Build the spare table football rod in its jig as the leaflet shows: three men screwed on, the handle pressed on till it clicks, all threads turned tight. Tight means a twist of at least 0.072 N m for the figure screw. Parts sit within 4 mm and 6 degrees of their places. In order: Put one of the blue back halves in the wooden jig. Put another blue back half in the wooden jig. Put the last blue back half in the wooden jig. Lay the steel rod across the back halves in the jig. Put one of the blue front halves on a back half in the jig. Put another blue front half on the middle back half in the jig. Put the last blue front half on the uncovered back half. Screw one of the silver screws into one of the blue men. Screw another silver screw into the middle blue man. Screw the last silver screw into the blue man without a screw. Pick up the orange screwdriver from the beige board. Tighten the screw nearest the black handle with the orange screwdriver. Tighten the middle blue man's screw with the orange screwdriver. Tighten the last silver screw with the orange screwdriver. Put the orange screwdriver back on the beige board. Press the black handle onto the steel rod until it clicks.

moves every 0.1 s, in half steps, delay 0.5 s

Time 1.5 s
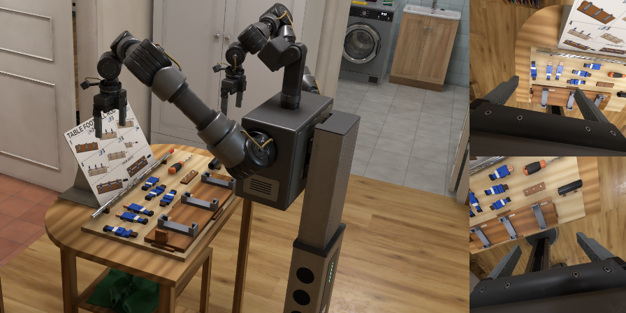C526 R513692745500600500544500590110e549616797 L416689671500600500544500590110e452614619

hold
R500494500 L500494500
R500482500e500482500 L500482500e500482500
R500466500e500464500 L500464500e500464500
R502450499e500452500 L502450499e500452500
R502444499e504450498 L502444499e503450501
R502446499e504452498 L502448499e503452501
R500454500e502454499 L500452500e501454502
R500456500e500456500 L500456500e500456500
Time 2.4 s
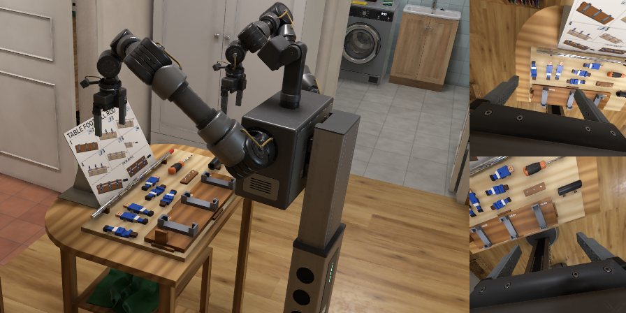C526 R512689745500600500544500590110e549613797 L416686671500600500544500590110e452611619

R498456501e500456500 L498456501e500456500
R500462500e496458502 L500464500e497458499
R500478500e493470504 L500478500e494470497
hold
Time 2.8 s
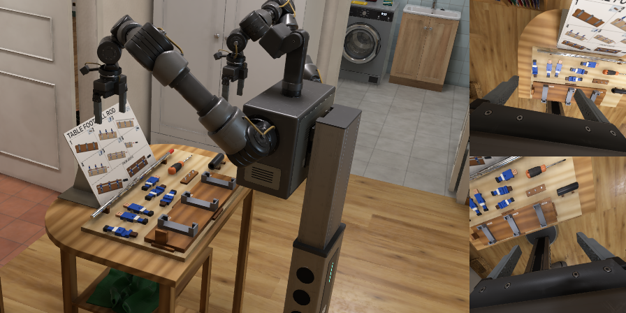C526 R513678745500600500544500590110e550603796 L416675671500600500544500590110e453601619

R500500500 L500500500
hold
hold
hold
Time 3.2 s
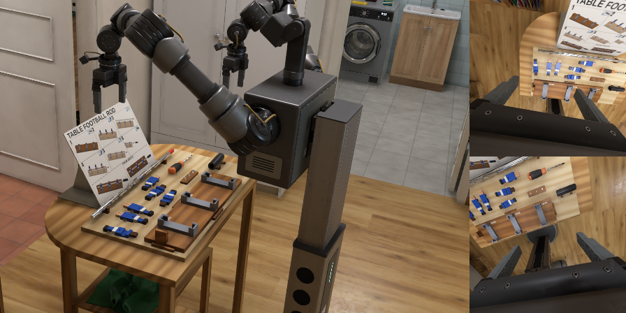C526 R513671745500600500544500590110e549595797 L416668671500600500544500590110e452593619

hold
B500500504
B499500510
B498500517
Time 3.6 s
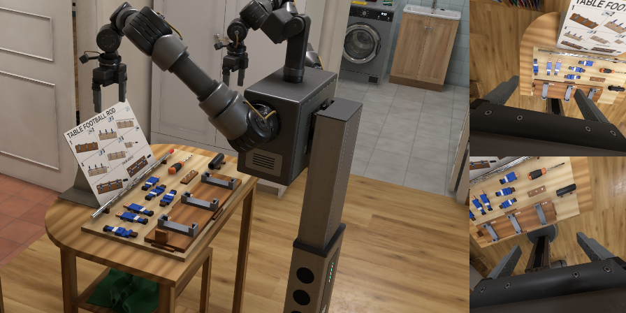C526 R513671745500600500544500590110e549595797 L416668671500600500544500590110e452593619

B497500524
R500498496 L500498496 B496500530
B495500536
B495500542
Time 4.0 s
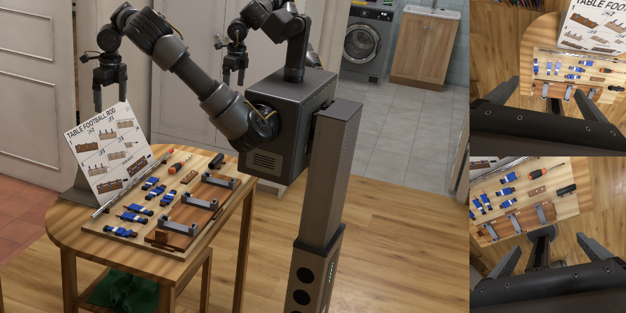C526 R512671744500600500543500590110e547595796 L416668670500600500543500590110e453593618

L501500497 B494500548
B493500554
L501500497 B493500559
B492500564
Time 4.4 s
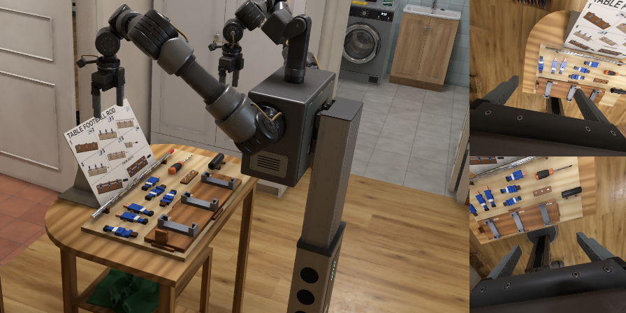C526 R507671738500600500536500593110e538595794 L418668656500600500536500593110e458593607

B491499569
B491499573
R502500498 B491499576
R500500498 L502500498 B490499579
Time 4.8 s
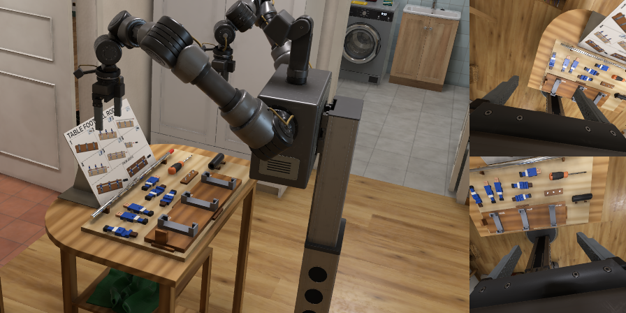C526 R499671727500600500521500598110e521595787 L423668632500600500521500598110e471593590

B490499582
B490499584
B489499585
B489499586
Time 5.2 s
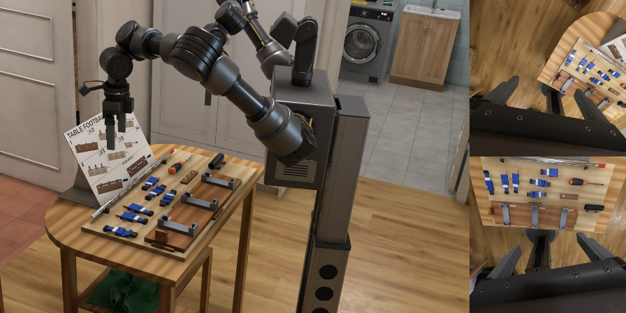C526 R491671710500600500500500600110e500595773 L437668601500600500500500600110e492593570

B489499589
L502498501 B489499587
B489499587
B490499586
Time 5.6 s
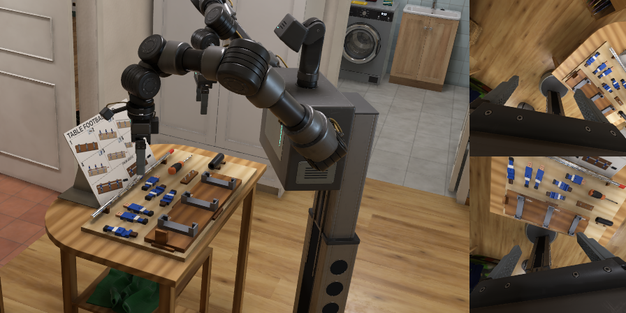C526 R486671688500600500476500597110e480595752 L460668570500600500476500597110e522593553

B490499586
B490499584
B490499581
B490499577
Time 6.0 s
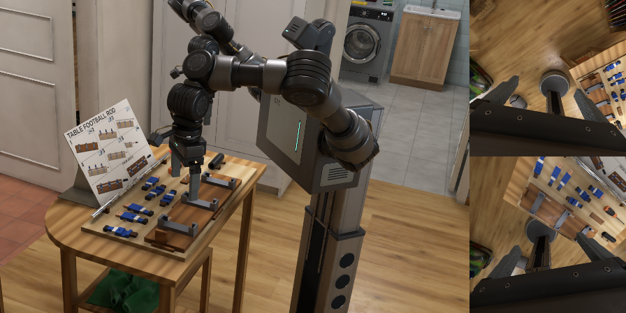C526 R487671665500600500452500588110e465595725 L493668544500600500452500588110e556593544

B490499575
B491499570
B492499567
L498500501 B493499561
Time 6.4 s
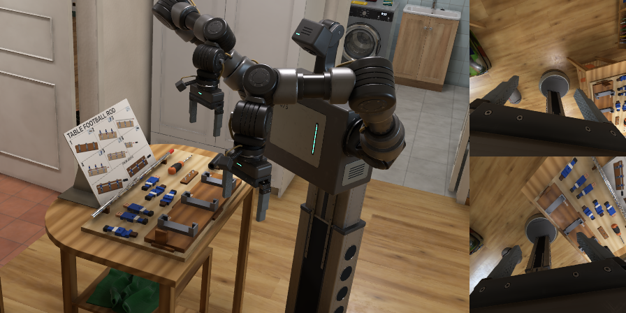C526 R494671644500600500432500573110e458595696 L529668528500600500432500573110e590593543

R498500501 B493499558
B494499552
L498498501 B494499546
B495499540
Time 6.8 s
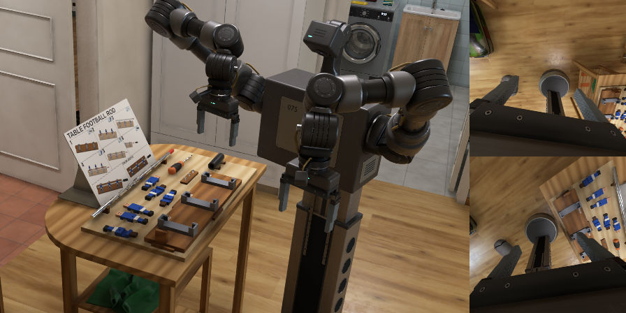C526 R504671628500600500418500557110e457595672 L562668522500600500418500558110e619593549

B496499534
R496500502 B497499528
L496500500 B497499522
B498500514
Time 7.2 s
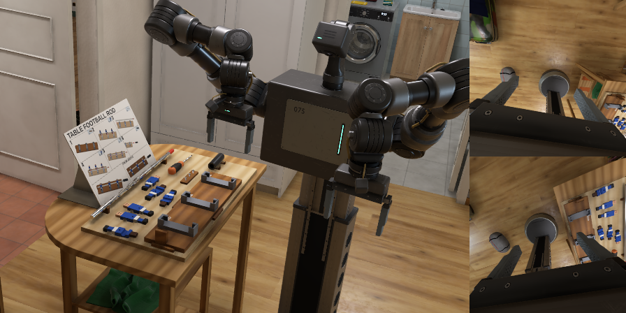C526 R513671617500600500410500544110e460595653 L587668522500600500410500544110e639593558

L496500502 B499500507
B503500503
R498500501 B511500501
B523500501
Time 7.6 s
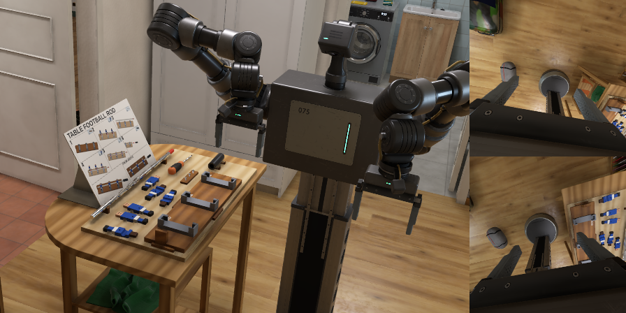C526 R518671613500600500407500536110e463595644 L600668523500600500407500536110e649593564

B535500502
B546500504
B555500504
B561500503
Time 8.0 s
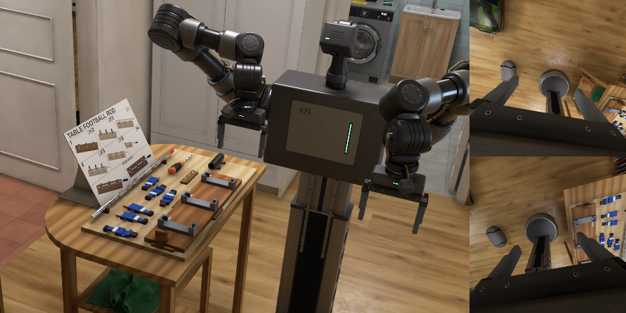C526 R518671612500600499406500535110e463595641 L601667523500600500406500535110e649593563

B564500503
B566500502
B568500502
B565500502
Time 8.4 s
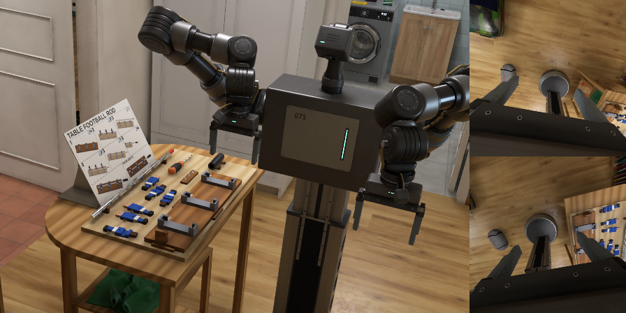C526 R512671594500600500406500535110e456595624 L594668506500600500406500535110e643593546

B560501502
B553501502
B542500500
B532500499
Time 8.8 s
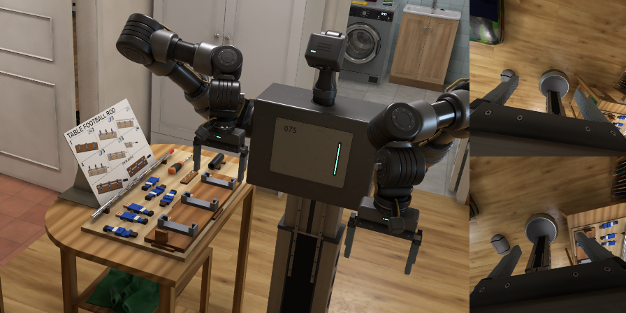C526 R502671568500600500406500535110e447595598 L585668480500600500406500535110e633593520

B521500500
hold
B501500496
B499500489
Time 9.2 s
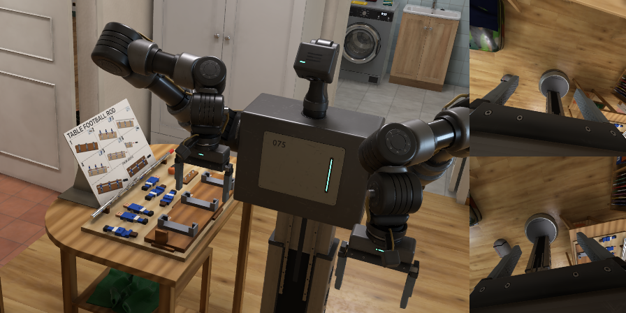C526 R494672545500600500406500535110e439595577 L577669457500600501406500535110e626593499

B500500480
B500500473
R493502499 B500500466
L495500498 B500500460
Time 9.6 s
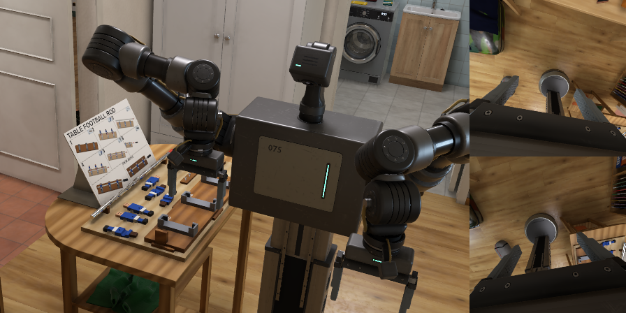C526 R492671541500600500406500535110e437595571 L576668453500600500406500535110e624593494

B500500454
L499498503 B500500450
B500500444
B500500438
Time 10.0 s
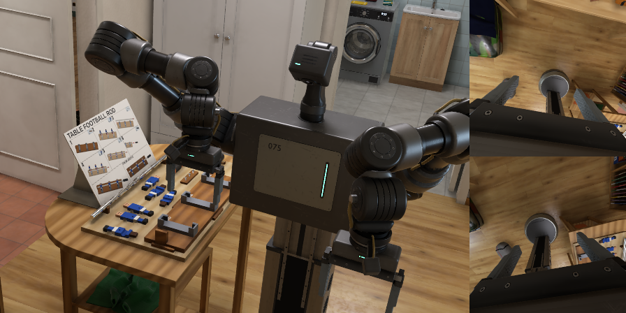C526 R489671546500600500409500541110e435595581 L566668453500600500409500541110e617593491

B500500433
B500500429
R500500503 B500500426
L500498503 B500500422
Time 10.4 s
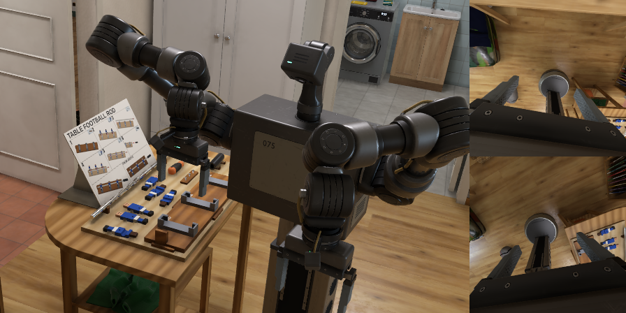C526 R481671559500600500416500554110e433595600 L543668455500600500416500554110e599593484

B500500418
B499500415
B499500414
R501500503 B500500412
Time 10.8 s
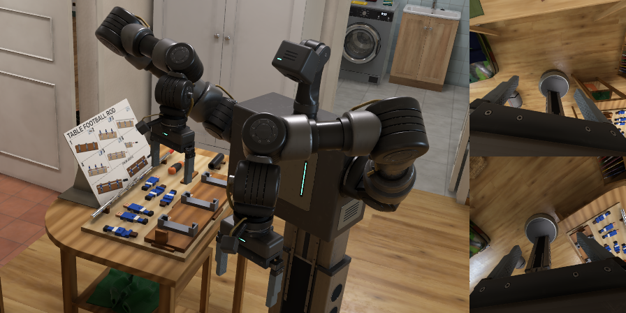C526 R473671577500600500429500570110e435595627 L512668462500600500429500570110e573593480

B500500411
B500500413
L502500501 B500500412
B500500415
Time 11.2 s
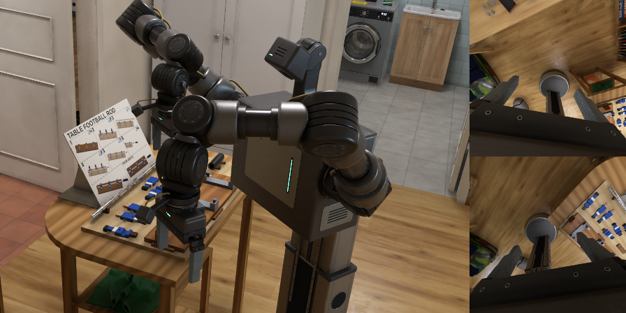C526 R469671600500600500448500585110e444595659 L480668479500600500448500585110e543593482

B499500416
B500500418
B500500422
B500500425
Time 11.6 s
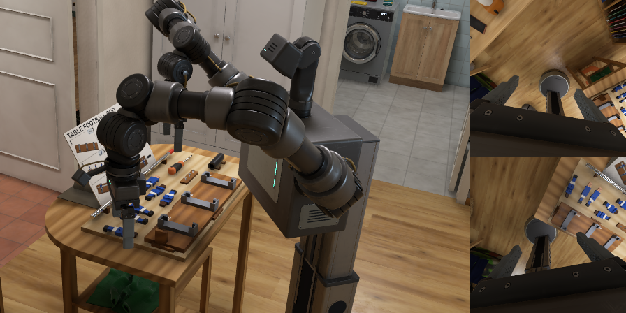C526 R471671625500600500471500596110e462595688 L451668506500600500471500596110e513593492

B499500431
B500500434
B500500439
L502498498 B500500446
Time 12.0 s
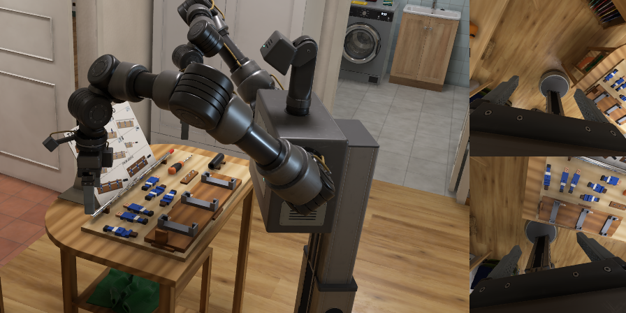C526 R479671647500600500495500600110e485595710 L431668536500600500495500600110e487593508

R500500498 B500500451
B500500457
B500500465
R499498496 B500500471
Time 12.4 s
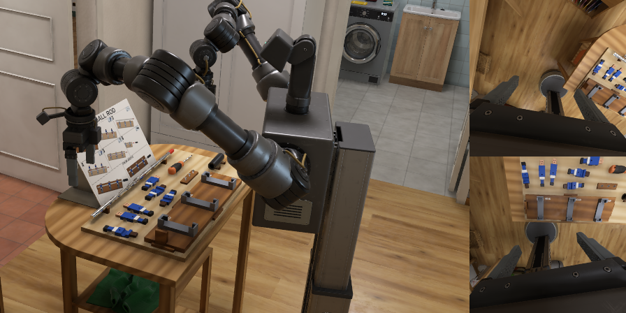C526 R489671663500600500514500599110e507595724 L420668564500600500514500599110e470593525

L501500496 B500500478
B500500485
R499500498 B500500493
hold
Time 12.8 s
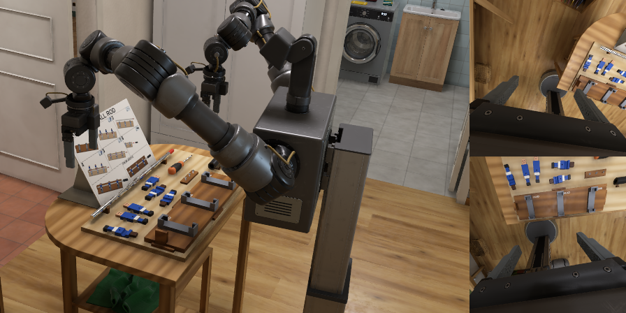C526 R497671673500600500527500596110e523595730 L416668582500600500527500596110e461593538

hold
E497500
E479498
E448496
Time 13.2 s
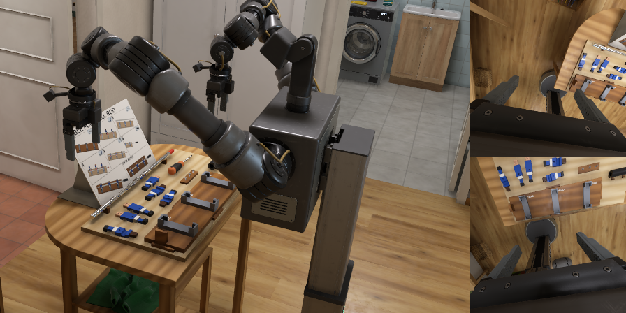C526 R500671676500600500531500595110e529595732 L415668589500600500531500595110e458593542

E415493
E391492
E386492
E401493
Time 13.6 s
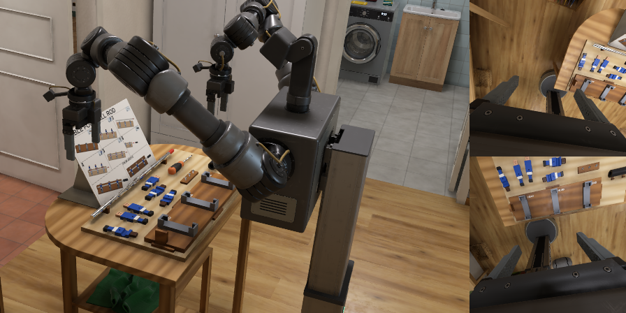C526 R500671675500600500531500595110e529595732 L415668589500600500531500595110e458593542

E433495
hold
hold
hold
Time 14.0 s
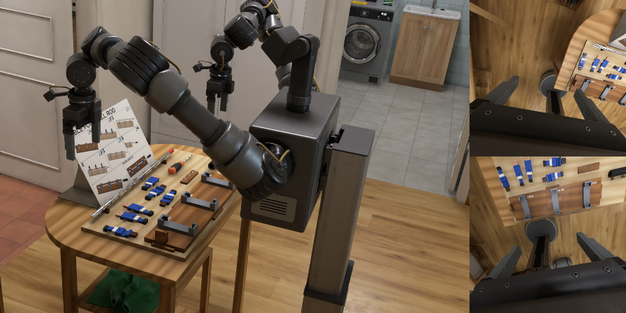C526 R500671675500600500531500595110e528595732 L415668589500600500531500595110e458593542

hold
hold
hold
R483518494500546500460e493490486
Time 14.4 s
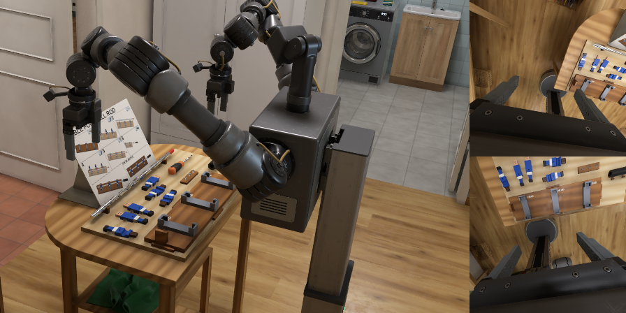C526 R500671675500600500531500595110e528595732 L415668589500600500531500595110e458593542

R464538486500590500460e471496474
R453548481500616500460e451510473 L500500500
R449550479500620500460e441524476
R448550481499620502462e443526477
R450550482499620502500e446528477
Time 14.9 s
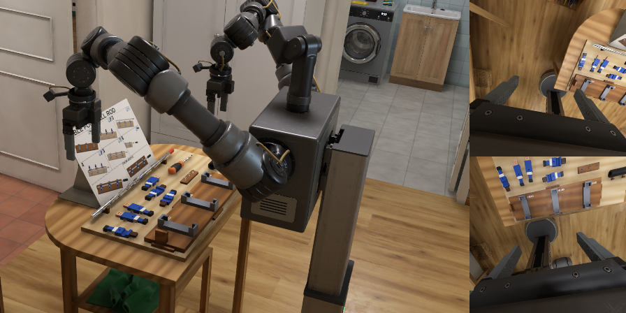C526 R499672675500600500540500592110e528594731 L415668589500600500531500595110e458593542

R453548484499620502500e447530475
R454548482499620502500e447534475
R453546481499618502500e449536476 L500500500
R451548480500618500500e450538475
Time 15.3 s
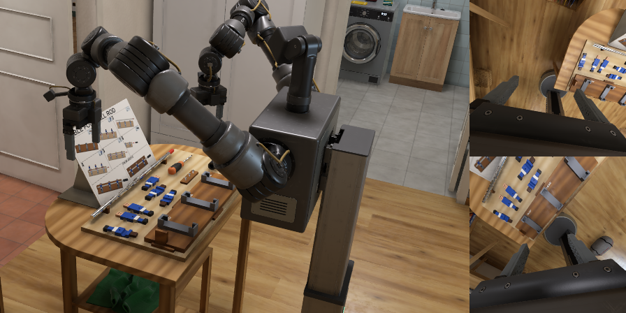C526 R490682671500600500594500535063e517597726 L415668589500600500531500595110e458593542

R451550480500618500500e452540474 L498500499
R453550481500618500500e454542475
R453548481499620502500e456544476
R452546483501620503500
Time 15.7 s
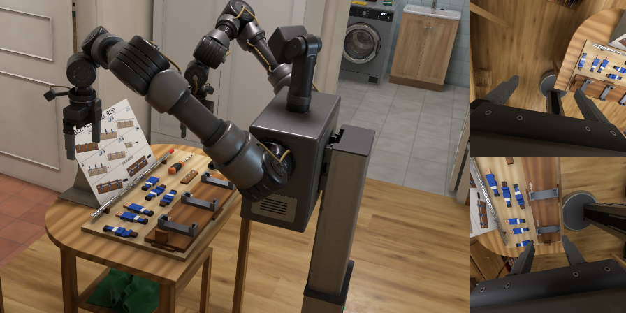C526 R480691668500600500590500456053e507604721 L415668589500600500531500595110e458593542

R453548484501618503500
R453548481500618500500e467532467
R453548481500618500500e471526464
R451548480499620502500e470536466
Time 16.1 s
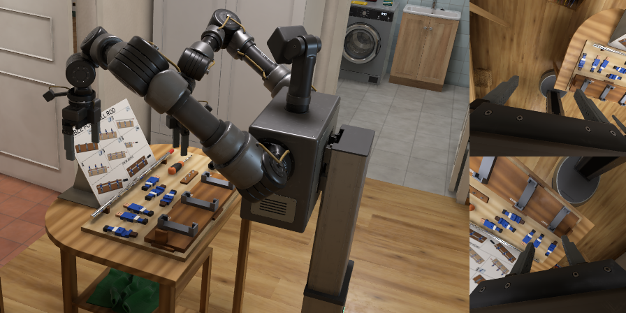C526 R470701664500600500529500404053e497612716 L415668589500600500531500595110e458593542

R451548480499618502500
R453548481499618502500
R453548481500618500500e470552469
R452550483500620500500e475538462
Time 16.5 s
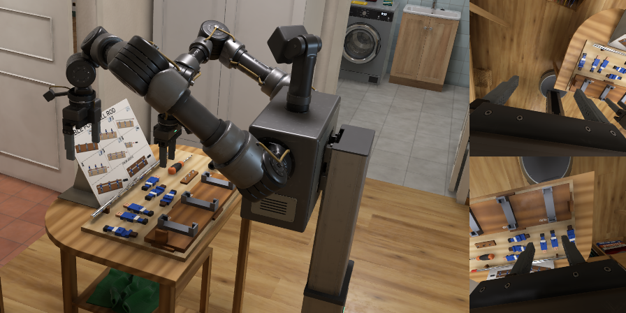C526 R461711660500600500450501413053e490619709 L415668589500600500531500595110e458593542

R452548483500620500500e477538461
R453548481501618503500
R454546480501618503500e477558461
R453548481500618500500e481548456 L502500501
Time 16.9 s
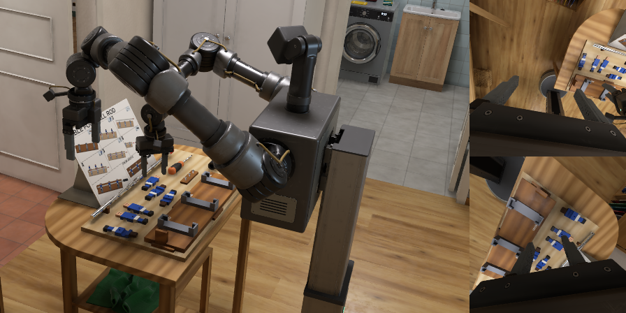C526 R451721657500600500403500477053e484630704 L415668589500600500531500595110e458593542

R452550483500618500500e483548453
R452554483499620502500e484558454
R453562481499616502500 L500498500
R456576483499610502500
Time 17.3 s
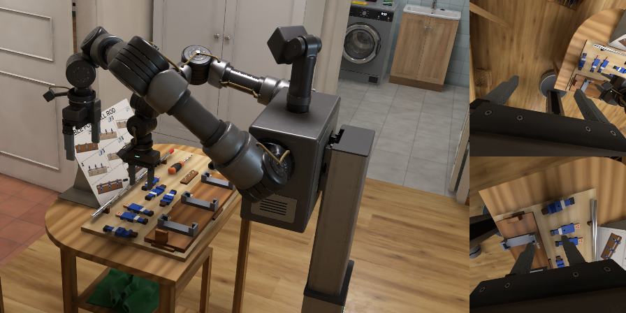C526 R441731653500600500417500555053e479640696 L415668589500600500531500595110e458593542

R467592485500584500500
R478590493502554501500
R489562498502526501500
hold
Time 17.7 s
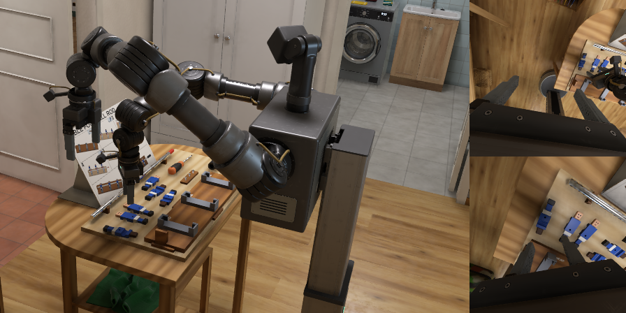C526 R432741649500600500483500598053e476651686 L415668589500600500531500595110e458592542

R500502500
hold
hold
R501520498
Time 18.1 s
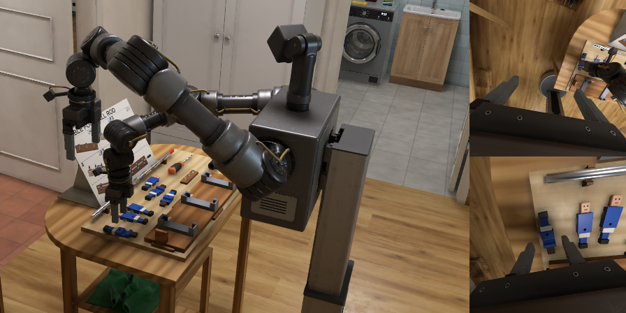C526 R427758648500600500526500597053e475666676 L415668589500600500531500595110e458592542

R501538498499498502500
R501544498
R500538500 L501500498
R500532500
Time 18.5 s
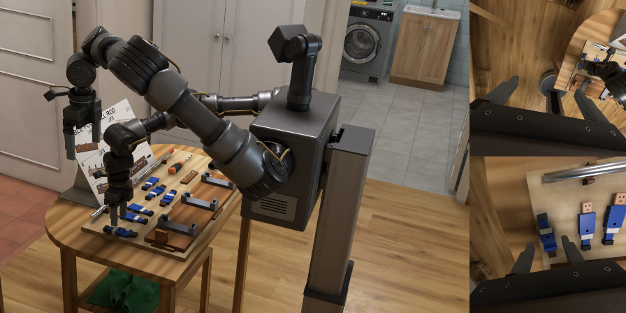C526 R427758648500600500526500597053e475666676 L415668589500600500531500595110e458592542

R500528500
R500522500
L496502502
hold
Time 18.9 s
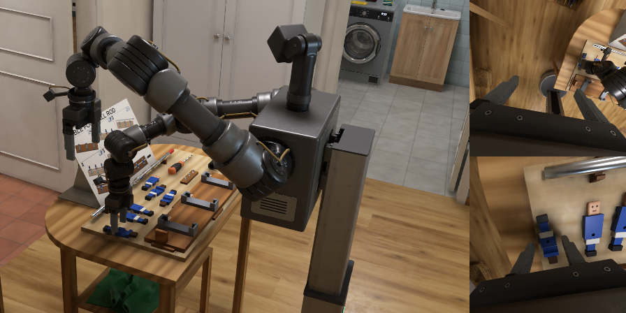C526 R427765647499600500525500597053e476671674 L415668589500600500531500595110e458592542

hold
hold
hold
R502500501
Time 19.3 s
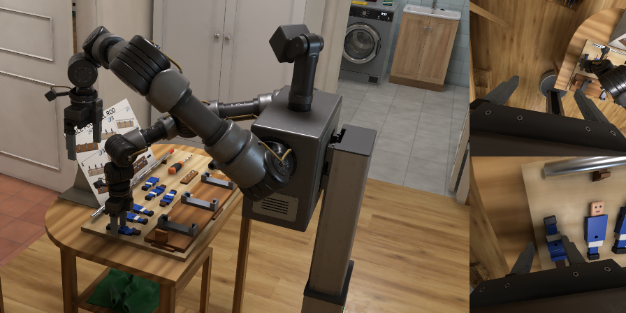C526 R427767647499600501525499597053e476673672 L416667588500600500531500595110e458592542

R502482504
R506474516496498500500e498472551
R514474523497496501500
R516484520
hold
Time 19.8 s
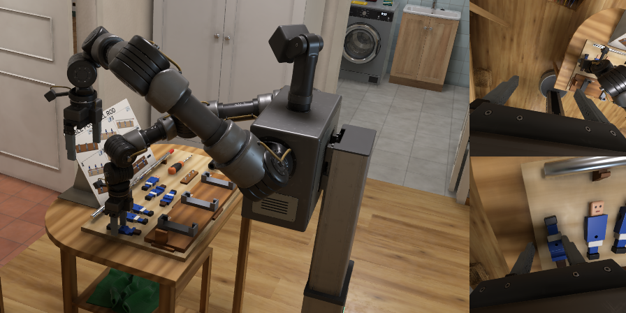C526 R427767647499600502525498597053e476673672 L416668589500600500531500595110e458592542

hold
hold
hold
hold
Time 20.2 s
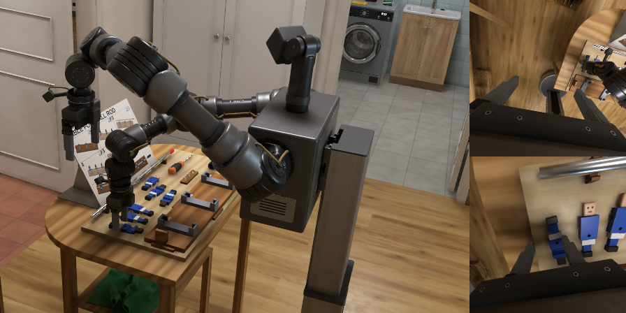C526 R429763650500600500524500597053e476668681 L415668589500600500531500595110e458593542

hold
R502500504
hold
hold
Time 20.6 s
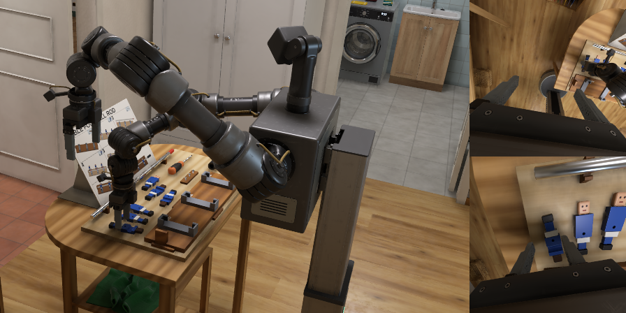C526 R429762651499600500524500597053e476668681 L415668589500600500531500595110e458593542

hold
hold
hold
R507512507500498500500
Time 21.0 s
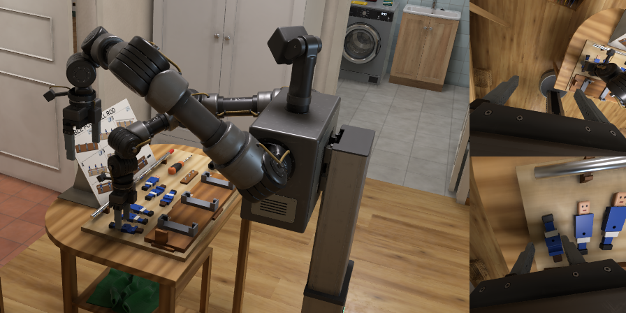C526 R429762651499600500524500597053e476668682 L415668589500600500531500595110e458593542

R512526515500496500500
R509536515
R505534508
R500522500
R500508500
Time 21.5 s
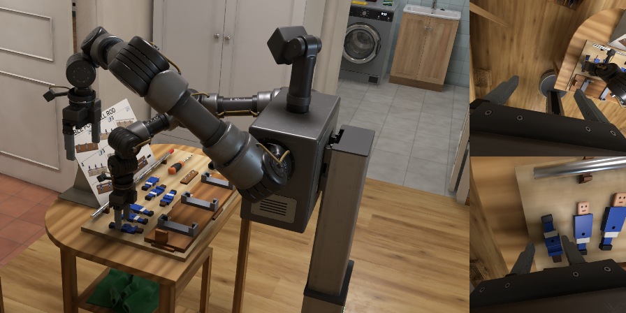C526 R429762651499600500523500597053e476669682 L415668589500600500531500595110e458593542

R501500498
hold
R500500500
hold
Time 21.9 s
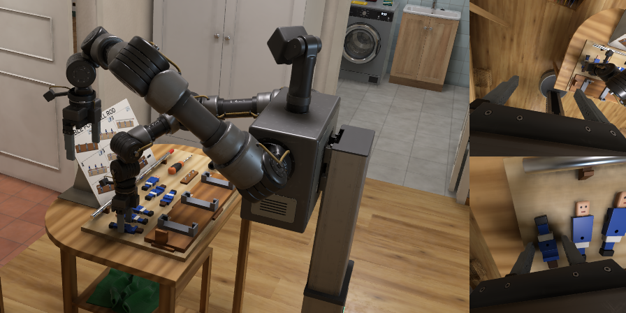C526 R431769653500600500522500598053e477673683 L415668589500600500531500595110e458593542

hold
R500500500500500500460 L500500500
R502500501500500500460
R500500500500500500460
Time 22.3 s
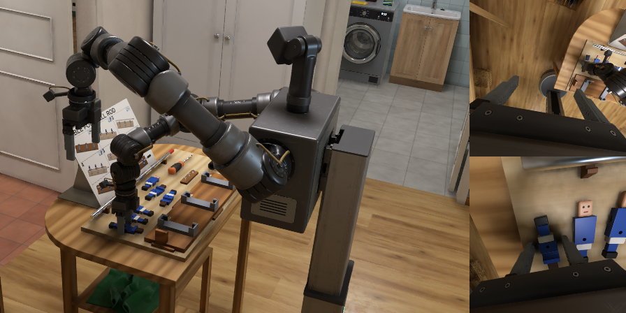C526 R431769653499600500522500598053e477673683 L415668589500600500531500595110e458593542

R500500500500500500460
R500500500500500500466
hold
hold
hold
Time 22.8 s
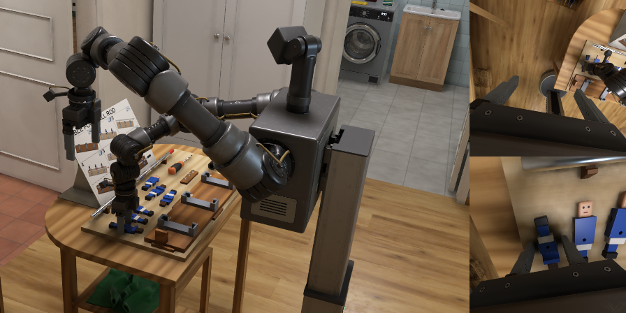C526 R431769653500600500522500598039e477673683 L415668589500600500531500595110e458593542

R502476501
R502434501
R510408499500480500500e495426530
R530412498501448498500e500422536
R547438497501416498500e506434539
R556468498501396498500e505454537
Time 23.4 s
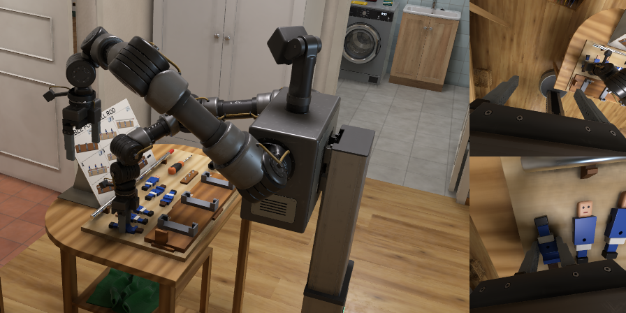C526 R431769653500600500522500598033e477672684 L415668589500600500531500595110e458593542

R559488500500386500500e507462530 L500498500
R560498499500386500500e507466526 Le498498499
R560500499500386500500e507470519
R563502498501386498500e506474513
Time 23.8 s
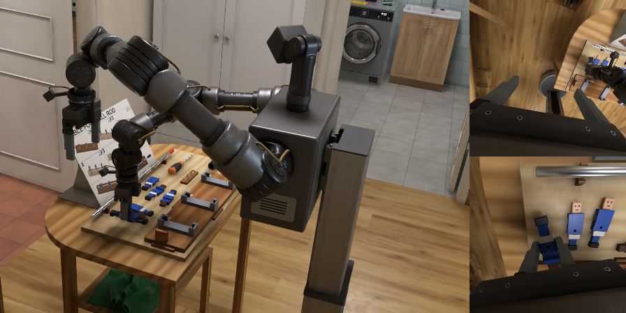C526 R434753653499600500500500600033e477658691 L415668589500600500531500595110e458593542

R559494498501386498500e505466508
R562498497501384498500e504468505 L502500501
R560498499500386500500e505470508
R560500499500384500500e504474505
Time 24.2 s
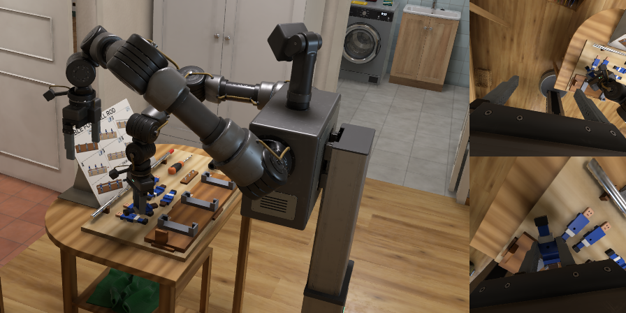C526 R446751653499600500430499571033e478652697 L415668589500600500531500595110e458593542

R559500498500384500500e503476499
R562502497501384498500e502476494
R558508499500392500500
R553524499500400500500e498520506
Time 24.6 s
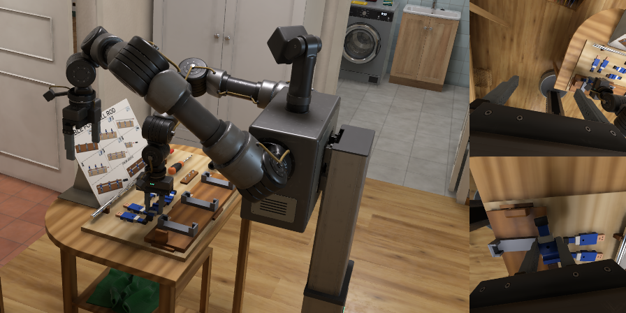C526 R458750652500600500400500500033e479645698 L415668589500600500531500595110e458593542

R539528499500426500500e498536511
R518518498500462500500 L500500500
hold
R500500500 L500498500
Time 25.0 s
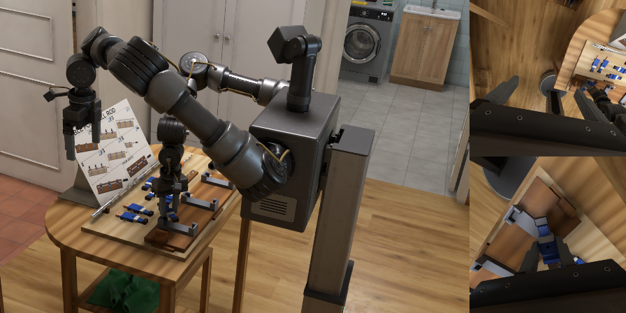C526 R470751652500600500429500429033e479641698 L415668589500600500531500595110e458593542

hold
R500500500 L501500498
R500508500501502498500
R498518499 L500500500
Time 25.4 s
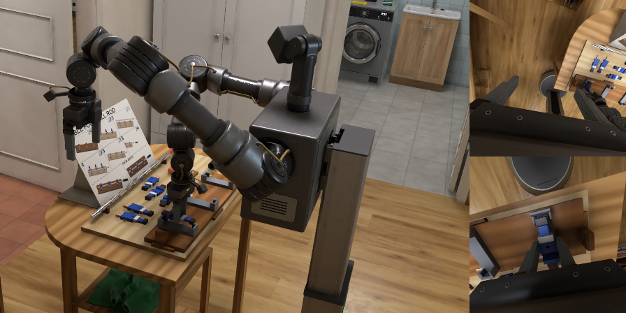C526 R476755652499600500465499406033e479646699 L415668589500600500531500595110e458593542

R500524500 L499500502
R500524500
R502520501
R500516500
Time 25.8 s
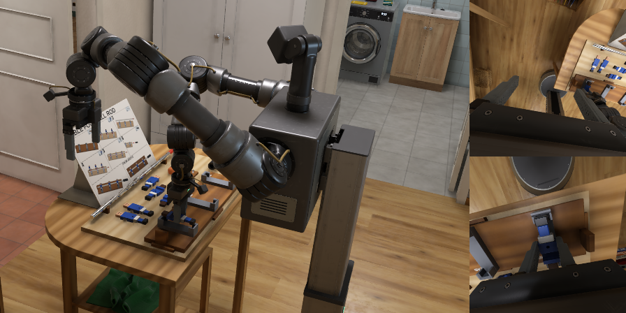C526 R476755652499600500465500406033e479646699 L415668589500600500531500595110e458593542

R502510501
hold
hold
hold
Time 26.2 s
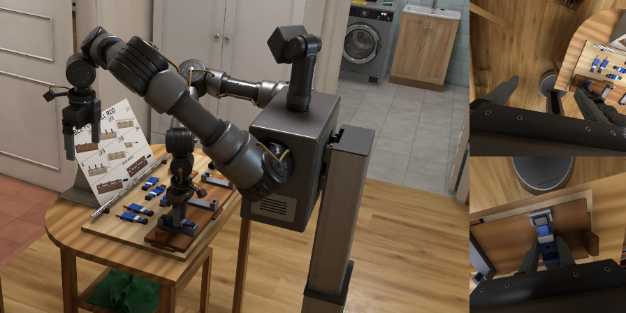C526 R476759652500600500465500406033e479650698 L415668589500600500531500595110e458593542

R500500500500500500519
hold
hold
hold
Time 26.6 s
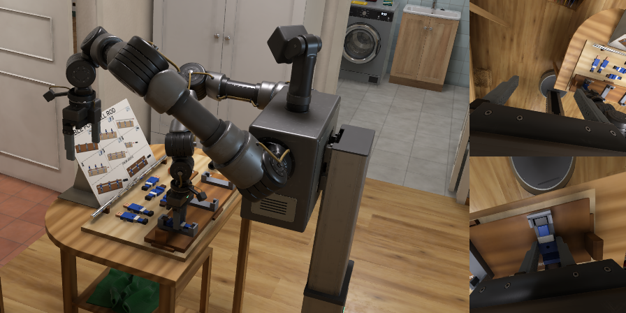C526 R476761652500600500465500406033e478651698 L415668589500600500531500595110e458593542

hold
hold
R499480502500498500500
R498446506500494500500
R491434532500474500496
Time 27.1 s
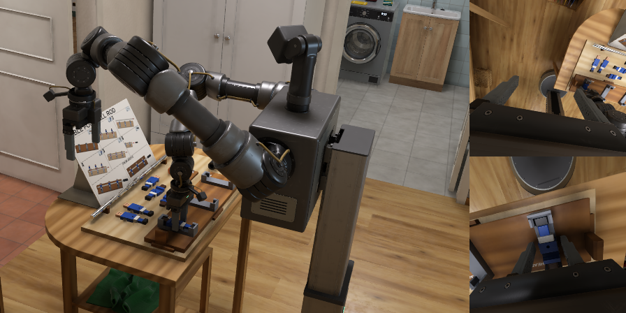C526 R476761652500600500465500406052e478651698 L415668589500600500531500595110e458593542

R481454573500440500500e530460572
R473482609500410500500e542490601
R469496625500398500500e549508605
R467502629501396498500
R468502627501396498500
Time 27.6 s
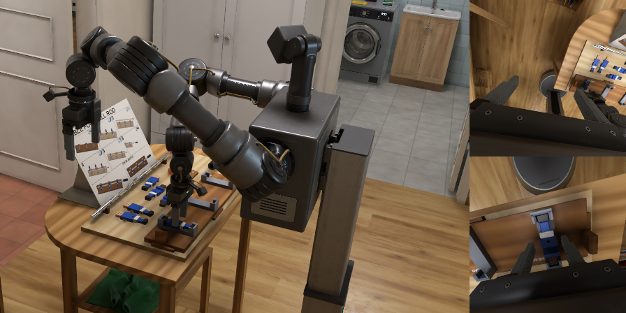C526 R475753654500600500471500404052e480644700 L415668589500600500531500595110e458593542

R467500624500394500500e550498573
R470500621500394500500e554520575
R473516611500404500500e547532564 L501498498
R477538595500420500500e533546545
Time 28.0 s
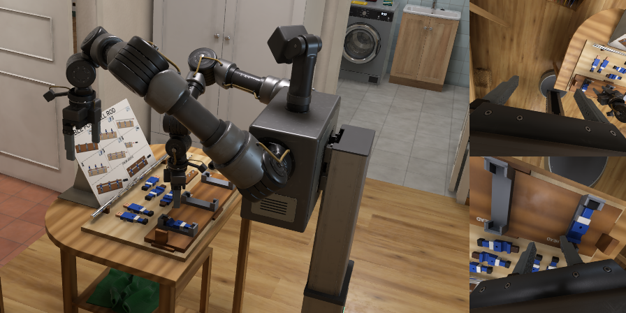C526 R470751676500600500534500406048e489643720 L415668590500600500531500595110e458593542

R485542564500446500500e519544526 L501500503
R493524529502474501500e510530514
Re504510505
hold
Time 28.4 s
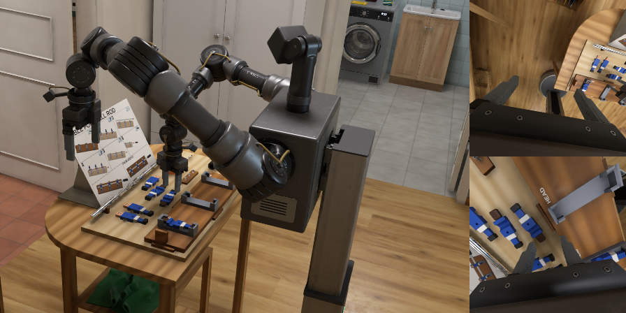C526 R463752700501600500587500450048e499645734 L415668589500600500531500595110e458593542

R501498498500500500500
R501500498
R500506500
R500522500
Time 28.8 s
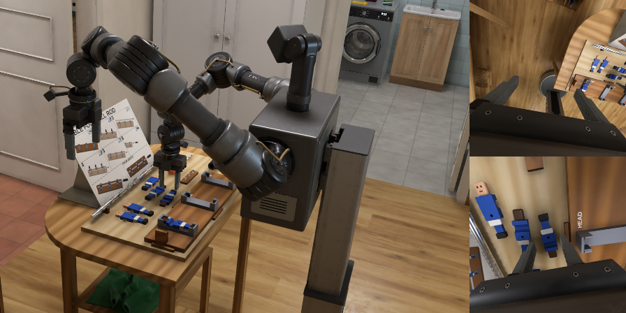C526 R461758709500600501596500473048e501652737 L415668589500600500531500595110e458593542

R501538498
R499544497 L499500497
R498538499499500502500
R498534499e502538501
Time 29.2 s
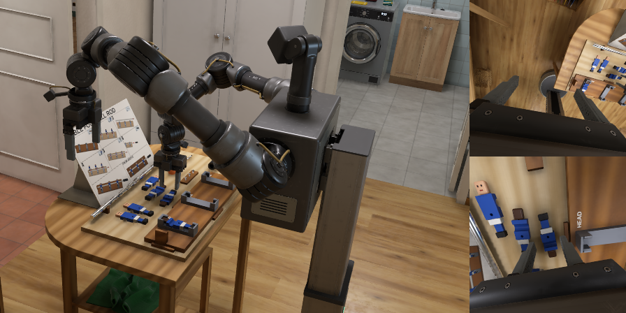C526 R461758709500600500596500473048e501652737 L415668589500600500531500595110e458593542

R502530501e503536502
R500518500e505528503
R500506500e502508501
R501500498500502500500
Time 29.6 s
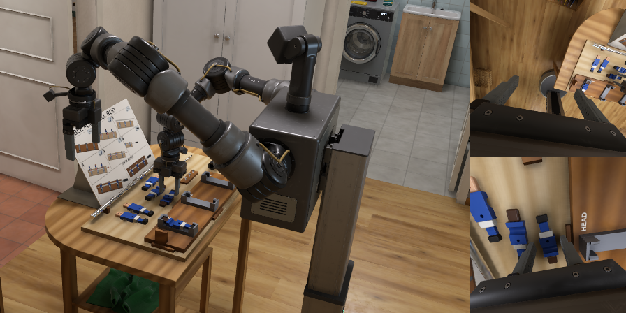C526 R461765708500600500596500473048e500657736 L415668589500600500531500595110e458593542

hold
hold
R500500500500498500460
R500500500500500500460
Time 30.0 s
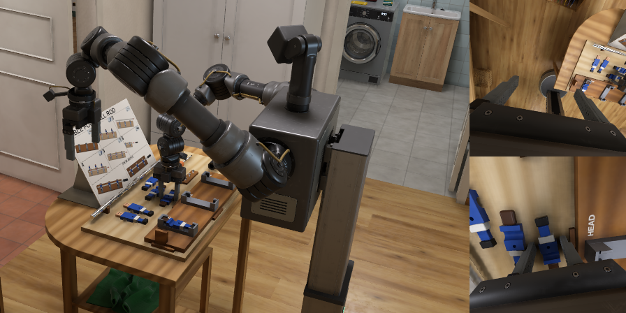C526 R461770708500600500596500473048e501663737 L415668589500600500531500595110e458593542

R500500500500500500460
R500500500500500500460
R500500500500500500490
R502500501500500500490
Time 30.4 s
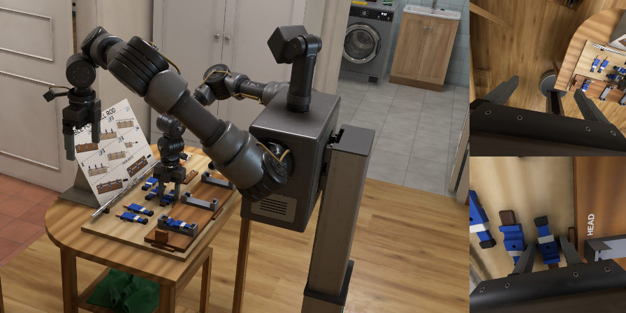C526 R461769708500600500596500472048e501662737 L415668589500600500531500595110e458593542

R501500498500500500490
hold
R500478500
R500438500
R509410497500516500500
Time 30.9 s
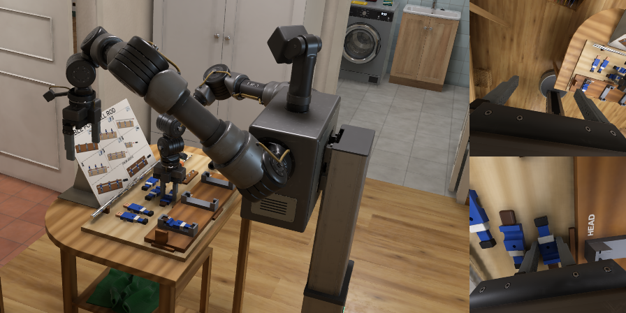C526 R461769709500600500596500472033e501662737 L415668589500600500531500595110e458593542

R528410487500542500500
R548436477498570499500
R562464471498592499500 L502498501
R568488468499606497500e522506521
R571498467501610498500e516510515
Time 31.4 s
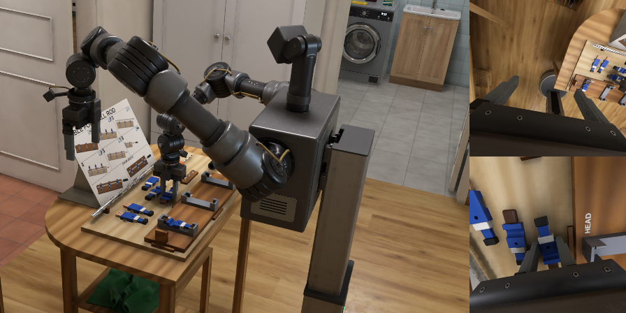C526 R461762708500600500596500471033e502656739 L415668589500600500531500595110e458593542

R572500466500612500500e512510510 Le500502500
R571498465500610500500
R568506465498604499500
R560524470498592499500 L501500498
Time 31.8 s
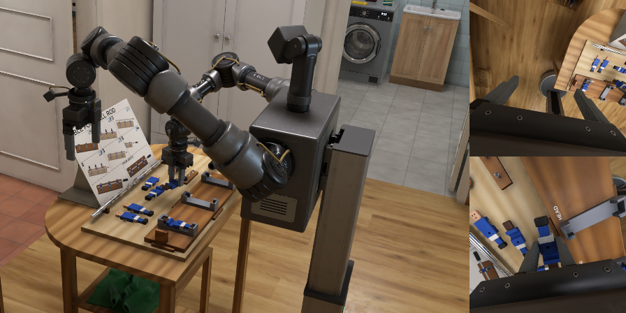C526 R471751704500600500570500429033e508653744 L415668589500600500531500595110e458593542

R544530481498566499500 L500500500
R520518491501534498500
R504504498 L499500502
hold
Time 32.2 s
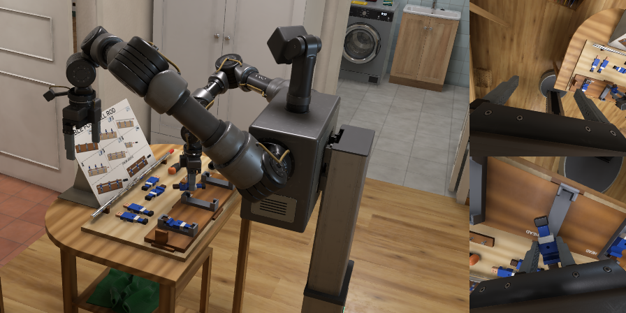C526 R485750697499600500503500400033e510655746 L415668589500600500531500595110e458593542

hold
hold
R500500500 L501500498
R500506500
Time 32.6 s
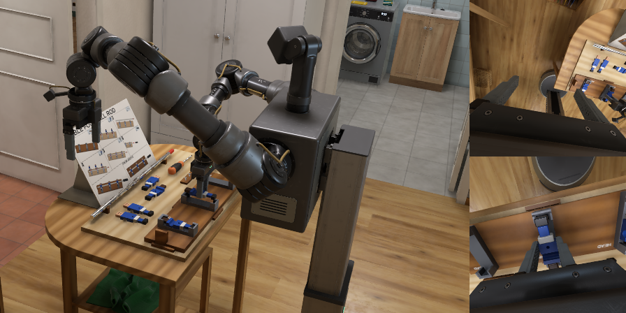C526 R492755694500600500465500406033e510660745 L415668589500600500531500595110e458593542

R500516500 L500500500
R500522500499500502500 L500500500
R500526500
R500524500
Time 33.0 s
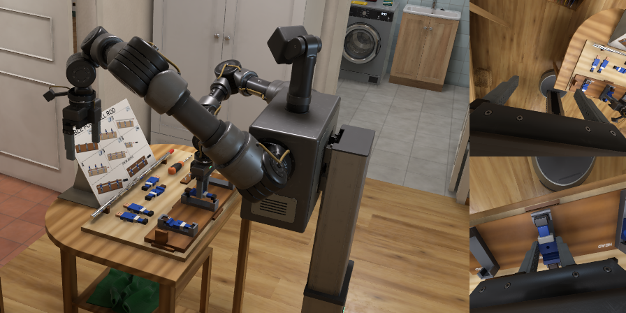C526 R492754694500600500465500406033e510660745 L415668589500600500531500595110e458593542

R500522500
R500514500
L500500500
hold
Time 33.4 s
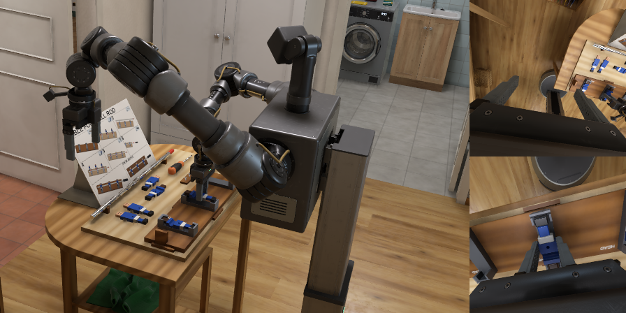C526 R492758694500600500465500406033e510663745 L415668589500600500531500595110e458593542

hold
hold
R500500500500500500519 L501500498
L500500500
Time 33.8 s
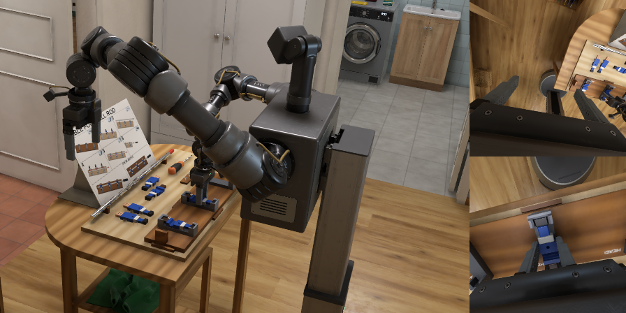C526 R492761694500600500465500406033e510665745 L415668589500600500531500595110e458593542

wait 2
R500496500
R499468502500504500500e497468501
R490440505500512500500
R461442520500542500500
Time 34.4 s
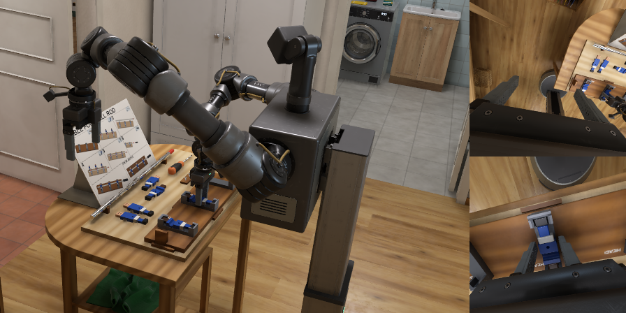C526 R492761694500600500465500406052e510665745 L415668589500600500531500595110e458593542

R431464534500574500497
R410486544501598498500 L501500498
R403498547500604500500
R403502547500606500500 L499500502
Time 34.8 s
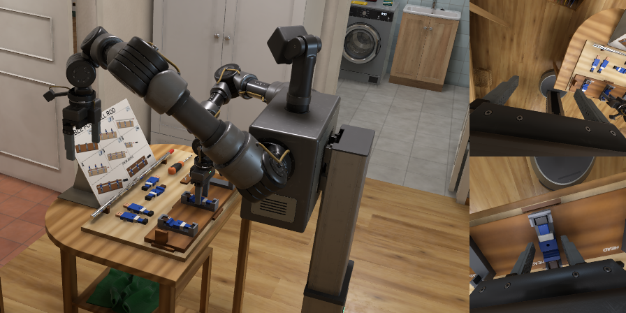C526 R491756694500600500462499407052e510660745 L415668589500600500531500595110e458593542

R407502547500602500500e480508483
R407502547500604500500e473506475
R409508546502600501500
R419528541502588501500
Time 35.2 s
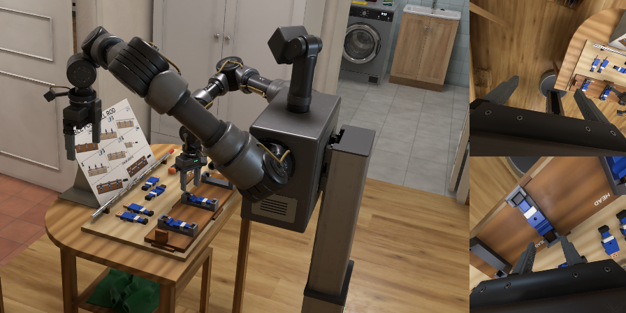C526 R476751702500600500417500445049e509657745 L415668589500600500531500595110e458593542

R437542531502568501500
R465536518502540501500
hold
R500502500
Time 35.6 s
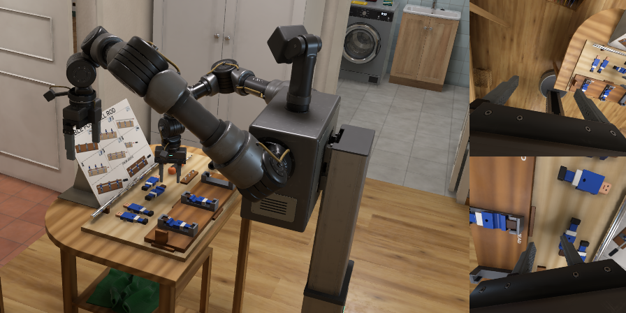C526 R457752711500600499401500513049e504659740 L415668589500600500531500595110e458593542

hold
L501500498
R498500499500500500500
R498504499 L498500499
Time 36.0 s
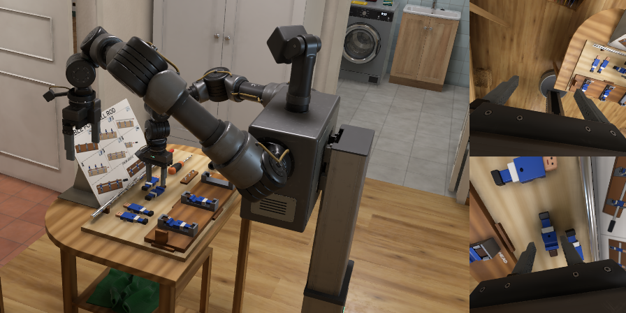C526 R448758715500600500410500544049e500664735 L415668589500600500531500595110e458593542

R498520499
R498536499
R499542497
R500538500
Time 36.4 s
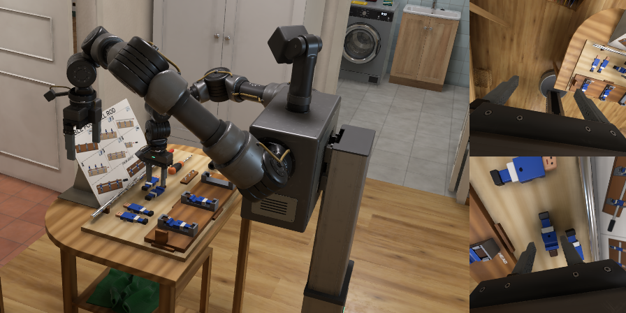C526 R448758715500600500410500543049e500664736 L415668589500600500531500595110e458593542

R502532501
R502528501
R500516500 L502500501
hold
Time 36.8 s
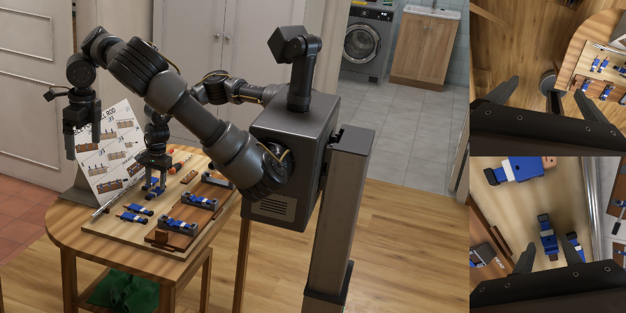C526 R448764715500600500410500543049e499668734 L415668589500600500531500595110e458593542

R500500500
hold
hold
hold
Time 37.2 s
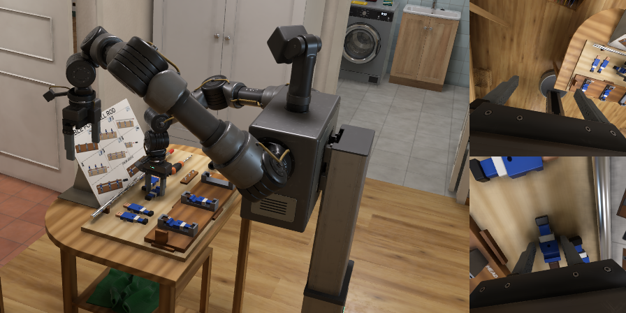C526 R448769715500600500410500543049e499672733 L415668589500600500531500595110e458593542

hold
R499500497
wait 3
R500498500500500500460
R500498500500500500460
R500498500500500500460
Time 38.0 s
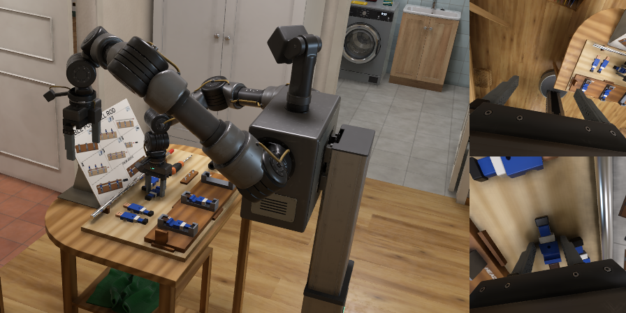C526 R448769715500600500410500543049e499672733 L415668589500600500531500595110e458593542

R500500500
R500500500500500500466
hold
R498500499
hold
R498494499
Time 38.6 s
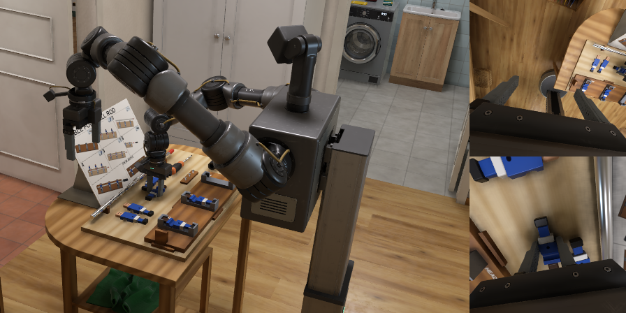C526 R448769715500600500410500543033e499671733 L415668589500600500531500595110e458593542

R500460500
R506422502500496500500
R527406510500480500500e529432540
R555418519500460500500e546436554
R586450529498434499500e565452566
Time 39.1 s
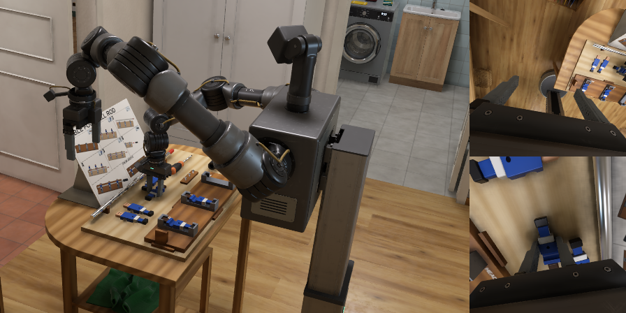C526 R448769715500600500410500543033e499671732 L415668589500600500531500595110e458593542

R606478538498416499500e580466571
R618498543499408497500e589480569
R620500542500406500500e596486565 Le503496502
R617498540500406500500
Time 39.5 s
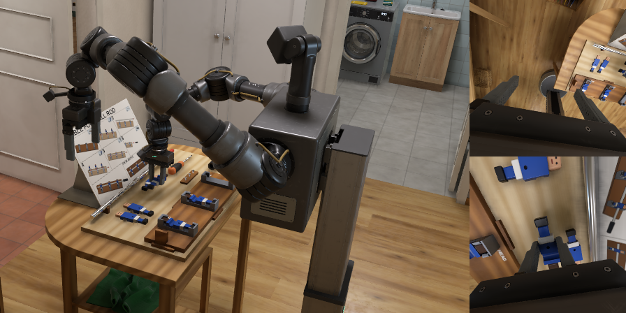C526 R452753716499600500405499531033e504660740 L415668589500600500531500595110e458593542

R615496539500406500500 L499498497
R618500538501404498500
R615502539500408500500
R597516534500422500500
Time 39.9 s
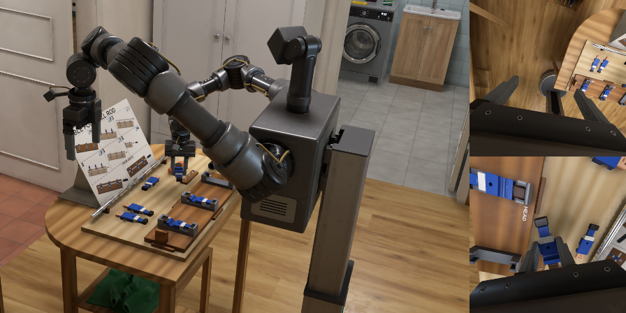C526 R475751724500600500404500471033e521656753 L415668589500600500531500595110e458593543

R574530526500442500500
R541526514501466498500
hold
R500500500
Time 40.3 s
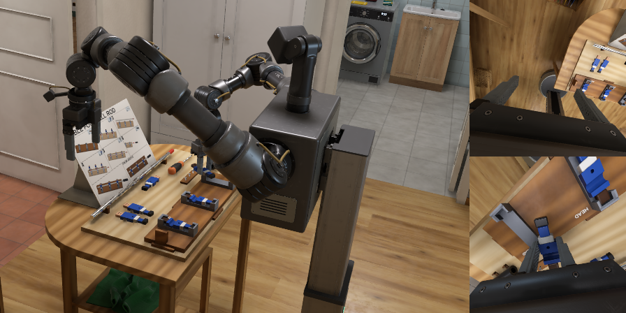C526 R498750732500600500441500419033e543654763 L415668589500600500531500595110e458593542

R498498499500500500500 L498500499
hold
hold
R502510501e496498500
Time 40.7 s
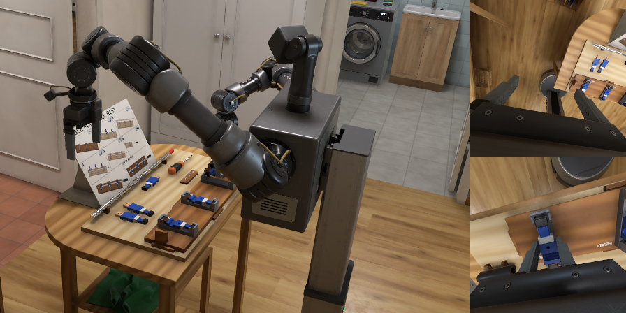C526 R508755736500600500465500406033e552657765 L415668589500600500531500595110e458593542

R504520500
R503524499
R501524498
R498522499 L501500498
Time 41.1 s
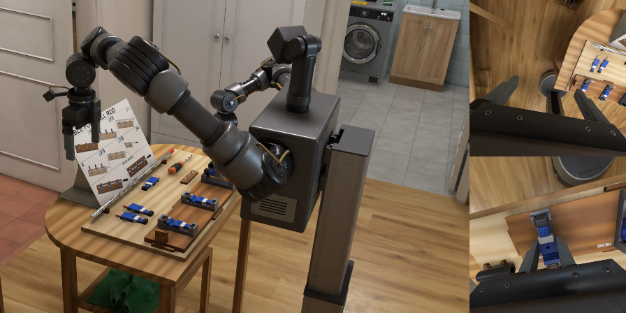C526 R508755736500600500465500406033e552657765 L415668589500600500531500595110e458593542

R500518500
R500510500
hold
hold
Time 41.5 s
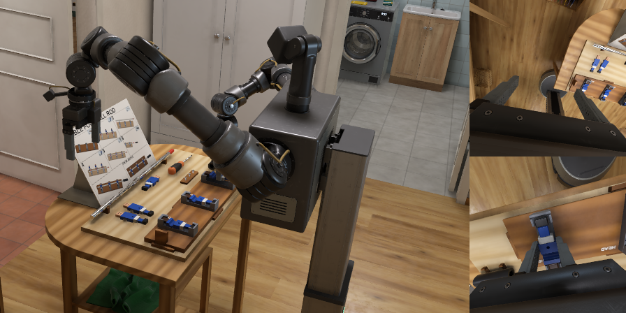C526 R508759736500600500465500406033e551658765 L415668589500600500531500595110e458593542

R500502500500500500519
hold
hold
hold
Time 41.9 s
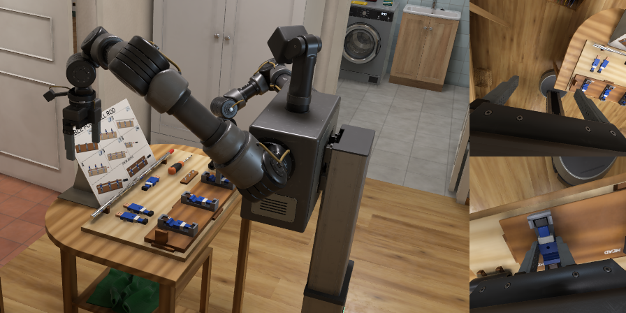C526 R508761736500600500465500406033e551659765 L415668589500600500531500595110e458593542

hold
hold
R498478499500498500500 L502500501
R491444499502494501500
R461432498503476499484
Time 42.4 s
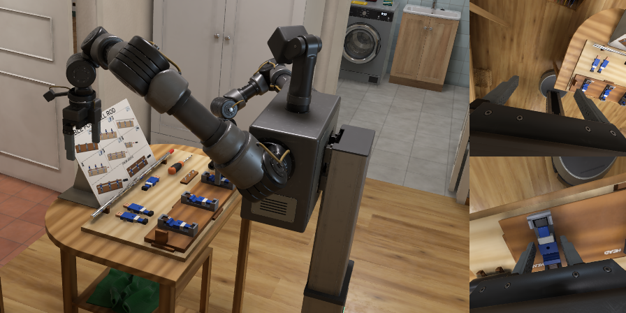C526 R508762736500600500465500406052e551659765 L415668589500600500531500595110e458593542

R416454493506452499500
R376478489508430498500e381476466 L498500496
R360492488510422499500e371482452
R358496491509418501500e380484446 L496502500
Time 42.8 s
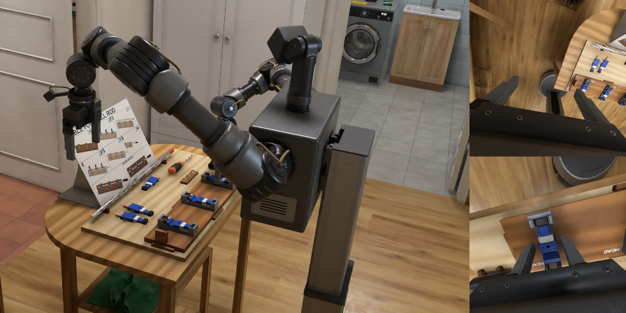C526 R507757736500600500467500406052e551657765 L415668589500600500531500595110e458593542

R362498492509420504500e394492443
R364494493508420505500e403490440
R363494490508420505500 Le499500502
R362494489507420507500
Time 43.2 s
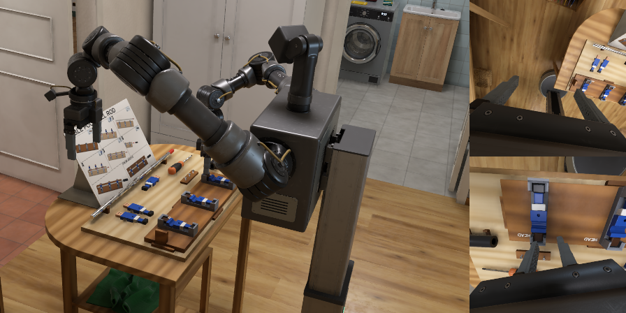C526 R487750734499600504507504400036e532652759 L415668589500600500531500595110e458592542

R360498488507420507500
R372514489506426509500
R391532492505438508500
R429540495503458507500
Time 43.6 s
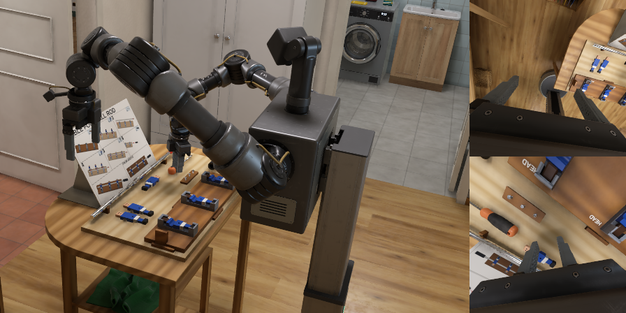C526 R460750733494599508558510419036e512650747 L415668589500600500531500595110e459593543

R468526498
R494510501501494503500
hold
R503500502
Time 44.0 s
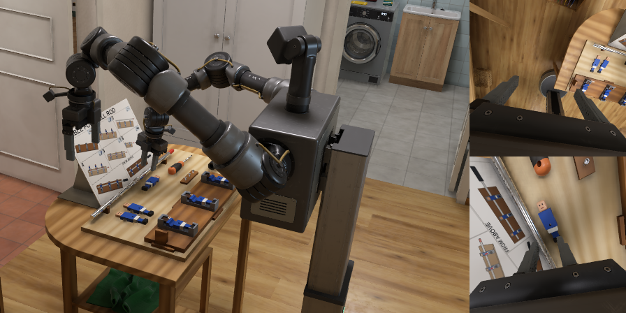C526 R434752730486599507589516457036e497653733 L415668589500600500531500595110e458593542

R500502500
R499520502
R497540505
R497548505
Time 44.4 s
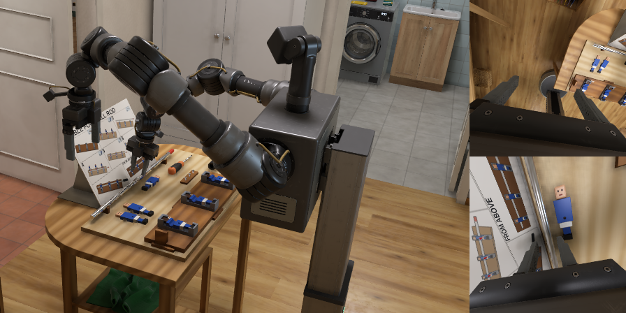C526 R430755730483598506592518466036e495656730 L415668589500600500531500595110e458593542

R495542504
R496536502
R496530502
R497520501
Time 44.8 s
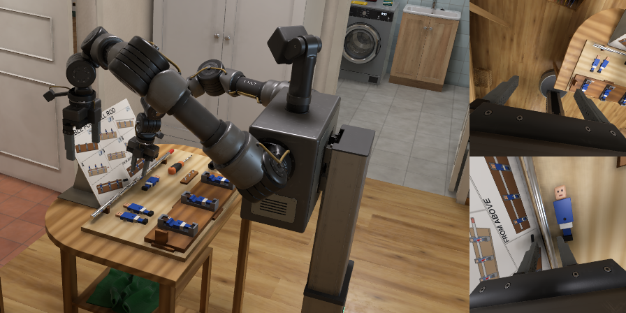C526 R430759730483598506592518466036e494658730 L415668589500600500531500595110e458593542

hold
hold
hold
R502500501500502500464
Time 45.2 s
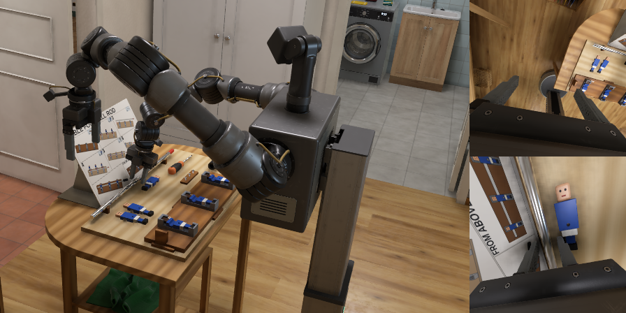C526 R429767731483598506592518466036e493665727 L415668589500600500531500595110e458593542

hold
hold
hold
hold
hold
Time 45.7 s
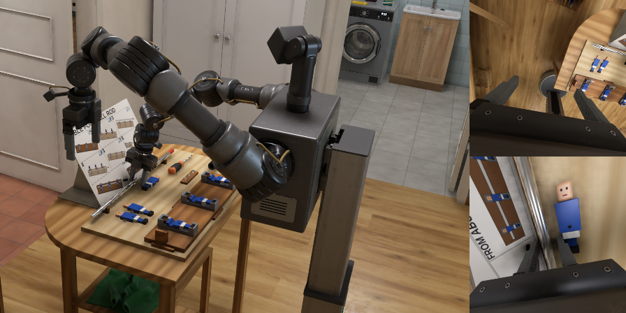C526 R428768731483598506592518465036e493666726 L415668589500600500531500595110e458593542

hold
hold
R501484498
R504460498
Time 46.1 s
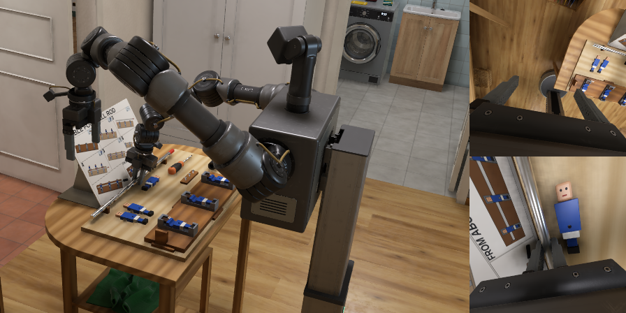C526 R428768731483598506592518465015e493666726 L415668589500600500531500595110e458593542

R512438496
R528428490499498497500
R554442480498500496500
R578466467497500493500
R600488463495500492500
R604494460495498492500
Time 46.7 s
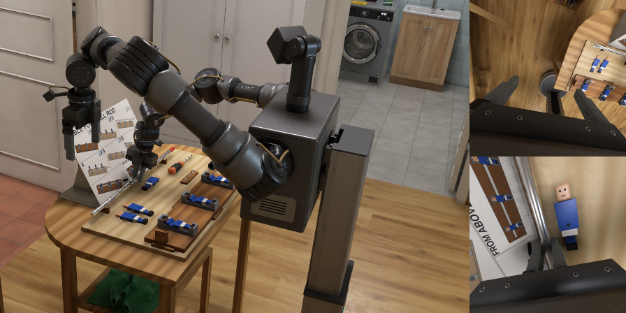C526 R429762731483598506592518465015e494661729 L415668589500600500531500595110e458593542

R608494462495500492500
R606496461497500491500
R604496460497500491500
R604496458497498491500e533490526
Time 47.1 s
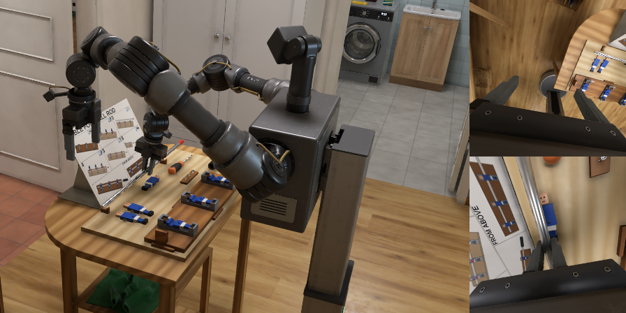C526 R443754726487599505592514465015e502652738 L415668589500600500531500595110e458593542

R604496458497500491500e529494521
R607496460497500491500e529494521
R598504466497500491500
R583512471e524522518
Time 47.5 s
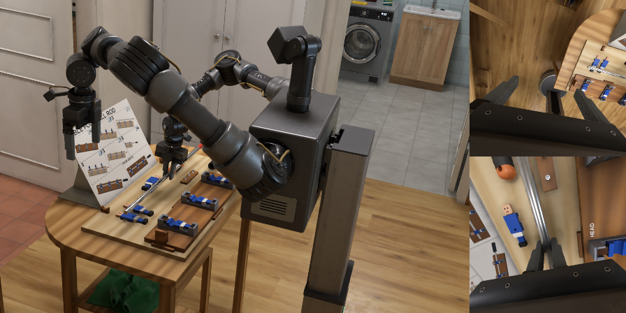C526 R464754718492600503593508464015e511650746 L415668589500600500531500595110e458593542

R559518479496500495500e519540515
R528510490e512528510
R505502496498500499500e502506501
Re497498498
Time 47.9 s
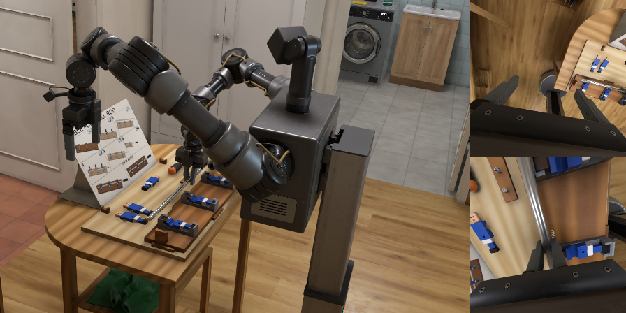C526 R484753711497600501593503464015e516649750 L415668589500600500531500595110e458593542

hold
R500498500
R500506500
R500518500
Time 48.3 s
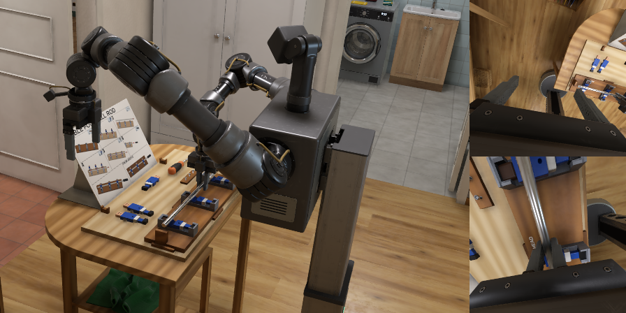C526 R492756708500600500593500464015e519655752 L415668589500600500531500595110e458593542

R502524501
R502522501 L500500500
R500518500
R499516497
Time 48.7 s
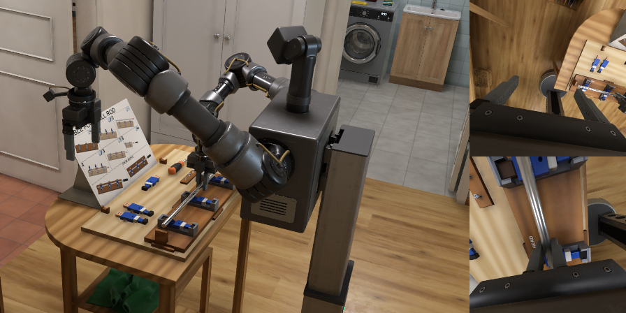C526 R491756708500600500593500464015e519655752 L415668589500600500531500595110e458593542

R499510494
R497502493 L501500498
R499502494
hold
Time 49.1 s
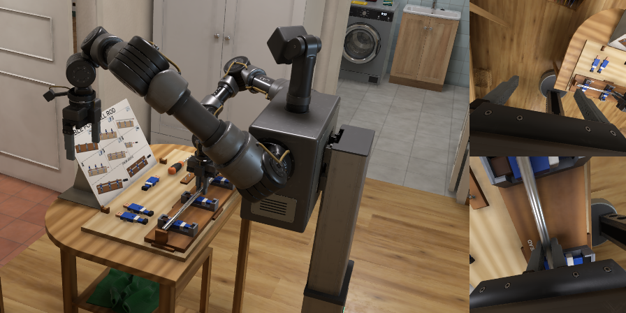C526 R491761708500600500593500464015e518658752 L415668589500600500531500595110e458593542

hold
hold
R499504494500500500525
hold
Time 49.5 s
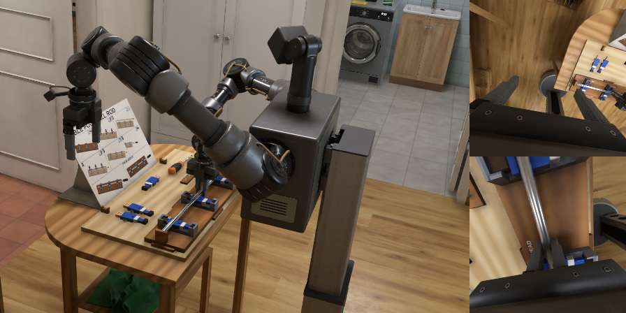C526 R491762708500600500593500464015e518659751 L415668589500600500531500595110e458593542

hold
hold
R502480501
R502446501
R482432488500516500511
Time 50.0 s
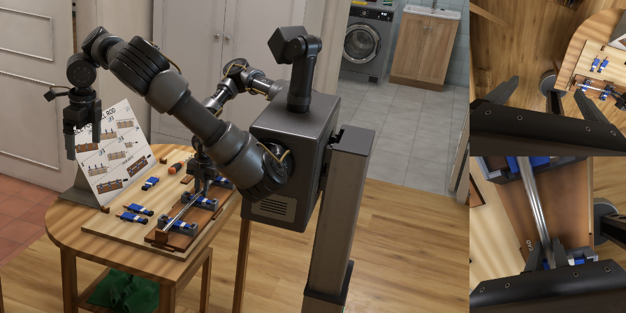C526 R491763707499600500594500465035e517660751 L415668589500600500531500595110e458593542

R447444464500542500500
R417470441501564498500 L498500499
R400488430500576500500e412492426
R396500428500580500500e415504419
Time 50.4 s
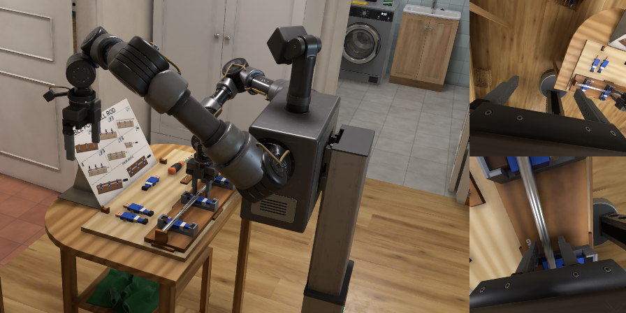C526 R491759707500600500594500465040e518657751 L415668589500600500531500595110e458593542

R396502428500582500500
R396502428500584500500
R398498429499582502500
R396500428499582502500
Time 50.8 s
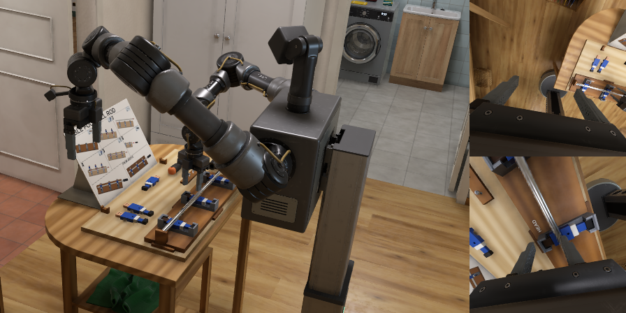C526 R477751697500600500574500433051e506652742 L415668589500600500531500595110e458593542

R399504428500580500500
R405516434502574501500 L501500498
R423536446502560501500 L501500498
R451540466501540503500
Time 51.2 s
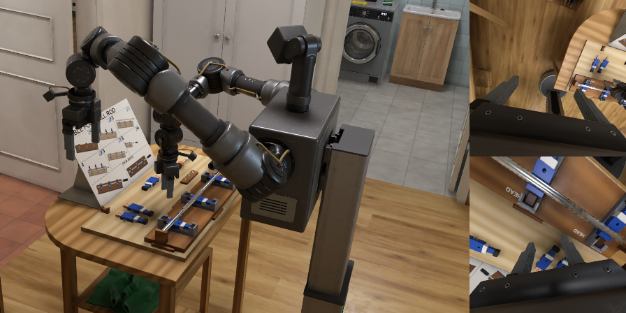C526 R456751683500600500526500403051e491655725 L415668589500600500531500595110e458593542

R478526486
R496508502501506503500
R501500506
R502500501500500500500
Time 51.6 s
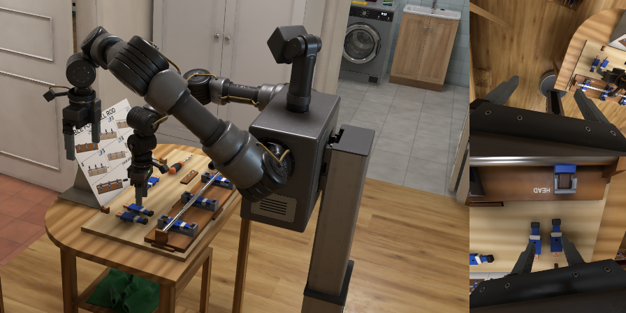C526 R438754670501600500477500403051e481661705 L415668589500600500531500595110e458593542

hold
hold
R498518499
R499536502
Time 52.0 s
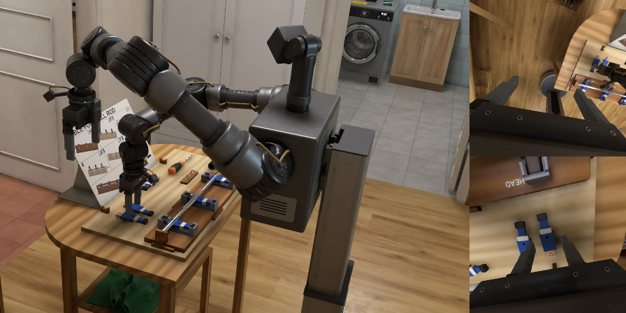C526 R435758669500600500468500405051e480665702 L415668589500600500531500595110e458593542

R499544502
R501538503
R500534500
R501530498 L500500500
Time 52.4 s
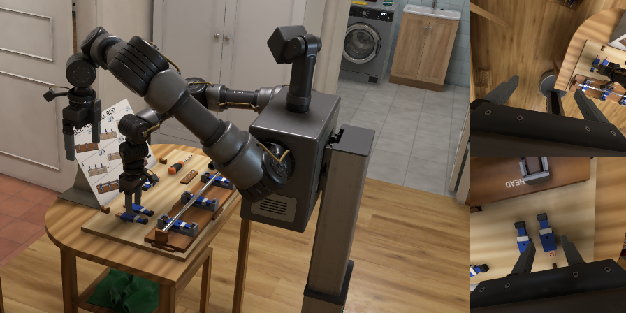C526 R435759668500600500468500405051e480665701 L415668589500600500531500595110e458593542

R501518498
hold
hold
R499500502500500500460
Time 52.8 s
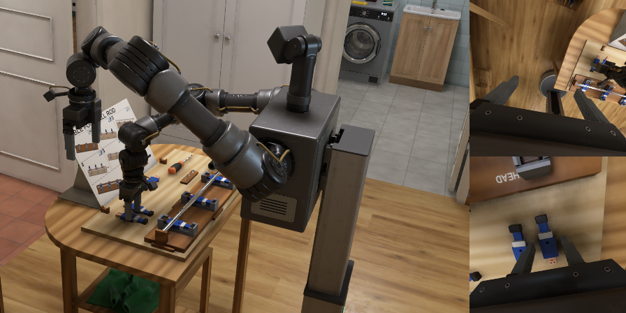C526 R435767669500600500468500405051e480670699 L415668589500600500531500595110e458593542

R500500500500500500460
R500500500500500500460
R500500500500500500467
R500498500 L501500498
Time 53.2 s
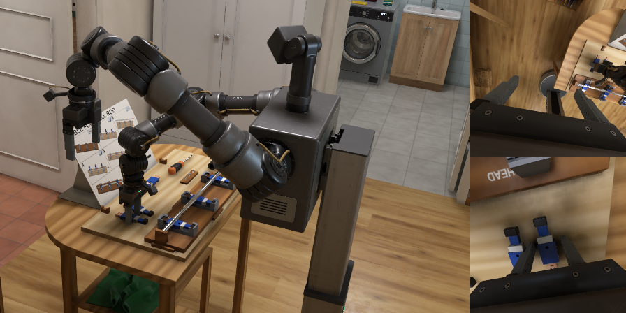C526 R435769668500600500468500405051e480672698 L415668589500600500531500595110e458593542

hold
R500492500 L500498500
R502454501
R506414499
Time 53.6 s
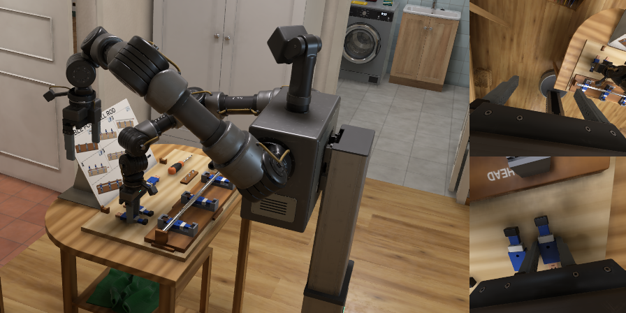C526 R435769668500600500468500405033e480672698 L415668589500600500531500595110e458593542

R525396490e503416533 L502500501
R556410476e507416533
R590444463500502500500e508430532 Le500498500
R616478453e510466528 Le503500502
R628496449499504497500e507492519
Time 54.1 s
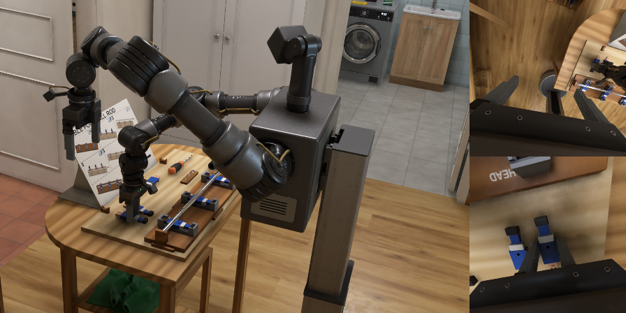C526 R435764668500600500468500405033e480667701 L415668589500600500531500595110e458593542

R629500448e503506507
R617508452e495512492
R601518458499502497500e491500477
R562514474e492494476
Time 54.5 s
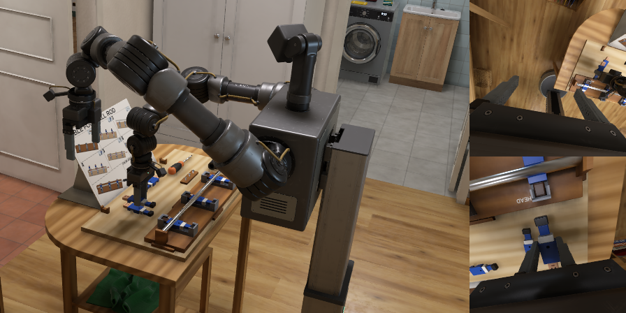C526 R447749663499600501467500405033e482654707 L415668589500600500531500595110e458592542

Re496496488
hold
L500500500
hold
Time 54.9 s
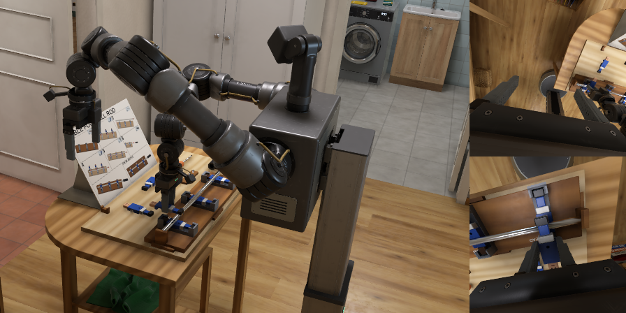C526 R471749654499600500466500406033e481655707 L415668589500600500531500595110e458592543

hold
R499510497501498503500
R499520497
R500528500
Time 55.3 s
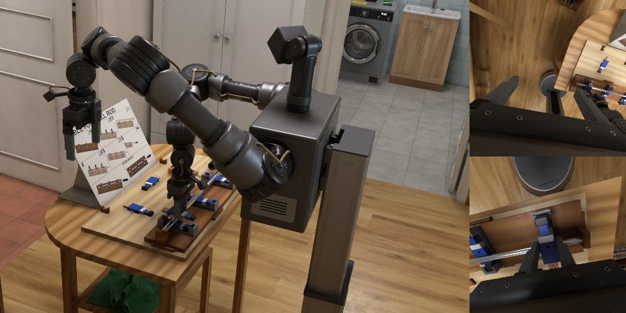C526 R476751652501600500465500406033e481654705 L415668589500600500531500595110e458592542

R499528502
R499524502
R500518500
R502510501 L502500501
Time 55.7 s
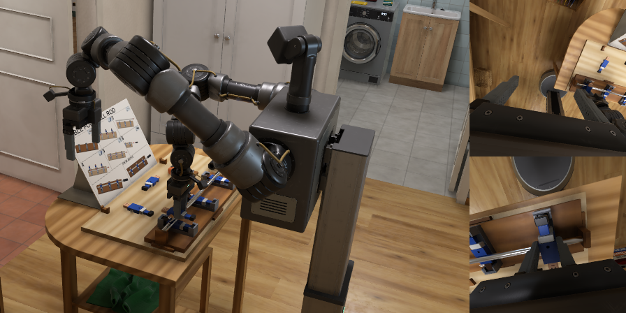C526 R476752651500600500466500406033e481656705 L415668589500600500531500595110e458592542

R500504500 L500500500
R500502500
hold
hold
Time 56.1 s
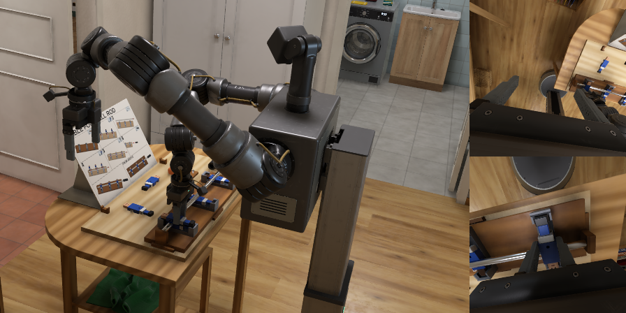C526 R476757652500600500466500406033e481659704 L415668589500600500531500595110e458592542

R500502500500500500519
hold
hold
hold
hold
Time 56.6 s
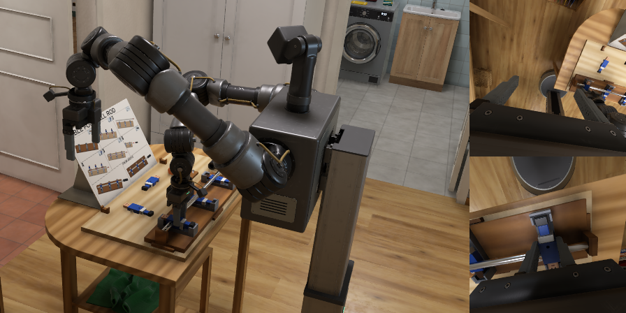C526 R476758651500600500466500406033e481660705 L415668589500600500531500595110e458593542

hold
R498480503
R489448510
R464440529500502500500
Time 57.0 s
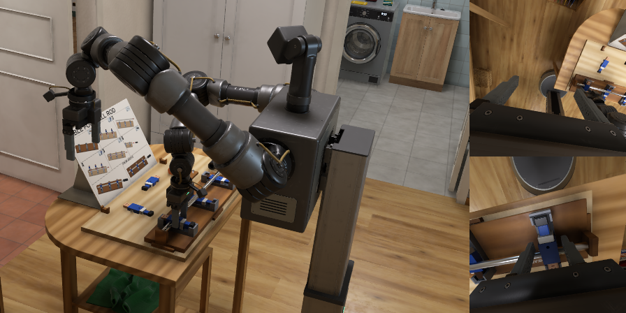C526 R476758652500600500466500406052e481660705 L415668589500600500531500595110e458593542

R433464556500506500500e516460541
R410494577500508500500e518480542
R399506587500506500500
R397512589500506500500
R400512585500506500500
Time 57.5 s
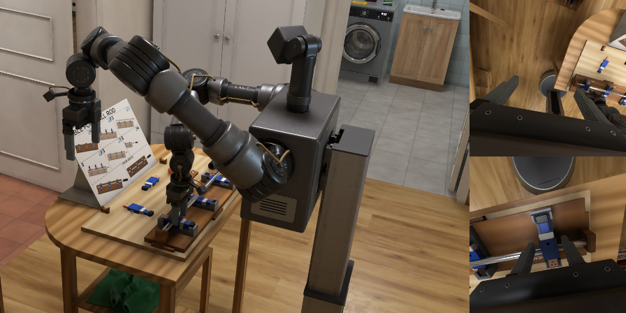C526 R474752653500600500466500406052e482654707 L415668589500600500531500595110e458592542

R411522576501506503500
R427540562501506503500
R451544542
R475528520
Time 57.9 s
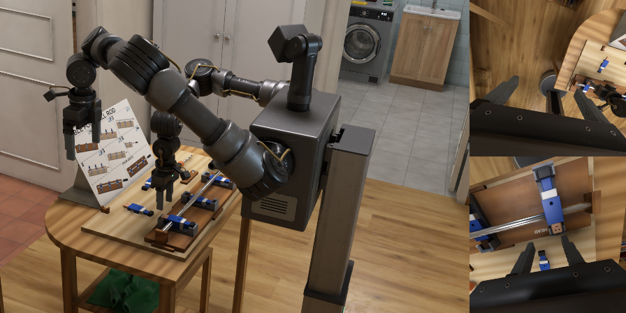C526 R457750668500600500462500408052e485652714 L415668589500600500531500595110e458592542

hold
hold
hold
hold
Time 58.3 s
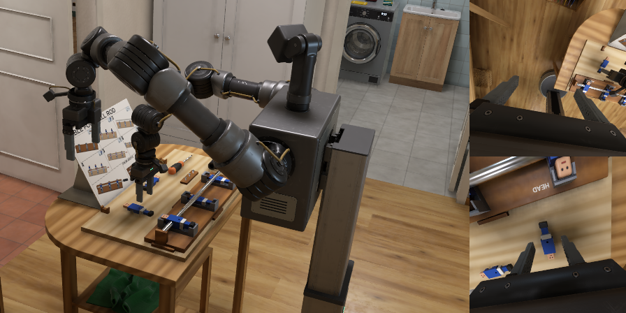C526 R440756682500600500458500409052e484657712 L415668589500600500531500595110e458592542

R500520500
R500538500
R501546498
R501538498
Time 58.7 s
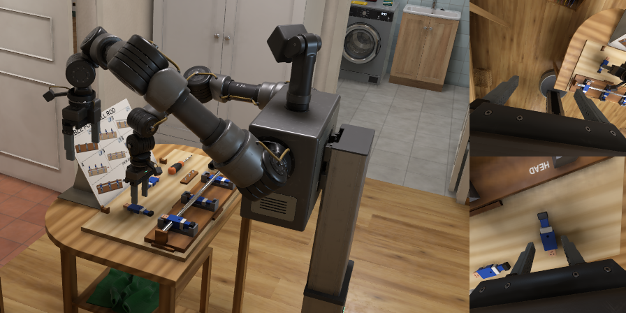C526 R438758683500600500458500409052e484658712 L415668589500600500531500595110e458592542

R501534498
R500528500
R500518500
hold
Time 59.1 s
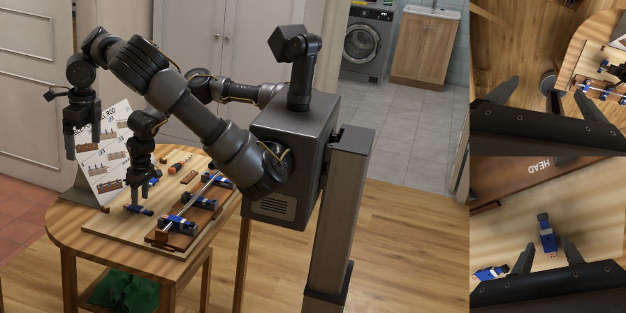C526 R438762683500600500458500409052e483662711 L415668589500600500531500595110e458592542

R501500503
hold
hold
R500500500500502500460
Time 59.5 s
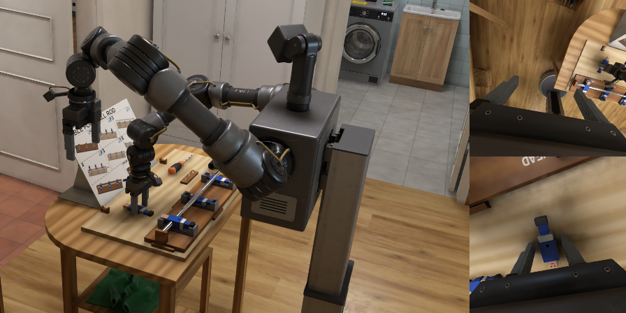C526 R439769683500600500458500409052e483666709 L415668589500600500531500595110e458592542

R500500500500502500460
R501500498500500500460
R501498498500500500460
R500498500500500500465
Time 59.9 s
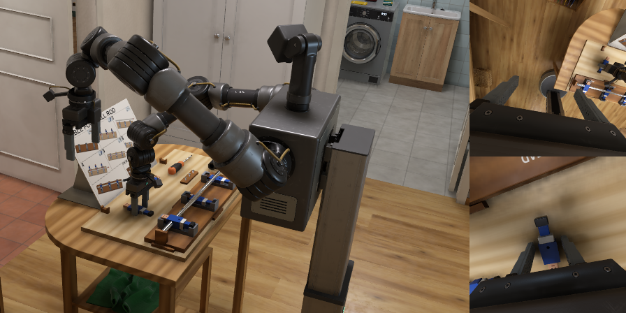C526 R439769683499600500458500409052e483666709 L415668589500600500531500595110e458592542

hold
R500500500
hold
R500478500
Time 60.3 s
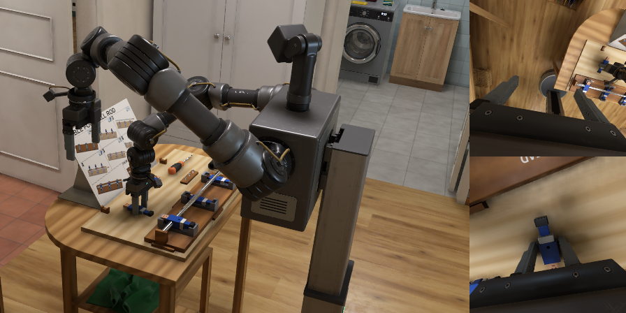C526 R439769683499600500457500410033e483666709 L415668589500600500531500595110e458592542

R500436500e501446513
R512404503e507424530
R536400507501498498500
R571426512499496497500
R601460520499496497500
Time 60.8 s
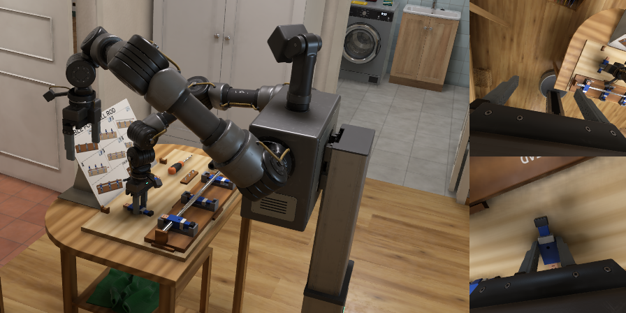C526 R439768683500600500457500410033e483665710 L415668589500600500531500595110e458592542

R622488524498494499500
R630498527 L501500503
R631500525499494497500e557496570
R632500524501494498500e555496562
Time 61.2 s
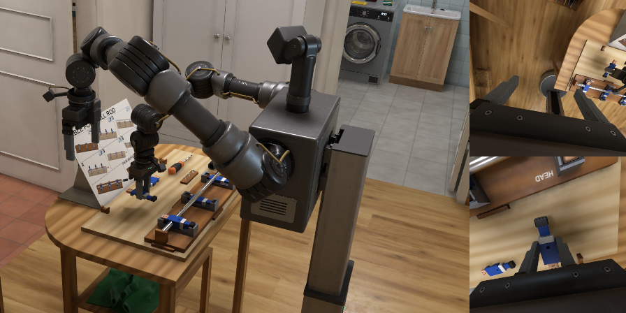C526 R445751684499600501458500409033e487651718 L415668589500600500531500595110e458593542

R622504522501494498500e551498554
R610512518500496500500
R581518514499496497500
R541512507 L500500500
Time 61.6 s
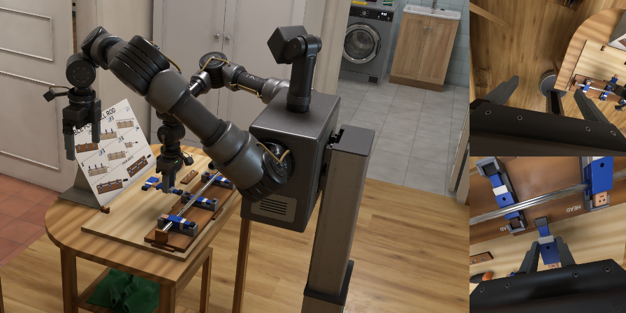C526 R469749689499600500461500408033e498649734 L415668589500600500531500595110e458593543

L499500502
R500500500500500500500 L498500499
hold
hold
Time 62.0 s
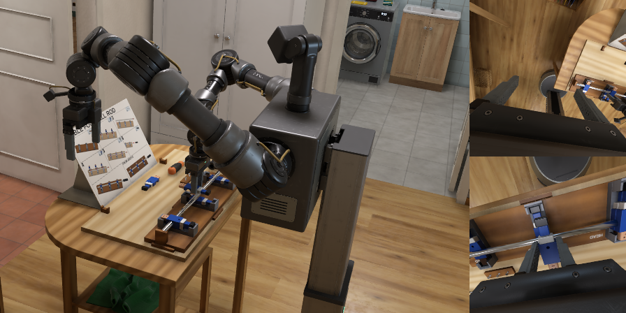C526 R491750693499600500465500406033e507651743 L415668589500600500531500595110e458592542

R502510501
R502520501
R500528500
R497526501
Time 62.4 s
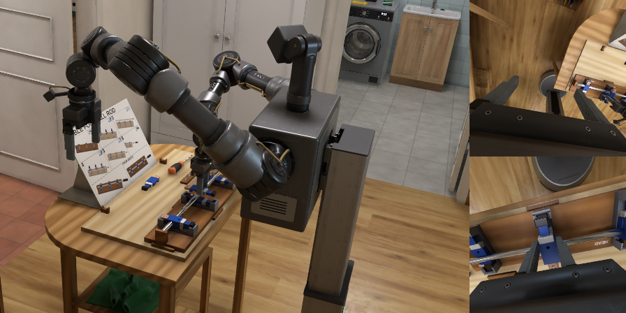C526 R492751694500600500465500406033e508651744 L415668589500600500531500595110e458592542

R500522500
R500518500 L501500498
hold
hold
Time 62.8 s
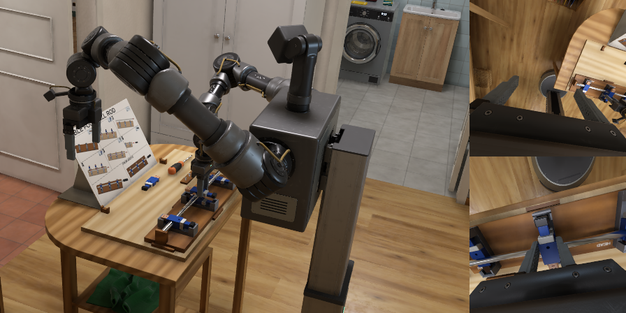C526 R492754694500600500465500406033e508654744 L415668589500600500531500595110e458592542

hold
hold
R500502500500500500519
hold
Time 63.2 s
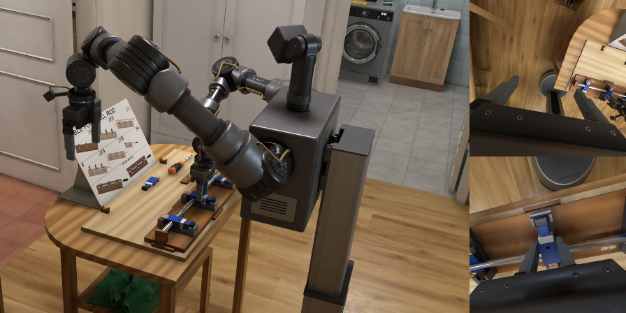C526 R492758694500600500465500406033e508657743 L415668589500600500531500595110e458592542

hold
hold
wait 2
R496480502500504500500
R486446510500512500500
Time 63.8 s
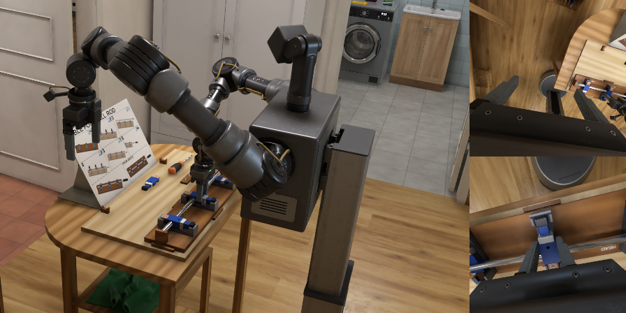C526 R492758694500600500465500406041e508657744 L415668589500600500531500595110e458592542

R462438530500534500500
R430464557500562500500e517464511
R403492576500584500500
R392506585500592500500
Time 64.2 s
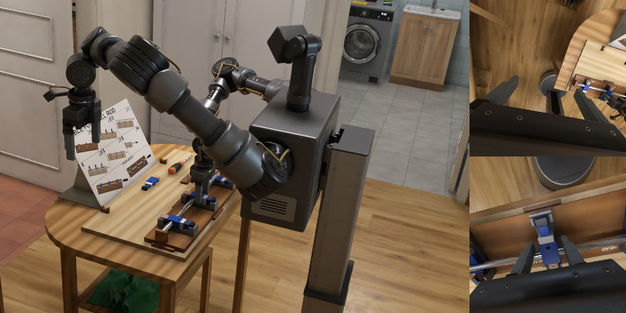C526 R492758694500600500465500406052e508657744 L415668589500600500531500595110e458592542

R390508586500594500500
R392508585500594500500
R395506582502594501500 L500500500
R395508582502594501500e456522462
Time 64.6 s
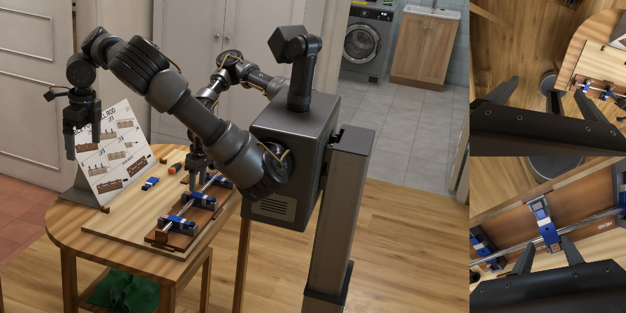C526 R483749701500600500439500421052e511649746 L416668589500600500531500595110e458593542

R401520576502586501500e447530449
R418542564502570501500
R447546542502546501500
R474530519502524501500
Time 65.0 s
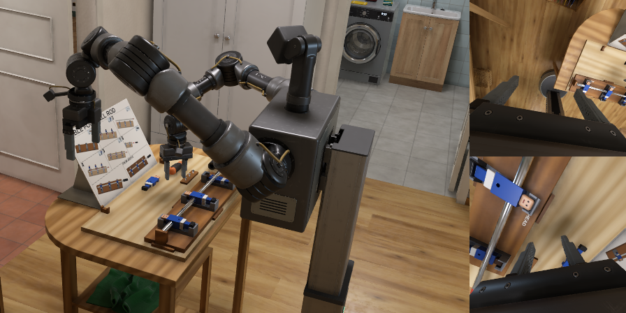C526 R461751718500600499404500473052e507653743 L415668589500600500531500595110e458593542

R492508505 L503498499
hold
R501500498 L504498498
hold
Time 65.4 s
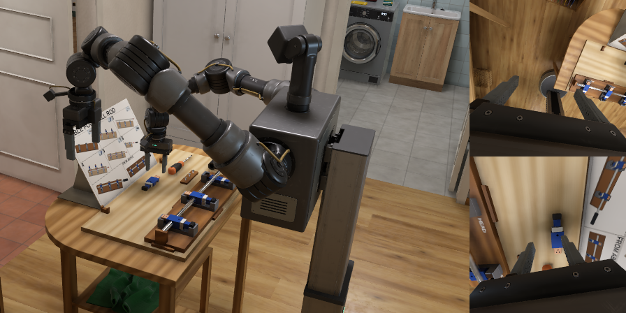C526 R443756732500600500404501527052e498661733 L415668589500600500531500595110e458592542

hold
hold
R498502499
hold
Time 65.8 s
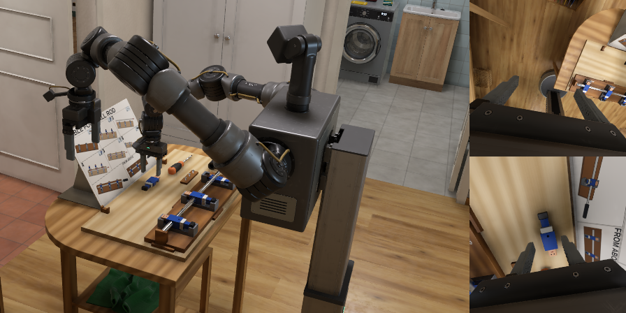C526 R441758734500600500406500533052e497662732 L415668589500600500531500595110e458592542

hold
hold
R502518501 L499500502
R502536501
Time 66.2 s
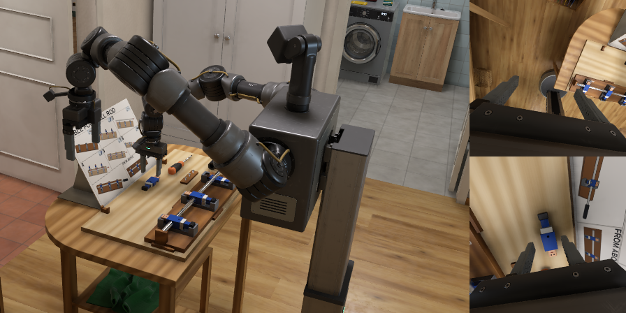C526 R441758733500600500406500533052e497662732 L415668589500600500531500595110e458592542

R502544501
R500538500
R500532500
R500526500
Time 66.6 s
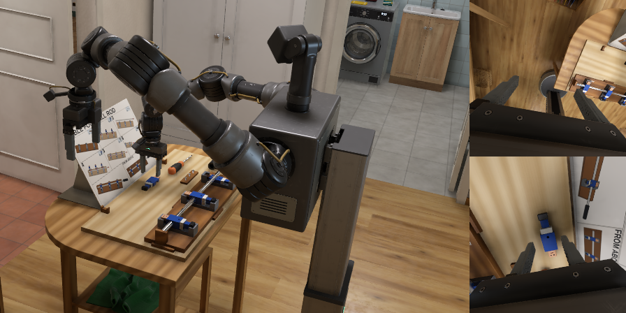C526 R441759733500600500406500533052e496663732 L415668589500600500531500595110e458592542

R500516500
hold
hold
hold
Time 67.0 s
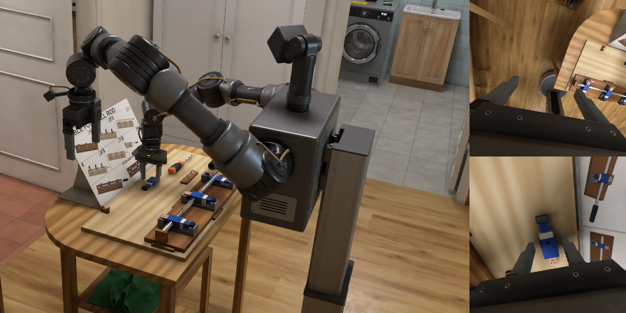C526 R441767734500600500406500533052e495669729 L415668589500600500531500595110e458592542

hold
hold
R499498497 L501500498
R501496498
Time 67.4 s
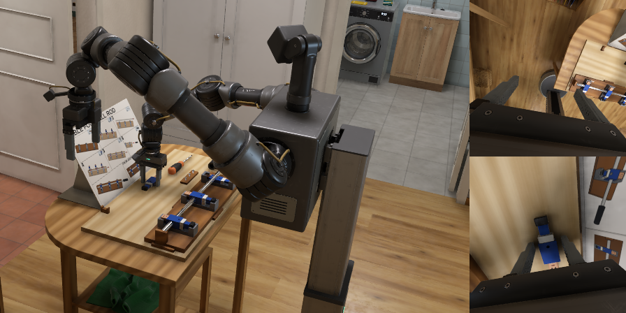C526 R441769734500600500406500533052e495670728 L415668589500600500531500595110e458592542

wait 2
R500500500
hold
R502500501500500500460
R502500501500500500460
R500500500500500500460
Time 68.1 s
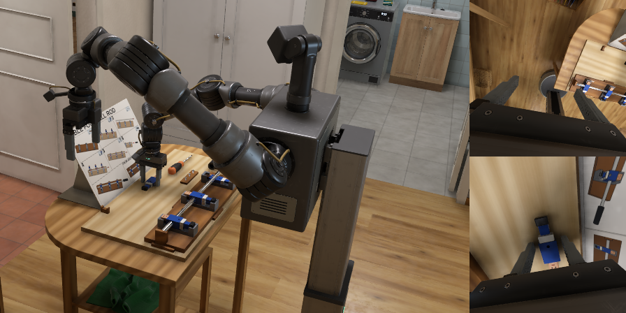C526 R441769733500600500406500533052e495670729 L415668589500600500531500595110e458592542

R500500500500500500460
R500500500500500500465
hold
hold
hold
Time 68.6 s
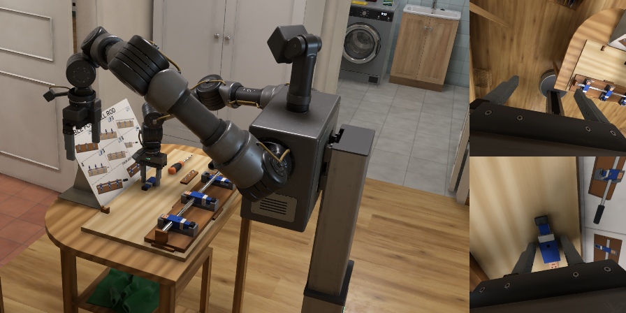C526 R441769734500600500406500533035e495670729 L415668589500600500531500595110e458592542

R500492500
R500456500
R504418500500498500500
R523400501500486500500
R552410500498468499500
R588442504498444499500e574438574
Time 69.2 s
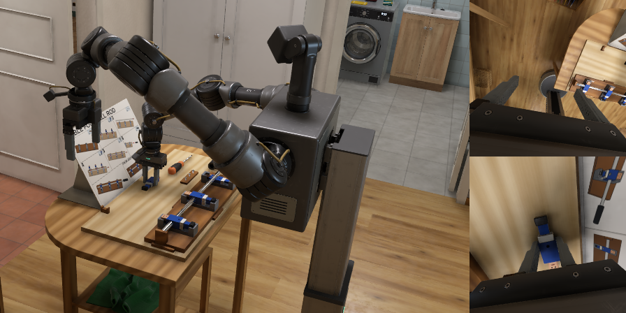C526 R441769734500600500406500533033e495670729 L415668589500600500531500595110e458592542

R614476505498426499500e589454579
R630498505498416499500e597468575
R633500505500412500500
R633498505500410500500
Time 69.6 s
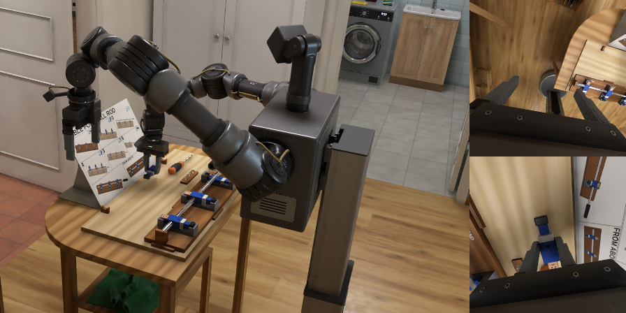C526 R445752734500600500403499524033e501657738 L415668589500600500531500595110e458592542

R632500502501412498500
R630498501499414497500
R628500504499414497500e607510541
R614508505498424499500
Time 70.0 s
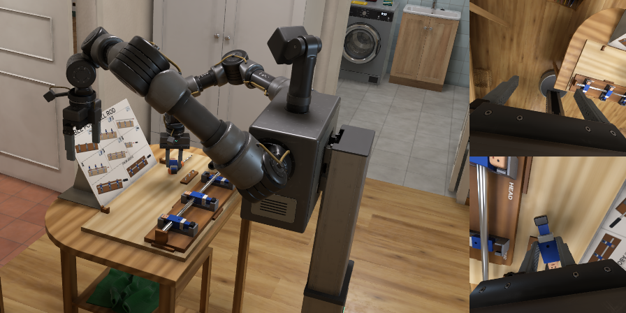C526 R469749735499600500405499470033e520650752 L415668589500600500531500595110e458593542

R599518505500434500500
R560514503500462500500
R523506501500484500500
hold
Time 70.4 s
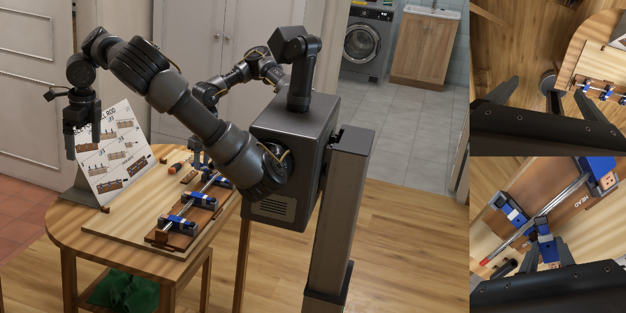C526 R494748735500600500438500421033e541649762 L415668589500600500531500595110e458592542

R497500498
hold
hold
L502498501
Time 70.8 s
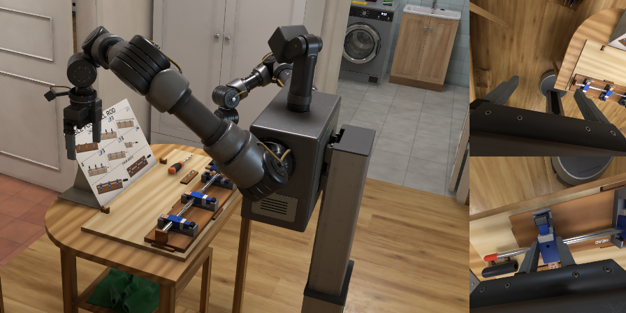C526 R508751736499600500465499406033e553652765 L416668589500600500531500595110e458592542

R502500501
R502500501
hold
hold
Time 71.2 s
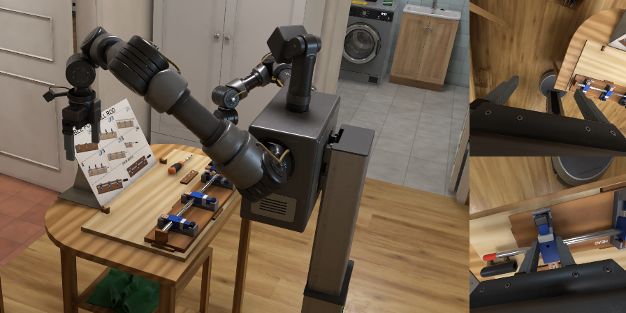C526 R508751736499600500465500406033e553652765 L415668589500600500531500595110e458592542

L501500498
hold
R498504499
R497514498501498498500
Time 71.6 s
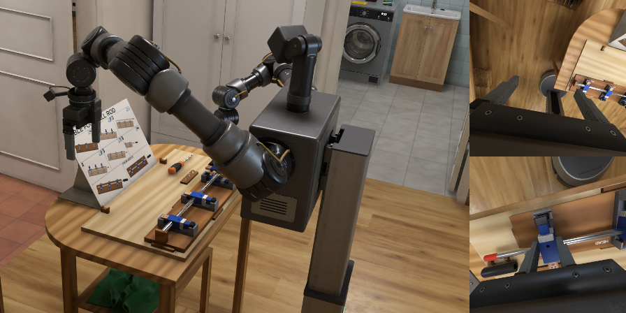C526 R508751736499600500465499406033e553652765 L415668589500600500531500595110e458592542

R497522498
R498526499
R500524500e499518502 L499500502
R502522501e503522499
R502514501e504518500
hold
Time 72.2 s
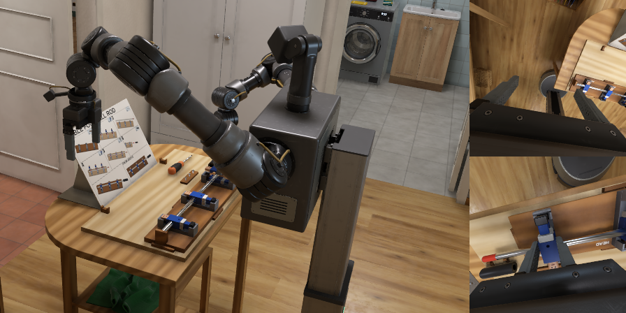C526 R508753736500600500466500406033e551653765 L415668589500600500531500595110e458592542

hold
hold
R502502501500500500519
hold
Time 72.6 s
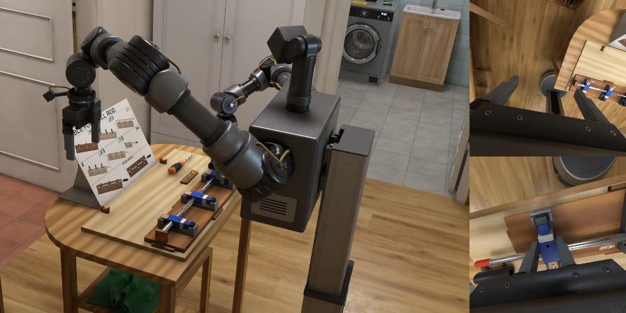C526 R508757736500600500466500406033e551657765 L415668589500600500531500595110e458592543

hold
hold
R498494499501498498500
R490466501501488498500 L501500498
R476440504500470500472
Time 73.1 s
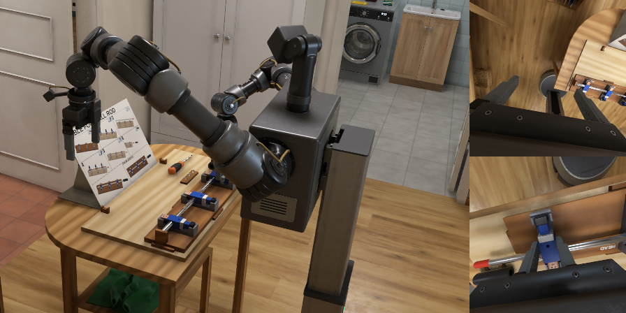C526 R508757736499600500466500406037e552657765 L415668589500600500531500595110e458592542

R452450512500438500500
R430482517500408500500
R418506521500390500500e431486482
R413510520500386500500e425490476
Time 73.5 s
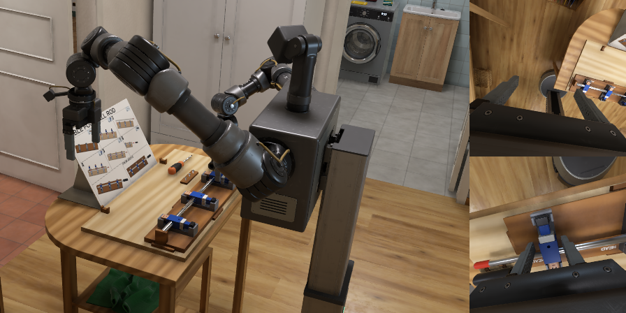C526 R508757736500600500467500406052e551656765 L415668589500600500531500595110e458592542

R415510521500386500500e430492476
R420516520500390500500e429502470
R426532519500398500500e429504470
R440548516502414501500
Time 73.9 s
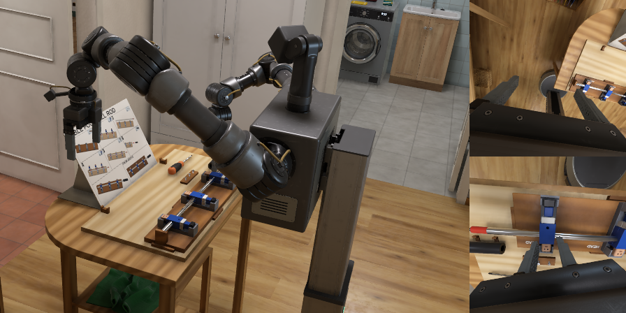C526 R497750738500600500513500401024e543652763 L416668589500600500531500595110e458592542

R462538511502446501500
hold
hold
R503498499499500502500
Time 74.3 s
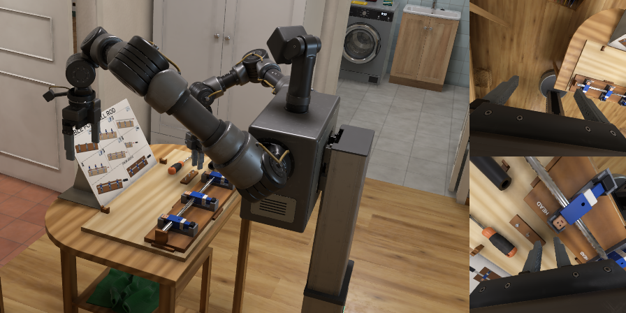C526 R481753743500600500578499437024e529652757 L415668589500600500531500595110e458593543

R501498498
hold
R498510499 L498500499
R498524499
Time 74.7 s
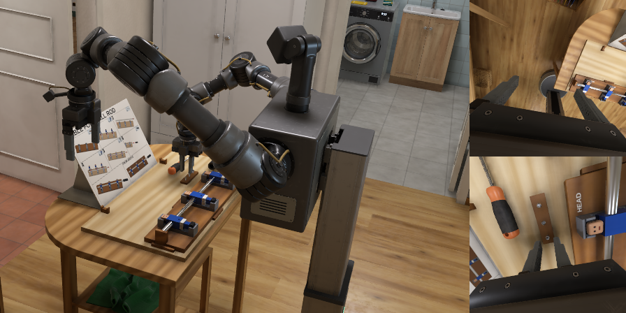C526 R474759744501600500594500465024e523654755 L415668589500600500531500595110e458593542

R500534500
R500534500
R502524501
R502512501
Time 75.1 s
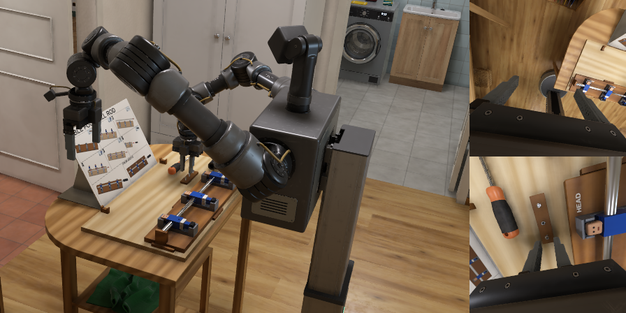C526 R474759744500600500594500465024e523654755 L415668589500600500531500595110e458593542

L500500500
hold
hold
hold
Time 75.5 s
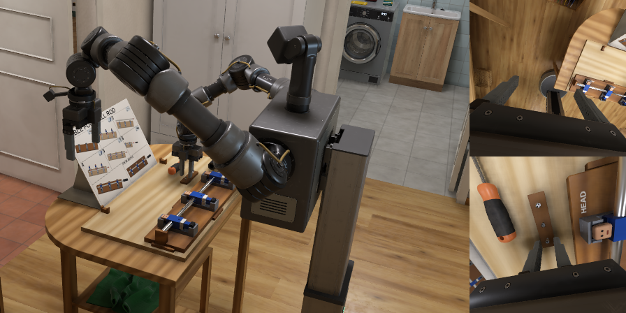C526 R474765744500600500594500465024e522658754 L415668589500600500531500595110e458592542

hold
R499500497
L500500500
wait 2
R498498499500500500476
hold
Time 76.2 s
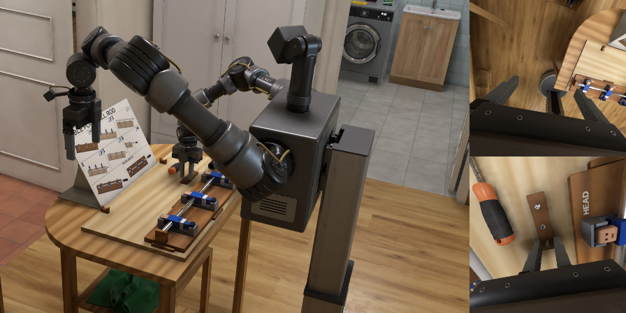C526 R474766744500600500594500465024e522658754 L415668589500600500531500595110e458593542

L501500498
R502500501 L500500500
R500500500 L501500498
hold
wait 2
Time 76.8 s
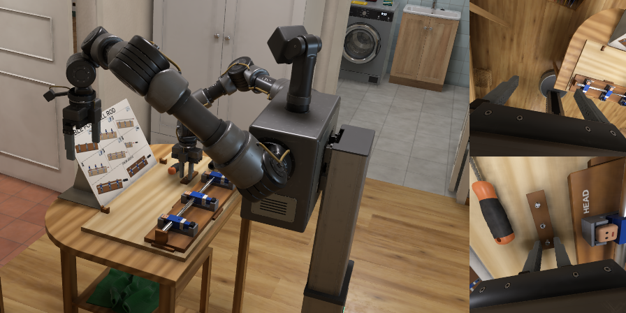C526 R474766744500600500594500465017e522658754 L415668589500600500531500595110e458593542

R500496500
R500474500
R501444498
R500412486500494500500
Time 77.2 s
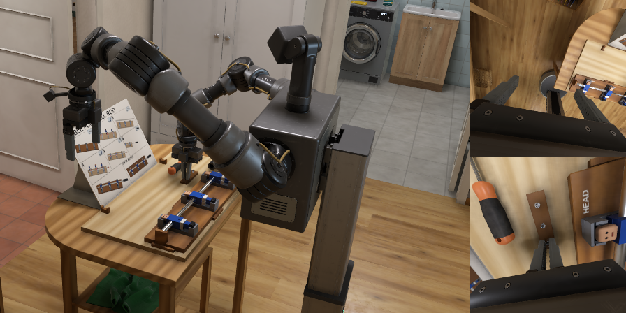C526 R474765744500600500594500465007e522658754 L415668589500600500531500595110e458593542

R503398466500486500500 L500498500
R503420426501468498500
R504460391501454498500 L500500500
R500488367501444498500e443480463
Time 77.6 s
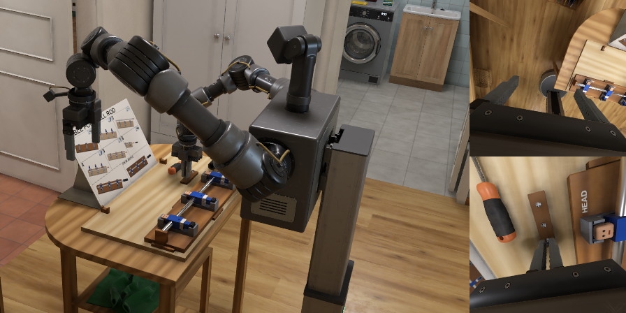C526 R474761744500600500594500465007e523655754 L415668589500600500531500595110e458593542

R500498364500442500500
R503500363498442499500
R503498363498442499500
R505498363498442499500
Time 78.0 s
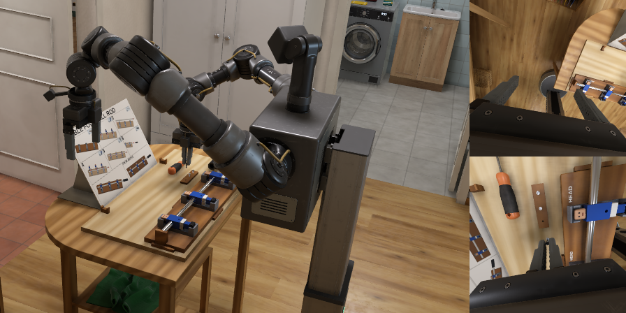C526 R475745731500600500599500484007e522646753 L416668589500600500531500595110e458593543

R503498366500442500500
R503498363500442500500e421494413
R500498364500442500500e420494398
R503498363498442499500e427496391 L499500497
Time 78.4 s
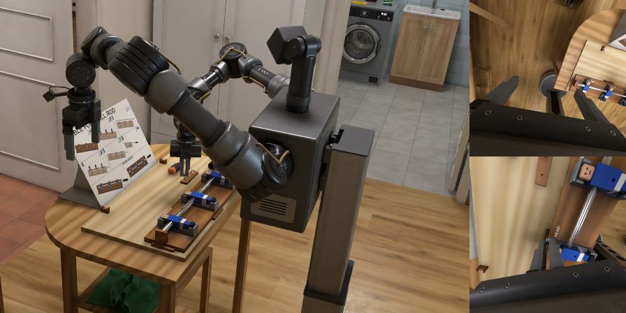C526 R475745704500600500597500523007e509644743 L415668589500600500531500595110e458593543

R503500366498440499500
R502510382500430500500
R501516406500426500500
R501516446500448500500 L502500501
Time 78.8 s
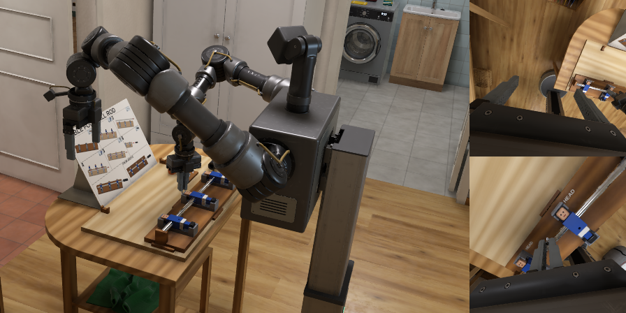C526 R475745678500600501580500559007e493643726 L415668589500600500531500595110e458593543

hold
hold
hold
R502500501
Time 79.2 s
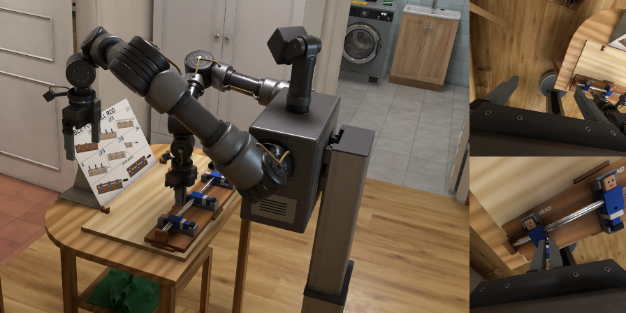C526 R475746654500600501545499589007e481645705 L415668589500600500531500595110e458593543

hold
hold
R500506500
R499510502
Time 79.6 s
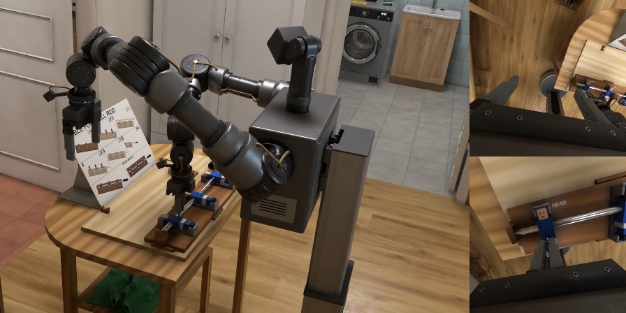C526 R476747652500600500536500593007e480646702 L415668589500600500531500595110e458593542

R502514501
R502514501
R502512501 L500500500
R500508500
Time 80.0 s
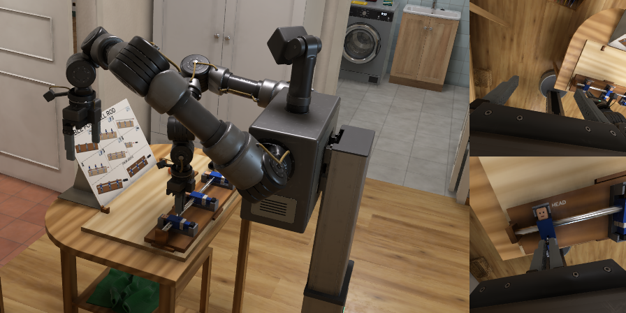C526 R476748651500600501536499593007e480646702 L415668589500600500531500595110e458593542

R500506500
R500506500
R500504500
R500502500
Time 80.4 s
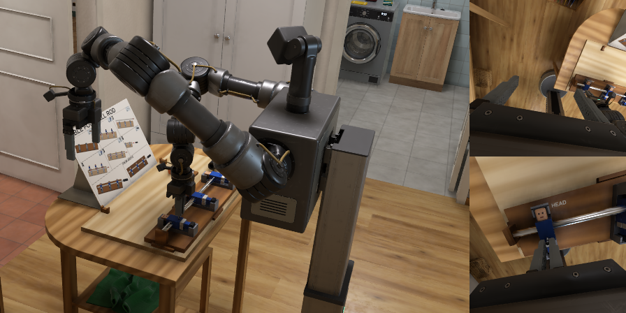C526 R476750652500600501536500593007e480648702 L415668589500600500531500595110e458593542

hold
hold
R500506500499492502500
R500512500499486502500
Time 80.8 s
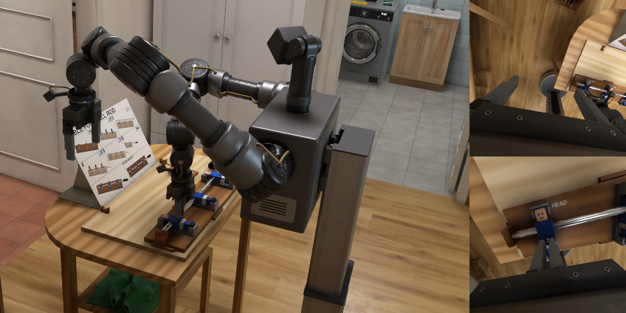C526 R476752652500600501536500593007e480649702 L415668589500600500531500595110e458593543

R502516501500482500500
R500514500500484500500
R500510500500488500500
hold
hold
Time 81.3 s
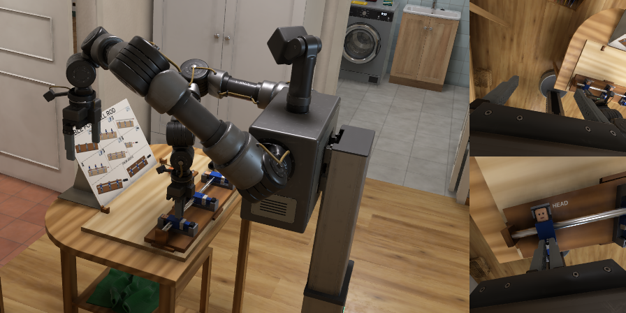C526 R476753652499600500532500595007e480650702 L415668589500600500531500595110e458593543

hold
R498504499498550499500
R498506499498600499500
R498506499500628500500e502520508
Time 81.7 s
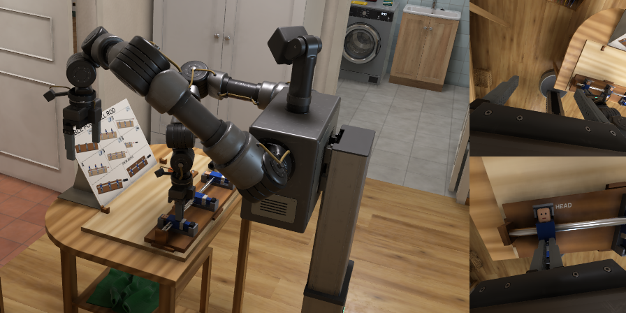C526 R476754652499600500524500597007e480651702 L416668589500600500531500595110e458593543

R498506499500630500500
R498506499500632500500
R498506499499632502500
R500506500499630502500
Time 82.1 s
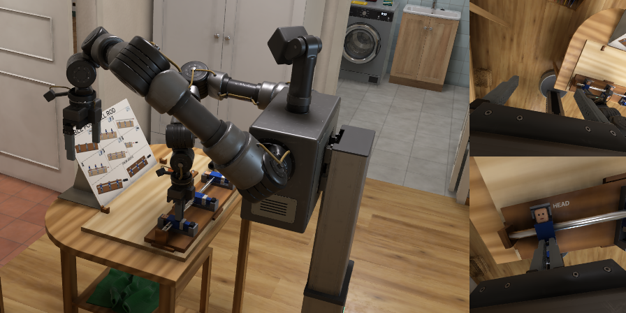C526 R476754652500600500552500585007e480653703 L415668589500600500531500595110e458593543

R500506500499630502500e503520509
R500506500498632499500
R500506500498632499500
R502506501498632499500e499500497
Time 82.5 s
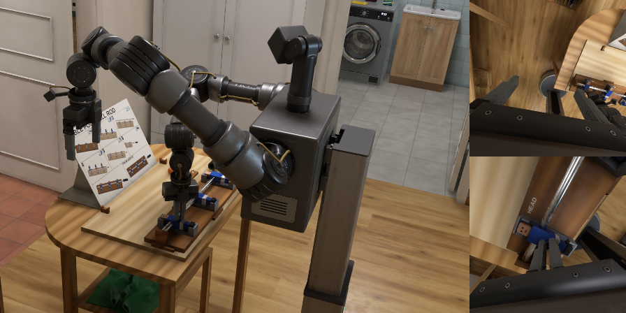C526 R476754651500600500599500513007e480656704 L415668589500600500531500595110e458593542

R502506501500632500500
R502506501500632500500
R502506501500632500500e501508503
R502506501498632499500e498490496
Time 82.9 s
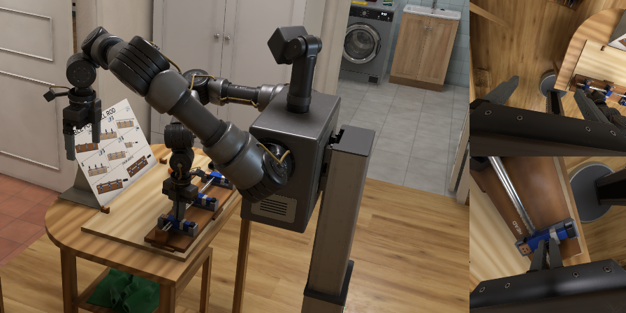C526 R475754651500600500573500432007e481660706 L415668589500600500531500595110e458593542

R502506501498632499500
R503506499500632500500
R503506499500632500500e500506500
R503504499498632499500e499498497
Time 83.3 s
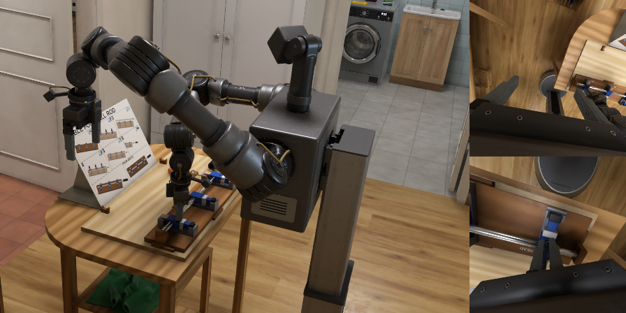C526 R475754652499600500493500400007e481660706 L415668589500600500531500595110e458593542

R501504498498632499500
R501504498498630499500e502514504
R501504498498632499500e499500497
R501504498498632499500e497494493
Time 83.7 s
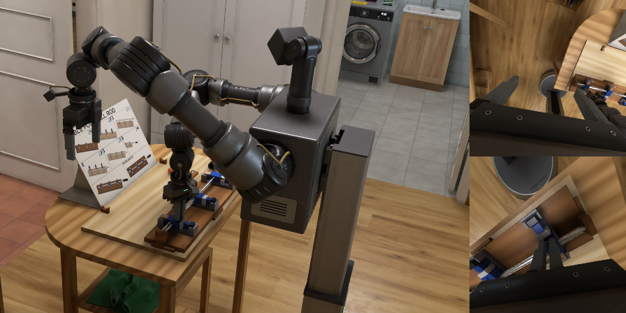C526 R475754652499600500418500443007e481659706 L415668589500600500531500595110e458593543

R499504497500632500500
R499504497500630500500
R499504497499622502500e502518504
R499504497499582502500
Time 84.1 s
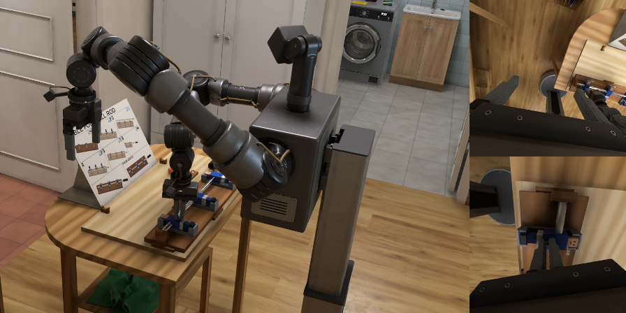C526 R476754652500600500404500527007e481659706 L415668589500600500531500595110e458593542

R498504499499538502500
hold
hold
hold
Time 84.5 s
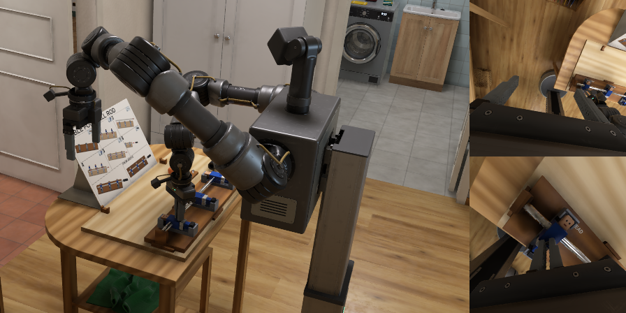C526 R476754652500600500459500591007e481661706 L415668589500600500531500595110e458593543

R498504499500500500510
hold
hold
R500504500
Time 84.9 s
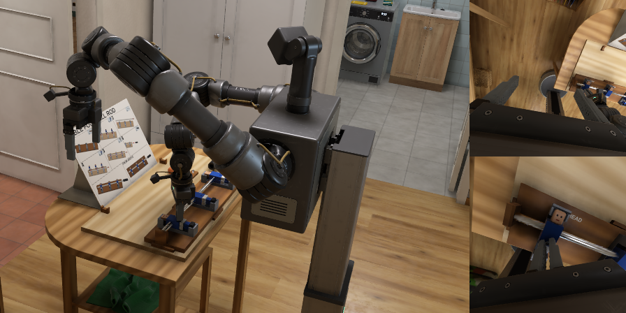C526 R476754652500600500474500597007e481661706 L415668589500600500531500595110e458593543

R502500501500474500500
R502498501500428500500
R500498500500390500500
R500498500500374500500e497478493
R500498500500372500500
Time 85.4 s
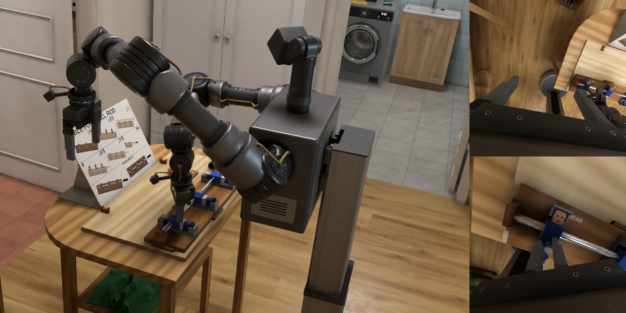C526 R475755652500600500474500597017e481662706 L415668589500600500531500595110e458593543

R500498500500370500500
R501500498500372500500
R500500500500374500500e496478488
R500500500500372500500
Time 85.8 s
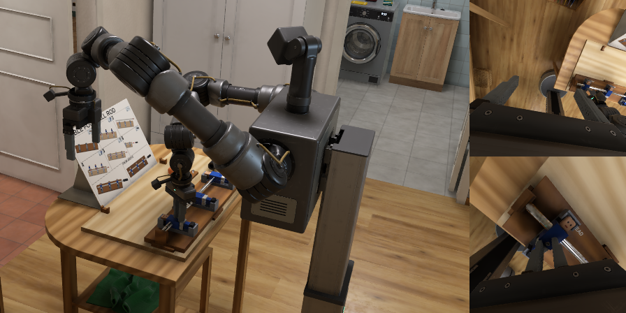C526 R476755652500600500422500563017e481659706 L415668589500600500531500595110e458593543

R500500500500370500500
R500500500500370500500
R500500500500374500500e497478491
R500500500500374500500
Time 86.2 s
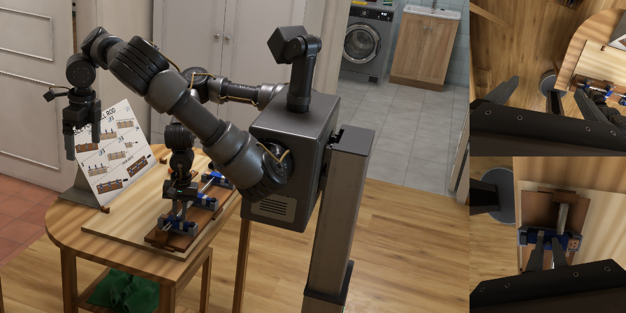C526 R476755652500600500402500480017e480656704 L415668589500600500531500595110e458593542

R500500500501372503500
R500500500499372502500e498480484 L501500498
R500498500500370500500
R500498500500370500500
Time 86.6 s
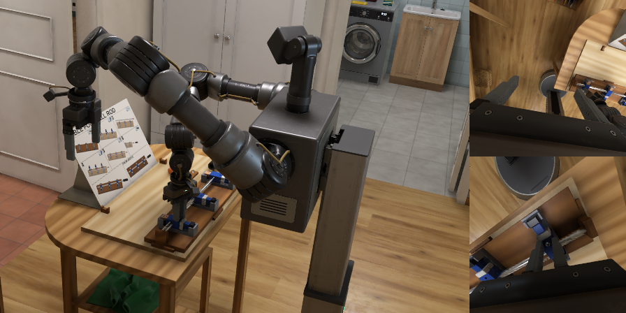C526 R476755652500600500453500412017e480652702 L415668589500600500531500595110e458593542

R501498498500370500500
R500500500500372500500e498480482
R500500500500372500500e499492494
R501500503500374500500e501502503
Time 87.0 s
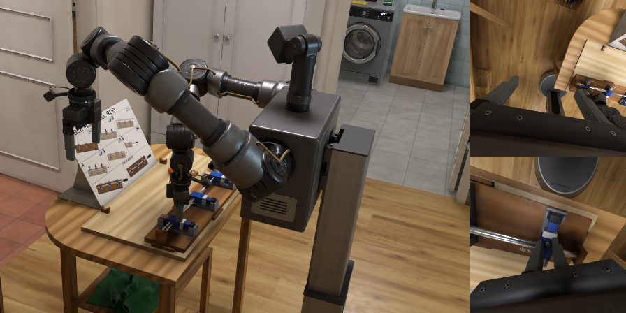C526 R476755652500600500537500407017e479647700 L415668589500600500531500595110e458593542

R502500501500372500500
R500500500500372500500e499500497
R500500500500370500500e500504500 L501500503
R500500500500370500500
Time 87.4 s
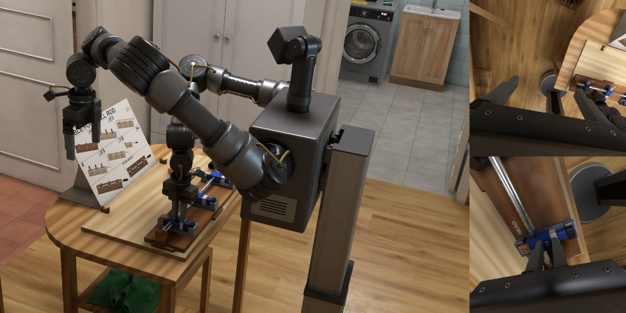C526 R475754652500600500595500470017e479644697 L415668589500600500531500595110e458593542

R502500501500370500500
R501500498500398500500 L501500498
R500500500500444500500 L501500498
hold
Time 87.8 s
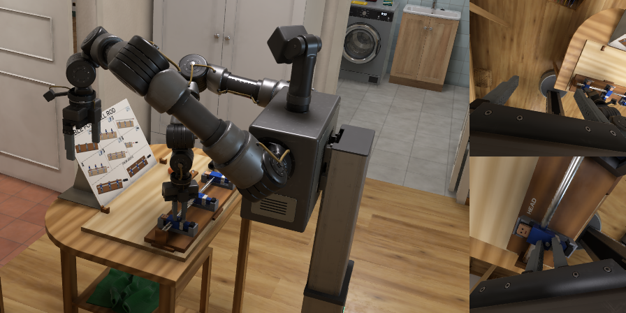C526 R475754652500600500584500554017e479645698 L415668589500600500531500595110e458593542

hold
R500500500
R500500500500500500482
hold
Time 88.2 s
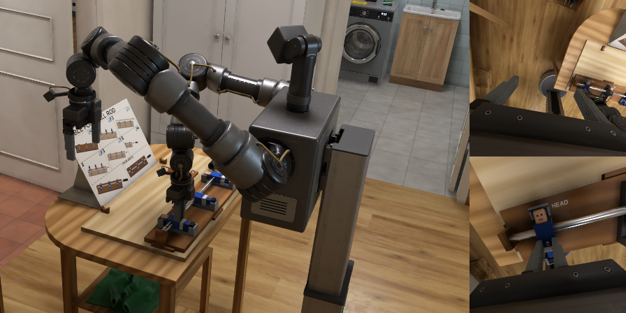C526 R476755652500600500532500595017e479643696 L415668589500600500531500595110e458593542

L500498500
hold
hold
L501500498
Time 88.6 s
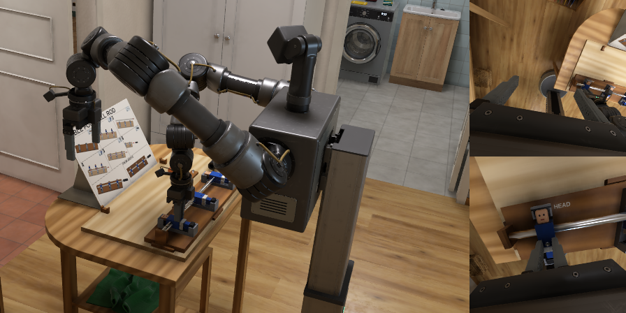C526 R476755652500600500531500595016e479643696 L415668589500600500531500595110e458593542

R501500498500508500500
R501500498500550500500
R500502500500594500500 L499500502
R500502500499620502500 L500500500
R500502500499628502500e502520511
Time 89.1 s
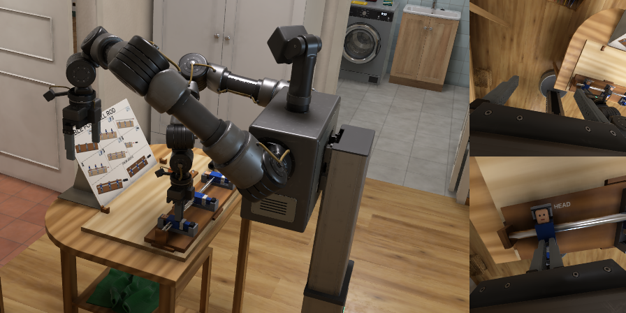C526 R476755652500600500531500595008e479643696 L415668589500600500531500595110e458593542

R500502500500630500500
R500502500500628500500
R500502500500630500500
R500502500499630502500
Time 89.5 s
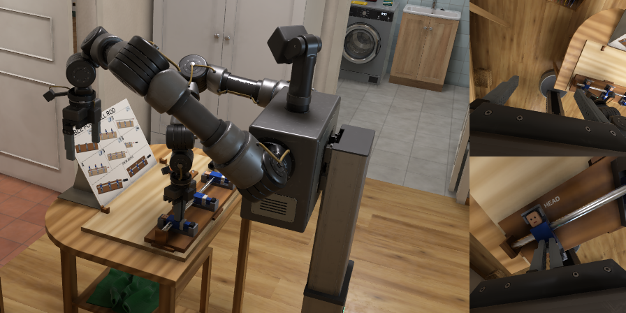C526 R476755652500600500574500567008e479646698 L415668589500600500531500595110e458593542

R500502500499628502500e502518511
R500502500500628500500
R500502500498628499500 L500500500
R500502500500628500500
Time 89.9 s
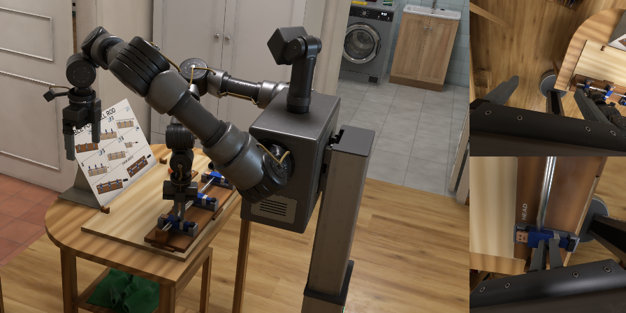C526 R476755652500600500599500484008e480649701 L415668589500600500531500595110e458593542

R500502500500630500500e502518508 L501500503
R500502500500628500500
R500502500500630500500
R500502500500630500500
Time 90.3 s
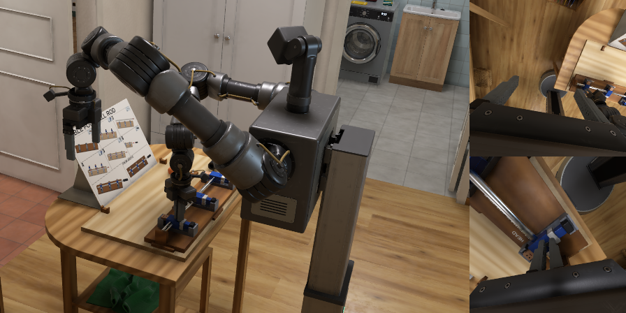C526 R476755652500600500551500414008e480653703 L415668589500600500531500595110e458593542

R500502500500630500500e503516507
R500502500500628500500
R500502500500628500500e500502500
R500502500500630500500e498492499
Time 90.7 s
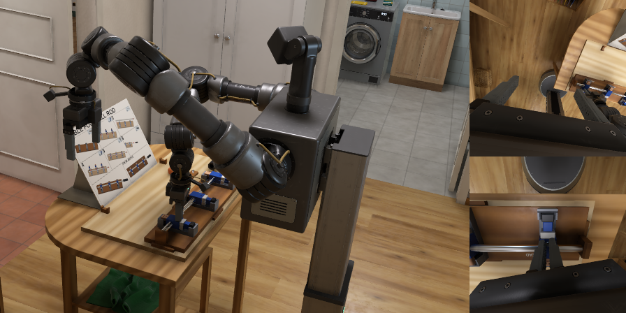C526 R476755652500600500467500406008e481657705 L415668589500600500531500595110e458593542

R500502500500630500500 Le500500500
R500500500500630500500
R500502500500630500500e500500500
R500502500499628502500e500498500 L500502500
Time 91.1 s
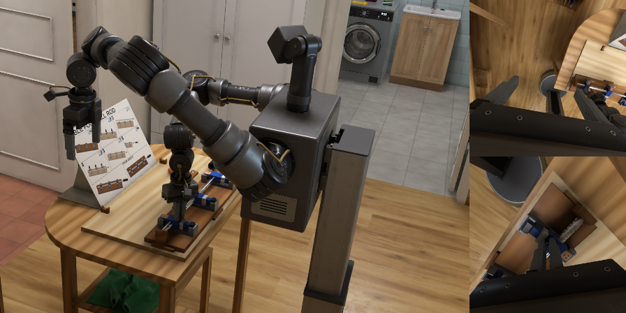C526 R476755652500600500406500466008e481660706 L415668589500600500531500595110e458593542

R500500500500628500500
R500500500500622500500
R500500500500582500500e501506503
hold
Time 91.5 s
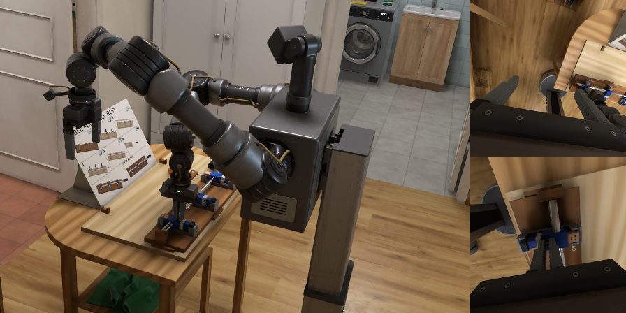C526 R476755652500600500414500551008e481660706 L415668589500600500531500595110e458593542

L501498498
hold
R500500500500500500500
R500500500500500500510
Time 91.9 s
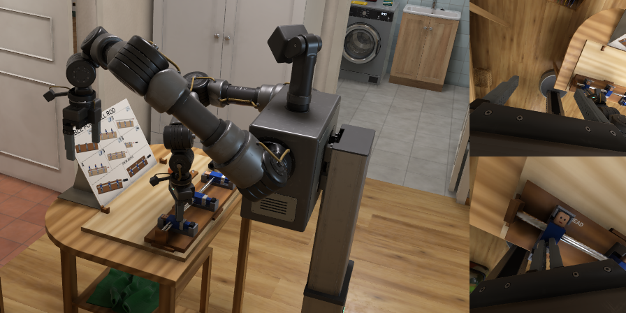C526 R476755652500600500474500597008e481661706 L415668589500600500531500595110e458593542

hold
hold
hold
hold
hold
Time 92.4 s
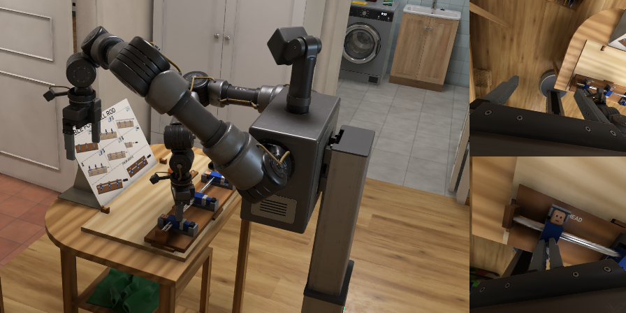C526 R476755652500600500477500597008e481661706 L415668589500600500531500595110e458593542

R502500501500474500500
R502498501500426500500
R500498500500388500500
R500498500500376500500e497480493 L502500501e498500499
R500500500500374500500 Le497498501
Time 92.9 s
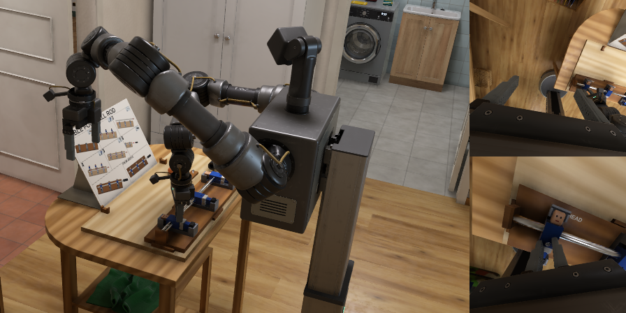C526 R475755652500600500477500597018e481661706 L415668589500600500531500595110e458593543

R500498500500372500500 L500500500
R500500500500372500500
R500500500500372500500e497482491
R502500501500372500500
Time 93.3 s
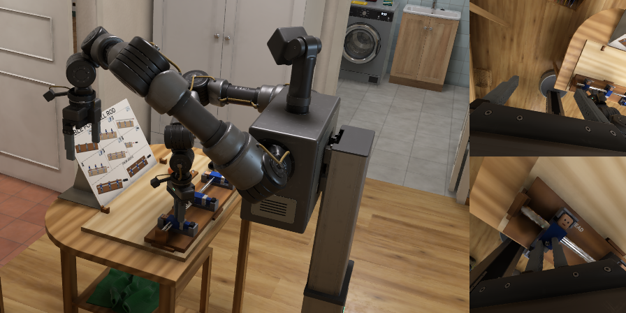C526 R476755652500600500431500572018e481658705 L415668589500600500531500595110e458593542

R500498500500370500500
R500500500500372500500e497480486
R501500498500370500500
R501500498500372500500
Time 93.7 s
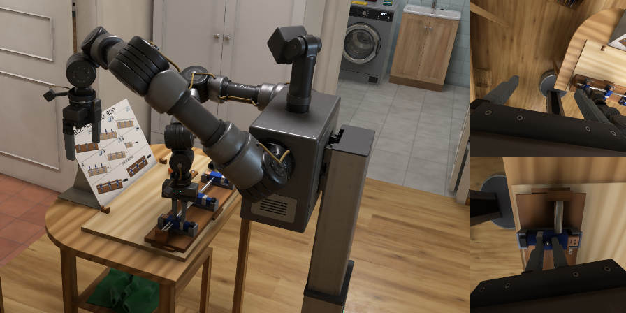C526 R476755652500600500400500493018e480655704 L415668589500600500531500595110e458593542

R500498500499372502500e498476489
R502500501499372502500
R502498501500372500500
R500500500500370500500
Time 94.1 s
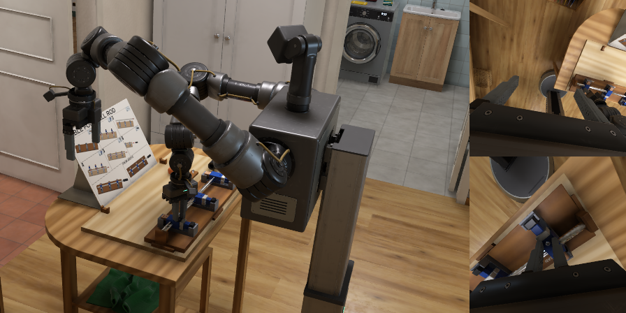C526 R476755652500600500442500418018e480651702 L415668589500600500531500595110e458593543

R499500502500370500500e498478484
R500500500500372500500e499494497
R500500500502370501500
R501500498500374500500
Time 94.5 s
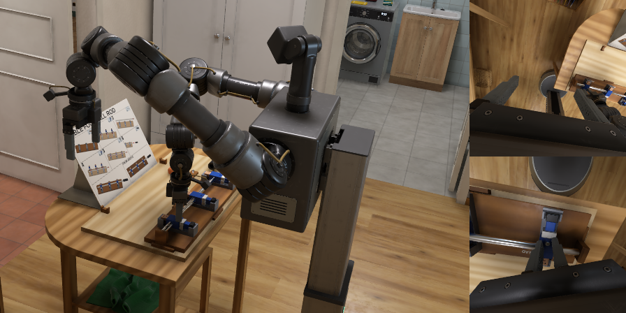C526 R476755652500600500526500403018e479647699 L415668589500600500531500595110e458593542

R502500501500372500500e501500503
R500500500500372500500e501506506
R500500500500372500500
R500500500500370500500
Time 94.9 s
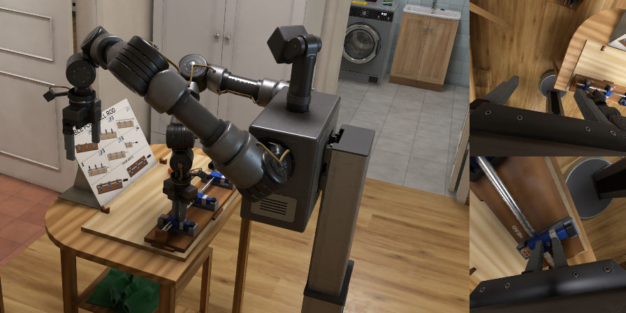C526 R476755652500600500591500459018e479645698 L415668589500600500531500595110e458593542

R500498500500372500500
R500498500500398500500
R500500500500444500500
R500500500500482500500
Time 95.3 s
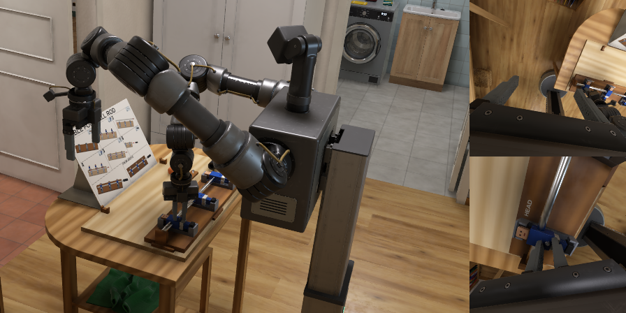C526 R476755652500600500590500544018e479644698 L415668589500600500531500595110e458593542

L500500500
hold
R500500500500502500482 L500500500
hold
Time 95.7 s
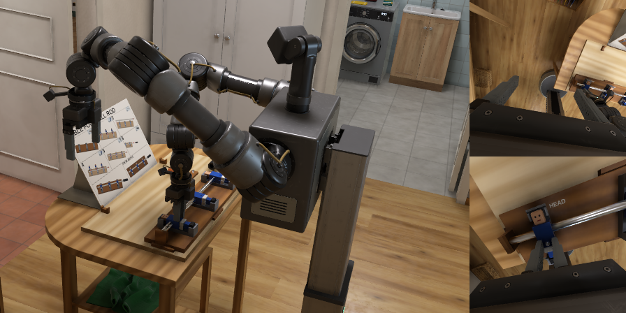C526 R476754652500600500534500594018e479642696 L415668589500600500531500595110e458593542

hold
hold
hold
hold
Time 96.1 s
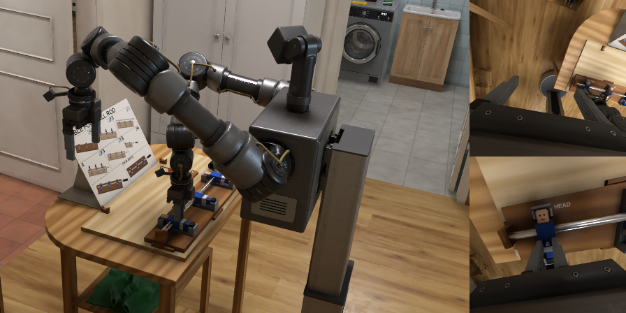C526 R476755652500600500531500595018e479642696 L415668589500600500531500595110e458593542

R500500500500508500500
R502502501500548500500
R502502501500594500500e501514510
R502502501500622500500
R500502500500628500500
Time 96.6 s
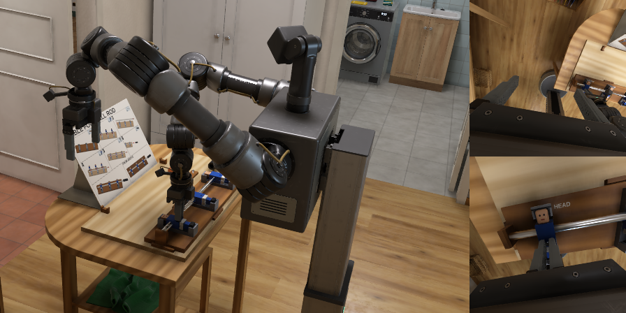C526 R476754652500600500531500595007e479642696 L415668589500600500531500595110e458593542

R500502500500630500500
R500502500500630500500e502520516
R500502500499630502500
R500502500500628500500
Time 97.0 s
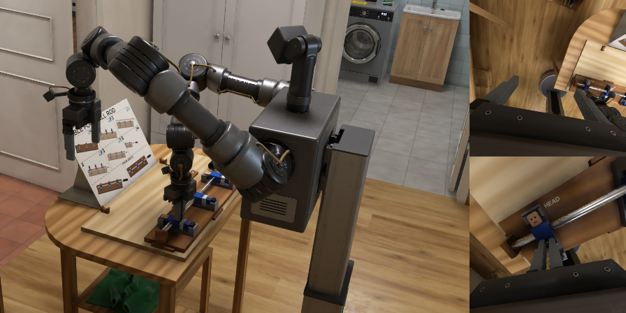C526 R476754652500600500574500567007e479644698 L415668589500600500531500595110e458593542

R500502500500630500500e502518511
R501502498500630500500
R499502497499630502500
R499502497500626500500
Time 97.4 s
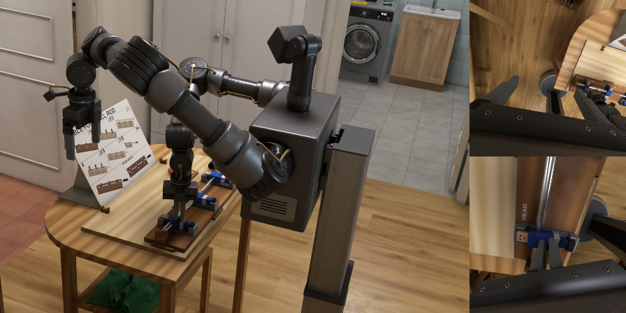C526 R476755652500600500599500485007e479648701 L415668589500600500531500595110e458593542

R500502500498628499500e503520509 Le499500502
R500502500500630500500
R500502500500630500500
R500502500500628500500
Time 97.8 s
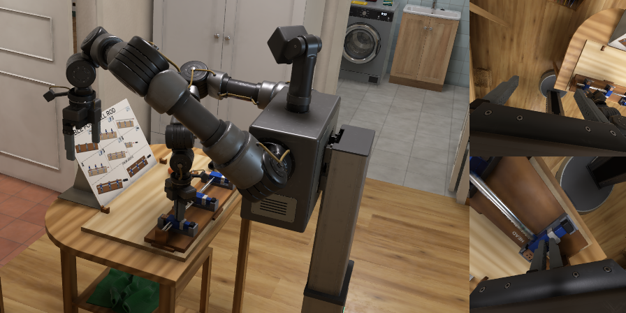C526 R476755652500600500551500414007e480652703 L415668589500600500531500595110e458593542

R500502500500630500500e503518509
R500502500500630500500
R500502500500630500500
R500502500500628500500e500504500
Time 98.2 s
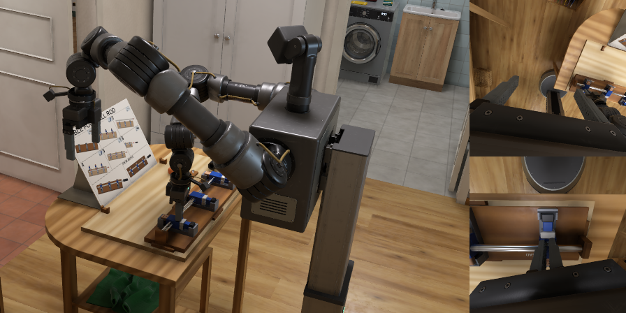C526 R476755652500600500467500406007e480656704 L415668589500600500531500595110e458593542

R500502500500630500500e498492496
R502502501500630500500
R502502501500630500500e503512507
R500502500500630500500e500498500
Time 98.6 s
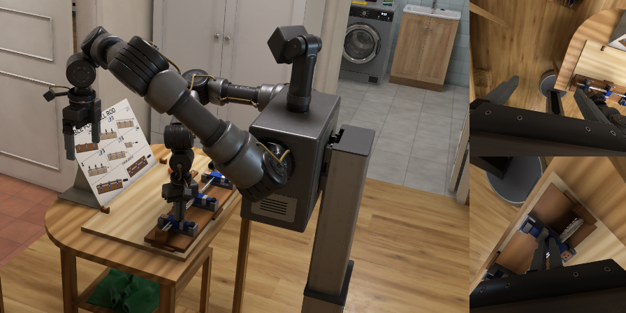C526 R476755652500600500406500465007e481660706 L415668589500600500531500595110e458593542

R500502500500630500500e498490496
R500502500500620500500
R500502500499580502500
R500502500499534502500
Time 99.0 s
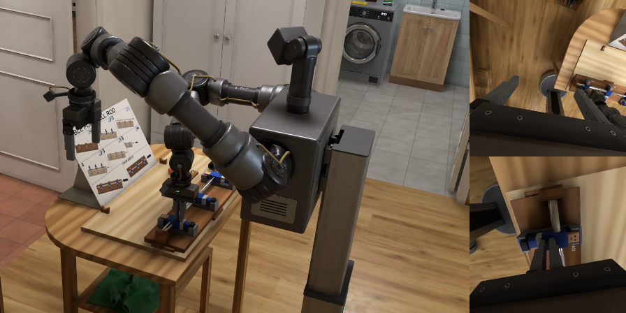C526 R476755652500600500414500551007e481660706 L415668589500600500531500595110e458593542

hold
R500502500500500500500
hold
R500502500500500500511
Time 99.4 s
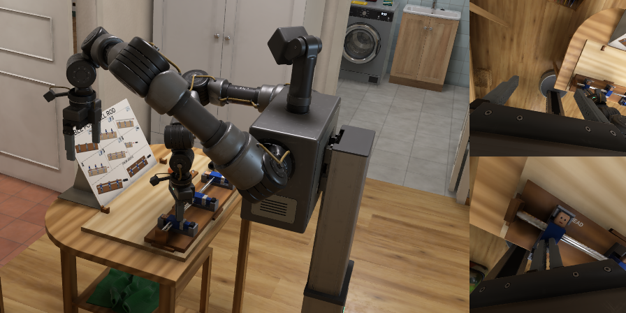C526 R476755652500600500474500596007e481660706 L415668589500600500531500595110e458593542

L500500500
hold
hold
R500498500500472500500
R500496500500426500500e497482493
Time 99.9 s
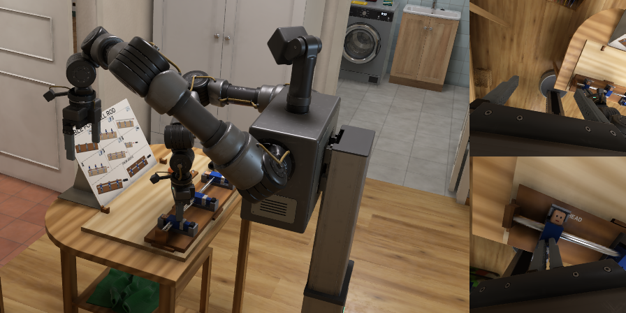C526 R476755652500600500477500597008e481660706 L415668589500600500531500595110e458593543

R500496500500388500500
R500498500500374500500
R503500499500372500500
R502500501500372500500e496476488
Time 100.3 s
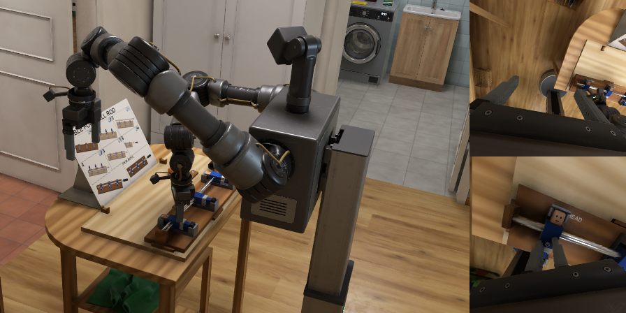C526 R476755652500600500472500596018e481660706 L415668589500600500531500595110e458593542

R500500500500370500500
R500500500502372501500
R500500500502372501500
R500498500500372500500
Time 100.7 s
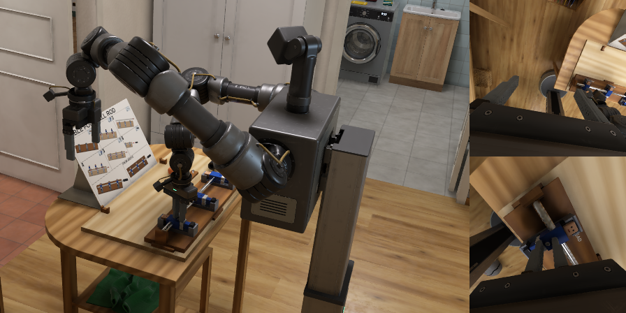C526 R476755652500600500411500546018e481657705 L415668589500600500531500595110e458593542

R500500500500370500500e497478486
R502500501500370500500
R500498500500370500500
R500498500500372500500
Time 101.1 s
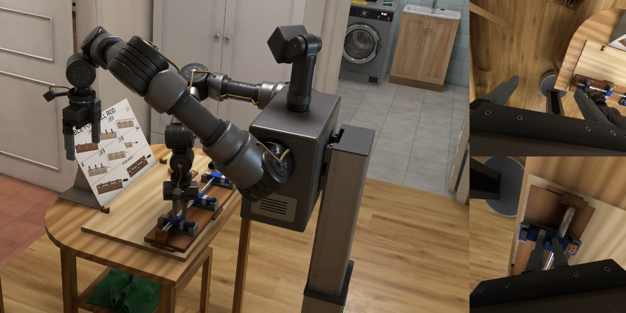C526 R476755652500600500408500461018e480653703 L415668589500600500531500595110e458593542

R500500500500372500500e498478489
R502500501500370500500
R500500500500372500500
R500500500500372500500e500498500
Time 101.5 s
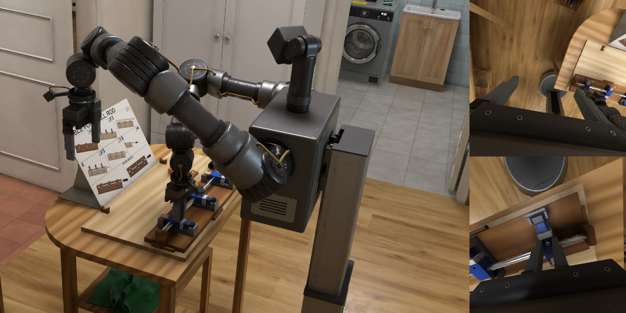C526 R476755652500600500473500404018e479649701 L415668589500600500531500595110e458593542

R500500500500370500500
R500500500500372500500
R500500500500372500500e500500500
R501500498500370500500
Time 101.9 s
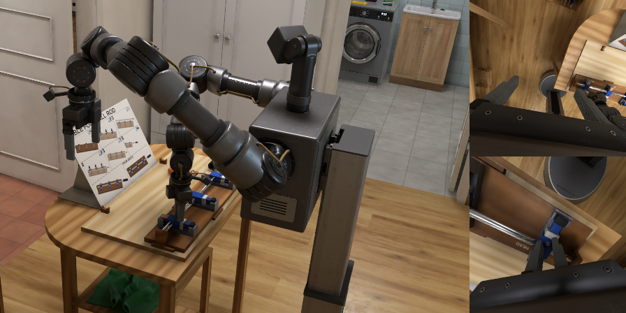C526 R476754652500600500556500417018e479645698 L415668589500600500531500595110e458593542

R501500498500372500500
R500500500500370500500e500502500
R500500500500370500500e501506510
R499500502500372500500
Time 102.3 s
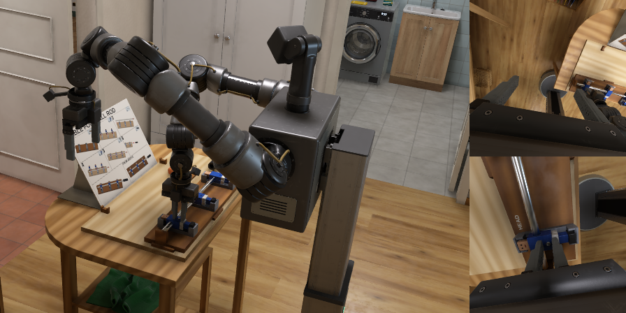C526 R476755652500600500600500492018e479644698 L415668589500600500531500595110e458593542

R500500500500398500500
R502500501500446500500
hold
R500500500500498500500
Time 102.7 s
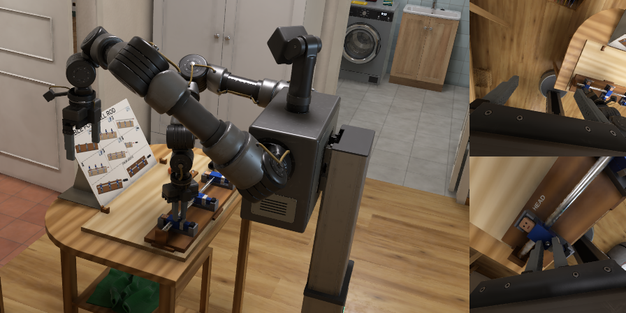C526 R476755652500600500570500571018e479645698 L415668589500600500531500595110e458593542

hold
hold
R502498501500500500482
hold
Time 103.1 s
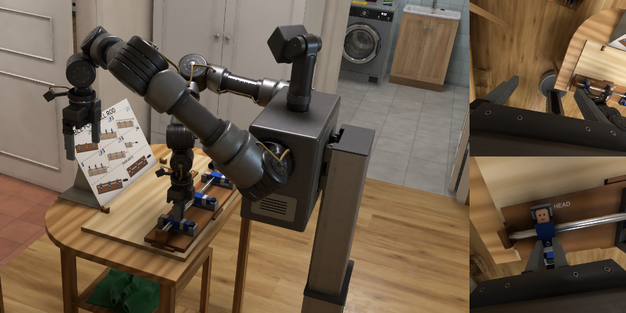C526 R476755652500600500531500595018e479644697 L415668589500600500531500595110e458593542

hold
R498500499
R500500500
hold
R500500500500508500500
R500502500500550500500
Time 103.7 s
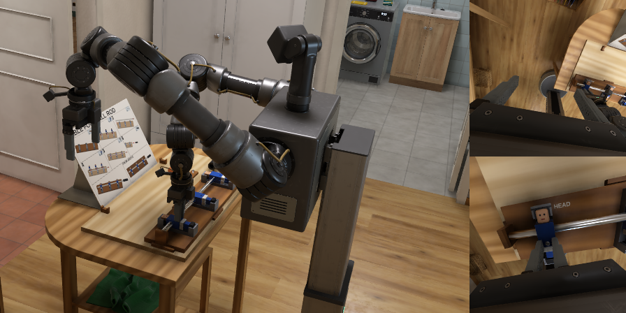C526 R476754652500600500530500595008e479644697 L415668589500600500531500595110e458593542

R500502500500596500500 L502500501
R500502500500622500500
R500502500500628500500e502518516
R500502500500628500500
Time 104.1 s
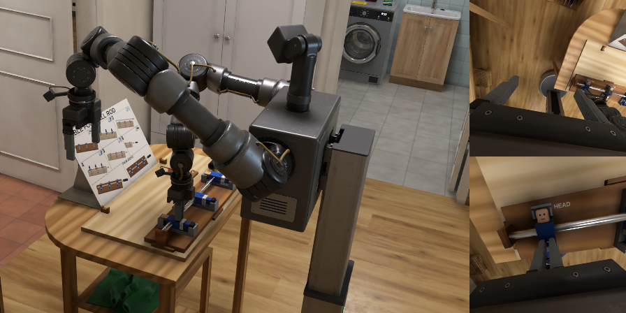C526 R476754652500600500532500595007e479644697 L415668589500600500531500595110e458593542

R500502500500628500500
R500502500500628500500
R500502500499628502500e504520512 Le502500501
R502502501499630502500
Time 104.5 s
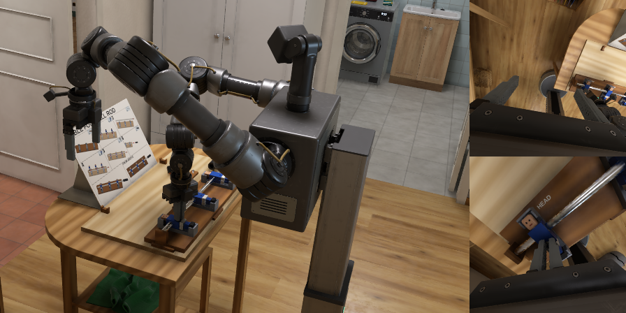C526 R476754652500600500587500549007e479647700 L415668589500600500531500595110e458593542

R502502501500628500500
R502502501500628500500
R500502500500630500500e501520506
R500502500500630500500
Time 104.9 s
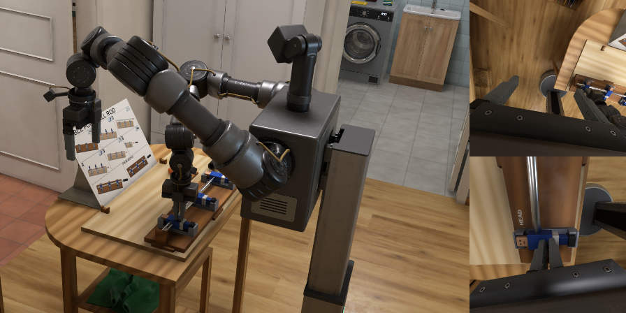C526 R476755652500600500593500463007e480651702 L415668589500600500531500595110e458593542

R500502500498630499500
R500502500500628500500e503518509
R500502500500630500500
R499502497500628500500
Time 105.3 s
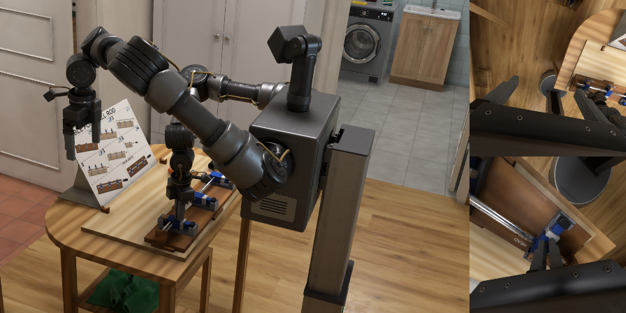C526 R476755652500600500531500405007e480655704 L415668589500600500531500595110e458593542

R500502500500630500500e500504500
R498502499500630500500e498490496
R500502500500628500500
R501502498499628502500
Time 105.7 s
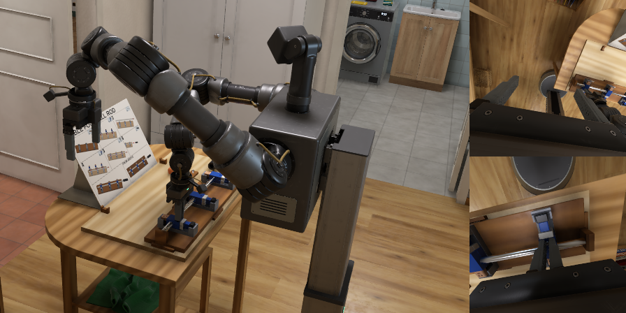C526 R476755652500600500446500416007e481659706 L415668589500600500531500595110e458593542

R500502500499630502500e500498500
R500502500498628499500e497488493 L500500500
R500502500498628499500
R501502498500630500500
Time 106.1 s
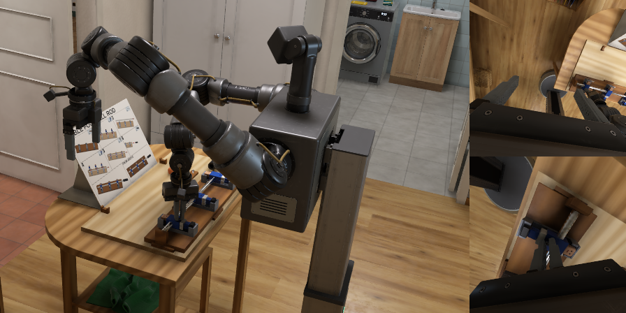C526 R476755652500600500401500488007e481659706 L415668589500600500531500595110e458593542

R498502499500622500500
R500502500500578500500
R500502500499534502500
hold
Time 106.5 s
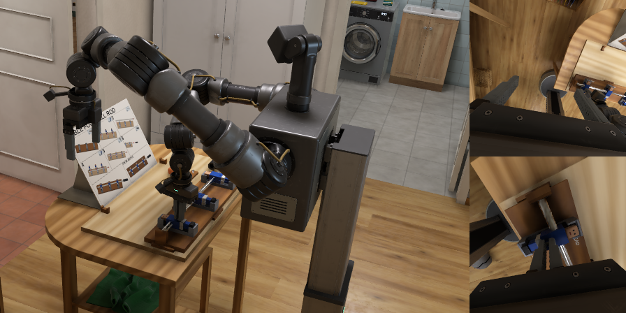C526 R476755652500600500428500569007e481659706 L415668589500600500531500595110e458593542

L500500500
hold
R500502500500498500517
hold
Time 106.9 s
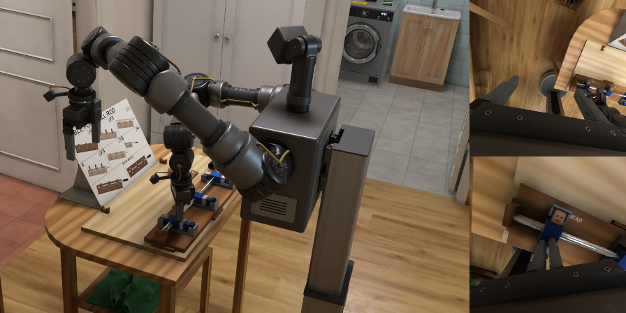C526 R476755652500600500477500597007e482662707 L415668589500600500531500595110e458593542

hold
hold
R500490514500484500500e504484512
R502474537500458500500e511464531
R501470565500428500500
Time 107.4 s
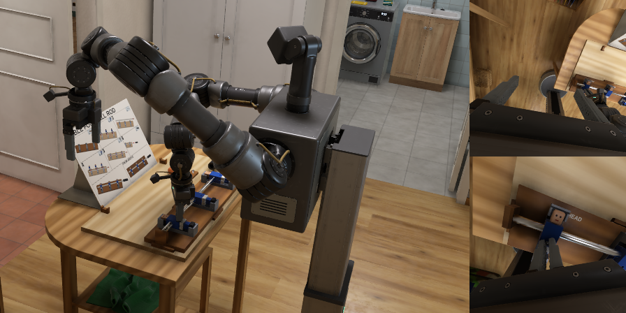C526 R476755652499600500477500597017e482663707 L415668589500600500531500595110e458593542

R503482583500402500500
R502496597500388500500
R502502599500384500500e548480576
R502502599501382498500e551478576
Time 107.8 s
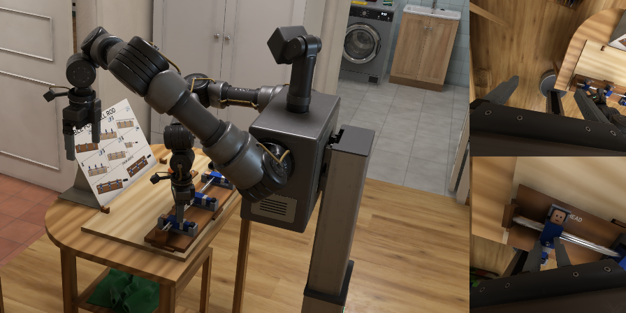C526 R476754653499600500471500596024e483660709 L415668589500600500531500595110e458593542

R502500597502384501500e552478567
R500502595502384501500e552480563
R501502598502382501500
R501502598500382500500
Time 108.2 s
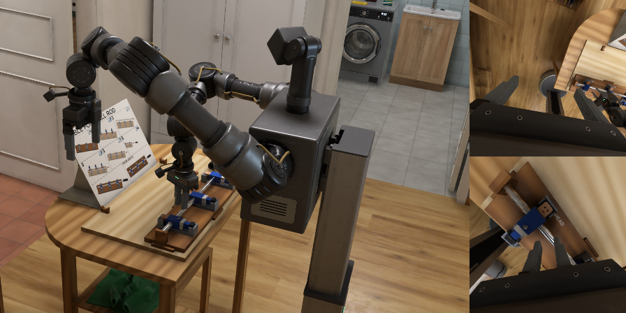C526 R476751670499600499418500557024e491655725 L415668589500600500531500595110e458593542

R504504600500384500500
R502502599502384501500e553480544
R502502599502382501500
R502500597502382501500
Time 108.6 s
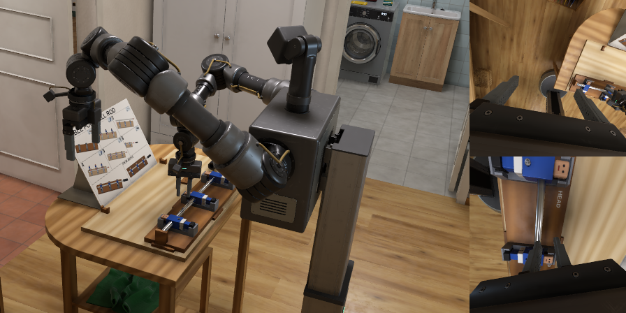C526 R476751689499600500402499482024e501650738 L415668589500600500531500595110e458593542

R500500595500384500500e551498535
R502502597502382501500e547502530
R502502599502382501500
R502502597502384501500e536500521
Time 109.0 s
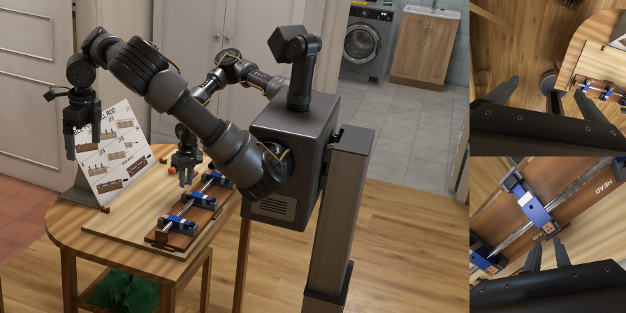C526 R477752709500600500445499417024e512647747 L415668589500600500531500595110e458593542

R500502595500386500500e531504518
R503514588501394498500e525516516
R501534579502404501500e517534511
R501544560502426501500e510546507
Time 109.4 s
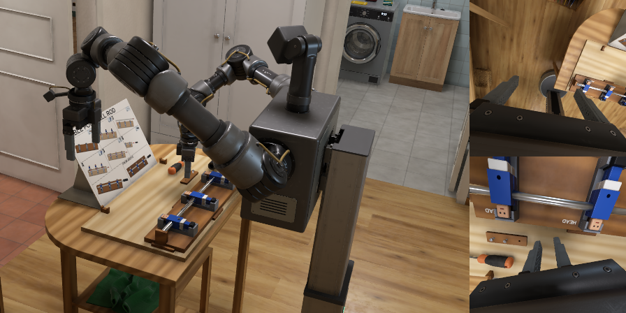C526 R477752728500600500521500402024e522647753 L415668589500600500531500595110e458593542

R501530532502460501500
hold
hold
hold
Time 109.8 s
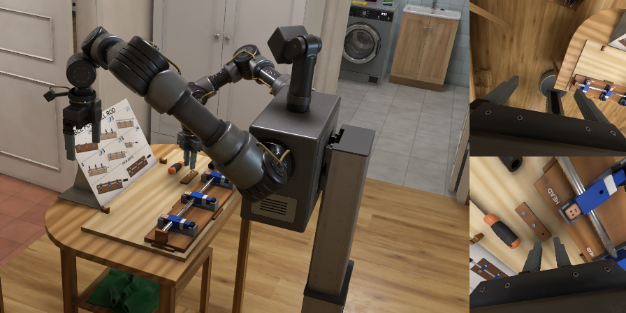C526 R477754747500600499582500443024e527650756 L415668589500600500531500595110e458592542

hold
hold
hold
R500502500
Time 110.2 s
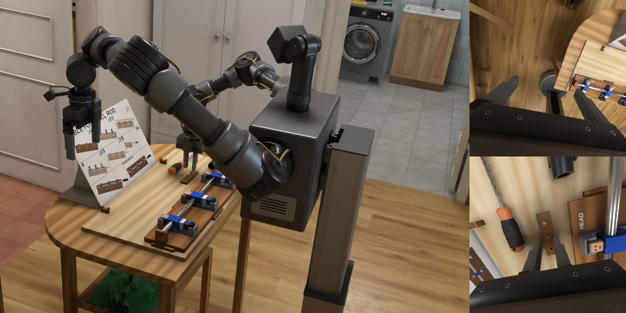C526 R477759753499600500594501465024e528654757 L415668589500600500531500595110e458593542

R502500501
R501500498
hold
hold
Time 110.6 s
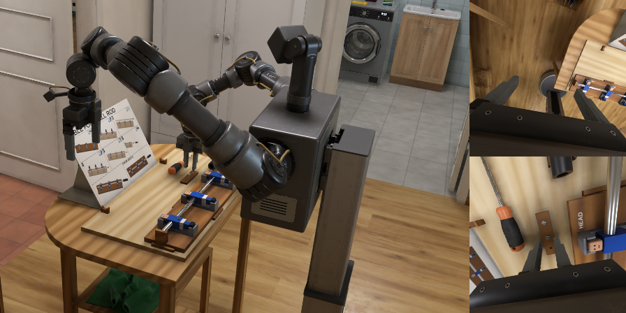C526 R477759753499600500594501465024e528653757 L415668589500600500531500595110e458593542

R500516500
R498530499498500499500
R498536499
R498530499
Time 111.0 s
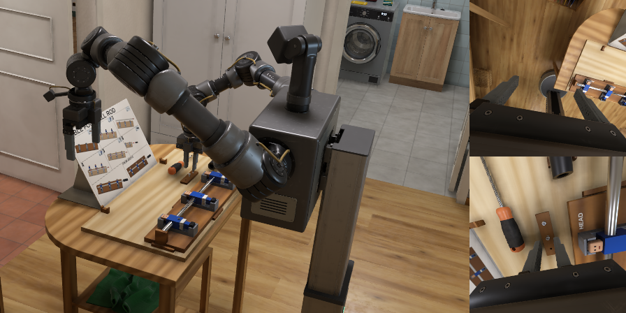C526 R477759753499600500594501465024e528654757 L415668589500600500531500595110e458593542

R500518500
hold
hold
hold
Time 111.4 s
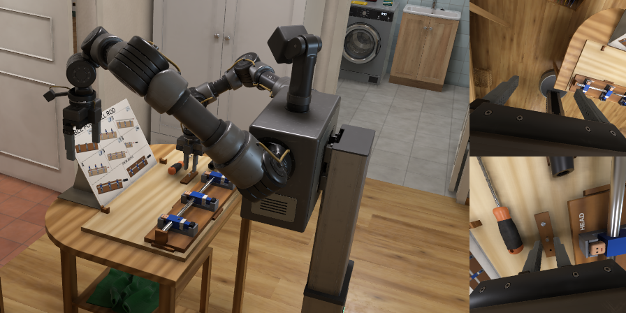C526 R477763753500600499594500465024e526657756 L415668589500600500531500595110e458593542

hold
hold
hold
hold
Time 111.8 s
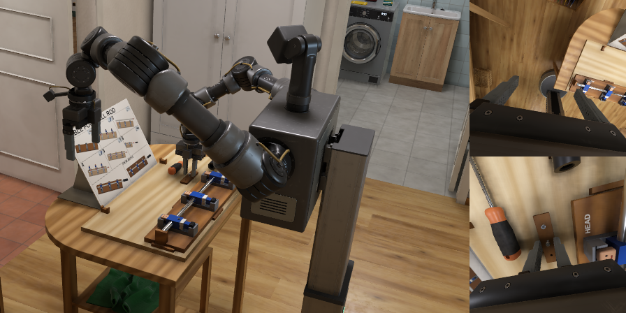C526 R477766753500600499594500465024e526658756 L415668589500600500531500595110e458593542

R501498498
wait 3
R500500500501500498476
hold
R500500500500500500500
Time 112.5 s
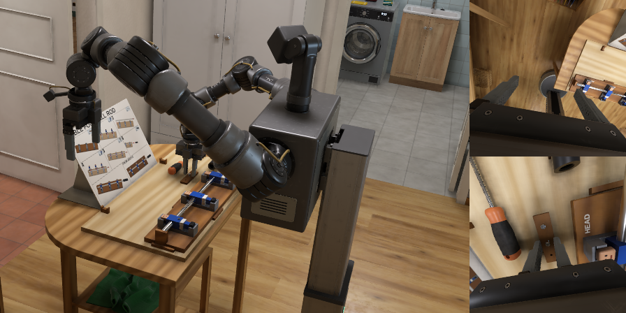C526 R477766752500600499594500465024e526658756 L415668589500600500531500595110e458593542

R500500500
hold
hold
hold
hold
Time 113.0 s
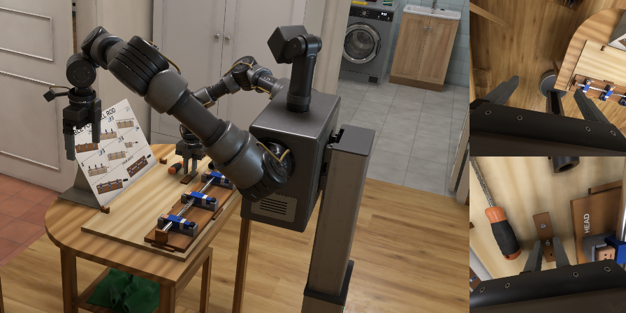C526 R477766752500600500594500465008e525658756 L415668589500600500531500595110e458593542

R500486500
R500464500
R500432496500498500500
R504402486500494500500
R510404459500480500500
R521436420501460498500
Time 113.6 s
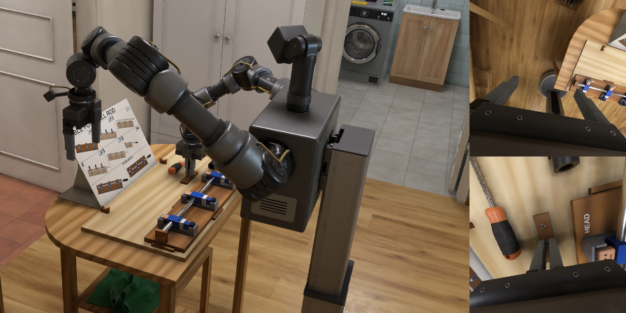C526 R477765752500600500594500465008e526658756 L415668589500600500531500595110e458593542

R527470389501442498500
R530490376501436498500 L498500499
R530498376498436499500e471502486
R531498375498436499500e459504478
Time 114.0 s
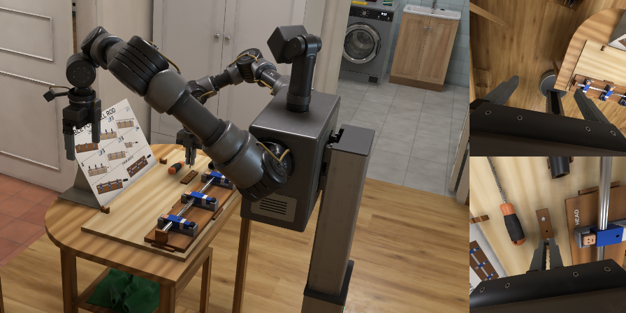C526 R478749749499600500595501470008e530648758 L415668589500600500531500595110e458593542

R532498378498438499500e447504471
R531496375498436499500
R528504383498430499500 L500500500
R523516403500422500500
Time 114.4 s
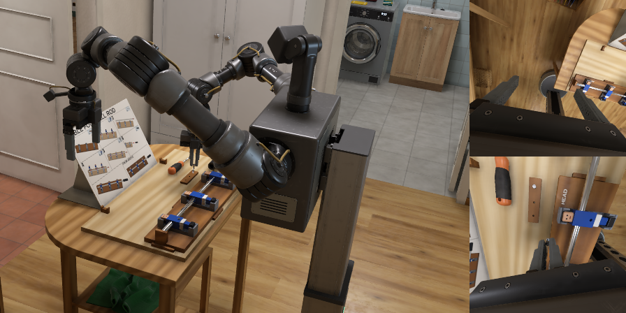C526 R483745726500600501599500511008e527645756 L415668589500600500531500595110e458593542

R516520434500434500500
R509512468498462499500
hold
hold
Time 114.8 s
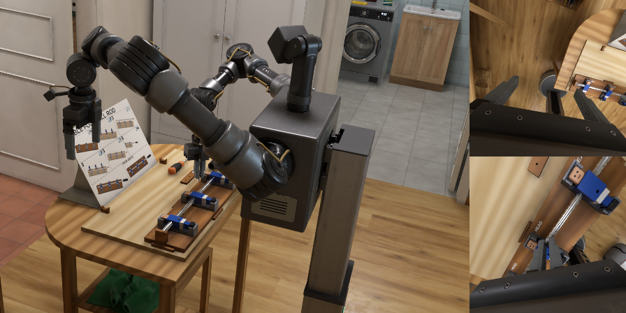C526 R489745702500600500585500553008e515646748 L415668589500600500531500595110e458593542

R501500503
hold
R498506499 L499500497
R500510500502500501500
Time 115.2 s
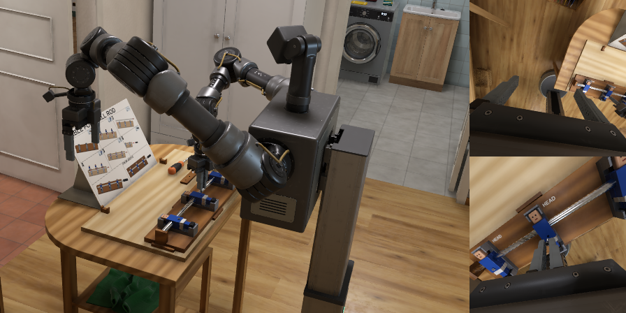C526 R491747694501600500565500576008e508648744 L415668589500600500531500595110e458593542

R502514501
R502514501
R501512503
R499508502
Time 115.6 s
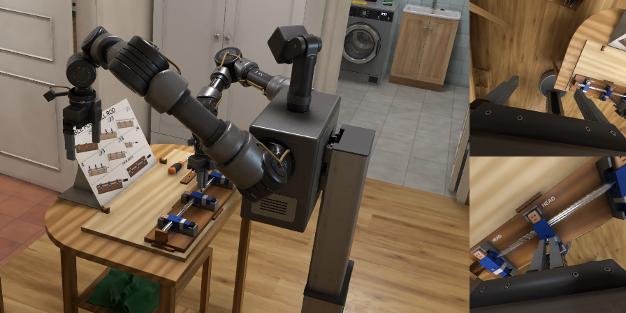C526 R491748694500600500565500576008e508648744 L415668589500600500531500595110e458593542

R500508500 L500500500
R500508500
hold
hold
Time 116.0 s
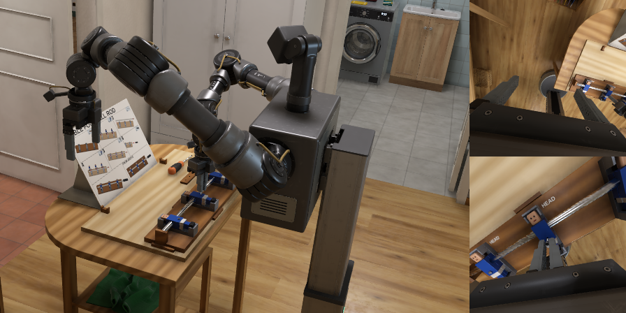C526 R491750694500600500565500576008e508650744 L415668589500600500531500595110e458593542

hold
R501506498499494502500
R501512498499488502500
R502516501500484500500e498508499
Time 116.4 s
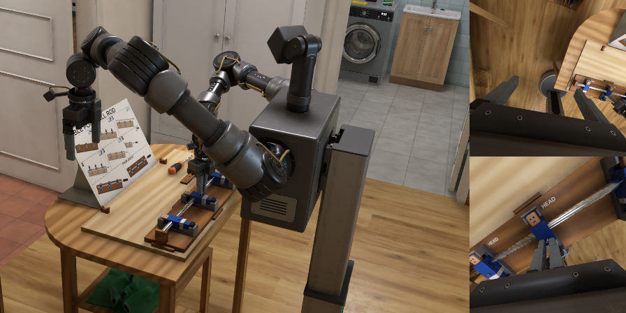C526 R491752694500600500565500576008e508652744 L415668589500600500531500595110e458593542

R499514502500484500500e493502493
R500508500500488500500e495504497
Re500502500
hold
hold
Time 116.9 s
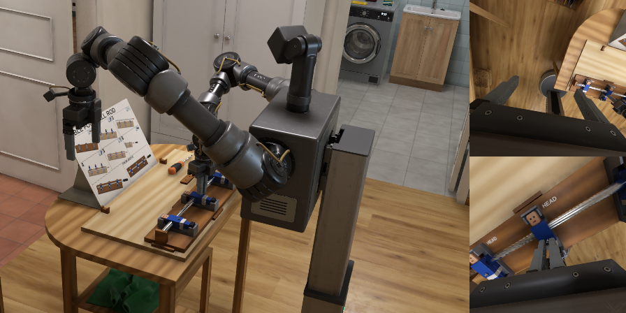C526 R492753694499600500561501579008e508653744 L415668589500600500531500595110e458593542

hold
R500502500500550500500
R500502500500600500500
R500502500500626500500
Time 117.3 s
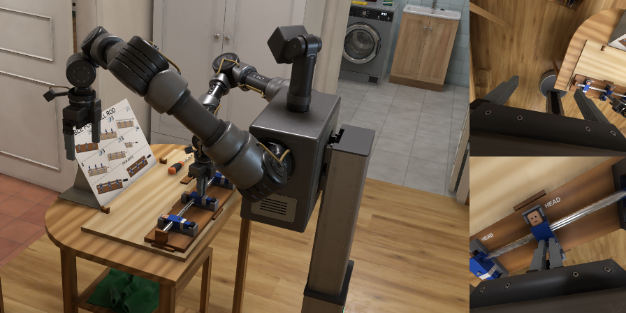C526 R491754694500600500555500583008e508653744 L415668589500600500531500595110e458593542

R500502500499630502500e502506501
R499502502499632502500
R499502502499630502500
R499502502500630500500e499506502
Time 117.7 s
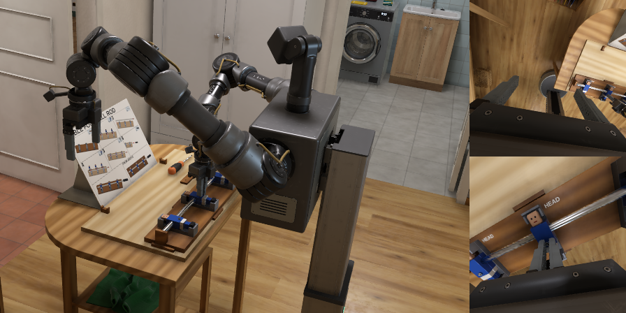C526 R491754694500600500571500570008e508654744 L415668589500600500531500595110e458593542

R497502501500630500500
R497502501500632500500
R497502501499630502500e502504501
R499502502499632502500
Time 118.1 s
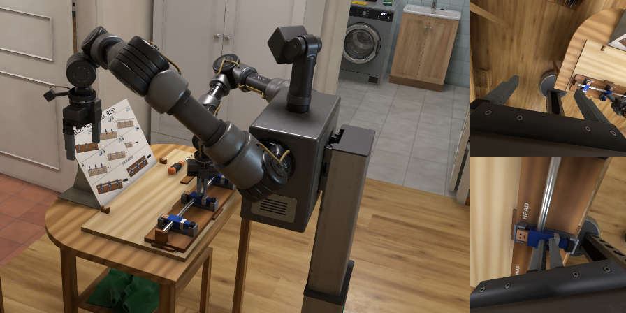C526 R491754694499600500599501489008e508655744 L415668589500600500531500595110e458593542

R499502502499632502500
R499502502500630500500
R499502502500632500500e500506500
R499502502500632500500
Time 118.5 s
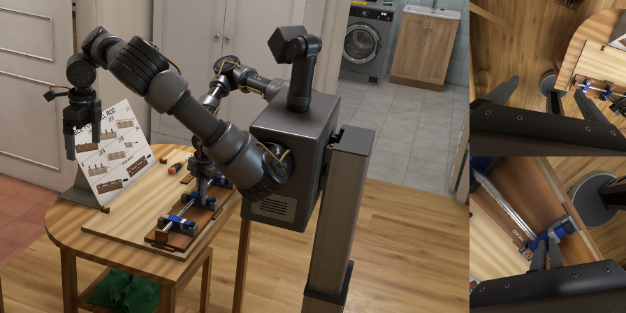C526 R491754694500600500555500417008e508656744 L415668589500600500531500595110e458593542

R499502502500632500500
R501502503500632500500e502504501
R501502503500632500500
R501502503500632500500
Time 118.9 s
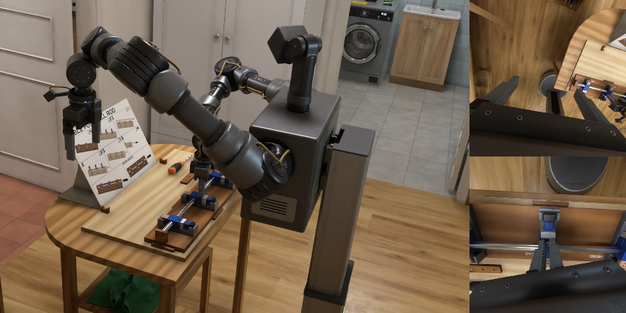C526 R491754694500600500471500404008e509657745 L415668589500600500531500595110e458593542

R501502503500630500500e502508501
R501502503500630500500
R501502503500632500500
R501502503500632500500e502506501
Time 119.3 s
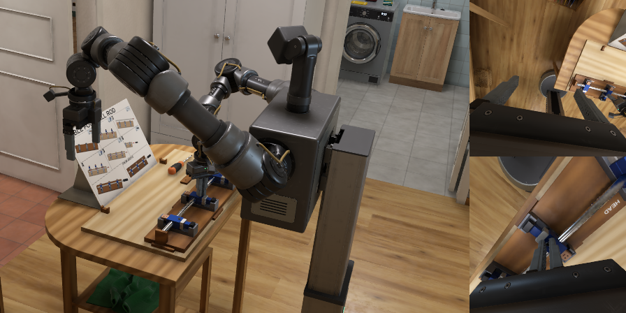C526 R491755694500600500407500463008e510658745 L415668589500600500531500595110e458592542

R501502503500630500500
R502502501500630500500e500502500
R502502501500622500500
R502502501500582500500
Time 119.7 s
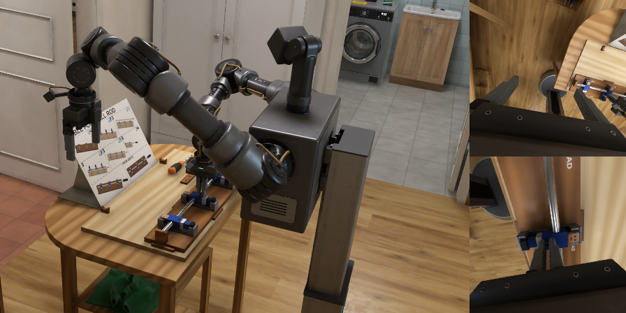C526 R491755694500600500413500549008e510660746 L415668589500600500531500595110e458593542

R502502501500534500500
hold
hold
R502502501500500500510
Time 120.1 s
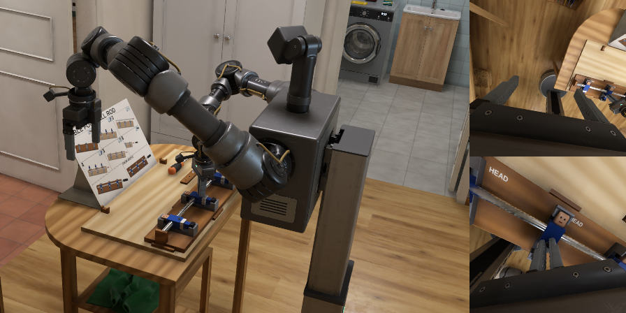C526 R491755694499600500484500599008e510660746 L415668589500600500531500595110e458593542

R500502500
hold
R498500499500498500500
R500498500500490500500
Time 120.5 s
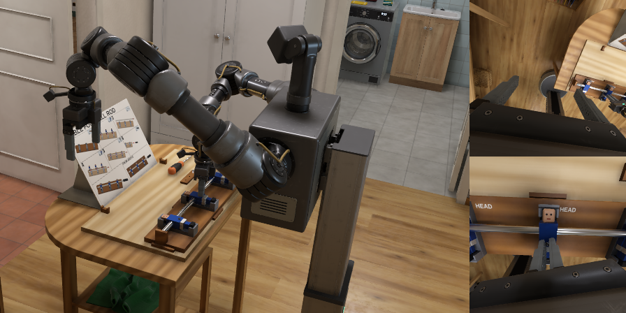C526 R491755694499600500509500600008e510661746 L415668589500600500531500595110e458593542

R500498500500450500500
R500496500500406500500e496490495
R500498500502380501500
R500498500502374501500
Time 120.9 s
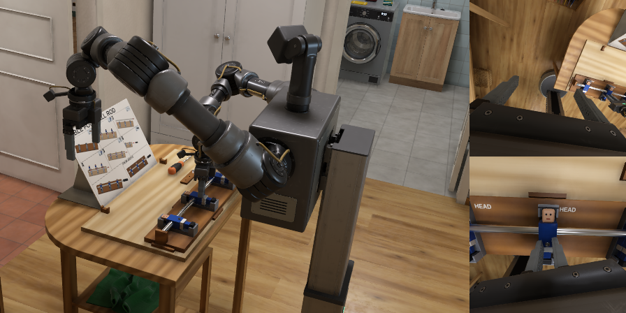C526 R491755694500600500509500600018e510661746 L415668589500600500531500595110e458593542

R500500500500372500500
R500500500501370498500e497494498
R500500500501370498500
R500500500502370501500e495490497 Le500498500
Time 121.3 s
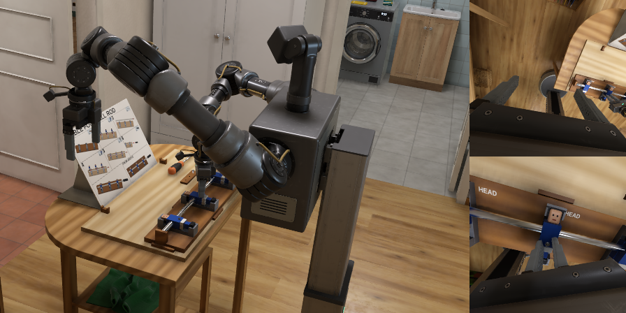C526 R491755694499600500467500594018e510660745 L415668589500600500531500595110e458593542

R500500500500370500500
R502500501500372500500
R502500501500372500500
R502500501502370501500e497490498
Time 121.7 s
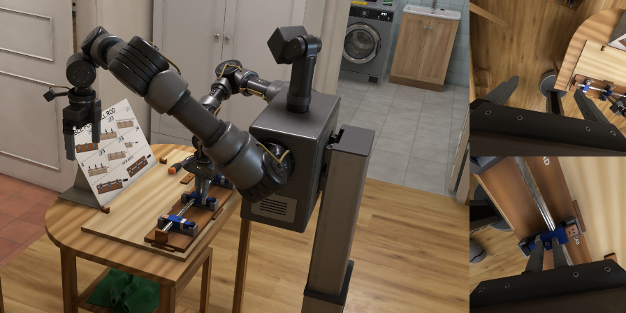C526 R491755694500600500407500535018e510659745 L415668589500600500531500595110e458593542

R500500500502372501500
R498498499502370501500
R501498498500372500500
R501500498501370498500e497494498
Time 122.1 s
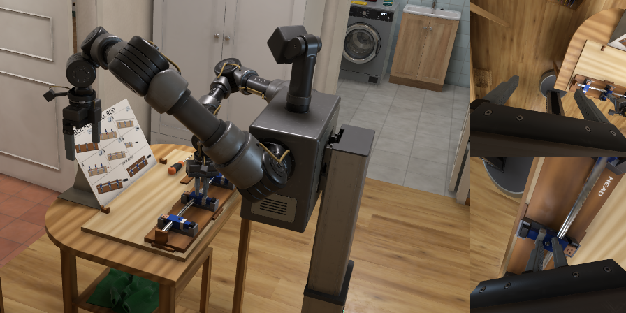C526 R491755694500600500413500450018e510658745 L415668589500600500531500595110e458593542

R502500501501370498500
R500500500500372500500
R500500500500372500500e498492499
R500500500500370500500
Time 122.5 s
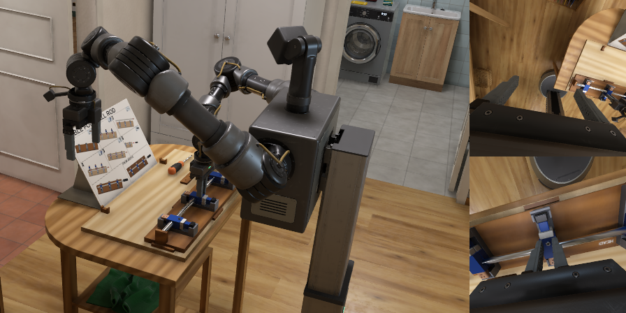C526 R491754694499600500484500401018e509657745 L415668589500600500531500595110e458593542

R500500500502372501500
R500498500500372500500e497492498
R501500498500370500500
R500500500500370500500
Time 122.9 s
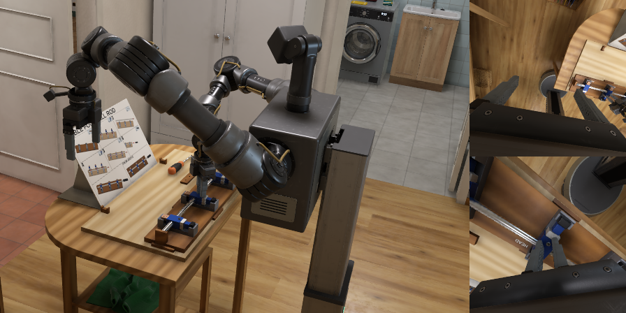C526 R491755694500600500566500425018e509656744 L415668589500600500531500595110e458593542

R500502500502370501500
R500500500502380501500e495492497 Le501500498
R500500500500418500500
R500500500501466498500
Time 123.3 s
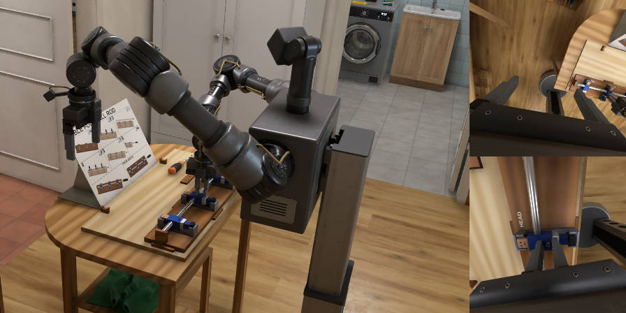C526 R491754694500600500600500503018e508654744 L415668589500600500531500595110e458593542

hold
R500498500500500500500
hold
hold
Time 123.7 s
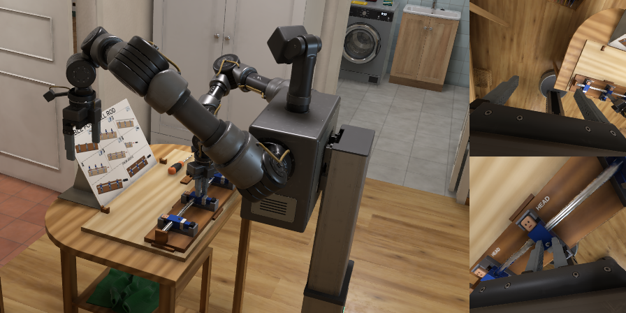C526 R491755694499600500565501576018e508653744 L415668589500600500531500595110e458593542

R500500500500500500482
hold
hold
hold
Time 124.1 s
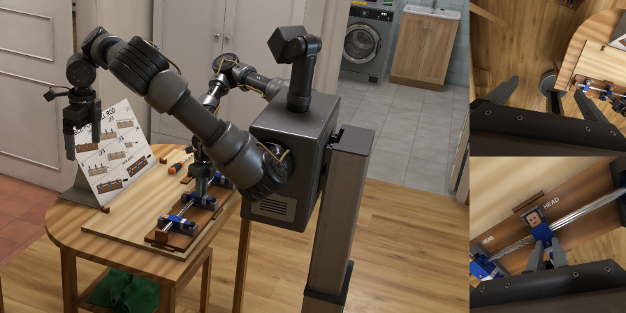C526 R491754694500600500559500581018e508653744 L415668589500600500531500595110e458593542

hold
hold
hold
hold
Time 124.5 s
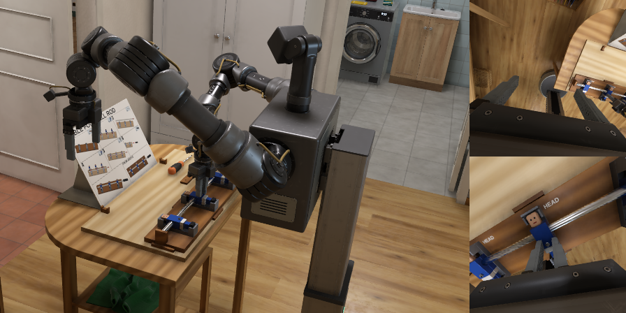C526 R491754694499600500559500581008e508653743 L415668589500600500531500595110e458593542

R502500501500528500500
R502502501500574500500
R502502501500612500500
R502502501500628500500e500508500
R500502500499630502500
R500502500499630502500
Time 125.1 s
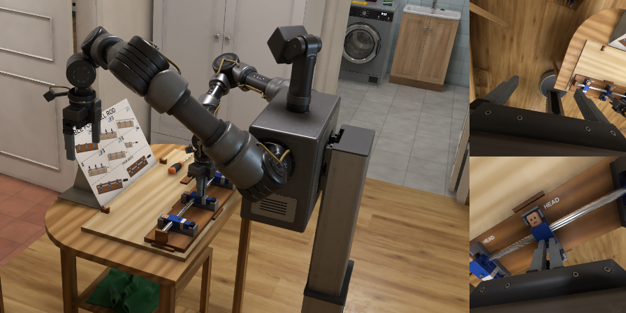C526 R491754694499600500559500580008e508653744 L415668589500600500531500595110e458593542

R500502500497628501500e502504504
R500502500498630499500
R498502499500630500500
R498502499500630500500
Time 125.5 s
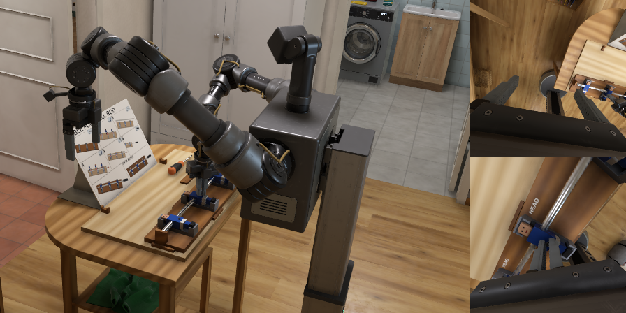C526 R491754694500600500598500518008e508655744 L415668589500600500531500595110e458593542

R498502499499628502500e502504501
R497502501499628502500 L500500500
R497502501500630500500
R497502501500630500500
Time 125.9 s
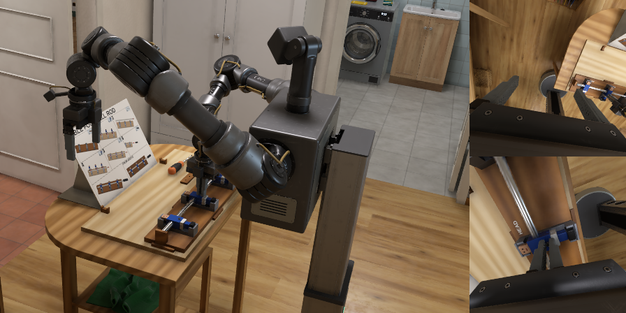C526 R492755694500600500576500435008e509656744 L415668589500600500531500595110e458593542

R497502501500630500500e500504500
R497502501499630502500
R499502502500630500500
R499502502500628500500
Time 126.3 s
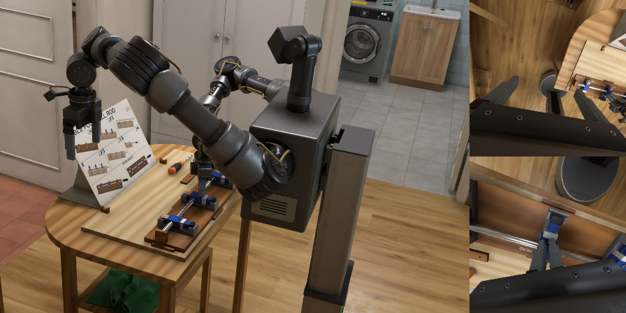C526 R492755694500600500498500400008e509657745 L416668589500600500531500595110e458593542

R498502503500630500500e499504497
R500502504500630500500 L499500502
R501502503500630500500
R501502503500632500500e502506501
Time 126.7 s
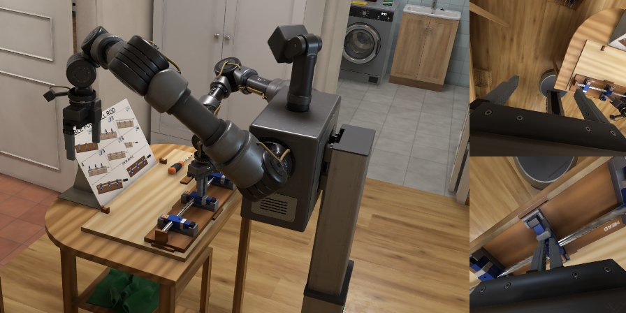C526 R492755694500600500421499438008e510658745 L415668589500600500531500595110e458592542

R501502503500630500500
R501502503500632500500
R501502503500630500500e502504501
R501502503500630500500
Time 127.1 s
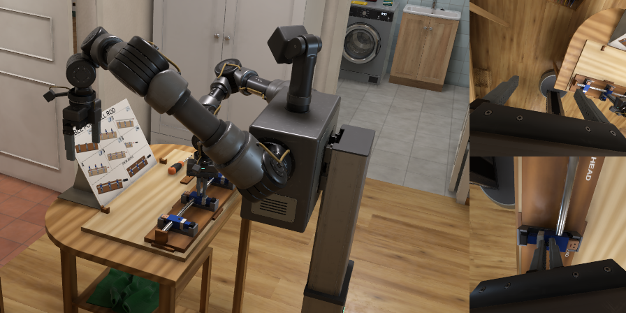C526 R491755694500600500402500522008e510659746 L415668589500600500531500595110e458593542

R502502501500604500500
R502502501500558500500
hold
hold
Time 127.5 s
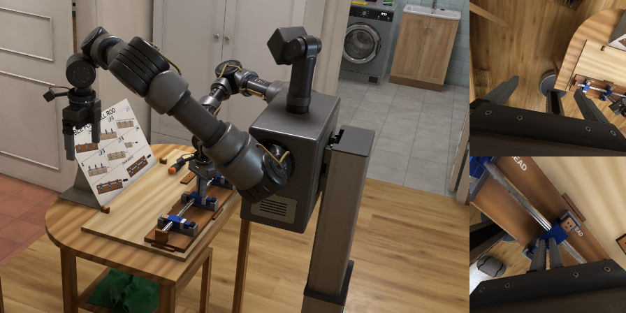C526 R491755694499600500456500590008e510660746 L415668589500600500531500595110e458593542

hold
R502502501500498500510
hold
hold
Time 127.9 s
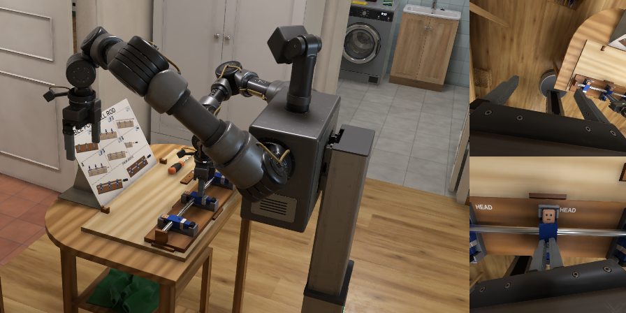C526 R491755694499600500513500599008e511661746 L415668589500600500531500595110e458593542

hold
R500498500500472500500
R501496498500426500500
R501496498502388501500e495486497
R500498500503374499500
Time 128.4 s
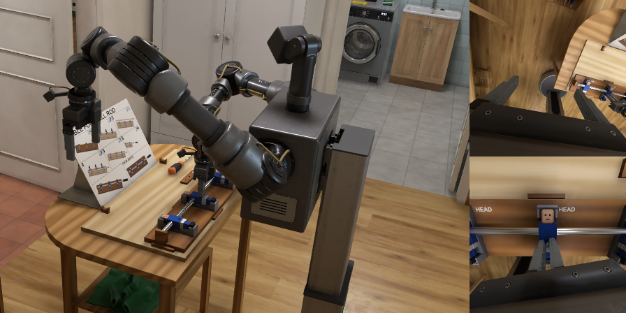C526 R491755694499600500513500599018e511661746 L415668589500600500531500595110e458593542

R498500499503372499500
R500500500501370498500
R500500500500368500500
R500498500500370500500e500494500
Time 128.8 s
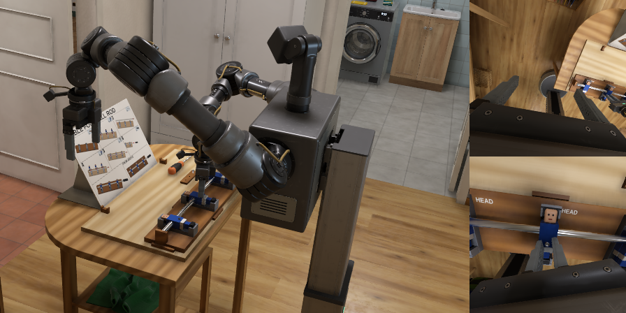C526 R491755694499600500481500598018e511660746 L415668589500600500531500595110e458593542

R500500500500368500500
R500500500500370500500e498492496
R502500501500372500500
R502498501502372501500
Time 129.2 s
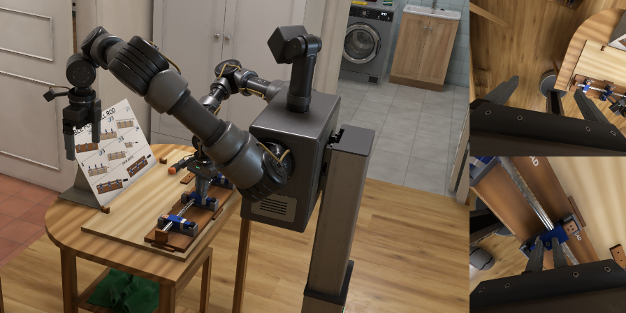C526 R491755694500600500412500548018e510659745 L415668589500600500531500595110e458593542

R502500501502370501500e497492498 Le499500502
R500500500502370501500
R500500500500372500500
R501500498501370498500
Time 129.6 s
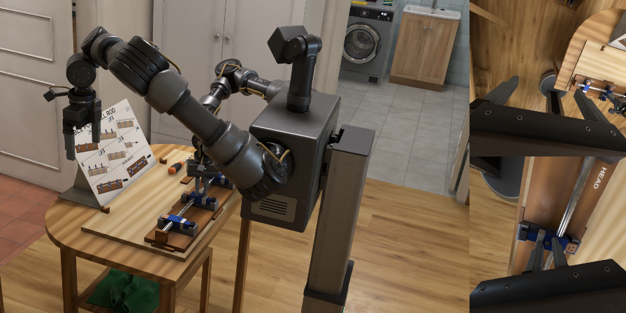C526 R491755694500600500408500462018e510658745 L415668589500600500531500595110e458593542

R500500500501368498500e497492498
R500500500502368501500
R500500500500370500500
R501500498500370500500e498492499
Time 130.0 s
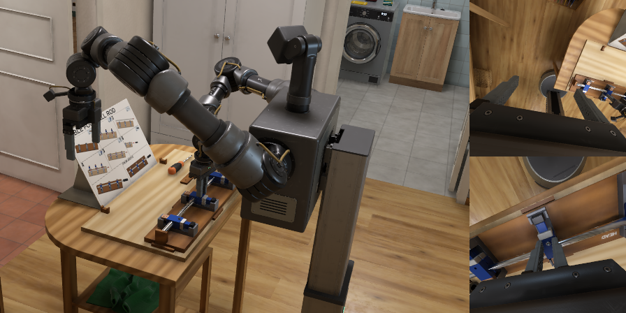C526 R491754694499600500471500404018e509657745 L415668589500600500531500595110e458593542

R500498500500370500500
R500498500500370500500
R500498500500370500500
R500500500502372501500e495494497
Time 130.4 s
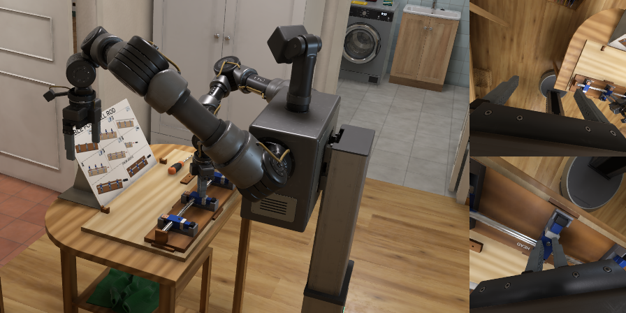C526 R491754694499600500556501417018e509656745 L415668589500600500531500595110e458593542

R500500500502372501500
R498500499500370500500
R501502498501396498500
R500500500500444500500
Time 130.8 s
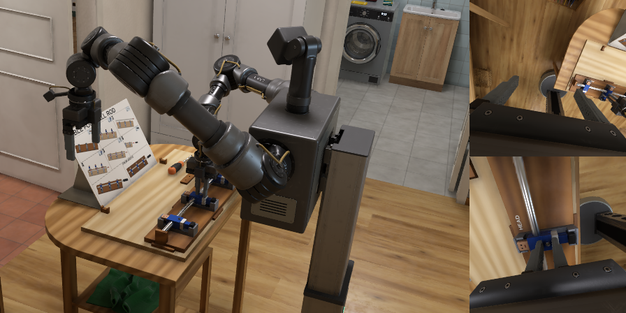C526 R491754694500600500600500492018e509655744 L415668589500600500531500595110e458593542

hold
R502500501500498500500
hold
hold
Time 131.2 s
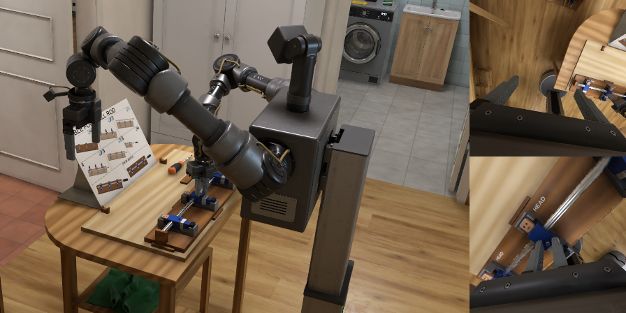C526 R491754694499600500570501571018e508654744 L415668589500600500531500595110e458593542

hold
R498500499500500500482
hold
R500500500
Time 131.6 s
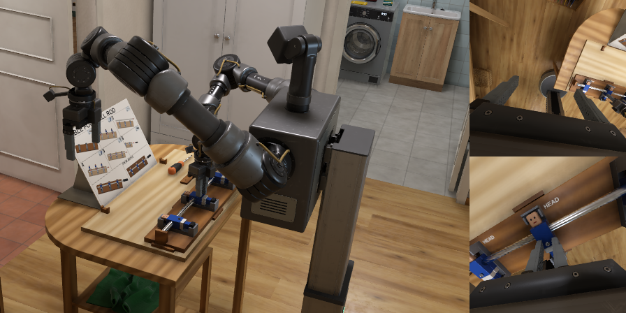C526 R492754694499600500559500581018e508654744 L415668589500600500531500595110e458593542

hold
hold
R502500501
hold
hold
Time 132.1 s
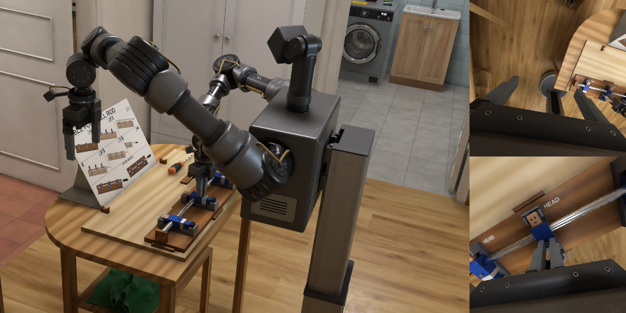C526 R491755694499600500559500581008e508654744 L415668589500600500531500595110e458593542

R502500501500528500500e495496497
R502502501500574500500
R502502501500612500500
R502502501500628500500
R500502500500630500500e500504500 Le502500501
R500502500498632499500
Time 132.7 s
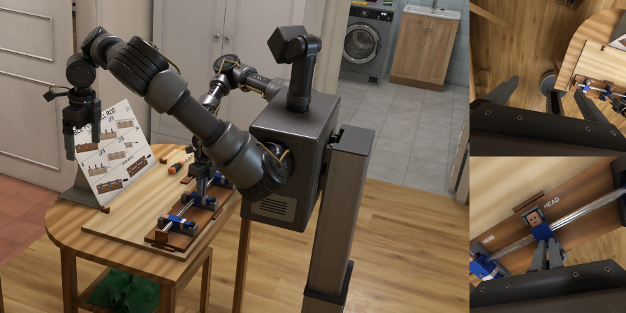C526 R491754694499600500560501580007e508654744 L415668589500600500531500595110e458593542

R500502500499630502500
R500502500499630502500e502504501
R500502500500630500500
R500502500498630499500
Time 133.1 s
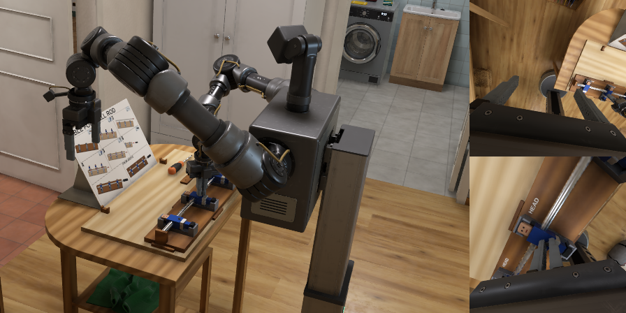C526 R491754694499600500598501519007e508655744 L415668589500600500531500595110e458593542

R500502500500630500500
R500502500499630502500e503508502
R500502500499630502500
R499502502500630500500
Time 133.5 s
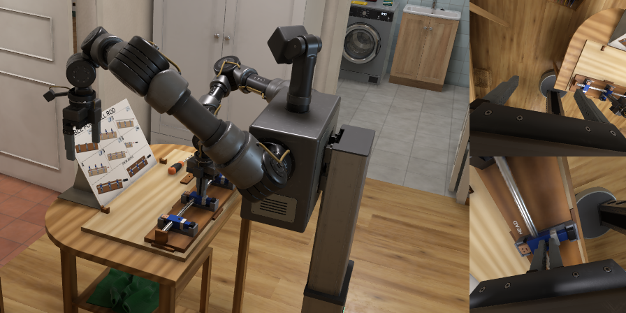C526 R492755694499600500577501436007e509656744 L415668589500600500531500595110e458593542

R499502502500630500500e498502499
R499502502500630500500
R499502502500630500500 L500500500
R499502502500630500500
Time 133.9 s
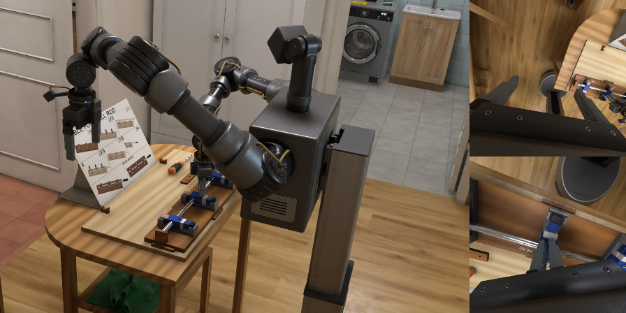C526 R492755694499600500498500400007e509657745 L415668589500600500531500595110e458593542

R501502503499630502500e503504502
R501502503499630502500
R501502503500632500500
R501502503498630499500
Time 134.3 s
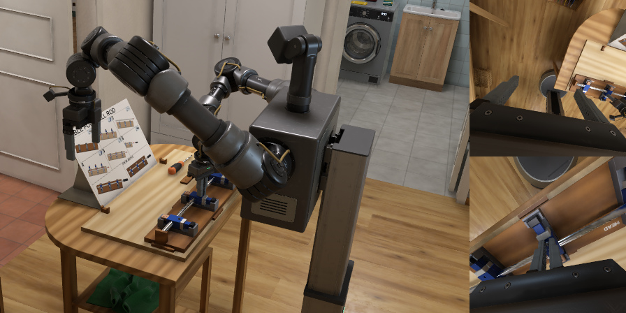C526 R492755694500600500421500438007e509658745 L415668589500600500531500595110e458593542

R501502503500630500500e500504500 L501500503
R501502503500630500500
R502502501500630500500
R502502501499630502500e503506502
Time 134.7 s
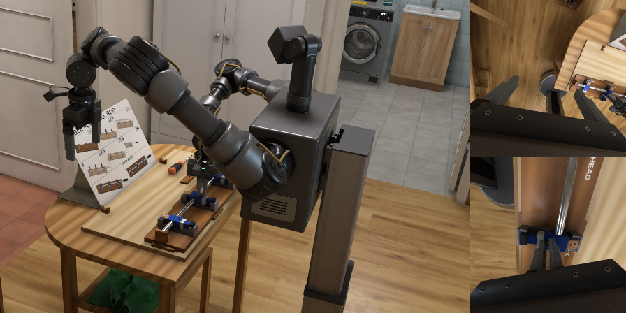C526 R491755694499600500402499522007e510659745 L415668589500600500531500595110e458593542

R502502501499604502500
R502502501500556500500
hold
hold
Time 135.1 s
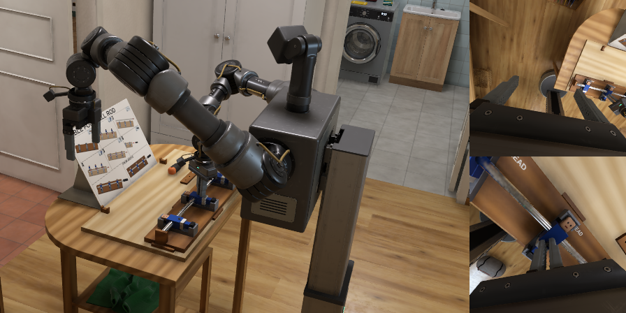C526 R491755694500600500456500590007e510660745 L415668589500600500531500595110e458593542

hold
R502502501500498500511
L501498498
hold
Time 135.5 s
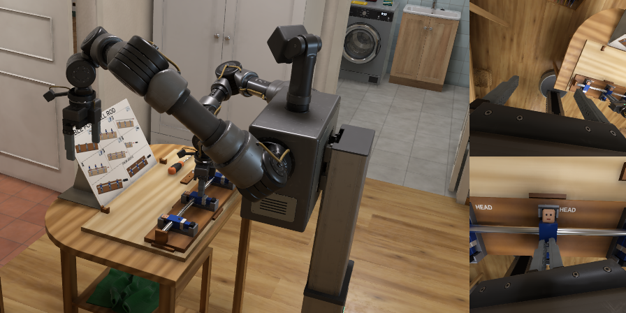C526 R491755694499600500513500599007e510661745 L415668589500600500531500595110e458593542

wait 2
R500502500
R498498499500472500500
R498496499500426500500 L500500500
R498496499500388500500e498490499
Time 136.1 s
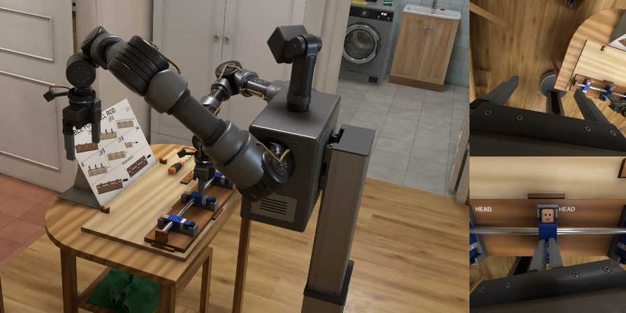C526 R491755694499600500513500599007e510661746 L415668589500600500531500595110e458592542

R500498500500372500500
R501500498500370500500
R502500501501370498500
R500500500503368499500e496494500
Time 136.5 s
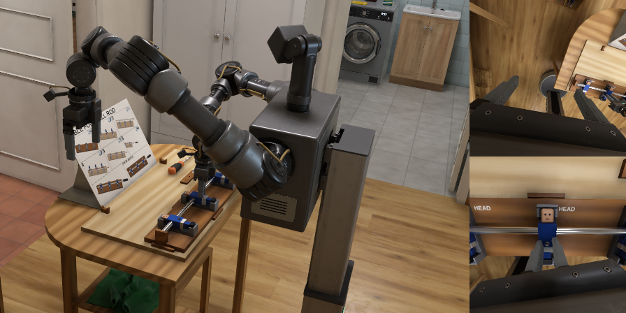C526 R491755694499600500501500600018e510661746 L415668589500600500531500595110e458593542

R500500500502370501500
R501500498500368500500e497488498
R500500500500370500500
R500498500502372501500
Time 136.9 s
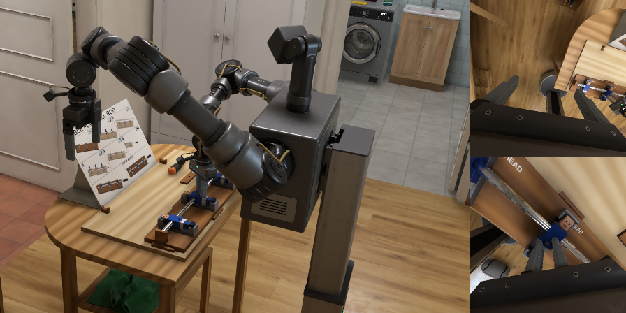C526 R491754694499600500425500566018e510660746 L415668589500600500531500595110e458593542

R502500501502372501500 L499500502
R502500501500370500500
R500500500501372498500e497492498 Le501500503
R500500500500370500500
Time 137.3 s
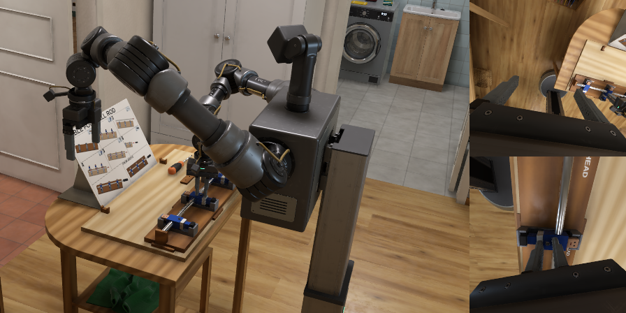C526 R491754694500600500402500483018e509658745 L415668589500600500531500595110e458592542

R498500499502370501500
R500500500502372501500e498494499 L501500498
R500500500502370501500
R500498500501370498500
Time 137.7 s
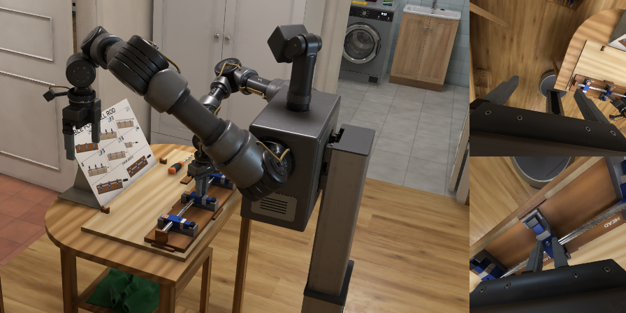C526 R492754694499600500451500413018e509658745 L415668589500600500531500595110e458592542

R500498500501368498500e497492498
R500500500500370500500
R501500498500370500500
R500500500500372500500e497492498
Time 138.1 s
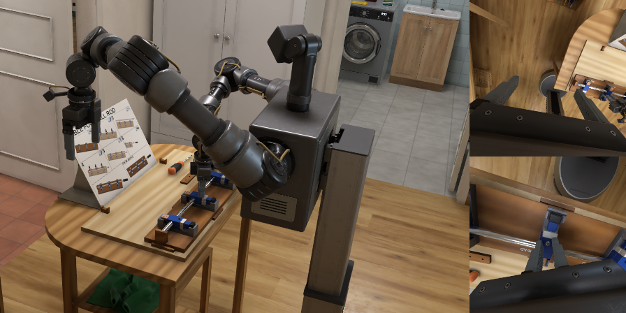C526 R491755694499600500536501407018e509656745 L415668589500600500531500595110e458593542

R500500500500372500500
R500500500502370501500
R503500499502368501500
R501500498501394498500e493496496
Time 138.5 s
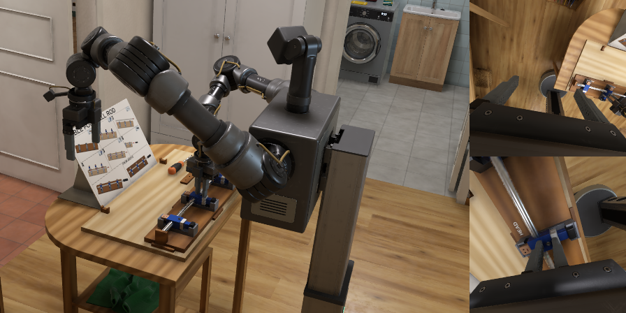C526 R491755694499600500595501470018e509656744 L415668589500600500531500595110e458593542

R500500500501446498500
hold
hold
R500498500500500500500
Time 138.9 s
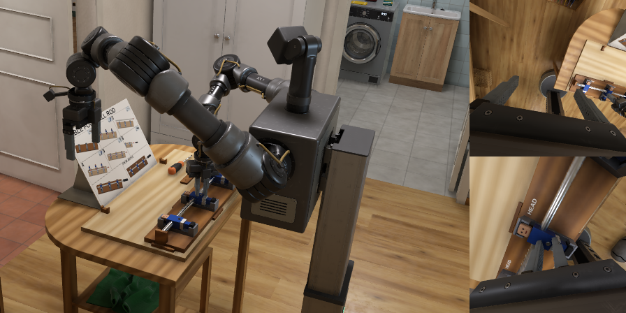C526 R491754694499600500583501555018e508655744 L415668589500600500531500595110e458593542

hold
R502500501500500500482
hold
hold
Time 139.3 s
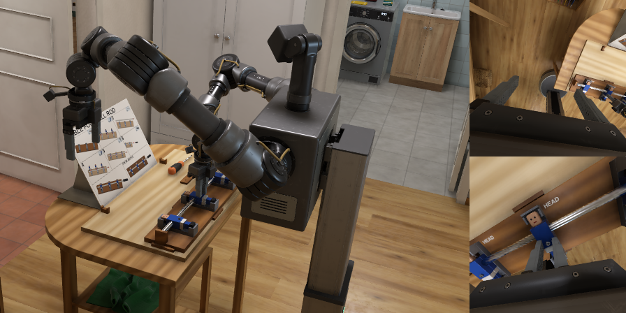C526 R491755694500600500559500581018e508654744 L415668589500600500531500595110e458592542

hold
hold
hold
hold
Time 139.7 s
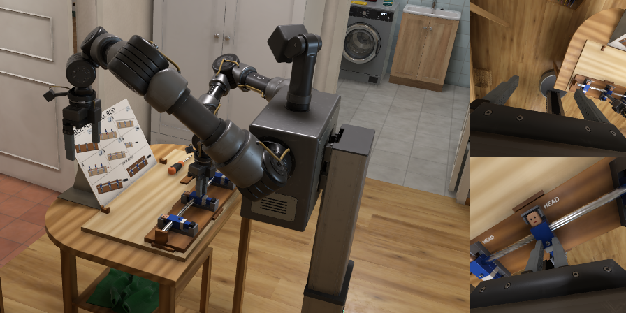C526 R491754694500600500559500581018e508654744 L415668589500600500531500595110e458592542

hold
R500500500500508500500
R500500500500550500500
R500502500500596500500e502502501 Le502500501
R500502500499624502500
R500502500499628502500
R500502500499630502500e502508504
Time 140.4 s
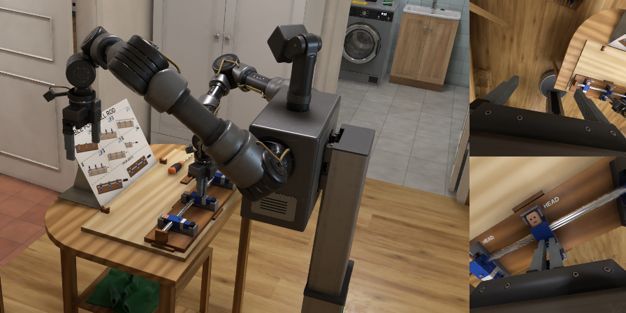C526 R491755694500600500559500581007e508654744 L415668589500600500531500595110e458592542

R500502500497630501500
R500502500499628502500
R500502500500628500500e499504502
R500502500500628500500
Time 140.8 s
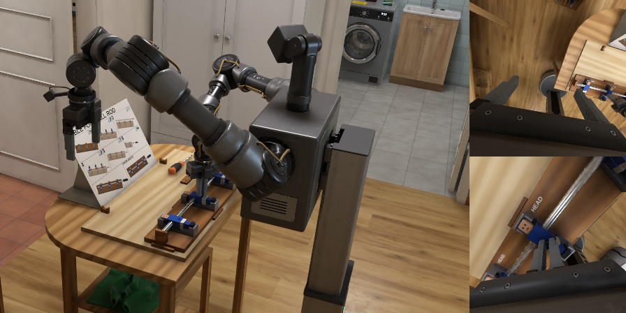C526 R491755694499600500596500529007e508655744 L415668589500600500531500595110e458592542

R500502500500632500500
R500502500499630502500e502504501
R500502500499630502500
R500502500499632502500
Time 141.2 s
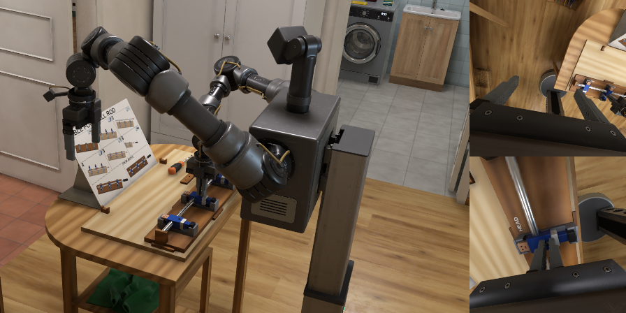C526 R491755694499600500583501445007e509656744 L415668589500600500531500595110e458593542

R500502500500628500500
R500502500498630499500e502504504
R500502500498630499500
R500502500500630500500
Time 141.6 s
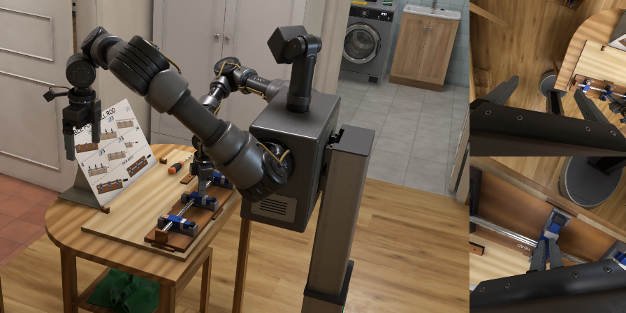C526 R491755694499600500509500400007e509657745 L415668589500600500531500595110e458593542

R500502500500630500500
R500502500499630502500e501504498
R500502500499630502500
R500502500500628500500
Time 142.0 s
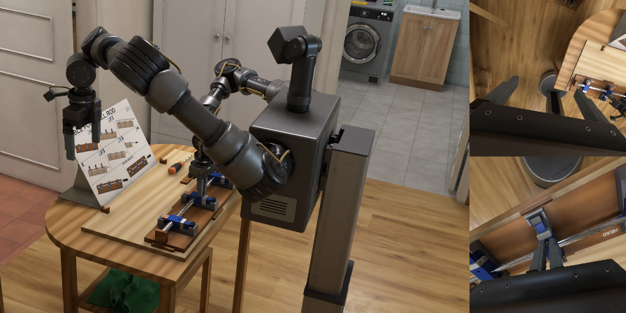C526 R491755694500600500428500430007e509658745 L415668589500600500531500595110e458593543

R500500500498630499500
R500502500497630501500e503504499
R500502500499632502500
R500500500500632500500
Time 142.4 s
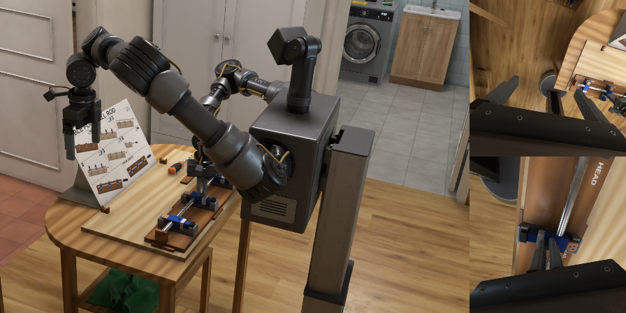C526 R491755694499600500401499512007e510659745 L415668589500600500531500595110e458592542

R500500500500620500500
R500500500500580500500
hold
hold
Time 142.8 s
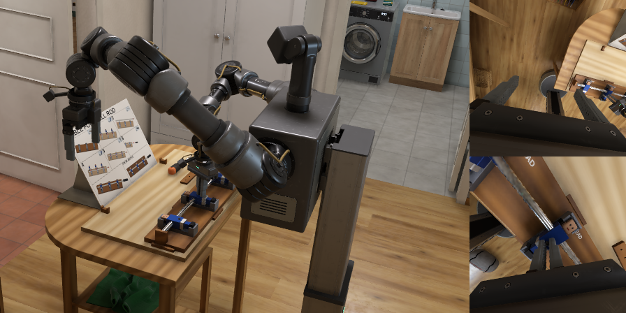C526 R491755694500600500446500584007e510660746 L415668589500600500531500595110e458593542

hold
R500500500500500500516
hold
hold
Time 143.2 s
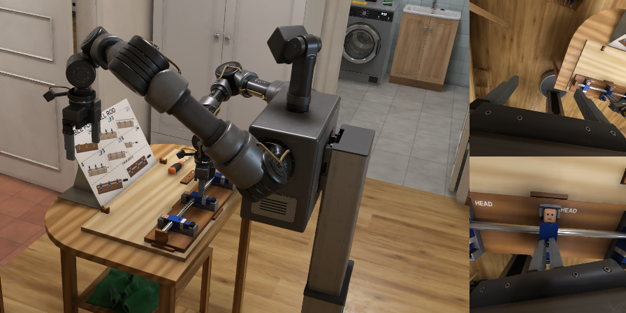C526 R491755694500600500512500599007e510661746 L415668589500600500531500595110e458593542

hold
R501498503500494500500
R496484517500466500500
R494470534500434500500e525464521
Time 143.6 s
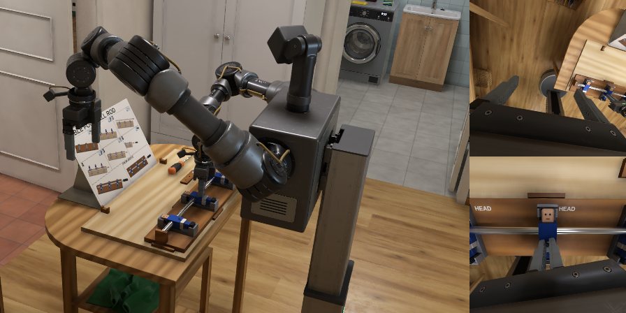C526 R491755694500600500512500599017e510661746 L415668589500600500531500595110e458593542

R491474551500402500500
R491490561500386500500
R491500566500376500500
R491502566502374501500e542490527
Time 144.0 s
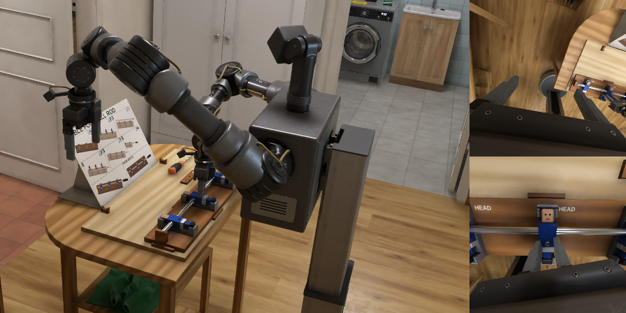C526 R491754695500600500505500600023e511661746 L415668589500600500531500595110e458593542

R489502564502376501500e535486520
R490500563502376501500e532488516
R489500562500374500500e529490514
R489502565502374501500e529492514
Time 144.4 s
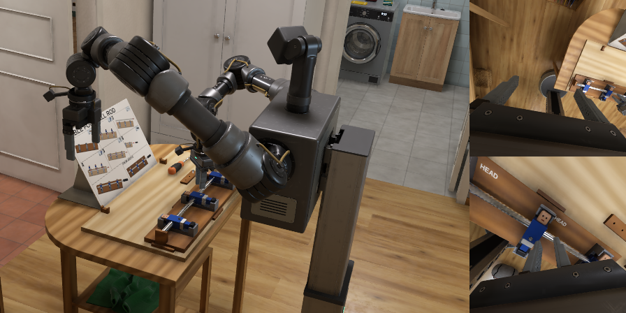C526 R489751706500600500437500577023e520656752 L415668589500600500531500595110e458593542

R489502564502376501500e522488510
R491502566502374501500e522488510
R491500566502374501500e521484509
R489500564502374501500
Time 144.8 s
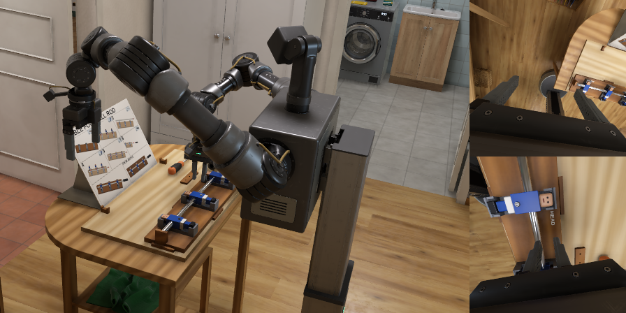C526 R487751719500600500400500503023e526654756 L415668589500600500531500595110e458593542

R490502563503374499500
R490502563503374499500
R489502564500376500500
R491502566500374500500
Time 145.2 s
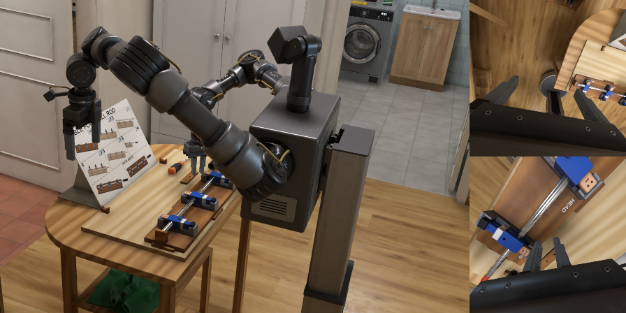C526 R485751732499600500431499427023e531651758 L415668589500600500531500595110e458593542

R489504564502374501500
R490508563502376501500e500506500
R489526557502386501500e499528502
R492542549501398498500e494542498 Le501498498
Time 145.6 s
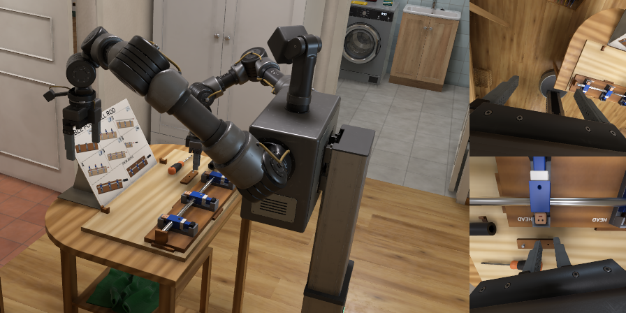C526 R483752744500600500509500400023e533649759 L415668589500600500531500595110e458593542

R494534532500436500500
R497514512500472500500
R502500501
R501498498502500501500
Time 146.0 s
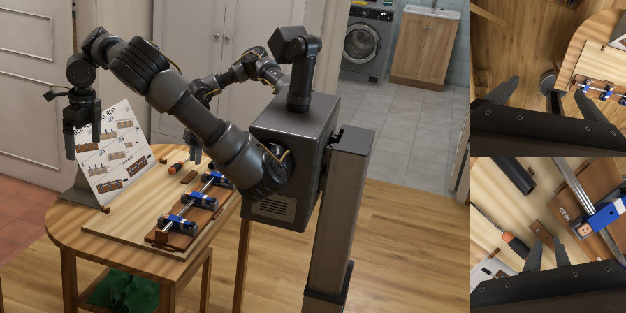C526 R481754757499600500580500440023e533651759 L415668589500600500531500595110e458593542

hold
hold
R497516498
R498532496 L500500500
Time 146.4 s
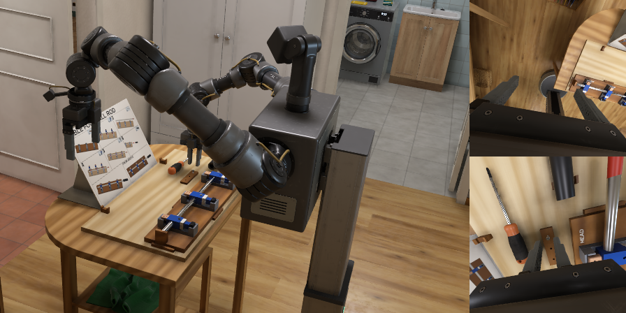C526 R480759761500600500594500465023e532655759 L415668589500600500531500595110e458592542

R498538496501500498500
R499530497
R498516499
R502506501
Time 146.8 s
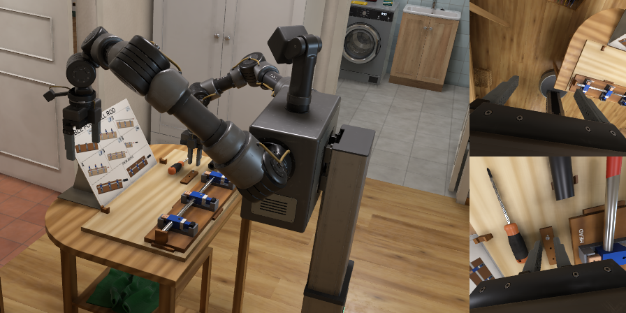C526 R480759761499600500594501465023e532655759 L415668589500600500531500595110e458592542

hold
hold
hold
R500500500500500500476 L500500500
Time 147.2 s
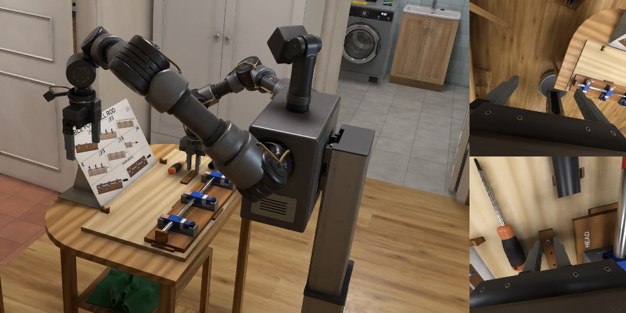C526 R480766760500600500594500465023e529659758 L415668589500600500531500595110e458592542

hold
hold
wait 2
L500500500
hold
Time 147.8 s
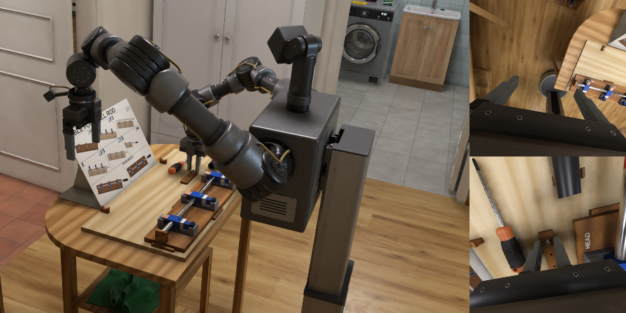C526 R480766761500600500594500465023e529659758 L415668589500600500531500595110e458592542

hold
R498486499
R498460499
R503428495500498500500
R515400488500496500500
R537406469500486500500
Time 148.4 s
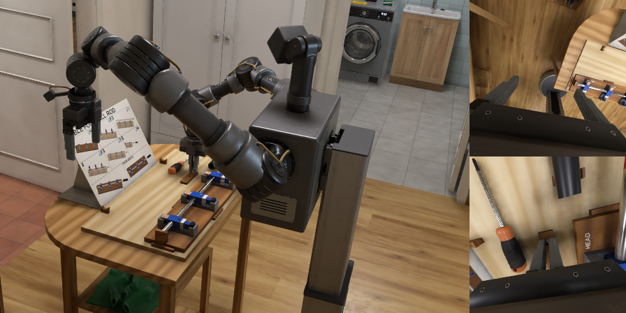C526 R480766761500600500594500465008e529659758 L415668589500600500531500595110e458592542

R566436443498472499500
R587472421499460497500
R595490412498456499500
R590502416498446499500e547496512 L500500500
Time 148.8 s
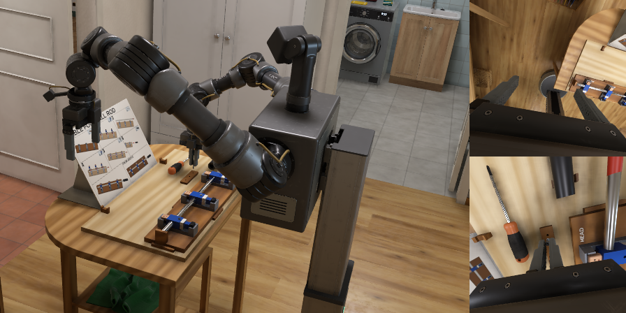C526 R481753760500600501594501466008e534652759 L415668589500600500531500595110e458592542

R577516428498436499500e535512508 L500500500
R553520448499442497500e522526507
R526514474499468497500e511520505
R504502493500490500500e500504500
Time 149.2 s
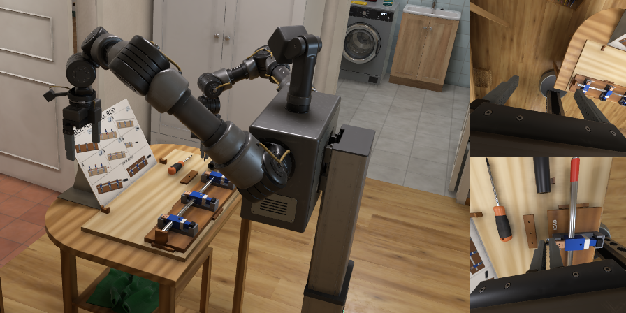C526 R496745746500600501599501489008e547647763 L415668589500600500531500595110e458592543

R500500500e502496501
Re502500501
hold
hold
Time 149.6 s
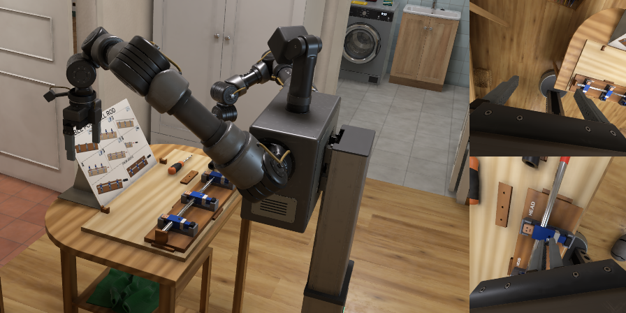C526 R507747735500600500597500524008e552650765 L415668589500600500531500595110e458593543

R502506501
R502510501
R502514501
R500512500
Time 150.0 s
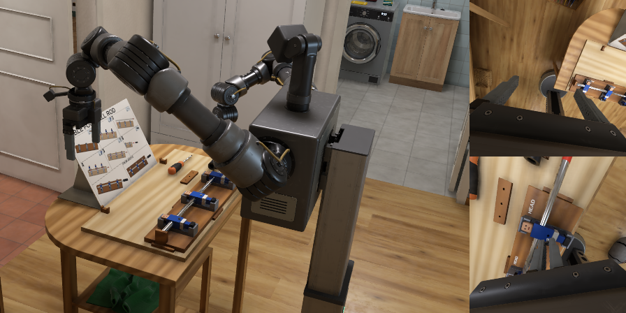C526 R507747736500600500597500524008e552650765 L415668589500600500531500595110e458592542

R500510500
R500508500
R500508500
R500508500
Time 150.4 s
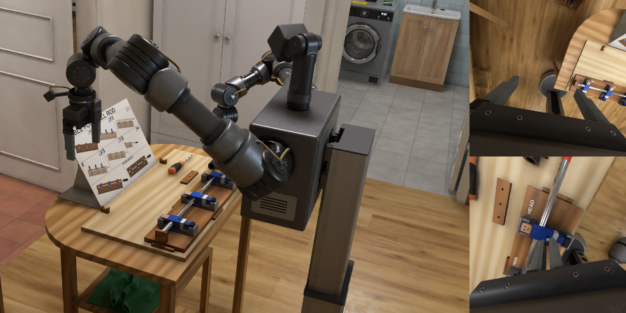C526 R507749736500600501597500524008e552651765 L415668589500600500531500595110e458592542

hold
L501500498
hold
hold
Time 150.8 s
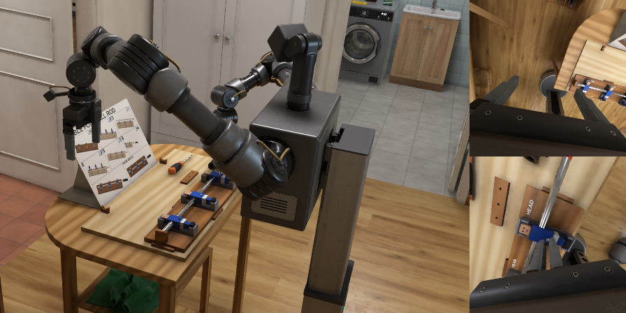C526 R507751736500600500597500524008e551652765 L415668589500600500531500595110e458592542

L500500500
R502502501500496500500
R502508501500490500500
R500514500500484500500
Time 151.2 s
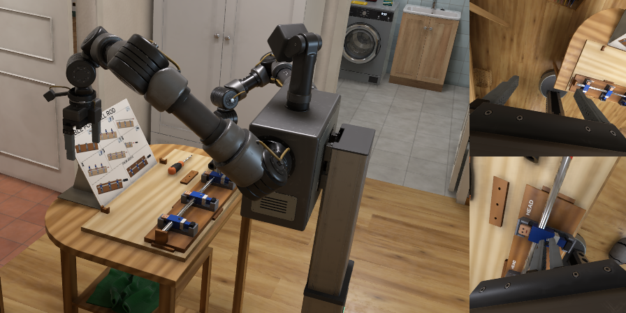C526 R507752736500600501597500524008e551652765 L415668589500600500531500595110e458592542

R501516498500482500500
R501512498500486500500
hold
hold
hold
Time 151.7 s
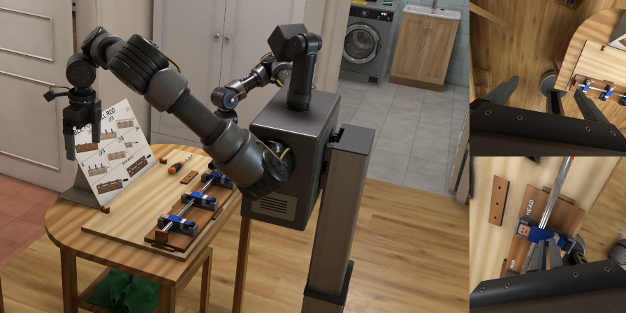C526 R507753736500600501596500528008e551653765 L415668589500600500531500595110e458592542

R500502500498548499500
R500502500498598499500
R500502500500628500500e497504501
R498502499500632500500
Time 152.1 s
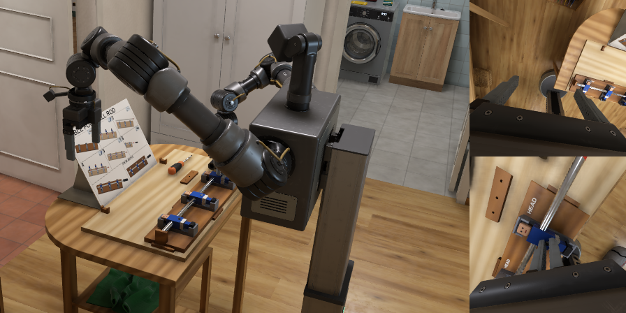C526 R507754736499600501593500536008e551653765 L415668589500600500531500595110e458592542

R498502499500632500500
R499502502499632502500e502504501
R497502501499630502500
R499502502500630500500
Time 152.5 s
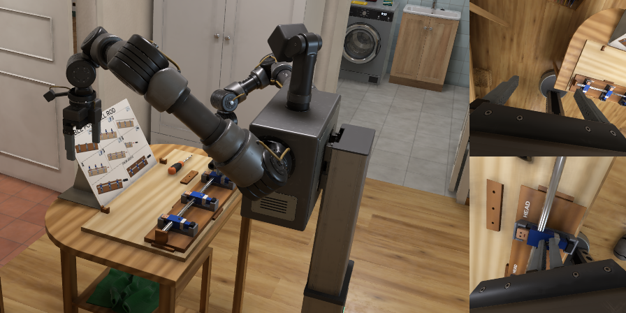C526 R507754736500600500600500496008e551654765 L415668589500600500531500595110e458592542

R499502502500632500500
R499502502500632500500e502504501
R499502502499632502500
R499502502499630502500
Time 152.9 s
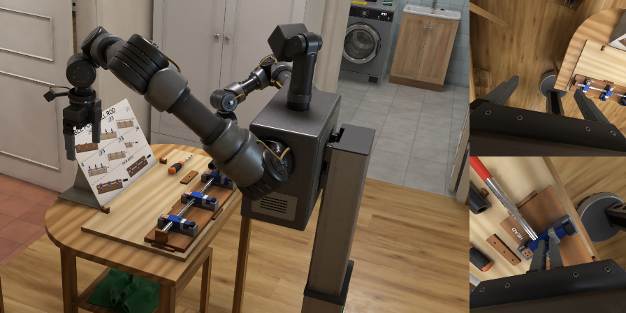C526 R507754736500600500559500420008e551655765 L415668589500600500531500595110e458592542

R501502503500628500500e502504501 L500500500
R502502501500630500500
R502502501500630500500
R502502501500630500500
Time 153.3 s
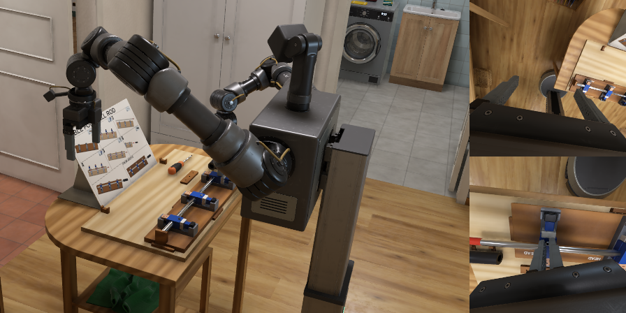C526 R507754736500600500474500403008e552656765 L415668589500600500531500595110e458592542

R502502501500630500500e502500501
R503502502500630500500
R503502502500632500500
R503502499500630500500
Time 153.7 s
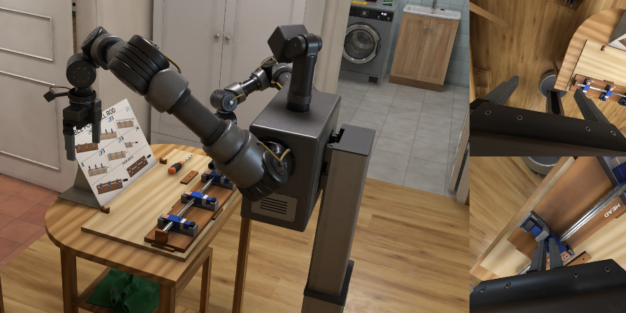C526 R507754736500600500409500458008e552657765 L415668589500600500531500595110e458592542

R503502499500628500500e500502500
R503502499500630500500
R503502499500630500500
R503502499500630500500
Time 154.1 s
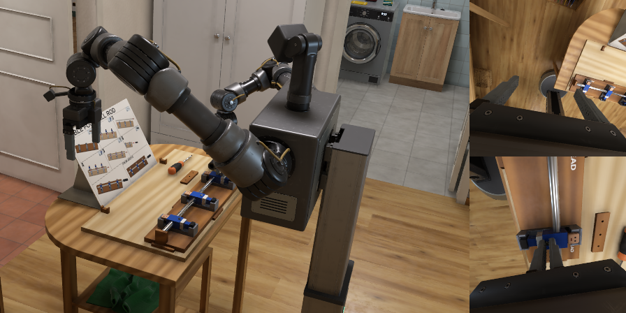C526 R507754736500600500411500545008e553658765 L415668589500600500531500595110e458592542

R501502498500630500500e500504500
R501502498500622500500
R501502498500578500500
R500502500500532500500
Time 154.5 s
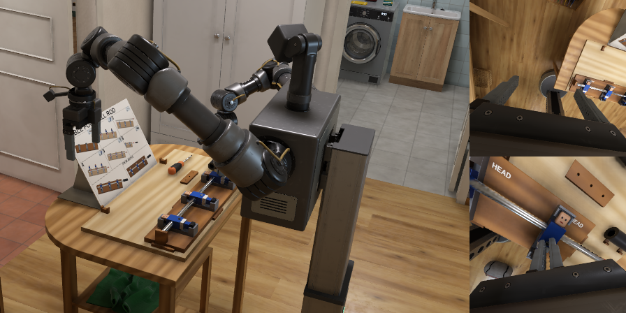C526 R507754736500600500479500598008e553659765 L415668589500600500531500595110e458592542

hold
hold
R500502500500500500510
hold
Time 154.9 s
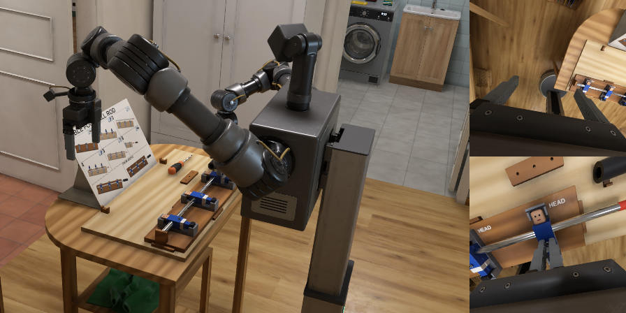C526 R508754736500600500559500581008e554659765 L415668589500600500531500595110e458592542

hold
hold
R499498497500490500500
R498498499500450500500
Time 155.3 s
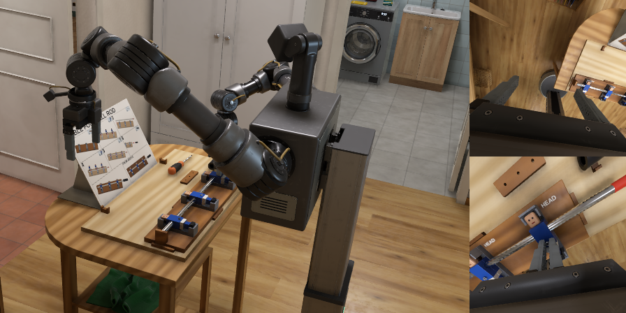C526 R508754736500600500564500577008e554659765 L415668589500600500531500595110e458592542

R497498501500406500500e496492500
R499498502500380500500
R500498500500372500500
R502500501500370500500 L500500500
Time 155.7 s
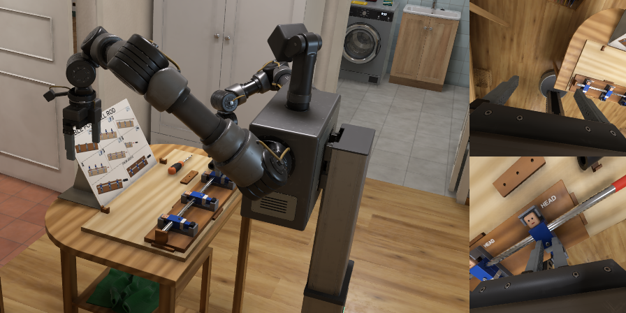C526 R508755736500600500564500577018e554660765 L415668589500600500531500595110e458592542

R502500501502370501500e500494500
R502500501502372501500
R500500500500372500500
R501500498501370498500
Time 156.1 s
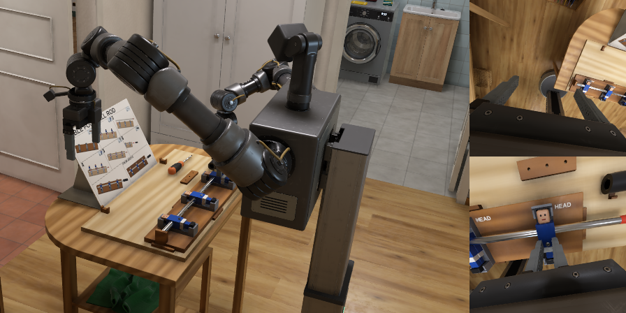C526 R507754736500600500507500600018e553659765 L415668589500600500531500595110e458592542

R500500500501370498500e491492499
R498500499500370500500 L500500500
R500498500500372500500
R503498499500370500500
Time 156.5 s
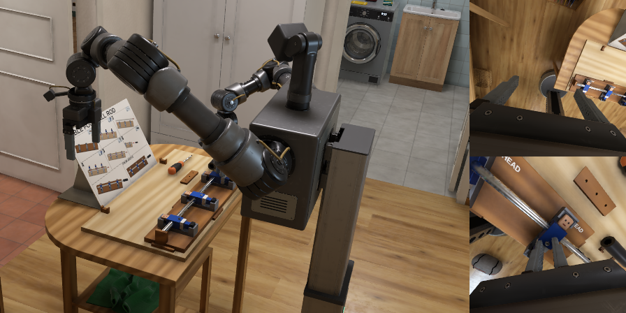C526 R507754736499600500428500569018e553658765 L415668589500600500531500595110e458592542

R503500499500370500500e500496500
R500500500500372500500
R498500499500372500500e497492501
R498500499500372500500
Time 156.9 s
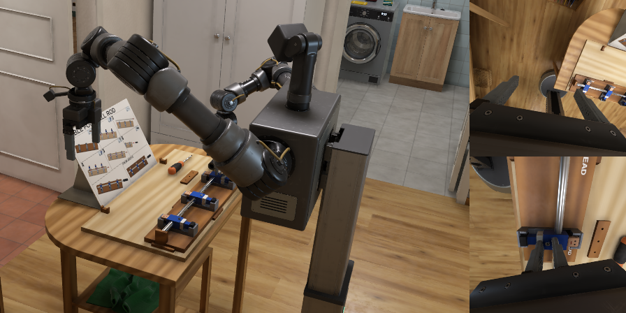C526 R507755736500600500401500488018e552657765 L415668589500600500531500595110e458592542

R500500500500370500500
R500500500500370500500e499490502
R500500500500370500500 L501500498
R498498499500372500500
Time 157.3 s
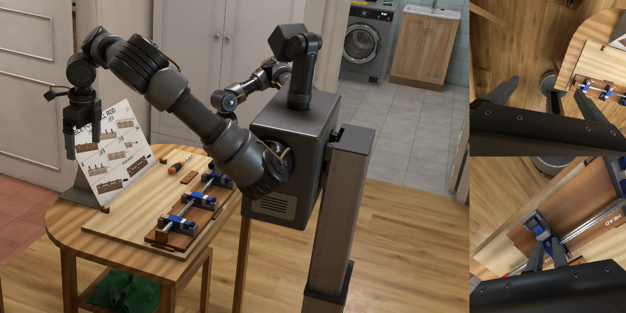C526 R507754736500600500446500416018e552656765 L415668589500600500531500595110e458592542

R501500498500372500500 L500500500
R501500498500372500500e500494500
R502500501500372500500
R500500500500370500500 L501500498
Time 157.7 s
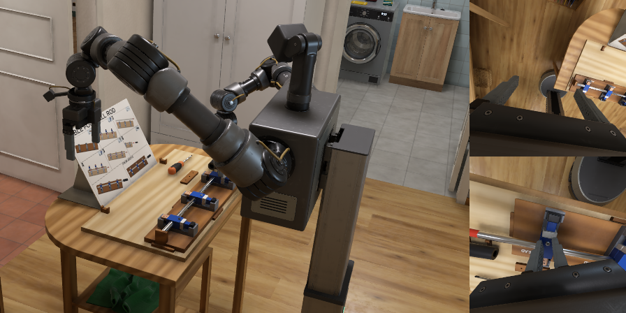C526 R507755736500600500531500405018e551655765 L415668589500600500531500595110e458592542

R500500500500380500500 L500500500
R500500500500420500500e495494497
hold
L501500498
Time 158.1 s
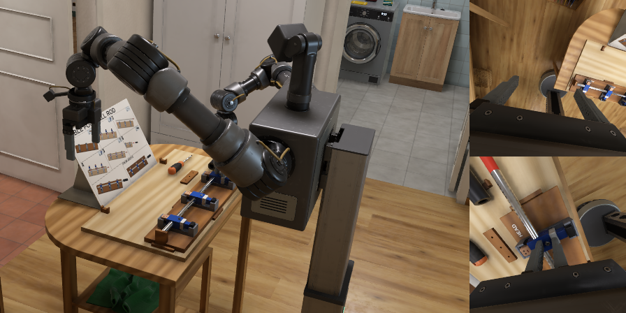C526 R507755736500600500593500463018e551654765 L415668589500600500531500595110e458592542

R498498499500500500500
R500498500
R500500500500500500482
hold
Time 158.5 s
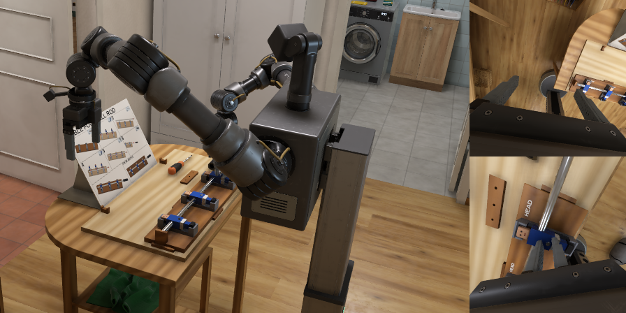C526 R507755736500600500595500530018e551653765 L415668589500600500531500595110e458592542

hold
hold
hold
L500500500
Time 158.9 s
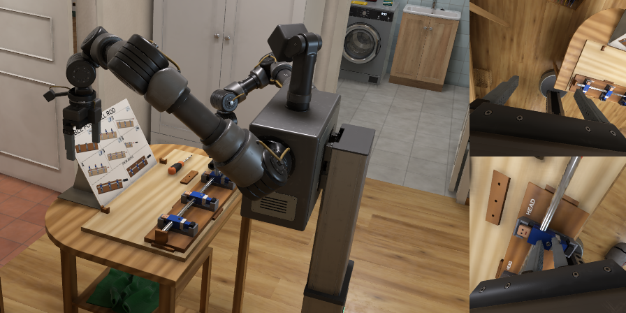C526 R507754736500600500595500531018e551653765 L415668589500600500531500595110e458592542

hold
hold
R500500500500526500500
R500500500500574500500
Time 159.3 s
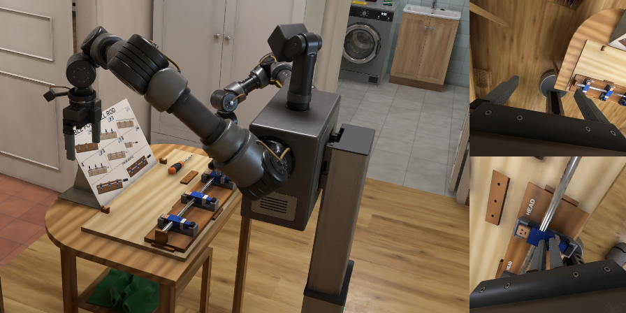C526 R507755736500600500595500531008e551653765 L415668589500600500531500595110e458592542

R500502500500612500500
R500502500500628500500
R500502500500630500500e502504501
R500502500500630500500
R500502500500628500500
R500502500500630500500e502504501
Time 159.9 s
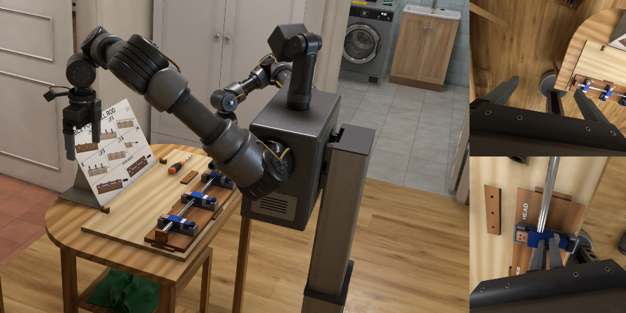C526 R507755736500600500599500489008e551654765 L415668589500600500531500595110e458592542

R500502500500632500500
R500502500500630500500
R500502500500630500500e502504501
R500502500500630500500
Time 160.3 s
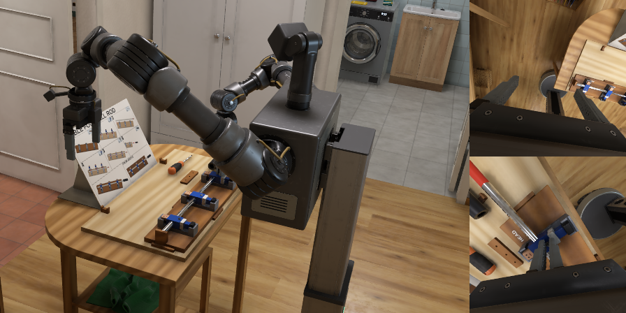C526 R507755736500600500555500416008e551655765 L415668589500600500531500595110e457592542

R500502500500630500500
R500502500500632500500e500502500
R502500501500632500500
R502500501500632500500
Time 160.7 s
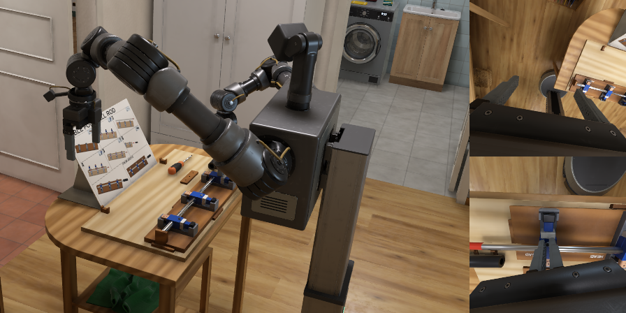C526 R507755736500600500469500405008e552656765 L415668589500600500531500595110e458592542

R502500501500630500500
R500500500500628500500
R500500500500630500500e498504499
R502500501500630500500
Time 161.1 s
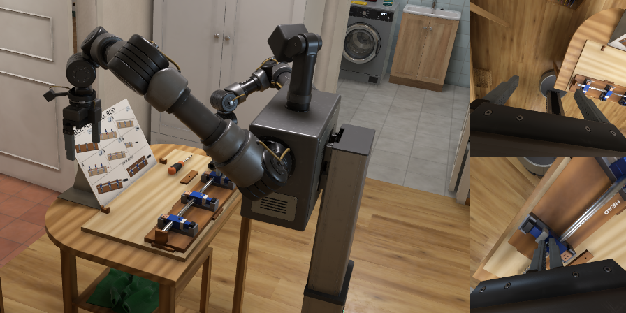C526 R507755736500600500407500464008e552657765 L415668589500600500531500595110e458592542

R502500501500630500500
R502500501500630500500e498502499
R502500501500630500500
R500500500500630500500
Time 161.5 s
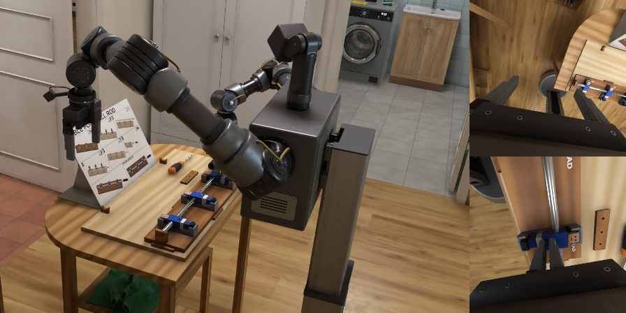C526 R507755736500600500413500550008e553658765 L415668589500600500531500595110e458592542

R500500500500630500500
R500500500500630500500e500502500
R500500500500602500500
R500500500500554500500
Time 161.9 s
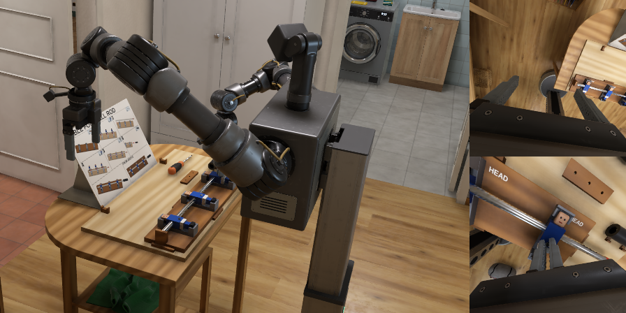C526 R507755736500600500484500599008e553659765 L415668589500600500531500595110e458592542

R500500500500518500500
hold
hold
R500500500500498500510
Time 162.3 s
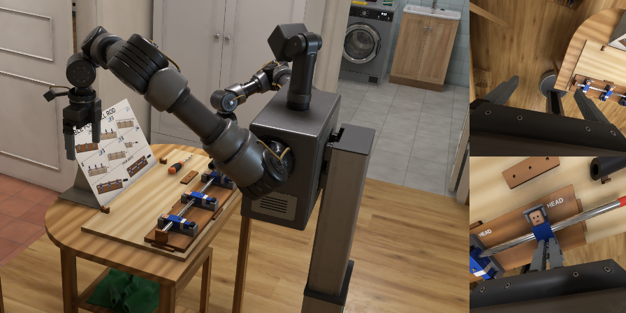C526 R507755736500600500563500578008e553659765 L415668589500600500531500595110e457591542

hold
R498500499500500500500
hold
R501500498500492500500
R501498498500450500500
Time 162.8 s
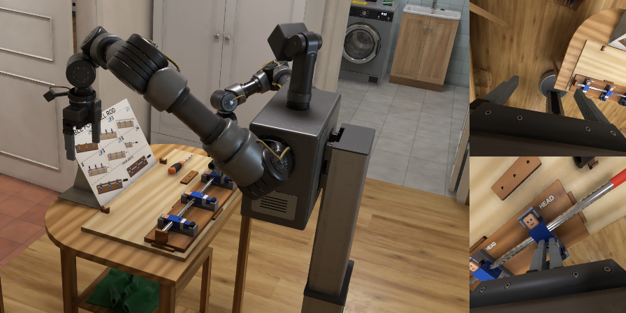C526 R507755736500600500569500573008e554660765 L415668589500600500531500595110e457592542

R500496500500404500500e497490501
R500496500500376500500
R500498500500372500500
R503500499500370500500
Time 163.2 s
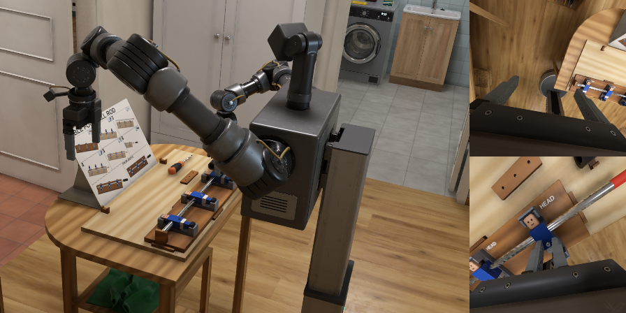C526 R507755736500600500568500573018e553660765 L415668589500600500531500595110e457592542

R502502501500372500500
R502500501502370501500e494490498
R500500500502372501500
R500498500500372500500
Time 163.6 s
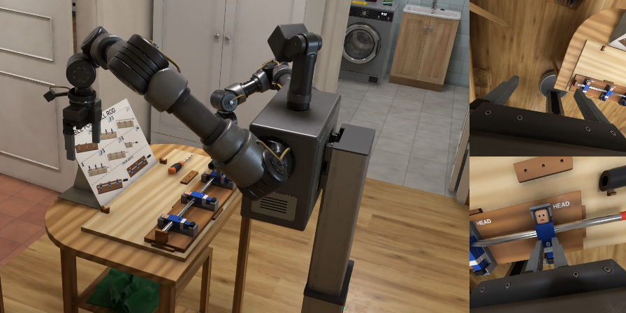C526 R507754736500600500511500599018e553658765 L415668589500600500531500595110e458592542

R500500500501372498500
R500500500500370500500
R500500500500368500500e496492500
R502500501500372500500
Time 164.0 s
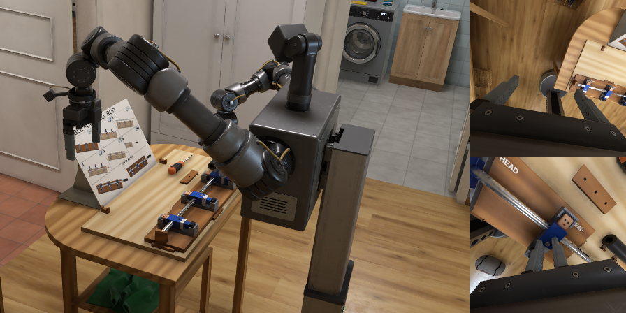C526 R507755736500600500430500571018e553657765 L415668589500600500531500595110e458592542

R500500500502370501500
R501500498500372500500
R501500498500370500500
R500500500500370500500e496490500
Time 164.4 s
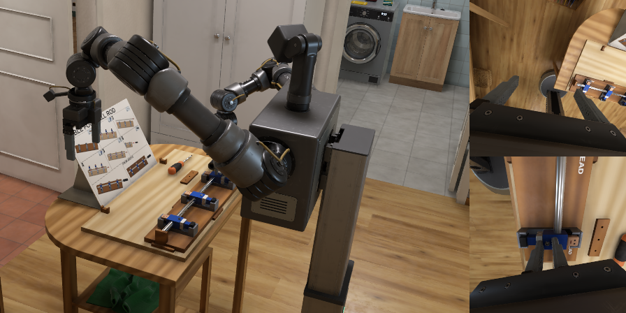C526 R507754736500600500400500491018e553657765 L415668589500600500531500595110e458592542

R500500500500370500500
R500498500500372500500
R500498500500370500500
R500498500500370500500
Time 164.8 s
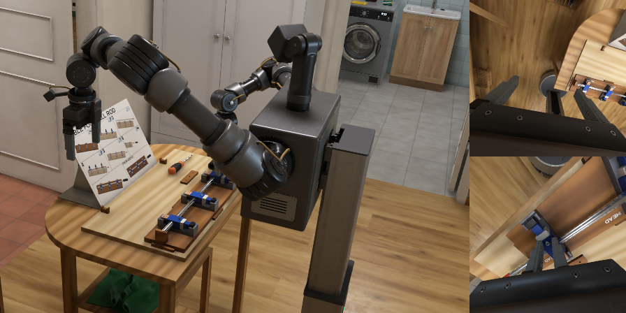C526 R507754736500600500444500417018e552657765 L415668589500600500531500595110e458592542

R500500500500368500500e496492500
R500500500500370500500
R500500500500372500500
R500500500500372500500
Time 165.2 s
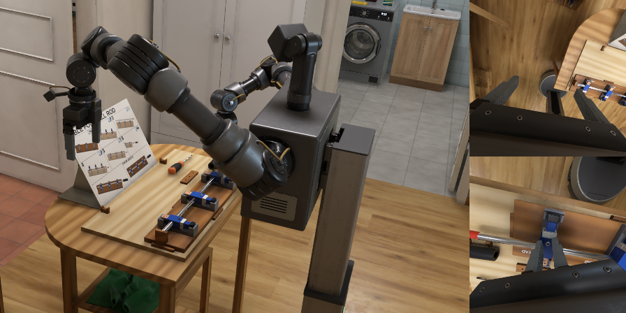C526 R507754736500600500529500404018e552655765 L415668589500600500531500595110e458592542

R500500500500378500500e494492498
R500500500500420500500
hold
R501500498500494500500
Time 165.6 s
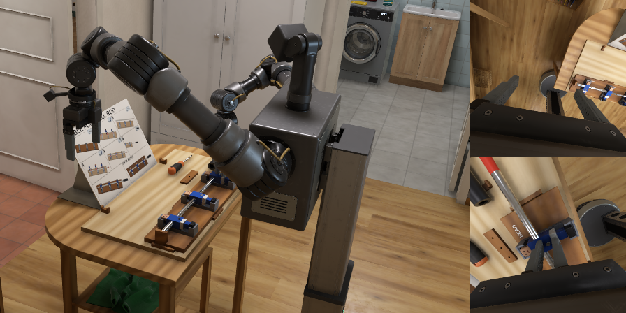C526 R507754736500600500593500463018e551654765 L415668589500600500531500595110e458592542

hold
hold
R500500500500500500482
hold
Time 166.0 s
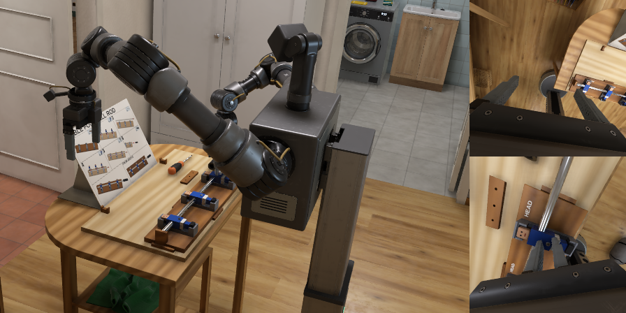C526 R507754736500600500596500530018e551653765 L415668589500600500531500595110e458592542

hold
hold
hold
hold
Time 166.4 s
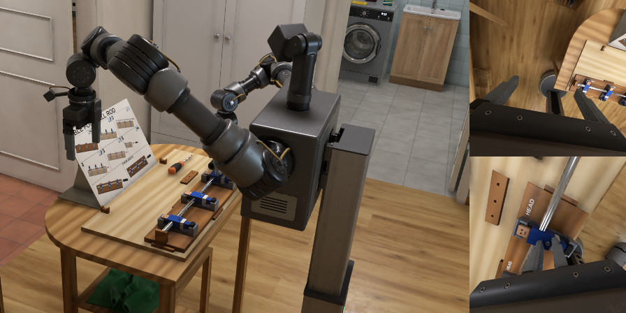C526 R507755736500600500595500530015e551653765 L415668589500600500531500595110e458592542

R498500499500528500500
R498500499500574500500
R498502499500612500500
R500502500500626500500
R500502500500630500500e503504502
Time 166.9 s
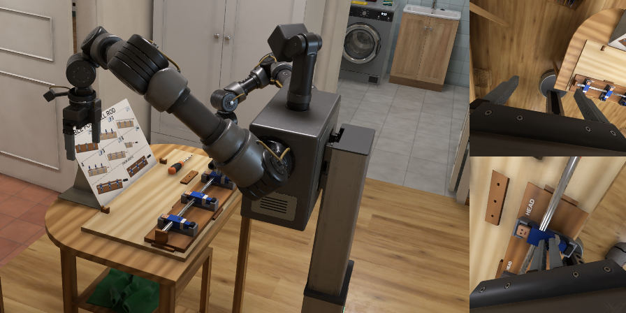C526 R507754736500600500595500530007e551653765 L415668589500600500531500595110e458592542

R500502500500630500500
R500502500500630500500
R500502500502630501500e503504502
R500502500502628501500
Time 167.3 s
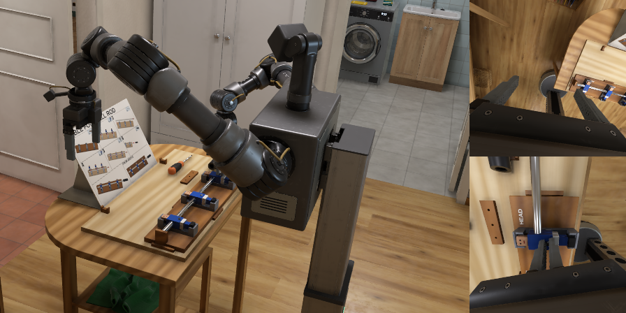C526 R507754736500600500594500467007e551655765 L415668589500600500531500595110e458592542

R500502500500628500500
R500502500500630500500e503504502
R500502500500630500500
R500502500500628500500
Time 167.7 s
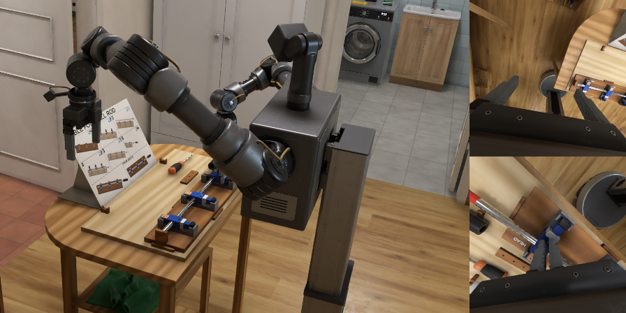C526 R507755736500600500533500406007e552656765 L415668589500600500531500595110e458592542

R502502501500630500500e503500502
R502502501500630500500
R502502501500632500500
R502502501500632500500
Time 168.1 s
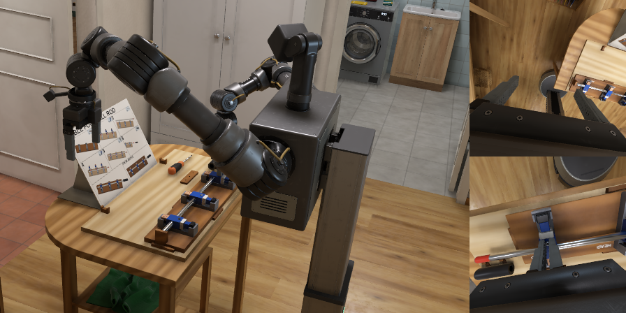C526 R507755736500600500449500414007e552656765 L415668589500600500531500595110e458592542

R502502501500630500500e500500500
R502502501500630500500
R502502501500628500500
R502502501500628500500
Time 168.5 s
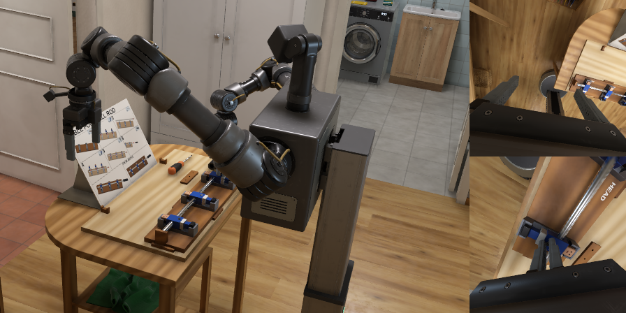C526 R507755736500600500401500486007e552657765 L415668589500600500531500595110e458592542

R502502501500628500500
R502502501500630500500e498504499
R500502500500630500500
R500502500500630500500
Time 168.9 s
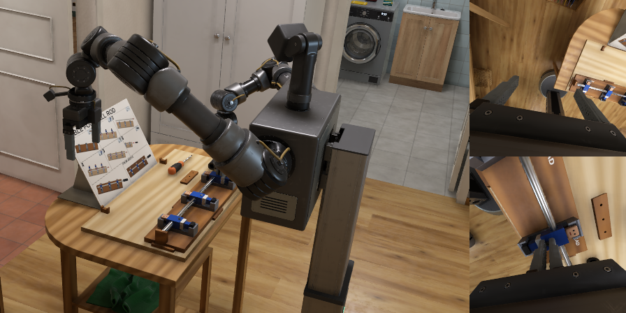C526 R507755736500600500427500568007e553658765 L415668589500600500531500595110e458592542

R500502500500630500500
R500502500499604502500e500498500
R500502500500558500500
hold
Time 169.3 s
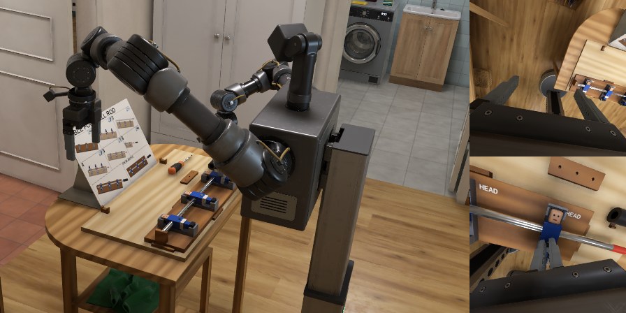C526 R507755736500600500507500600007e553659765 L415668589500600500531500595110e458592542

hold
hold
R500500500499498502511
hold
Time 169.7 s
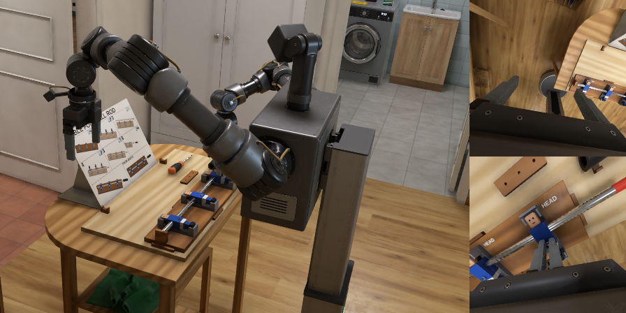C526 R507755736500600500568500573007e553659765 L415668589500600500531500595110e458592542

hold
R500502500
R500500500500492500500
R500498500501450498500
R500496500501404498500
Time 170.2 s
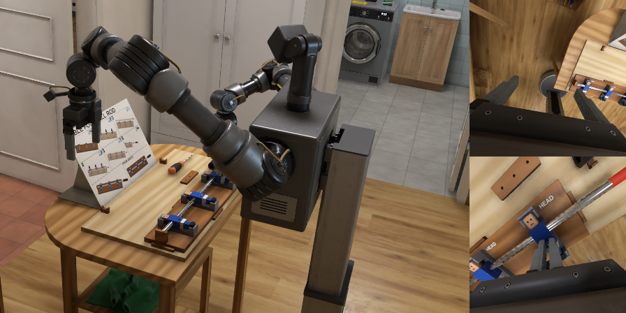C526 R507755736500600500569500572009e554659765 L415668589500600500531500595110e458592542

R501498498500376500500
R501500498500372500500
R502500501500370500500e500494500
R500500500500372500500
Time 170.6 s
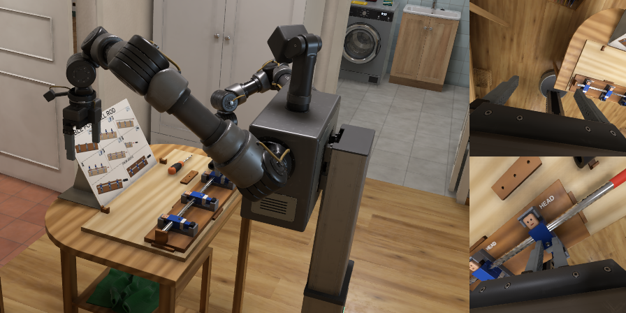C526 R507755736500600500566500575018e553659765 L415668589500600500531500595110e458592542

R500500500500370500500
R501500498500370500500
R500498500500370500500e497490501
R500500500500370500500
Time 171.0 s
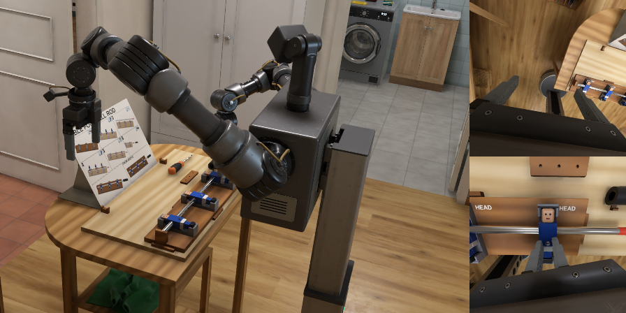C526 R507755736500600500490500599018e553659765 L415668589500600500531500595110e458592542

R498500499500370500500
R500500500500372500500
R500500500500370500500e502496501
R502500501500372500500
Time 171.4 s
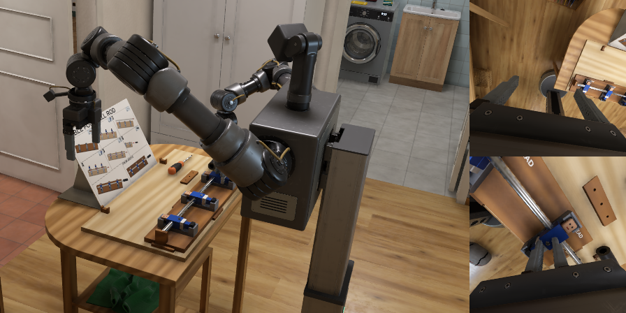C526 R507754736500600500416500555018e553658765 L415668589500600500531500595110e458592542

R500498500500372500500e496490500
R500500500500370500500
R498498499500370500500
R501500498500370500500
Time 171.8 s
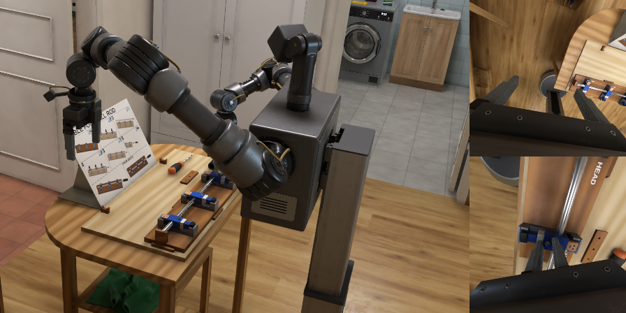C526 R507754736500600500405500469018e552657765 L415668589500600500531500595110e458592542

R500500500500370500500e497492501
R500500500500372500500
R498498499500370500500
R501500498500370500500
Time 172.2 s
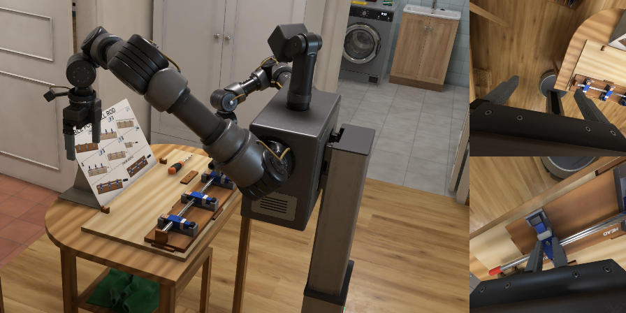C526 R507754736500600500464500407018e552656765 L415668589500600500531500595110e458592542

R502500501500370500500e502492501
R502500501500370500500
R500500500500370500500
R498500499500376500500 L500500500
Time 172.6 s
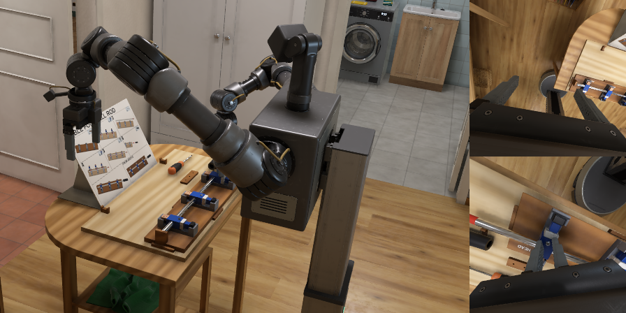C526 R507754736500600500549500413018e551655765 L415668589500600500531500595110e458592542

R500500500500420500500
R500498500500466500500
hold
hold
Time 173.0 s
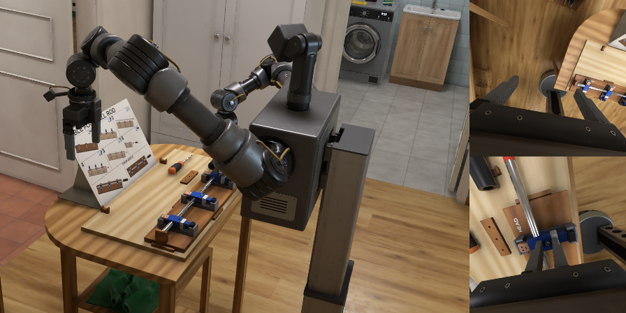C526 R507754736500600500599500483018e551654765 L415668589500600500531500595110e458592542

hold
R500500500500500500482
hold
hold
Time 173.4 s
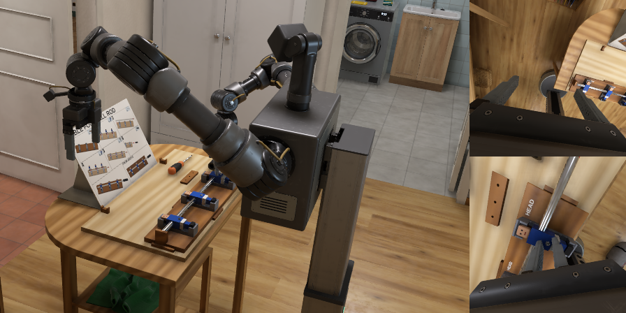C526 R507754736500600500595500530018e551654765 L415668589500600500531500595110e458592542

hold
hold
hold
hold
hold
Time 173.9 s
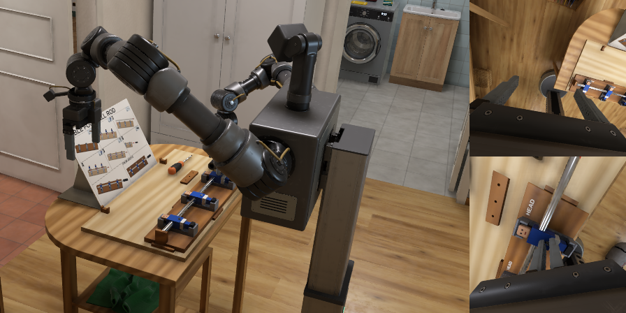C526 R507754736500600500595500530008e551654765 L415668589500600500531500595110e458592542

R500500500500526500500e494496498
R500502500500574500500
R500502500500612500500
R501502498500628500500
R498502499500632500500e500504500 Le502500501
R498502499499630502500
R498502499499630502500
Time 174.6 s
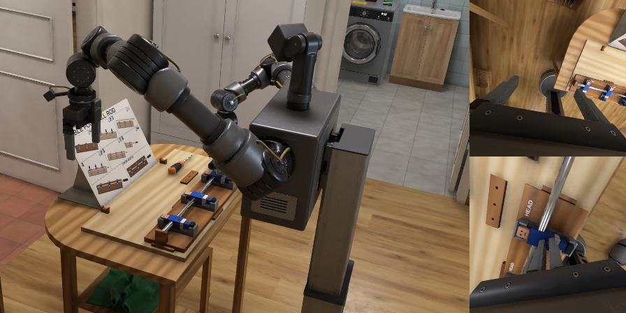C526 R507754736500600500600500510007e551654765 L415668589500600500531500595110e458592542

R500502500500628500500e503504502
R500502500500630500500
R500502500500630500500
R500502500500630500500e502504501
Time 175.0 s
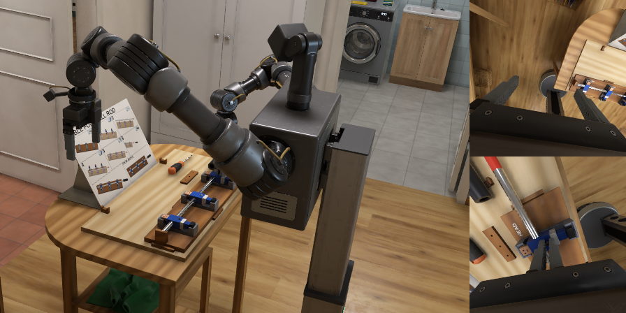C526 R507754736500600500571500429007e551655765 L415668589500600500531500595110e458592542

R500502500500632500500 L500500500
R500502500500628500500
R500502500500630500500e500502500
R502502501500632500500
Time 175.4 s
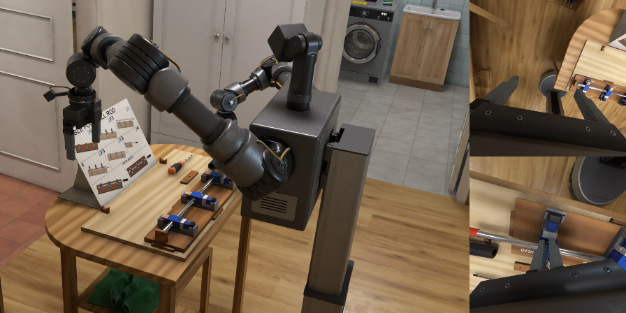C526 R507754736500600500491500400007e552656765 L415668589500600500531500595110e458592542

R502502501500632500500
R502502501500630500500
R502502501500630500500e502500501
R502502501500628500500
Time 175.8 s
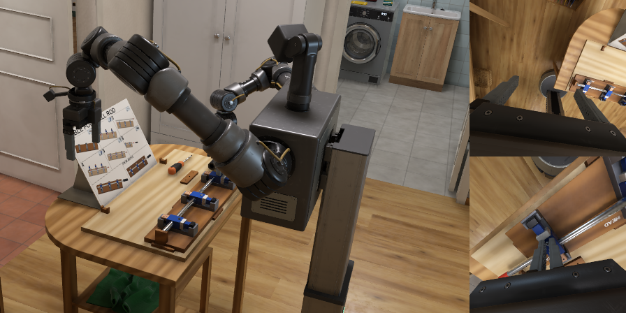C526 R507754736500600500417500444007e552657765 L415668589500600500531500595110e458592542

R502502501500630500500
R502502501500630500500
R502502501500630500500
R502502501500630500500e500502500
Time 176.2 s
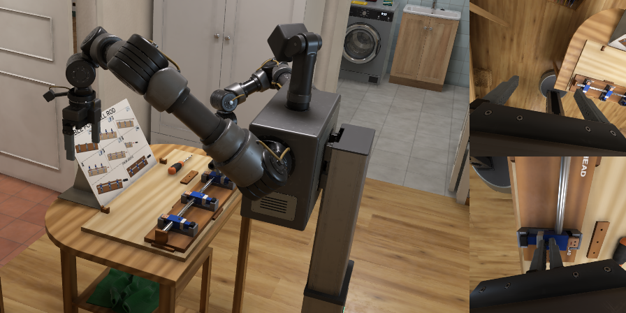C526 R507754736500600500405500530007e553658765 L415668589500600500531500595110e458592542

R502502501500628500500
R502502501500630500500
R502502501500630500500
R502502501500602500500e502500501
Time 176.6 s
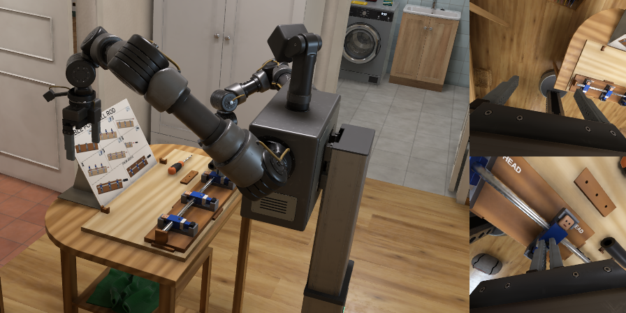C526 R507754736500600500464500593007e553659765 L415668589500600500531500595110e458592542

R503502499500556500500
hold
hold
R500502500
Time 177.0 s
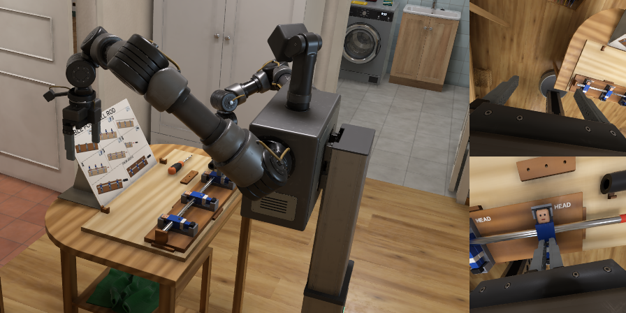C526 R507755736500600500549500587007e554660765 L415668589500600500531500595110e458592542

R500502500500498500516
hold
hold
hold
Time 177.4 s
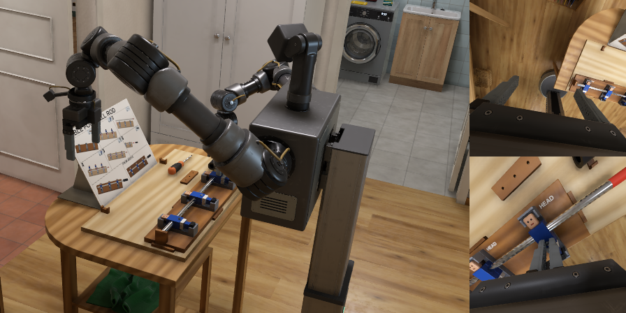C526 R507755736500600500569500572007e554659765 L415668589500600500531500595110e458592542

R497496501500494500534
R488482504502468501500
R477470509504434505500
R465474513503406509500
R460488514504390512500
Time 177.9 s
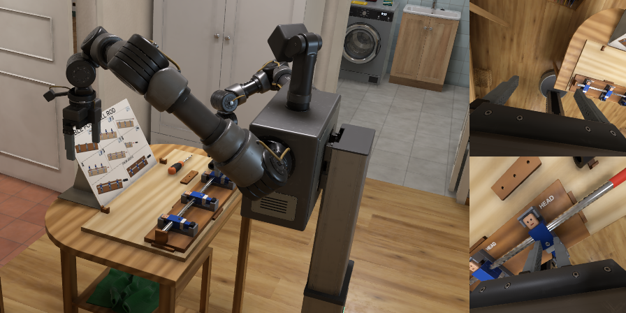C526 R507755736500600500569500573023e554659765 L415668589500600500531500595110e458592542

R459498516501384513500e504494500
R460500514500382512500e500492500
R458500513497380512500e497494501 Le500500500
R462500511495380511500e488498500
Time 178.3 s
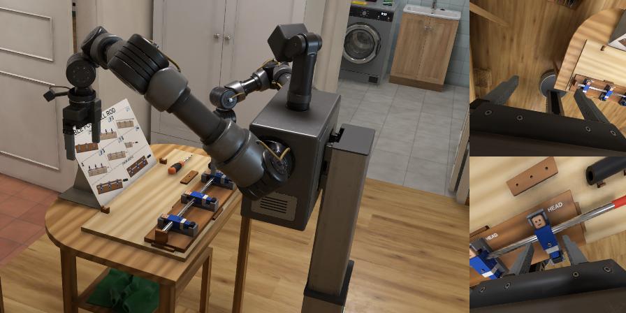C526 R503751738496600501537500593057e554658765 L415668589500600500531500595110e458592542

R464500512493380510500e479496496
R464498512492380509500e461494494
R465498510488382507500e443492489
R465500510488380504500e421488478
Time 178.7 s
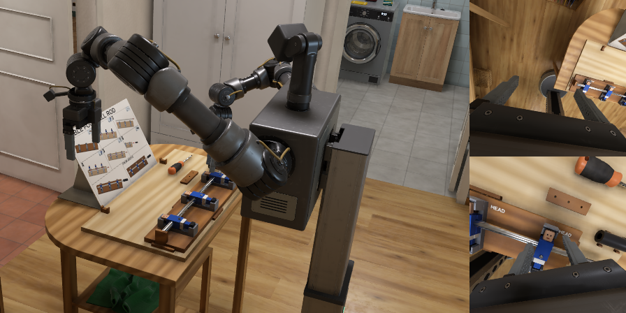C526 R495751741489599494459501591057e554657765 L415668589500600500531500595110e458592542

R466500512489380502500
R469500515488380500500
R470500516491382496500
R470498517492382495500
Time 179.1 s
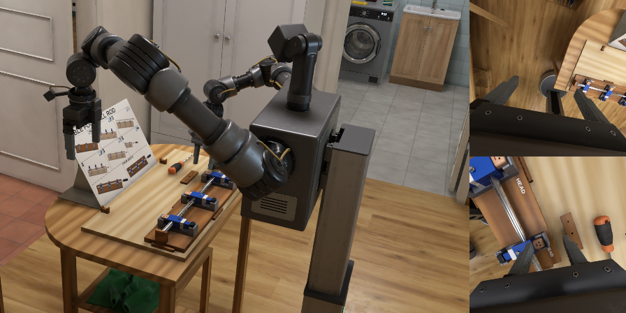C526 R488750743494598480406501533057e547656764 L415668589500600500531500595110e458592542

R471498519493382493500e367484411
R469498523494382491500e375496402 Le502502501
R467498526496380488500e387508398
R467502526499382487500e412520407
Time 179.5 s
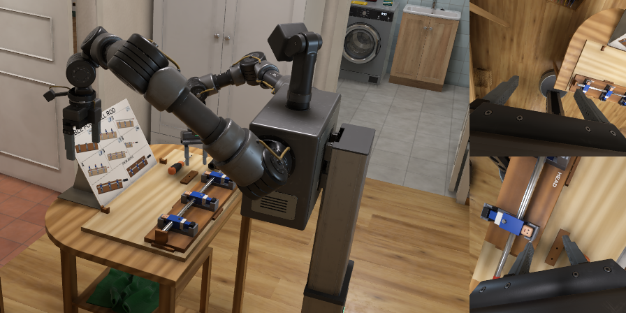C526 R482751746513596475411500454057e526653756 L415668589500600500531500595110e458592542

R463496528500380488500e435508424
R464502529503380488500e456504443
R463506531506380487500e473502464
R459510531508382488500e494500491 Le499500497
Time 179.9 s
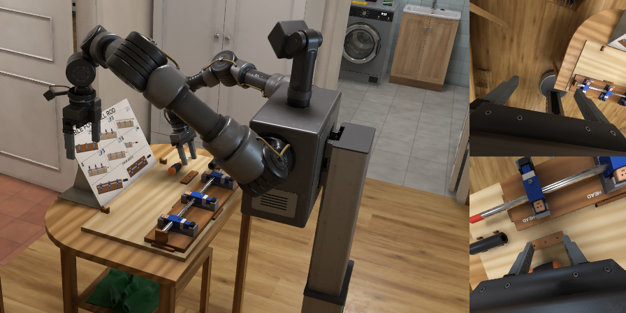C526 R476751750535593490473500404057e502653738 L415668589500600500531500595110e457592542

R455524526507390493500e508512513 Le498502499
R458538521508402495500e517522525
R474530514507438497500e515524521
Re508508510
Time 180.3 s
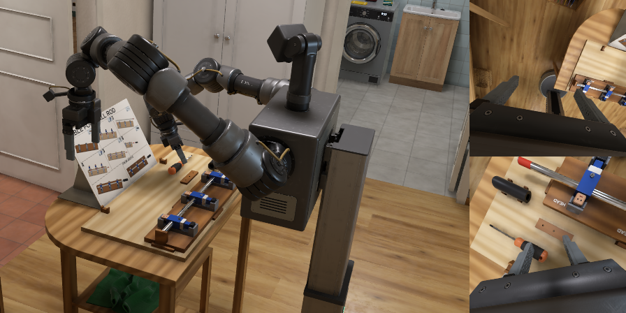C526 R468751756538590523552500414057e491654726 L415668589500600500531500595110e458592542

hold
R499500497500500500500
hold
hold
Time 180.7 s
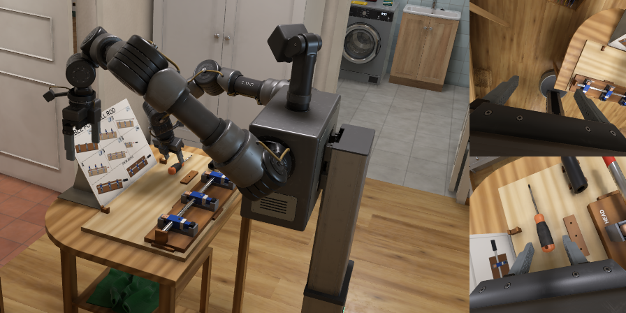C526 R460756760519587546593500462057e494657729 L415668589500600500531500595110e458592542

R506520513e509524508
R511540524e516542513
R513548528e517552514
R509540523e512544508
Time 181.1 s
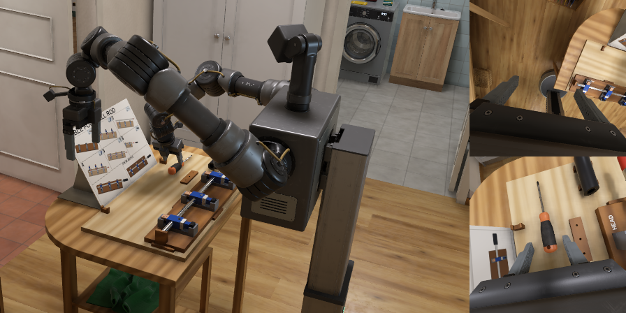C526 R460756760518586547593500464057e494657728 L415668589500600500531500595110e458592542

R507534519e509538504
R506528516e509526501
R506520509e508520503
hold
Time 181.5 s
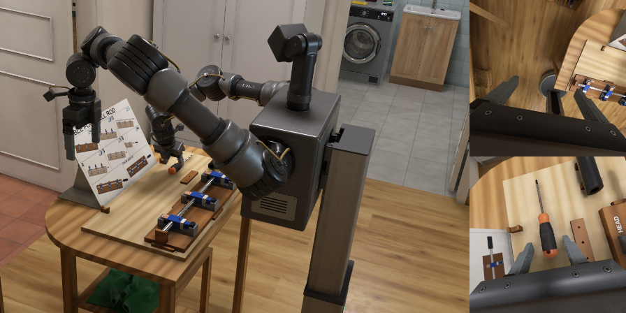C526 R461762764518587547593500464057e495664730 L415668589500600500531500595110e458592542

hold
hold
hold
R500500500500500500460
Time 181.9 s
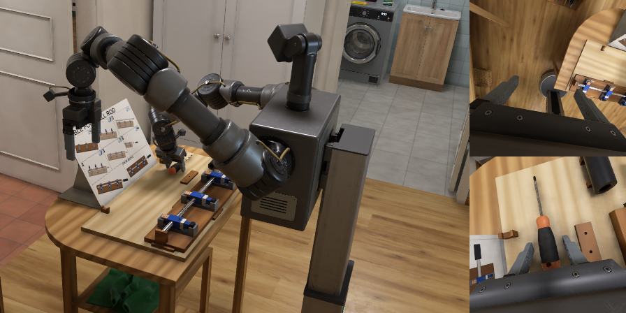C526 R463768767518587547593500464057e497670731 L415668589500600500531500595110e458592542

R498500499500500500460
R498500499500500500460
R498498499500500500460
R500498500500500500462
hold
L510516518505516510460
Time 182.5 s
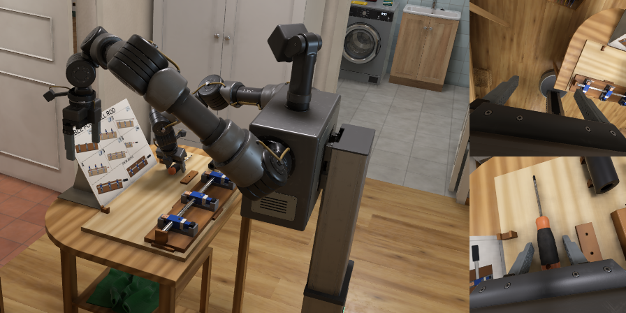C526 R463768767518587547593500464057e497670731 L415668589500600500531500595110e458592542

L525546557514542530460
R501480498 L541570588525564547460e485526445
R503444495499500502500 L550576606534574551460e478538453
R499402461486500507500 L556574612542576546460e466556457
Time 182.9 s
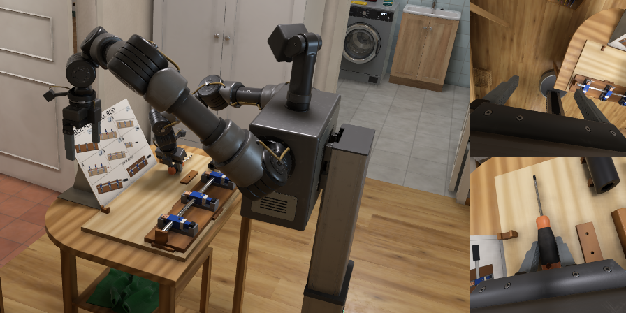C526 R462768767518587547593500464032e497670731 L415668589500600500531500595110e458592542

R492368402462500514500 L561574616549576539460e452584460
R490358358446500520500e564372560 L563570612553574532464e443612456
R491360341438498522500e569382552 L565572609557574525500e437648454
R498382349438498522500e572410544 L567570606561574520500e441678459
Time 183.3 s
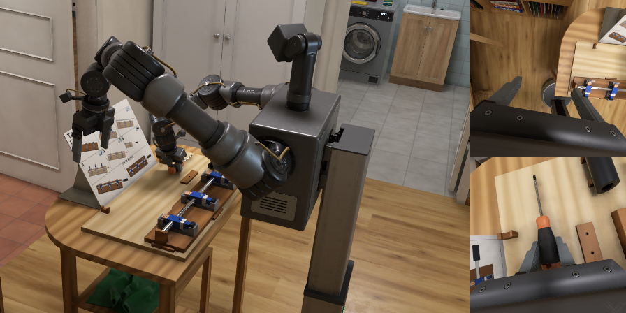C526 R463766767518587547593500464032e498667733 L420677601481597513558500581085e455596534

R500402364439500520500e573448545 L569568604562574511500e453692470
R504418376439500520500e575480546 L570568605561570506500e465690499
R506430387439500520500e576514549 L567562603557564501500e474668533
R509436394439498520500 L565562599549554498500e484640561
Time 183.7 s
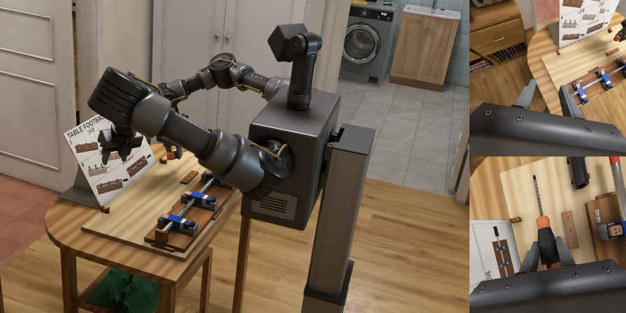C526 R461741747507597523593501464032e509643744 L432692624475580555591500542032e444617527

R513442399439500520500 L560558596537542495500
R512448401440500523500 L551556590525530495500
R513458403440500523500 L544552586517520496500
R513466406441498521500 L538548584509510497500
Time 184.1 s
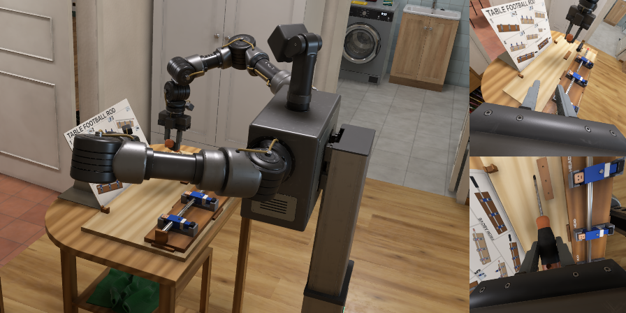C526 R461722721493598484594501465032e524638753 L446705644506550587600499494032e437651527

R515472410439498520500 L536544585504504498500e512548589
R513480432453500517500 L527534565e510530569
R508490465472500510500 L514518533
hold
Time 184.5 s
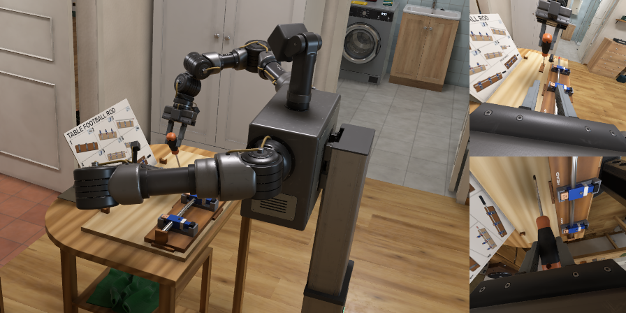C526 R463712701479583448593501464032e537646761 L457716663531529591595500468032e436671544

R499498494
L499500497
L500500500
hold
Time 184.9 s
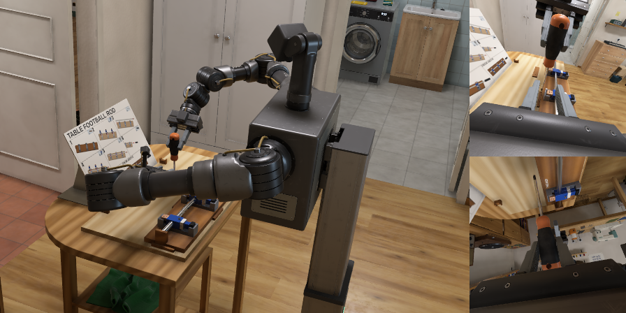C526 R466707686471557423594500465032e546656763 L463724678534526590593500464032e438678557

R502500504
L502498501
hold
L500500500
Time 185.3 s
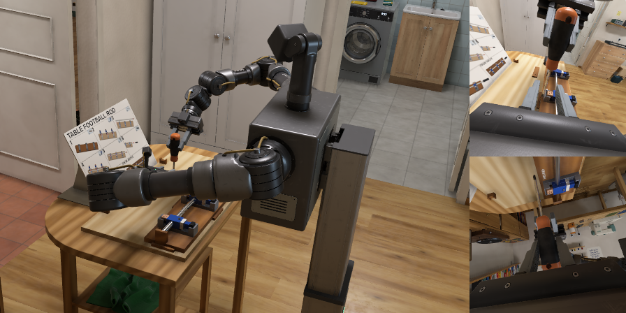C526 R466707685471555422594500465032e546657764 L463724678534526590594500465032e438678557

hold
L500500500
L502500501
L508504517
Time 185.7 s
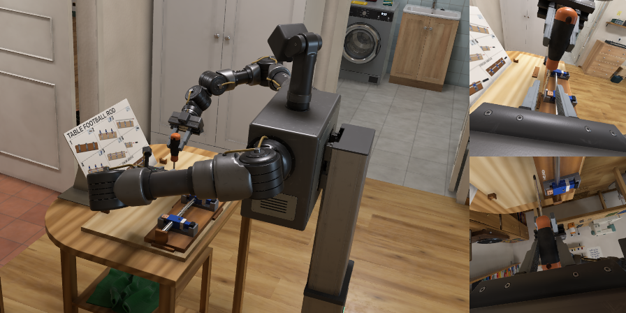C526 R466707686471555422594500465032e546657764 L463724678534526590594500465032e438678558

L515508536502500501500
L519512548
L518512545
L514510538
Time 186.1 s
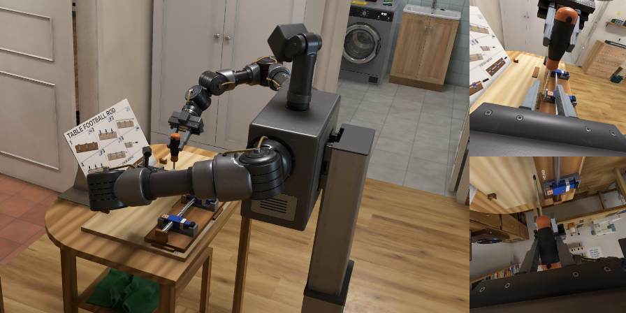C526 R466707686471555422594500465032e546657764 L463724678534526590594500465032e438678558

L512506529
R501500498 L508504517
R501500498 L501502506e501496510
hold
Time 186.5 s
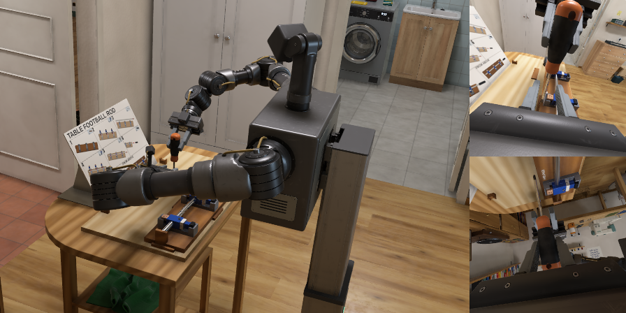C526 R466707686471555422594500465032e546657764 L466726685534526590594500465032e440682565

L498498499500500500468
L503500499
hold
hold
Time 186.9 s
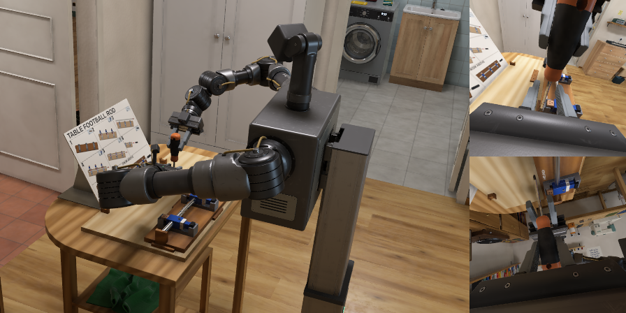C526 R466707686471555422594500465032e546657764 L468727690534526591594500465032e441683569

hold
hold
hold
hold
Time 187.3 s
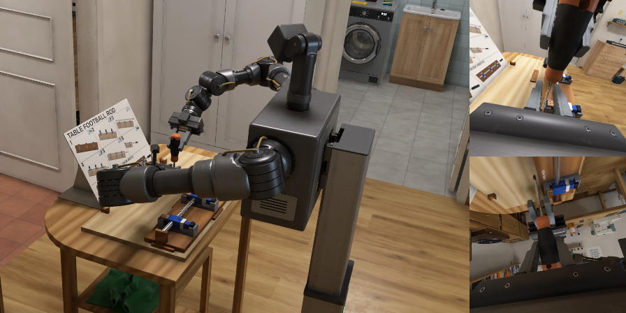C526 R466707686471555422594500465032e546657764 L468727690534526590594500465008e441682569

hold
hold
L498500496
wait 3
R502498501500500500519
hold
hold
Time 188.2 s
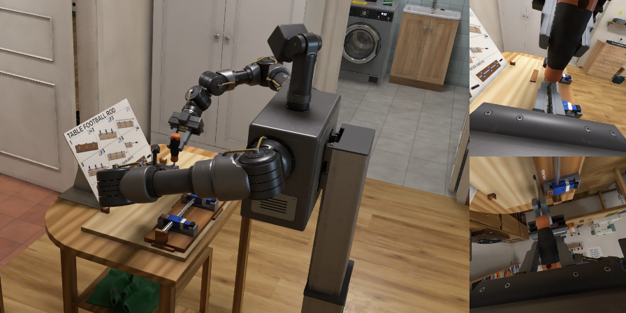C526 R466707685471555422594500465032e546657764 L468727690534526590594501465005e441682569

R500500500
R500502500506500499500
R501504498526500489500
R500506500551500480500
R500506500566500476500e407414464
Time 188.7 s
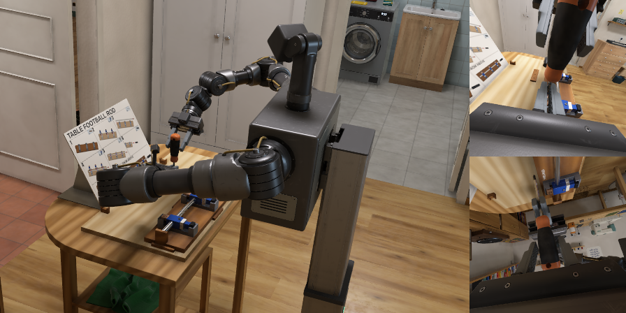C526 R466707686471555422594500465051e546657764 L468727690534526590594500465005e441682569

R501508503568500475500 L499498497
R502508504568500475500
R505506508570500474500
R505504508570500474500e377400385
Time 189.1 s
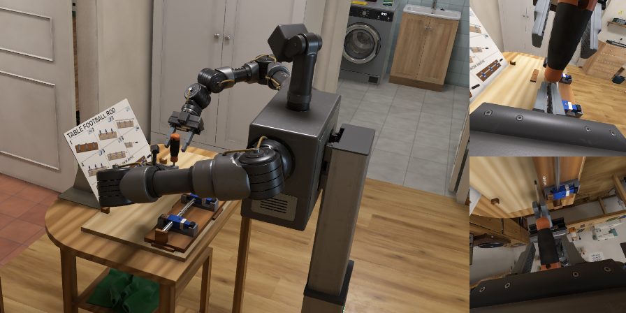C526 R467708686475568432594500465051e540652762 L468727690534526590594500465005e441682569

R503502507566500476500e389392369
R501500503546502484500
R500500500520502494460
R502500501504500498460
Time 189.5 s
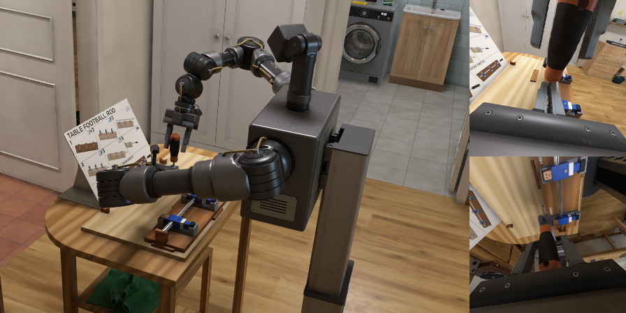C526 R467709687489595470594500465051e519635750 L468727690534526590594500465005e441682569

R503502507500498500460
R502500504500500500465
hold
R499498494500500500500
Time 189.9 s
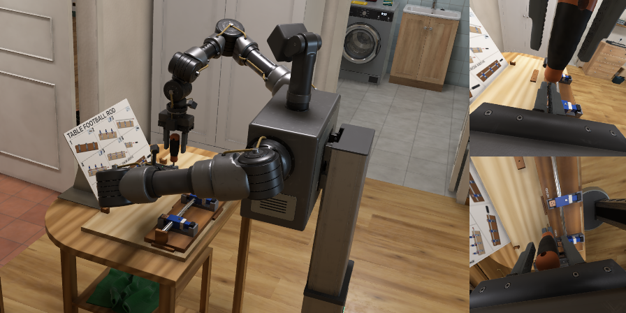C526 R467709687500600501593500464049e504620732 L467727689534525591594500465005e441682569

hold
L500500500
hold
hold
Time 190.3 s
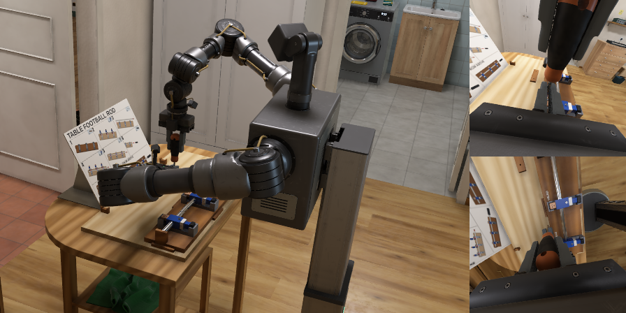C526 R467710688500600501593500464033e504620732 L468727690534526590594501465005e441682569

R501500498
hold
hold
hold
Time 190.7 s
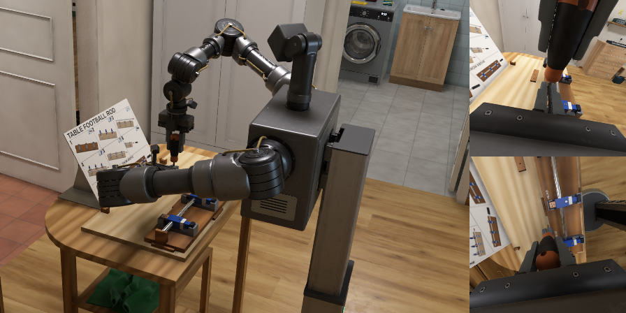C526 R467710688500600501593500465033e504620732 L468727690534526590594501465005e441682569

hold
L500498500500500500525
L500498500
hold
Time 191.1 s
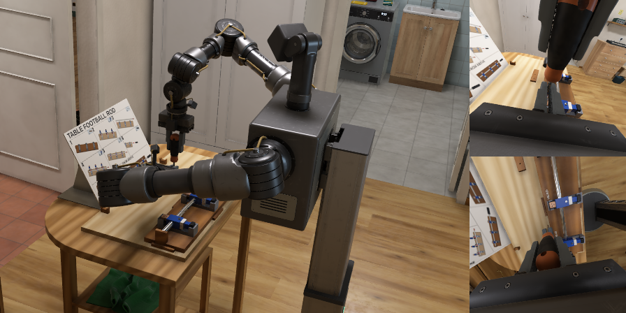C526 R467710688500600501593500464033e504620732 L468727690534526590594501465005e441682569

hold
hold
hold
L494494480
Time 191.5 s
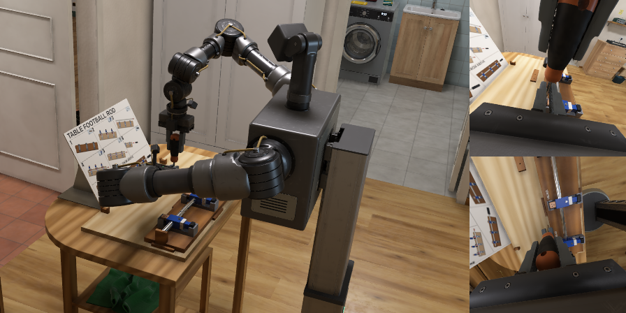C526 R467710688500600501594500465033e504621732 L468727690534526591594501465022e441682569

L481486445
R515500517500492500500 L468476413
R542502549500478500500 L463474395e479466400
R568502579500468500500e577498569 L465474389e485462395
R580502594500464500500e591500576 L468476387e491464389
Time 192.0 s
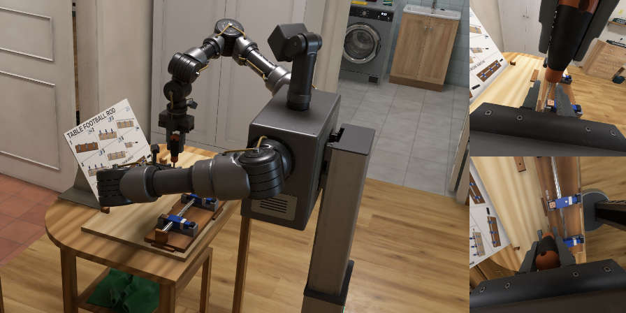C526 R467710688500600501594500465033e504621732 L468727689534526590594501465030e441682568

R579502594500464500500e596506572 L470476385e500466386
R576504589500464500500e600516567 L465478377e508466384
R574504588501462498500e604516560 L463478373e516464384
R574504588501462498500e606504550 L461478372e521464387
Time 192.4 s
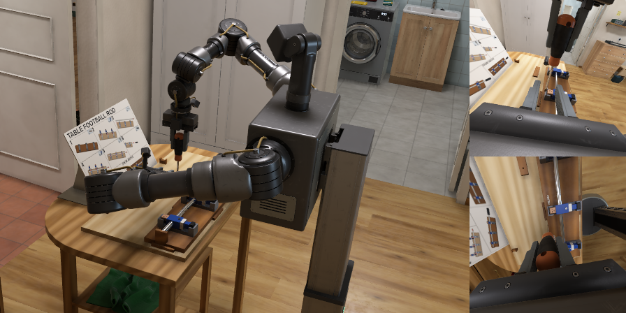C526 R474710696500600501597500477033e512621739 L460722669533526591594501465030e437676549

R574502588501462498500e609506542 L465478377e533466390
R574502591500464500500e613520539 L465476377e537466395
R567510581500468500500e598536532 L467478378e542468401
R553522565501474498500e575538524 L464478379e547468409
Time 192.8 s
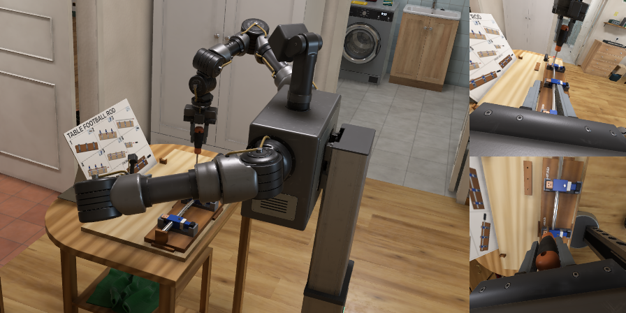C526 R489711715499600500600501502033e532623753 L454717646533526591594501465030e438669526

R534526543501482498500e545530515 L469484401e538476430
L483492446
R502504504 L494500484
hold
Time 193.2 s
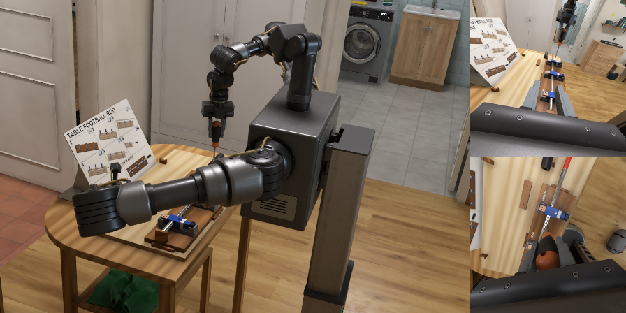C526 R504712732499600500597501526033e554627761 L447713622534526591594501465030e445662505

hold
hold
hold
R499496497
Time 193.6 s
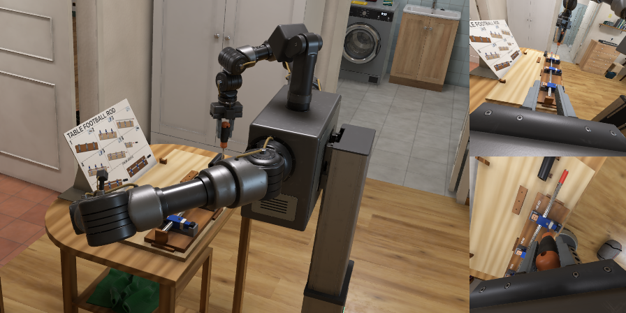C526 R508715737500600500594500534033e560631763 L443711608534526591594501465030e450659496

R498496496
hold
hold
hold
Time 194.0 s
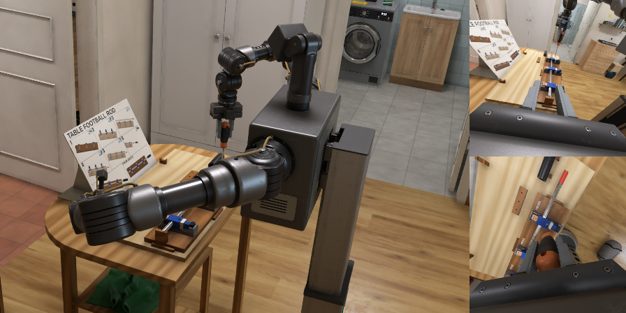C526 R508716737500600500594500534033e560631763 L443711609534526590594501465030e450659496

R500504500500494500500
R498508499500490500500
R498512499500488500500
R498510499500488500500
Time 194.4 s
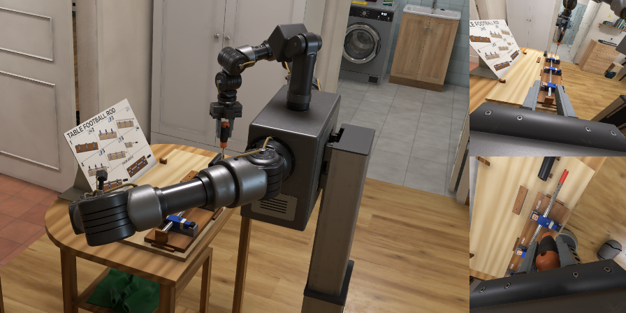C526 R508715737500600500594500534033e560631763 L443711609534526590594501465030e450659496

R500510500
R500510500
R500510500
R500508500500506500500
R503506499500546500500
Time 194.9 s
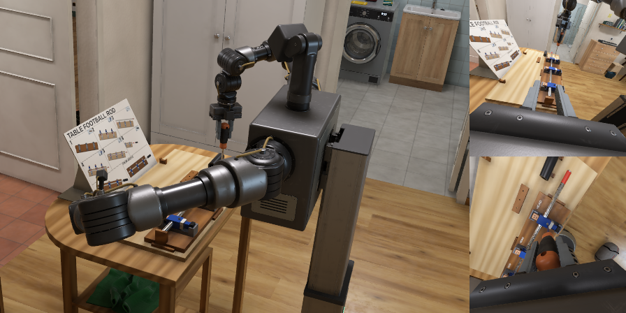C526 R508717737500600500592500539033e559631763 L443711609534526590594501465030e450659496

R504506500500590500500
R503506499497618501500e503500499 L500500500
R503506499497624501500
R503506499497624501500
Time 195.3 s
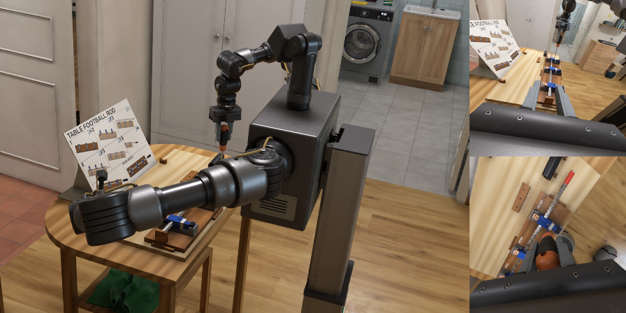C526 R507719737500600500591500541033e558632763 L443711609534526590594501465030e450659496

R504504498500626500500
R502504497500626500500e501506503
R502506497500624500500
R501506498499624502500e501496498
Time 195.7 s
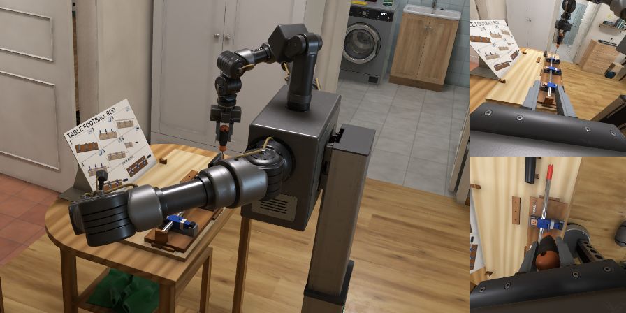C526 R508719737500600501598500483033e559632763 L443711609534526590594501465030e450659496

R499506497499626502500
R499506497500626500500
R499506497500626500500
R498506499499626502500
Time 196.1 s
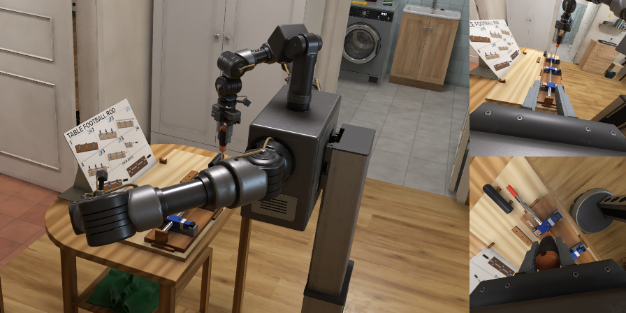C526 R508719736500600500552500414033e559633764 L443711609534526591594501465030e450659496

R498506499499628502500e498498499
R497506501500628500500
R497506501500626500500
R496506502500626500500
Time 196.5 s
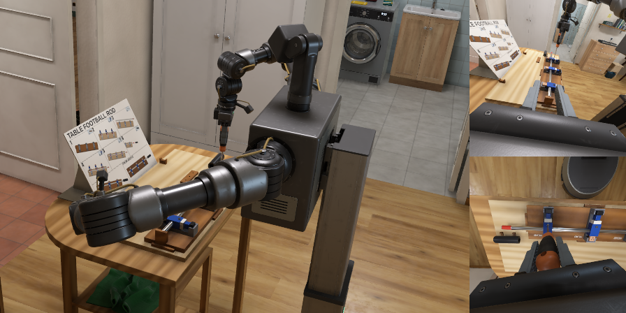C526 R508719735500600500471500404033e558633764 L443711609534526591594501465030e450659496

R498506503500628500500e497504501 L498500503
R498506503500628500500
R500506504500628500500
R500506504500628500500e497498498
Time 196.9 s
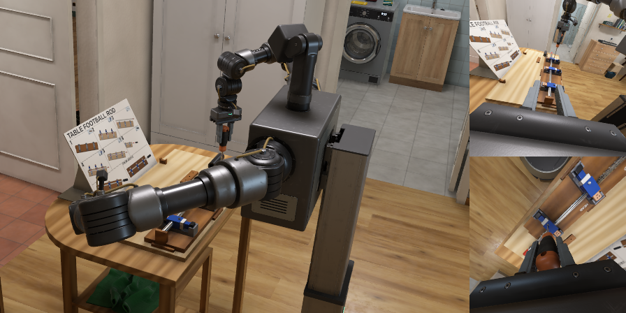C526 R508719735500600500409500459033e558633763 L443711609534526591594501465030e450659496

R500506504500620500500
R501506503501580498500
hold
hold
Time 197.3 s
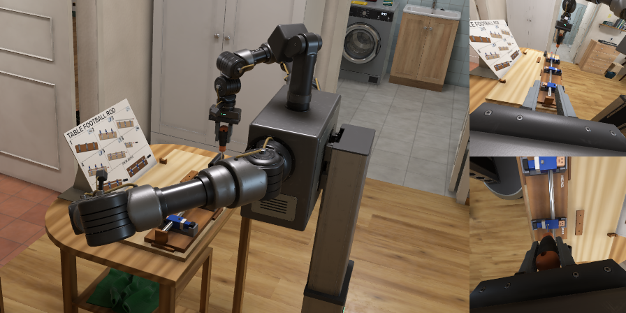C526 R507719735499600500409500541033e558634764 L443711609534526591594501465030e450659496

hold
R503504502500494500500
R503500502500486500500
R502486501
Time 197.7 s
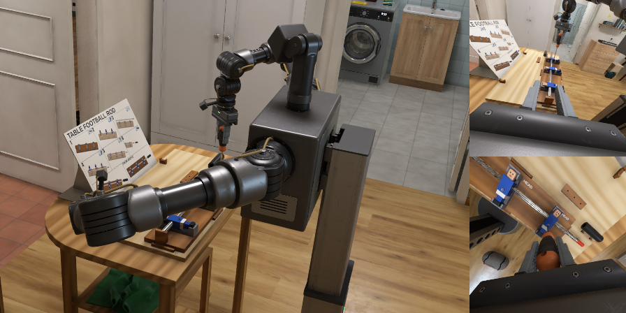C526 R507719735499600500453499588033e558633763 L443711609534526591594501465030e450659496

R500470500499488497500
R496464488501458498500
R491472473501420498500e481474492 L500500496
R490484465500394500500e473476490
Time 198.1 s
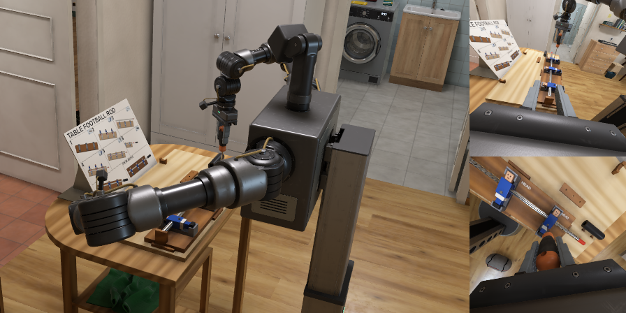C526 R507719735499600500449499586033e558633764 L443711609534526590594501465030e450659496

R490494465500386500500e473480490
R491498466500382500500
R491498466500382500500
R491498466500382500500
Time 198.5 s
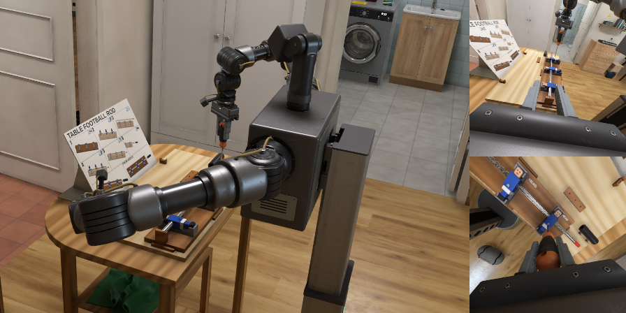C526 R506713733500600500427500568033e557630763 L443711609534526590594501465030e450659496

R491500466500380500500e469488489
R490498467500382500500e470486488
R490498467500380500500e470486488
R489498469500380500500e470490488
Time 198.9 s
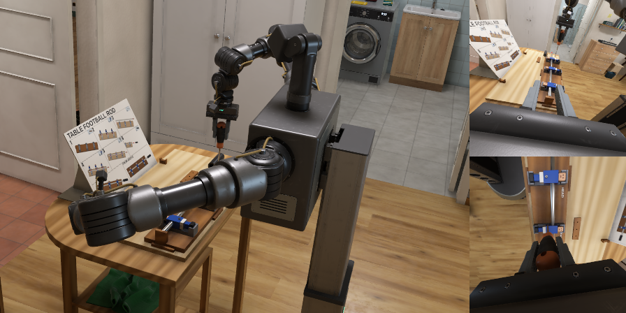C526 R504713727500600500400500497033e551627761 L443711609534526590594501465030e450659496

R489500469500382500500e470490488
R489500469500382500500e470492488 L502500501
R489498469500382500500e471492486
R488496471500382500500e471492486
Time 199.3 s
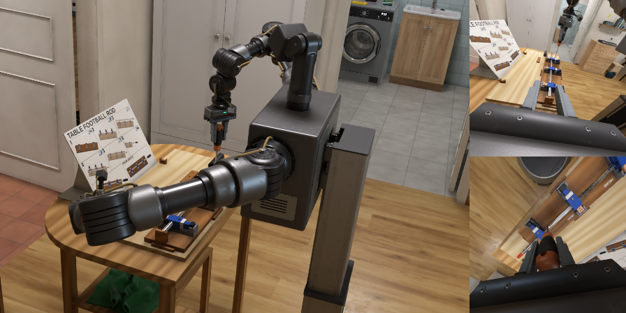C526 R502712720500600500435500424033e545625759 L443711609534526590594501465030e450659496

R488498471500384500500e469494485 L500500500
R486498470500382500500e468494484
R485500469500382500500e466494483
R485498469500380500500e467494481
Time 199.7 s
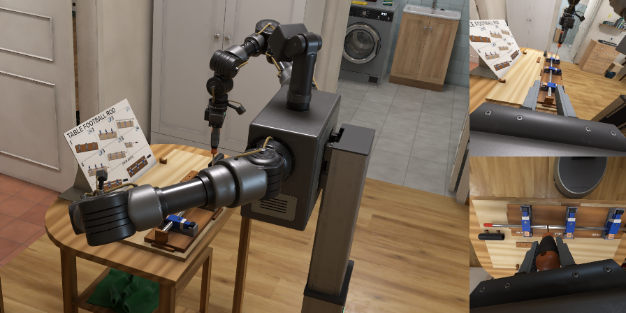C526 R500712714500600500511500401033e539623756 L443711609534526590594501465030e450659496

R485498469500380500500e467494481
R486498467500382500500e466494478
R486498467500382500500e466492476
R484500466500382500500
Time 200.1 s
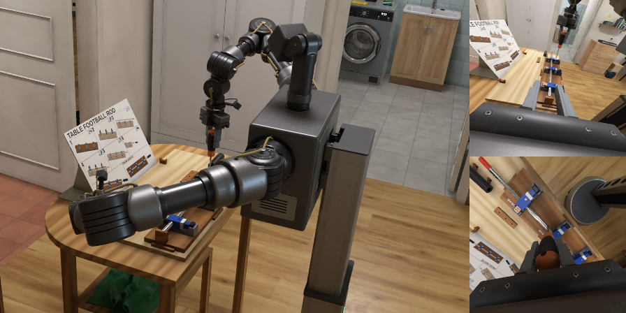C526 R497712708500600500579500439033e532621753 L443711609534526590594501465030e450659496

R484502466500384500500
R486512470500394500500
R489522474500412500500
R494520484500448500500
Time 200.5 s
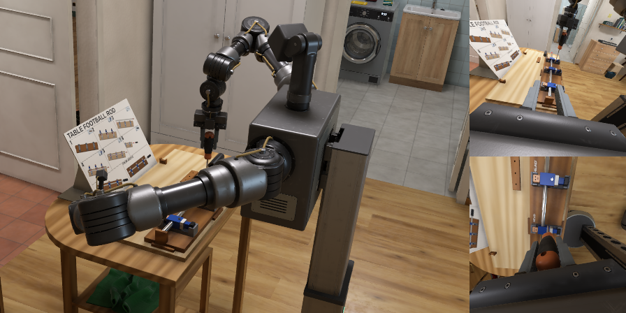C526 R494712701500600500599500516033e525620748 L443711609534526590594501465030e450659496

Re491496492
hold
hold
R503498499500500500500
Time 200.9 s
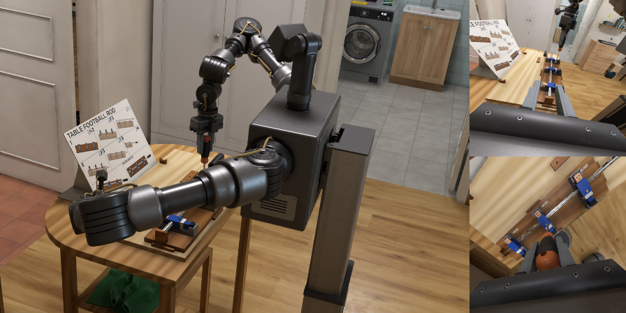C526 R491714695500600500563500577033e518622745 L443711609534526590594501465030e450659496

R500504500500494500500
R500512500500482500500
R500516500500480500500
R500514500
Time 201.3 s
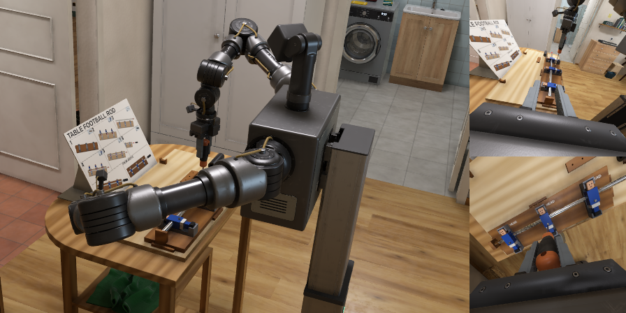C526 R491715694500600500557500583033e517621744 L443711609534526590594501465030e450659496

R500510500
R502510501
R502506501500526500500
R504504500500570500500
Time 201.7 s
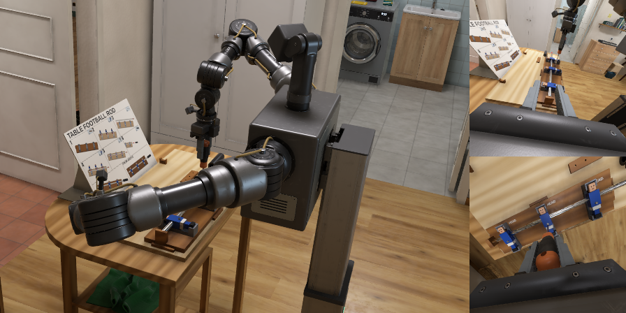C526 R491717694500600500549500587033e516623744 L443711609534526590594501465030e450659496

R504504500498608499500
R503504502498622499500e502500501
R503504502498624499500
R504504500498624499500
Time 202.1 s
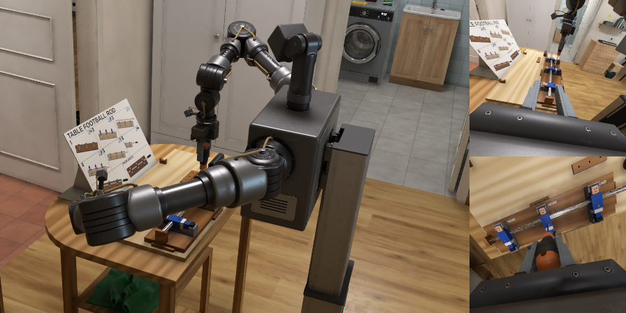C526 R491719694499600500552500585033e516624744 L443711609534526590594501465030e450659496

R504504498500626500500e497500498
R504504498500626500500
R502504497498624499500e498498496
R501504498497626501500
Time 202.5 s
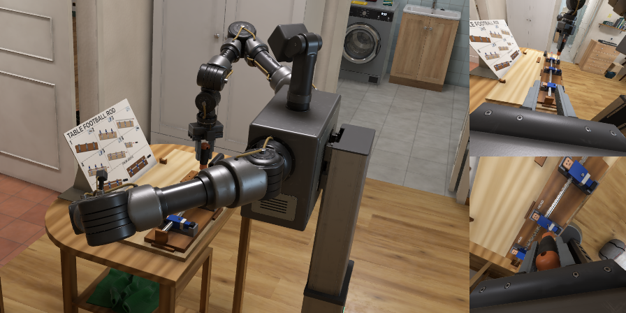C526 R492719695500600500597500525033e516624744 L443711609534526590594501465030e450659496

R501504498499626502500
R502504497499626502500e498500499
R499504497499626502500
R499504497499626502500e498496496
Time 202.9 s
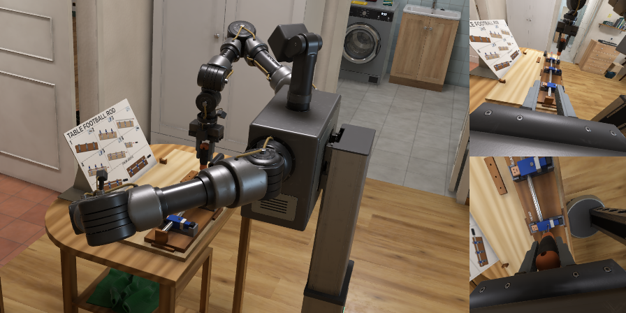C526 R492719694500600501583501444033e516624744 L443711609534526590594501465030e450659496

R498504499500628500500
R498506499500626500500
R497506498500626500500e495500497
R497506501500628500500
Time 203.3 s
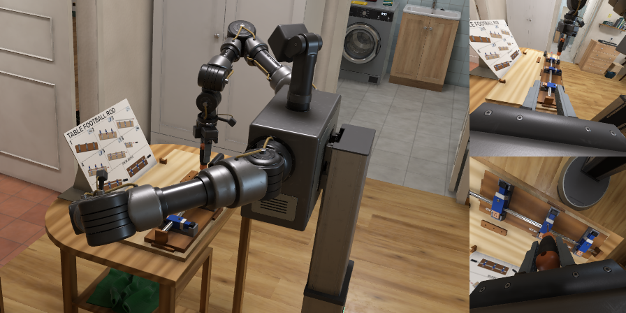C526 R493719694500600500513500401033e515623743 L443711609534526590594501465030e450659496

R497506501500628500500
R498506503500630500500e498498499
R498506503500628500500
R498506503500628500500
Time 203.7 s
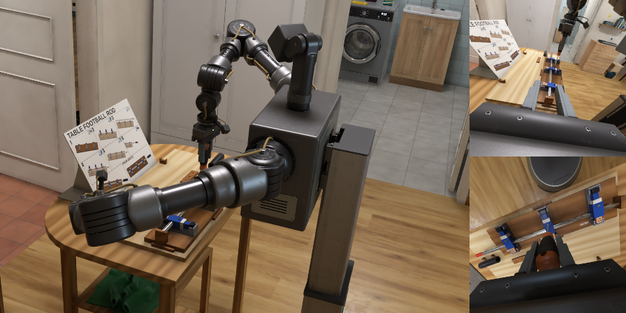C526 R492719693500600500434500425033e515623743 L443711609534526590594501465030e450659496

R498506503500604500500
R501506503501558498500
R501506503
R501506503501506498500
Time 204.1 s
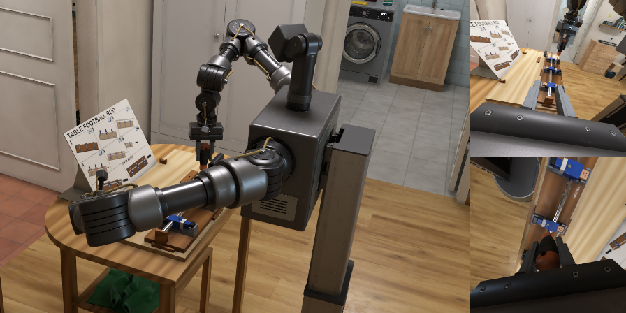C526 R492719693500600500400500500033e515622742 L443711609534526591594501465030e450659496

hold
hold
R503504502500494500500
R503500502500486500500e500492496
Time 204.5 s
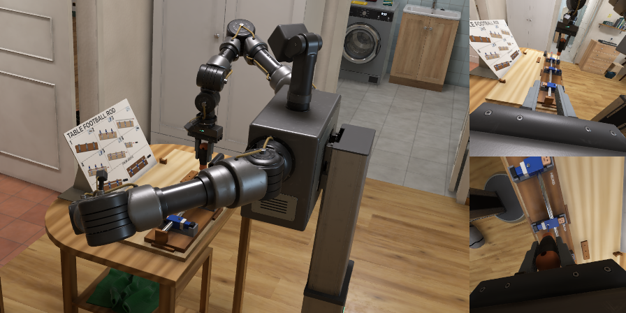C526 R491719693499600500410500543033e515622742 L443711609534526590594501465030e450659496

R502484501501486498500
R500468500501486498500
R495464485500456500500
R494472472500420500500
R491486466500392500500
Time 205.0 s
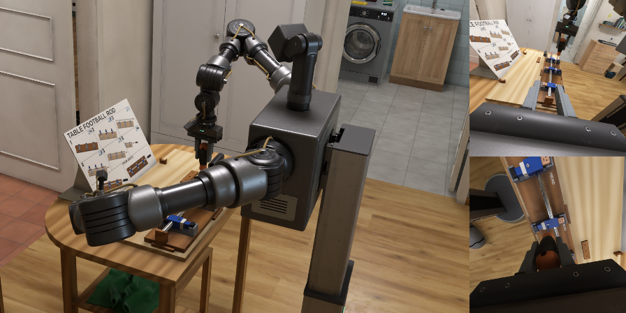C526 R491719693499600500409499541033e515622743 L443711609534526590594501465030e450659496

R488494464500384500500e472490470
R488500464500380500500e470492469
R490498465502380501500e470492469
R491498466500378500500e474498474
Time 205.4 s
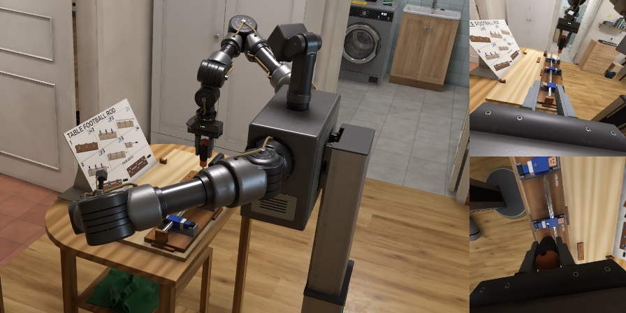C526 R491714692500600500402500519033e515617740 L443711609534526590594501465030e450659496

R490498465500378500500e474498471
R488500466500380500500e475498472
R486498467500380500500e475498472
R487498468500380500500e477498473
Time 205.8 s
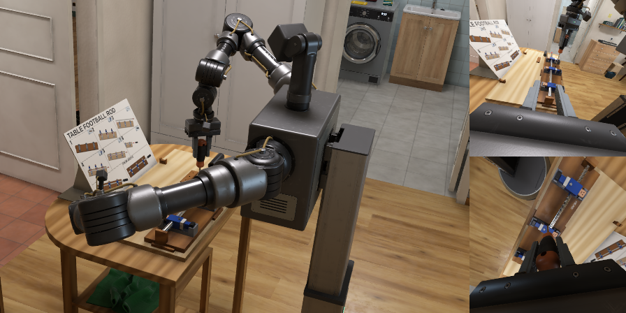C526 R489713685500600500418500443033e509616734 L443711609534526590594501465030e450659496

R487498465500378500500e476498470
R487500465500380500500e477498469
R485500464500378500500e477498469
R486498467500380500500e481498471
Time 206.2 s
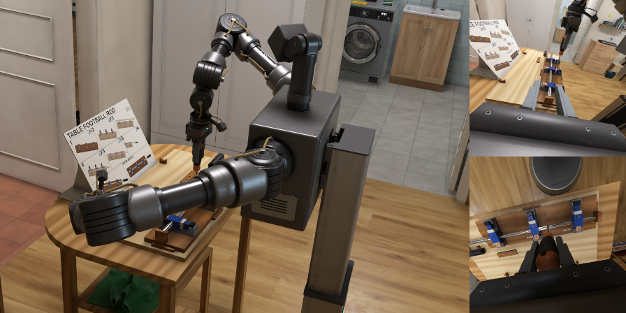C526 R487712678500600500487500401033e504616728 L443711609534526590594501465030e450659496

R486498467500378500500e480498468
R484498466500380500500e480496468
R483498463500378500500e480496465
R483498463500380500500e482496465
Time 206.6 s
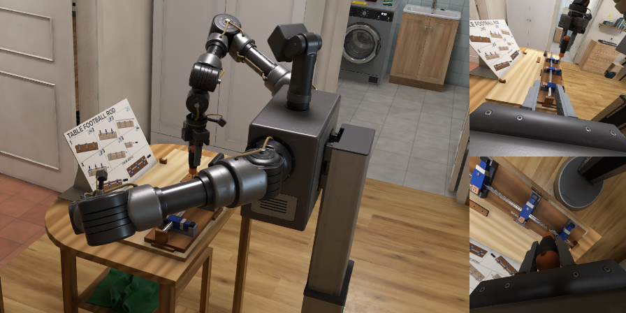C526 R484712671500600501564500423033e499615722 L443711609534526590594501465030e450659496

R483498463500378500500e483496463
R483498463500378500500e484494461
R484500461500380500500e483494460
R487512465500394500500e481504464
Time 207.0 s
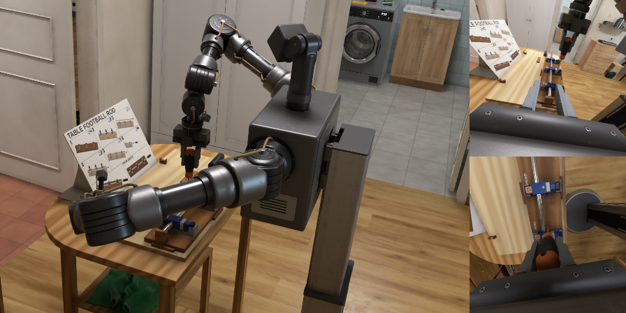C526 R481712664500600500600500496033e495615716 L443711609534526590594501465030e450659496

R490524472500412500500e480512468
R493520486500448500500e487512480
R498508496500478500500
hold
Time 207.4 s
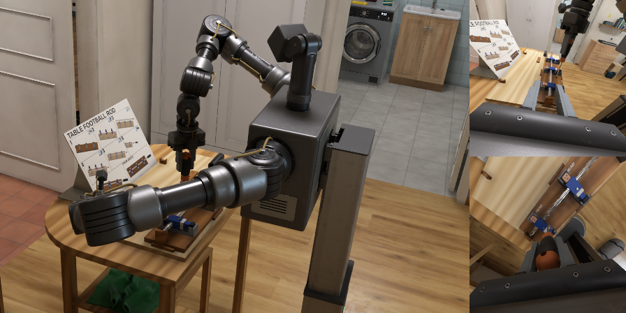C526 R477712657500600500571500571033e492614708 L443711609534526590594501465030e450659496

hold
hold
hold
R498500499
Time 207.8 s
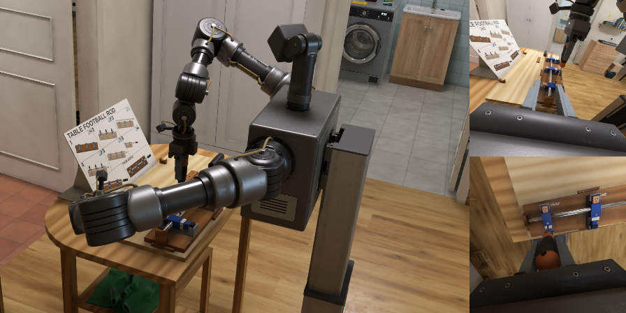C526 R475715652500600500527500596033e489615704 L443711609534526590594501465030e450659496

hold
hold
hold
R502508501500490500500
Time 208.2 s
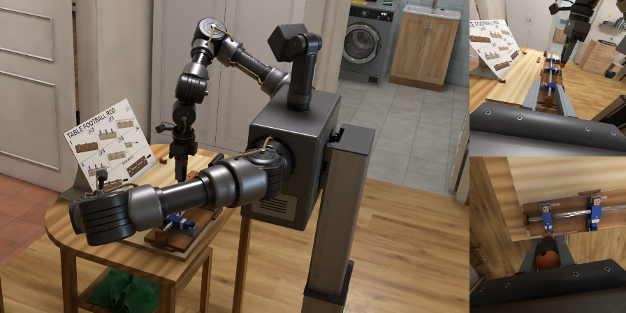C526 R475715652500600500526500596033e489615704 L443711609534526590594501465030e450659496

R502516501500482500500
R500518500500486500500
R500512500
R500508500
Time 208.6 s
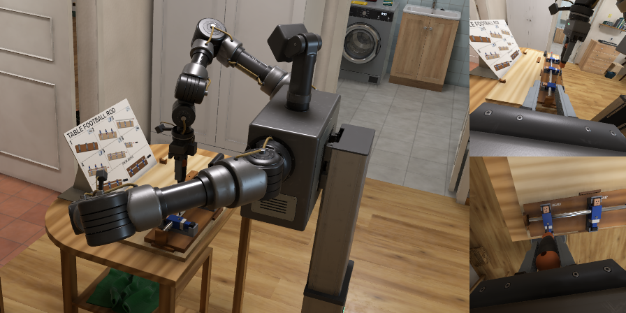C526 R475715652500600500527500596033e489615704 L443711609534526590594501465030e450659496

R502508501500508500500
R502508501500546500500
R502508504498590499500
R501508503498618499500
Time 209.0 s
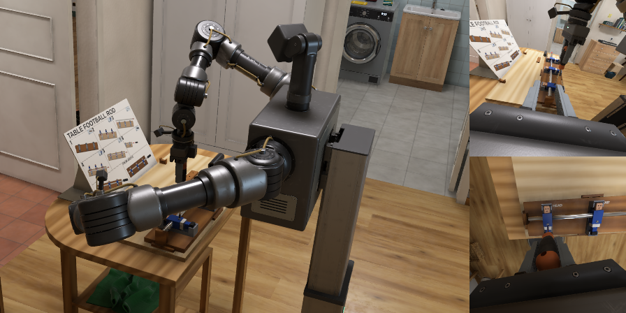C526 R475718652500600500518500598033e488618703 L443711609534526590594501465030e450659496

R502508504498626499500e497514508
R502508501498626499500e497512505
R504508500499628502500e497514505
R503508499500626500500e495516504
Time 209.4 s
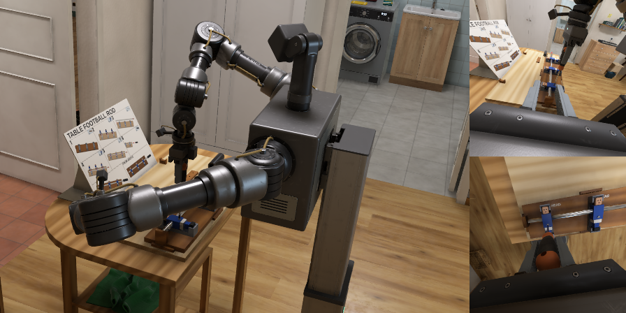C526 R475719652499600501545500589033e488619704 L443711609534526591594501465030e450659496

R503508499497624501500e497516508
R503508499497626501500
R503508499497626501500
R501508498499626502500
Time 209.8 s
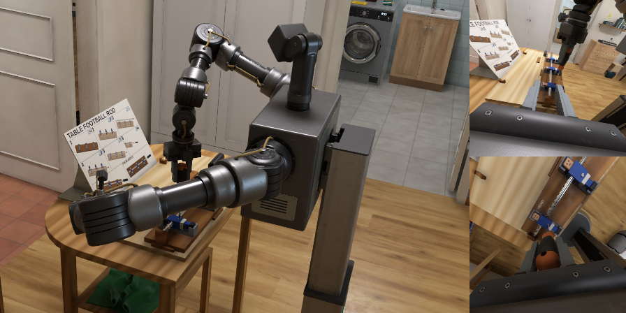C526 R476719652500600501597500524033e487620705 L443711609534526590594501465030e450659496

R499508497499626502500
R499508497499626502500e496512500
R499508497499626502500e497510501
R498508499499626502500e497510501
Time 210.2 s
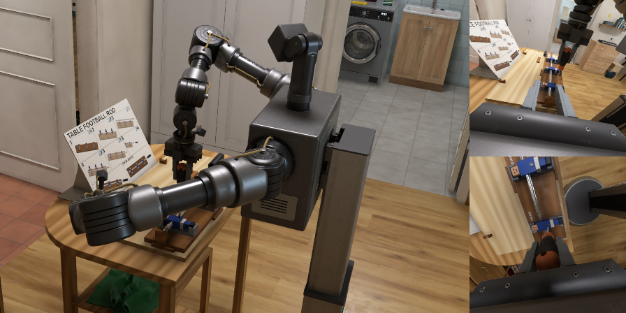C526 R477719652500600501582500443033e487623706 L443711609534526590594501465030e450659496

R498506499499624502500e496514502
R498506499499624502500
R498506499500628500500
R496506500500628500500e498502499
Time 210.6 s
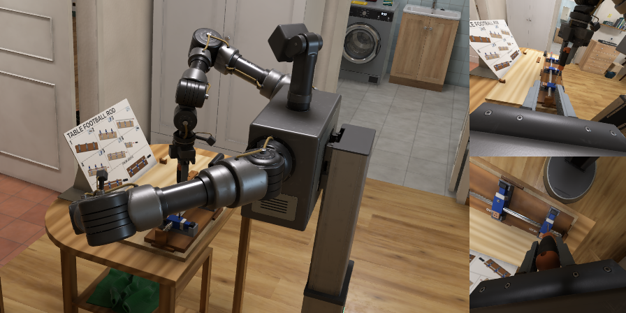C526 R477719652500600501511501401033e486624706 L443711609534526590594501465030e450659496

R497506501500626500500e502484489
R497506501500626500500
R497506501500620500500
R498506503500578500500
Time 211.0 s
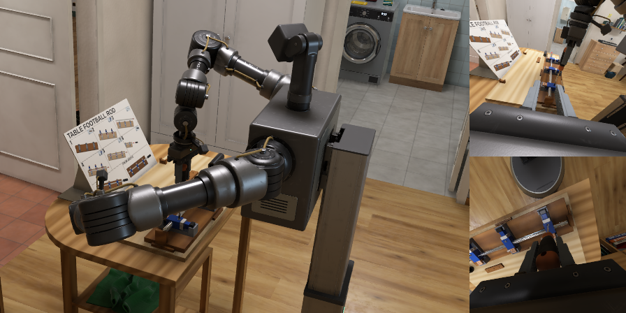C526 R477719651500600500433500426033e486627707 L443711609534526591594501465030e450659496

R498506503500534500500
R501506503
hold
hold
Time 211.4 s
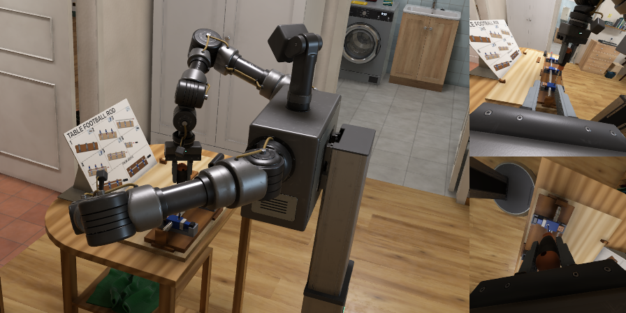C526 R476719651499600500400499500033e486625706 L443711609534526591594501465030e450659496

R499504502501492498500e499496497
R501500503501484498500e501492498
R501486503500486500500
R501470506500488500500
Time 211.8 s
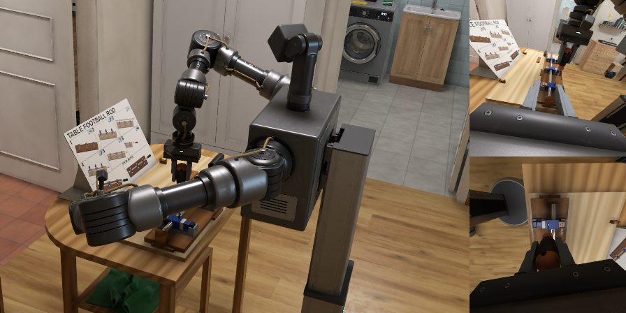C526 R476719651499600500401499514033e486626706 L443711609534526590594501465030e450659496

R498464518500460500500
R494470532500422500500 L505498508500500500503
R490480546500396500500e526476533 L514500552
R490490553501386498500e526480533 L526504603
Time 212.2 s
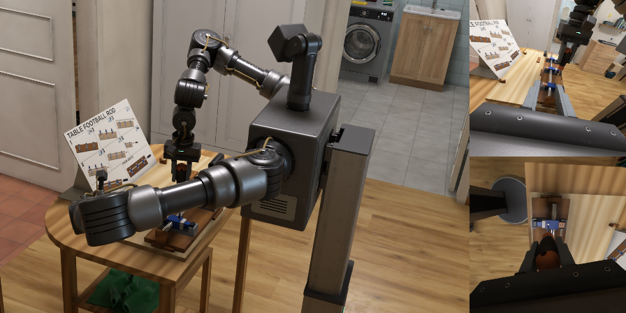C526 R476718651500600500400500507033e486624706 L443711609534526590594501465030e450659496

R489494557500378500500e527486536 L533506636
R488498559500378500500e527492539 L534506639
R487496556500378500500e527490536 L535506634
R489494555502378501500 L536510628
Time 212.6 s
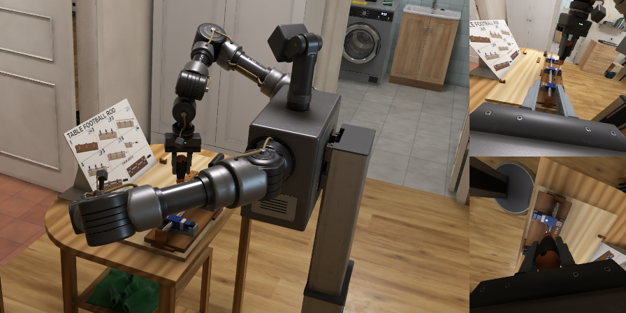C526 R475712656500600500407500464033e490620711 L444711612534526591594501465033e449659498

R488492552502378501500 L536516618
R487494553500376500500 L536524614e484530609
R486496555500378500500 L533532604
R485496557500380500500e528488527 L531536599
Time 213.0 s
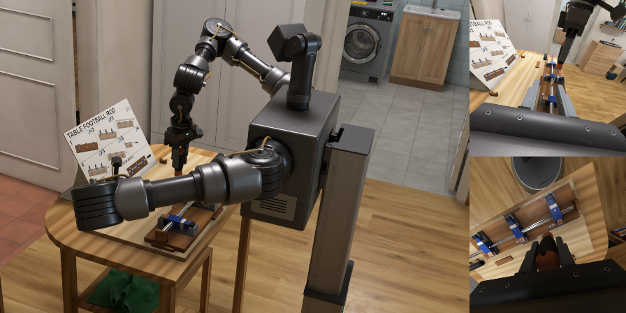C526 R472712668500600500464500407033e496617718 L450712639535526590593500464033e439664519

R486496555500380500500e526486522 L531542592
R487494549500388500500 L530538579
R492494531502424501500 L521526549
L509510520
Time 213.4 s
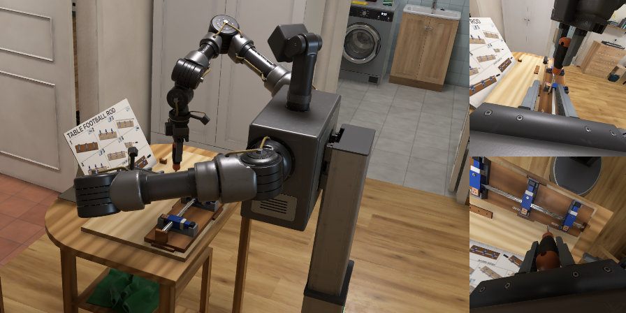C526 R470711678500600500545500411033e501616725 L457716661534526590593501464033e436670541

R498498499500492500500
L499500494
R501500498500500500500 L499500497
hold
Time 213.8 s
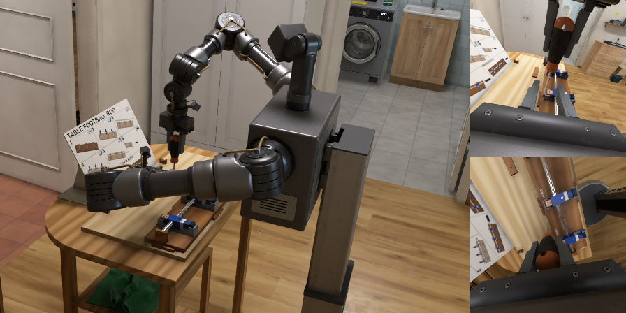C526 R467710688500600500593500462033e505614729 L463723677534526590593500464033e438678556

R502500501
L501500503
hold
hold
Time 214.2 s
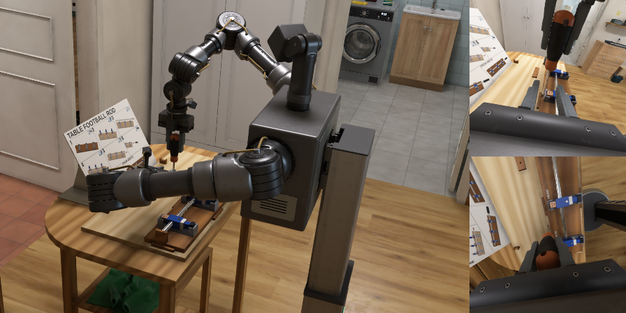C526 R467710688500600500594500465033e505614729 L463724677534526591594501465033e438678556

hold
hold
L509506520
L516512539
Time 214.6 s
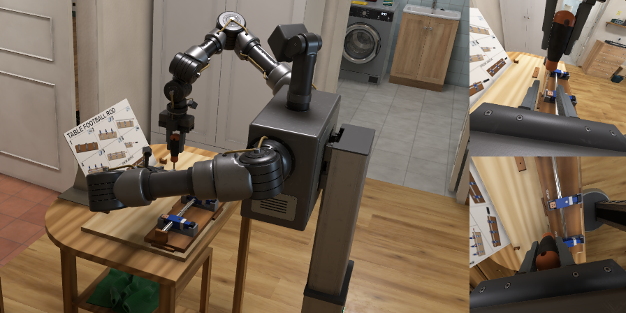C526 R467710688500600500594500465033e505614729 L463724677534526590594501465033e438678557

L521516549e511514553
R500500500 L516514546
L513510539
L512508529
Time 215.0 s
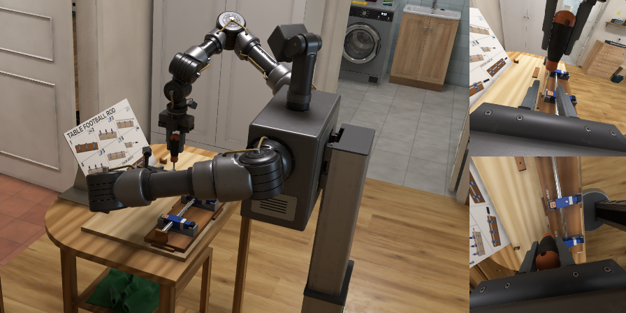C526 R467710688500600500594500465033e505614729 L463724678534526591594501465033e438679558

L508504517
hold
L500500500
L501500498500500500467
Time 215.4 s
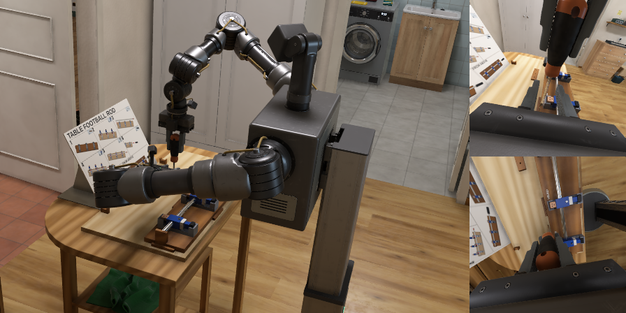C526 R467710688500600500594500465033e505614729 L467727688534526590594500465033e440681567

hold
R502498501 L500500500
hold
hold
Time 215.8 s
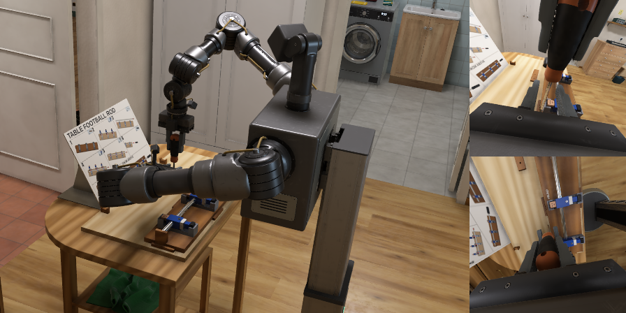C526 R467710688500600500594500465033e505614729 L468727690534526590594501465033e441682569

hold
hold
hold
R500498500500500500519
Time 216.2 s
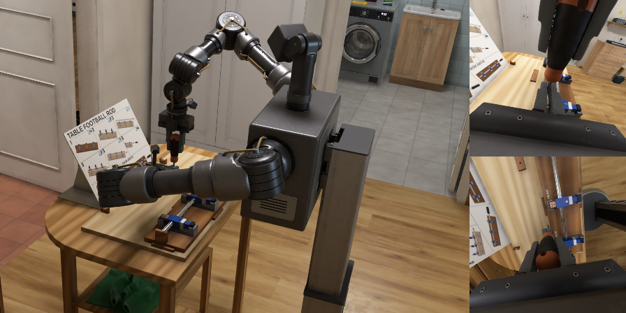C526 R467710688500600500594500465033e505614729 L468727690534526590594501465005e441682569

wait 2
R499500497
R499500497487500506500
R499498494462500514500
R500496496441500521500
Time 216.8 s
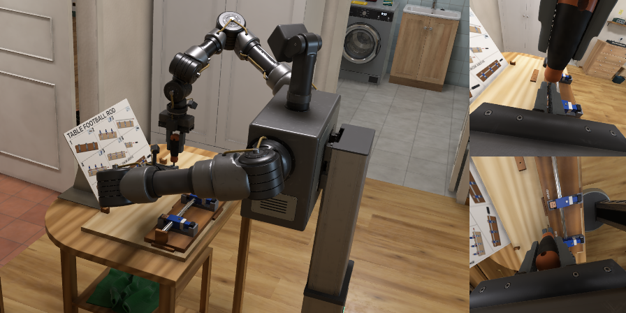C526 R467710688499600500594501465047e506614729 L468728690534526590594501465005e441682569

R501496498433500523500
R501494498430500526500
R499492494432500525500e609594585
R497490491432500525500e601592565
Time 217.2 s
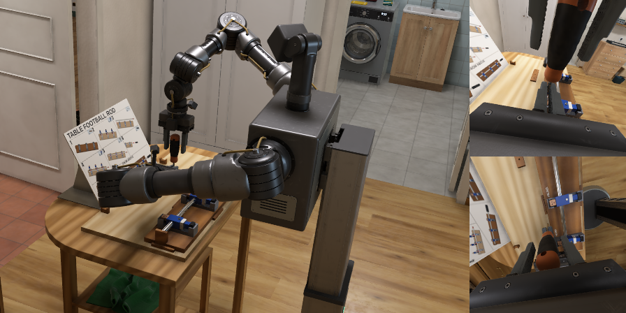C526 R467710687496599490594501465052e510617735 L467727689534526591594501465005e441682569

R495490490432500525500
R498492496445500522500
R501496503470500514500
R502498501490500505460
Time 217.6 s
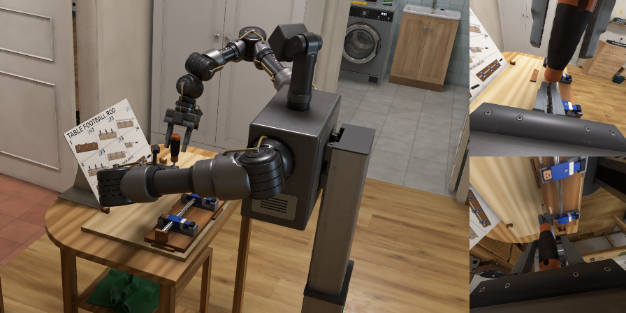C526 R467709687480583447594500465052e531634756 L468727690534526590594501465005e441682569

R499498497497500501460
R499500494500500500460
R499500497500500500460
R500500500500500500467
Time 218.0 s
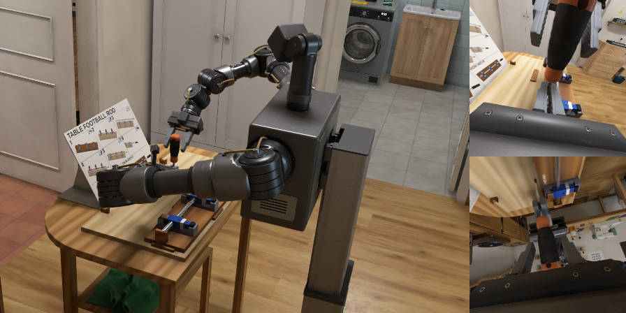C526 R466707686471556423594500465052e544648763 L468727690534526590594501465005e441682569

hold
hold
hold
L501500498500500500525
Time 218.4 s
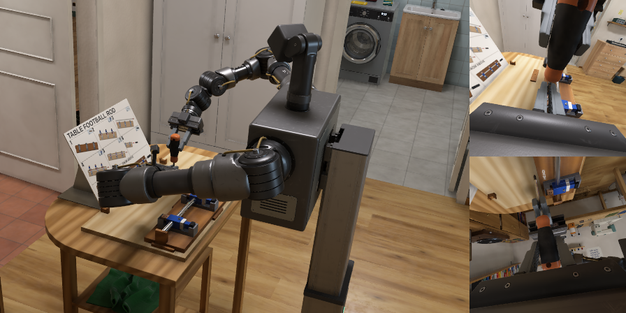C526 R466707685471555422594501465033e545649763 L468727690534526590594501465005e441682569

R501500498
hold
L500500500
hold
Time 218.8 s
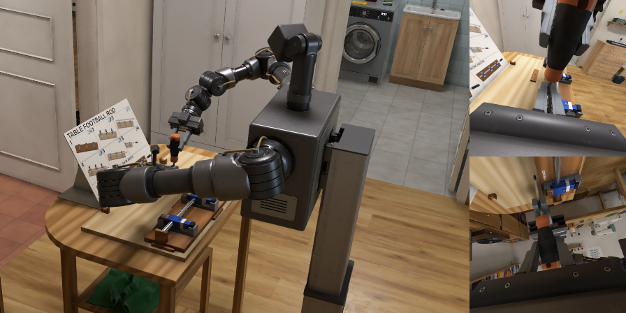C526 R466707686471555422594500465032e545649763 L468727690534526590594501465005e441682569

hold
L497498493
L486490462
R498500506504500498500 L474482426497500501470e479472429
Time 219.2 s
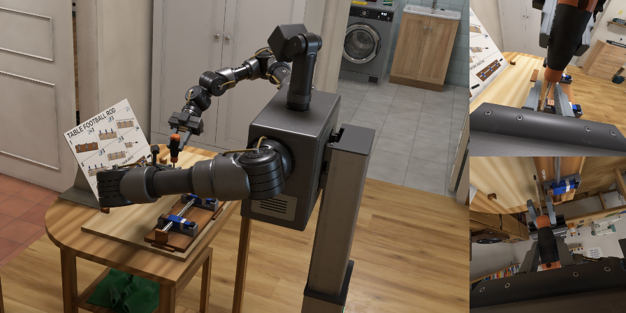C526 R466707686471555422594500465032e544649763 L468727690534526590594500465030e441682569

R494508532523500491500 L470486395491500503500e474454407
R488514563544500483500 L474496381484500506500e477442407
R484522587559500479500 L481512371475500510500e483434405
R485530597563500476500 L485524369466500512500e488426411
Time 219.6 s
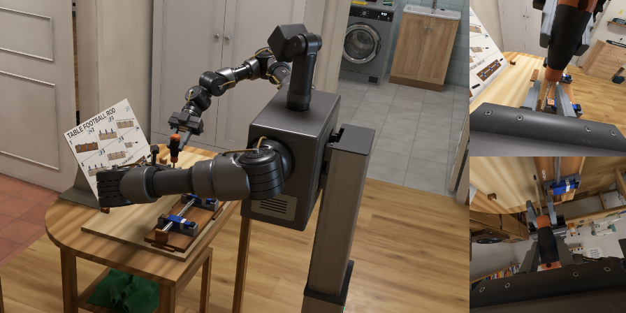C526 R466707686471555422594500465032e544649763 L467727688534526590594500465030e440682567

R487542601563500476500 L487530365462502514500e494426420
R489550605563502476500 L487530365462502514500e500426426
R490556611562502478500 L487530365462502514500e505430429
R492562616563500476500e421496453 L487532365462500514500
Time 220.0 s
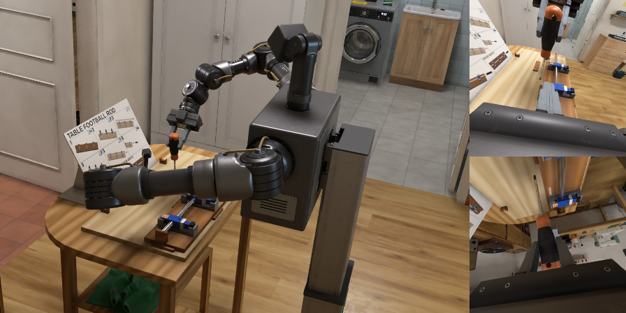C526 R464710696477575438594500465032e539640760 L462726665532536588594501465000e436671548

R495572623563500476500e420528458 L490550379464500512500e511476443
R497580622560500477500 L496568407469500511500e507508467
R501594627559500479500 L505590456478500508500
R501602627555500481500 L511596502488500504500
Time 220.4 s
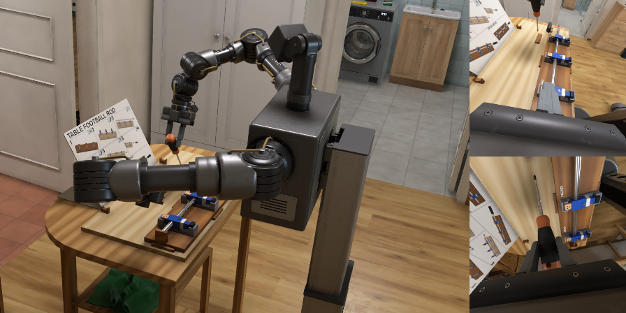C526 R462719717490596473594500465032e525630752 L459732639528559576594501465000e436657532

R506608630552502482500e436594456 L514600533494502501500
R505610625549502484500e446618458 L514592540e502588544
R507604595536500488500e460618462 L510558528
R507588559524500492500e474602467 L505522508
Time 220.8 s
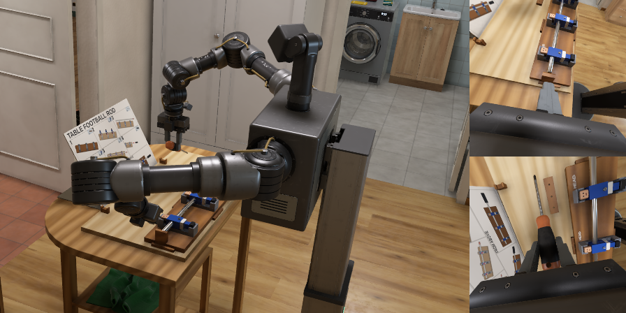C526 R461735740505599513593500464032e510637743 L458744620522575562594501465000e437657525

R504552527e487564480
hold
R500502500
R504502500 L501500503
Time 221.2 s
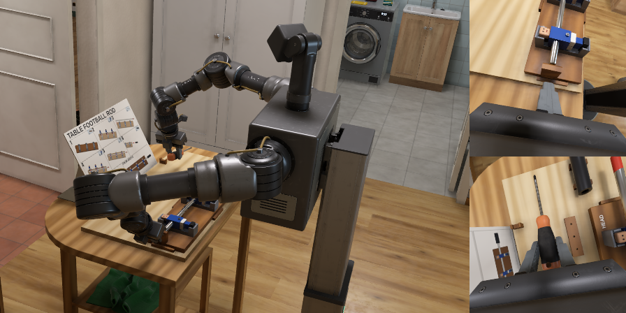C526 R462756764517589542593500463032e499657735 L461761627523577560593500464000e437672533

hold
hold
R498510499
R499520497503500499500
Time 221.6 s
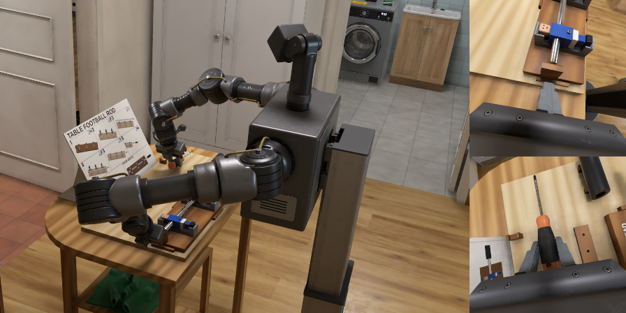C526 R462762767518587546593500463032e497665732 L461761626523576560593500464000e437672533

R499524497
R497520498 L499500497
R498516499e500522496
R501510498e506518502 L500500500
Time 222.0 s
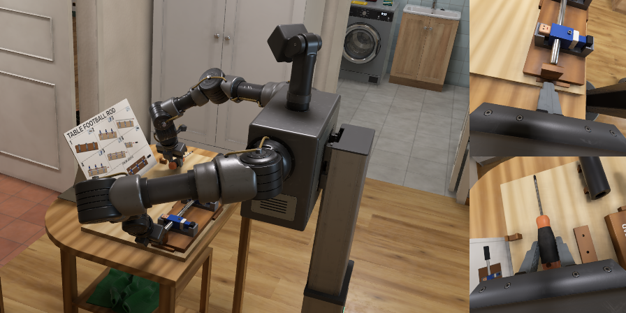C526 R463763767518587546593500463032e497665732 L461761627523577560593500464000e437672534

R503504499 L502498501
hold
R502502501
hold
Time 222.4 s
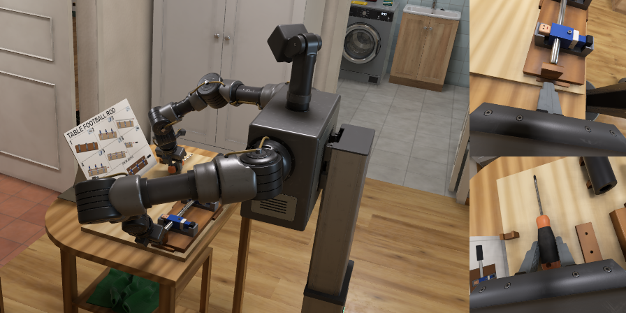C526 R462768767518586547593500463032e496670730 L460761626523577560593500465000e437672533

hold
R502502501500500500523
hold
hold
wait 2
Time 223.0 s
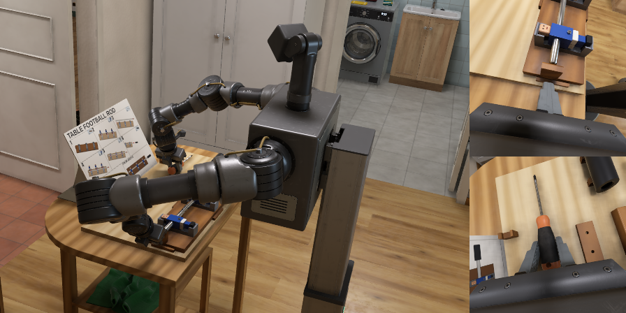C526 R462768767518586547593501463032e497671730 L461761626523576560593500464000e437672533

R498500499
R495482490
R491450473
R508430477497500501496
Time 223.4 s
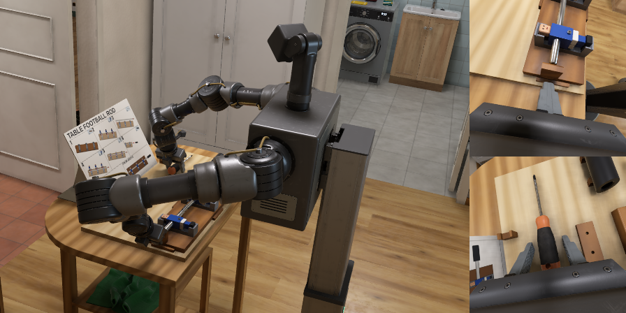C526 R462768767518586547593501463055e497671731 L461761627523577560593500464000e437672533

R549436501491498503500 L501500498
R590458534482498505500
R614476559480498506500
R621488567478498508500
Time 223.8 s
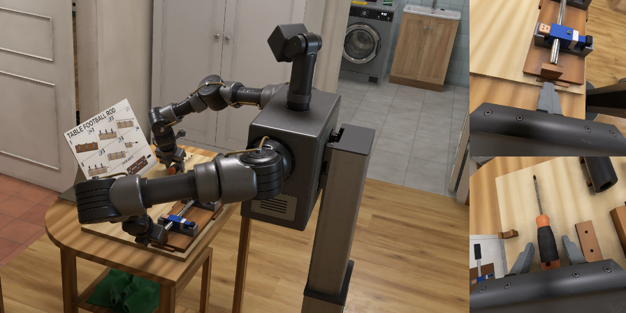C526 R461765765518586547593501463055e497668731 L461761627523577560593500464000e437672533

R621490567478498508500
R611496560481500507500
R599510552482500505500
R575518539488500504500
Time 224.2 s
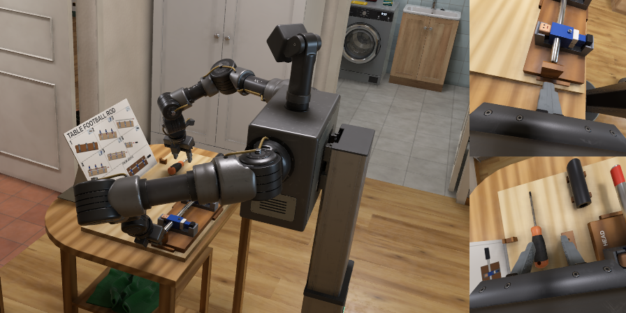C526 R475755769515591540594500465051e513657748 L461761626523576560593500464000e437672533

R537512519
R508504505
R500500500
hold
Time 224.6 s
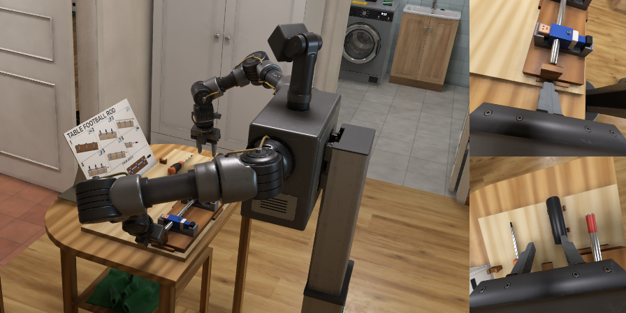C526 R498755781510596528594500465051e541654762 L461761626523576560593500464000e437672533

R502502501
R501518506498500499500
R502536508
R502542508
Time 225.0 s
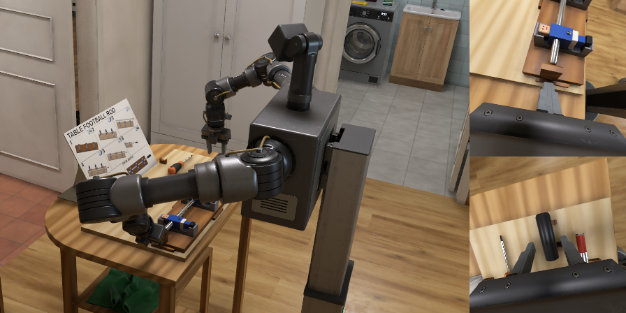C526 R502756784509596525594501466051e546655764 L461761627523577560593500465000e437672533

R502538508
R502532508
R503530507
R502518504
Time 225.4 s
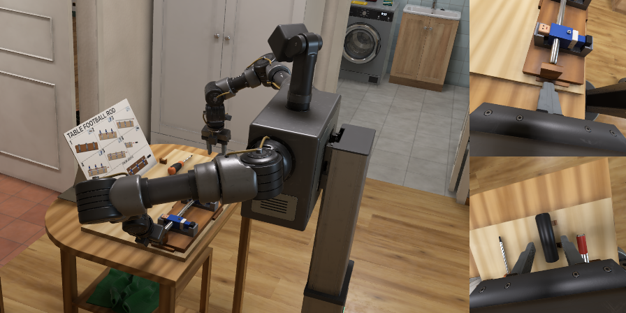C526 R503760785509597524594500466051e545656763 L461761627522577560593501464000e437672533

hold
hold
hold
hold
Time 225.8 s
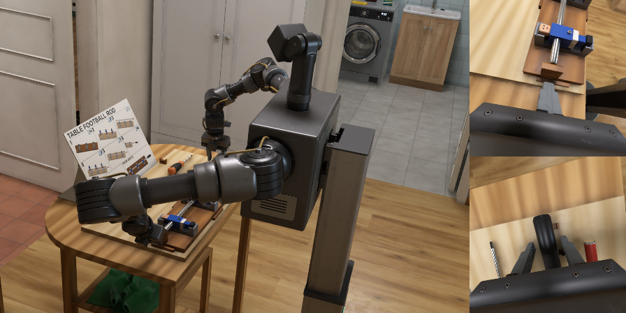C526 R503767786509597524594500466051e543660763 L461761627523577560593500464000e437672533

hold
R502500501
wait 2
R503498499
L500500500
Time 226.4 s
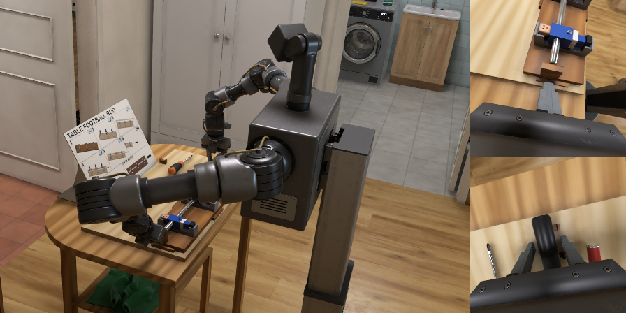C526 R503768786509597524594500466051e543661762 L461761627523577560593500464000e437672533

hold
R500500500500500500460
R500500500500500500460
R500500500500498500460
R500500500500498500460
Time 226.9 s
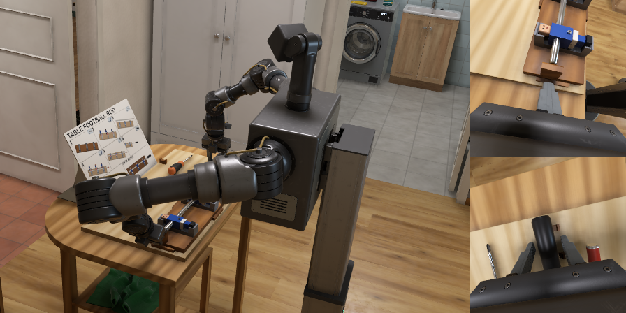C526 R504768787509597524594500466051e543661763 L461761627523577560593500464000e437672533

R500500500500500500466
hold
hold
hold
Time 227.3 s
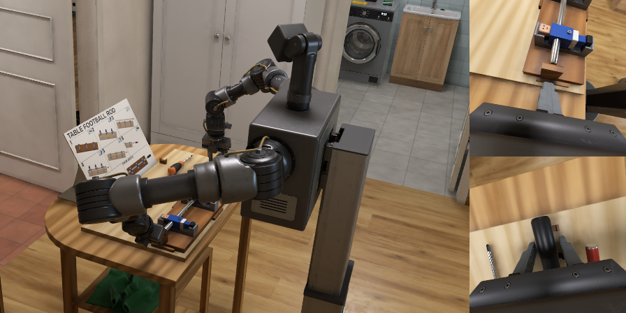C526 R504768787509597524594500466033e543661763 L461761627523577560593500464000e437672533

R500490500
R500470500
R508460510
R527466525
R545480541500502500500
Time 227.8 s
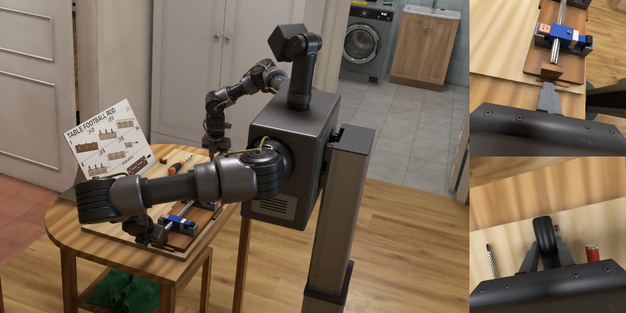C526 R504768787509597524594500466032e543661763 L461761627523577560593500464000e437672534

R552492548
R555500540
R556502524
R554502504
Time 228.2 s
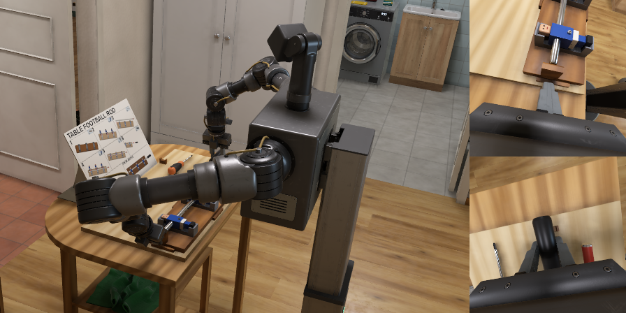C526 R506762789509597524594500466032e547658764 L460761627523576560593500464000e437672533

R551500488
R539500484
R520500491
hold
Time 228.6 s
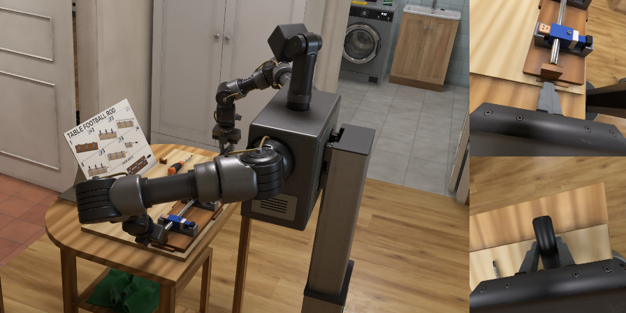C526 R516761796509597524594500465032e557657766 L461761627523577560593500464000e437672533

R500500500
hold
L502500501
R502500494499500502500 L504498505
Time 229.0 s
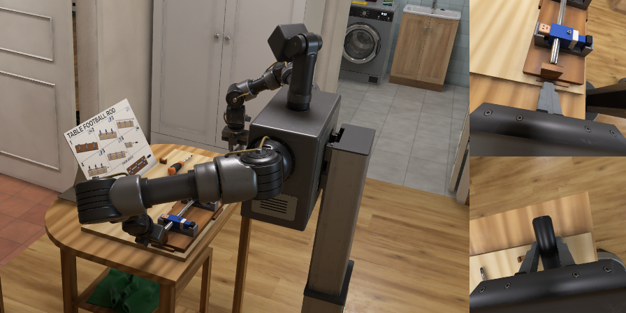C526 R524761795509597524594500465032e565657766 L461761627523577560593501464000e437672533

R499500490497500501500 L505498510
R495500485 L505500515
R491500480 L505500515
R490500472 L504500512
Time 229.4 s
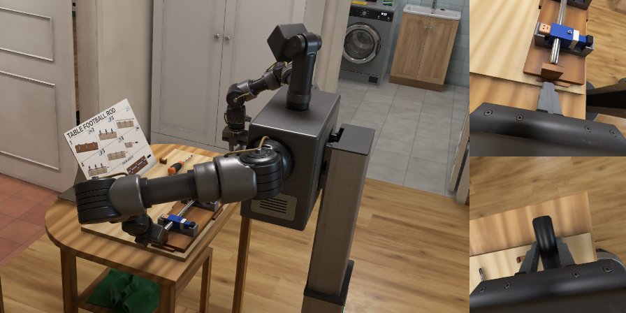C526 R524761795509597524594500465032e565657766 L461761627523577560593500464000e437672534

R487500465 L505500508500498500500
R484498461 L503500507
R484498461 L504498505
R487500468 L501500506
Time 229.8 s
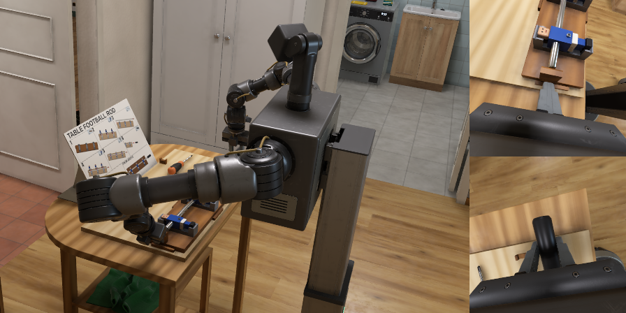C526 R523762792509597523594500465032e564657766 L462761629523577560593500464000e437673536

R491500477 L503500507
R495500482 L503500509
R492500478 L506498513
R490500472 L508496517
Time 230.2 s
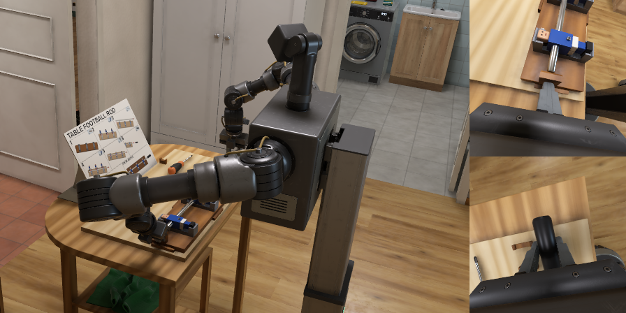C526 R520761785509597523594500465032e562657766 L462761631522577560594500465000e437673537

R487500465 L509496520
hold
hold
R499496497500500500500 L499500497500500500500
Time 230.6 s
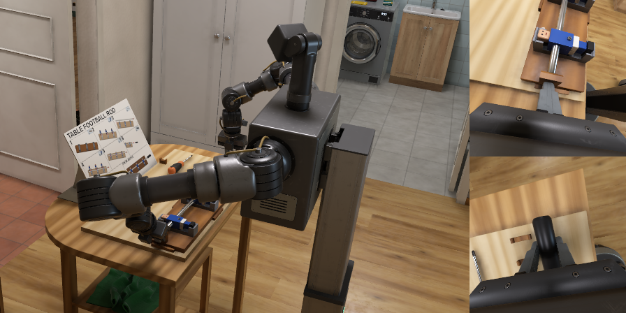C526 R520762783509597524594500465032e561657766 L462762631522578559594500466000e437673538

hold
hold
L502500501
R499498497
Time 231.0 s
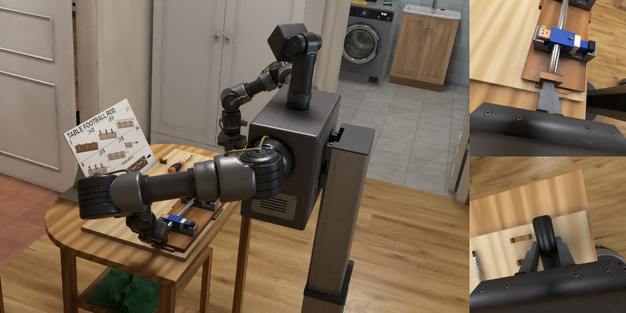C526 R520761783510596526593500464033e561657766 L462762631521578558594500466000e437673538

hold
R499498497499500502500 L501498498503500499500
R500500500494500501500 L503496499506502499500
R499500502491498503500 L504494500507502497500
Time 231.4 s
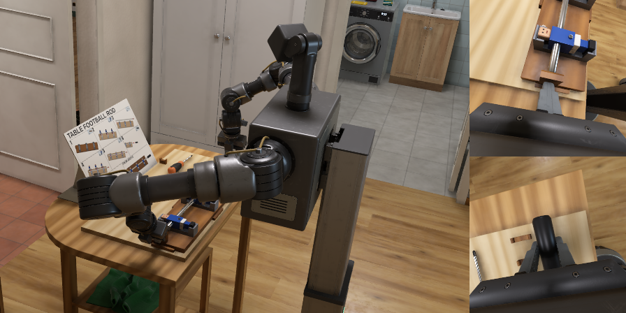C526 R520761783510596526593500464032e561657766 L462762631521579558594500466000e437673539

hold
L502498501
hold
hold
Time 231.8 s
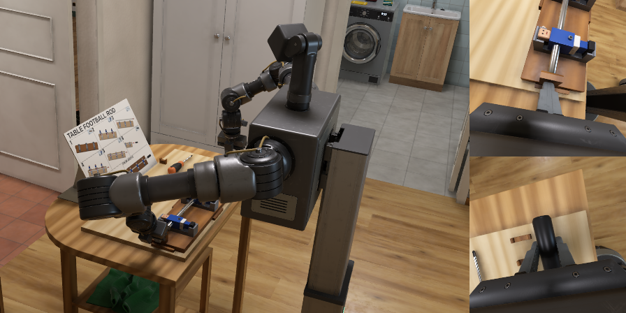C526 R520761783510596526593500464032e561658766 L462762631522578559594500465000e437673538

R500500500
R502500501
R502500501494500501500
hold
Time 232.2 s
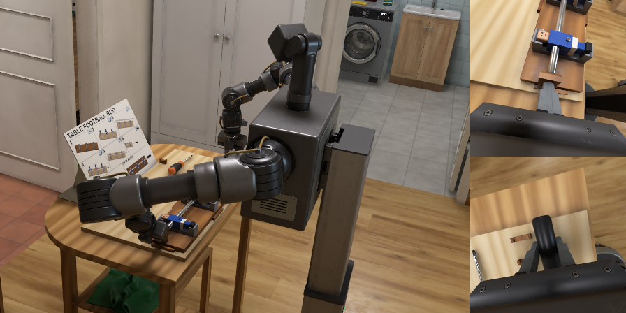C526 R519762783509597524594500465032e562658766 L462761631523576561594500465000e437673537

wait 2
R498500496
R498500492
R497500491
hold
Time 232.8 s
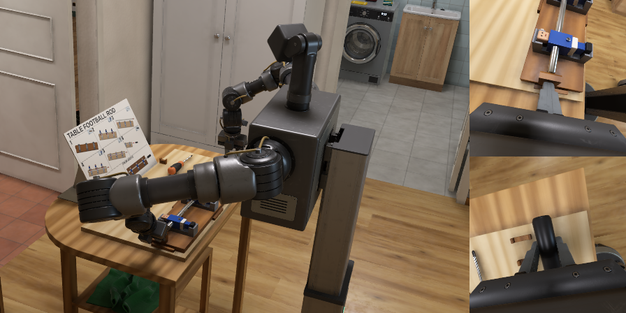C526 R520762783509597523594500465032e562658766 L462761631523576560594500465000e437673537

hold
R498500496500500500527
hold
hold
hold
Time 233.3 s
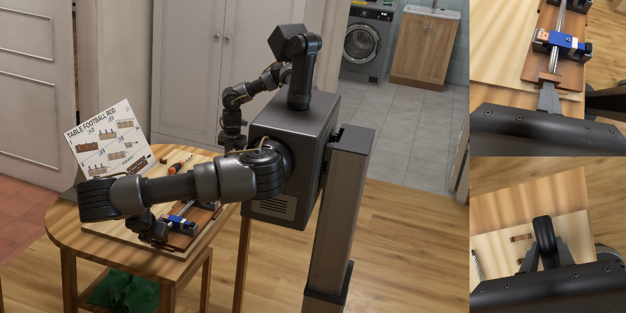C526 R519762782509597523594500465032e562658766 L462761631523576560594500465000e437673537

hold
hold
R500480496 L498498492
R496444488 L492498476
R484414477 L484486459500500500540
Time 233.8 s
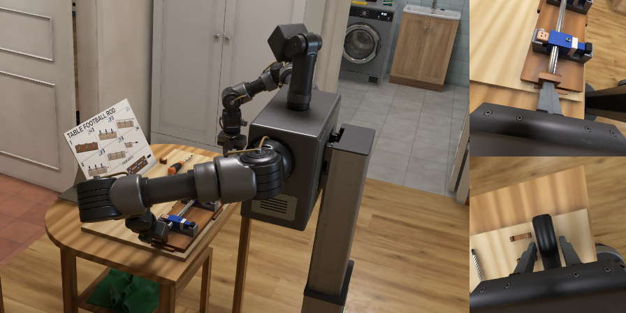C526 R519762782509597523594500465059e561658766 L462761631523576560594500465000e437673537

R469406470 L482466448
R447410468503500499500 L479448444
R426422467e433454490 L479442444e506442442
R431444474e429454488 L478438445
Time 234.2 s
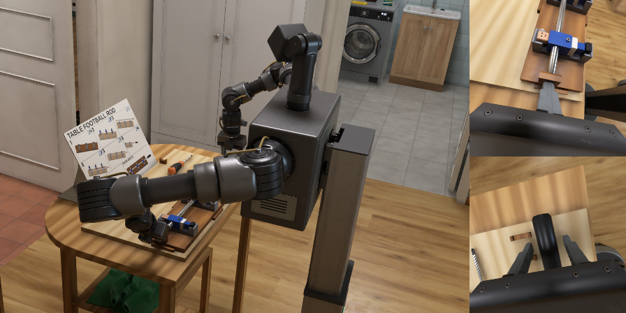C526 R519759782509597523594500465059e563656766 L462761630523576561594500465000e437673535

R458470487e456468491 L478436445
R491492496 L480438446
L483436449
L488448459
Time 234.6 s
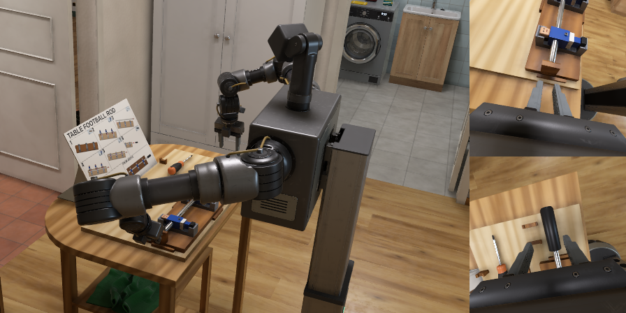C526 R512741776508597524594501465059e558649766 L459754620523576561594500465035e438665523

L491472477
hold
hold
hold
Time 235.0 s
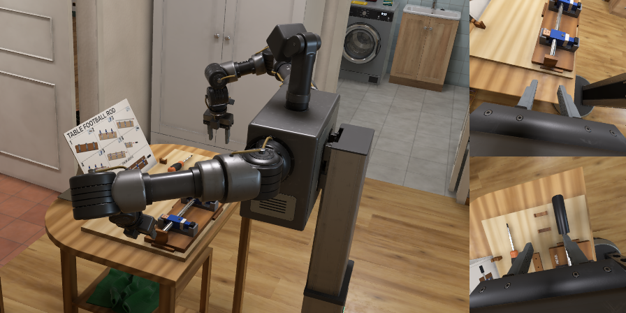C526 R504736773509597524594500465059e552645765 L454741609523576561594500465040e442654511

hold
L503500499
L502500497
hold
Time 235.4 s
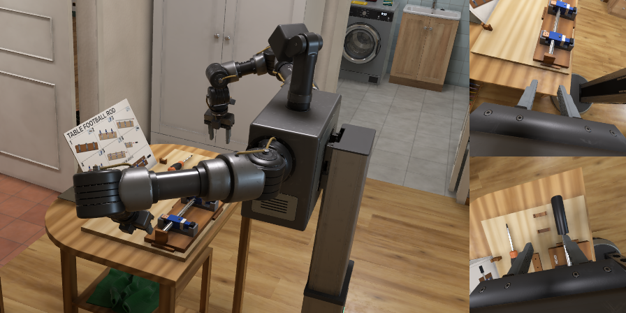C526 R504736773509597524594500465059e552645765 L453736605523576561594500465040e443652508

hold
hold
hold
hold
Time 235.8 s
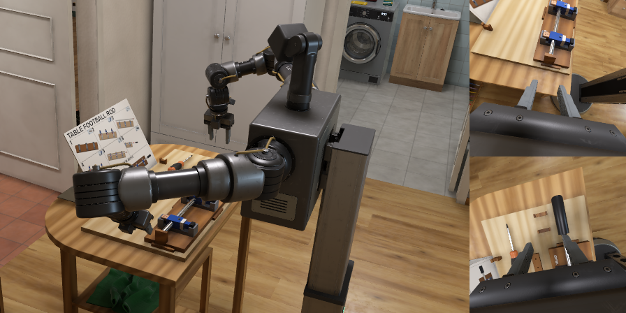C526 R504736773509597524594500465059e552645765 L453736605523576561594500465040e443652508

hold
hold
hold
hold
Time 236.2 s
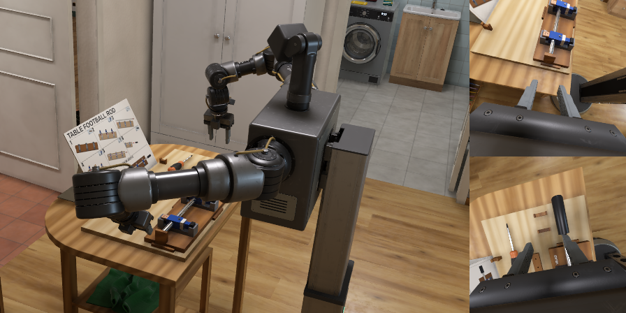C526 R504736773509597524594500465059e552645765 L453736605523576561594500465040e443652508

hold
hold
hold
hold
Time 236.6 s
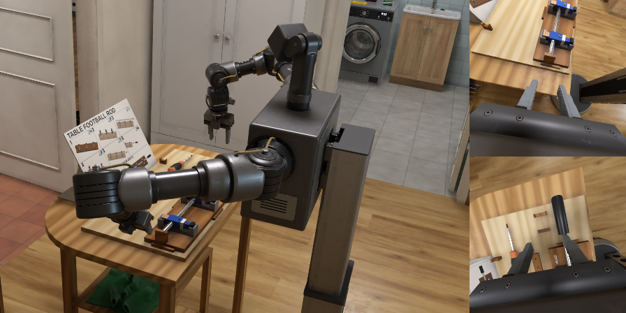C526 R504736773509597524594500465059e552645765 L453736605523576561594500465040e443652508

hold
hold
hold
hold
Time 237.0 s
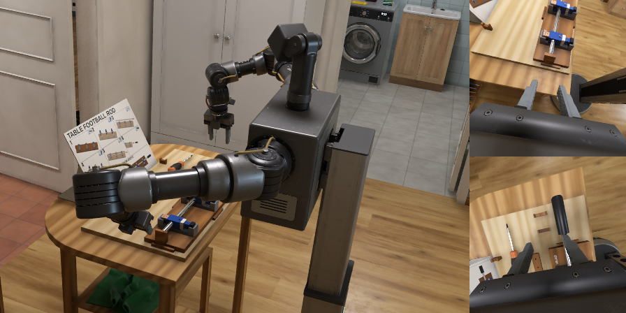C526 R504736773509597524594500465059e552645765 L453736605523576561594500465040e443652508

done
